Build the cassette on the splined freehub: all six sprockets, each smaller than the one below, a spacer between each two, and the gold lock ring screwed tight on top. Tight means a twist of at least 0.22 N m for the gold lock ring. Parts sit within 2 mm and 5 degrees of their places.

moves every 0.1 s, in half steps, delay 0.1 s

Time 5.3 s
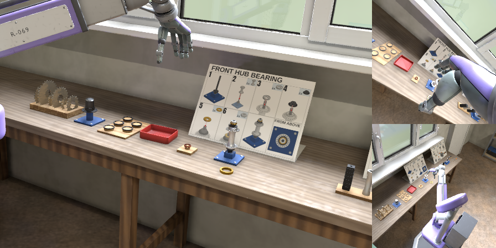C519 R494560571500600500546500589093t515490622i521603619m504605623r487605619l472601598e462519539

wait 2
Ri501500500r500493502l500498501
Ri502500500m501500500r500464501l501481507
Rm502500500r501442485l504457503
Rm502500500r503439464l509439482
Ri501500500r504461461l509451468
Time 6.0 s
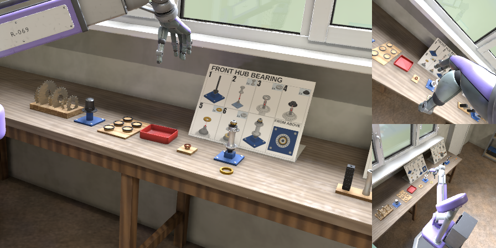C519 R494560571500600500547500589093t515490622i523603619m505605623r487571621l473582605e462519539

Rr503483472
Rl503493484
Rr500499495
R500494500l501499497
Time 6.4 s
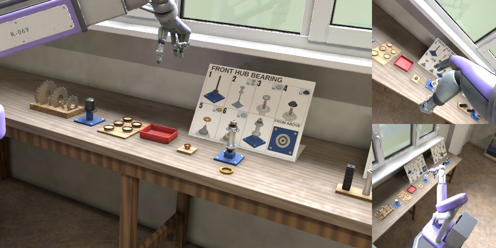C519 R494560571500600500547500589093t515490622i524603619m506605623r491532581l481533574e462519539

R500482500r500500498e501484501
R499468499e500470500
R499454499e500456500
R499448499e500450500
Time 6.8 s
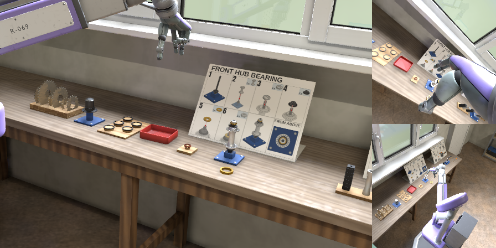C519 R494557571500600500547500589093t515490622i524603619m506605623r491532579l481532571e462515539

R499450501e500450500
R499454501e500454500
R500454500e500454500
R499454499e500456500
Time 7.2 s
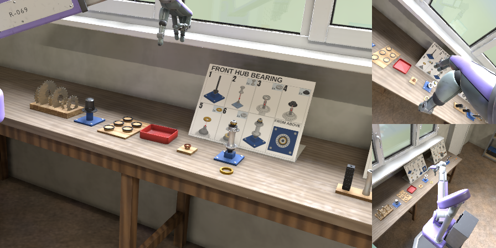C519 R494546571500600500546500589093t515490622i524603619m506605623r491532579l481532571e462505539

R499456499e500456500
R499454499e500456500
R500460500e500460500
R500472500e500470500
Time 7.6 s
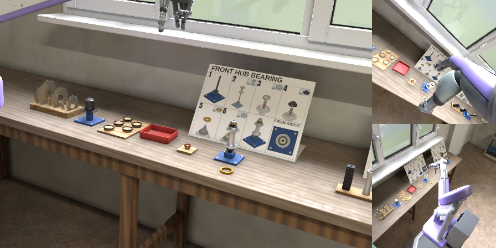C519 R494537571500600500547500589093t515490622i524603619m506605623r491532579l481532571e462495539

hold
hold
hold
hold
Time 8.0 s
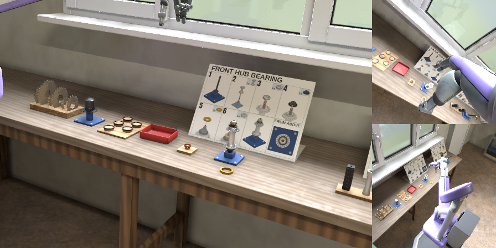C519 R494533571500600500547500589093t515490622i524603619m506605623r491532579l481532571e462492539

hold
R496500504
R485506522501494499500t500504500i500497501m500496500
R473512543501488496500t500507500i500494502m500493500
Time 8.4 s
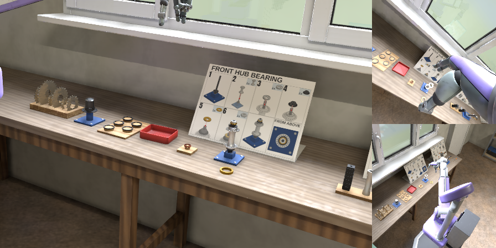C519 R494534571500600500546500589093t515490622i524603619m506605623r491532579l481532571e461492539

R460520569501482493500t500510500i500491503m500490500
R449528587501476493500t500511500i500492502m500489500
R443532597504472493500t500511500i500491502m500489500
R440532600504472493500t500511500i500491501m500489500
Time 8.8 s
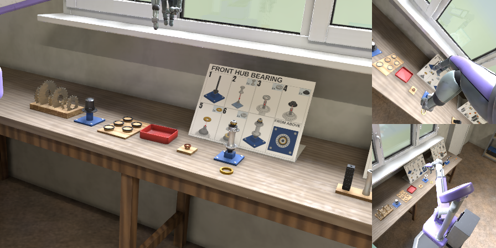C519 R485539587504600501533498595076t515502622i524594622m506593623r491532579l481532571e456496549

R438534598504472493500t500510500i500490501m500489500
R436534596504472493500t500507500i500489500m500489500
R430536593505472491500t500506500i500489500m500489500
R427538590505472491500t500505500i500489500m500489500
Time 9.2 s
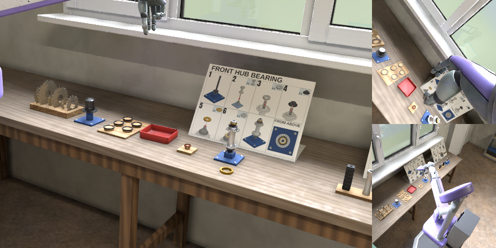C519 R473546608510599504513495599052t515513622i524581623m506580623r491532579l481532571e448503564

R424538588505470491500t500506500i500489500m500488500
R422540583504470493500t500507500i500489500m500489500
R418542579504470493500t500507500i500494500m500495500
R414542575504470493500t500507500i500494500m500496500
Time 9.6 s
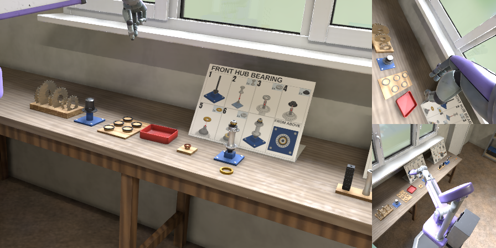C519 R457555626515599509491493599031t515520622i524567623m506566623r491532579l481532571e438511578

R412542571505470491500t500508500
R409544568505472491500t500505500
R406546563504472493500t500506500
R403546557504470493500t500503499i500498500m500499499
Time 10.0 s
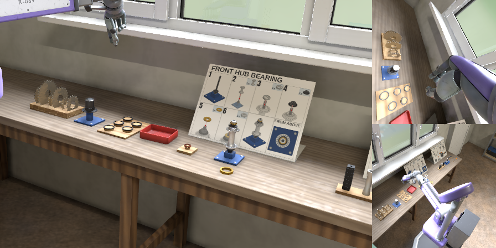C519 R437565644519597515468492594019t515528622i524563623m506563623r491532579l481532571e423521592

R401546553504470493500t500508497i499496499m500496498r500499497l501500498
R401546550504472493500t500502500i500501500m501500500r500500499l501500500
R400546546504472493500i500502500
R397548543504472493500m500502501r500500501
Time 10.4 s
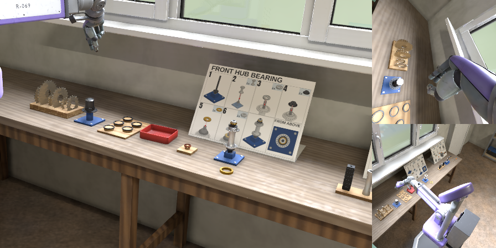C519 R419574654521596520451493587013t515533621i523562623m506561622r491531577l482532570e413527599

R397548541504472493500
R397548541504472493500
R398548542503470494500
R398548542503470494500
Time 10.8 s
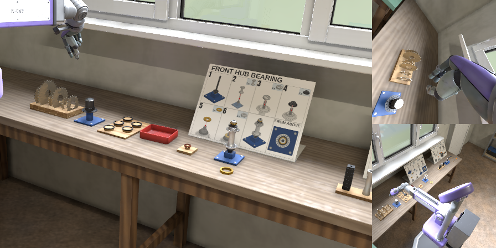C519 R397585664522594526434495575016t515532622i524563623m506563623r491531578l482532571e399536608

R398546542505472494500
R398548542505472494500
R397548541503472494500
R401550542503472494500
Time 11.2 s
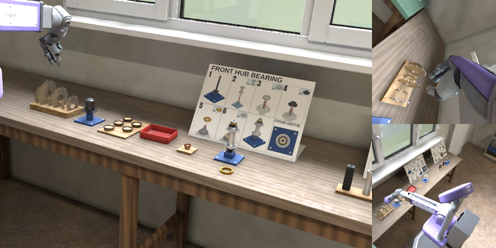C519 R376595673521592533420497560016t515532622i524563623m506563623r491531578l482532571e385544617

R419560543503476494500
R442570545504482496500
R470566535501488499500
R494550524
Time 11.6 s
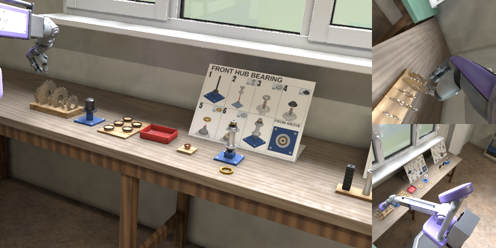C519 R360608683520591537412500547016t515532622i524563623m506563623r491531578l482532571e373554628

R503526511
R503510503
hold
hold
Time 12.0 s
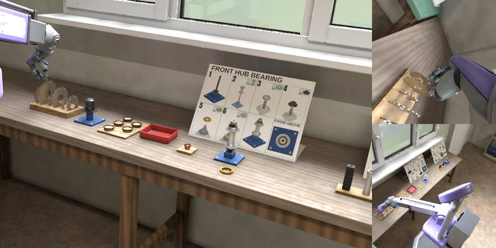C519 R360614685519591537411500546016t515532622i524563623m506563623r491531578l482532571e373561633

hold
hold
hold
R503494497
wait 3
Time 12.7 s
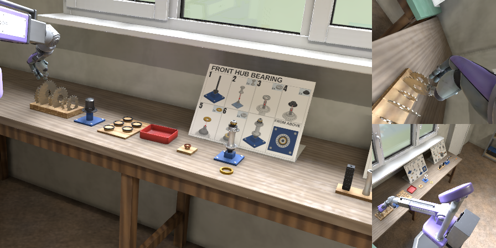C519 R360613685519591537411500546016t515532622i524563623m506563623r491531578l482532571e373560632

R504514501t500505500i500498500m500497500
R506528503t500506500i500497500m500495500
R507534504t500506500i500497500m500495500
R506530503501498499500t500505500i500497500m500495500
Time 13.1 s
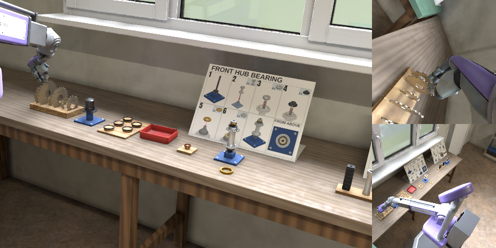C519 R361617686519591537411500546009t515536622i524561623m506559623r491531578l482532571e374563633

R504522501t500505500i500496499m500495500
R503514503t500505500i500495499m500495500
R503506500t500504500m500495500
Rt500500499m500500499
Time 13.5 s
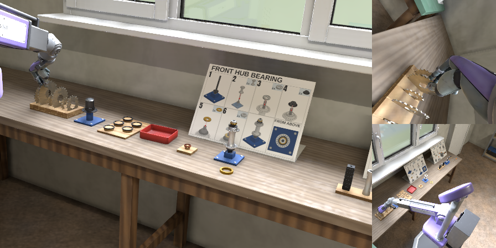C519 R362622687520590538411501545000t515540623i524557622m506555624r491531578l482532571e374567634

Ri500496499
Rt501510496i499497499m500494497r500500499l501500499
Rt502523490i498491497m499487495r500499496l501500497
Rt505533481i497486494m498482491l502499496
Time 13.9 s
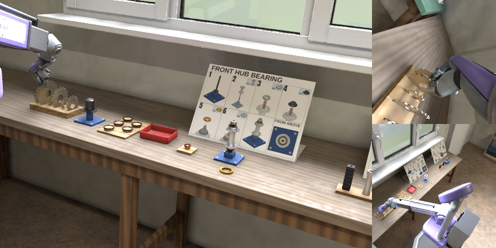C519 R362622687520590538411501545000t515541622i524554621m507554623r491531578l482532570e375568634

Rt505534479i496484493m498481489r500499496l502499496
Rt505534479m498481489r500499496l502499496
Ri494486494r500499496l501499496
Rr500499496l501499496
Rt505535479i492486494r500499496l501500496
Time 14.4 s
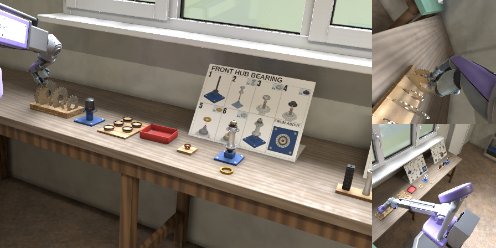C519 R362622687520590538411501545000t516542622i528552620m506552623r492530572l483530564e374568634

R501490499r500499496l501500497
R501474499i491485494r500499496l501500497
R500452497r500499496l500500498
R500432497
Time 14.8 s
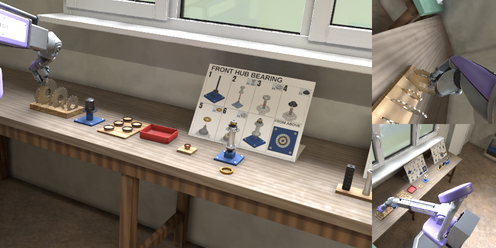C519 R362619687520590538411501545000t516541622i528552620m506552623r492528568l484530559e375566634

R500412497t506535479r500500496l500501499
R501396499
R511402491497496492500
R528424482493490475500
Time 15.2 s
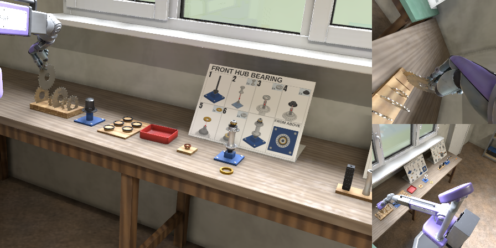C519 R362598686521590537410503544000t515541622i527551620m506553623r492528565l483531557e374547633

R540462474490486461500t507536478m498481488r500501498l501500500
R547502470490482452500
R550526467488480448500
R551536466487480447500
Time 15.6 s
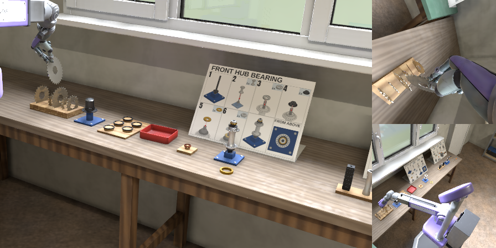C519 R371595681541584535411530533000t515541622i527551620m507553623r492529564l483531557e373541633

R551536466487480447500i493486493
R551536466487480447500
R552538464487480447500
R552538464487480447500i498485494m497482490
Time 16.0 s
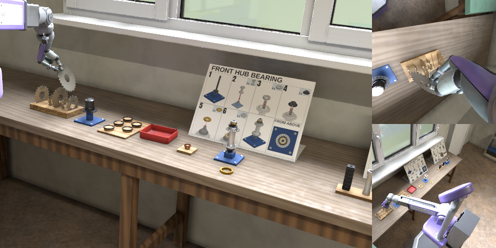C519 R382603674565568535425564517000t516542622i520553621m507552622r492529564l483531556e368545631

R550538464487480447500
R551540466487482447500
R547538467488482448500t502535478i494484493
R539536473488482451500
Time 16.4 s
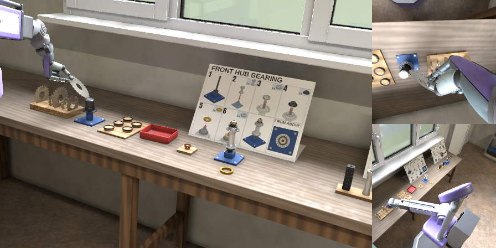C519 R394610668581543540453588500000t519540623i526551620m507550622r492529564l483531556e364556627

R533534476489484459500t503538477i495489495m498488493
R532532483490488469500m499491494
R517518491495492479500t503539477i499489495m499490493
hold
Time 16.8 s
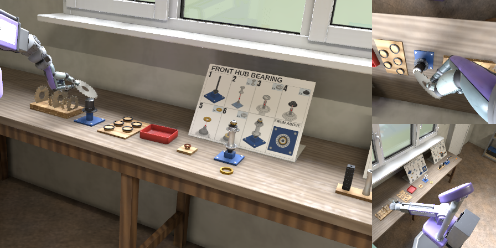C519 R400615664585524546478597490000t518539623i519550619m506546620r492529564l483531556e361567623

Rt502537478i500486494m499488492
R501500499
hold
hold
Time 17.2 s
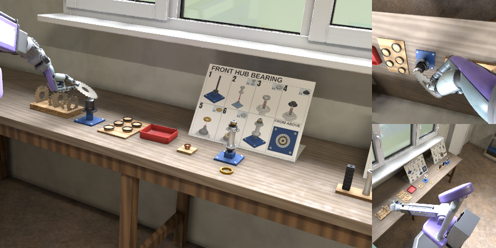C519 R400615664586522547480598490000t518539623i521549619m505546620r492529564l483531556e360569623

R500498497
hold
R498500496
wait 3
R508504488497498489500
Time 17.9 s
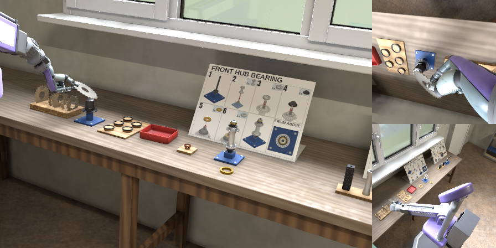C519 R399616664586522547480598490000t518538623i521549619m506546620r492529564l483531556e359569622

R516512477495496476500
R523522467492494465500
R527526462490492461500
R523526467492492465500
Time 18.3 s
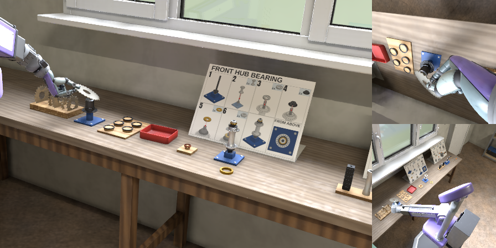C519 R402618660587511548495599485000t518539623i521549619m506546620r492529564l483531556e358576619

R518524475495494476500
R509522487497498489500t501537479
R504520493498500496500
R498514496501500496500
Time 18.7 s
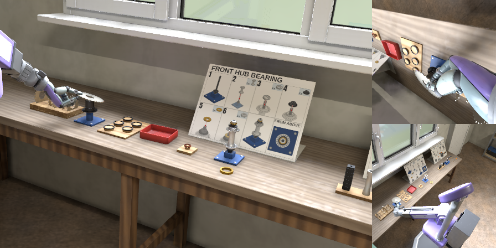C519 R406623655585498552514597481000t518539623i521549619m506546620r492529564l483531556e357586615

R498510496505500491500
R497512497509500487500
R499516499511500483500
R500520497508500486500
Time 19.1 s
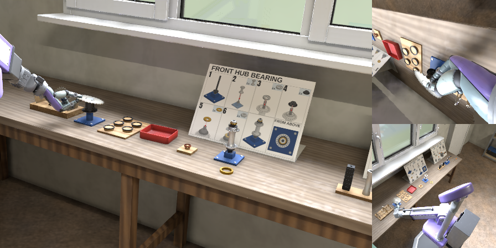C519 R405626655585491552520597484000t518538624i521549619m506546620r492529564l483531556e355591615

R500522497505500491500
R500524497504500496500
R501524499504500496500
R501522499504500496500
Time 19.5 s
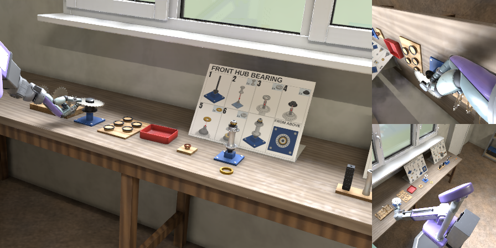C519 R405631655584482551528595488000t518538624i521549619m506546620r492529564l483531556e354600614

R501520499504500496500
R501512499
hold
hold
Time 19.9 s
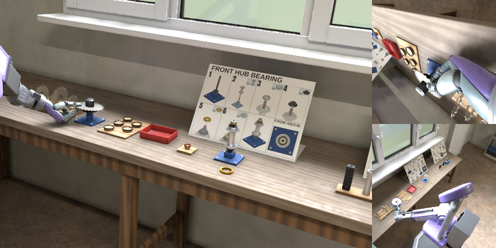C519 R405635655583478551531595490000t518538624i521549619m506546620r492529564l483531556e354605615

hold
Rt500537479
R501500499
R503500500
hold
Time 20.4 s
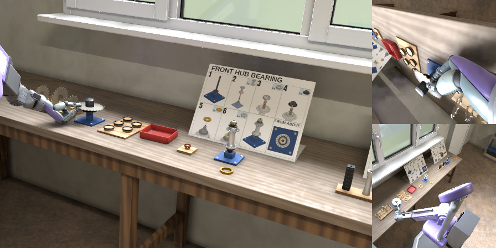C519 R405635655583478551530595490000t518538624i521549619m506546620r492529564l483531556e354605615

hold
hold
R500498500499502501500t499520492i499493497m499494496
R500498500496502504500t501500500i500501500m500501500r500500499
Rt500499500r500499500
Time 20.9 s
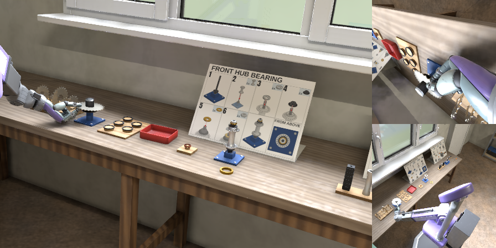C519 R405635655584479550530595489000t518537624i521549619m507546620r492529564l483531556e354605615

Rm499501500r499500500
R501498499t499500499i500501500m500501500r500501500
R500498497t499500499i500501501m500501500r500501500
R497498494t499496499i500505502m500506500l500500501
R491500492t498494498i501512503m500513501r499500505l499500506
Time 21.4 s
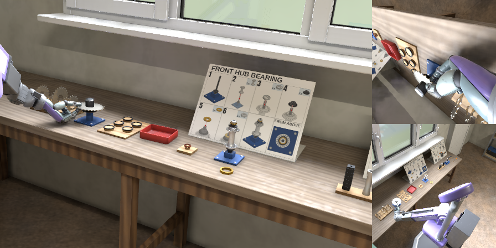C519 R405635655584481550529595488000t518535624i521552620m506548620r493529565l484531557e354604615

R475504482t498492498i502516502m500516502r499499506l500499507
R462502476502502504500t498492499i502517501m500515502r499501509l499501509
R465480479509512517500t498492500i502514500m500513502l500501504
R476452488515524531500t499491500i501512499m500512501r500502505l500501503
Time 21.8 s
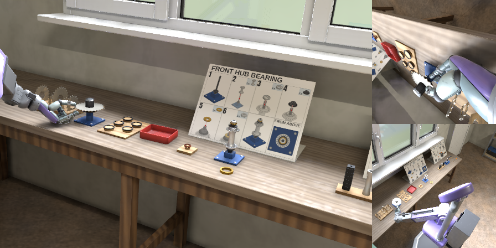C519 R400636652585482550528595489023t516528622i523568623m506564622r492529572l483530563e350604613

R489434498517530540500t499490500i501511500m500512501l500501502
R497426503519532545500t500490500i500508500m500510500r500501502l500501505
R504426504521534545500i500504500
R509430505520534543500t500497500i500501500
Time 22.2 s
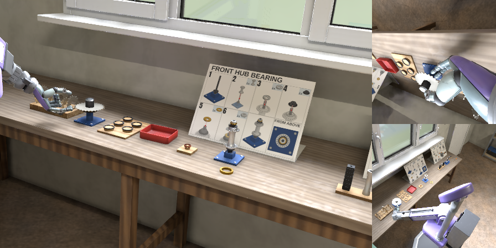C519 R397624650595500531501600498048t515517622i524582623m506579623r492531577l482532567e349585616

R522446509520534543500i500499500
R534460513520534543500
R550480517520532543500
R562494519520532543500i500499500
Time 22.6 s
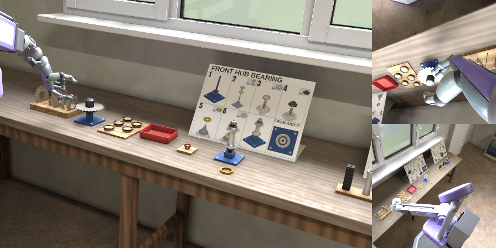C519 R401614651596528509471594516053t515514622i524582623m506581623r492531578l482532570e360566621

R569502520520532543500
R569504520520532543500
R570506519521532545500
R573506519521534545500
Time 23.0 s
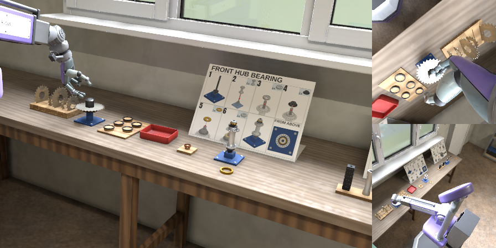C519 R415615655580560493448574541053t515514622i524582623m506582623r492531578l482532570e388558627

R573506519520532543500
R571506517520532543500
R573508516520532543500
R573508516520532543500
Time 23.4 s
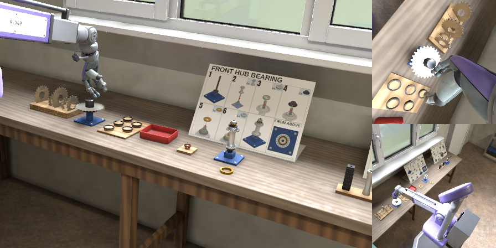C519 R427618659558581487441552562053t515514622i524581623m506582623r492531578l482532570e407557628

R573508516520532543500
R571512514520532543500
R573520513520534543500
R570532513520532540500
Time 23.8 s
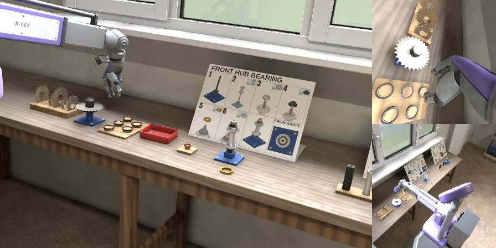C519 R441620662526596490446523581053t515514622i524581623m506582623r492531578l482532570e432560626

R556558511517524532500
R536580506512516522500
R517574502506510511500
R507554498
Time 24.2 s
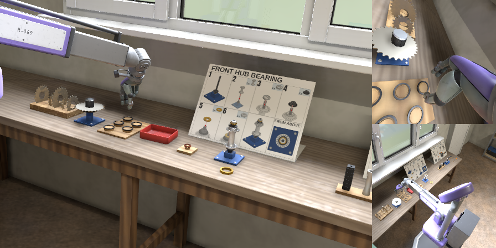C519 R452632665501600499459501591053t515514622i524581623m506582623r492531578l482532570e450575623

R500528497
hold
hold
hold
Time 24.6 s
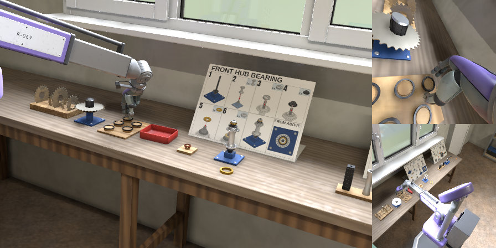C519 R453640665500600500461500592053t515514622i524581623m506582623r492531578l482532570e452582623

hold
hold
hold
R499496499
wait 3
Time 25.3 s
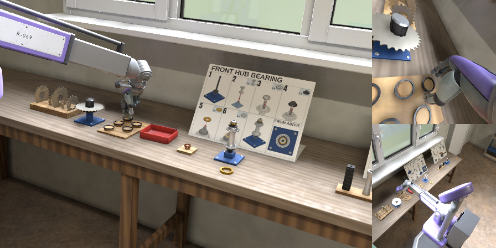C519 R453640665500600500461500592053t515514622i524581623m506582623r492531578l482532570e451581623

R500510500t500503500i500496500m500497500
R500520500t500506500i500493500m500493500
R500520500t500510500i500490500m500490500
R501512499t500509500i500495500m500495500
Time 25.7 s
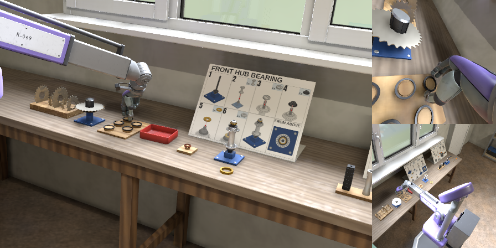C519 R453643665500600500461500592044t515517622i524577623m506577623r492531578l482532570e451583623

Ri500495500m500495500
R500502497t500498500i500498500m500499500
Rt501503498i499495499m500495498r500499497l501500498
Rt501510497i499493499m500493498r500499496l501499496
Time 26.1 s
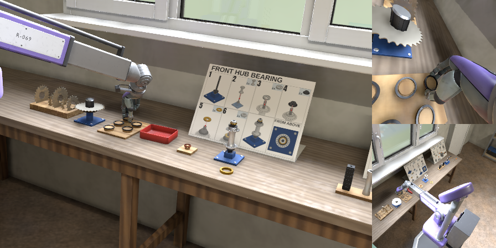C519 R453644665500600500461500592039t515519622i524573623m506573623r492531578l482532570e452585623

Rt502512497m500494498r500499496l502499496
Rt501515497i499492499m500492499r500499496l501499496
Rr500499496l501500496
Ri499491499r500499496l501499496
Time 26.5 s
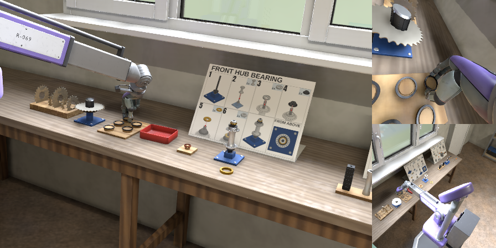C519 R453644665500600500461500592036t515520622i524571623m506571623r492530574l483531564e452585623

Ri499492499r500499496l501500496
R500492500r500499496l501500497
R500482500
R499466499r500499496l500500498
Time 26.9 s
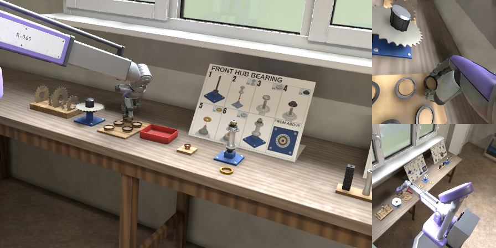C519 R453642665500600500461500592036t515520622i524571623m506571623r492529569l484530559e451584623

R500452497
R497434497r500500496l500501498
R487418496
R464418494
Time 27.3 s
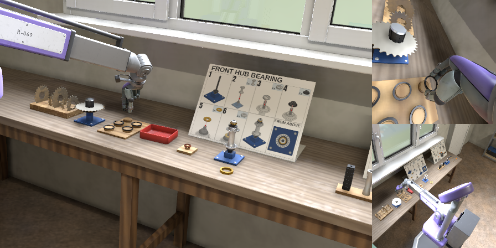C519 R452632665500600500461500592036t515520622i524571623m506571623r492528566l483531557e451576623

R432438488r500500497
R407460485
R395480484
R398492484
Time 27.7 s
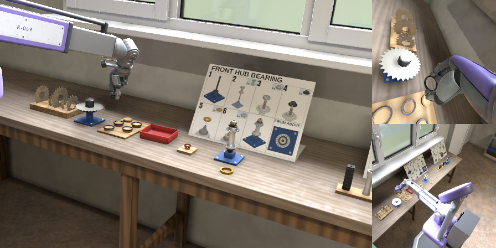C519 R437620663501600500461500592036t515520622i524571623m506571623r492528564l483531556e439565620

R403498484
R417500486
R439504489
R462506494
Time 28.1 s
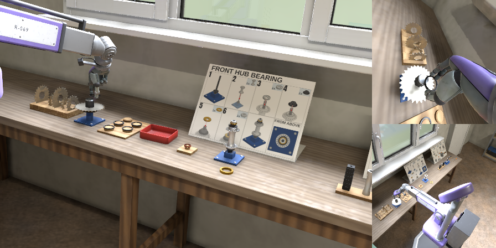C519 R418620661501600500461500592036t515520622i524571623m506571623r492528564l483531556e421563616

R484504496
hold
hold
R500502503490500496500
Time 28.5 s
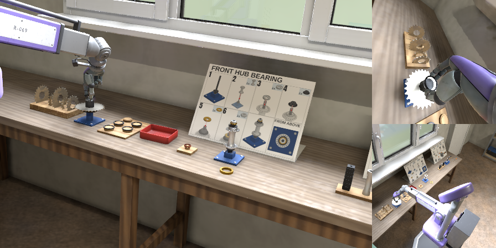C519 R415621660501600500461500592036t515520622i524571623m506571623r492528564l483531556e416564615

R497506509481500491500
R496510510476500488500
R496510507477498487500
R497510506484498491500
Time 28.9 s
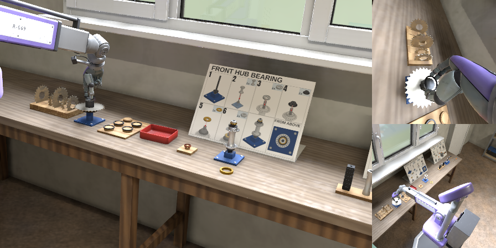C519 R415623662507599486461515591036t515520622i524571623m506571623r492528564l483531556e414563622

R500510500
R503506494
R503502491503500500500
R503500491512500505500
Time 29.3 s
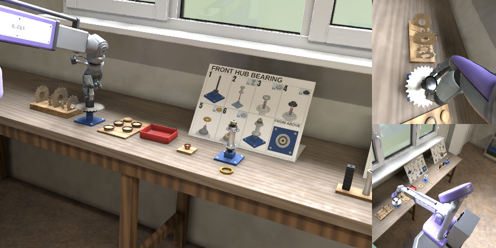C519 R415625662510598482461521590036t515520622i524571623m506571623r492528564l483531556e413564626

R504502490523500510500
R504502490529500513500
R504502490527500512500
R503504494517500508500
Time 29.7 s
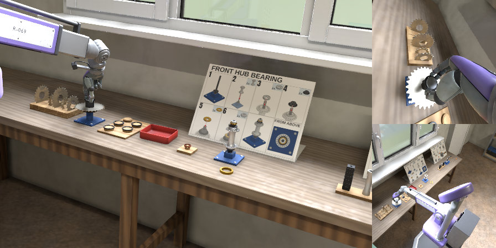C519 R415626661503600497460504592036t515521622i524571623m506572623r492528564l483531556e415567618

R501508499t500514497m500491497
R500516500
R500522500
R500516500
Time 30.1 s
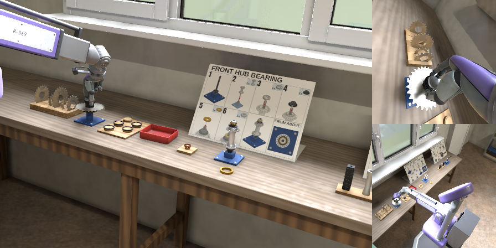C519 R415629661501600502460498592036t515520622i524571623m506571623r492528564l483531556e417570615

hold
hold
hold
Rt500507499i500496500m500496499r500500499
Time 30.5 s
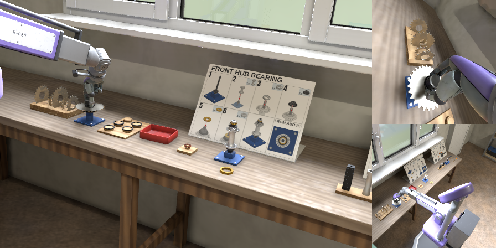C519 R415630661501600502460498592036t515520622i524571623m506571623r492528564l483531556e417572615

R501500499t501500500i500501500m500499500r500500501
Rt500499500m500501500r499500500
Rm500501500r500500499
Rt500499500i500501500m500501500r500500499
Ri500501500m500501500
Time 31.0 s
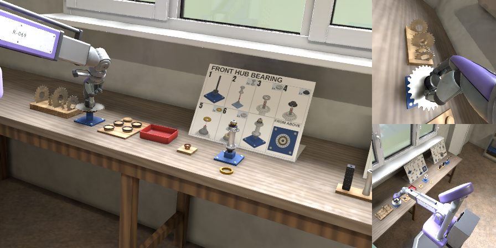C519 R415630661501600502460498592039t515518622i524573623m506573623r492528565l483531556e417572615

R499492499t500495500i500506500m500505500r500500501l500500501
R499484499t500493500i500507500m500507500r500500504l499500502
R500470497t500496500r499502509l499500508
R501460499t500500499l499501511
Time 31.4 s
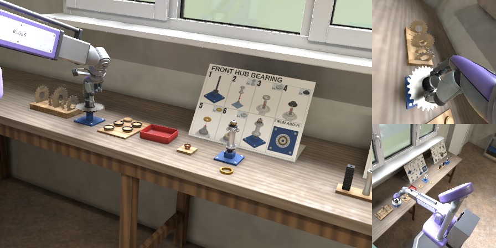C519 R415629661501600502460498592048t515514622i524578623m506577623r492528566l483531557e417571615

R501458499t500502500r499502508l500501508
R501464499r500501503l500501504
R500478497r500501503l500501502
Rl500501502
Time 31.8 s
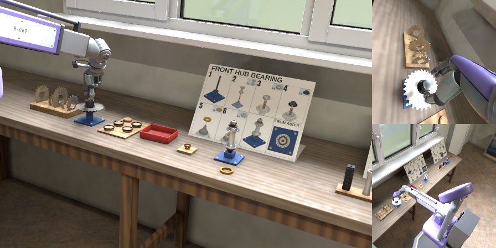C519 R415621661501600502460498592051t515514622i524580623m506580623r491531576l482532567e416565615

hold
Rl500500503
hold
R497486500t500503500i500499500m500495500
R492466500501496499500t500506500i500495500m500492500
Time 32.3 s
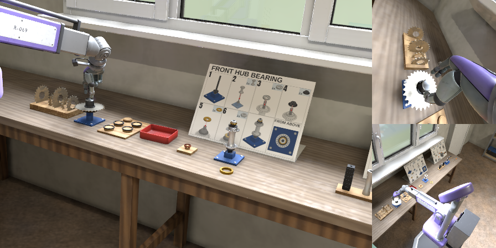C519 R415620661501600502460498592050t515514622i524580623m506580623r491531578l482533570e416564615

R468458505507486493500t500510500i500492500m500489500
R435464514514470485500t500510500i500490500m500489500
R410476520518458481500i500490500m500494500
R399486523519454479500t500506500i500493500m500494500
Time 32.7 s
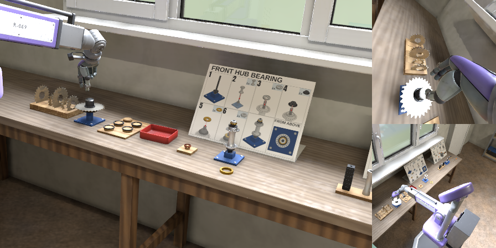C519 R408613663506600508450496587032t515523622i524573623m506569623r492531578l482532570e410558615

R396492524520452478500t500503500i500493500
R395492525520450478500t500504500
R403504528521454481500t500502499m500498499
R421524533518460484500t501507498i499496499m500497498r500499498l501500499
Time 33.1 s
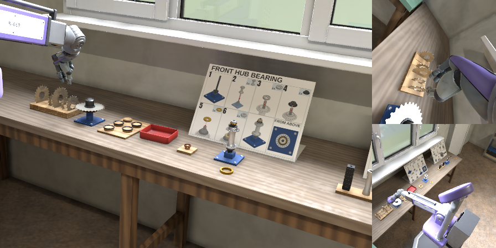C519 R387611669517595525423497564020t515528622i524564623m506563623r492531578l482532570e394557619

R447540533514470488500t500502500i499500500m500500499r499500500l500500501
R478544526508484494500i500501500m500501500r499500500l500500501
R499534516503494500500
R503516506500498500500
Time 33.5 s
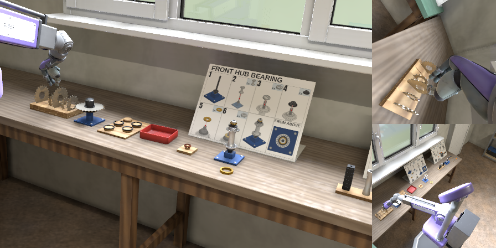C519 R375618677519591538411500546015t515532622i523562623m506562622r491531578l481532570e385564625

Rr501500500
hold
hold
Rr500500499
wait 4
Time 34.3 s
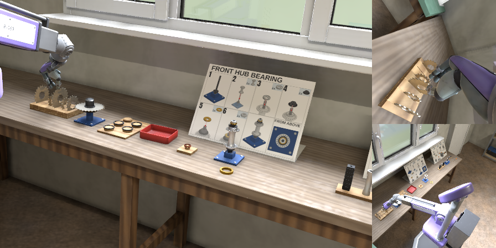C519 R375620678519591538411500545016t515531622i524563623m506563622r492531578l482532571e386566626

R506514505t500504500i500498500m500498501
R509528511t500506500i500497500m500496501
R509526511i500496499m500495500
R506516505t500505500i500496499m500494500
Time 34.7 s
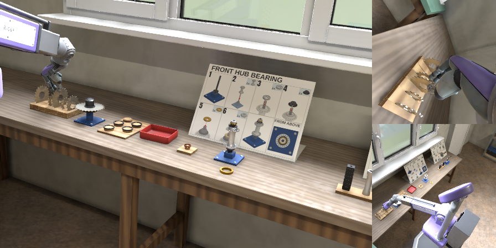C519 R376624679519591538411500545010t515535622i524561623m506560623r492531578l482532571e387569627

Rt500504500m500494500
R501502499t500504500i500501500m500495500
Rt500505500m500495500
Rt500500499m500499499
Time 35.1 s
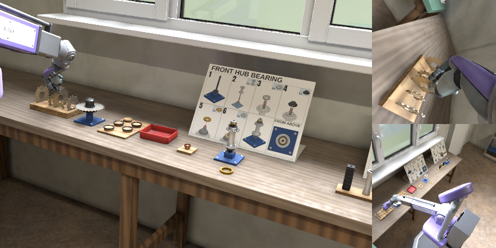C519 R377626680519591538411500545002t515539622i524559622m506554624r492531578l482532571e387571628

hold
hold
Rt501514495i499499500m500492497r500499498l501500499
Rt503527488i498493498m499486494r500499496l501499496
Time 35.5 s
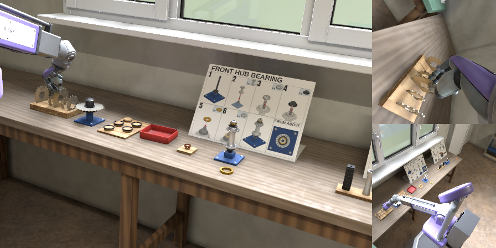C519 R377626680519591538411500545003t515539622i524560622m506554623r492531578l482532571e387571628

Rt505534480i497487495m498481489l502499496
Rt504531482m497479488r500499496l502499496
Rm497477486r500499496l502500496
R501488499i499492497r500499496l501499496
R501472499r500499496l501499496
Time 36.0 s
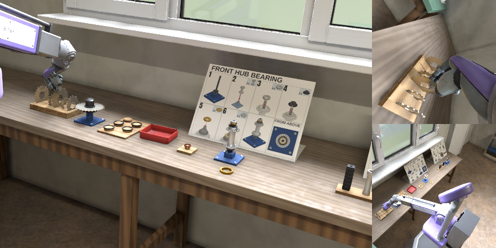C519 R377626680519591538410500545000t515544621i522555620m507555624r492530574l483531565e387571628

R500450497r500499496l501499496
R500428497
R504414496500498494500t504529482i500490496r500499496l500500498
R511408491497494483500t503528483i499487496m498480488r500499496l500501498
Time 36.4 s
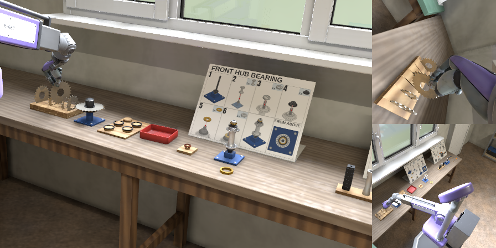C519 R377617680519591538411500545000t517545621i522558621m506553623r492529570l484530560e387563628

R519432485492488468500
R526474481490484455500r500500496l500501499
R530506476488480448500
R532518475487480447500
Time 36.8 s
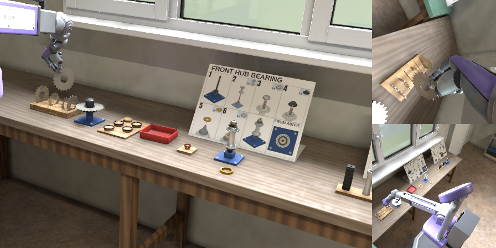C519 R381604677535587535409521537000t517545621i522558622m506552623r492528566l483531558e384549628

R532520475487480447500t501527483i499487495r500501498l501500500
R532522475487480444500
R532522475487480444500
R532522475485480445500
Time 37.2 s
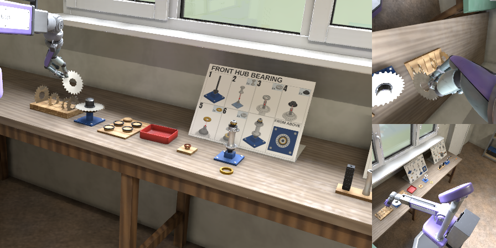C519 R388608672560572534420557520000t517545621i522558622m506552623r492529565l483531557e376550628

R530522473485480445500
R533524473488478445500
R532526475487478447500
R529526475487480450500t500527484r499500498
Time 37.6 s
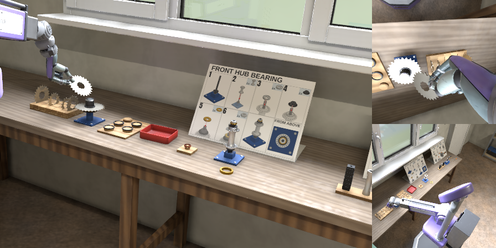C519 R396612667579548539447585503000t517545621i522558622m506552623r492529564l483531557e368557626

R522524479490484455500
R518520484493488466500
R510514490495492479500
hold
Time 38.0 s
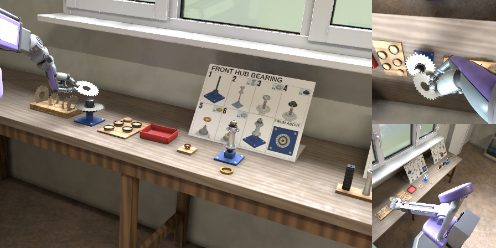C519 R401616663585524546477597490000t517545621i522558622m506552623r492529564l483531556e362569622

hold
Rt499526484
hold
R503500497499500499500
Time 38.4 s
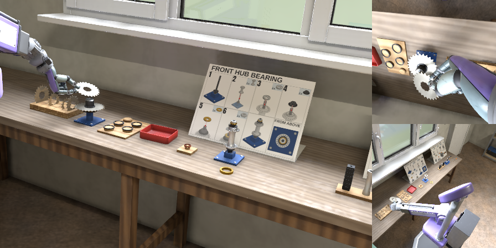C519 R401617663585523547480597489000t517545621i522558621m506552623r492529564l483531556e361569622

R507502490490498496500
R514504483477496495500
R519506474466496493500
R522508471461496491500
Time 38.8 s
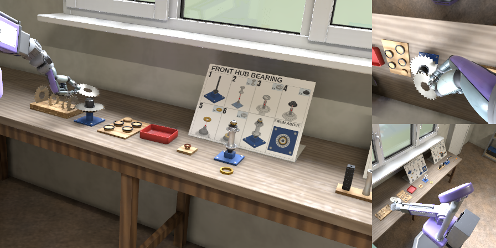C519 R403617661585525546482597481000t516544621i522558621m506552623r492529564l483531556e362570623

R519512474467496491500
R512516481477496495500t499526485i499487495
R507518490487498499500
R503518494
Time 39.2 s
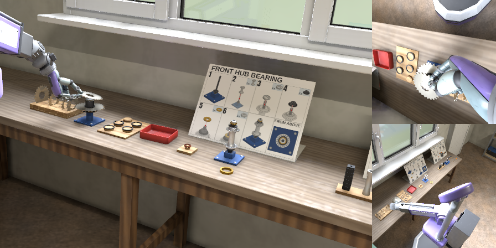C519 R406620656585531543487590459000t516544621i522558621m506552623r492529564l483531556e363572626

R498512496501500496500
R496508496505500491500
R497510497508500486500
R498516496509500484500
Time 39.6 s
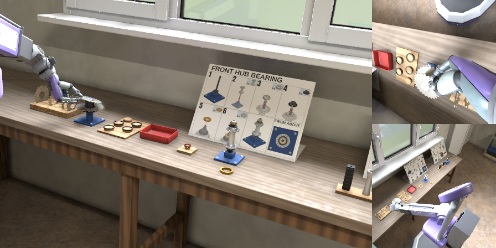C519 R406624656586529543490590458000t516544621i522557621m506552623r492529564l483531556e362576625

R500518497
R501516499
R501510499t498526485
hold
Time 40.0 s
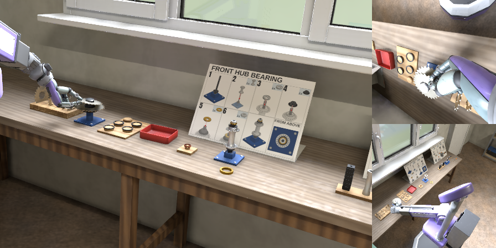C519 R406627656588521544497592462000t516544621i522557621m506552623r492529564l483531556e360581624

hold
hold
R501498499497502503500t498514494i499494498m499490495r500500499
R501496499496502504500t501500500i500499500m500499500r500501500l500501500
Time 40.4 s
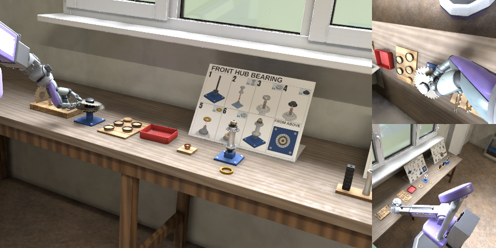C519 R406628656587521544497592462000t516544621i522557621m506552623r492529564l483531556e360582624

Rt500499500i500501500m500501500r499500500l499500500
Rr499500500l500499500
R499498499t499500499i500500499m500500499r500499500l501500500
R496498496t500499500i500501500m500501500l501500500
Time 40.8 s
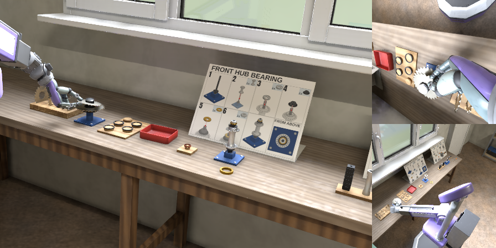C519 R406627656587524542495592460000t516542622i522559622m506554624r491529565l482531556e361581625

R487498491t499495499i500505500m500505499l501500501
R480498487501502501500t499487500i501513501m500514499r500501505l500500506
R470490483502504504500t499485500i501516501m500514499r500501506l500501510
R464478480503508508500t500485501i501516501m500513500l500500507
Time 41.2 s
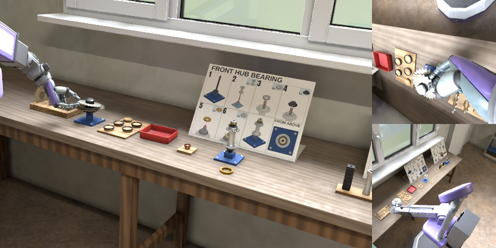C519 R403627654588524542494592461010t516537621i523565622m506560623r492528566l483531557e358581624

R474462487509520517500t500488501i500514501m501511500r499502506l500500506
R491450497515532525500t500488500m501511500r499502505l500500505
R504446504517540532500t500490500i500510500m500509500
R512450505520542535500i500506500m500505500r500501503
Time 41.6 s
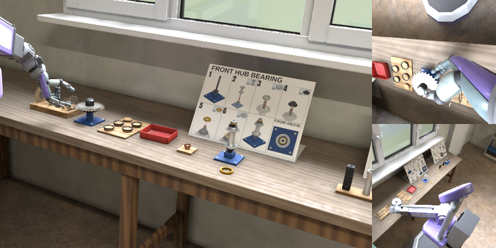C519 R397621652589531532479592468045t515520622i523584623m506577623r491530575l482531566e357571624

R524462503520542535500i500503500l500501502
R535476503520542535500i500499500
R547492503520542535500i500497500l500501502
R555502502520542535500i500497500
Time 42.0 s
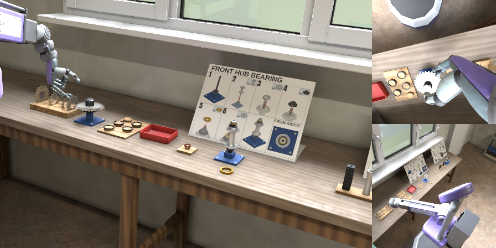C519 R401614652585551510450586492056t515514622i524589623m506581623r491531578l482531569e369558628

R559506501520542535500i500497500
R559506501521542533500l500501501
R561508499521542533500i500498500
R562508498518540533500i500497500
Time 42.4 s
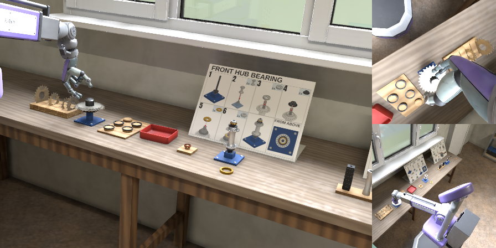C519 R412615652571570495432570523055t515513622i523585623m506581623r491532578l482532570e390555628

R561508499518540533500i500497500
R561508499520542535500
R562508498520542535500
R564508496520542535500
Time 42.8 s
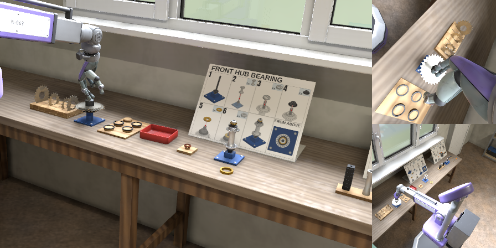C519 R424618652548587487429547553053t515514622i523582623m506581623r491532578l482532570e411556624

R561510496521540533500
R561512496521542533500
R562520495520542535500
R559532495520540532500
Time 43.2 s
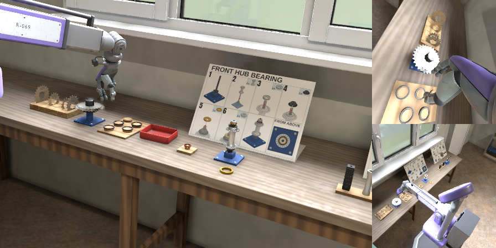C519 R436621651521597491441521578053t515514622i523582623m506581623r491532578l482532570e430560617

R545558496515532525500
R531578496511522518500
R517574497
R506554497
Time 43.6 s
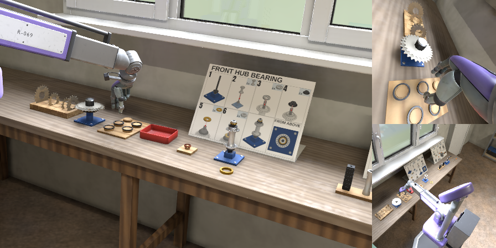C519 R445632651501600499459501591053t515513622i523582623m506581623r491532578l482532570e443574610

R499528499501500499500
R499508499
hold
hold
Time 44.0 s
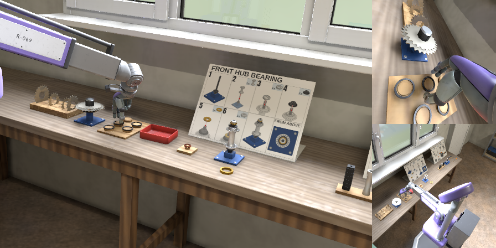C519 R446640651500600500460500592053t515513622i523582623m506581623r491532578l482532570e444581609

R500508500t500502500i500496500m500497500
R499518501t500506500i500493500m500493500
R497518500t500509500i500490500m500490500
R499512499t500510500i500495500m500495500
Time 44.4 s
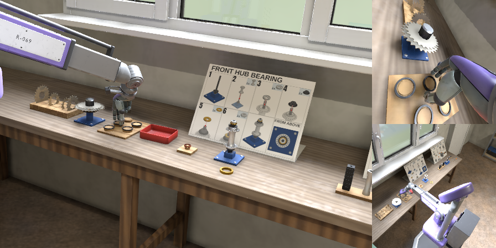C519 R446643651500600500460500592045t515517622i523577623m506577623r491532578l482532570e444583610

Ri500495500m500495500
Rt500498500i500498500m500499500
Rt501503498i500495499m500495498r500499496l501499498
Rt501510497i499493499m500493498l502499496
Rt501512497r500499496
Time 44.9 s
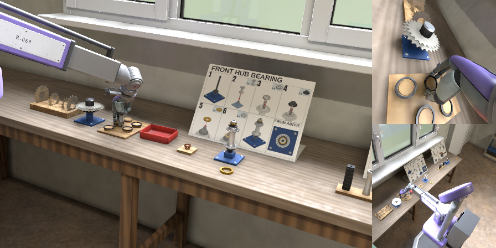C519 R446644651500600500460500592039t515519622i524573623m506573623r491531578l482532570e444584610

Rt501515497i499492499m500492499r500499496l502500496
Rr500499496l501499496
Ri499491499r500499496l501499496
Ri499492499r500499496l501499496
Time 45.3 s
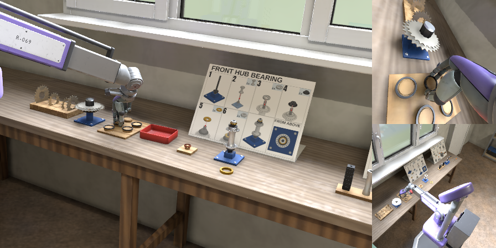C519 R446644651500600500460500592036t515520622i524571623m506571623r492530573l483531564e444584610

Rr500499496l501500496
Rr500499496
R499500499r500499496l500500498
Rr500500496l500500498
hold
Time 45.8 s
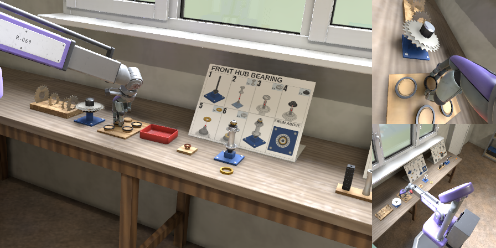C519 R446644651500600500460500592036t515520622i524571623m506571623r492528567l483530558e444584610

hold
R500488500r500500497l500501500
R500472500
R500452500
R499434499t501512497i499493499m500494498
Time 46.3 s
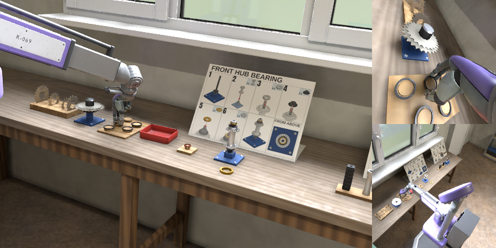C519 R446641651500600500460500592029t516524621i523568623m506568623r492529565l483531557e444582610

R485416502t499494503i501506501m500505501r499502510l500501510
R468412508i501507501
R472444507
Rr500501503l500501504
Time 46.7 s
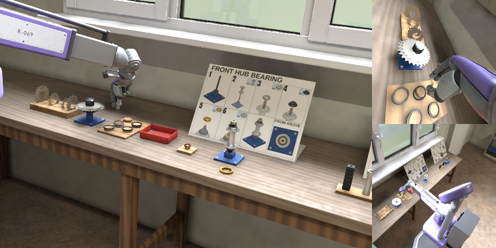C519 R442625652500600500460500592024t515529621i523568623m506568622r492530572l482531564e441568610

Rr500501503
R501498499l500501502
Rt500498500i500503500m500499500
R499498499t499489501i498512500m499490495l500500501
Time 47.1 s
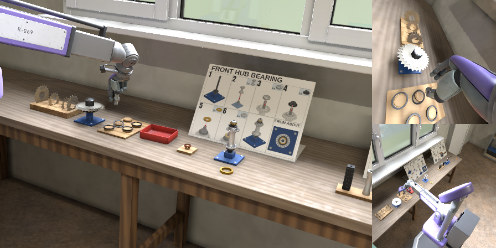C519 R441623652500600500460500592029t515525622i524570623m506570623r491531577l482532567e439566610

Rt500479502i497524499m499481486l500500501
Rt500471500i494527496m499475475r500500501l500500501
Rt501477499i495521496m500479475l500500502
Ri495511496m501486479
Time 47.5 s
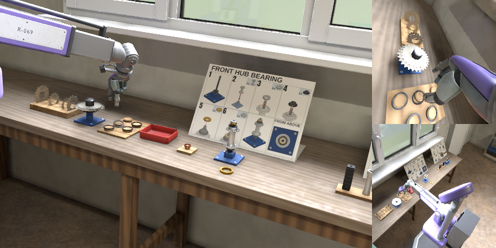C519 R441623652500600500460500592050t515506624i521592622m505551609r491532577l482532568e439566610

Rt500492498m501493491l500500502
Rm501497493
Rt500498499i500499500
R501500499497508500500t500504500i500496501
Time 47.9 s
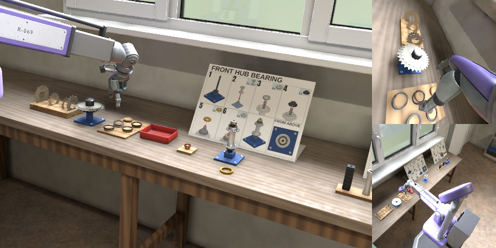C519 R441623652500600500460500592064t515491622i516603619m506537590r491532578l482532570e439566610

R503504497493520502500t500508500i500493502
R503508497487532502500t500510500i500491502
R504510496485542502500t500510500i499491502
R506512497482550502500t500510495i499490495
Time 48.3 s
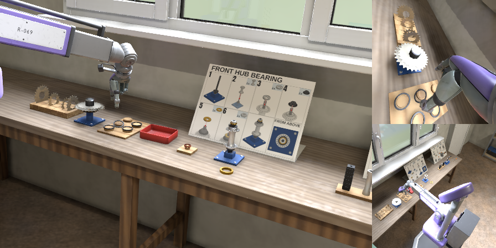C519 R441624652499600495472505596053t515498622i516596621m506537587r491532579l482532570e437566610

R506514497482552502500t500511488i500492493
R506514497485554502500t500510487
R505514494487556502500t499502496i500496493
R504516493492558500500t500502496i500496494
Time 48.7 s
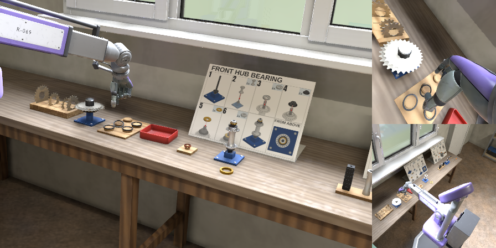C519 R442627651492598484509517598034t516512612i515585615m506537587r491532579l482532570e432567612

R505516491496558499500t500503499i500497500m500499499r500500499
R505516491498558496500t500500499i500501501m500499500
R505516491501558496500t500501500i500499499
R505516491507558496500t500503500i501494497m500499498r500499497l501500499
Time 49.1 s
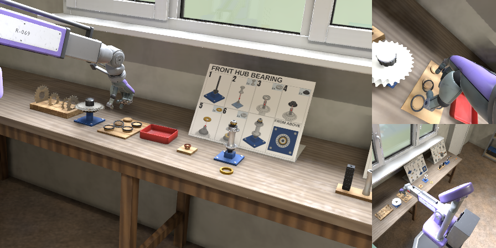C519 R443631650485598484549521585030t515514609i515582612m506536586r491532578l482532570e426569612

R507516490510556495500t500508499i501490497m500498496r500499496l501499496
R504518490514556497500t500498500i500502500m500500499r500499500l501500500
R502518489518554495500t500497499i499505499m500501502r500500501l500501502
R504518487521554495500
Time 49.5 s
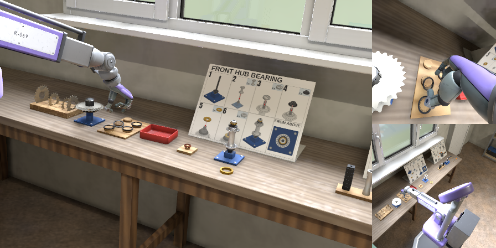C519 R444635649483599498580515559022t515518609i516576610m506535584r492531576l482532568e420573610

R504520487525552496500
R504520487527550498500l500500501
R504518487527546498500
R502516489524538498500
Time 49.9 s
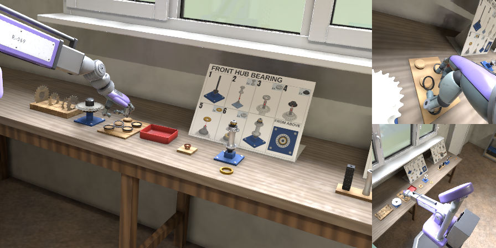C519 R445639647489597520596505527030t515514608i515582609m506536587r491531578l482533570e413580606

R501510493520526499500
R501506496511516500500
hold
hold
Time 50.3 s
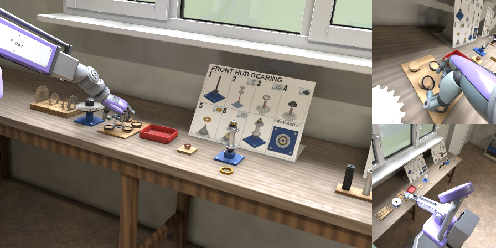C519 R446642646496594535600502507030t515514608i515582609m506536587r491531578l482532570e409584604

R499512504
R499524510
R499526510
R499520507
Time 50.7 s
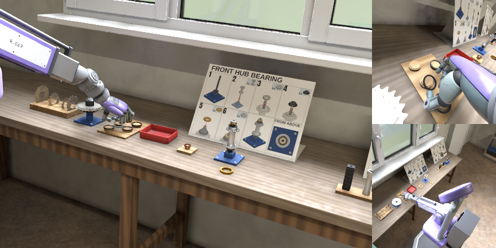C519 R446644647496594535600501506030t515514608i515582609m506536587r491531578l482532570e409587605

R500510503
hold
hold
hold
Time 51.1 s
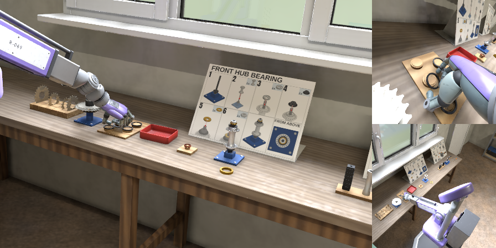C519 R446647648496594535600501506030t515514608i515582609m506536587r491531578l482532570e409589606

Rt501504498i501496496
Rt501507497i501493497
R500500500t502509496i502490497
Rt501510497i501490499
Rt501504498i501494499
Rt500501500i500499499
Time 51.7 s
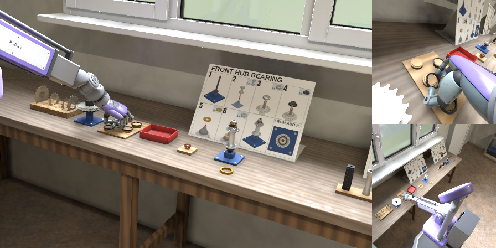C519 R446647648496594535600501506018t517522605i517573606m507536587r491531578l482532570e409589606

Rt500502500i501497499m500499497r500499497l501500498
Rt500503499i501496498m500498496r500499496l502499496
Rt500505498i501494498m500498496r500499496
Rm500498496r500499496l502499496
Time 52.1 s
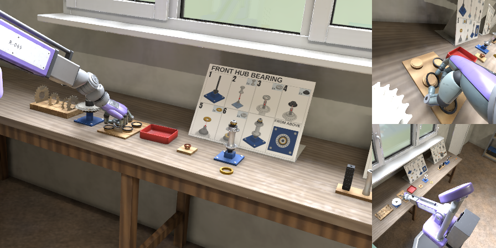C519 R446647648497594535600501506015t517523605i517572605m507535584r492531576l482532568e409589606

Rm500498496r500499496l501499496
Rm500499496r500499496l501499496
Rm500499496r500499496l501499496
Rm500499496r500499496l501500496
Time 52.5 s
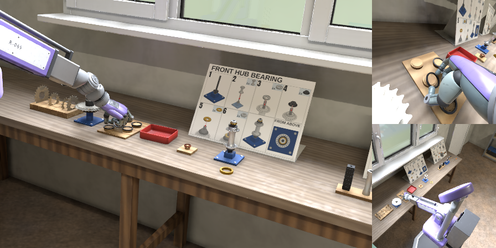C519 R446647648497594535600501506014t517523604i517572605m507533580r492529572l483530563e409589606

Rm500499496r500499496
Rm500499496r500499496
Rm500500496r500500496l500501498
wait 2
R500494497m500501497r500500497
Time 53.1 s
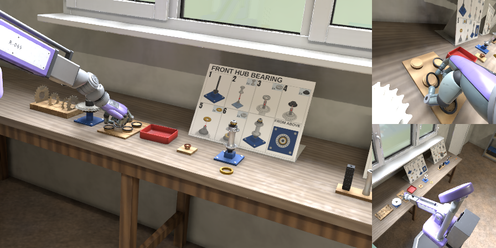C519 R446647648497594535600501506014t517523604i517572605m507532572r492528566l483531557e409589606

R501488496
R501486496497500500500
R500486497492500500500
R500486500482500499500
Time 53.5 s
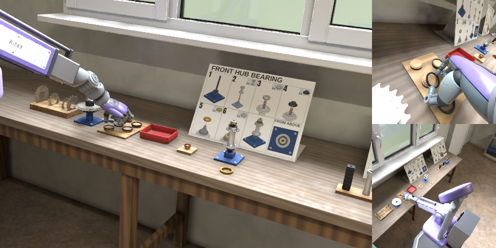C519 R446646648496594534600501506014t517523604i517572605m507533570r492528565l483531557e409588606

R500486503473500497500
R499484507467500494500
R499484510466500496500
R502488507470500497500
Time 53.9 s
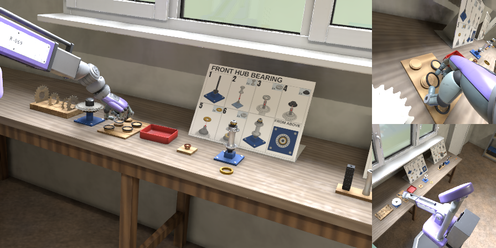C519 R446643648498598517600501506014t517523604i517572605m507533570r492528565l483531557e408583614

R499490504477500498500
R499494501486500498500
hold
R501498499
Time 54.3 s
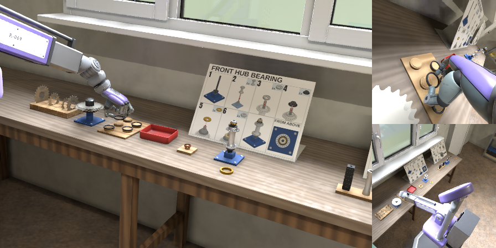C519 R446641649500600500600500506014t517523604i517572605m507533570r492528565l483531557e408581622

hold
hold
R501486499
R501470499
R500448497
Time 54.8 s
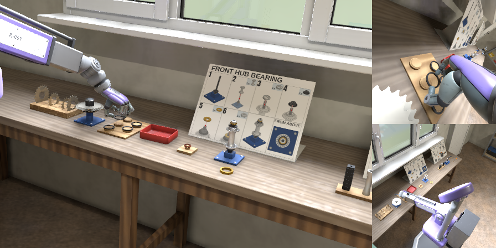C519 R446640649500600500600500506014t517523604i517572605m507533570r492528565l483531557e408581622

R499432499500498500500
R493412502500488500500
R489408503500476500500
R480436504501460501500
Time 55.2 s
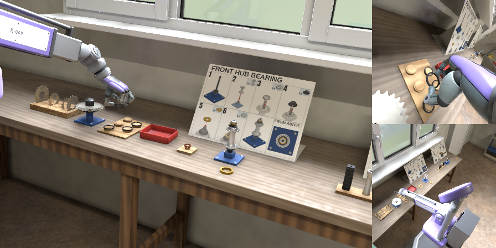C519 R445626649500600500600500509014t517523604i517572605m507533570r492528565l483531557e407569621

R475472507500446500500
R472494510500440500500
R472502510501438501500
R473504508501438501500
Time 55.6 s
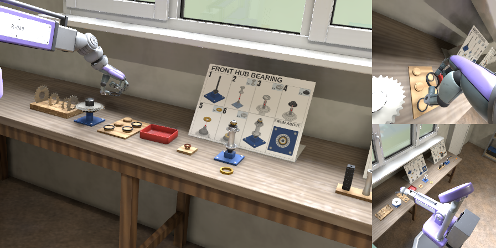C519 R440618651500600499590500543014t517523604i517572605m507533570r492528565l483531557e406561614

R471506508501438501500
R471506508501438501500
R472504510501438501500
R472504510501438501500
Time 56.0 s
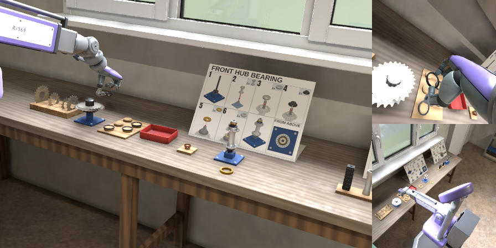C519 R434619653500600499562501578014t517523604i517572605m507533570r492528565l483531557e408562608

R472504510501438501500
R472506510501438501500
R472506510501438501500
R472506510501438501500
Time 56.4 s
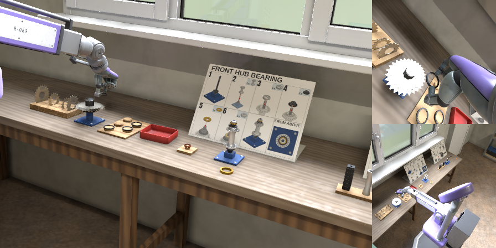C519 R428620655501600499522501597014t517523604i517572605m507533570r492528565l483531557e413563607

R472504510501438501500
R472504510500442503500
R469506510500446503500
R464510513500462503500
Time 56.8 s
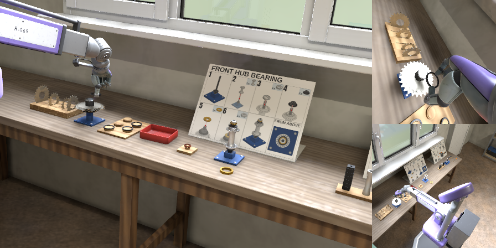C519 R422621658501600500479500598014t517523604i517572605m507533570r492528565l483531557e418564611

R461512513500478503500
R473508508
R490502502
R499500499500500500500
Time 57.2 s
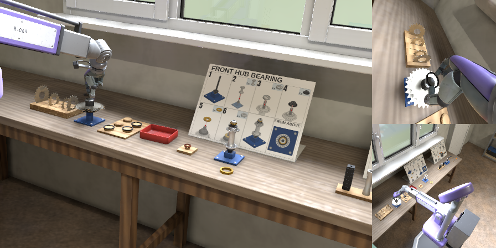C519 R415623660500600500460500592014t517523604i517572605m507533570r492528565l483531557e417566616

hold
hold
R501504501494500495500
R503508503488500486500
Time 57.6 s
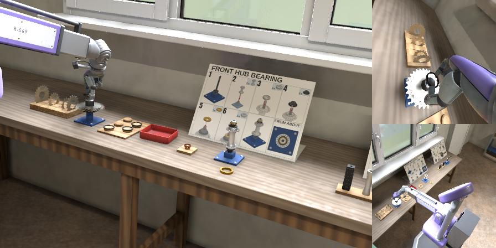C519 R415624660501600499460501592014t517523604i517572605m507533570r492528565l483531557e417566616

R504510504485498484500
R504510504485498484500
R501512501
R500512497
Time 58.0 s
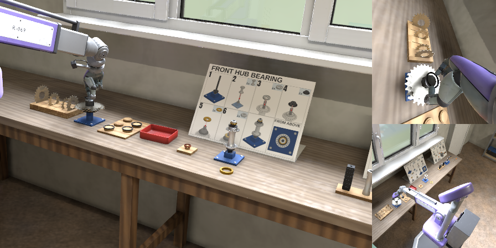C519 R416626661511599489460515591014t517523604i517572605m507533570r492528565l483531557e414566621

R503506494
R504502493
R503500491510500504500
R503502491522500509500
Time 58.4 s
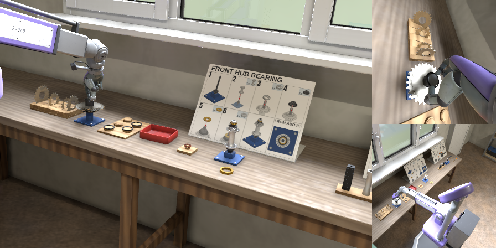C519 R416628660511599490460514591014t517524604i517572605m507533570r492528565l483531557e413567621

R503504491529500513500
R503506494527500512500t501504499
R501506496517500508500
R500506500
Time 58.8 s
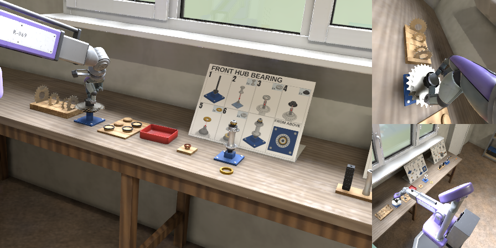C519 R416629660504600508460494591014t517524604i517573605m507533570r492528565l483531557e416571613

R500510500
R499514499
R500510497
R500506497
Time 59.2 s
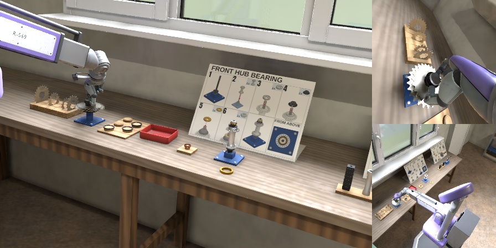C519 R416631661503600509460493591014t517523604i517573605m507533570r492528565l483531557e417574612

hold
hold
Rt500502500i500497500r500500499
Rt501500500i500499500r500500499
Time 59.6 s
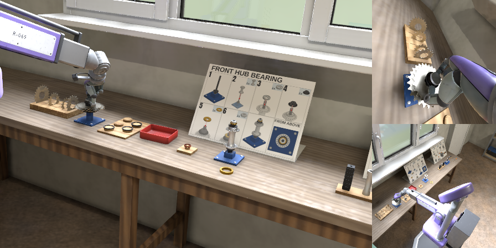C519 R416631661503600509460493591014t517523604i517573605m507533570r492528565l483531557e417574612

R500500497t500499500i500501500r499500500
Rr499500500
Rt499498500i500501499r500500499
Ri500501500r500500499
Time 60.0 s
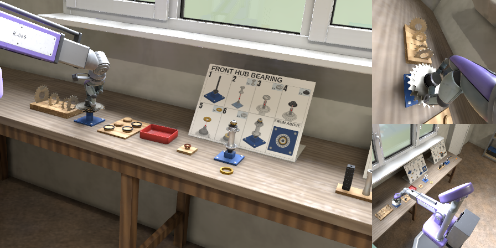C519 R416631661503600509460493591016t517523604i517574605m507533570r492528565l483531557e417574612

R501492499t499495502i499505500m500500501r501500500l500500501
R500484500t499493503i499507503m500501508r500500504l500500502
R499468499i499505502m500502509r499502509l499500509
R500456497i500501501m500502509l500500506
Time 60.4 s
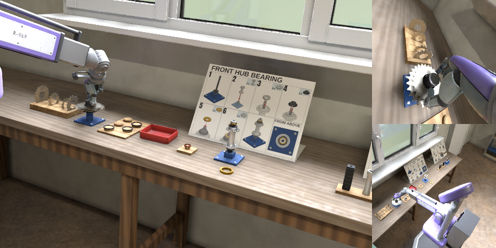C519 R416628661503600509460493591026t516516607i516581607m507533576r492529569l483531560e417572612

R501454499m500502508r499502508l500501509
R501462499m500502507r500501503l500500505
R500476500m500501506r500501503l500501506
Rl500501502
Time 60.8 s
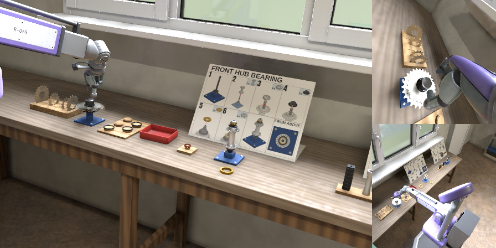C519 R416621661503600509460493591027t516515607i516580607m507536584r491531576l482531567e416566612

Rl500501502
Rl500501502
Rm500501500
Ri500501502m499501501
Rt501496506i501507508m499506511
Rt502488511i502515512m498523527
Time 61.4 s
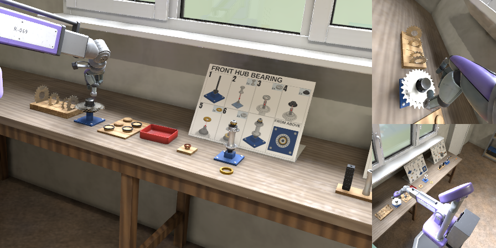C519 R416620661503600509460493591028t516515607i516581608m506537587r491531578l482532570e416565612

Rt501480513i504521509m499544533
Rt497480509i506516505m501555525
Rt499487504i506508501m502546510
Rt500493501i504502500m502528501
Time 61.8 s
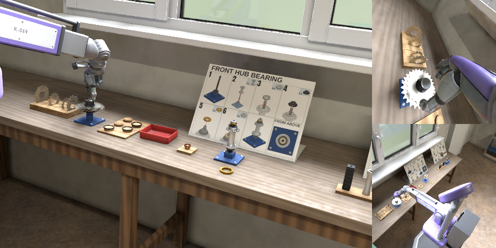C519 R416620661503600509460493591085t516494622i521603619m505586623r491531578l482532570e416565612

Rt501497500
Rt499499500m500505500
R497486500501500499500t499504500i500498501m500495500
R492466500501498499500t499508500i500494502m500490500
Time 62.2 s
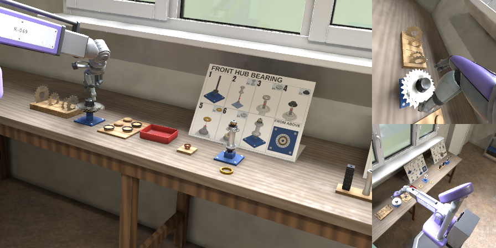C519 R416620661503600509460493591093t516490622i524603619m507605623r491531578l482532570e416565612

R468458508504490496500t499511500i500491503m500488500
R434468521508480491500t500511500i500491502m500489500l500500501
R406484530509474487500t500511500i500491502m500490500
R394494535509470487500t500511500i500491501m500489500
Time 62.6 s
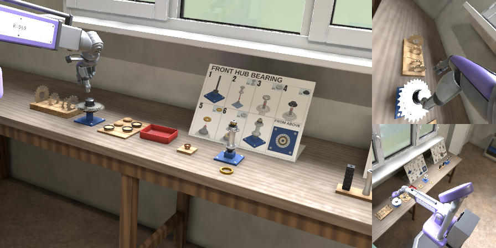C519 R407613664507599513451492587074t515502622i524593622m506591623r491531578l482532570e410560613

R391496535511468485500t500509500i500490501m500489500
R391498535511468485500t500507500i500489500m500489500
R391498535511468485500t500506500i500489500m500489500
R392498536511468485500t500506500i500489500m500489500
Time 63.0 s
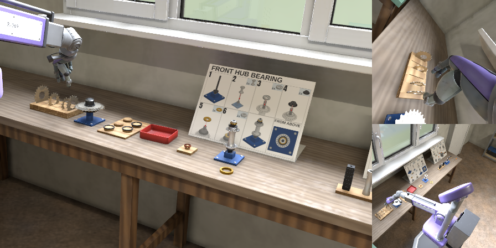C519 R384613673515596522432494573051t515513622i524581623m506577623r491531578l482532570e393559619

R392498536511466485500t500506500i500489500m500489500
R392500536509466487500t500507500i500489500m500495500
R402510538510470490500t500507500i500494500m500495500
R421530541510474490500t500508500i500494500m500497500
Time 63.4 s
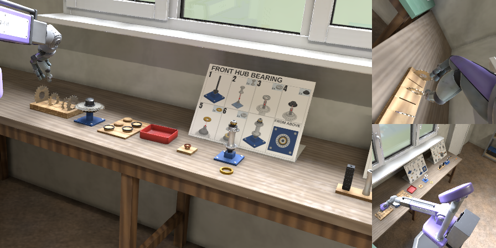C519 R362613681519593532416498555031t515521622i524567623m506566623r491531578l482532570e376560628

R450542539507482493500t500509500
R480546530503490497500t500506500
R498534517503496500500
R503516506t500505498i500497499m500497499r500500498l501500499
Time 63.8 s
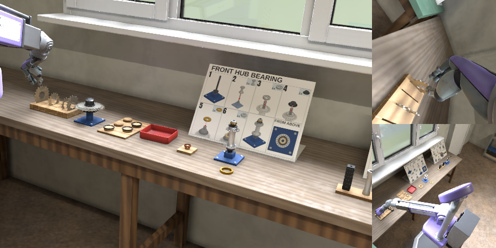C519 R353622689519591537411501545019t515529623i524563623m506563623r491531578l482532570e367567636

Rt500502500i500501500m500499500r500500499l500500501
Ri500501500m500501500
Rm500501500
Rm500501500
hold
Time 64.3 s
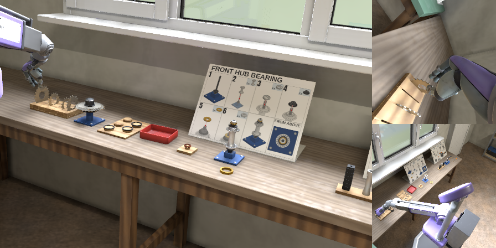C519 R353623690519590538410500545016t515532622i524563623m506563623r491531578l482532571e367569637

R501496499
hold
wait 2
R504510504t500505500i500498500m500497500
R506522508t500506499i500497499m500495500
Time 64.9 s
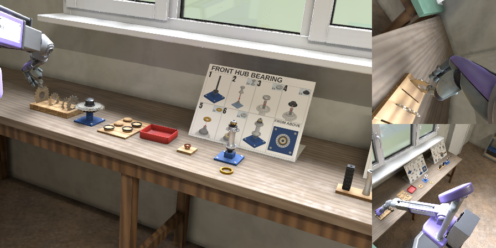C519 R353623690519590538411500545016t515532622i524563623m506563623r491531578l481532571e368569637

R506524508t500506499i500496499
R506516505t500505500m500495500
Ri500500501m500495500
Rt499503500m500495500
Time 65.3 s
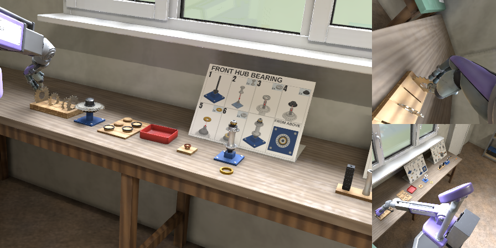C519 R354627691519590538410500545006t516538622i524559622m506558623r491531578l481532571e368573639

Rt499505500m500495500
Rt500501500i500498500m500499500
Ri500496499
Rt500500499i500495499
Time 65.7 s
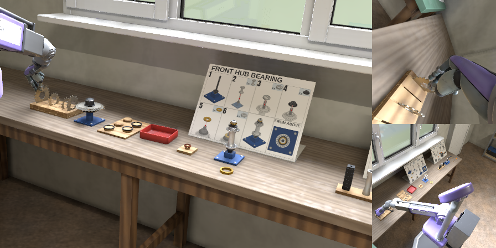C519 R354628691519590538410500545002t515540623i524559622m507555624r491531578l481532571e369573639

Ri500496499
Ri500497499
Rt500502499i499500500m500498499
Rt502515494i499495498m499492496r500499498l501500499
Rt503527487i497489496m498486493r500499496l502499497
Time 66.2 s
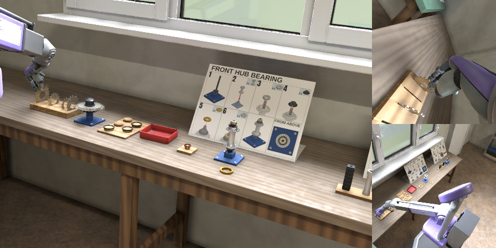C519 R354628692519590538411500545000t515539622i523555621m507554623r491531578l482532571e369573639

Rt505534480i497484493m498482489l502499496
Rt505532481r500499496l502499496
Rr500499496l502500496
Rt504532480m500483490r500499496l502500496
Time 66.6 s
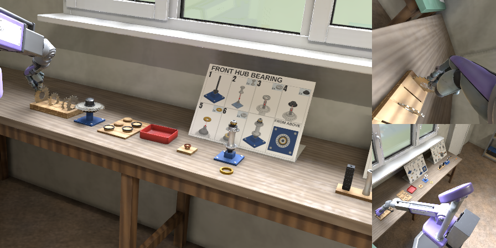C519 R354628692519590538411500545000t516542622i528552620m505553622r492530574l483530566e369573639

Rm499484491r500499496l501500496
R500490497i492486494r500499496l501499496
R500474497
R501454499t504531481i493484493r500499496l500500497
R501432499
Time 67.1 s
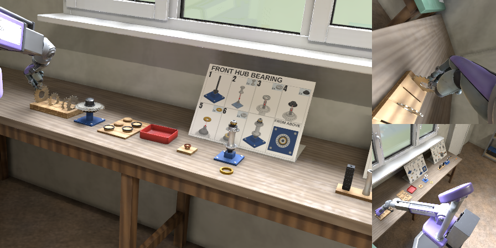C519 R354626691519590538411500545000t516542621i525554621m506553623r492529570l484530560e368571639

R508420494497498494500r500500496
R526416483495494482500
R544436473492488468500t503530482r500500497l501501499
R558472464490484455500
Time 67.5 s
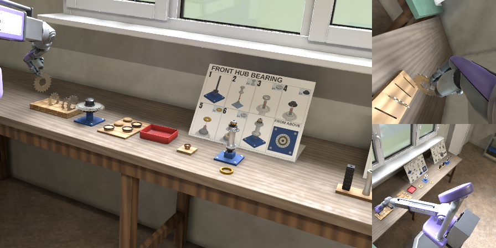C519 R356611690523590537410506543000t516543621i520555621m506552622r492529566l483530558e369557638

R566500458488480448500
R569514455487480447500t502530482r500500497
R569516455485480445500
R570516454485480445500
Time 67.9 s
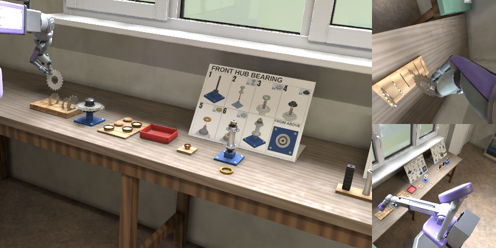C519 R370608682548581535413539529000t516543621i520555621m506552622r492528565l484531557e368551635

R570516454487480444500
R572516455487480444500
R572516455487480444500
R569518455485480445500t501529482i499481492l500500501
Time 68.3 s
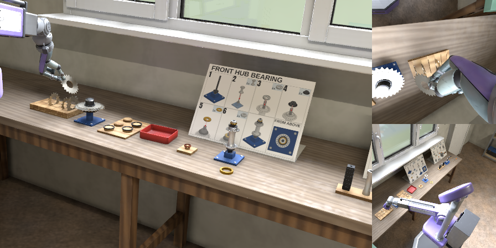C519 R386611673571561536432572512000t516543621i520555621m506552622r492528564l483531556e366554630

R564520458487480447500
R552522464487482450500
R539522473490484455500
R523518484492488465500
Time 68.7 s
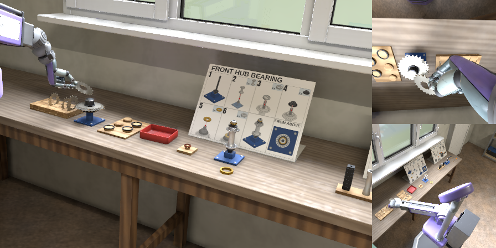C519 R399614665583536543463593495000t516543621i523554621m506552622r492528564l483531556e365563624

R512512490494492478500t500530482i497483492m499485491
R505506494497496489500
hold
hold
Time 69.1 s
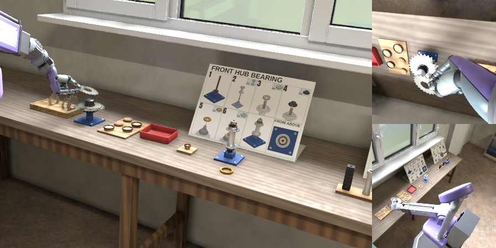C519 R403617663585523547480597489000t516542621i523554621m506552622r492528564l483531556e362570622

hold
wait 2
R500500497t499529482i497483493
hold
R503500497
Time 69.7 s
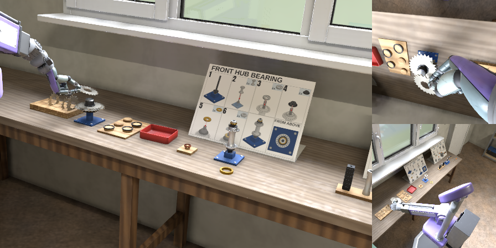C519 R402617662586523547480597489000t515543621i522555621m505552622r492528564l483531556e362570622

hold
R501498499
hold
R505500491497498497500
R515508478488496492500t499529483i499482492
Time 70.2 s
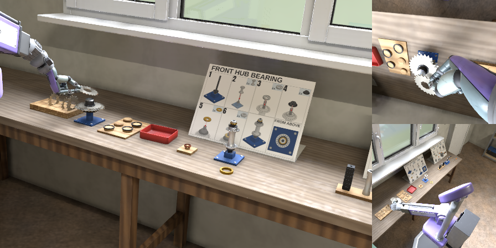C519 R403617662585522547481597489000t515543621i520554621m505552622r492528564l483531556e362570622

R521516468483494489500
R520520467483494489500
R515522475488496492500
R508520488i497484493
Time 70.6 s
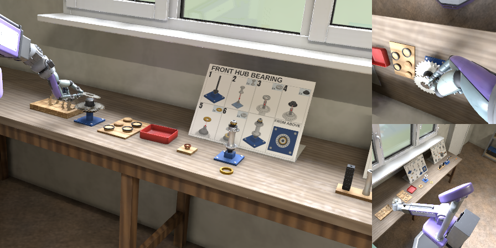C519 R406621657585522548488597477000t515542621i522553621m505552622r492528564l483531556e363573619

R501518496499500499500
R497510497501500496500
R496510496505500491500i494489495
R498516496508500486500
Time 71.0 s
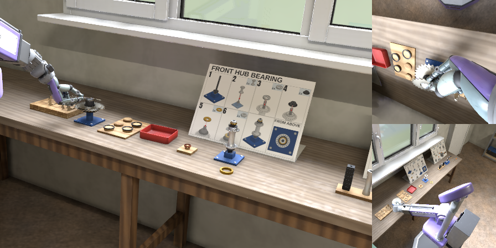C519 R406624656585519548491597477000t513541622i527550620m505554623r492528564l483531556e363577618

R498516496507500487500
R500508497504500493500t503530483i496487495m499482490
hold
Rt505530483i499486494
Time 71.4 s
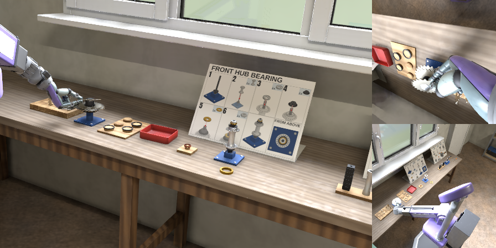C519 R406626655587511549499598481000t510542621i519552620m506554623r492528564l483531556e360583617

Ri502485494
R500498500501500501500
R501498499509496505500
R503496494517492508500t506531482i499489495
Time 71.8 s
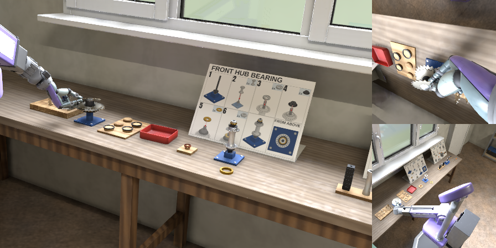C519 R406626656587511549498598482000t510542621i522550620m507554623r492528564l483531556e360583617

R504496493522492509500
R503498494520496508500t508531482i498491496m498481489
R503500494514498505500
R503500494509500503500
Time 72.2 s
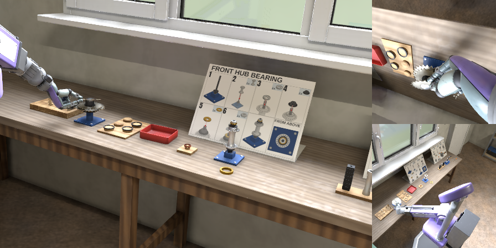C519 R406626655584508554493600495000t510542621i524549619m506554623r492528564l483531556e363582611

R501498496504500501500
Rt509531482
R501498499
hold
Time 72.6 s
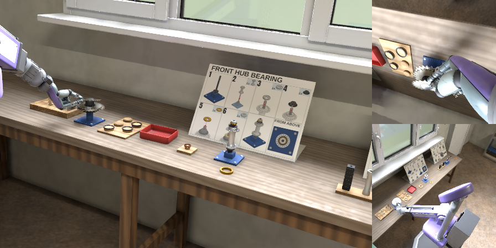C519 R407626655584508554492600498000t511542621i524550620m506554623r492528564l483531556e363582609

hold
R500502500510504501500t510531481i496489495m498481488
R500504500519506504500
R499502499520504508500
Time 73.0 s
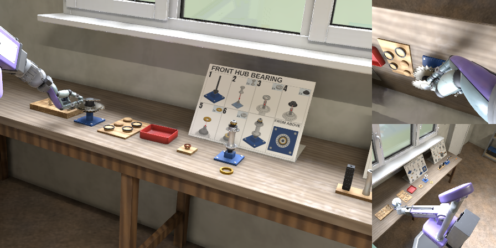C519 R406627655585506553492600503000t511541621i526549619m507554623r492528564l483531556e363583609

R500500497517502514500
R501500499512502517500t510532481
R501498499506502517500
R500498497503500511500
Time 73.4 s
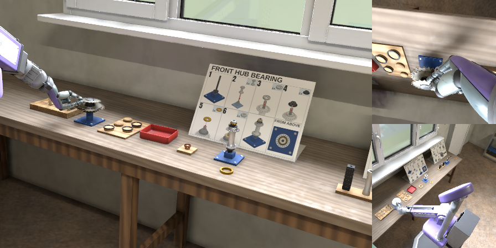C519 R406627655585508552482598514000t512542621i526549619m507554623r492528564l483531556e364583606

Rt511532481i493489495m497480488
hold
hold
R501496499497500503500t506518492i495494497m499490495r500500499
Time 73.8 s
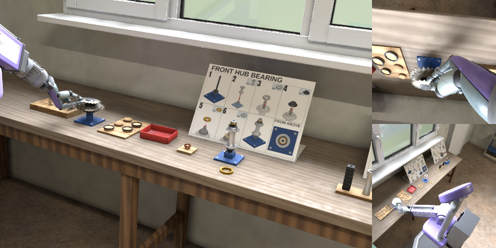C519 R406627655585510552479597514000t512541621i526549619m507554623r492528564l483531556e366582606

R501496499497498506500t500501500i500501500m501500500r500500501l501500500
Rt500499500m500501500r499500500l500500499
R500498497i501500500r500500499l499500500
R498498496t500500499m499501499r500500499l500500501
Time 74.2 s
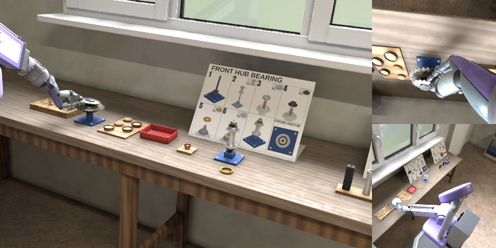C519 R406627655584513553477596513000t512539622i527551620m508556624r492528564l483531556e366581606

R496498493t500500499i500501500l500500501
R488498489t501496499i501504501m500505499r500500501
R481496485499502501500t502492500i500510503m500508500r500500505l500500505
R471486481500504506500t503490500i499512503m500510500r499501509l500501509
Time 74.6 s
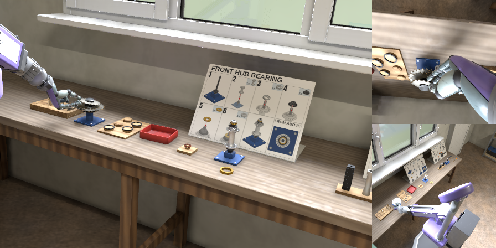C519 R404627653584513553477596513004t512537621i527554621m507559623r492528564l482531557e365581605

R468472481502510513500t502489501i498513502m499510500r499501507l500500506
R483450492504520525500t501489501i499512501m499510500l500501508
R502434507506530538500t501489500i498514500m499510500r500501503
R527442506509536546500t500489500i498512499m500511500r500501503l500501506
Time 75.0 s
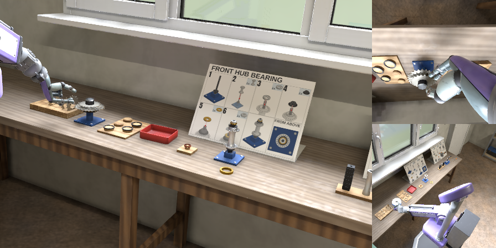C519 R399620651587524544466592518031t514524622i526570624m506572623r491529573l482531565e362573603

R547460500510538548500t500490500i498510499m500510500r500501503
R568482498510538548500t500494500m500506500r500501502
R582498503507538548500m500502500r500501502l500501502
R589506504507538548500
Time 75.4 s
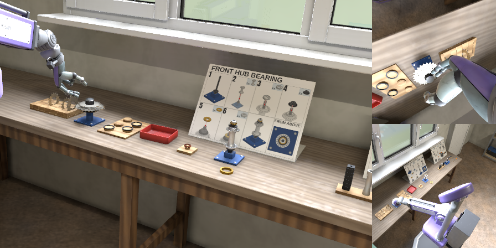C519 R410614650583552523444574536053t515514622i523581623m506582623r492531577l482532570e376560608

R589506504509538546500m500499500
R589508504509538546500
R592508504509538549500
R591510502509538549500
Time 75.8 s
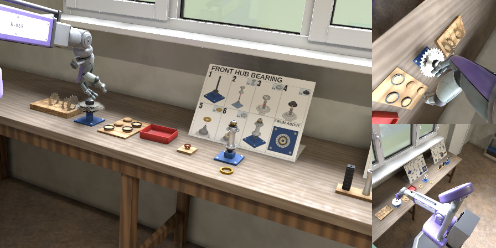C519 R430617651560580505435546560053t515514622i523582623m506582623r492531578l482532571e408557613

R591510502509538546500
R592510501509538546500
R593512499509538546500
R591518500509538546500
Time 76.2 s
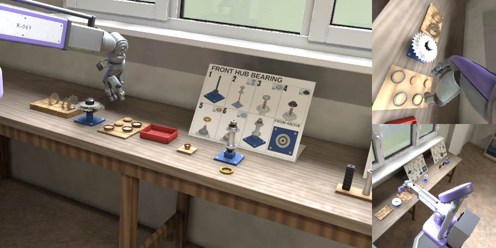C519 R446620651534594498441523578053t515514622i523582623m506581623r492531578l482532571e430559613

R588530500509536546500
R571558500507528537500
R552580500504522525500
R525576499502512513500
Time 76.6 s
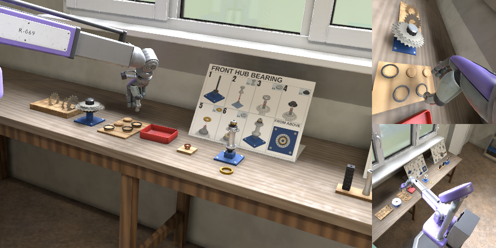C519 R462630651504600499457502590053t515514622i523582623m506581623r492531578l482532571e456569611

R508558497502504504500
R500530497
hold
R499498499
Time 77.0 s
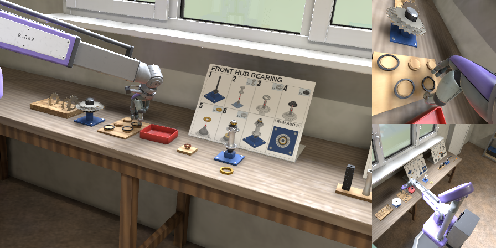C519 R464640651500600500460500592053t515514622i523582623m506581623r492531578l482532571e461582611

hold
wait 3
R497496500
hold
hold
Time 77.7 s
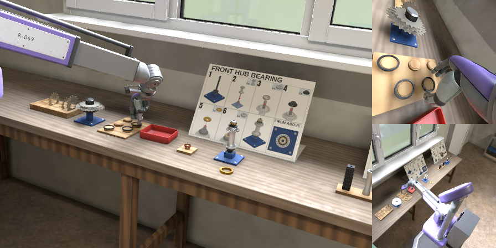C519 R463640651500600500460500592053t515514622i523582623m506581623r492531578l482532571e461581611

hold
R500510500t500503500i500495500m500497500
R500520500t500506500i500491500m500493500
R501518499t500509500i500493500m500490500
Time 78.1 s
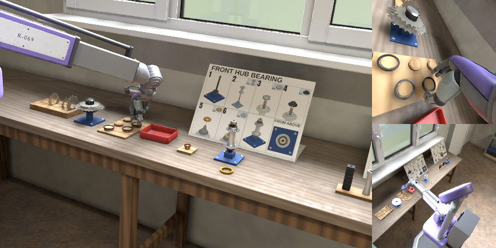C519 R463641651500600500460500592050t515515622i523579623m506580623r492531578l482532571e460582611

R500512497t500509500i500496500m500495500
Ri500497500m500495500
Rt500494500i500501500m500499500
Rt501500499i500498500m500496499r500500498l501500499
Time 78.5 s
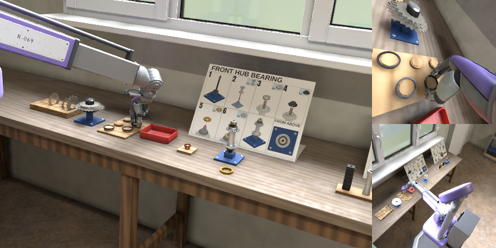C519 R464644651500600500460500592038t515521622i523574623m506574623r492531578l482532571e461585611

Rt501507498i500496500m500494498r500499496l501499496
Rt501515496i499491499m500490497l502499496
Rt501513497m500491498r500499496l502499496
Rt501514497i499492499m500490498r500499496l502500496
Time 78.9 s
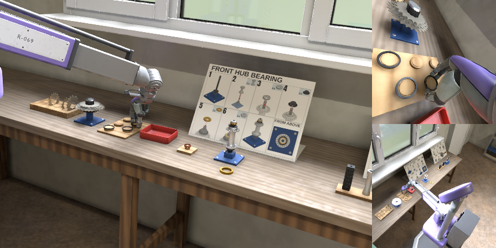C519 R463644651500600500460500592036t515520621i523572623m506571622r492531575l483531567e461585611

Rr500499496l501499496
Rr500499496l501499496
R500492500r500499496l501499496
R499482499
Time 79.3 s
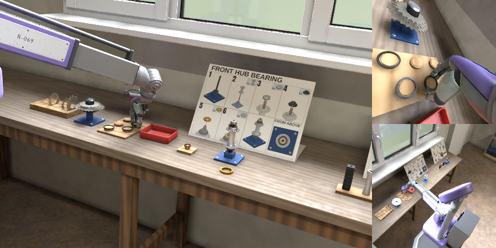C519 R463644651500600500460500592036t515520622i523571623m506570623r492529571l484530562e461585611

R499466499t500514497r500499496l500500498
R500452497
R496436499r500499496l500501498
R489418500
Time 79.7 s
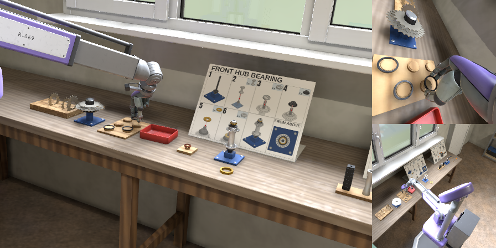C519 R463636651500600500460500592036t515519622i523571623m506570623r492528568l483530559e460579611

R465418506
R432438511r500500497
R407462515
R396482518
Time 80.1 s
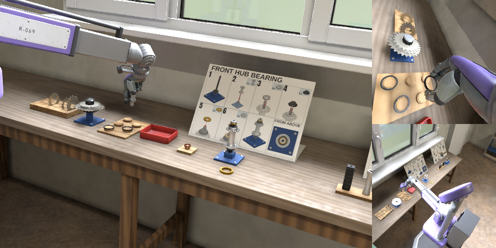C519 R451621653500600500460501592036t515519622i523571623m506570623r492528565l483531557e448565612

R393492518
R393496518
R399496518
R404498515
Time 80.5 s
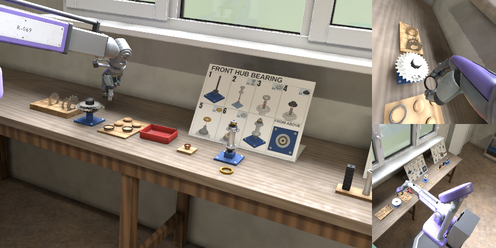C519 R431620657500600499460501592036t515519622i523571623m506570623r492528565l483531557e433564614

R420502513501500501500
R439506509
R462506506
hold
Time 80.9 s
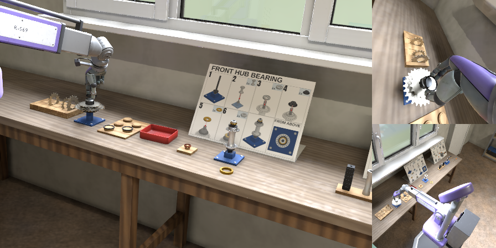C519 R416621660500600500460500592036t515519622i523571623m506570623r492528565l483531557e418564616

hold
hold
hold
R497502503491500495500
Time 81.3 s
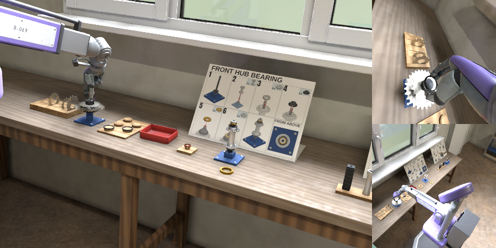C519 R415621661500600500460500592036t515519622i523571623m506570623r492528565l483531557e417564616

R496508507480500489500
R496510510474500487500
R497510509475500485500
R499510504484500491500
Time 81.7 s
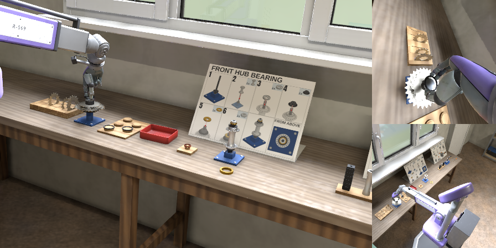C519 R414623662507599486461516591036t515519622i523571623m506570623r492528565l483531557e414563622

R500510500
R501506496
R503502491503500500500
R504500490512500505500
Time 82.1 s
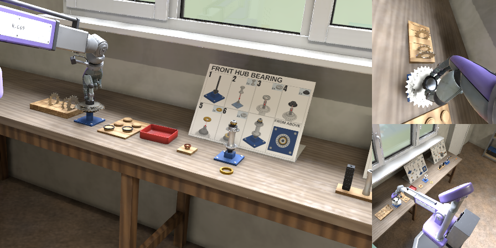C519 R415625662510598481461521590036t515519622i523571623m506570623r492528565l483531557e413564626

R503500491523500510500
R504502490529500513500
R504504493527500512500
R501506496517500508500
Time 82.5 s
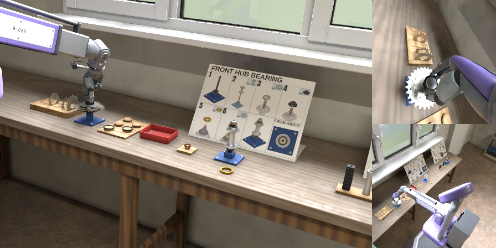C519 R415626661503600497460504592036t515520622i523571623m506571623r492528565l483531557e415567619

R500506500
R500504500
hold
hold
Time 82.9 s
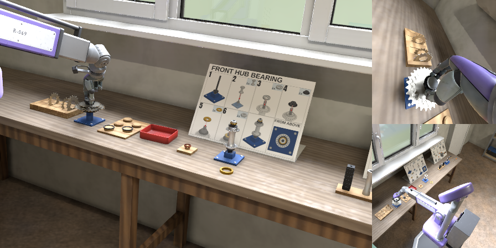C519 R415627661501600502460499592036t515520622i523571623m506570623r492528565l483531557e416570616

hold
Rt501507499i500497500m500495499
R500500500t500501500i500501500m500501500r500499500
Rt500499500r500499500
Rm500501500r500501500
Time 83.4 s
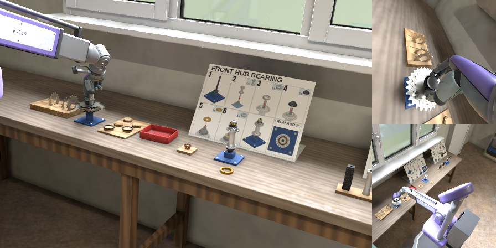C519 R415627661501600502460499592038t515518622i524572623m506571623r492528565l483531557e416570616

Rt500499500i500501500m500501500r500501500
Ri500502500m500501500
R501494499t500496500i500505500m500505500
R501488499t500495500i500507500m500508500r499501505l499500502
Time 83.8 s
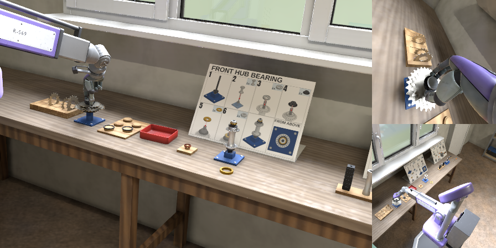C519 R415627661501600502460499592041t515517622i524574623m506573623r492528566l483531557e416570616

R500478497t500496500r499501506l499500509
R500470497t500499500r499500506l499500506
R500468497t500502500r500502507l500501509
R501474499r500502505l500501506
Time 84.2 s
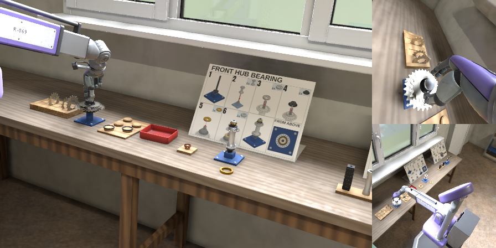C519 R415623661501600502461499592052t515513622i524580623m506580623r492529572l482531563e416567616

R501484499r500502504l500501506
Rl500501502
Rr500500501l500501502
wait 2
R494476500501496499500t500503500i500496500m500496499
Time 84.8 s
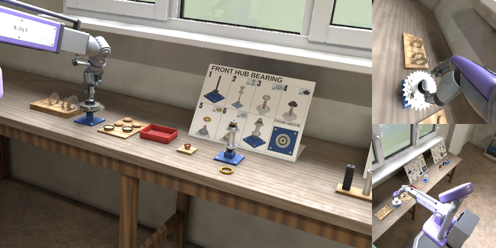C519 R415620661501600502460499592050t515515622i524580623m506580623r492531578l482532570e416564615

R486458501504490496500t500506500i500493500m500492499l500500501
R468464503510476490500t500509500i500490500m500489500
R451482506516464482500t500509500i500489500m500489500
R439498509519456479500t500507500i500490500m500490500
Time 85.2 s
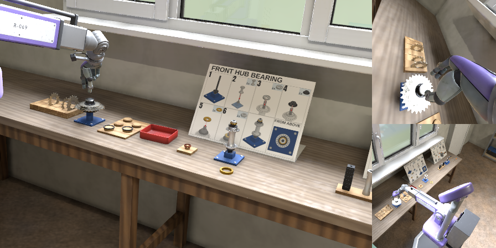C519 R412614662504600505453497588038t515520622i524573623m506573623r492531578l482532570e414559615

R435504508520452478500t500507500i500495500m500495500
R435506508520452478500t500503500i500496500m500497500
R438508508521452481500t500504500
R448526515519456482500t500500499i500499500
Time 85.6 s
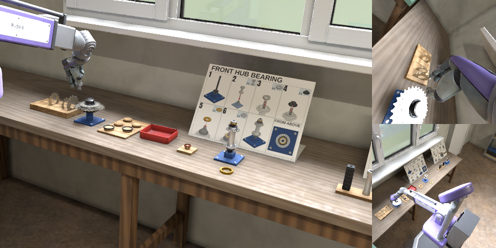C519 R399615665516596523426497567021t515528622i524564623m506564623r492531578l482532570e403560615

R463546523515464484500t501505498i500497499m500497499r500500498l501500499
R481550523510478490500t500501500i500501500m500499500r500500499l500500501
R498542517i500499500
R505524510501498501500t500505499i499498500m500498499r500500498l500500499
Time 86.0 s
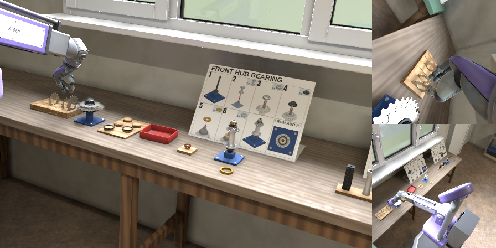C519 R391623670519591537411500546016t515531621i524562622m506562622r492531578l482532570e398568619

Rt501511497i499494499m500494498r500499496l502499496
Rt501512496i499494499
Rt500497501i501503500m500503501r500500502l500501502
Rt499493503l500501502
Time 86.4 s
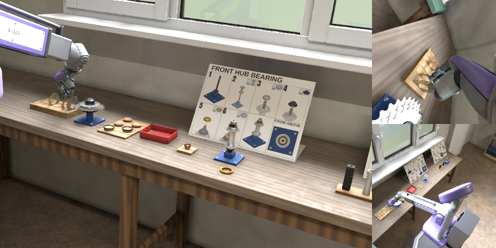C519 R391626671519591538411500545003t516539619i523558622m506558621r492530575l483531567e399571621

hold
Rl500501502
Ri500501500
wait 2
R503508503t500503500i500497499m500499500
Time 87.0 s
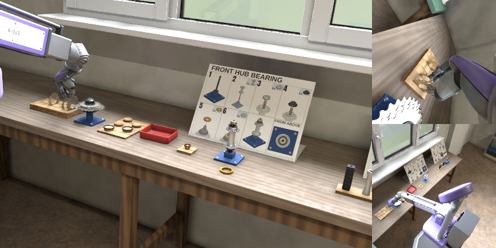C519 R391626671519591538411500545015t515532622i524563623m506563623r492531579l482533570e399571621

R507520507t500506500i500494499m500496500
R507520507i500496499
R504512504t500505500i500499500m500496500
Rt500505500i500499500m500496500
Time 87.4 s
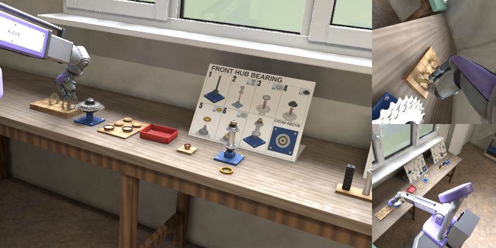C519 R392629673519591538411500545007t515537622i524558622m506560623r492531579l482533570e400574622

Rt500504500i500495499m500496500
Rt500504500m500495500
Rt500504500i500495499m500495500
Rt501506497i499497499m500498499r500500499
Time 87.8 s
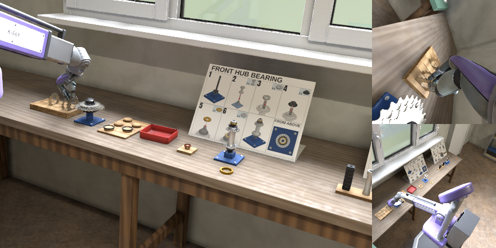C519 R392630673519591538411500545000t515540623i524555621m506556623r492531579l482533570e400574623

R501500499t503520490i498492497m499492495r500499497l501499498
Rt505531481i496486494m498486491r500499496l501499496
Rt505533479i496483493m498484490r500499496l502499496
Rt505532480r500499496l502499496
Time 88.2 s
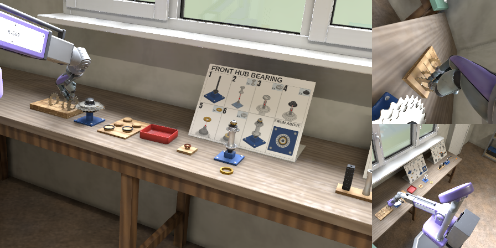C519 R392630673519591538411500545000t515543622i524554621m507554622r492530577l482532569e400574623

Rt505531481r500499496l501499496
Ri500483493r500499496l501499496
R499488499r500499496l501499496
R499472499r500499496l501500496
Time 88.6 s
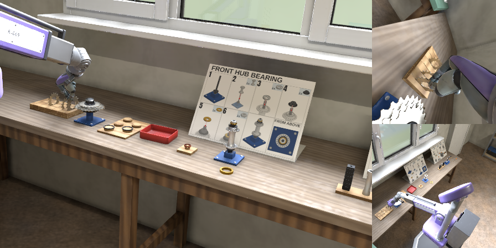C519 R392630673519591538411500545000t515543621i519554621m507554622r492529572l483531563e400574623

R500452497t505531481r500499496
R501432499r500499496l500500498
R503420497500498492500r500499496l500500498
R505416494495492479500
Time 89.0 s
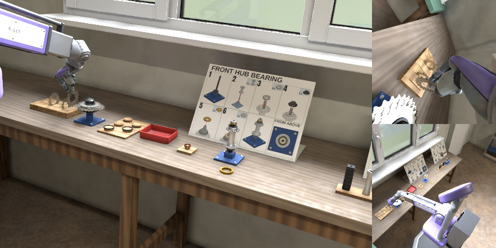C519 R392621673519591538411500545000t515543621i521554621m507554622r492528568l484530559e400567622

R507438490492486465500
R508474488488482454500
R509500487488480448500t504531481r500501498l500501500
R509510487487480447500
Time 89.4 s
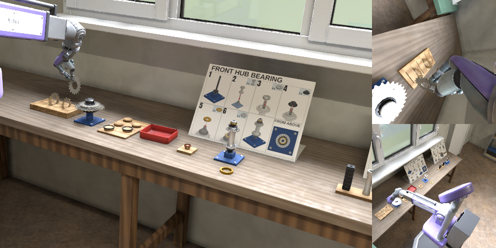C519 R394609671536587535410523536000t515543621i521554621m507554622r492527566l484530557e394553623

R509512484487480447500
R509514484487480447500
R511514485487480447500m498484491r499501498
R512514484488480445500
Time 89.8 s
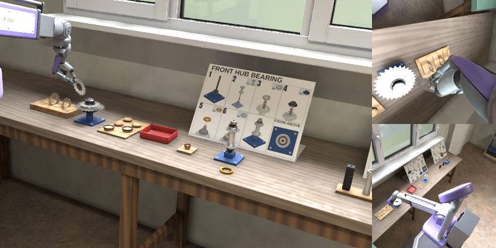C519 R397611668561571534421558519000t515543621i521554621m507554622r492528565l483531557e382553625

R512514484488480445500
R511514483487480447500
R514518483487480447500
R515520481488482451500
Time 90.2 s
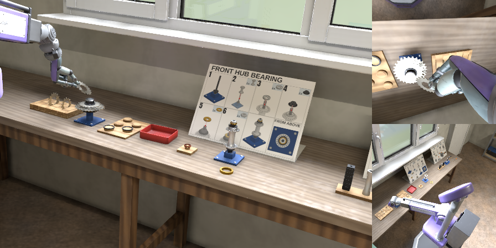C519 R400613666579547539448585502000t515543621i521554621m506554622r492529564l483531556e371559624

R515520481490484458500
R512516484492488468500t503531481m499485492
R511510488495492479500
hold
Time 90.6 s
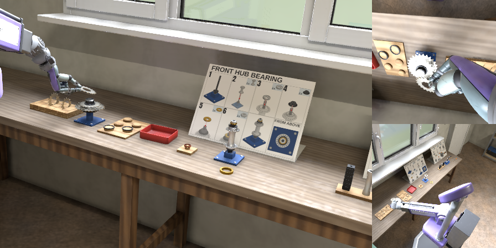C519 R403616663585526546476597491000t515543621i521554621m506554622r492529564l483531556e364568622

Rm498484490
hold
hold
Rm500486492
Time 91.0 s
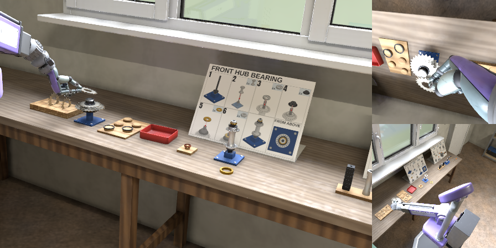C519 R404617662585523547480597489000t514543621i521554621m505554622r492529564l483531556e363570621

R501500496499500499500
R509506484496502496500
R519514474496504493500
R520520472494504492500
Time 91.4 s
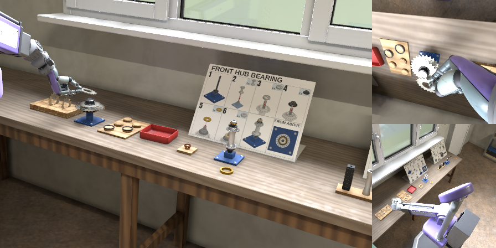C519 R405618660586522546482598488000t514543621i520554621m504553622r492529564l483531556e364572620

R516522477494504495500t503530482
R509520484
R504518493
R500512497503500497500
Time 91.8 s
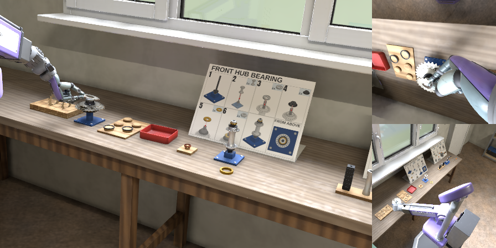C519 R407622656588520543485598485000t514543621i520554621m504553622r492529564l483531556e364575619

R497508497504500493500
R496512496507500490500t502530482
R497516497507500490500
R500510497504500493500
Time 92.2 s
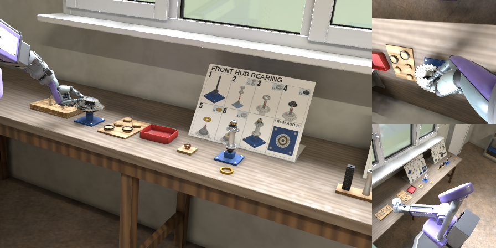C519 R407625656589515544489599488000t514543621i520554621m504553622r492529564l483531556e362579618

hold
hold
Rt501524487i500486494m501489494
Rt500508497i500496499m501496499r500500499
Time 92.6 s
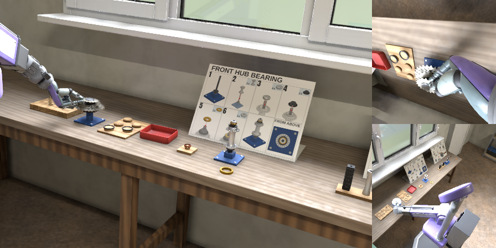C519 R407626656589511544493599489000t513543621i520554621m504554622r492529564l483531556e361582617

Rt500499500i499500500m499500500r500500499l501500500
Ri498501501m499501500r499500500l499500500
Rt500500499i499501500r499500500l499500500
Rt500500499m500502499r500501500l500500501
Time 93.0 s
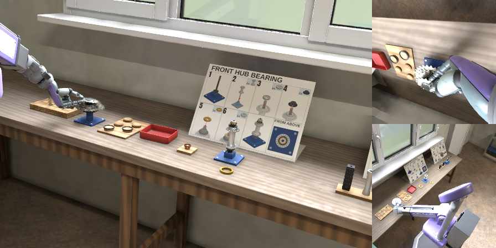C519 R407626656589512544493599489000t513540622i521555621m504554622r492529564l483531556e361582617

Rt500499499i499503501m500504500r501500500l501500500
Rt501492500i500509501m500510501r500500503l501500504
Rt502487500i501512501m500516501r500501505l500500508
Rt502486500i502511500m502521501r500501506l500500506
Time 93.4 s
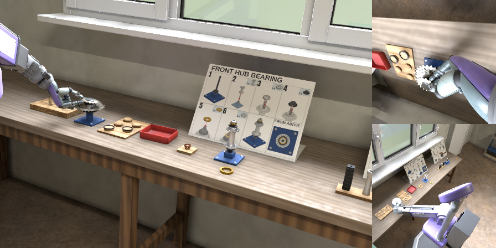C519 R407626656589512544492599489004t513538621i520559622m504556621r492529566l483531557e361582617

Rt501488500i502511500m503525501l500501508
R503502500t500489500i502512500m503529501r500501503l500501505
Rt500489501i503522500m503534501r499501503l500502504
Rt500491500i503525499m503535501r499501503l500501502
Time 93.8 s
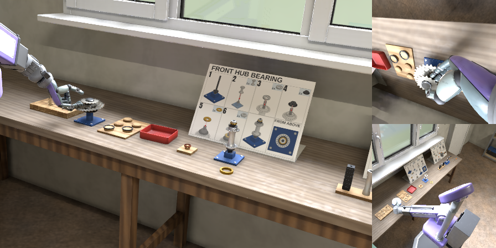C519 R406625656589512544492599489030t515522622i522568622m506566618r492530572l482532566e361581617

Ri503527498m502535501r499501503l500501502
Rt500498500i503528498m502534501
Ri503529497m501534501r500500502
Ri503530496m501535500l500500501
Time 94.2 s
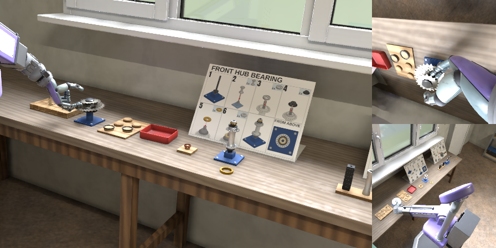C519 R406624656589511544492599490045t515514622i523574623m507574618r491532576l482533568e361580617

Ri503532495m501537501
Ri504533494m500538501l500500503
Ri504535493m500539500
R506520500i504536492m500540499l501500501
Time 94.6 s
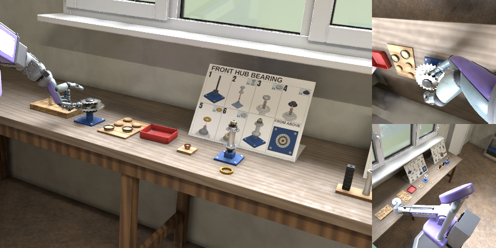C519 R406624655589511544492599490047t515514622i523577623m507576619r491531578l481533570e361580617

R501520499i504537491m500540499l501500501
R493520493i504537491m499540499
R483520489i504537491m499540498
R473510485500506506500
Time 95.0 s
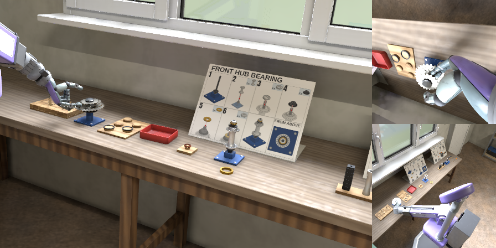C519 R405623655589511544493599490049t515514622i523579623m506578622r491531578l482532570e360580617

R473494485503512514500
R486468492509522525500i501521493m501526495
R500446500513532534500i498486504m501504499
R517446499514536541500i497475508m501474504
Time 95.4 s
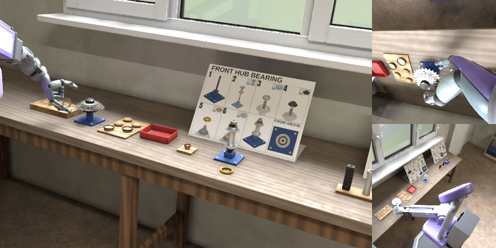C519 R400620652592521535480598496085t515514622i526612615m506615619r491531578l482532570e357575616

R531458496516538542500i498476506m500471504
R549478491519538542500i499484502m500477501
R560494488519538542500
R569502485517538543500
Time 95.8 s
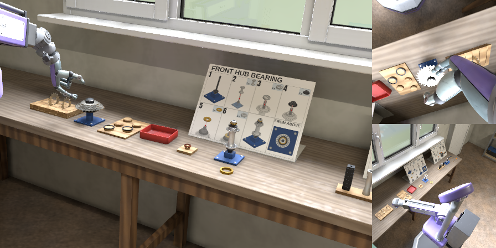C519 R407614651588545514453587517055t515514622i524584623m506584623r491531578l482532570e370561619

R573506483516538542500
R573508483516538542500
R574508482516538542500
R574508482517538543500
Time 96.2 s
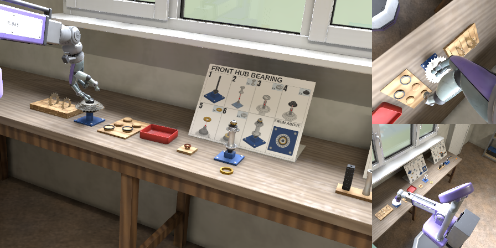C519 R421616647572570498437566542053t515514622i524582623m506582623r491531578l482532570e392556617

R573508480518538542500
R574508482517538540500
R576508480516538542500
R574510479516538542500
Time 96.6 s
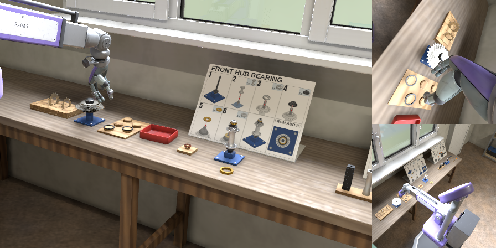C519 R436619643545589492436539566053t515514622i524582623m506582623r491531578l482532570e416557611

R574512479516538542500
R574520479516538542500
R571534479516536539500
R557560482514530532500
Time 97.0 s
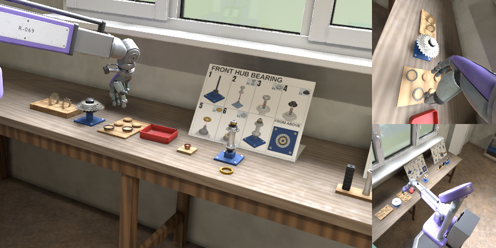C519 R450623638514599495450512586053t515514622i524582623m506582623r491531578l482532570e440562603

R538580489511520521500
R520574494505510510500
R506556497
R500530497
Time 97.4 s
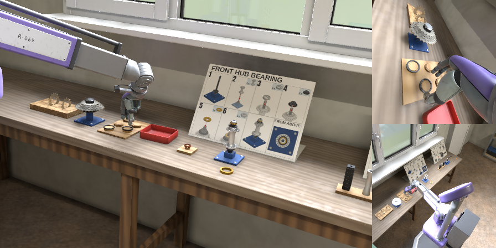C519 R457637637500600500460500592053t515514622i524582623m506582623r491531578l482532570e453577597

R499510499500500500500
hold
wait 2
R499508499t500498500i500495500m500497500
R499518499t500501500i500492500m500493500
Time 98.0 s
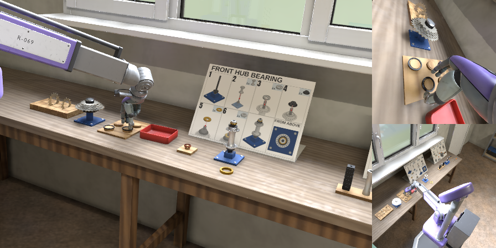C519 R457640636500600500460500592053t515514622i524582623m506582623r491531578l482532570e453581597

R501520499t500505500i500494500m500490500
R501514499t500509500i500495500m500495500
Rt500510500i500496500m500495500
Rm500497500
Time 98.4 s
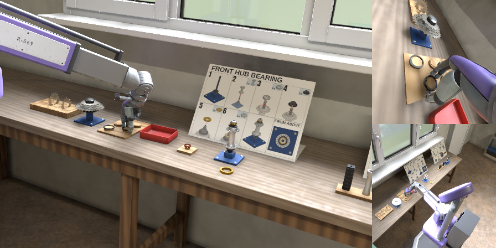C519 R457644636500600500460500592041t515518622i524575623m506573623r491531578l482532570e453584597

Rt500497499i500501500m500499500
Rt501502499i499498500m500497499r500499498l501500499
Rt501509497i499495499m500494498r500499496l501499496
Rt501514497i499493499m500493498l502499496
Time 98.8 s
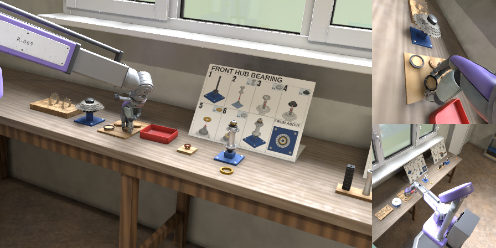C519 R457644636500600500460500592038t515519622i523573623m506572623r491531577l482532569e453584597

Rt501512497r500499496l502499496
Rt501514497i499492499m500491498r500499496l502500496
Rr500499496l501499496
R499492499r500499496l501499496
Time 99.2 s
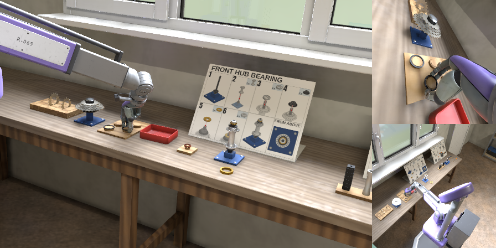C519 R457644636500600500460500592036t516520622i523572623m507571623r491530573l484531564e453584597

R499478499t500514497r500499496l500499496
R499460499
R500440500r500499496l500500498
R490422505r500499496l500501498
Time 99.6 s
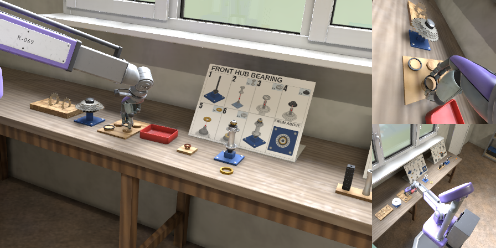C519 R456638636500600500460500592036t515520622i523572623m507571623r492529570l483530559e453581597

R471412514
R446422529r500500496l500501499
R418452544
R400476555
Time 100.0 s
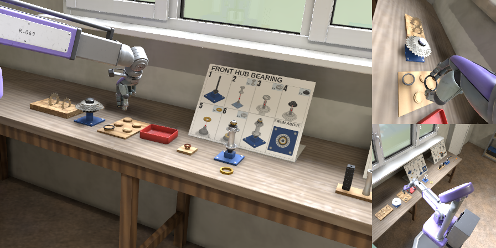C519 R449622641500600500460501592036t515520622i523572623m507571623r492528566l483531557e447566599

R395490558
R396496556
R399498553
R414502546
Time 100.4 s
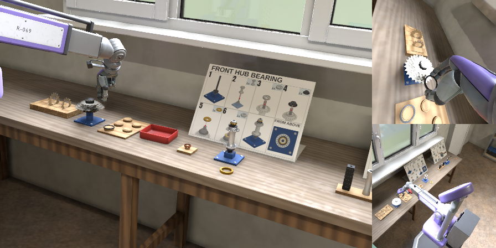C519 R427620653500600499460501592036t515520622i523572623m507571623r492528565l483531557e429563609

R435506535
R461506521
R482502508
hold
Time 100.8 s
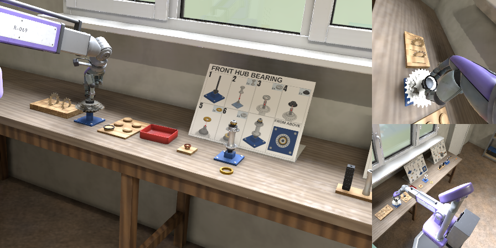C519 R415621660500600499460501592036t515520622i523572623m507571623r492528565l483531557e417564616

hold
hold
R500504503491500495500
R499510507483500489500
R499512510477500487500
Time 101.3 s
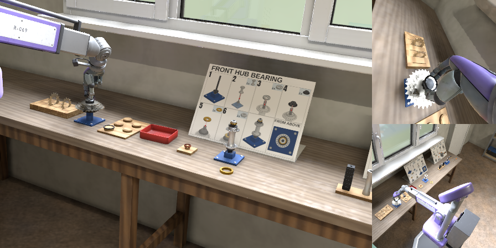C519 R415622660501600497460503592036t515520622i523572623m507571623r492528565l483531557e416564617

R497510509478500488500
R497510506486500492500
R500510500
R503506494
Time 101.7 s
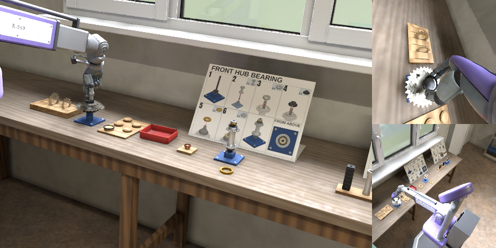C519 R415624662509598483461519590036t515520622i523572623m507571623r492528565l483531557e413564625

R504500490503500500500
R504500490512500505500
R504502490522500509500
R504502490524500512500
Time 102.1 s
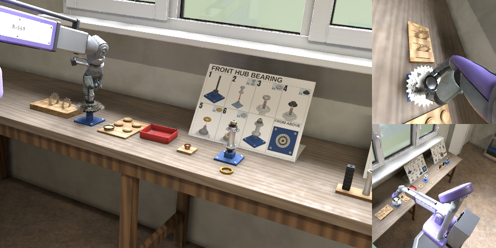C519 R415625661508599486461516591036t515521622i523572623m507571623r492528565l483531557e414565623

R504504493524500512500
R503504497516500507500
hold
R500500500
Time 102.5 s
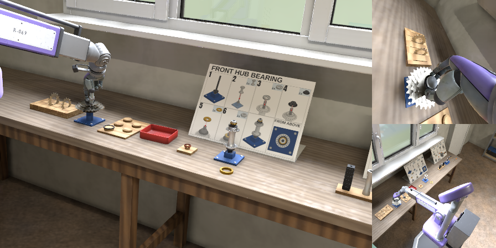C519 R415626661501600501461499592036t515521622i524572623m507571623r492528565l483531557e417569616

R500500500501500501500
hold
hold
hold
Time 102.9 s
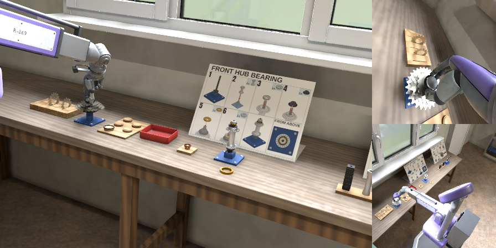C519 R415626661501600502460499592036t515520622i524572623m507571623r492528565l483531557e417569615

Rt501510498i500494499m499493498
R500502500t500503500i500498500m500498500r500500499
Rt500499500i500501500m500501500r500499500
Rr499500500
Rt500499500i500501500m500501500r500500499
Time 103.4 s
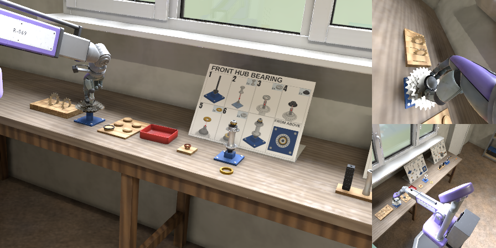C519 R415626661501600502460499592038t515519622i524573623m506572623r492528566l483531557e417569616

Rt500499500i500501500m500501500r500501500
R501498499t500496500i500503500m500504500
R501492499t500493500i500506500m500509500r500500503l500500504
R501482499t500493500r500501506
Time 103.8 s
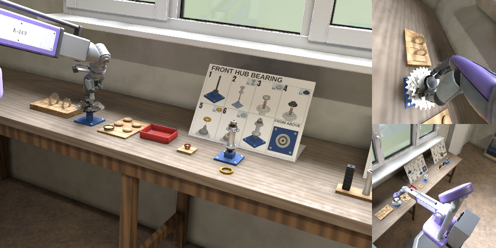C519 R415626661501600502460499592045t515516622i524577623m506577623r492528567l483531558e417569615

R499472499t500498500m500504499r500501506l500500509
R499472499t500501500r500501505l500500505
R500478497m500499500r499502505l499501508
R501486499r499502504
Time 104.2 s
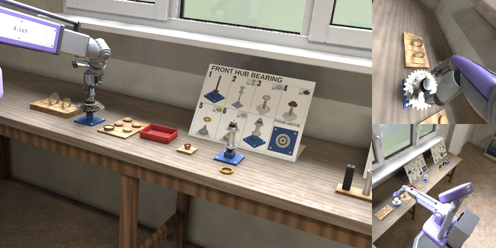C519 R415621661501600502461498592051t515514622i524580623m506581622r492529573l483531565e416565615

Rr500501503l500501505
Rr500501502
hold
hold
R494478500501498499500t500502500i500496500m500496500
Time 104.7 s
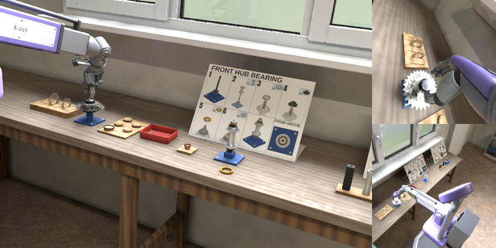C519 R415620661501600502460498592050t515515622i524580623m506580623r491532578l482532570e417564615

R485460502503494497500t500505500i500492500m500493500
R457466511507482493500t500509500i500489500m500490500
R426482521512470487500t500510500i500489500m500489500
R406496527516464482500i500492500
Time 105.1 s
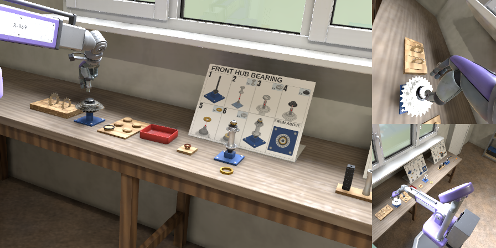C519 R409615663505600506452497588035t515521622i524571623m506572623r491532579l482532570e413560616

R401504530518462481500t500506500m500495500
R401508530516460482500t500507500i500497500m500496500
R401510530516458482500t500502499m500497499r500499499
R398512531519458482500t500499500m500499500r500500499
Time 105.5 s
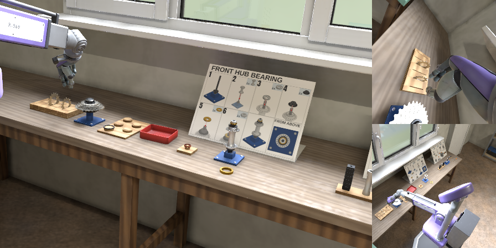C519 R388616671515597520429497570020t515529622i524564623m506564623r491532579l482532570e397560620

R403516530518460484500t500501500m500499500
R422530534515466487500t500501500i500499500
R446546537512474490500t501507498i499496499m500496498r500499498l500500499
R476548529507486496500t500501500i499500500m499500500r500499500l500501501
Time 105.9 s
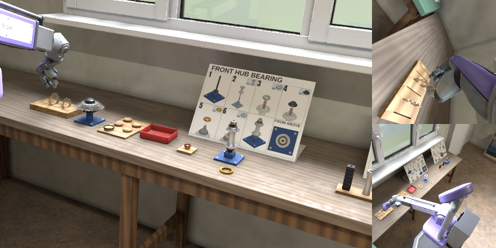C519 R369622680520591536412500547017t515530621i524562623m506562622r491532578l482532570e381568628

R495540520503494500500t500501500i500499500m500499500
R505522510t500504499i500498499m500498499r500499498l501500500
R504508501500500500500t500499501i500501500m500501500r500500499l500500501
Rt500499500i500501500m500501500
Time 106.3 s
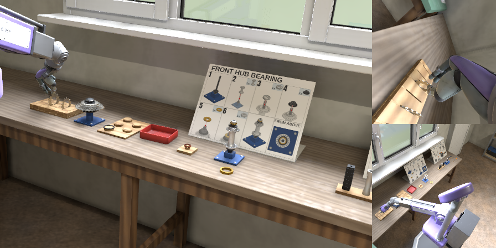C519 R369628683519591538411500545012t515533620i523560622m506561622r491531578l482532570e381573631

Rt500503500i500499500m500499500r500500498l501500500
Rt501509497i499495499m500495499r500499496l501499496
R501502501t500501501i501500500m500499501r500501500l500500501
R503512506t499501501i501499500m500498501r500500501
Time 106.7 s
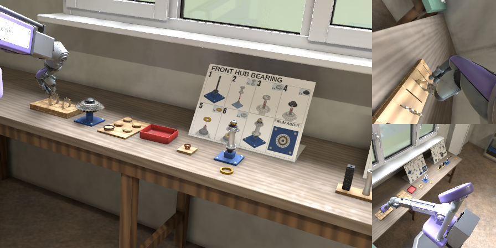C519 R369628683519591538411500545006t516537620i523559622m506559621r491531576l482531568e381573631

R504518507t499499502m500498501r500501502l500501503
R506516505t500503501i500499500m500496500
R503508503t500504500i500497499m500495500
Rt500504500i500495499m500496500
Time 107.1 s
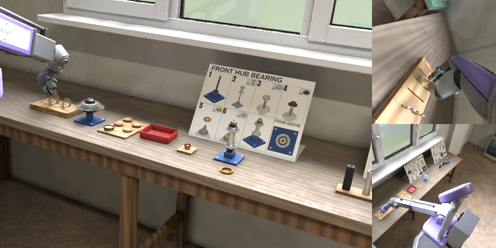C519 R369632685519591538411500545005t515537622i524559622m506556623r491532578l482532570e381576633

Rt500504500m500496500
Rt500499500i500502500m501500500
Ri499500500
R501500499i500497499
Rt501513495i499492498m499493497r500499498l501500499
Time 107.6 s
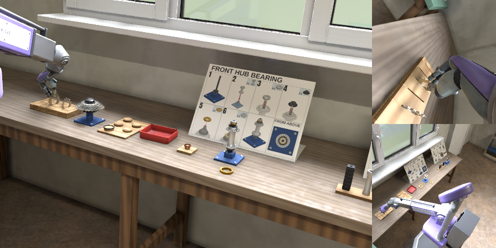C519 R369632685519591538411500545002t515538622i524556622m507554623r491532578l482532570e381576633

Rt503526488i497488495m498486493r500499496l501499497
Rt505534480i496484493m498482490l502499496
Rt505532481i496484493r500499496l502499496
Rm498483490r500499496l502500496
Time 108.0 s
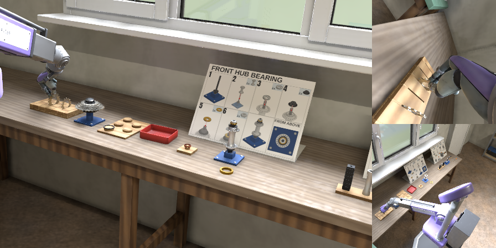C519 R369632685519591538411500545000t514541621i520553620m506552622r492531575l483531567e381576633

R501494499t506531482r500499496l501499496
R503478497r500499496l501499496
R503460497501500499500r500499496l501499496
R504434496501498496500r500499496
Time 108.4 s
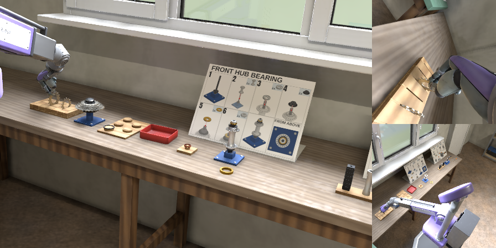C519 R369629685519591538411500545000t515542621i521553620m506552622r492530571l484530562e381575633

R510420493498496490500t505531482r500499496l500500498
R526436481493490472500r500499496
R541464470488482454500
R550486464485480445500r500500496l500501499
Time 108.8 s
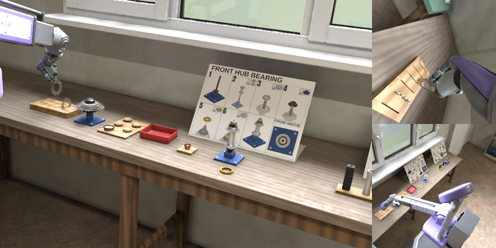C519 R373616682530588536409514540000t515542621i521553621m506552622r492528568l483530559e380562632

R551496463485478443500
R551498463487478441500
R552500464487478441500
R552500464485480443500t504530482r500500497l501500500
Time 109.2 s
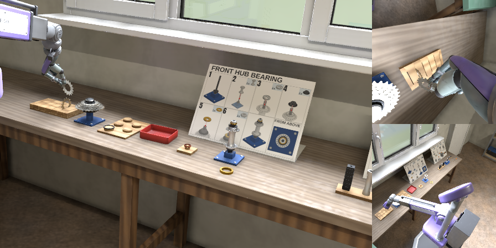C519 R385615675558574535418553522000t515542621i521553621m506552622r492528565l483531557e376556630

R551502463485480443500
R552502461487478441500
R552506461487478441500
R545510466487480444500
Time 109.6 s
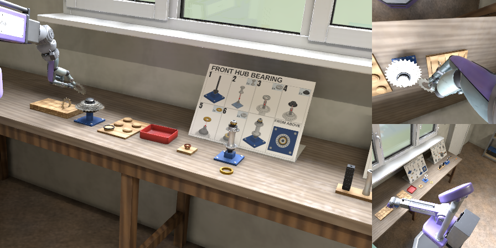C519 R397615667578549539445583504000t515542621i521553621m506552622r492528564l483530556e370559626

R539512473487482450500
R526512481490484458500
R516512485493490469500
R508508491495494482500
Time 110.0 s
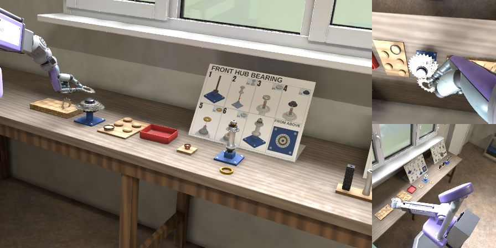C519 R404616662585526546475597491000t515542621i521553621m506552622r492528564l483530556e365567621

hold
Rt503530482
hold
hold
hold
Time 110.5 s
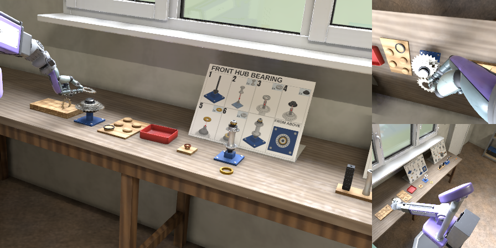C519 R405617662585522547481598489000t514542621i521553621m506552622r492528564l483530556e364570621

hold
R503500497
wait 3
R508508486496502499500
R516516474491502497500
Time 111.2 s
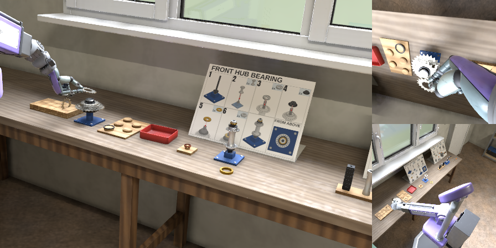C519 R405617662585522547481598489000t514542621i521553621m506552622r492528564l483530556e364570621

R519520474490500496500t502530483
R516522480493500496500
R509522487496500499500
R503518494
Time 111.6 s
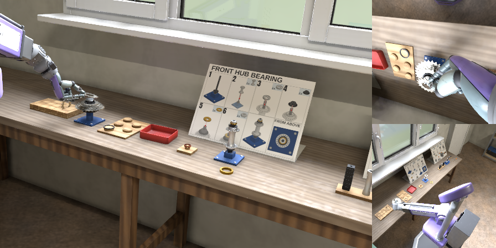C519 R408622657586523545483597484000t514542621i521553621m506552622r492528564l483530556e366574619

R497512497501500499500
R496508496505500494500
R497504497504500493500
R500504497503500494500
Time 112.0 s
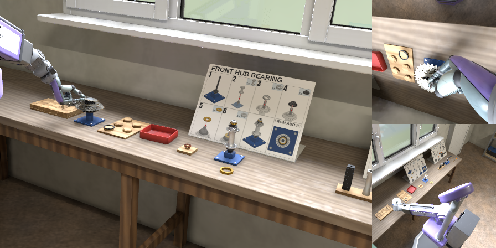C519 R408625656587521545485598484000t514541621i521553621m506552622r492528564l483530556e365577618

hold
hold
hold
hold
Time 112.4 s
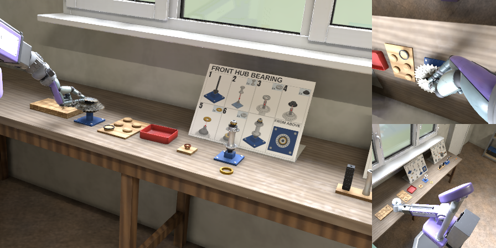C519 R408625656587518546488598485000t514541621i521553621m506552622r492528564l483530556e364579618

Rt500516493i499492497m500492496r500500499
Rt499500500i500499500m500499500r500500501l499500500
Rt500499500i500501500m500501500r499500500l499500500
Rr500500499l501500500
Rt500500499i500501500m500501499r500500499l501500500
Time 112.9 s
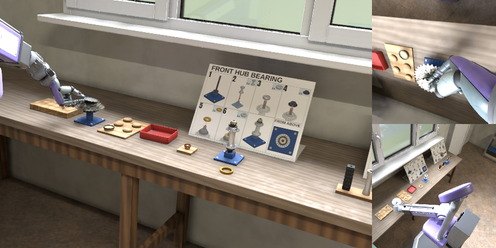C519 R408625656587518546487598485000t514539622i521554621m506553623r492528565l482530556e364579618

Rt500500499i500501500m500502499
Rt500496499i500505501m499506500r500500501l500500501
Rt501491500i501510502m500512501r500500503l500500505
Rt501489500i501512501m500518501r499502509l500499507
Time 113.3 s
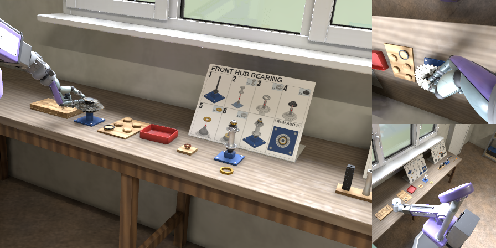C519 R408625656587518546487598485002t514538621i521556621m506554621r492528564l483530556e364579618

Rt501488501i501511501m500522501r499501507l500501509
Rt500489501i501513501m500526501l500501506
Rt500489501i502519500m500530501r500501503
Rt500489500i502521499m501535500r500501503l500501502
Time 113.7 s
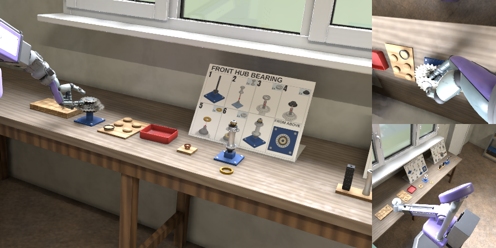C519 R407624656587518546487598486025t515524622i522565623m505564619r492529573l483531565e364578618

Ri502527498m501535501r500501503l500501502
Ri502529498m501536502r500501503l500501502
Ri502529498m501537502l500501505
Ri503530497m501537502l500501504
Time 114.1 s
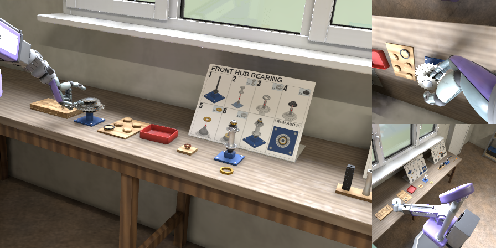C519 R407623656587518546488598486042t515514622i522571622m505572617r492531576l482532567e364577618

Ri503531497m502539502l500501502
Ri503532497m502539501l500500501
Ri503533496m502541500l500500501
R503520497i503534495m502541500
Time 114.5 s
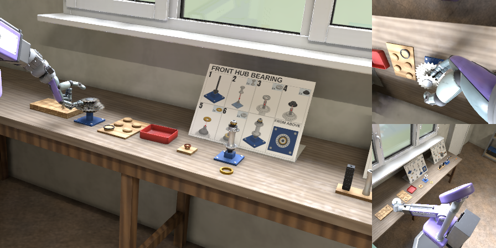C519 R407623656587518546488598486045t515514622i523574622m506574619r492531578l482532570e364577618

R500522497i504536494
R494522495i504537494m503541499
R485522489i504537493
R477516484499504504500i503538492
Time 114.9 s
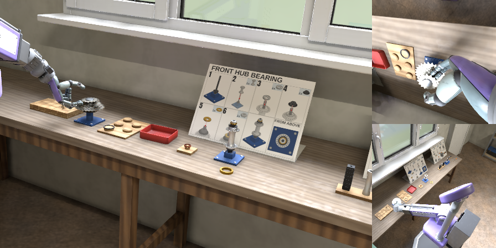C519 R407622656587517546488598486047t515514622i523576622m506575621r492531578l482532570e363577617

R477502484502508507500i502530493
R480484489505518518500i501518495m501528497
R490466496511528529500i500499500m500515498
R501452501514536538500i498478506m499484503
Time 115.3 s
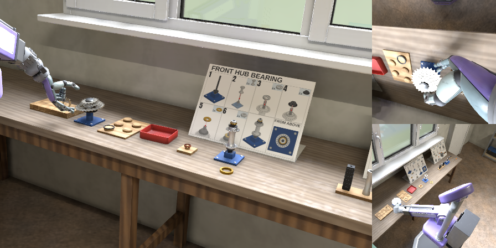C519 R401622653588522541481597489080t515513622i526609617m508609621r492531578l482532570e360574615

R511452500514538541500i498476505m498472503
R521464495516538542500i498482503m498475502
R534480490516540542500m499486500
R543494486516540542500i500497500
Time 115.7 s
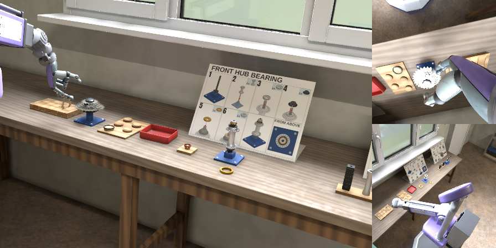C519 R403614652587544521453588508058t515513622i524585623m506587623r492531578l482532570e368560619

R548502484517538540500
R552506483517538540500
R554506480516540542500
R554506480514540541500
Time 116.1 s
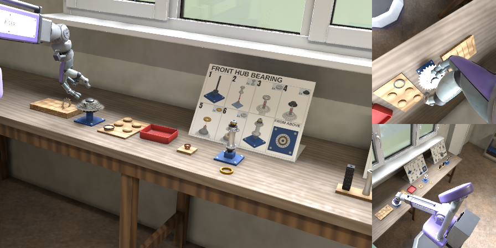C519 R413615648571570503434565538053t515514622i524582623m506582623r492531578l482532570e391555615

R554508480514538541500
R554508480516538542500
R554508480517538540500
R554510477517538540500
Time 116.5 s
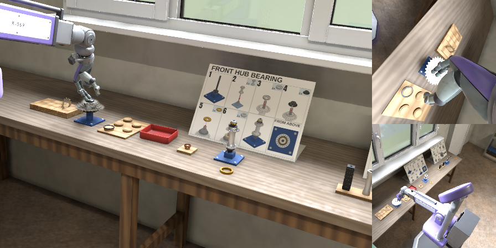C519 R422617644550587495432542560053t515513622i524582623m506582623r492531578l482532570e406556611

R554510477516538542500
R554514477516540542500
R554518477514540541500
R549538480513534536500
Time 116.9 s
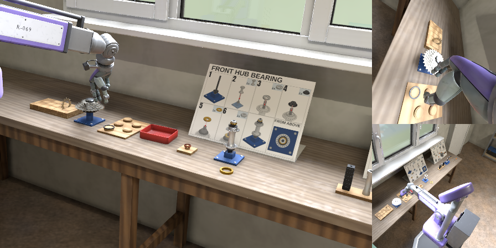C519 R432620639520598496444515581053t515513622i524582623m506582623r492531578l482532570e425560602

R536566485511526526500
R521576489508516515500
R508566494
R503544497
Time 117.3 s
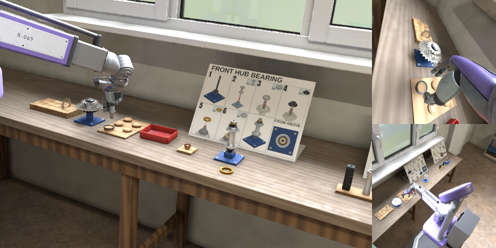C519 R439632636499600503460497592053t515513622i524582623m506582623r492531578l482532570e437574594

R501518499500500500500
R499502499
R499498499
hold
hold
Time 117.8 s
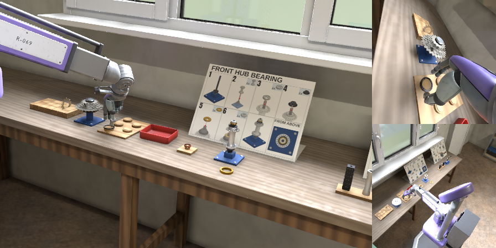C519 R439638636499600503460497592053t515513622i524582623m506582623r492531578l482532570e438579594

hold
hold
R499498501
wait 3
Ri500501500m500499499
Rt500495501i498507500m499489497
Rt500486501i495514498m499477489
Rt500480500i493518496m499465479
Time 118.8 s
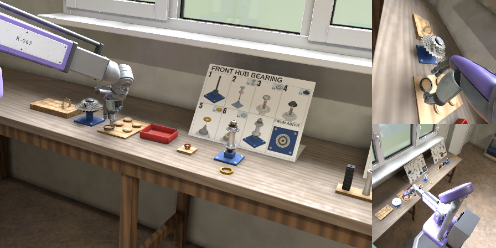C519 R439638636499600503460497592054t515513622i523584623m506579622r492531578l482532570e438579595

Rt500482499i494515496m501467469
Rm501478476
Rm501492490
Rm500496494
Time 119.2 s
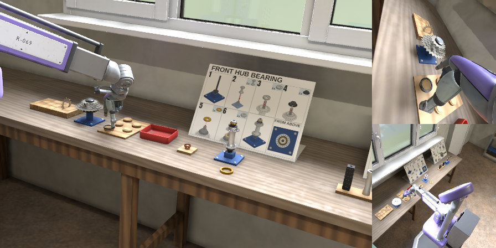C519 R439638636499600503460497592064t515492622i516603619m506540593r492531578l482532570e438579595

Rt500499500m500498496
R500502497t500504500i499497501
R500508497t500508500i499494502
R501514499t500511500i499491502
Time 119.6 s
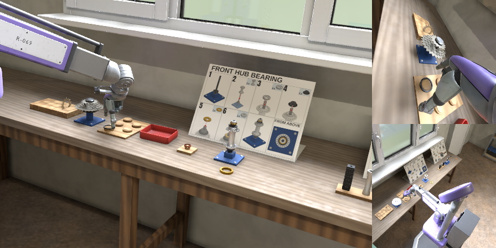C519 R439638636499600503460497592063t515491622i516603619m506536587r492531578l482532570e438579595

R500514500t500510499i500490502
R500514500t500510494i500490498
R499516499t500511488i500492494
R500516497t500510487i500494492
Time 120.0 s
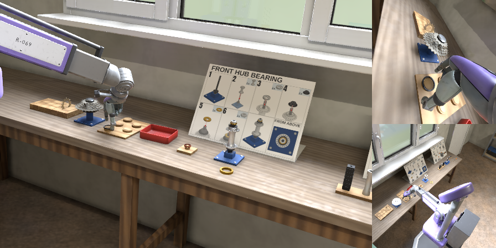C519 R439641636499600503460497592044t515504621i515591621m506536587r492531578l482532570e438582595

R501516499t500505491i500496493
R500516500t500504496i500495493
R500516500t500501499i500496494
R499512499t501504499i501496500m500500499l501500500
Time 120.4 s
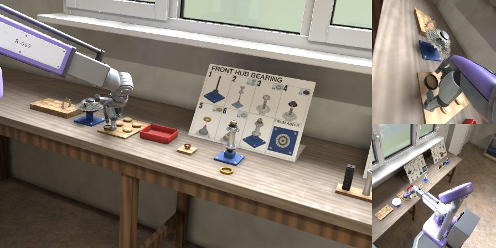C519 R439645636499600503460497592031t515514608i515583612m506536587r492531578l482532570e438585595

Rt500501499i500499498m500501500l500500501
Ri500499497m500501500
Rt500499500m500500501
Ri500500498
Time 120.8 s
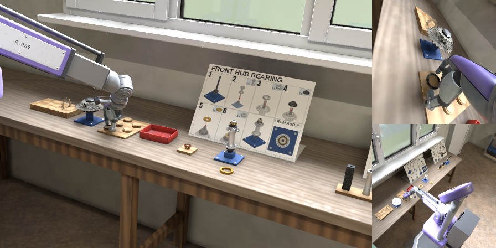C519 R439647636499600503460497592027t515516607i516580608m506537587r492531578l482532571e438587595

Rt501502499i501499498
Rt501505498i501495499
R501500499t501508497i501492499
Rt501510498i501490500
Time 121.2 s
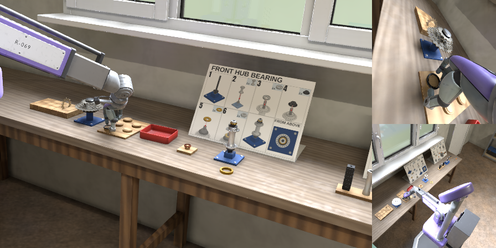C519 R439647636499600503460497592022t516519606i517577605m506536587r492531578l482532571e438587595

Rt500502500i500498500m500500499l501501500
Rt500503499i500497498m500499497r500499497l501500498
Rt500503499i500496498m500498496r500499496l502499496
Rt501504498i501495498m500498496r500499496
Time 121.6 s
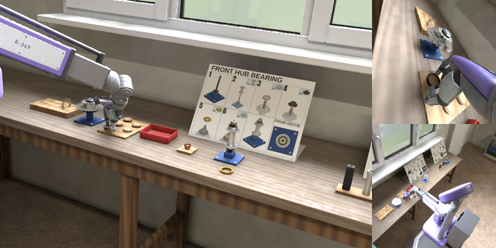C519 R439647636499600503460497592016t516523605i517573605m506536585r492531577l482532569e438587595

Rm500498496r500499496l502499496
Rt501505499m501498496r500499496l502499496
Rt500505499m501499496r500499496l501499496
Rm500499496r500499496l501499496
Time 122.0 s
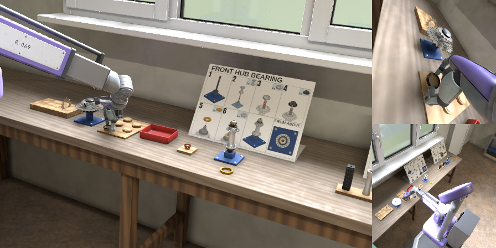C519 R439647636499600503460497592014t517523604i517573605m507533580r492530573l483530564e438587595

Rm500499496r500499496l501500497
Rm500499496r500499496l501500497
Rm500499496r500499496
hold
R500492500m500500497r499500496l500501499
R500478500
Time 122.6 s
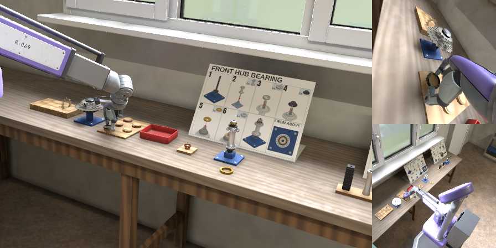C519 R439647636499600503460497592014t517523605i517573605m507532574r493528567l484530559e438587595

R499458499
R500440497m500501498r500501497l500501499
R493422504
R481408518
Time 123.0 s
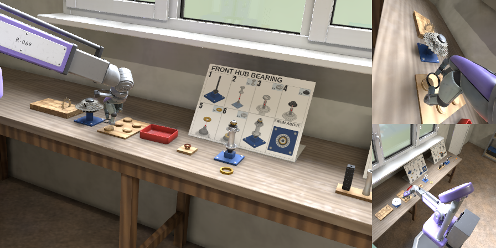C519 R439639636499600503460497592014t517523605i517573605m507532572r492528565l483531557e438580594

R458418540497500500500
R434448562
R421474576499500499500
R418490579499500499500
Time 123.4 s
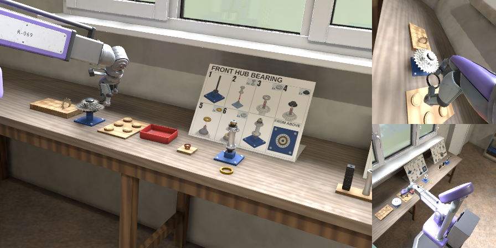C519 R431623644499600501460498592014t517523605i517573605m507533570r492529564l483531556e430566601

R429500568
R447506551500500500500
R466506531
hold
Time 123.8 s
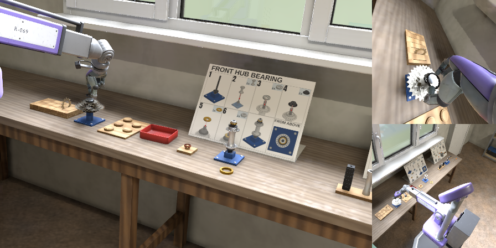C519 R417623659500600500460500592014t517523605i517573605m507533570r492529564l483531556e418566614

R497500500
hold
hold
R501504501491500497500
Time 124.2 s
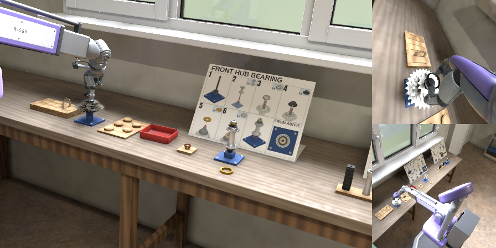C519 R415623660500600500460500592014t517523605i517573605m507533570r492529564l483531556e417566616

R503510503483500492500
R503512503478500491500
R501512501480500489500
R501512501487500493500
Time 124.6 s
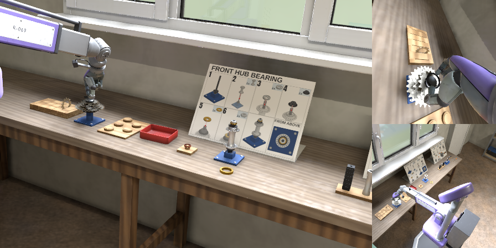C519 R415626661506599486461515591014t517523605i517573605m507533570r492529564l483531556e415566622

R500510500
R503504494
R504500490
R504500490510500504500
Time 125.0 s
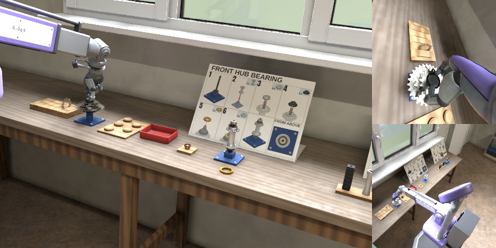C519 R416628660507599484461517591014t517523605i517573605m507533570r492529564l483531556e415567623

R503502494522500509500
R503504494527500512500
R503506494524500512500t499504498i501493498m500500499
R500504497516500507500
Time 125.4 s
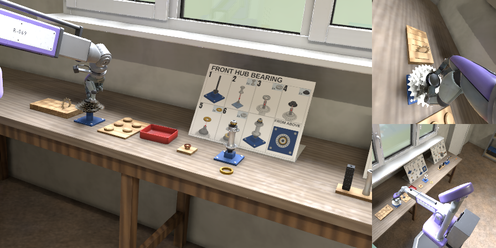C519 R416628660501600498461502592014t517524605i517573605m507533570r492529564l483531556e417569617

R499502499
R499500501501500501500i501494499
R500500500
hold
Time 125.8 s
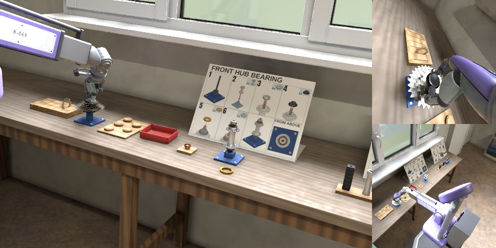C519 R416629660498600503461497592014t516523604i517573605m507533570r492529564l483531556e418572614

hold
Rt500502499i500497499
Rt500499500i500500499r500500501
R500498500i500501500r500500501
Rr500500499
Rt500498501i500502500m500500502r500500501l500500501
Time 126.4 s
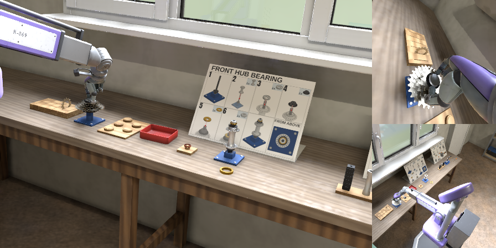C519 R416629660498600503461497592015t516523604i517573605m507533570r492529565l483531556e418572615

R500496497t500498501i500503500
R500492497t499495502i499506500m500501506r500500503l500499504
R500486497t500494502i499505501m500502509r499501505l500500504
R501476499m500502509r499501506l500501507
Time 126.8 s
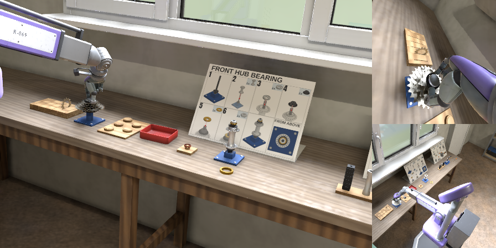C519 R415628660498600503461497592019t516521605i517576605m507533572r492529566l482531558e418571614

R501466499t500497501m500502508l500501505
R501464499m499502507r500501503l500500506
R500468497r500501503l500500505
R500482497m500501503r500501503l500501505
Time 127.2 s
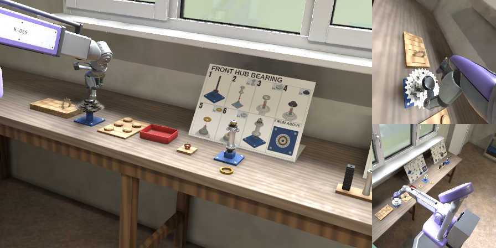C519 R416623660498600503461497592027t516516607i516580606m507535583r491530573l482531564e418566614

R500492500r500501503l500501504
Rm500500501r500500502
Rr500500502l500501502
hold
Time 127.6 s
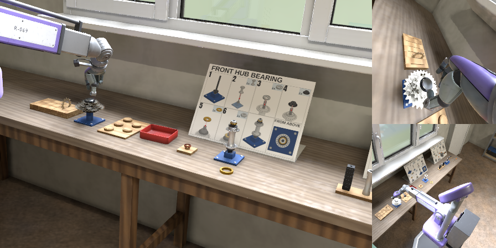C519 R416620660498600503461497592027t516515607i516580606m506536587r492531577l482532570e418564614

Rt500500501i500501502m500500501
Rt501496505i500507508m499506511
Rt503488511i502516512m499523527
R500498497t500480513i506520510m499552534
Rt497480510i505514506m501559525
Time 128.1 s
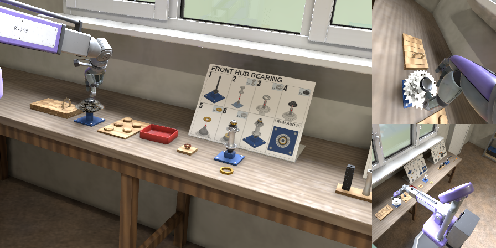C519 R416620660498600503461497592047t518508615i517591616m505549606r492531578l482532570e418564614

Rt499487504i505505502m501540511
Rt500493501i503502500m501524500
Rt500497500i502502500
Ri501503499
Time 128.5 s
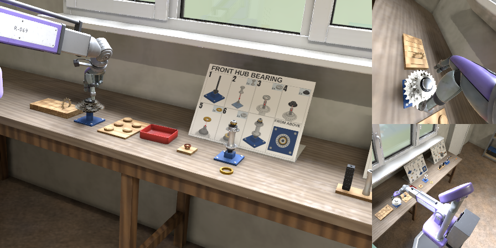C519 R415620660498600503461497592093t516491622i523601620m506601624r492531578l482532570e418564614

R497486500501498499500t499504500i500499501m500497500
R492466500503494497500t500509500i500494502m500492500
R472464507507484493500t500511500i500491503m500489500
R444482513514470485500t500510500i500490503m500489500
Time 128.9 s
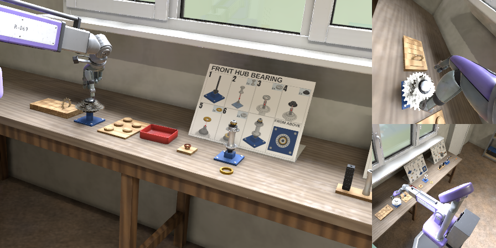C519 R413615661501600505455496589084t515498622i523598621m506597623r492531578l482532570e416560614

R424500520518458478500t500510500i500490502m500489500
R417510521519454477500t500511500i500489501m500489500
R414514521522452477500t500509500i500489501m500489500
R416516520522452477500t500507500i500489500m500488500
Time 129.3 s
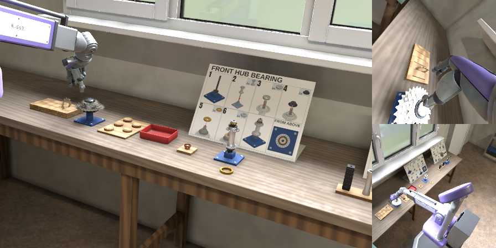C519 R399616666512598518432495573062t515509622i523586623m506585623r492531578l482532570e406561616

R423526524520454478500t500506500i500489500m500488500
R439542531516460482500t500506500i500491500m500488500
R460554531512472487500t500506500i500491500m500489500
R485552525507486493500t500507500i500493500m500495500
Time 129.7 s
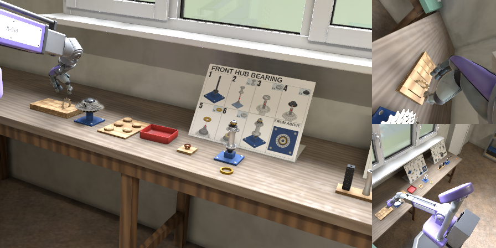C519 R384623673519592535412499548040t515517623i523573623m506570623r492531578l482532570e394567621

R501536514t500508500i500493500m500494500
R503514506t500508500i500494500
Rt500509500i500495500
hold
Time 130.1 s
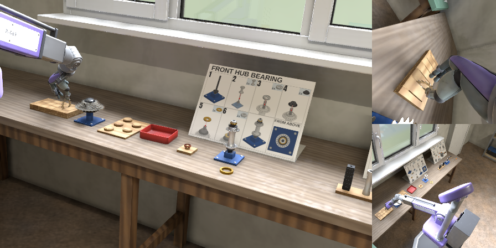C519 R384630676519591538411500545024t515525623i523565623m506563623r492531578l482532570e393574625

Rt500502499
R501500499t500507498i500495499m500495499r500500499l501500500
R503508503t499504500i500496500m501496500r499500500l501500501
R504518507500498500500t499504500i500495499m500495500
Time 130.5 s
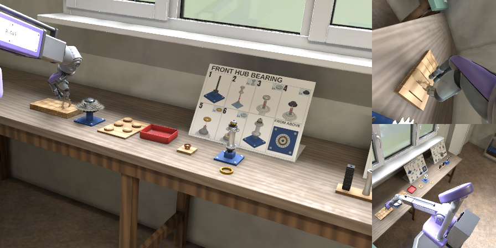C519 R384630676519591538411500545013t516532621i524561622m506560623r492531578l482532570e393574625

R506518508t500503500m500496500
R504512504t500504500i500496499m500495500r500500499
R503504500t500504500i500496499m500495500
Rt500504500i500496499m500495500
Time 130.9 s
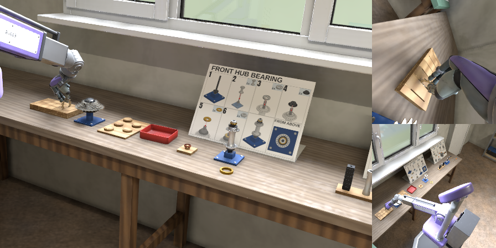C519 R385634677519591538410500544004t515536622i524556621m506555623r491531579l482532571e394577627

Rt500504500i500497499m500497500
Rt500505500m500500499
Rt501508497i499497499m500495497l501500499
Rt503520490i498491497m499488494r500499496l501499497
Rt505530481i496484493m498481489l502499496
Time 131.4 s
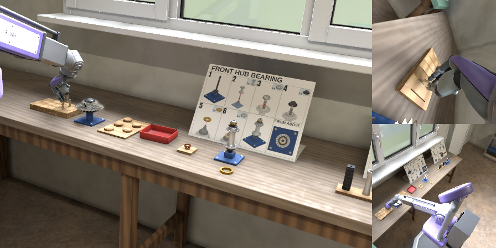C519 R385634677519591538410500544000t515540622i524554621m506554623r491532578l482532571e394578627

Rt505531481i496484493r500499496l502499496
Rt505532481i496484493m497481489r500499496l502500496
Rr500499496l501499496
Rr500499496l501499496
Rr500499496l501500496
Rr500499496l501500497
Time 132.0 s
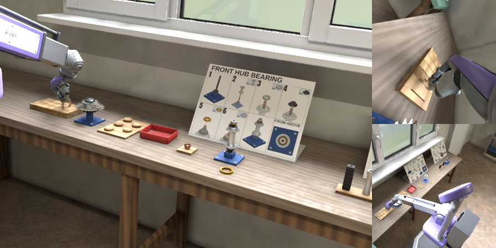C519 R385634677519591538410500544000t515541621i522552620m506551623r491530572l483530562e394578627

Rr500499496l501500497
R503496497r500499496l500500498
hold
Rr500500496l500501499
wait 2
R503480497
R503460497r500500497
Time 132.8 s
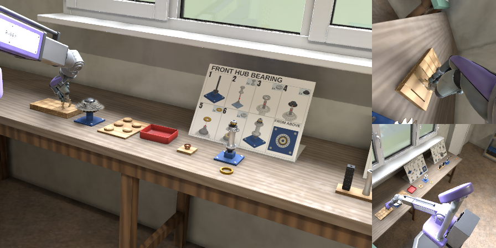C519 R385634677519591538410500544000t515541621i522552620m506551623r492528565l483531557e394578627

R504434496500498494500
R507426493497496486500
R515442487492488471500
R523468481488482454500
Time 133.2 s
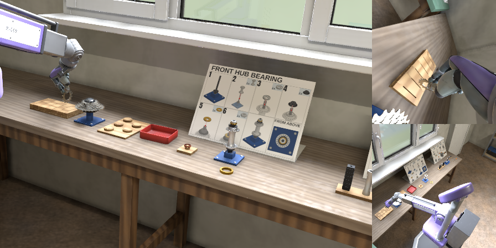C519 R386622677523590537410505543000t515540621i522552620m506551623r492528564l483531557e393567626

R526486478488480445500
R527492476487480444500
R527494476485478443500
R527494476485478443500
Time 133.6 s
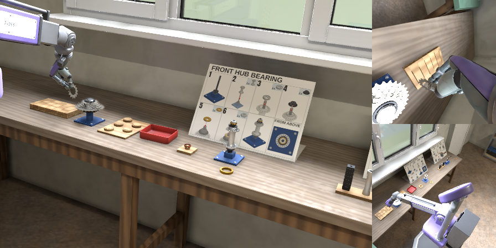C519 R392618672548581534413540529000t515540621i522552620m506551623r492528564l483531557e386559627

R526496475485480443500
R526498475487480444500
R527498474488478442500
R529498475485478443500
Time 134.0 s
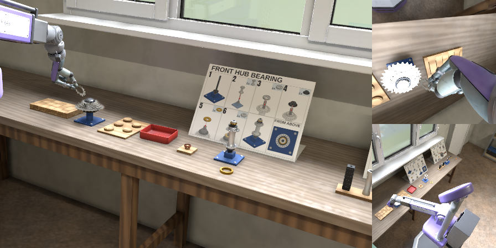C519 R398616668572560536433574510000t515540621i522552620m506551623r492528564l483531557e376559626

R527504476487480444500t504533481i498486494m498483490
R526510478488482448500
R521510481491486459500t504533480i499485493
R514510485492490471500i501483492m498485491
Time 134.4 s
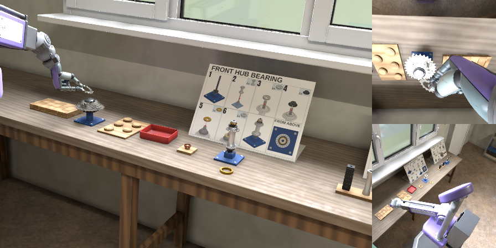C519 R404616663584533543466594494000t515540622i518552620m506550622r492528564l483531557e367566622

R505508491495494485500
Ri499484493
R503500497t502533480i497487495m498483490
hold
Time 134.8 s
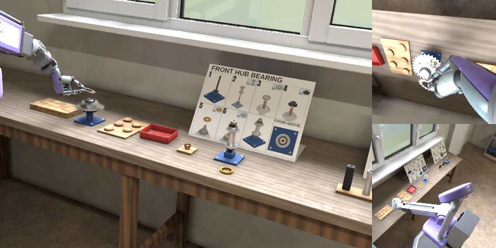C519 R406617662585523547480597489000t516540622i523551620m507551623r492528564l483531557e365570621

hold
Ri499485493m499484490
hold
R501500499
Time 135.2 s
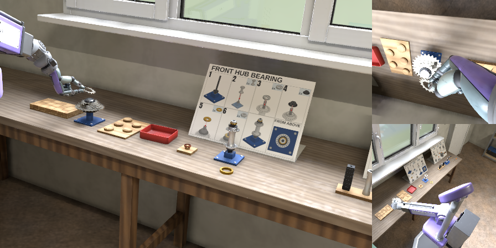C519 R406617662585523547480597489000t515540621i520552620m505550623r492528564l483531557e365570621

hold
Ri498486494
hold
hold
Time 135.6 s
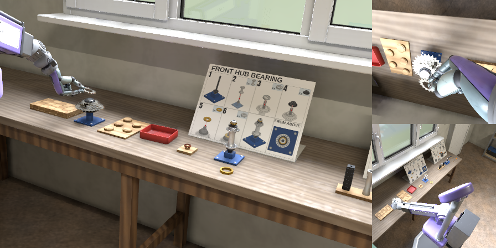C519 R406617662585523547480597489000t515541621i520553620m505550623r492528564l483531557e365570621

Rt502532481i500481492
R503500494496500496500t502531481i500480491m499485491
R507506490488498492500
R509510484483498489500i498487494m499484490
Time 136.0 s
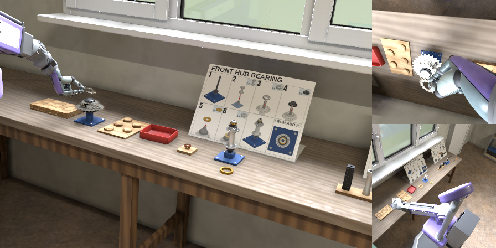C519 R406618661586522546481597488000t515540621i522552620m506550623r492528564l483531557e365571621

R513512480477498487500i497491496m498483489
R512514481477498487500i497493497m498482489
R511518485481498488500
R507518490487500493500t503532481i496489496
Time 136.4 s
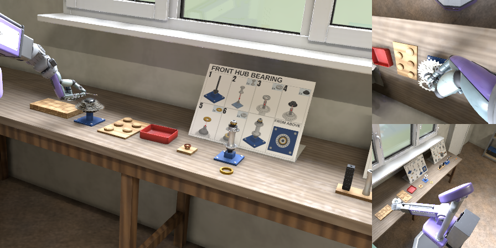C519 R409620658587522545490596473000t514540621i524552620m506551623r492528564l483531557e364574623

R503514494
R500506497497500503500
R497500497497500506500i497487494
hold
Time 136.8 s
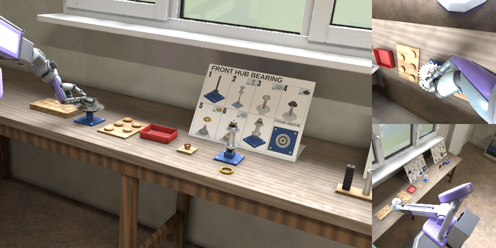C519 R409624657587523544492594467000t514541621i523552620m506551623r492528564l483531557e364577624

R500498497
hold
Ri497488495
hold
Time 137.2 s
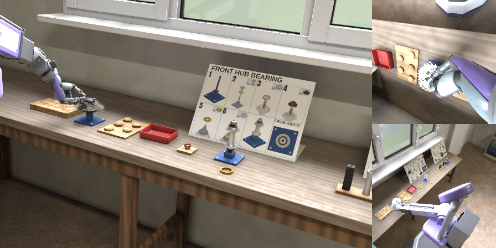C519 R409624656587525543490594466000t514541621i524552620m506551623r492528564l483531557e364577624

hold
Rt504532481i495490496
R501498499500500503500
R501498499506502508500
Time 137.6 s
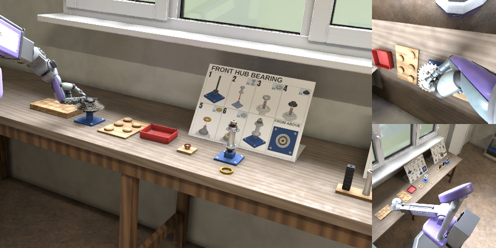C519 R409624656587525543490594466000t514541621i525552620m506551623r492528564l483531557e364577624

R503496500510504512500i497486494
R503496500513506515500i497485493
R503494500515506516500i496486494
R501494499516506518500i495491497
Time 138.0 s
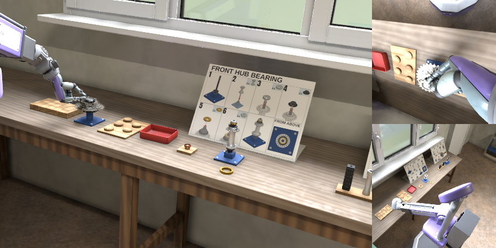C519 R409623657586529543482594473000t514541621i526551620m506552623r492528564l483531557e367574623

R501496499515506516500i496490496
R504500498i497485494
R503504500502500504500
R500504497i496487494
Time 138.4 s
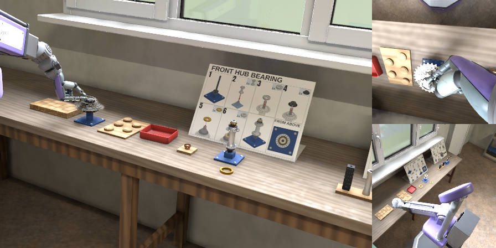C519 R409623657584533542472594483000t514541621i524552620m506551623r492528564l483531557e370572620

R496500496
Rt505532481i496489495m498481488
Ri495491496
hold
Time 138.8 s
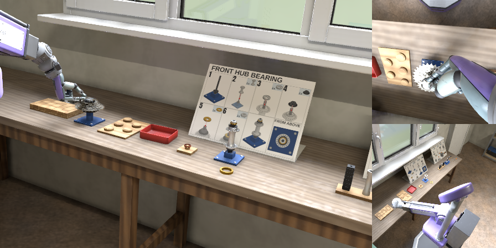C519 R409624657584534542471594482000t514540621i526550620m506552623r492528564l483531557e370572620

hold
Rt502518492i498495498m499490495r500500499
R500498497t500499500i501499500m500501500r499500500l500500499
Ri501500500r499500500l500500499
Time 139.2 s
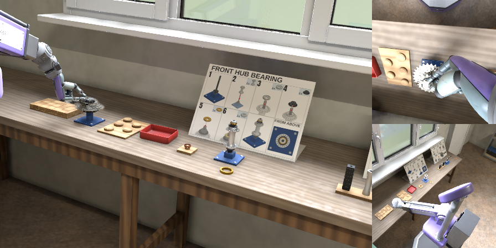C519 R409624657584534542471594482000t514540621i524552620m506552623r492528564l483531557e370572620

Ri501500500r500500499l500500501
Rt500500499i500501500m500500499r501500500l500500501
Ri500501500m500501499
Rt500496499i500505501m500505499r500500501
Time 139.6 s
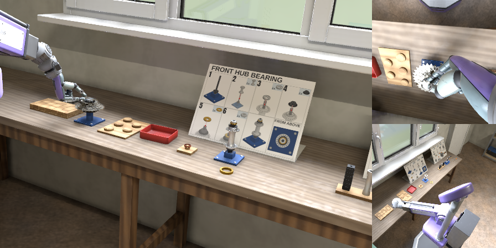C519 R409624657584534542471594482000t514538622i525552620m506554624r492528564l482531556e370572620

Rt501492500i500510502m500508500r499501505l500500505
Rt501490500i499512502m500510500l500500509
Rt501490501i500512501m500514500
Rt500490501i499512501m500517501r500502507l500501507
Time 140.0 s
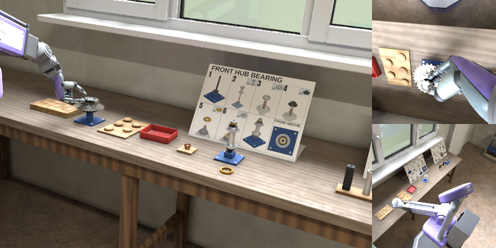C519 R408624657584534542471594482014t514531621i525561622m506559622r492529569l482531561e370572620

Ri500514501m500518501r500502507
Rt500496500i499514500m500518501l500502504
Rt501500500i499514501m500518502l500501502
Ri500515501m500518503r500500501l500501503
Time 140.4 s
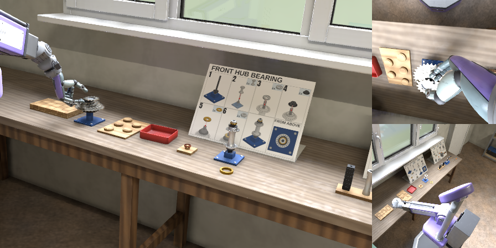C519 R409623656584534543471594482029t514522622i523566622m506566620r492531577l482532567e370571620

Rt500501500i500515501m501518504
Ri501516501m501518504
R503508500i501516501m501519505
R501508499i502517501m501520505
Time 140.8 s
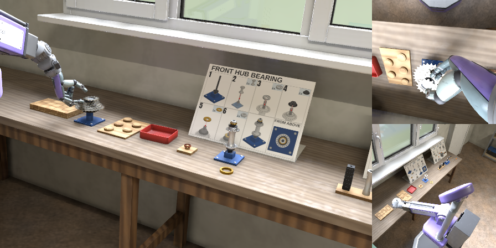C519 R408623656584534543471594482031t515523622i522568622m506569620r492531578l482533570e370571620

R500510497i502517501
R494510495i503517501m501521504
R485510489i503518500
R475504485i503519500m501521503
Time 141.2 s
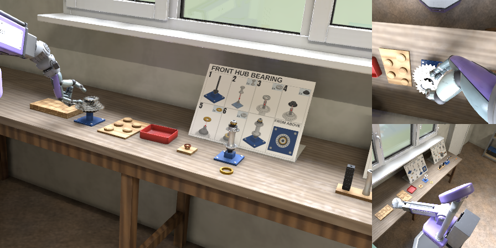C519 R407623656584534543471594482035t515523622i523573623m506573623r492531578l482533570e369571619

R464492480i501506500m501512502
R460480479503508508500i500498500m500501500
R468468484508522521500i499489500m500489499
R486464492511534529500i499489500m499487498
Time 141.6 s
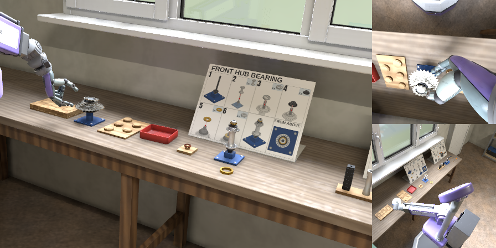C519 R399621652584537540467593485046t515523622i525582623m507585625r492531578l482533570e363569616

R500468500513540536500m500491498
R513474504513544539500m500495499
R521480506514544538500
R529486507514544538500
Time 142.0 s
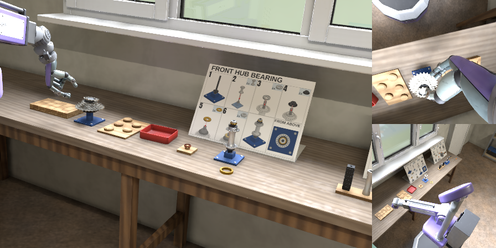C519 R399615651581555519443582507035t515523622i524573623m507573623r492531578l482533570e369559619

R533490509514542538500
R536492509514542538500
R534490507514542538500
R536490506514542538500
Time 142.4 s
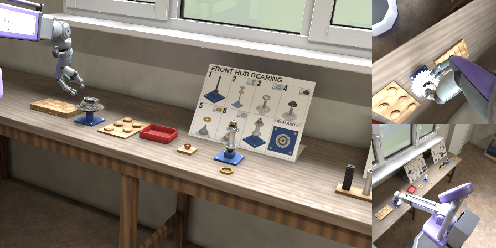C519 R405614653566575503429562535035t515523622i524573623m507573623r492531578l482533570e384554621

R536492506514542538500
R536492506516542539500
R536492506514542538500
R537494504514542538500
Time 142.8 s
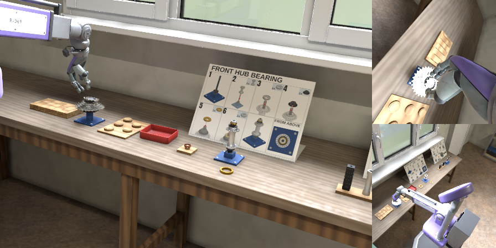C519 R411613654542590495431536562035t515523622i524573623m507573623r492531578l482533570e400552620

R537494504514542538500
R535494503514540538500
R533494503514538535500
R528496502511534529500
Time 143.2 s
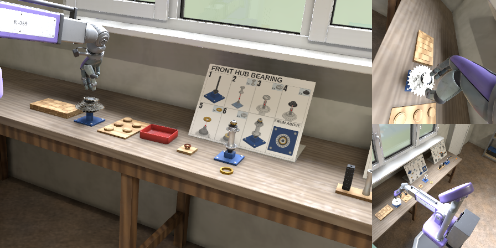C519 R419612655512599496449509585035t515523622i524573623m507573623r492531578l482533570e417555614

R521498501509526522500
R514498499506516514500
hold
hold
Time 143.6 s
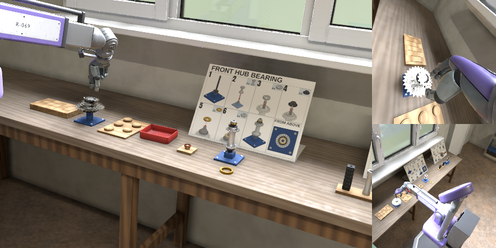C519 R421612656500600500460500592035t515523622i524573623m507573623r492531578l482533570e422556612

R499498499500500500500
hold
R499500499
R493512507496500504500
R488522516493500510500
R484532523491500513500
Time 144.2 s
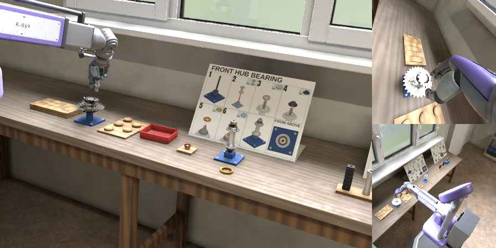C519 R421613656499600499460500592035t515523622i524573623m507573623r492531578l482533570e422557612

R484536523491500513500
R488532519493500510500
R493524510497500506500
R497516503500500503500
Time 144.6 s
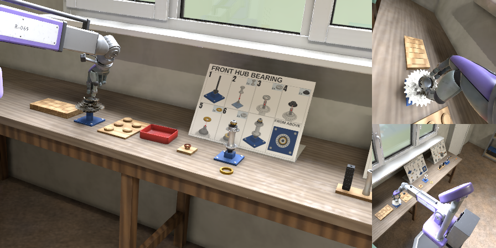C519 R417620661490599493460503592035t515523622i524573623m507573623r492531578l482533570e424564620

R499508499
R498502496
R496500493
R493500493
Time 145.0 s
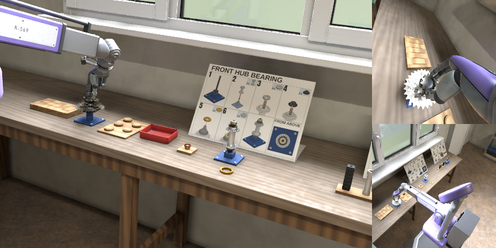C519 R417622662489599493460502592034t515523622i524573623m507573623r492531578l482533570e424566621

R493502493
R494502495t501499501
R494502495t502499501m499500500
R494502495503500497500t502498501
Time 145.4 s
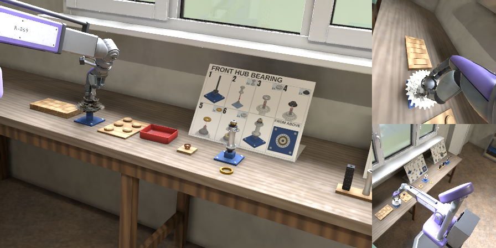C519 R416622661489599493460502592034t514523622i524573623m507572623r492531578l482533570e423566620

R494504495507500493500t502498500m500501500
R497504494508500491500t503498500
R497504494507500490500
R497506494508500488500
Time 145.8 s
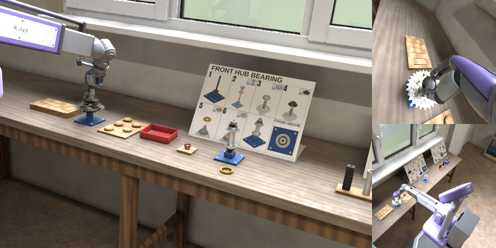C519 R415622660493600496460501592035t514523622i524573623m506572623r492531578l482533570e420566618

R496506496508500491500
R499508499505500494500
hold
R503510500
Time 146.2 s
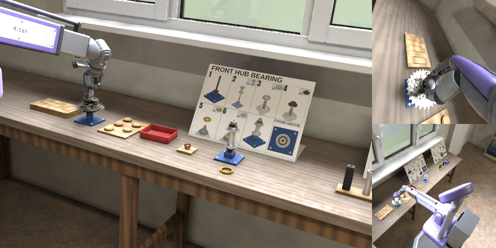C519 R414622660499600501460499592036t516521622i524573623m506572622r492531578l482533570e417566615

Rt501501501
Rm500502501
Rt500502501i499499499
hold
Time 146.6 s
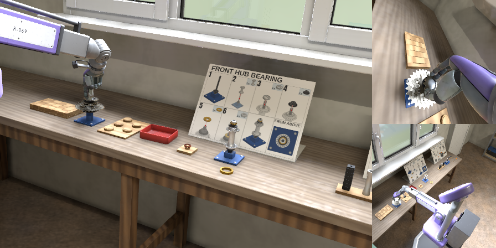C519 R415622660500600501460499592036t516521622i524573623m506572623r492531578l482533570e417566615

hold
Rt500502500i500501500m500501501
R501504501t500506498i500499500m500498499r500500498l501500499
R501488501t500509498i500497500m500496499r500499496l501499496
R501476501500500500500i500497500l502499496
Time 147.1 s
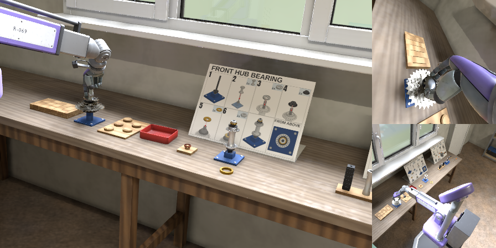C519 R415622660500600501460499592035t516522622i523573622m506573623r492531578l482533570e417566615

R500466500t499497501i500501501m500501501r500500501l500500502
R499472499m500503501
R500486497500500500500
R501496499
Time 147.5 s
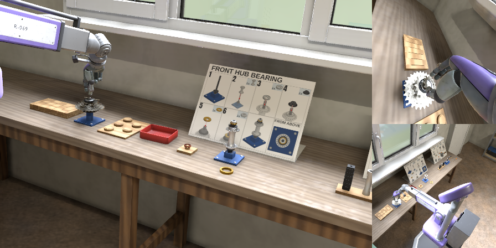C519 R415617660500600501460499592031t515525622i523572623m506571623r492531577l482532569e416561615

hold
hold
R500498500499492501500
R501500501497486503500t500496500i500503500m500504500
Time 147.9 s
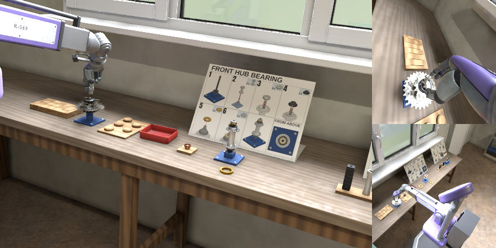C519 R415617660500600500460500592034t515523622i523573623m506572623r492531578l482532570e417561615

R503502503496478504500t500493500i500507500m500507500
R506502503496470507500t500490500i500510500m500510500
R507502504495462509500t500489500i500511500m500511500
R506504505493456510500t500488500i500511499m500511500
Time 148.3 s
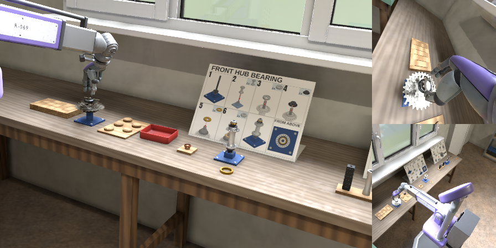C519 R415617661496600497444500583050t515515622i523581623m506581623r492531578l482532570e422561620

R504506507490448510500
R506506508489444512500
R506504508491446513500
R504504507492450512500
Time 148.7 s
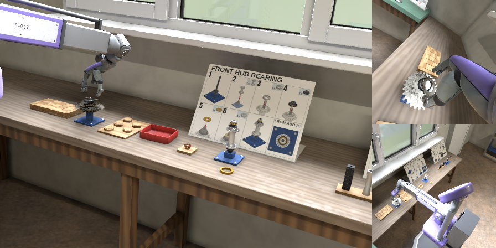C519 R416619663491599489417499556069t515505622i523590623m507590623r492531578l482532570e431564633

R503504506492458509500
R503504503493466507500
R503502503495474506500
R501500501496482504500
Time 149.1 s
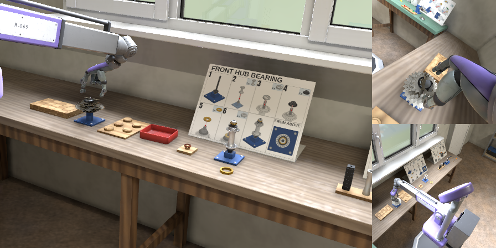C519 R417620664489598481405495530069t515505622i523590623m507590623r492531578l482532570e437567646

R500500500497490503500
hold
R500498497
hold
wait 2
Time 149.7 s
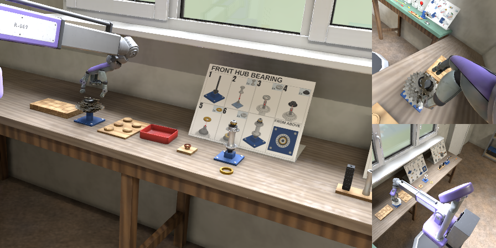C519 R417620664489597479403494524069t515505622i523590623m507590623r492531578l482532570e438568650

hold
R499498499
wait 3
R500506497
R500514494
R500516494
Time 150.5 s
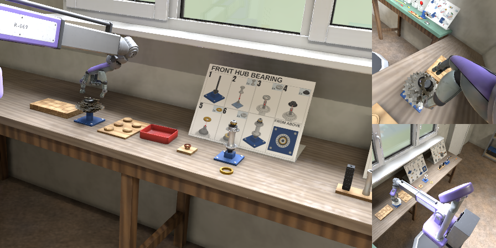C519 R417620664489597479403494524069t515505622i523590623m507590623r492531578l482532570e437568650

R500514494
R501510496
R501506496
hold
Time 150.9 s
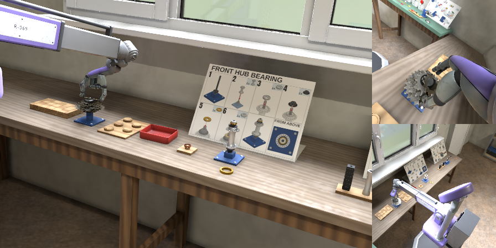C519 R417624663489597479403494524069t515505622i523590623m507590623r492531578l482532570e437571649

R500500497
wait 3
Rt500504500i500498500m500497500
Rt500507500i500494500m500493500
Rt500510500i500491500m500490500
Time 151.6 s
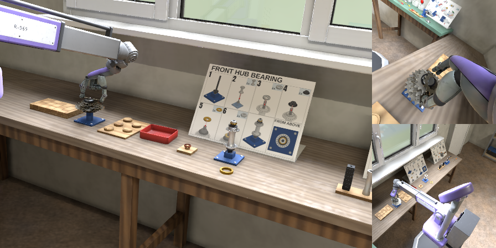C519 R417625663489597479403494524067t515507622i523588623m506589623r492531578l482532570e438572649

Rt500510500i500490500m500489500
Rt500502500i500495500m500500499
Rt500499499i500499500m500498499
Rt501507499i500496500m500495499r500499497l501500499
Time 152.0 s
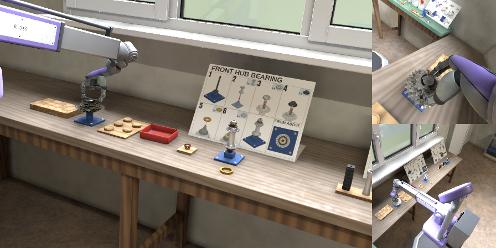C519 R417625663489597479403494524056t515511623i524581623m506583623r492531578l482532570e437572649

Rt501515498i499493500m500491499r500499496l501499496
Rt501518498i499492500m500491499r500499496l502499496
Rt501519497i499490499m500488498r500499496l502499496
Rt501512498i500490499m500491499r500499496l502500496
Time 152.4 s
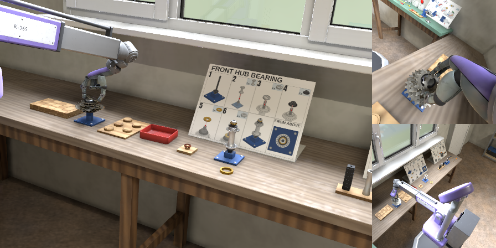C519 R417624663489597479403494524040t516521621i523576623m506576622r492530575l483531566e438572649

Rt501512497i500490499r500499496l501499496
Rt500503500r500499496l501499496
Rt499502500i500493499m500496500r500499496l500500497
Rr500499496
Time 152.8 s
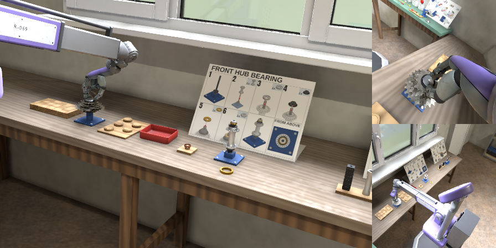C519 R417624663489597479403494524025t517529620i523570623m506569621r492529571l484530562e437572649

Rt499499501i500495500m500498501r500499496l500501499
Rr500500497
Rt500498501r500501498l500500501
Rr500501500l500500503
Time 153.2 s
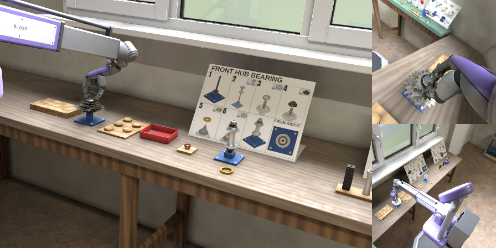C519 R417624663489597479403494524024t516528621i524568623m506566622r492528568l483531559e437572649

Rr499501502l500500505
Rt501499501r499501504l500501506
Rt501501500i499496500r499501504l500501505
Rt501503499i499495499m500499500r500501500l500501503
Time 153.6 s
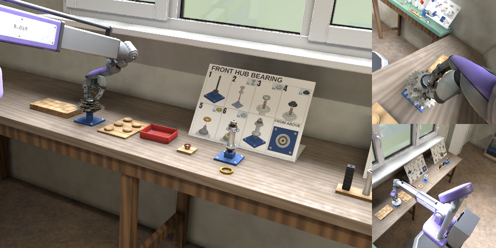C519 R417624663489597479403494524025t516526621i524568623m506566622r492529570l483531562e437572649

R500500497t501504499r500500497l501500500
R500498497t501505499i499494499m500498500l501500498
Ri500496500m500498500r500499496
R501498499m500498500
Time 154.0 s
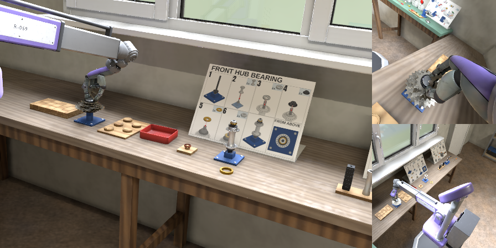C519 R417624663489597479403494524023t516527621i523565623m506565622r492530571l483531563e437571649

R501496499t500505499r500500497
Rt500505499i499496499m500498500l501500500
R500496497
R500496497t500502500
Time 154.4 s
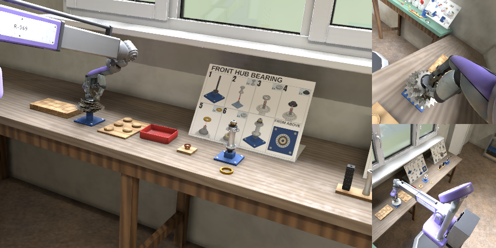C519 R417623663489597479403494524019t517529621i524563623m506563622r492530569l483531561e437571649

R500496497i500499500r500500499l500500502
R500494497m500499500
Rt500503499i500499500r499500500
R501494499i500498499m500499500
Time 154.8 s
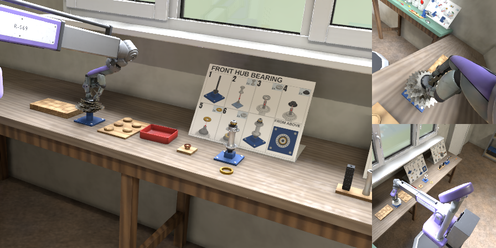C519 R417623663489597479403494524017t517530621i523562623m506562622r492530569l483531562e437570649

Rm500499500
Ri500498500
R499498499t499501500i500498500
hold
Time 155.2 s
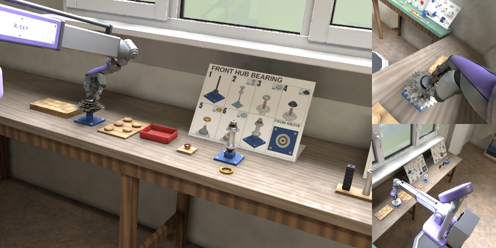C519 R417622663489597479403494524014t517532620i523560622m506561622r491530570l482531562e437570649

hold
Rt500502500m500499500
hold
R500496497i500499500m500498500
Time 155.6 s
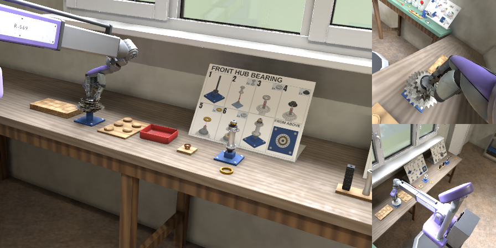C519 R417622663489597479403494524013t516532621i523559622m506560622r491530570l482531562e437570649

Rt500502500i500498500
R501496499
R501496499t500503500m500499500
R500494497m500499500
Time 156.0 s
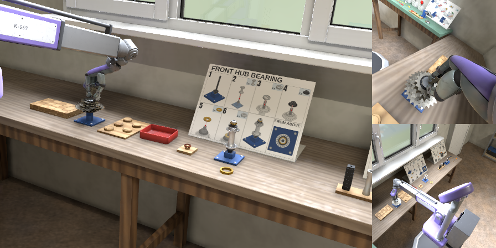C519 R417622663489597479403494524011t516532621i523558622m506559622r491530570l482531562e437570649

R500494497t500503499i500498499
R499494499t500503499i500497499m500498500
R500494500
R500494497i500499500
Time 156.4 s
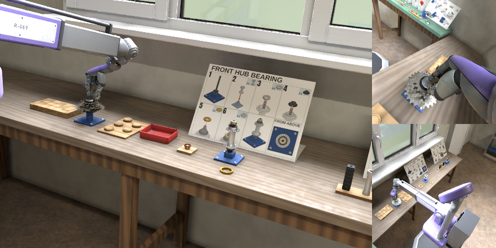C519 R417621663489597479403494524007t516535621i523556621m506557622r491530570l482531562e437569649

R500494497t499501500i500499500
R500494497
R500492497t499502500i500498500m500499500
R500492497
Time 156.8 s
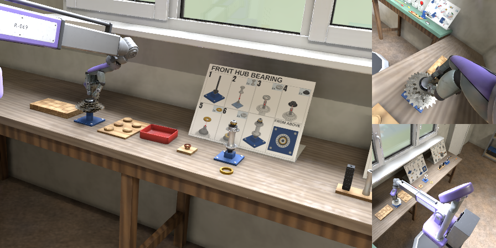C519 R417620663489597479403494524005t516536621i523555621m506556622r491530570l482531562e437568649

R501492499t500502500m500498500
R501492499t500502500i500498500
R500492497
R500492497t500502500m500499500
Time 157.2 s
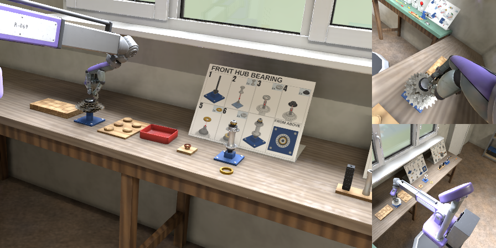C519 R417619663489597479403494524002t515537621i523554621m506555622r491530570l482531562e437567649

Ri500498500m500498500
Rt500502500
hold
Rt500502500i500499500m500498500
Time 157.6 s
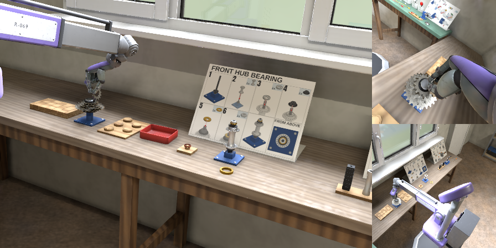C519 R417618663489597479403494524000t515539621i524552620m506553622r491530570l482531562e437566649

Ri500498500
Rt500502499
Rt500503499m500498499
Ri499498499
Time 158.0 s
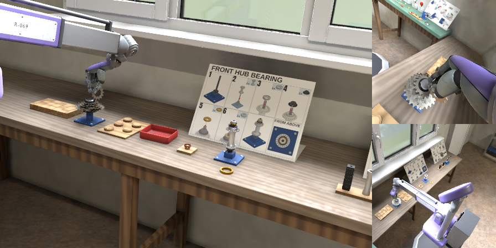C519 R417618663489597479403494524000t515539621i524551620m506552623r491530570l482531562e437566649

hold
hold
Ri500499500
Rt500504499i500498500m500498500l501500502
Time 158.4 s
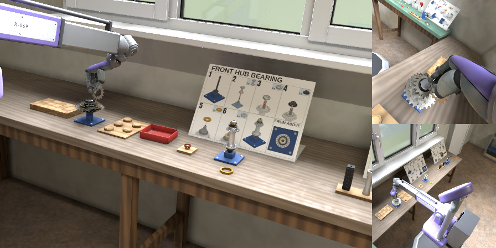C519 R417618663489597479403494524000t515540621i523550620m507552622r491530570l482531562e437566649

Rt501509497i499496499m499496498r500500498l501500500
Rt501510496m499495497r500499496l501500498
Rt501510496i499495498m499494497l501500497
Rr500500496l501500497
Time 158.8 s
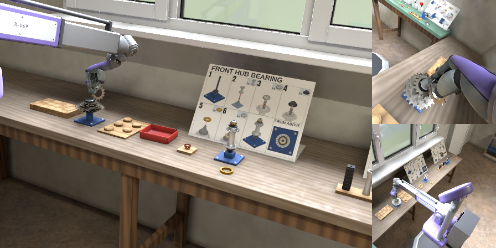C519 R417618663489597479403494524000t515541621i523550620m506551622r492529569l482531562e437566649

R499494499r500500496l501500497
R499490499t501510496i498496498m500494498r500500496
R500486497t501511496
R500486497i498495498
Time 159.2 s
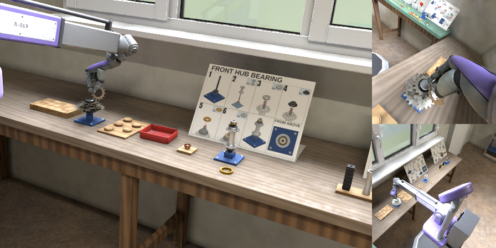C519 R417617663489597479403494524000t516541621i524549619m506550622r492529565l482531558e437566649

R500488497m499494497
R501490499t501512495m499493496
R501492499i498494498
Rt501513495
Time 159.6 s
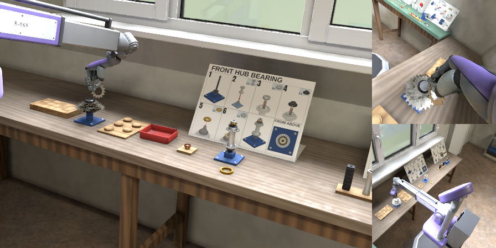C519 R417615663489597479403494524000t516542621i524549620m507550623r492529564l482531557e437564649

Rm499493496
Rt501514494i498494497m498492496
hold
R500496497503500497500i498493497
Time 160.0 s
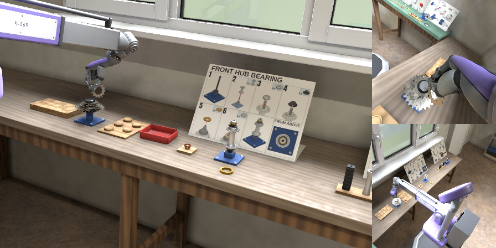C519 R417615663489597479403494524000t516542621i524549619m507550622r492529564l482531557e437564649

R500494497507500496500t501514493
R498492496511500494500t501514494i497494498
R498488496517500494500i497495498
R497486494519498491500
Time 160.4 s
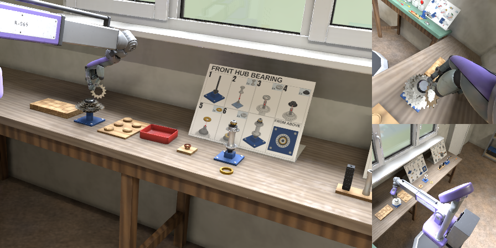C519 R417614663492598483403496524000t517544620i525550620m505548621r492529564l482531557e436562647

R497486494521498489500
R489486498519494491500i498493497
R469490504518486495500
R450496513513478498500
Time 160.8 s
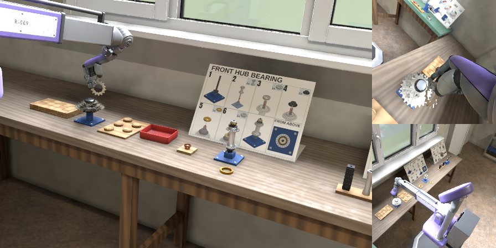C519 R416612663499600497402499522000t517544621i524551620m505548621r492529564l482531557e432558641

R435498516510470501500
R430500520507466504500
R424500520507464504500
R424504523507464504500
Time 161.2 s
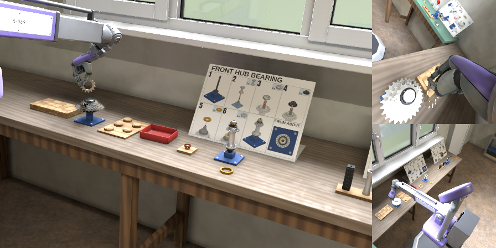C519 R403612667498600505400498501000t517544621i525551620m505548621r492529564l482531557e421558646

R426508521507464504500
R434518518506468503500
R451530512504476501500
R468542508503484503500
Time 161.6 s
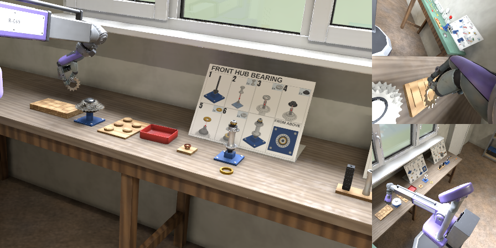C519 R388614672495600508403497476000t517544621i525551620m505548621r492529564l482531557e408560655

R483550503503490503500
R493552502
R499548499
R500540497
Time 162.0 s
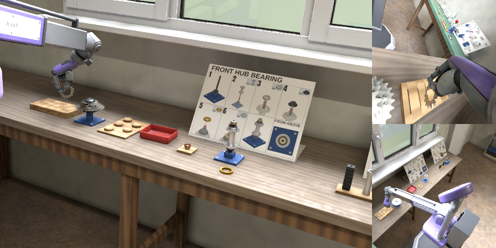C519 R383625674493599510405496468000t517544621i525551620m505548621r492529564l482531557e404569658

R500532497
R501520499
R501508499
hold
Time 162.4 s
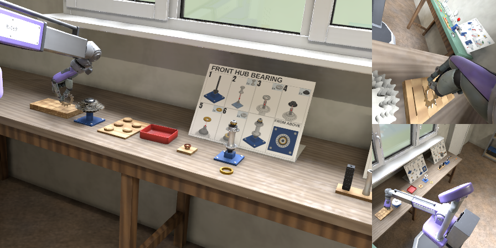C519 R383632674493599510405496468000t517544621i525551620m505548621r492529564l482531557e404576659

hold
R500496497500494497500
R500498497501486496500
R501498499500476494500
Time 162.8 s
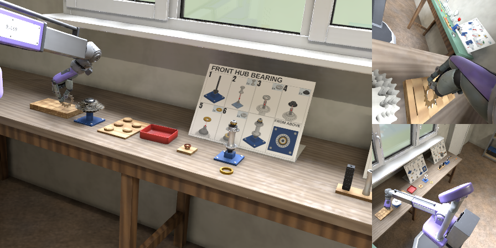C519 R383632674493599510406497466000t517544621i525551620m505548621r492529564l482531557e404576659

R503500497501470493500
R503500497503466491500
R501500499501464490500
R503498500501466490500
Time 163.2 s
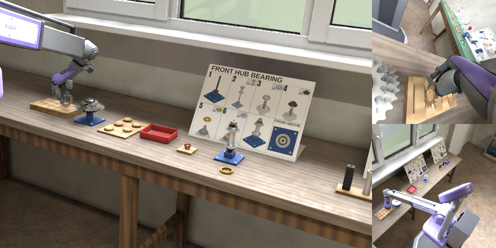C519 R383633674496599510415502448000t517544621i525551620m505548621r492529564l482531557e400575663

R503498500500470492500
R501498499500478494500
R501498499501484496500
hold
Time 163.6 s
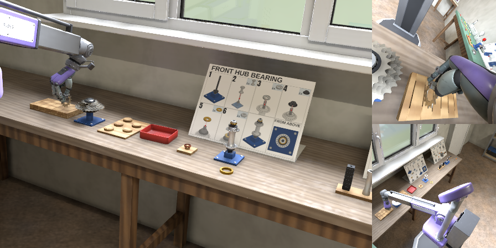C519 R384633674500600509428507431000t517544621i525551620m505548621r492529564l482531557e395575668

hold
hold
R501498499500498500500
R501500499
R501502499
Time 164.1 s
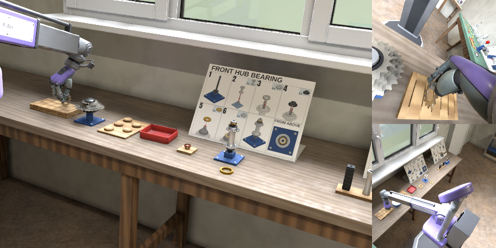C519 R384633674501600510431508428000t517544621i525551620m505548621r492529564l482531557e394574668

R501502499
R501504499
R501504499
R500506497
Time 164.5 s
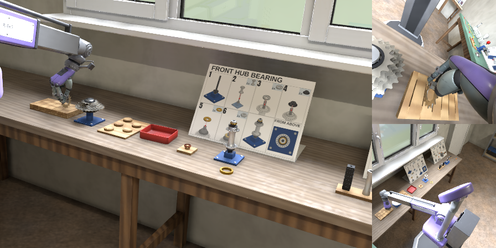C519 R384635674501600510431508428000t517544621i525551620m505548621r492529564l482531557e394576668

R500506497
R501506499
R501506499
R500506497
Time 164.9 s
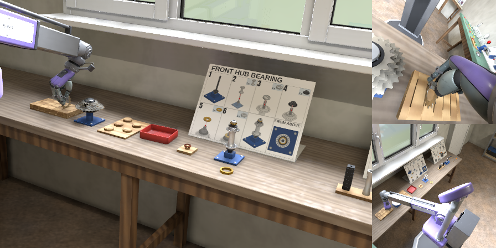C519 R384636674501600510431508428000t517544621i525551620m505548621r492529564l482531557e394577668

R500506497
R501504499
R501502499
hold
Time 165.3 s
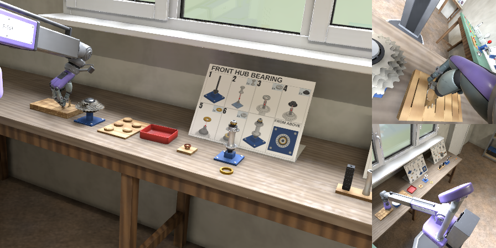C519 R384638674501600510431508428000t517544621i525551620m505548621r492529564l482531557e394578668

hold
hold
Rt500510495i498495498m500497498r500501500l501500501
Rt499502498i499501500m501504499r500501504l500501504
Rt498492501i499508502m501512501r500501506l500501511
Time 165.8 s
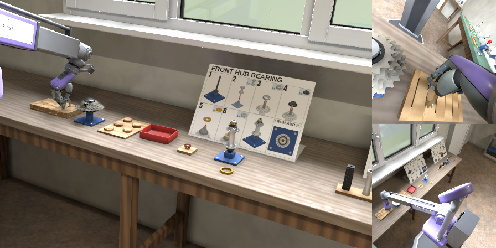C519 R384638674501600510431508428000t517544620i525551620m505548621r492529565l483531557e394578668

Rt498488502i500511503m501514502r499502512l500501508
Rt498487502m501513502
Rt499491501i499505501m501508501r499501506l500501502
Rt500497500m501502500l500501505
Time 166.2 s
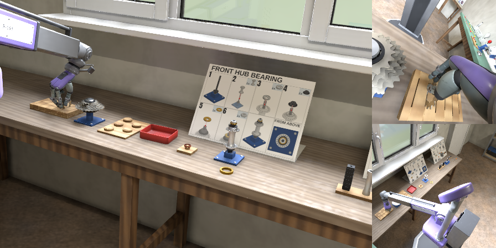C519 R384638674501600510431508428015t515533622i525562623m506563623r491531576l482532566e394578668

Rm500499500
Rt500501500
R503498497
hold
R504498496
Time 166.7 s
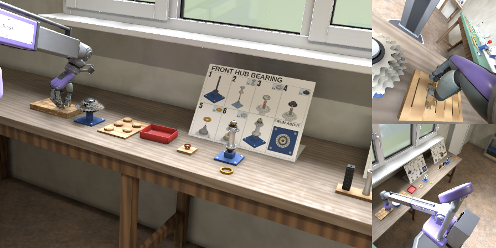C519 R384638674501600510431508428016t515532622i523563623m506563623r491531578l482532570e394578668

hold
R504496496
R505486494
R503472491
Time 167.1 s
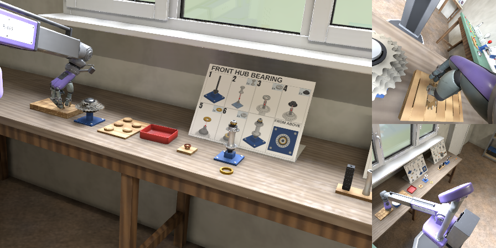C519 R385638674501600510431508428016t515532622i523563623m506563623r491531578l482532570e395578668

R500462492500502500500
R498458493501506501500
R500464494503516503500
R500478497503528503500
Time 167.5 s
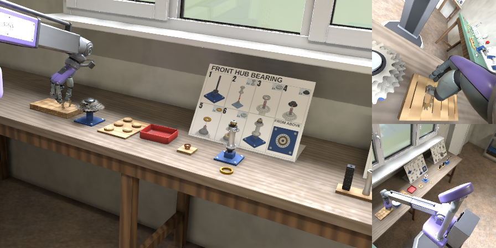C519 R385631673501599510430508429016t515532622i523563623m506563623r491531578l482532570e395572666

R500488500506540503500
R500492503509550505500
R500492503510556507500
R500492503510558507500
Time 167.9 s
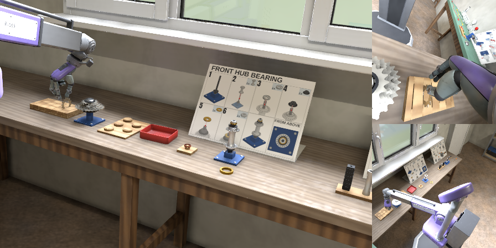C519 R385628673502599513413508451016t515532622i523563623m506563623r491531578l482532570e399570660

R500494503510558507500
R500494503510558507500
R499492504512556505500
R499492504510556504500
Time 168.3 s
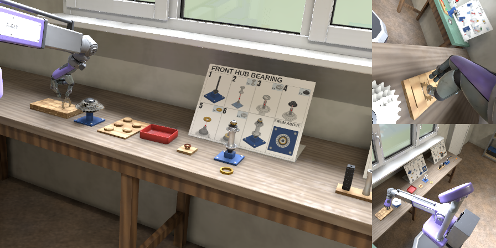C519 R385627675504598519401506491016t515532622i523563623m506563623r491531578l482532570e402569648

R500494503509556505500
R500494503509554505500
R500500503510544504500
R500514506509530503500
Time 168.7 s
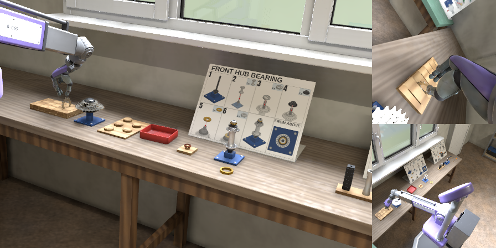C519 R384626676509597521405502531016t515532622i523563623m506563623r491531578l482532570e399569637

R503520506504516501500
hold
hold
R500498497
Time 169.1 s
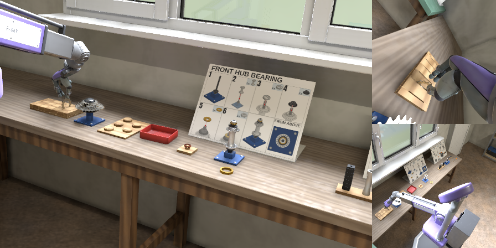C519 R385629677511597523411500545016t515532622i523563623m506563623r491531578l482532570e398572634

hold
R501500499t500502500i500499500m500498500
R504508507490500505500t500505500i500496500m500494500
R506518514482500508500t500505500
R505518515482500508500t500505500i500496499m500494500
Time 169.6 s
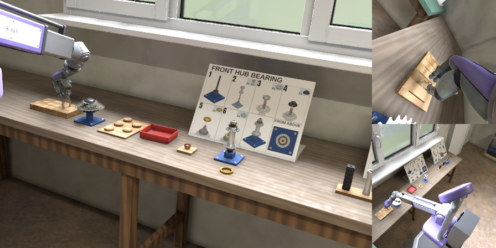C519 R385630678510597521410500545013t515533622i523562623m506561623r491531578l482532570e398573635

R505512510489500506500t500504500i500496499m500494500
R503504503494500503500t500504500m500494500
R501500499t500504500i500501501
Rt499500500m500499500
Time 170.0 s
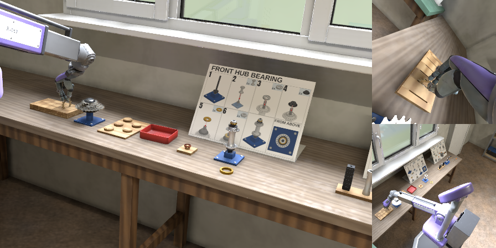C519 R386633680506599512410500545001t515539622i523557622m506554623r491531578l482532570e401575642

Rt500500499i500501500
Ri500497499
Rm500499499
Ri500502501
hold
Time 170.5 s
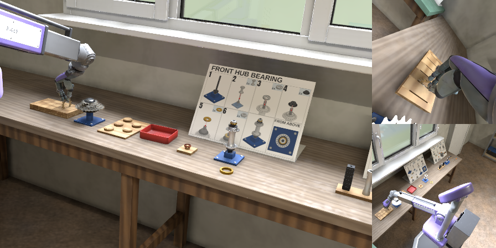C519 R386633680506599511410500544002t515538622i523556621m506553624r491531578l482532570e401575642

hold
Ri500498499
Ri500496499
Ri500498499
Ri500502501
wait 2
Ri500499500
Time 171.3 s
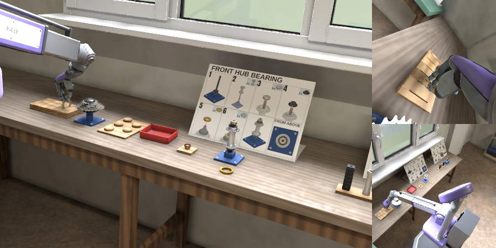C519 R386633680506599511410500544003t515538622i523559622m507553623r491531578l482532570e401575642

Ri500496499
hold
Ri500496499
Ri500497499
Ri500497499
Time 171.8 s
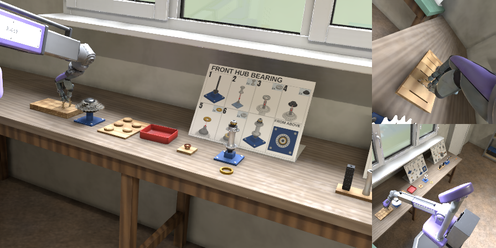C519 R386633680506599511410500544001t515538622i523555621m507553623r491531578l482532570e401575642

Rt501509497m499494497r500500499
Rt503522490i498492497m499488494r500499496l501500497
Rt505532482i497487495m498483490l501499496
Rt504528484m498484491r501499496l502499496
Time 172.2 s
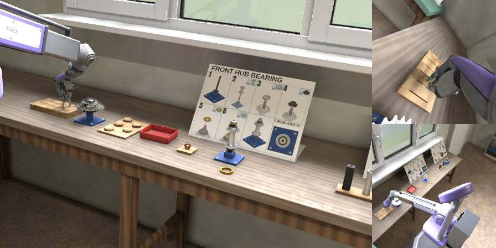C519 R386633680506599511410500544000t515540621i523553620m507552623r491531577l482532568e401575642

Rt503525487i497489495m497485492r501499496l502499496
Rt503522489i497491496m498487493r500499496l501500496
Rt502520490i497492497m499488494r500499496l501499496
Rt502519491i497492497m499489494r500499496l501499496
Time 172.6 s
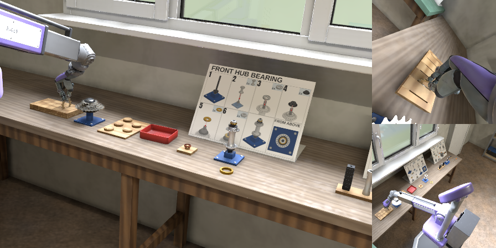C519 R385633680506599511410500544000t515541621i524552620m506552623r492530573l484531563e401575642

R501498499i497493497r500499496l500500496
Rt503518492r500499496
Rt502517493m499490495r500499496
Rm499490495r500500496l500500499
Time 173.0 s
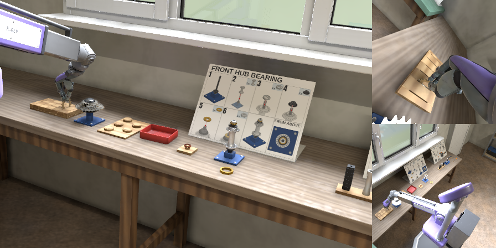C519 R386633680506599511410500544000t515541621i523553620m506552623r492528569l484531558e401575643

Ri499493498
R501486499t502516493r500500497
R501470499r500500497
R500448497499500499500
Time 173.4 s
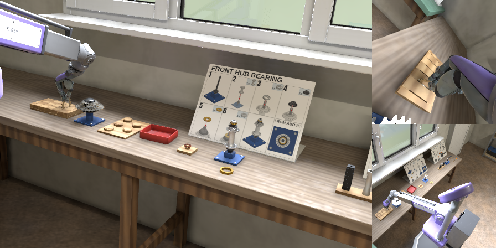C519 R386632680506599511410500544000t515540622i523552620m507552623r492528565l483531557e401573642

R503430494500498494500
R508436488499488480500
R515458481499480463500
R519478477498474452500
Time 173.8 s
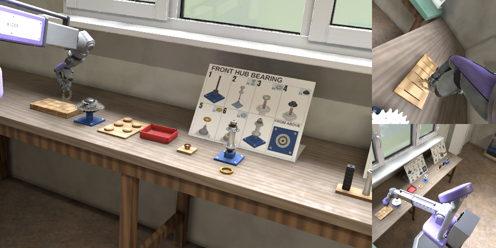C519 R387621679512599511409506541000t515540622i523552620m507552623r492528565l483531557e399563642

R522490474498472449500
R522494474498472449500
R520496472498474449500
R522498471498474446500
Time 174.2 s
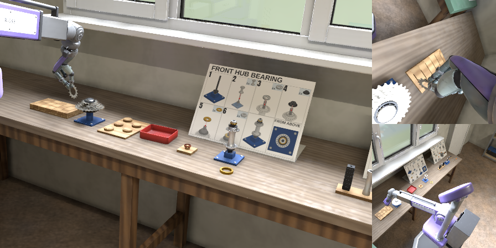C519 R392617674542589515411538523000t515540622i523552620m507552623r492528565l483531557e390556640

R523498472498472446500
R522498474498472449500
R523500472498472449500
R523500469497472448500
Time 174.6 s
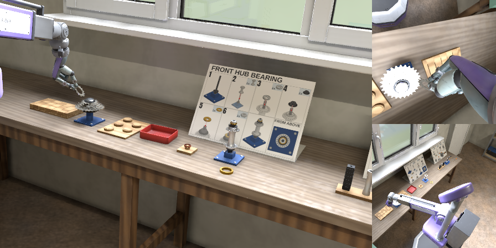C519 R397616669568569525428569507000t516540622i523552620m507552623r492528565l483531557e378557634

R524500471498474446500
R523504472498474449500
R520510475500474453500
R518512478499478460500
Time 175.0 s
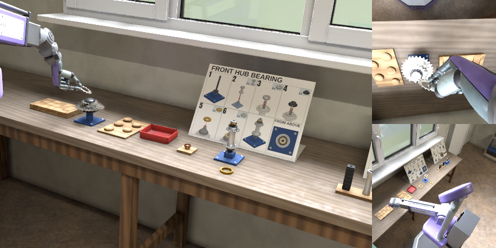C519 R403616664583541538458590494000t516540622i523552620m507552623r492528565l483531557e369563626

R512512484499484472500
R508508491499492483500
R504502496500496492500
hold
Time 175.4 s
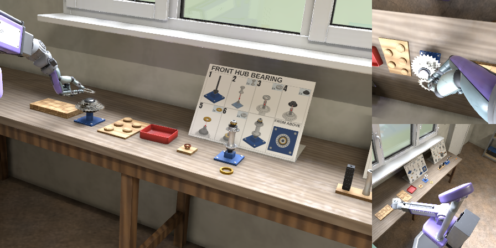C519 R406618662584523548479597489000t516540622i523552620m507552623r492528565l483531557e365570620

hold
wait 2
Rt500516493i499494498r500501498
R503500497
hold
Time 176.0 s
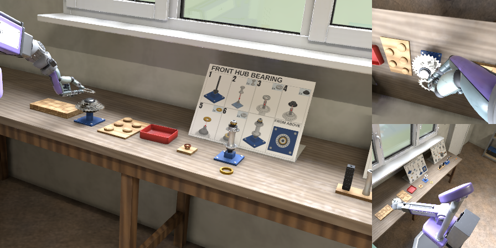C519 R406618661584523549481597488000t515540622i524552620m507552623r492529564l483531557e365571620

hold
hold
R509506487500498500500
R518514475499496499500
R519520474497494500500
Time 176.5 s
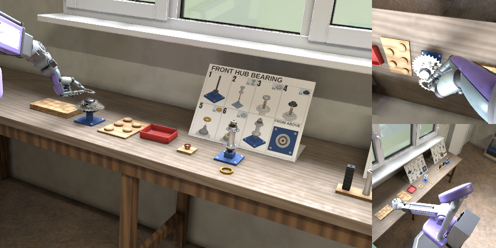C519 R407618661584523549481597488000t515540622i524552620m507552623r493529564l483531557e366571619

R512520481497494500500
R507520487
R503516494499500501500
R500508497497502503500
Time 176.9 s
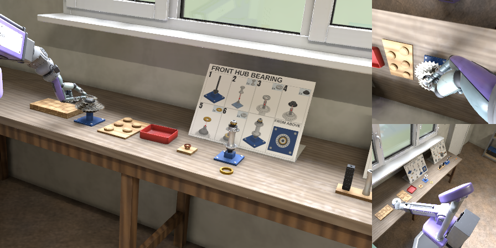C519 R409623657582523552482597486000t515540622i524552620m507552623r493529564l483531557e368575615

R499500499497500506500
hold
R500498497499500501500
R500498497
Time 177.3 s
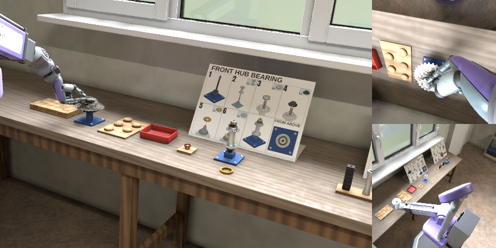C519 R409624657582526551479597485000t515540622i524552620m507552623r493529564l483531557e369574615

hold
hold
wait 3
R499498499
hold
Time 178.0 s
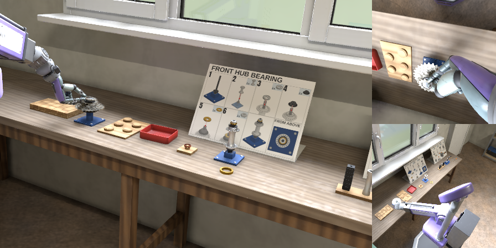C519 R409624656582526551479596484000t515540622i524552620m507552623r493529564l483531557e369574615

hold
hold
R503498500
R504498498
R504498498
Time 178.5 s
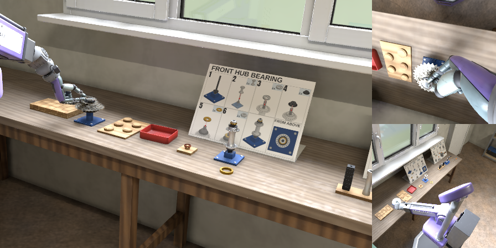C519 R408624657582526551479596484000t515540622i524552620m507552623r493529564l483531557e368574616

hold
R503498500
hold
hold
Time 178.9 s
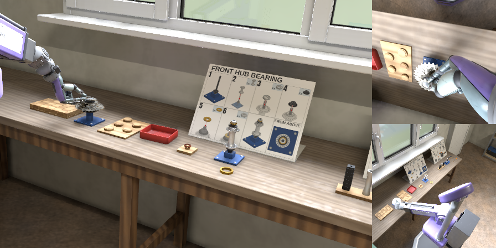C519 R409624657582526551479596484000t515540622i524552620m507552623r493529564l483531557e369574616

hold
R501498499497500506500t500514494i499497499m498492496
R501498499495500509500t500512495i499498499m499493497
R501498499496500507500t499510495m499494497
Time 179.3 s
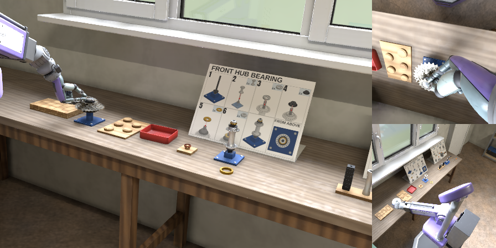C519 R409624657581529550476596483000t515540622i524553621m506552623r493529564l483531557e369574616

Rt499509496
Rt499508497m499495497
Rt499508497i500498499
Rm500496498
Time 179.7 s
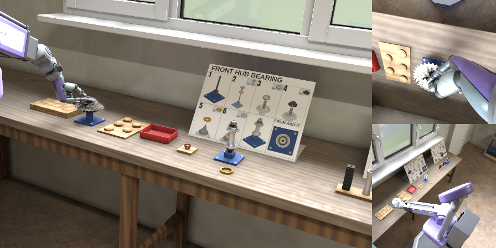C519 R409624657581531550474595482000t515540622i523553621m506552623r493529564l483531557e370573617

Rt499507497
Rr499500499
Rl501500501
hold
Rt500497500i500501500m499500500r501500500l502500500
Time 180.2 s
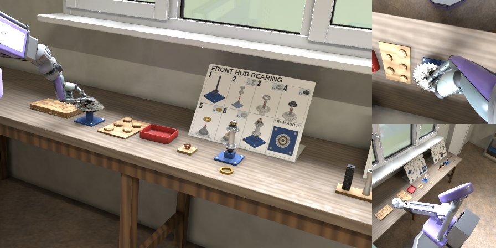C519 R409624657581531550474595482000t515540621i524554621m507552623r492529564l483531557e370573617

Rt501497500i500501500m499500500
Rt501498499i500499500m501500500
Rt501498499i500499500m501500500r499500500
Rt499496500
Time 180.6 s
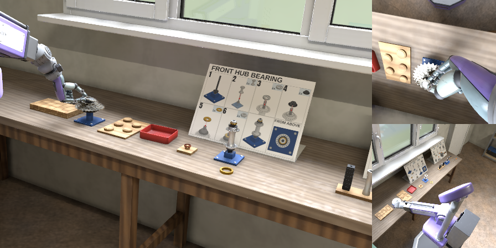C519 R409624657581531550474595482001t516537621i524554621m506553623r493529565l484531556e370573617

Rt498494501
Rt498494501
Rr500500499
hold
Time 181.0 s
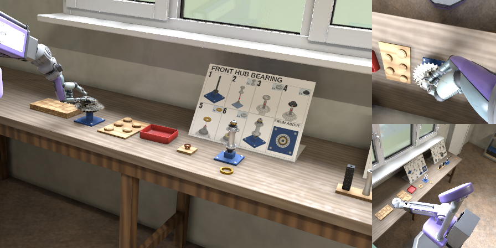C519 R409624657581531550474595482006t514532622i524554621m507553623r493529565l484531556e370573617

hold
R500498497
R498498496
R497498497
R497498497
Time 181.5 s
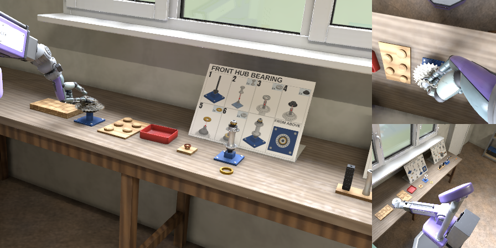C519 R409624656581531550474595482008t514530622i524554621m507553623r493529565l484531556e370572616

R497498494
R497500494
R496500496
R497498497
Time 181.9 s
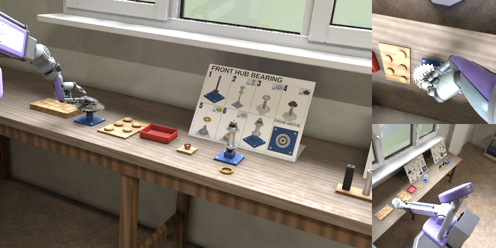C519 R408624656581531550475595482008t514530622i524554621m507553623r493529565l484531556e369572616

R497498494
R497498494t500499500
R496498496
R496498496
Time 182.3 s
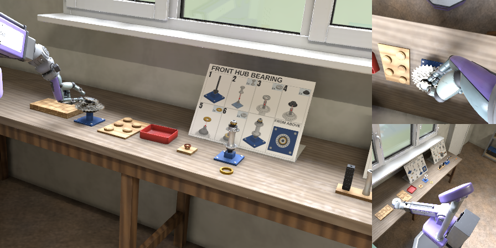C519 R407624655581531550475595482008t514530622i524554621m507553623r493529565l484531556e369572615

R496500496
R497500494
R497498494
R497498494
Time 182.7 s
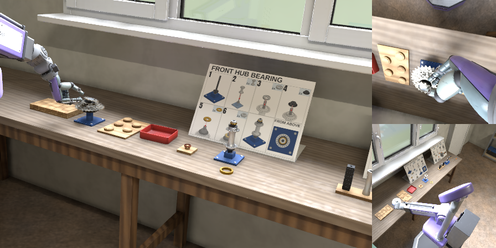C519 R406624655581531550475595482009t514529622i524554621m507553623r493529565l484531556e368572615

R497498497
hold
hold
hold
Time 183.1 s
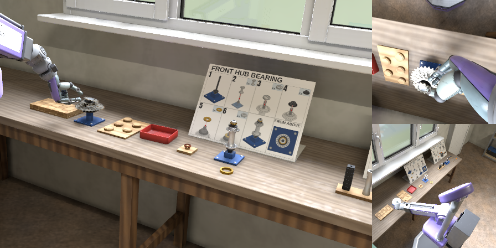C519 R405624654581531550475595482009t514529622i524554621m507553623r493529565l484531556e367572614

R498498496t501505500i500508502m499509500r498503513l499502513
R496496493t501501500i500512502m499513500
R491490492502506507500t501497500i500513502m500514500
R490484493503514514500t501491500i500511500m500512499r500501503l499501505
R494478497506524522500i500508500m500508500
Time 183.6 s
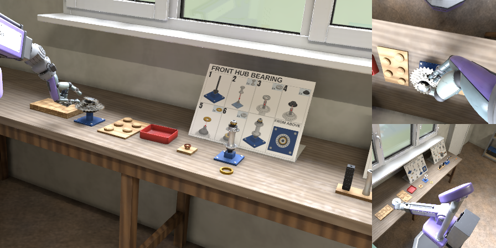C519 R404623653581532549473595483019t515530622i524564623m506564623r491531577l483532568e367571614

R500472503507530531500t500495500m500505500
R504470504508536538500
R507472504510540539500
R514478508511540541500
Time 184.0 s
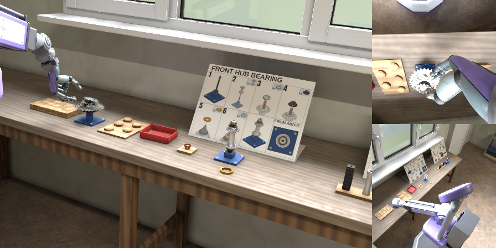C519 R403619653581547534451587495034t515523622i524572623m506572623r491532578l482532570e371563617

R520486513511540541500
R525492518510540542500
R528496517509540541500
R530498517510540539500
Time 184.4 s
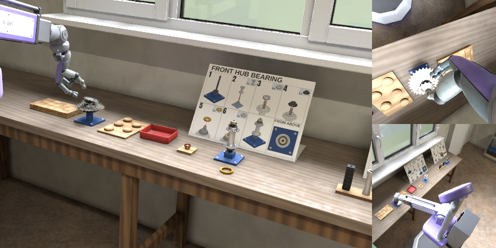C519 R406616655571568516430569519035t515522622i524572623m506573623r491532578l482532570e384556622

R530496517511542541500
R530496517511542541500
R530498514511540541500
R530500514511540541500
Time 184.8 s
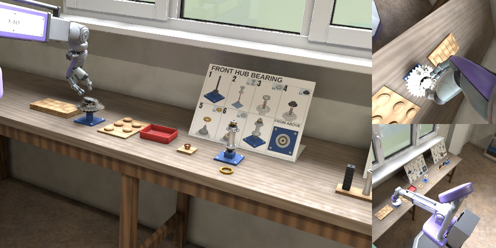C519 R411616659551586503423544547035t515522622i524572623m506573623r491532578l482532570e399555625

R530500514511538541500
R530500514510538539500
R530500512510540539500
R527500512510538539500
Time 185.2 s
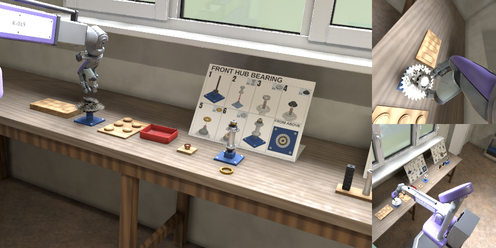C519 R417617662524597499431518570035t515522622i524572623m506573623r491532578l482532570e414558624

R526502510510534534500
R519512506507524525500
R511522502505516515500
R504516501
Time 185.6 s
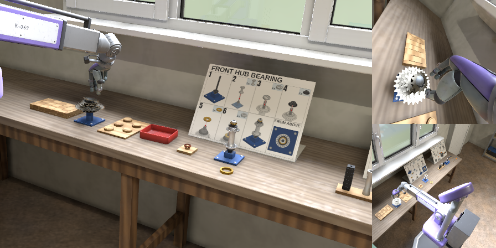C519 R421619665499600502449497586035t515522622i524572623m506573623r491532578l482532570e426564621

hold
hold
R501504499499500499500
R500512500
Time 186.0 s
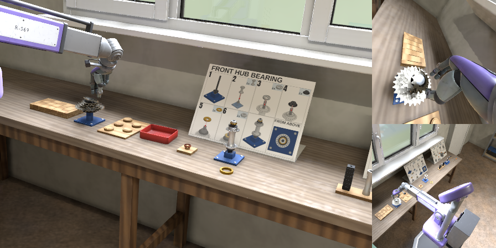C519 R421621665497600503451496587035t515522622i524572623m506573623r491532578l482532570e426565620

R500514500499502499500
R500512500497502497500
R500508500
R500506500
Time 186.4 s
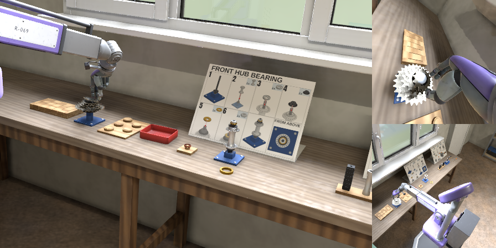C519 R421624665499600501452498588035t515522622i524572623m506573623r491532578l482532570e425567621

R499502499
R499500499
R499500499499500499500
hold
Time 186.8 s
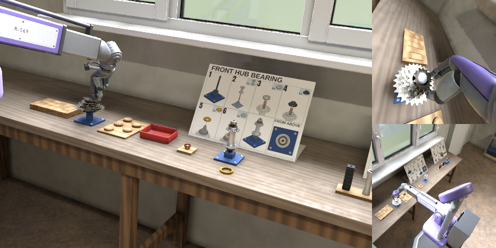C519 R421625665499600501452499588035t515522622i524572623m506573623r491532578l482532570e425568622

R498500496i499501500
hold
R497498497
R497498497t501500501
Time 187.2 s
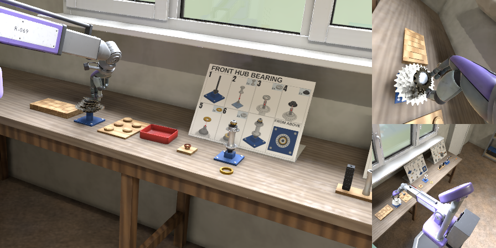C519 R421625665500600500452499588035t514523622i523573623m506573623r491532578l482532570e425568622

R496498496i501500500
Rt502500501
R498500496
R498500496
R496500496t503499500
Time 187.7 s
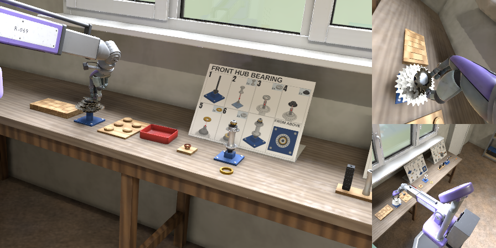C519 R420624665500600500452499588035t514523622i524573623m506573623r491532578l482532570e424568621

hold
hold
Rt504499500
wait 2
R500494497
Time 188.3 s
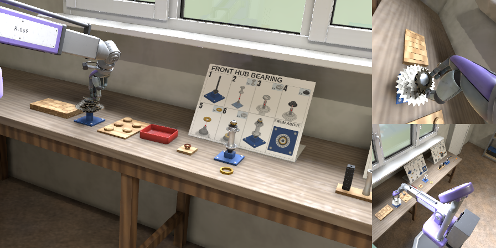C519 R420624664500600500452499588035t515523622i524572623m506573623r491532578l482532570e424567621

R498486496
R497482497
R493480499i500499499
R483486498t500501500
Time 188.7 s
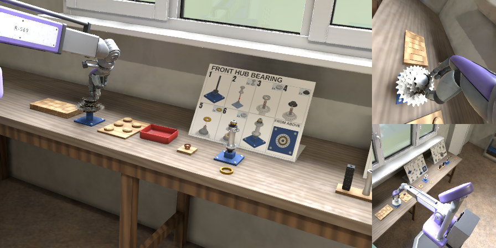C519 R420622664500600500452499588036t517521622i524573623m506573623r491532578l482532570e423566621

R473494497t498501500
R469498498i500500501
R469498498i500500501
R470500497t499500500
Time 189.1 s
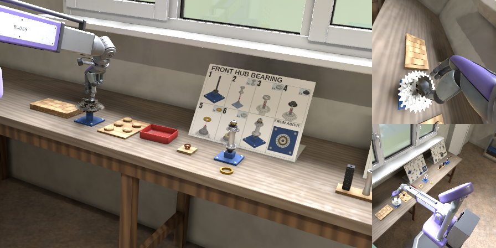C519 R415621664500600500452499588035t516522622i524573622m506573623r491532578l482532570e419564620

R473500497
hold
R494498497
hold
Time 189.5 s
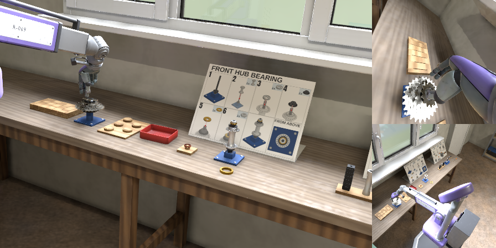C519 R410621664500600500452500588035t515522622i524572623m506573623r491532578l482532570e415564620

hold
hold
R501494499503510500500
R500490497503520500500
R501490487503534500500
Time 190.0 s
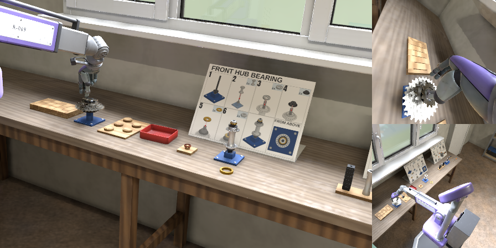C519 R410620664500600501454499589035t515522622i524572623m506573623r491532578l482532570e414564619

R502494477503544500500
R503498470504554498500
R502498469504558496500
R503500467504560496500
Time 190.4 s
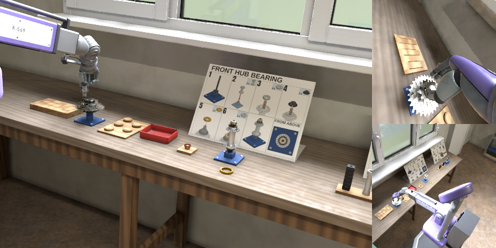C519 R410620660500600503483497598035t515522622i524572623m506573623r491532578l482532570e407563611

R502502469504560498500
R502504469504558498500
R500504473503552497500
R502502480503540497500
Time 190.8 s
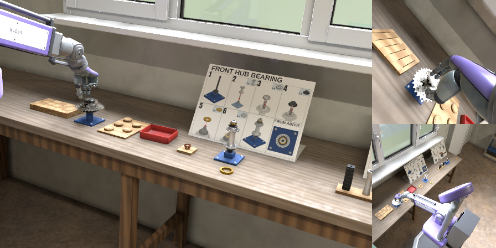C519 R410620653504600505530494595035t515522622i524572623m506573623r491532578l482532570e393564601

R502500486503526497500
R503500491501514499500
hold
hold
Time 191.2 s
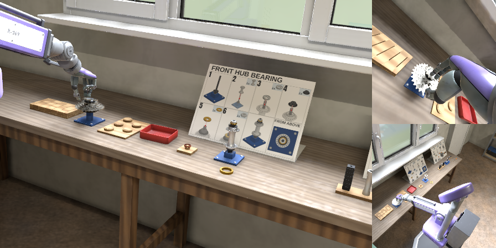C519 R411621651506600506545492589035t515522622i524572623m506573623r491532578l482532570e390564600

hold
R499502499
R499506499
R500506500
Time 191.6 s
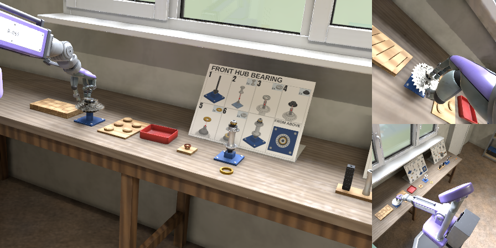C519 R410621651506600505546493589035t515522622i524572623m506573623r491532578l482532570e389565600

hold
R501502499
R500502497
R500502497
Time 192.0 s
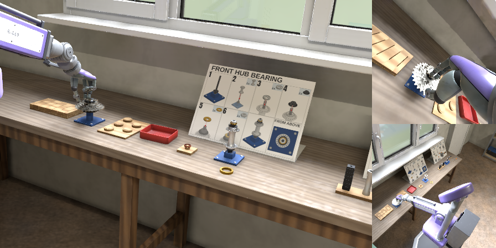C519 R410622651506600505546493589035t515522622i524572623m506573623r491532578l482532570e389565600

R500502497
R503502497500496500500
R504500498500494500500
R506500497500492500500
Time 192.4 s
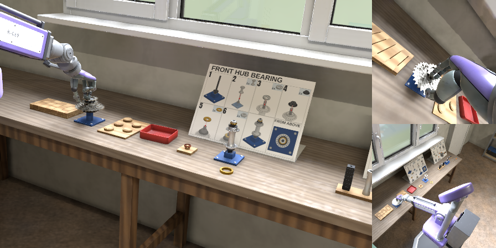C519 R410623651506600506544492589035t515522622i524572623m507573623r491532578l482532570e390566600

R504500496500490500500
R504498496500490500500
R504498498500492500500
hold
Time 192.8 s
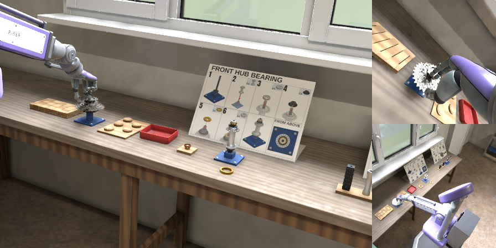C519 R411623651506600506538492592035t515522622i524572623m507573623r491532578l482532570e392566599

R501500499
hold
hold
Rm499500500
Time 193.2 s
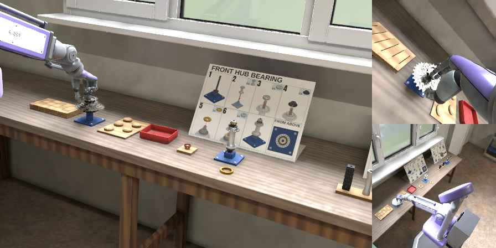C519 R411623651506600506537492593035t515522622i524572623m506573623r491532578l482532570e392566599

hold
R500500497498500496500
R499500499498500490500
R499500499500500489500
R499500499500500489500m501500500
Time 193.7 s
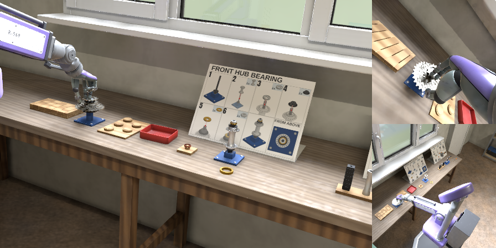C519 R411623650509599505537492593035t515522622i524573623m506573623r491532578l482532570e391566599

hold
hold
hold
R500500497
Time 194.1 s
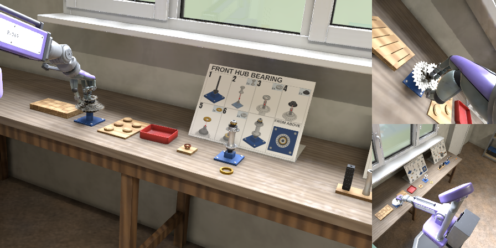C519 R411623650514599505536490593035t515522622i524572623m506573623r491532578l482532570e389567599

Ri500500499
hold
hold
hold
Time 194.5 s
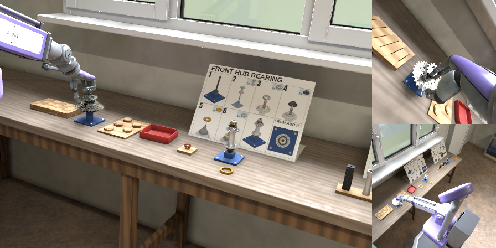C519 R411623650514599505536490593035t515522622i524573623m507573623r491532578l482532570e389567599

hold
R500498500
Ri500500501
R503498500499500499500
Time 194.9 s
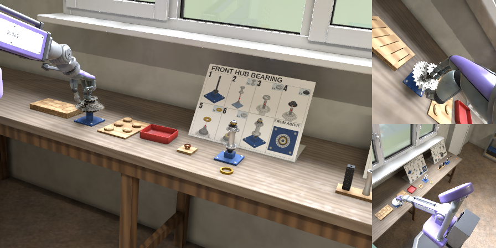C519 R411623650514599505536490593035t515522622i524573622m507573623r491532578l482532570e389567599

R506498500498500496500
R508498500497500494500
R508498500497500494500
R506500500498500496500
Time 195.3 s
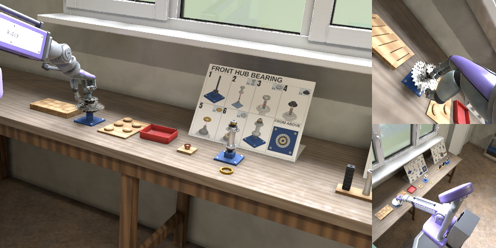C519 R412623650516599504536491593035t515522622i524573623m507573623r491532578l482532570e389566599

R504500498498500496500
hold
hold
R501500499
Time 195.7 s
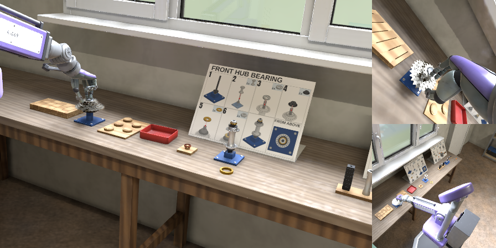C519 R413623651519598502536491593035t515522622i524573623m507573623r491532578l482532570e388566600

R501502499
hold
hold
R503486503500496500500
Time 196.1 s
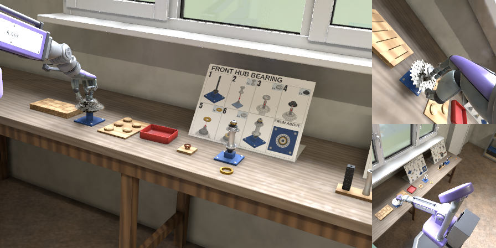C519 R413623650519598502536491593035t515522622i524573623m507573623r491532578l482532570e388567600

R506472505500490503500
R510474504497480506500
R514482502496468507500
R519484506495456509500
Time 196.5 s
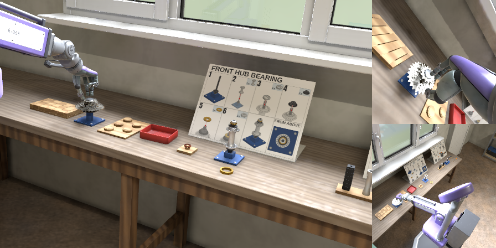C519 R414619651517599503529492596035t515522622i524573623m507573623r491532578l482532570e392563600

R520484511493450510500
R522484512493448513500
R520484511493448513500
R519484512495452512500
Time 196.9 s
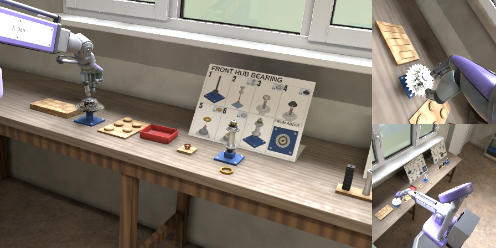C519 R418616654508600502491498600035t515522622i524573623m507573623r491532578l482532570e410559605

R517486511495458512500
R514488508496466510500
R510492504497476506500
R506496500497488503500
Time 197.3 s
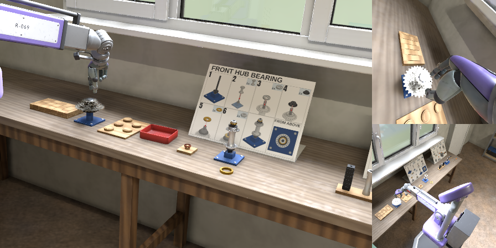C519 R420613656501600501465500594035t515522622i524573623m507573623r491532578l482532570e419558610

R503498500499496501500
hold
hold
hold
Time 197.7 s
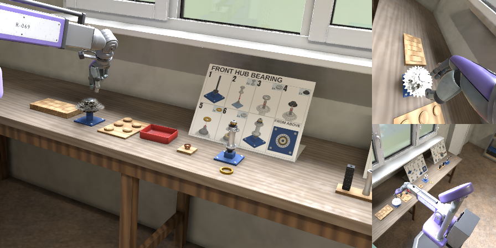C519 R421613656500600500460500592035t515522622i524573623m507573623r491532578l482532570e422557612

Rt500499500i500502500
Rt500492501i499509500m499492497
Rt499481502i496520499m498479488
Rt500474501i493526496m499471475
R500498497t500476499i493522495m501473468
Rt500484498m501485477
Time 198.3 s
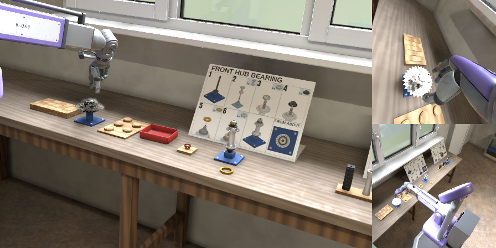C519 R421613656500600500460500592051t514506624i520591622m505553611r491532578l482532570e422558612

Rt500492498m501494488
Rm500498496
hold
R511500491500506500500t501503500i500497501
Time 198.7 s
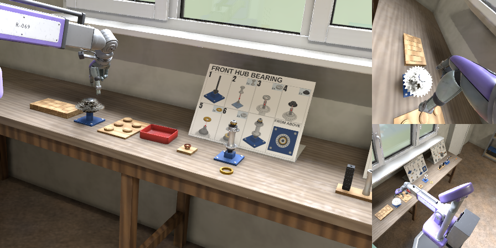C519 R421613656500600500460500592065t515490622i516604618m506537588r491532578l482532570e422557611

R530504476500518500500t500507500i499494502
R552510458500532500500t500510500i499491503
R570514442500544500500t500511500i500490503
R582516432500550500500t500510497i500490499
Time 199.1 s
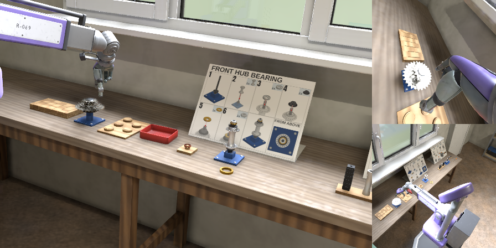C519 R427614651500600500472500596056t515497622i515598620m506537587r491532578l482532570e424558606

R591516429500554500500t500511490i500490492
R595516427499558499500t500510487i500494493
R592518427499558499500t500503494i500496493
R594518426500558497500t500502496i500496493
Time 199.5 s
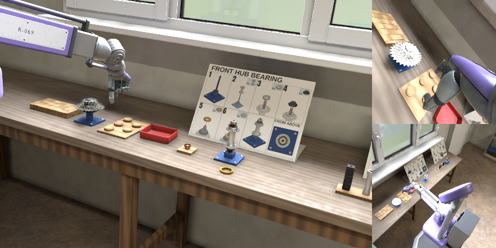C519 R445618637499600500510500599035t515511614i515585616m506537587r491532578l482532570e430561591

R592516427500558497500t500502499i500498500m500500499
R594516426499558499500t500508497i501494500m501499497r500499497l501500499
R592518427499558499500t500500499i500499500m500500499r500500499l500500501
R594518426499558499500t500503500i500495497m500499499r500499498l501500500
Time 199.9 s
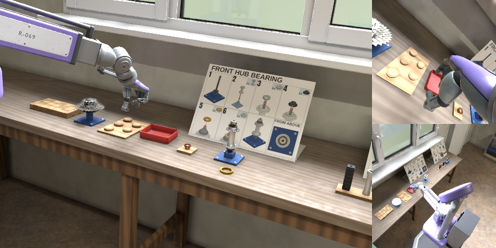C519 R464622622499600501550500587029t515515610i515582613m506537586r491531578l482532570e436564580

R591516426497556497500t500505500i501493497m500498496r500499496l501500497
R594516426497556497500t500508499i501491497l502499496
R592518427497554497500t500497500i500504500m500501502r500500501l500501502
R595518427499552499500t500494499i499508499l500501502
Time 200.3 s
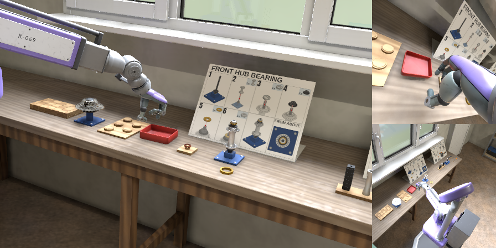C519 R483625606499600501580500560019t515520609i516574610m506535583r492531575l482532567e444567573

R595518427499552499500t500493499l500501502
R596518429497550497500l500501502
R595520433497544497500l500500502
R597520434499540499500
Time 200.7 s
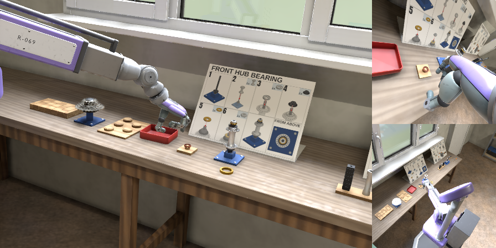C519 R503630591499600501596501527030t515514608i515581609m506536587r492531578l482532569e457571568

R598520436499536499500
R601522438497532497500
R603524443497524497500
R601526450499514499500
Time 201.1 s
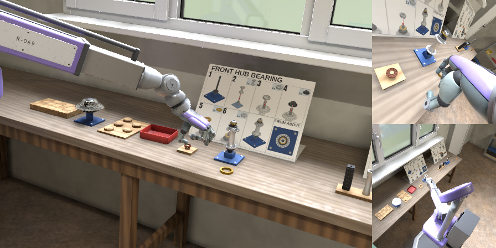C519 R523634577499600501600501501030t515514608i515582609m506536587r492531578l482532570e474576564

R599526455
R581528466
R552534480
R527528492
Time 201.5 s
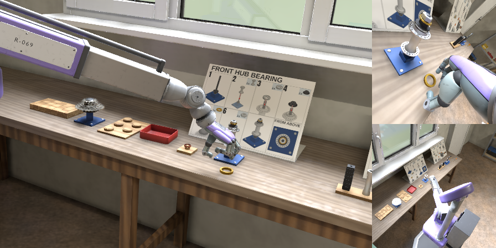C519 R543640568499600500600501495030t515514608i515582609m506537587r492531578l482532570e493582558

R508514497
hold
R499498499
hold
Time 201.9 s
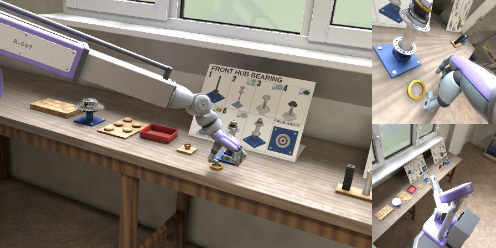C519 R546644566500600500600500495030t515514608i515582609m506537587r492531578l482532570e496586557

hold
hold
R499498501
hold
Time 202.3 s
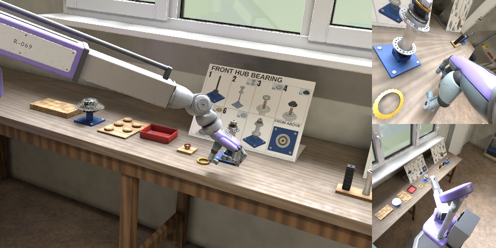C519 R546644566500600500600500495030t515514608i515582609m506537587r492531578l482532570e496585557

hold
hold
R487482502500504500500
R475470507500510500500
R448472523500524500500
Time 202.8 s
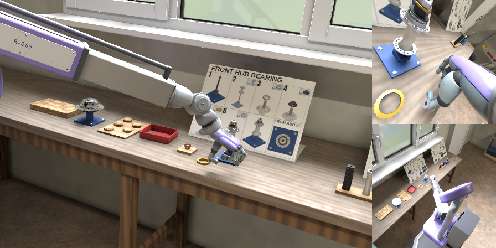C519 R546643567500600500600500494030t515514608i515582609m506537587r492531578l482532570e495584558

R429484541500536500500
R427496558500538500500
R439506563500534500500
R461520548500524500500
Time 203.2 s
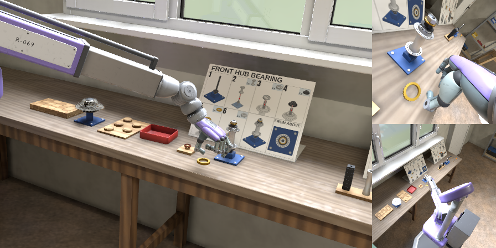C519 R533640574500600501596500473030t515514608i515582609m506537587r492531578l482532570e484581569

R481526526499512501500
R493520510499504501500
hold
hold
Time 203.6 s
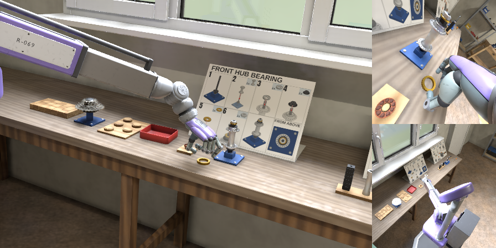C519 R528644581500600500592500462030t515514608i515582609m506537587r492531578l482532570e480585578

hold
R500510497
R500520497
R500522497
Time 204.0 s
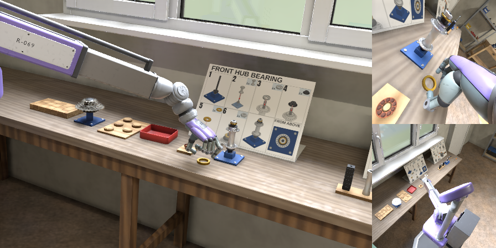C519 R528645581500600500592500462030t515514608i515582609m506537587r492531578l482532570e480586578

R500518497
R499512499
hold
hold
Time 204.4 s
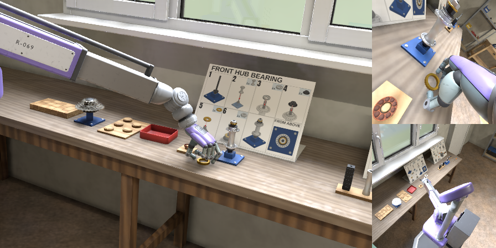C519 R528649581500600500592500462030t515514608i515582609m506537587r492531578l482532570e480590578

hold
Rt501504498i501496496
Rt501507497i501493497
Rt502510496i502490497
Rt501510497i501490499
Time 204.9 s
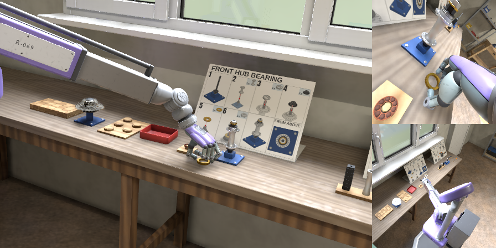C519 R528649581500600500592500462023t516519606i516577606m506536587r492531578l482532570e480590578

Rt501504499i501494500
Rt500499500i501495500
Rt500502499i500497498
Rt500505498i501495497m500499497r500499497l501500498
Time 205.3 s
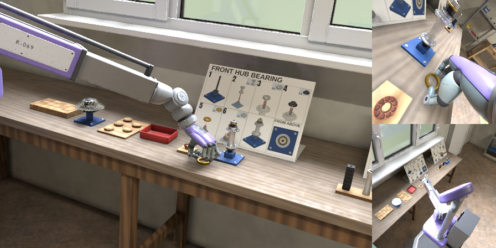C519 R528649581500600500592500462018t517521605i517572606m506536587r492531578l482532570e480589578

Rt500509498i501494497m500498496r500499496l502499496
Rt500508498m500498496r500499496
Rm500498496r500499496l502499496
R500500500m500498496r500499496l501499496
Rm501499496r500499496l501499496
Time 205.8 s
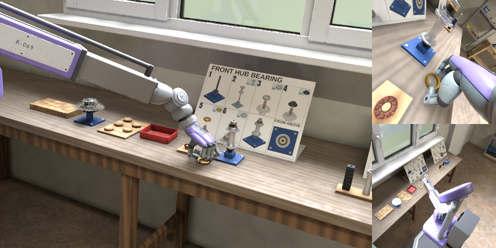C519 R528649581500600500592500462016t517522605i517572605m506534582r492530575l483531566e480590578

Rm501499496r500499496l501499496
Rm500499496r500499496l501500497
Rm500499496r500499496l501500497
Rm500499496r500499496
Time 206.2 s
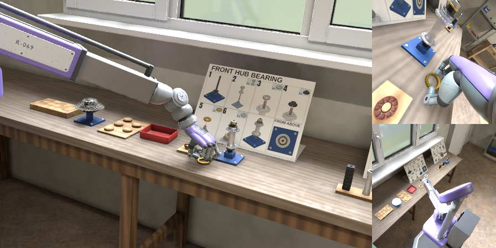C519 R528649581500600500592500462015t517522605i517572605m507533577r492528570l484530560e480590578

Rm500499496r500500496l500501498
hold
Rm500500497r500500497l500501499
R500490500
R499478499m500501498r500500497
R497472500500498500500
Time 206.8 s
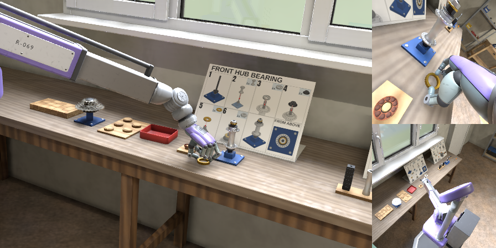C519 R528649581500600500592500462015t517522605i517572605m507532571r492528566l483531557e480589578

R492470500500492500500
R480466506500482500500
R468460511500470500500
R451454517500456500500
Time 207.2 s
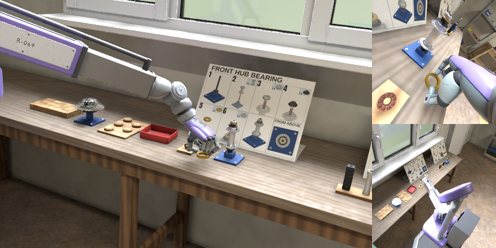C519 R526643582500600500595500468015t517522605i517572605m507533570r492528565l483531557e478584577

R441452522500446500500
R437454526503440500500
R436458531503438500500
R436462533501438501500
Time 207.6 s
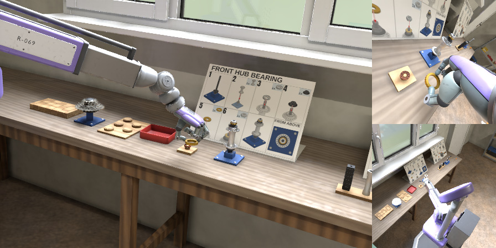C519 R515634587500600500600500504015t517522605i517572605m507533570r492528564l483531557e466575571

R438468535501438501500
R438472535501436501500
R439476536501438501500
R438476540501438501500
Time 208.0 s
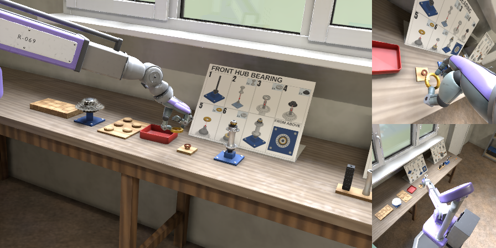C519 R502627594500600499588500547015t517522605i517572605m507533570r492528564l483531557e458569567

R438478540501438501500
R439480539501438501500
R441482540503436503500
R441484543503438503500
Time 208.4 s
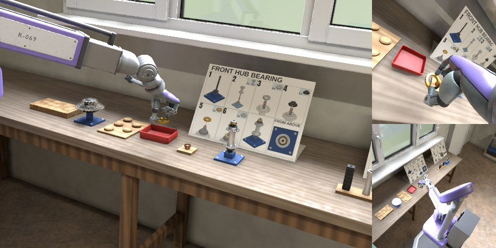C519 R489622603501600499559500581015t517522605i517572605m507533570r492528564l483531557e454565567

R441486543501438501500
R439486542500436503500
R441486540500438503500
R441488543500438503500
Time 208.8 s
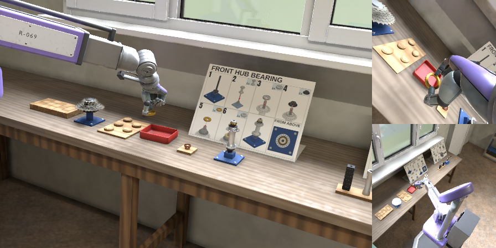C519 R477619612501600499518500598015t517522605i517572605m507533570r492528564l483531557e454562572

R441490543500438503500
R442490545502438504500
R444490543500438503500
R444490543500436503500
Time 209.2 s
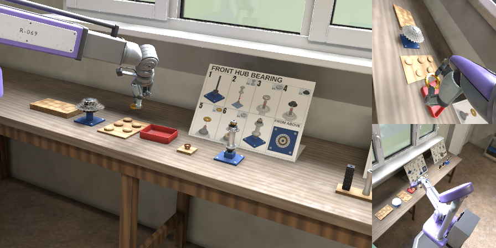C519 R465617621501600500473500596015t517522605i517572605m507533570r492528564l483531557e455561582

R442492542500436503500
R442494542500438503500
R444494543500438503500
R444494543500438503500
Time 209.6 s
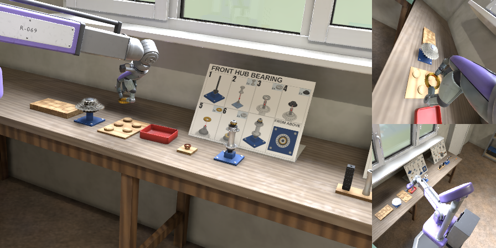C519 R453616630501600500434500575015t517522605i517572605m507533570r492528564l483531557e455560596

R445496542499438501500
R444496543500438500500
R445498542500438500500
R443500540499438501500
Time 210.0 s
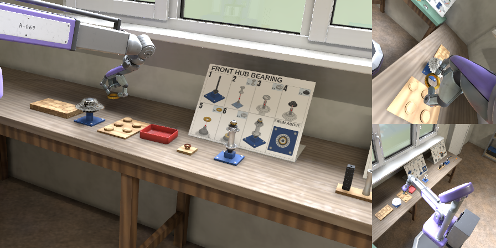C519 R441615640501600500407501538015t517522605i517572605m507533570r492528564l483531557e451559614

R446502540499438501500
R446504540499440501500
R446506540499440501500
R446508540500440500500
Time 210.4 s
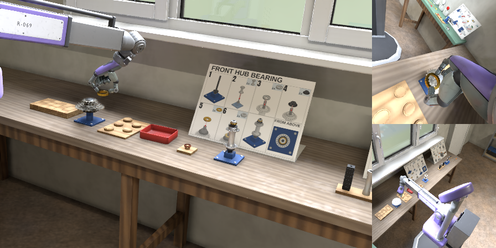C519 R430616649500600500400500493015t517522605i517572605m507533570r492528564l483531557e442560634

R446510540501438501500
R449512537500442500500
R456514533500446500500
R470522521499456501500
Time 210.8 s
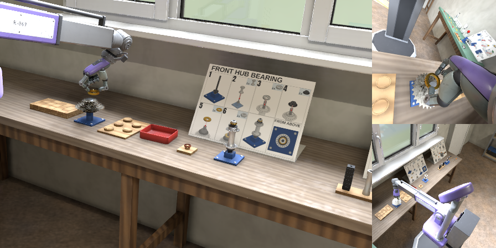C519 R419618657500600500413500451015t517522605i517572605m507533570r492528564l483531557e430563652

R483526509499470501500
R494516503500484500500
hold
hold
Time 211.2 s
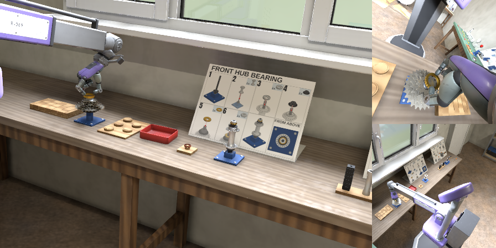C519 R414623661500600500427499432015t517522605i517572605m507533570r492528564l483531557e422567660

Rt501508497i500493498r499501498
hold
hold
hold
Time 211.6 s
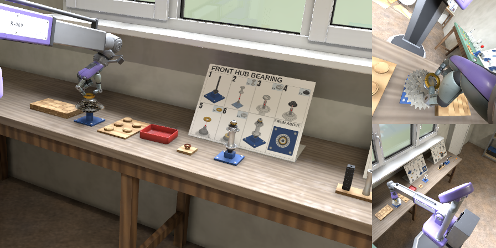C519 R414623661500600500427500432015t518523605i517573606m507533570r492529564l483531557e422567660

R501498496
hold
hold
hold
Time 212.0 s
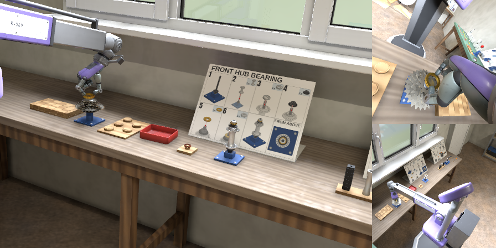C519 R415623660500600500427500432014t518523605i517573606m507533570r492529564l483531556e422567660

R503504503494500497500
R504510507487500496500
R503512506490500496500
R500508500
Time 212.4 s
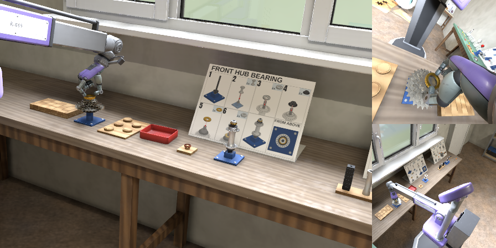C519 R415624661501600494427497432014t518523605i517573606m507533570r492529564l483531556e422569663

R500504497
R500502497500500500500
hold
R500500497500502500500
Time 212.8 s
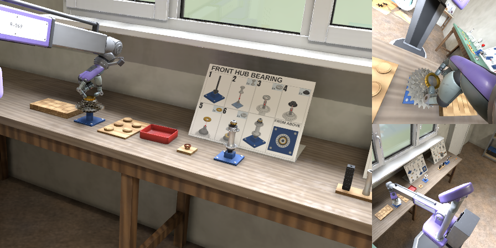C519 R415626661502600493427497432015t518523605i517573606m507533570r492529564l483531556e422571664

R500500497500518500500
R503500497500538500500
R503500497500562500500
R504500496503582500500
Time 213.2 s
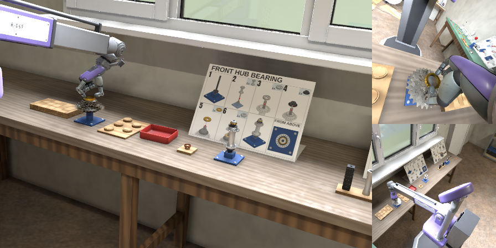C519 R415626661501600492416497447015t518523604i517573606m507533570r492529564l483531556e425571662

R504500496503598500500t499506498i501492497
R505500494504610498500
R504500493506614497500
R504500493506614497500
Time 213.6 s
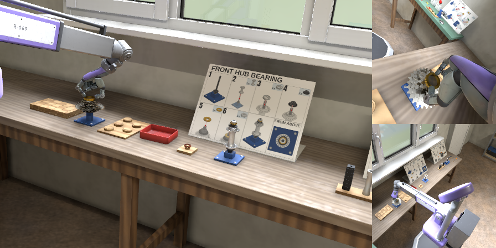C519 R416626661497600495401498515015t517523604i517573605m507533570r492529564l483531556e433570645

R503500494504614496500
R503500494503614494500
R501500493503614494500
R501500493503614494500
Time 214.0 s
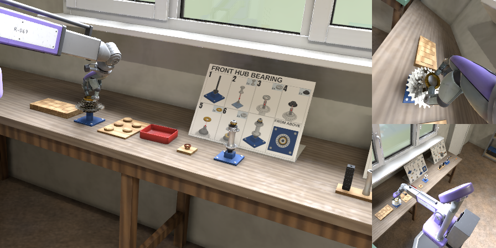C519 R416626660498600499444500583015t517523605i517573605m507533570r492529564l483531556e425569622

R501500493501608496500
R501500493500602497500
R500502494500596497500
R500502494501592499500
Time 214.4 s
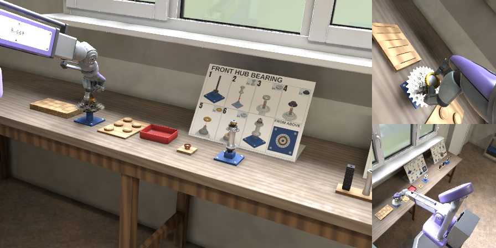C519 R416626660499600499517501599015t518523605i517574605m507533570r492529564l483531556e406568611

R498502496501590499500
R498502496499590499500
R500500497499594499500
R500500497499600499500
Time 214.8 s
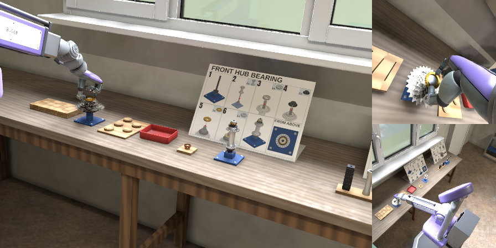C519 R415626660499600500573501568015t518523604i517573605m507533570r492529564l483531556e391567614

R500500497499608499500
R499500499499614499500
R499500499499614499500
R500500500499614499500
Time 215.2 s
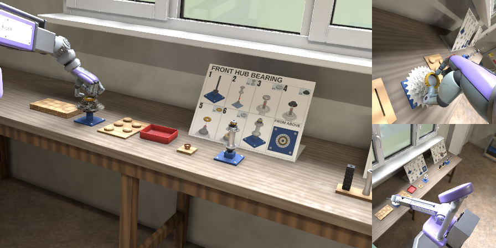C519 R414626660500600501600501496015t518523605i517573605m507533570r492529564l483531556e382568630

R500500500500614500500
R501500501499614501500
R503502500499614501500
R503500500499604501500
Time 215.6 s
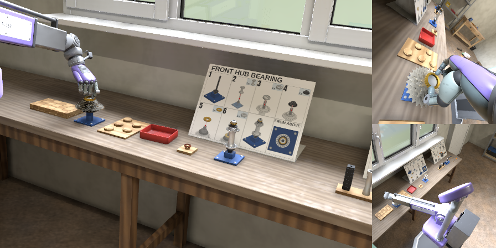C519 R414626661500600501565501424015t517522605i517572605m507533570r492529564l483531556e386569652

R503500500499592501500
R503500500499572501500
R501500499499552501500
R503500497500530503500
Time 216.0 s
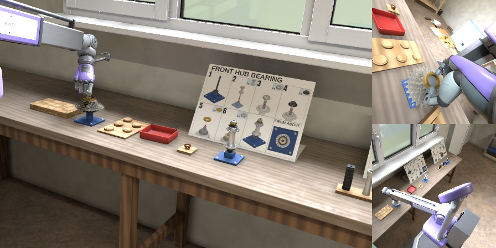C519 R414626661501600500511500401015t517522605i517572605m507533570r492529564l483531556e399570664

hold
hold
R503502494500496500500i501493498
R501502493500494500500t500503499i501497499r500500499
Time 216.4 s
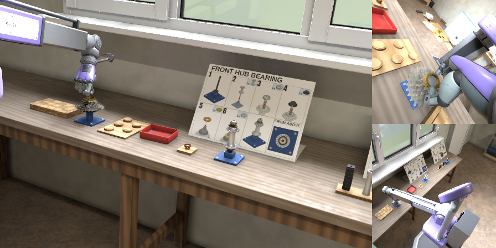C519 R414626661500600500502500400015t516522605i517572605m507533570r492529564l483531556e403570665

R503502491500494500500t499500500i500501500r500500499l500500499
R503502494500492500500t500499500r499500500l499500500
R503502494500482500500r499500500l500500501
R501502493501468501500t500499500i500502500r500501500l501500501
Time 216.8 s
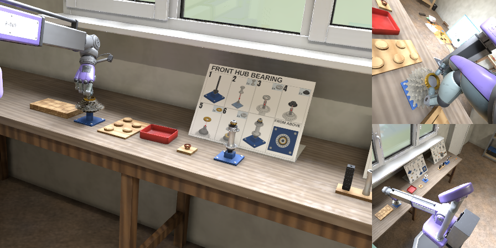C519 R415626661500600500510500401017t517521605i517573605m507533570r491529564l482531556e401570665

R501500493501444501500t499498501i499503500r501500500l501500500
R500500494500420500500t498496502i499507500m500500503r500500502l501500502
R501500496501402499500t498496502m500502508r500501507l500500506
R501498496501390499500t498496501i499503500m500501511l500501510
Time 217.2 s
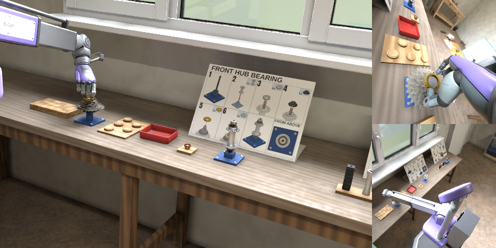C519 R415627660499600500551500414022t516518607i516578605m507533571r492529566l483531557e394570660

R503496494501386499500t500499500m500502511r500501504l500500506
R501498496501384499500t501501499m499502508r499501503
R501498496501386499500m499502506r499501503l500500505
R501496496501384499500
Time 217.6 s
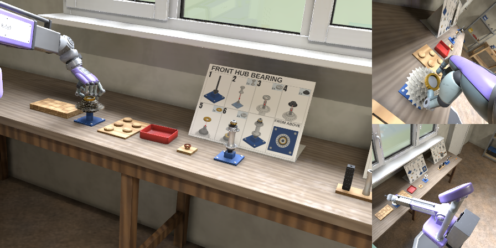C519 R415627660499600500597501477026t516516607i516579605m506535584r492530573l482531564e383569642

R503496497501386499500m500501502r500501503
R503496497503388500500r500500502
R503498497503396500500r500500502l500501502
R503498497503402500500
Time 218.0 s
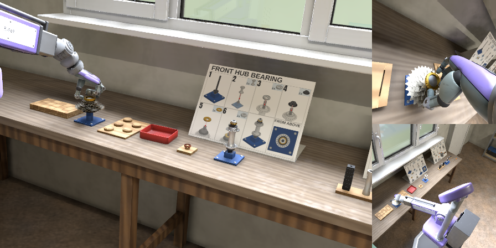C519 R415627660499600498583501555025t516517607i516579605m506536587r491531577l482531569e386568621

R504498498503408500500
R504496498504410501500l500501501
R506496500504412501500l500501501
R504496501503408500500
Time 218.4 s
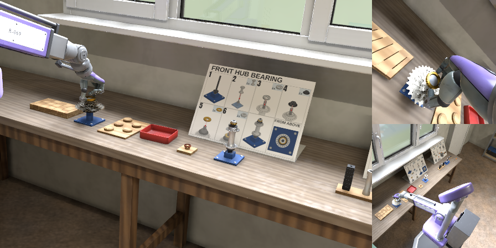C519 R415627660500600499532501595025t516517607i516579605m506536587r491531578l482532570e398568612

R503496503501400501500
R501496501503394503500
R501496501503390503500
R501496501501386501500
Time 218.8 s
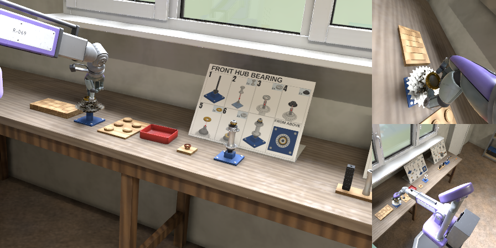C519 R416627660501600500461501592025t516517607i516579605m506536587r491531578l482532570e415569615

R501498501500384503500
R501498501500386503500
R500498500499386501500
R500496500499386501500
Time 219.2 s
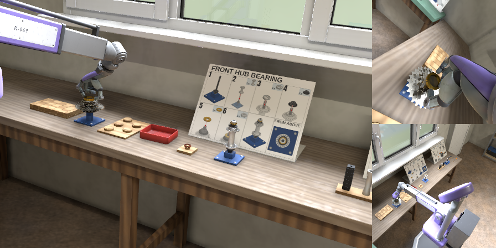C519 R415627661501600501406500535025t516517607i516579605m506536587r491531578l482532570e429570631

R500498500499386501500
R497498500499396501500
R499498499497408500500
R500496500499428499500
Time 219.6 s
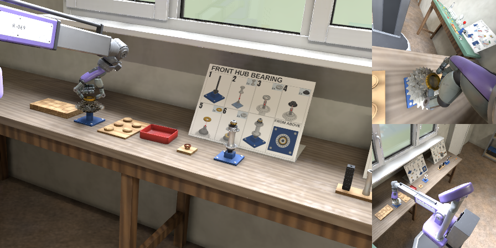C519 R415627661500600501409500459025t516517607i516579605m506536587r491531578l482532570e428570651

R500496500499448499500
R499496499500470500500
hold
hold
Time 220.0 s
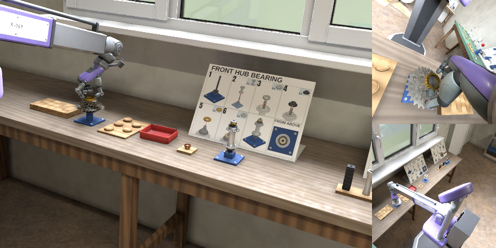C519 R415626661500600501427500432025t516517607i516579605m506536587r491531578l482532570e423570660

Rt500501500i500499500
R501498499499502499500t500504498i500496500
R501498499499518499500t501507497i501492500
R501500499500538500500t501506498i501490500
R503500497501562501500t501504499i501495500
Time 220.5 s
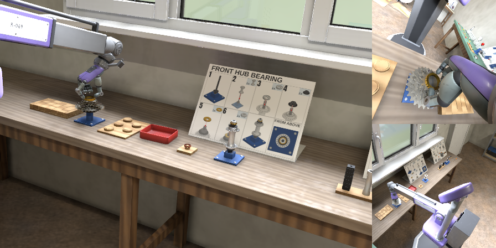C519 R415626661501600500424500435020t516521605i517576605m506536587r491531578l482532570e423570660

R501500496501580501500t501502500i500499500r500500499
R503500497500598500500t501505499i501496499m500499497r500499497l501499498
R503500497500608500500i500496499m500498496r500499496l501499496
R504502496503614500500m500498496r500499496
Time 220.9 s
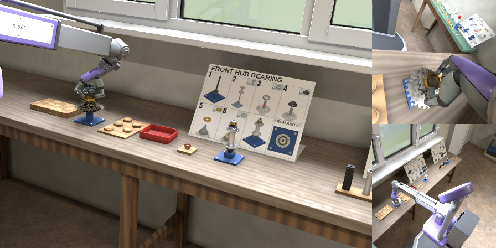C519 R415626661500600499401500485018t516522605i517573605m506536586r491531578l482532570e430570648

R503502494503616500500t501506498i500495498m500498496r500499496l501499496
R501502496503616500500t501506498m501498496r500499496l501500496
R501502496501614499500t501507498i501494499m501499496r500499496
R501502496501614499500t501508498m500499496r500499496l501500496
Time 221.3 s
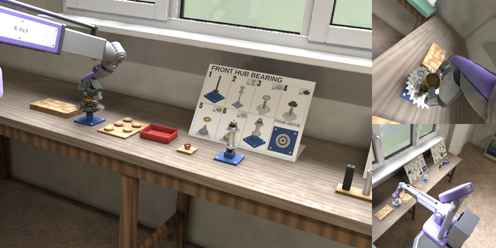C519 R416626661500600499422500562016t516522605i517573604m506533581r491530573l483531564e427569627

R501502496501614499500i501493498m500499496r500499496l501500496
R501502496501608499500t501509497m500499496r500499496
R500502494500602497500m500499496r500499496l501500497
R500502494500596497500m500500496r500500496
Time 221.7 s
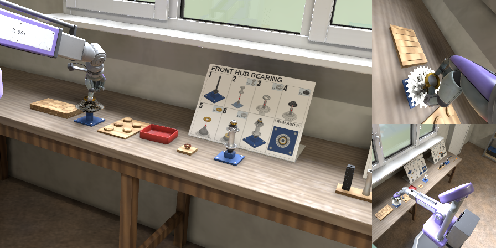C519 R416626660499600499491501600015t517522605i517572604m507532576r492529569l483531560e411568613

R500502497500590497500
R500502497500588497500
R500502497500590497500t499508497m500501498r500500497
R500502497500594497500
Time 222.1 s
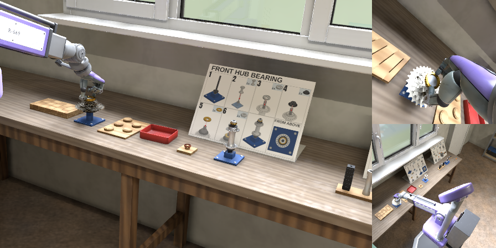C519 R415626660499600499555501584015t518522605i517573604m507532572r492528566l483531557e395568613

R501502499500600497500
R501502499499608499500
R501502499499614499500
R501502499499614499500
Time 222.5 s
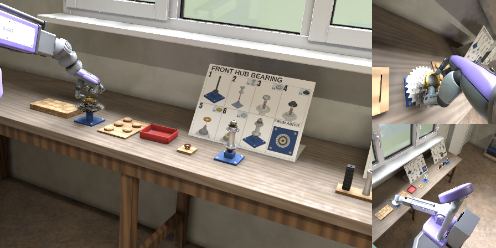C519 R415626660499600501596501527015t517522605i517572604m507533570r492528565l483531557e384568625

R503502500497614500500
R503504500497614500500
R503504500497614500500
R503502500499614501500
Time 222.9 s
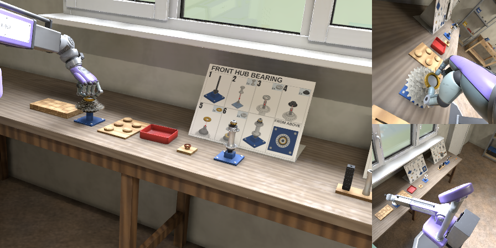C519 R414626660500600501586500448015t517522605i517572604m507533570r492528565l483531557e384569647

R504502498499606501500
R503502497499594501500
R503502497499572501500
R504502496499550501500
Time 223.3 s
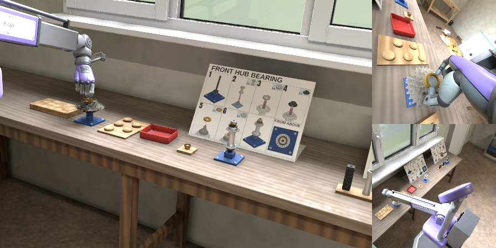C519 R414626661501600501526500404015t516522605i517572604m507533570r492528565l483531557e397570662

R504502496499530501500
hold
hold
R501498499500500500500
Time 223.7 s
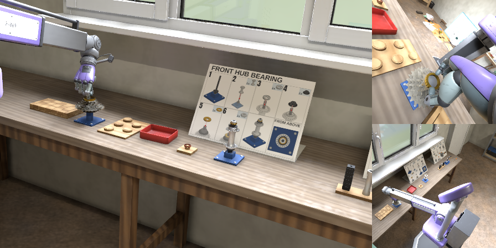C519 R414626661501600500502500400015t516522605i517572604m507533570r492528565l483531557e403570665

hold
hold
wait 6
R501500496501498501500t501505498i501496499l501500500
R503500494501494501500t500501500i500499500r500500499l501500500
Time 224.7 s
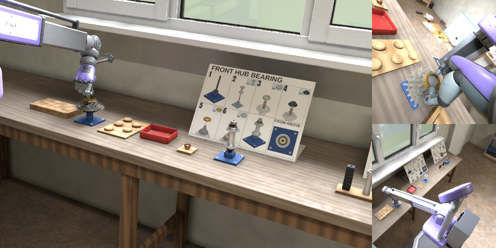C519 R414626661501600499502499400015t516522605i517572604m507533570r492528565l483531557e403570666

R503500494501494501500t500499500i500501500r500500501l500500501
R503500494500494500500r500500501l500500501
R503500494500482500500i500502500r499500500
R501500496500468500500t500499501i500502500r500500499
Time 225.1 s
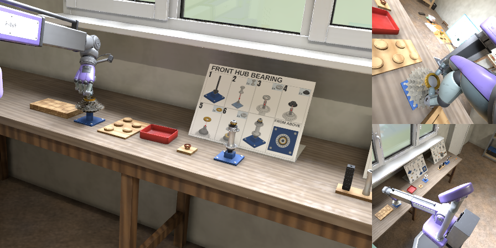C519 R415626661500600500506500400017t516521605i517573604m507533570r492528566l483531557e402570665

R500500494500444500500t499496502i499505500
R500500494500420500500t498495502m500501507r500500503l500500502
R500500494500402500500t499495501m500501511l499500509
R500498497500390500500t500498500i500502501m500502511r499502507l499500506
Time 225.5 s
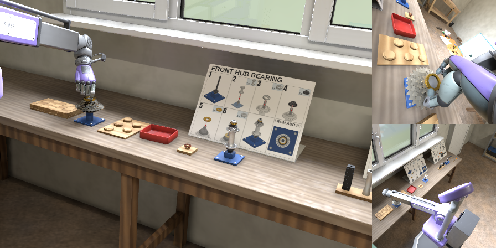C519 R415627660500600500543500410023t515517607i516577604m507533572r492528566l483531557e394570660

R501498496501386499500t501501500m499503508r499502506l500501509
R501498496501384499500m499502506l500501506
R501496496501386499500t501501499r500501503l500501506
R501496496501386499500r500501503l500501502
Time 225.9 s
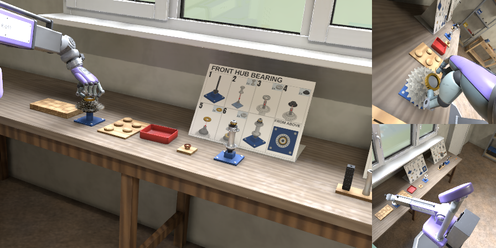C519 R415627660499600499595500468026t516516607i516579605m506536584r491530574l482531567e383570642

R501498496503386500500l500501502
R501498499503388500500m500501501r500501502l500501502
R501498499503396500500
R503498497503402500500
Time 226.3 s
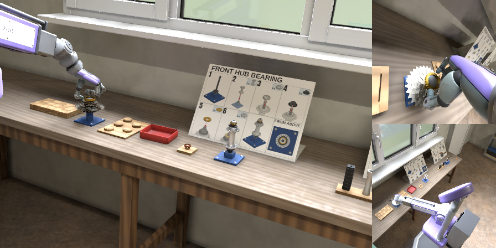C519 R415627660500600498588501547026t516517607i516579605m506536586r491531578l482532569e386568621

R503498497501408501500
R504496498501412501500
R504496501504412501500
R504498501504406501500
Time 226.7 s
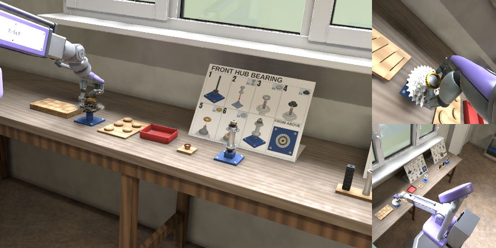C519 R416627660501600498532502595026t516517607i516579605m506537587r491532578l481532570e402568611

R501498501503400503500
R501496501502394504500
R501496501500390503500
R500498503501388501500
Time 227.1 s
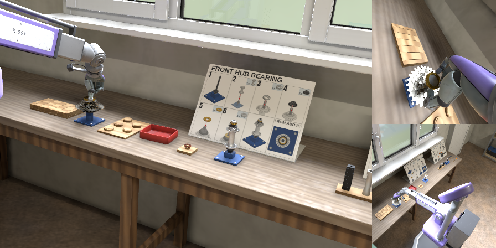C519 R416627660501600499461501592026t516517607i516579605m506537587r491532578l481532570e419569618

R499498501500386503500
R500498500499386504500
R500498500497386503500
R500498500499386501500
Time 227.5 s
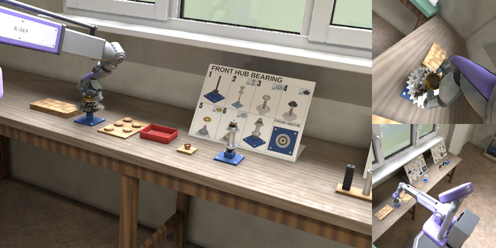C519 R415627661501600500410501543026t516517607i516579605m506537587r491532578l481532570e429570631

R497498500499386501500
R497498500499394501500
R499498499497408500500
R499498499497430500500
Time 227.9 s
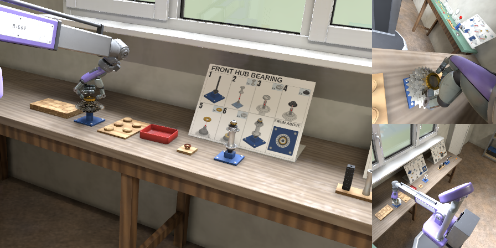C519 R415627661500600501406501466026t516517607i516579605m506537587r491532578l481532570e428570652

R499496499497448500500
R499496499497470500500
R499498499500488500500
R500498497500498500500
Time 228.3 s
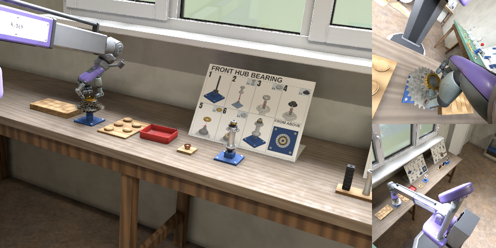C519 R415627661500600500426500432026t516517607i516579605m506537587r491532578l481532570e423571660

hold
hold
Rt500502499i500498500
Rt500505498i500494500
Rt501508498i501491500
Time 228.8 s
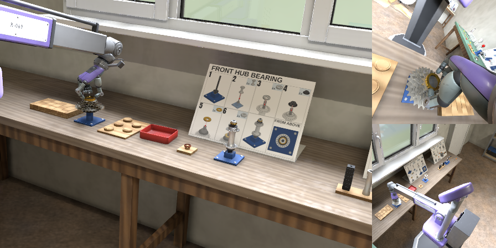C519 R415627661500600500427500431024t516518606i517578605m506537587r491532578l481532570e423571660

Rt500501500i500498500l501500500
Rt500504500i500498499m500499498r500499497l501500499
Rt500504499i500497498m501498496r500499496l501499496
R501498499500506500500t500505498m501498496r500499496l501499496
R501500499500522500500t501506498i501496499m500498496r500499496l501499496
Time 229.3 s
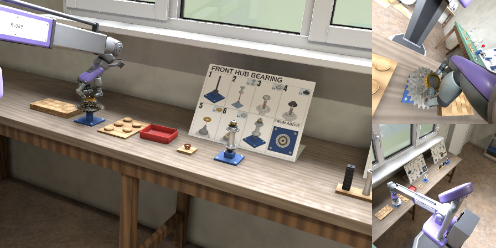C519 R415627661500600500426500433018t516521605i517573604m507535583r492531575l482531567e423571660

R500500497501542499500t501506498i501496499m500498496r500499496l501500496
R500500497501566499500t501507498i501495499m500498496r500499496l501500496
R501500499501584501500m500499496r500499496l501500496
R503502497501600501500t501508497i500495499m500499496r500499496l501500496
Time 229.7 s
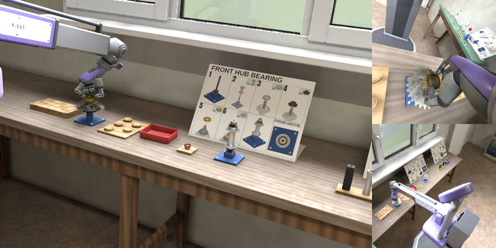C519 R415627661500600499407500462016t516521605i518572604m507533579r492530571l483531563e427570655

R503502497501610499500t501509497i500494499m500499496r500499496l501500496
R501502496501614499500m500499496r500499496
R501502496503616500500m500499496r500500496
R503502497501614499500
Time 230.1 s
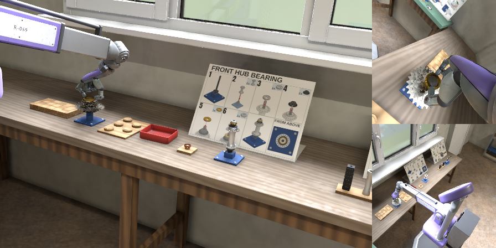C519 R416627661500600499408500539015t517522605i517572604m507532574r492529567l483531558e430570636

R503502497501614499500t500508497m500500497r500500497l500500499
R501502496501614499500
R501502496501612499500
R501502496500608497500m500501498r500500498
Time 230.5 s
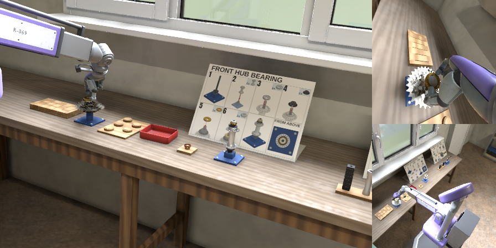C519 R416627660499600499466500594015t517522605i517572604m507532571r492528565l483531557e419569617

R501504496500600497500
R501504496500594497500
R501504496500590497500
R500504497499588499500
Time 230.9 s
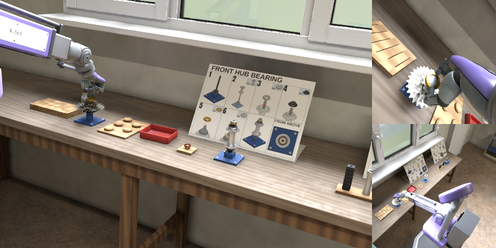C519 R415627660499600500536501593015t518522605i517572603m507532570r492528564l483531557e402568611

R500504497499592499500
R501504499499596499500
R503504497500602497500
R503504497499608499500t498508497i501493499
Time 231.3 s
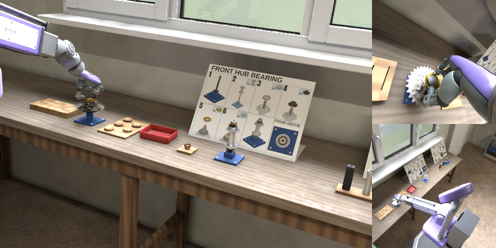C519 R415627660499600500586501551015t518522605i517572604m507532570r492528564l483531557e388568618

R503504497499612499500
R501504499497614500500
R501504499497616500500
R501504499497614500500
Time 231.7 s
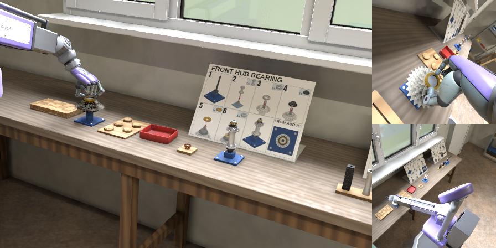C519 R415627660500600501596500473015t517521605i518571604m507532570r492528564l483531557e382569637

R501504499497614500500
R501504499499612501500
R503504497499602501500
R503504497499588501500
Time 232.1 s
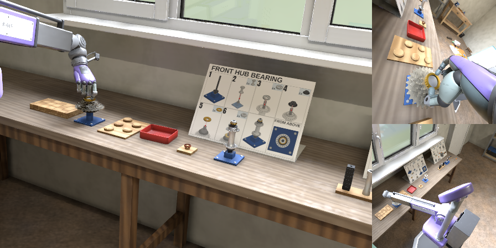C519 R415627661501600501546500411015t516521605i518571604m507532570r492528564l483531557e390570658

R503504497499568501500
R501502496500546503500
R501502496500526503500
hold
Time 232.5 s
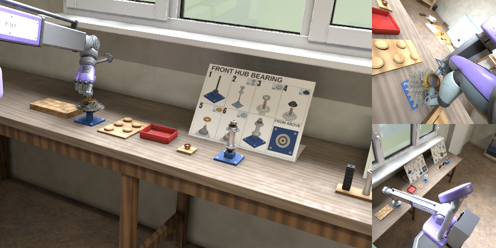C519 R415627661501600500504500400016t515521605i518571604m507532570r492528564l483531557e402570665

hold
R500498497500500500500
hold
hold
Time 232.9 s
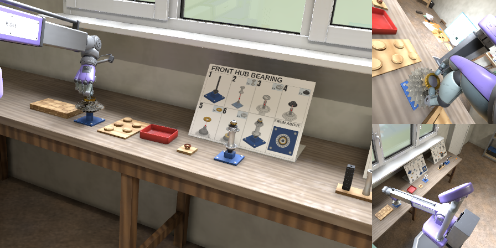C519 R415627661500600499502499400015t515522606i518572604m507532570r492528564l483531557e403570665

hold
R500498497
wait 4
R501500496500498500500t500505498i500496499
R501502496501494501500t499500500i500499500r500500501
R500502494501494501500t500499500i500501500r500500501
R500502494501492501500r500500499
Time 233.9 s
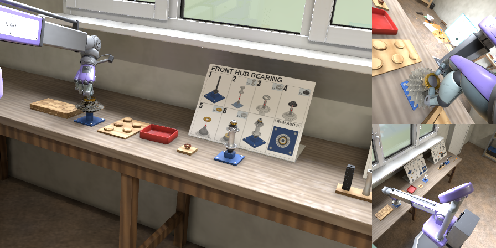C519 R415627661500600499504499400016t516521606i517572604m507532570r492528565l483531557e402570665

R501502496500482500500t499499501i500502501r500500499
R501500496500468500500t499499501i500503501
R501500496500444500500t498495502i499506500
R501500496501420499500t498495502i499506500
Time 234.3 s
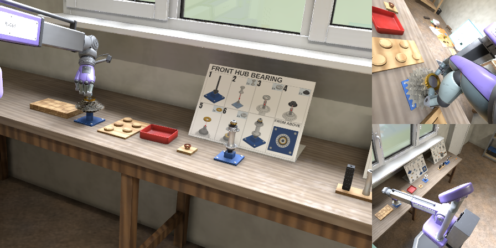C519 R415627661500600500517500401018t516520606i518573605m507532570r492528565l483531557e400571664

R501500496501402499500
R500498494501392499500t501500500m500501506r500500503l500500502
R501498496501386499500m500502509r499501506l500500509
R501496496501386499500t502502499m500502509
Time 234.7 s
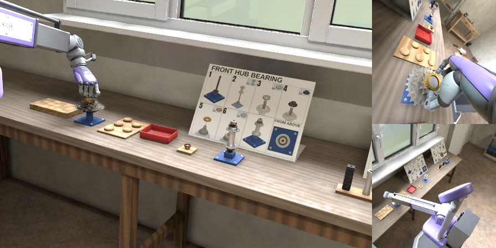C519 R415627660499600500574500433025t514515608i517579604m507533571r492528565l483531557e387570652

R503496497501386499500m500502508l500500507
R503498497501386499500m500502507r500501503l500500505
R503498497503386500500m500502507r500501503l500500504
R501498499503386500500i500500501r500501503
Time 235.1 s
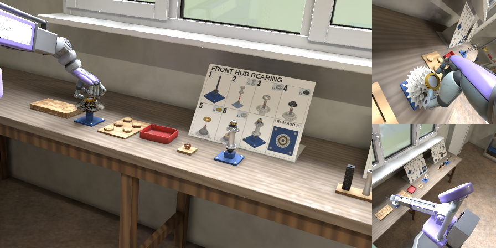C519 R415627660499600499600501508025t516517607i517579604m507535582r492530573l482531565e383569631

R503498497503394500500r500501503l500501502
R503498497503404500500l500501502
R503496497503410500500l500501502
R504496498503412500500l500501502
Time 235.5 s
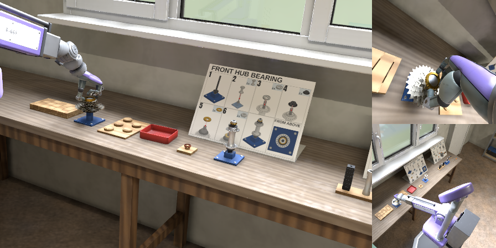C519 R415627660500600498566502575025t516517607i517579605m507536586r492531577l482531568e392569615

R504496501501412501500
R504496501503408503500
R503498503503400503500l500501501
R501498501503392503500
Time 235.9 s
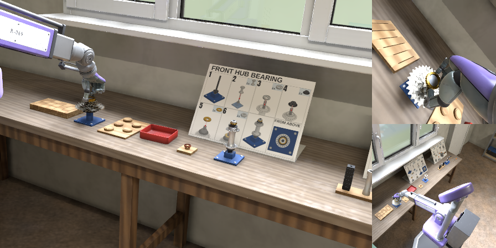C519 R416627660501600498508502600025t516517607i517579605m507536586r492531578l482532570e406569612

R500498503501390501500
R501496501500388503500
R501498501500386503500
R500498500500386503500
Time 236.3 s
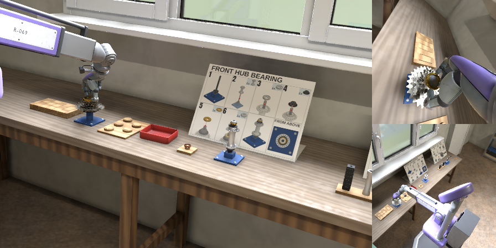C519 R415627661501600500435501576025t516517607i517579605m507536586r492531578l482532570e423569622

R500498500499386501500
R500498500499386501500
R500498500497386503500
R497498500496396502500
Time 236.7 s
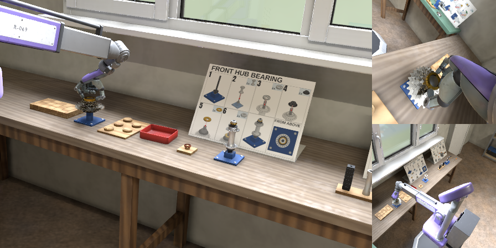C519 R415627661501600501400501504025t516517607i517579605m507536586r492531578l482532570e431570642

R499498499497408500500
R499498499497428500500
R499496499499450499500
R499496499500470500500
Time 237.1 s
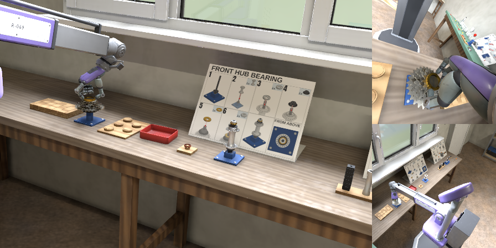C519 R415627661500600500419500442025t516517607i517579605m507536586r492531578l482532570e425571658

hold
hold
R501498499499500499500t500501499
Rt500504498i500496500
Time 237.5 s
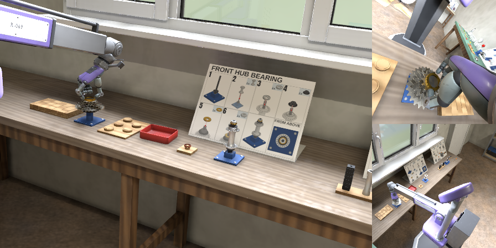C519 R415627661500600500427500432025t516517607i517579605m507536586r492531578l482532570e423571660

Rt501507497i501493500
Rt501509498i501490500
R500500497t500504500i500497500
Rt500504499i500496498m500499499r500500498l501500499
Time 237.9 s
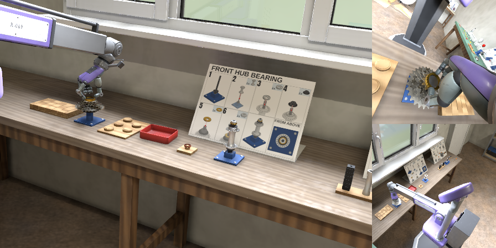C519 R415627661500600500427500432020t517521605i517574606m507536586r492531578l482532570e422571661

Rt500505499m500499497r500499497l501499498
R500500497500512500500m500498496r500499496l501499497
R501500499500532500500
R503500497501558501500
R503502497503580500500t502506498i501496499m500500499r500500498l501500499
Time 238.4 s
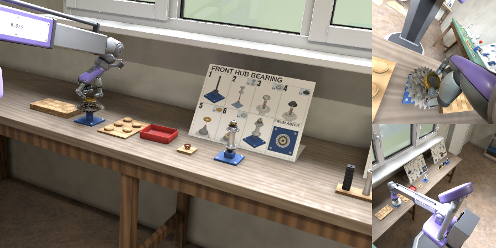C519 R415627661500600499421500439018t515521605i517573604m507535583r492530575l482531567e424571659

R503502497501598499500
R503502497500610500500t502507498i501494499m500500498r500500497l501500499
R503502497501616501500
R501504496503618500500t501508497i500494499m500499498l501500499
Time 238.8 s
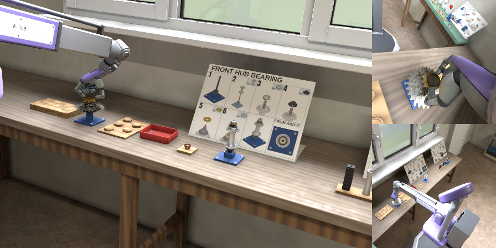C519 R415627661500600499400501502017t516522605i518572603m507535582r492530573l482531566e431570644

R501504496501618499500t501509497i500493499m500499498r499499498l501500499
R501504496501618499500
R501504496501612499500t501510496i501491498m500500498r500500497l501500499
R501504496501602499500
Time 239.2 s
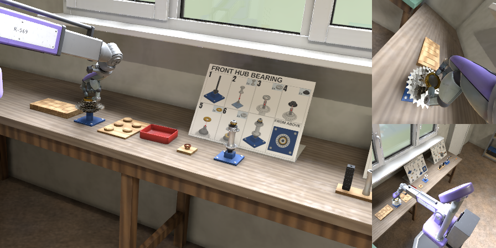C519 R416627661500600499435501576016t517522605i517572604m507534579r492530572l482531564e424570622

R501504496501590499500t501512496i502490497m500500498r500500497l501500498
R500504497501576499500
R501504499500562497500t500513495i502488496m500499498r499500497
R501504499500554497500
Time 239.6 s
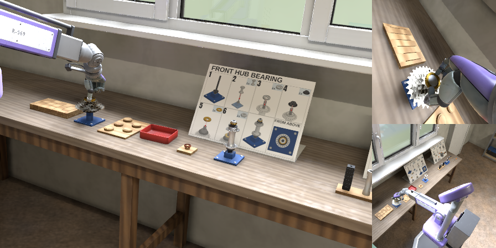C519 R416627660499600500496500600016t517522605i518572604m507534577r492530569l482531562e410569612

R501504499501550499500t501514495i502487496m500499498l501500499
R501504499500548500500t501515494i502486495r500500498
R501504499499548499500
R501504499499548499500t501516494i501485495m500500498r500500497l501500499
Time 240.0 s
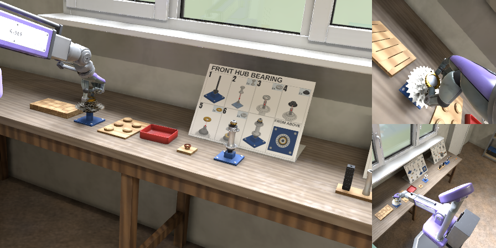C519 R416627660500600500532500595015t516522605i518572604m507533575r492530568l482531561e400569611

R501504499500548500500
R501504499500548500500t501518493i502484494m500500498r500500497l501500499
R501504499499550499500
R503504497499550499500t501519492i503483492m500500499l501500499
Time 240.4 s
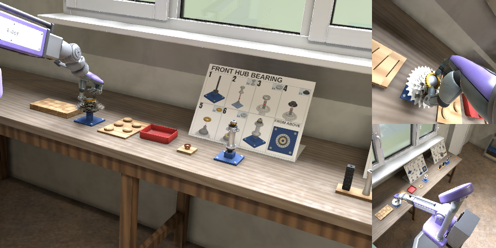C519 R415627660500600501562500578015t517522606i517572604m507533573r492530566l482531560e393569613

R501504499500548500500
R501504499499548501500t501521491i502481491m500500498r499500498l501500499
R503504497499548501500
R503504497500548500500
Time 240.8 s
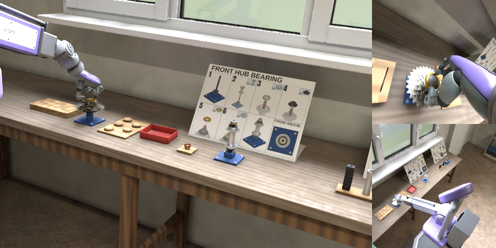C519 R415627660500600501585500552015t517522606i517572604m507533572r492529565l482531558e387569619

R503504497500550500500
R503504497497550500500
R503504497497550500500
R503504497500550500500
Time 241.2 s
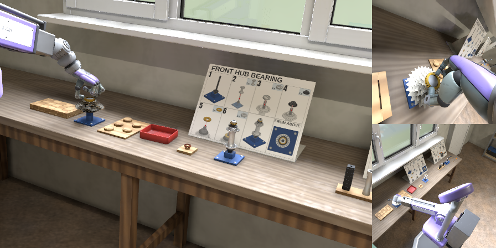C519 R415627660500600500598500520015t516522606i517572604m507533571r492529564l482531558e383569627

R503504497500548500500
R504504496499548501500
R504504496499550501500
R504504496500550500500
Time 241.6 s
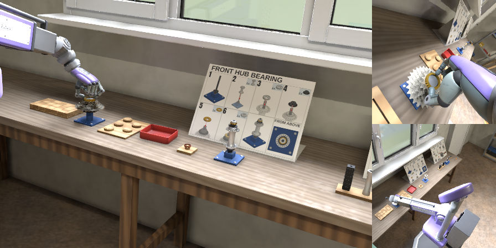C519 R415627660500600500599500486015t516522606i517572604m507533571r492529564l482531558e382569637

R503504494500550500500
R503504494499550501500
R503504494499550501500
R503504494500550500500
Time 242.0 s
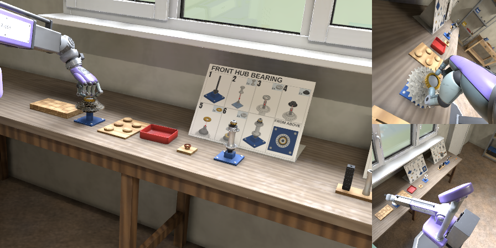C519 R415627661500600500588500453015t515522606i517572604m507533571r492529564l482531558e383570646

R503504494500542500500
R503504494499530501500
R501504493499522501500
R501504493500518500500
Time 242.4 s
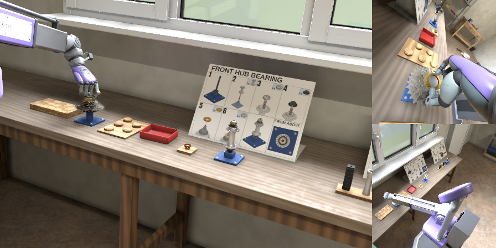C519 R415627661500600500572500430015t513522606i517572604m507533571r492529564l482531558e387570653

R501504493500518500500
R501504493500518500500
R501504493500520500500
R500504492499520501500
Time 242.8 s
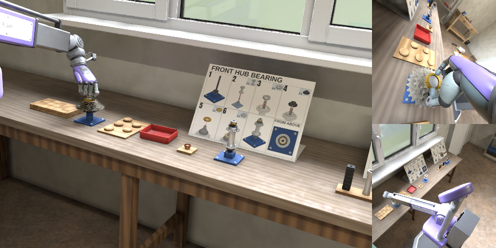C519 R415627661501600500564500423015t512522606i517572604m507533571r492529564l482531558e389570656

R498504493499518501500t507521491m500500499r500500498l501500499
R500504494500518500500
R501498499500496500500
hold
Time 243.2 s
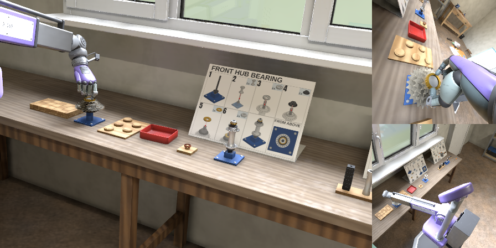C519 R415627661500600500554499416015t512522606i517572604m507533570r492529563l482530557e390570658

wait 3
Rt503512496i502489496
Rt500501500i500499500r499500500l501500500
Rt500499500i500501500r500500501l500500501
Rr501500500l500500501
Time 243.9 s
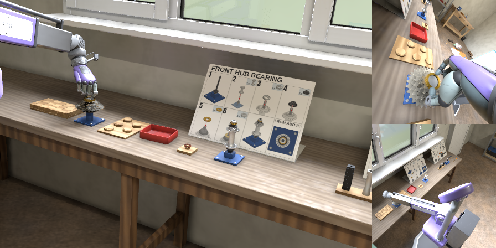C519 R415627661501600499558499419015t514522606i517572604m507533570r492529563l482530557e390570658

Rt500499501i500502500r500500499l501500500
Rt500498501i500502500r500500499l500500499
R500498497t499495502i499505500
Rt500492503i498508506m500501508r499499505l500501504
Rt501491506i499508509m500502509r499501510l501500505
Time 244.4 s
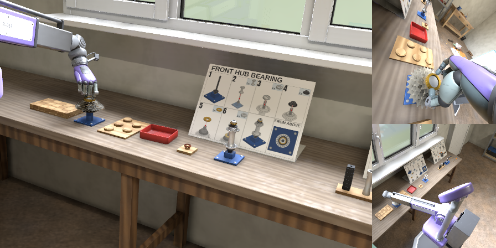C519 R415627661500600499558499419019t513519607i517575604m507533570r493529563l482530556e390570658

Ri499505507m500502509l501501510
Ri499504504m499503508l500501505
Rt501499501m499502507r500501503l500500506
Ri500502501m500501506r500501503l500500504
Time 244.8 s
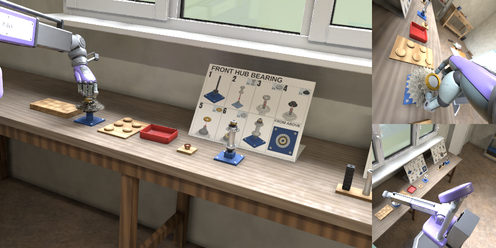C519 R415627661500600499558499419034t514510613i515583613m507535581r492530573l482531565e390570658

Rr500501503l500500504
R501496499r500501503
R501494499l500501502
R500484497
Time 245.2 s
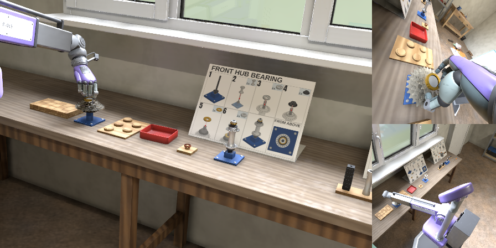C519 R415627661500600499558499419035t515510613i515585614m507536586r492531577l482531569e390570658

R500464494l500501502
R498442487
R492422473501500501500
R484414458
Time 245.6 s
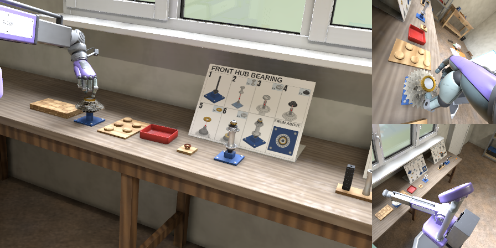C519 R415620660500600500558499419035t515510613i515585614m507536587r492531578l482532570e390564657

R477418446
R477432446
R481450455500500500500
R489468471
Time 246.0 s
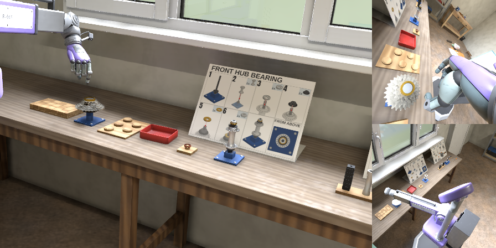C519 R410603650500600500558500419035t515510613i515585614m507536587r492531578l482532570e386550646

R495484485
hold
hold
hold
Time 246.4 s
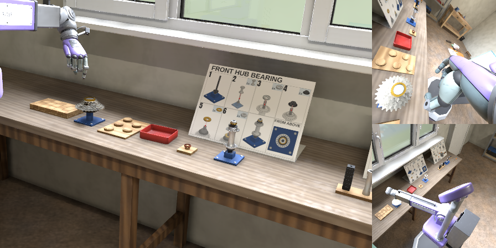C519 R408599647500600500558500419035t515510613i515585614m507536587r492531578l482532570e384546642

hold
hold
hold
hold
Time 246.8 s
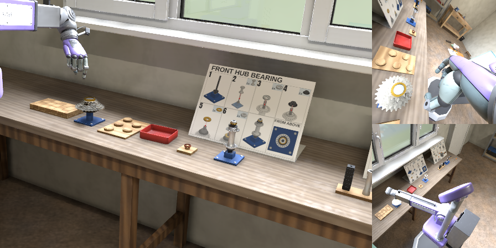C519 R408599647500600500558500419035t515510613i515585614m507536587r492531578l482532570e384546642

hold
hold
hold
hold
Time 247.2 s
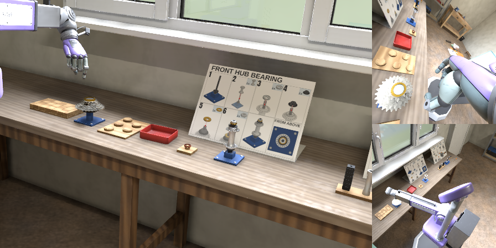C519 R408599647500600500558500419035t515510613i515585614m507536587r492531578l482532570e384546642

done
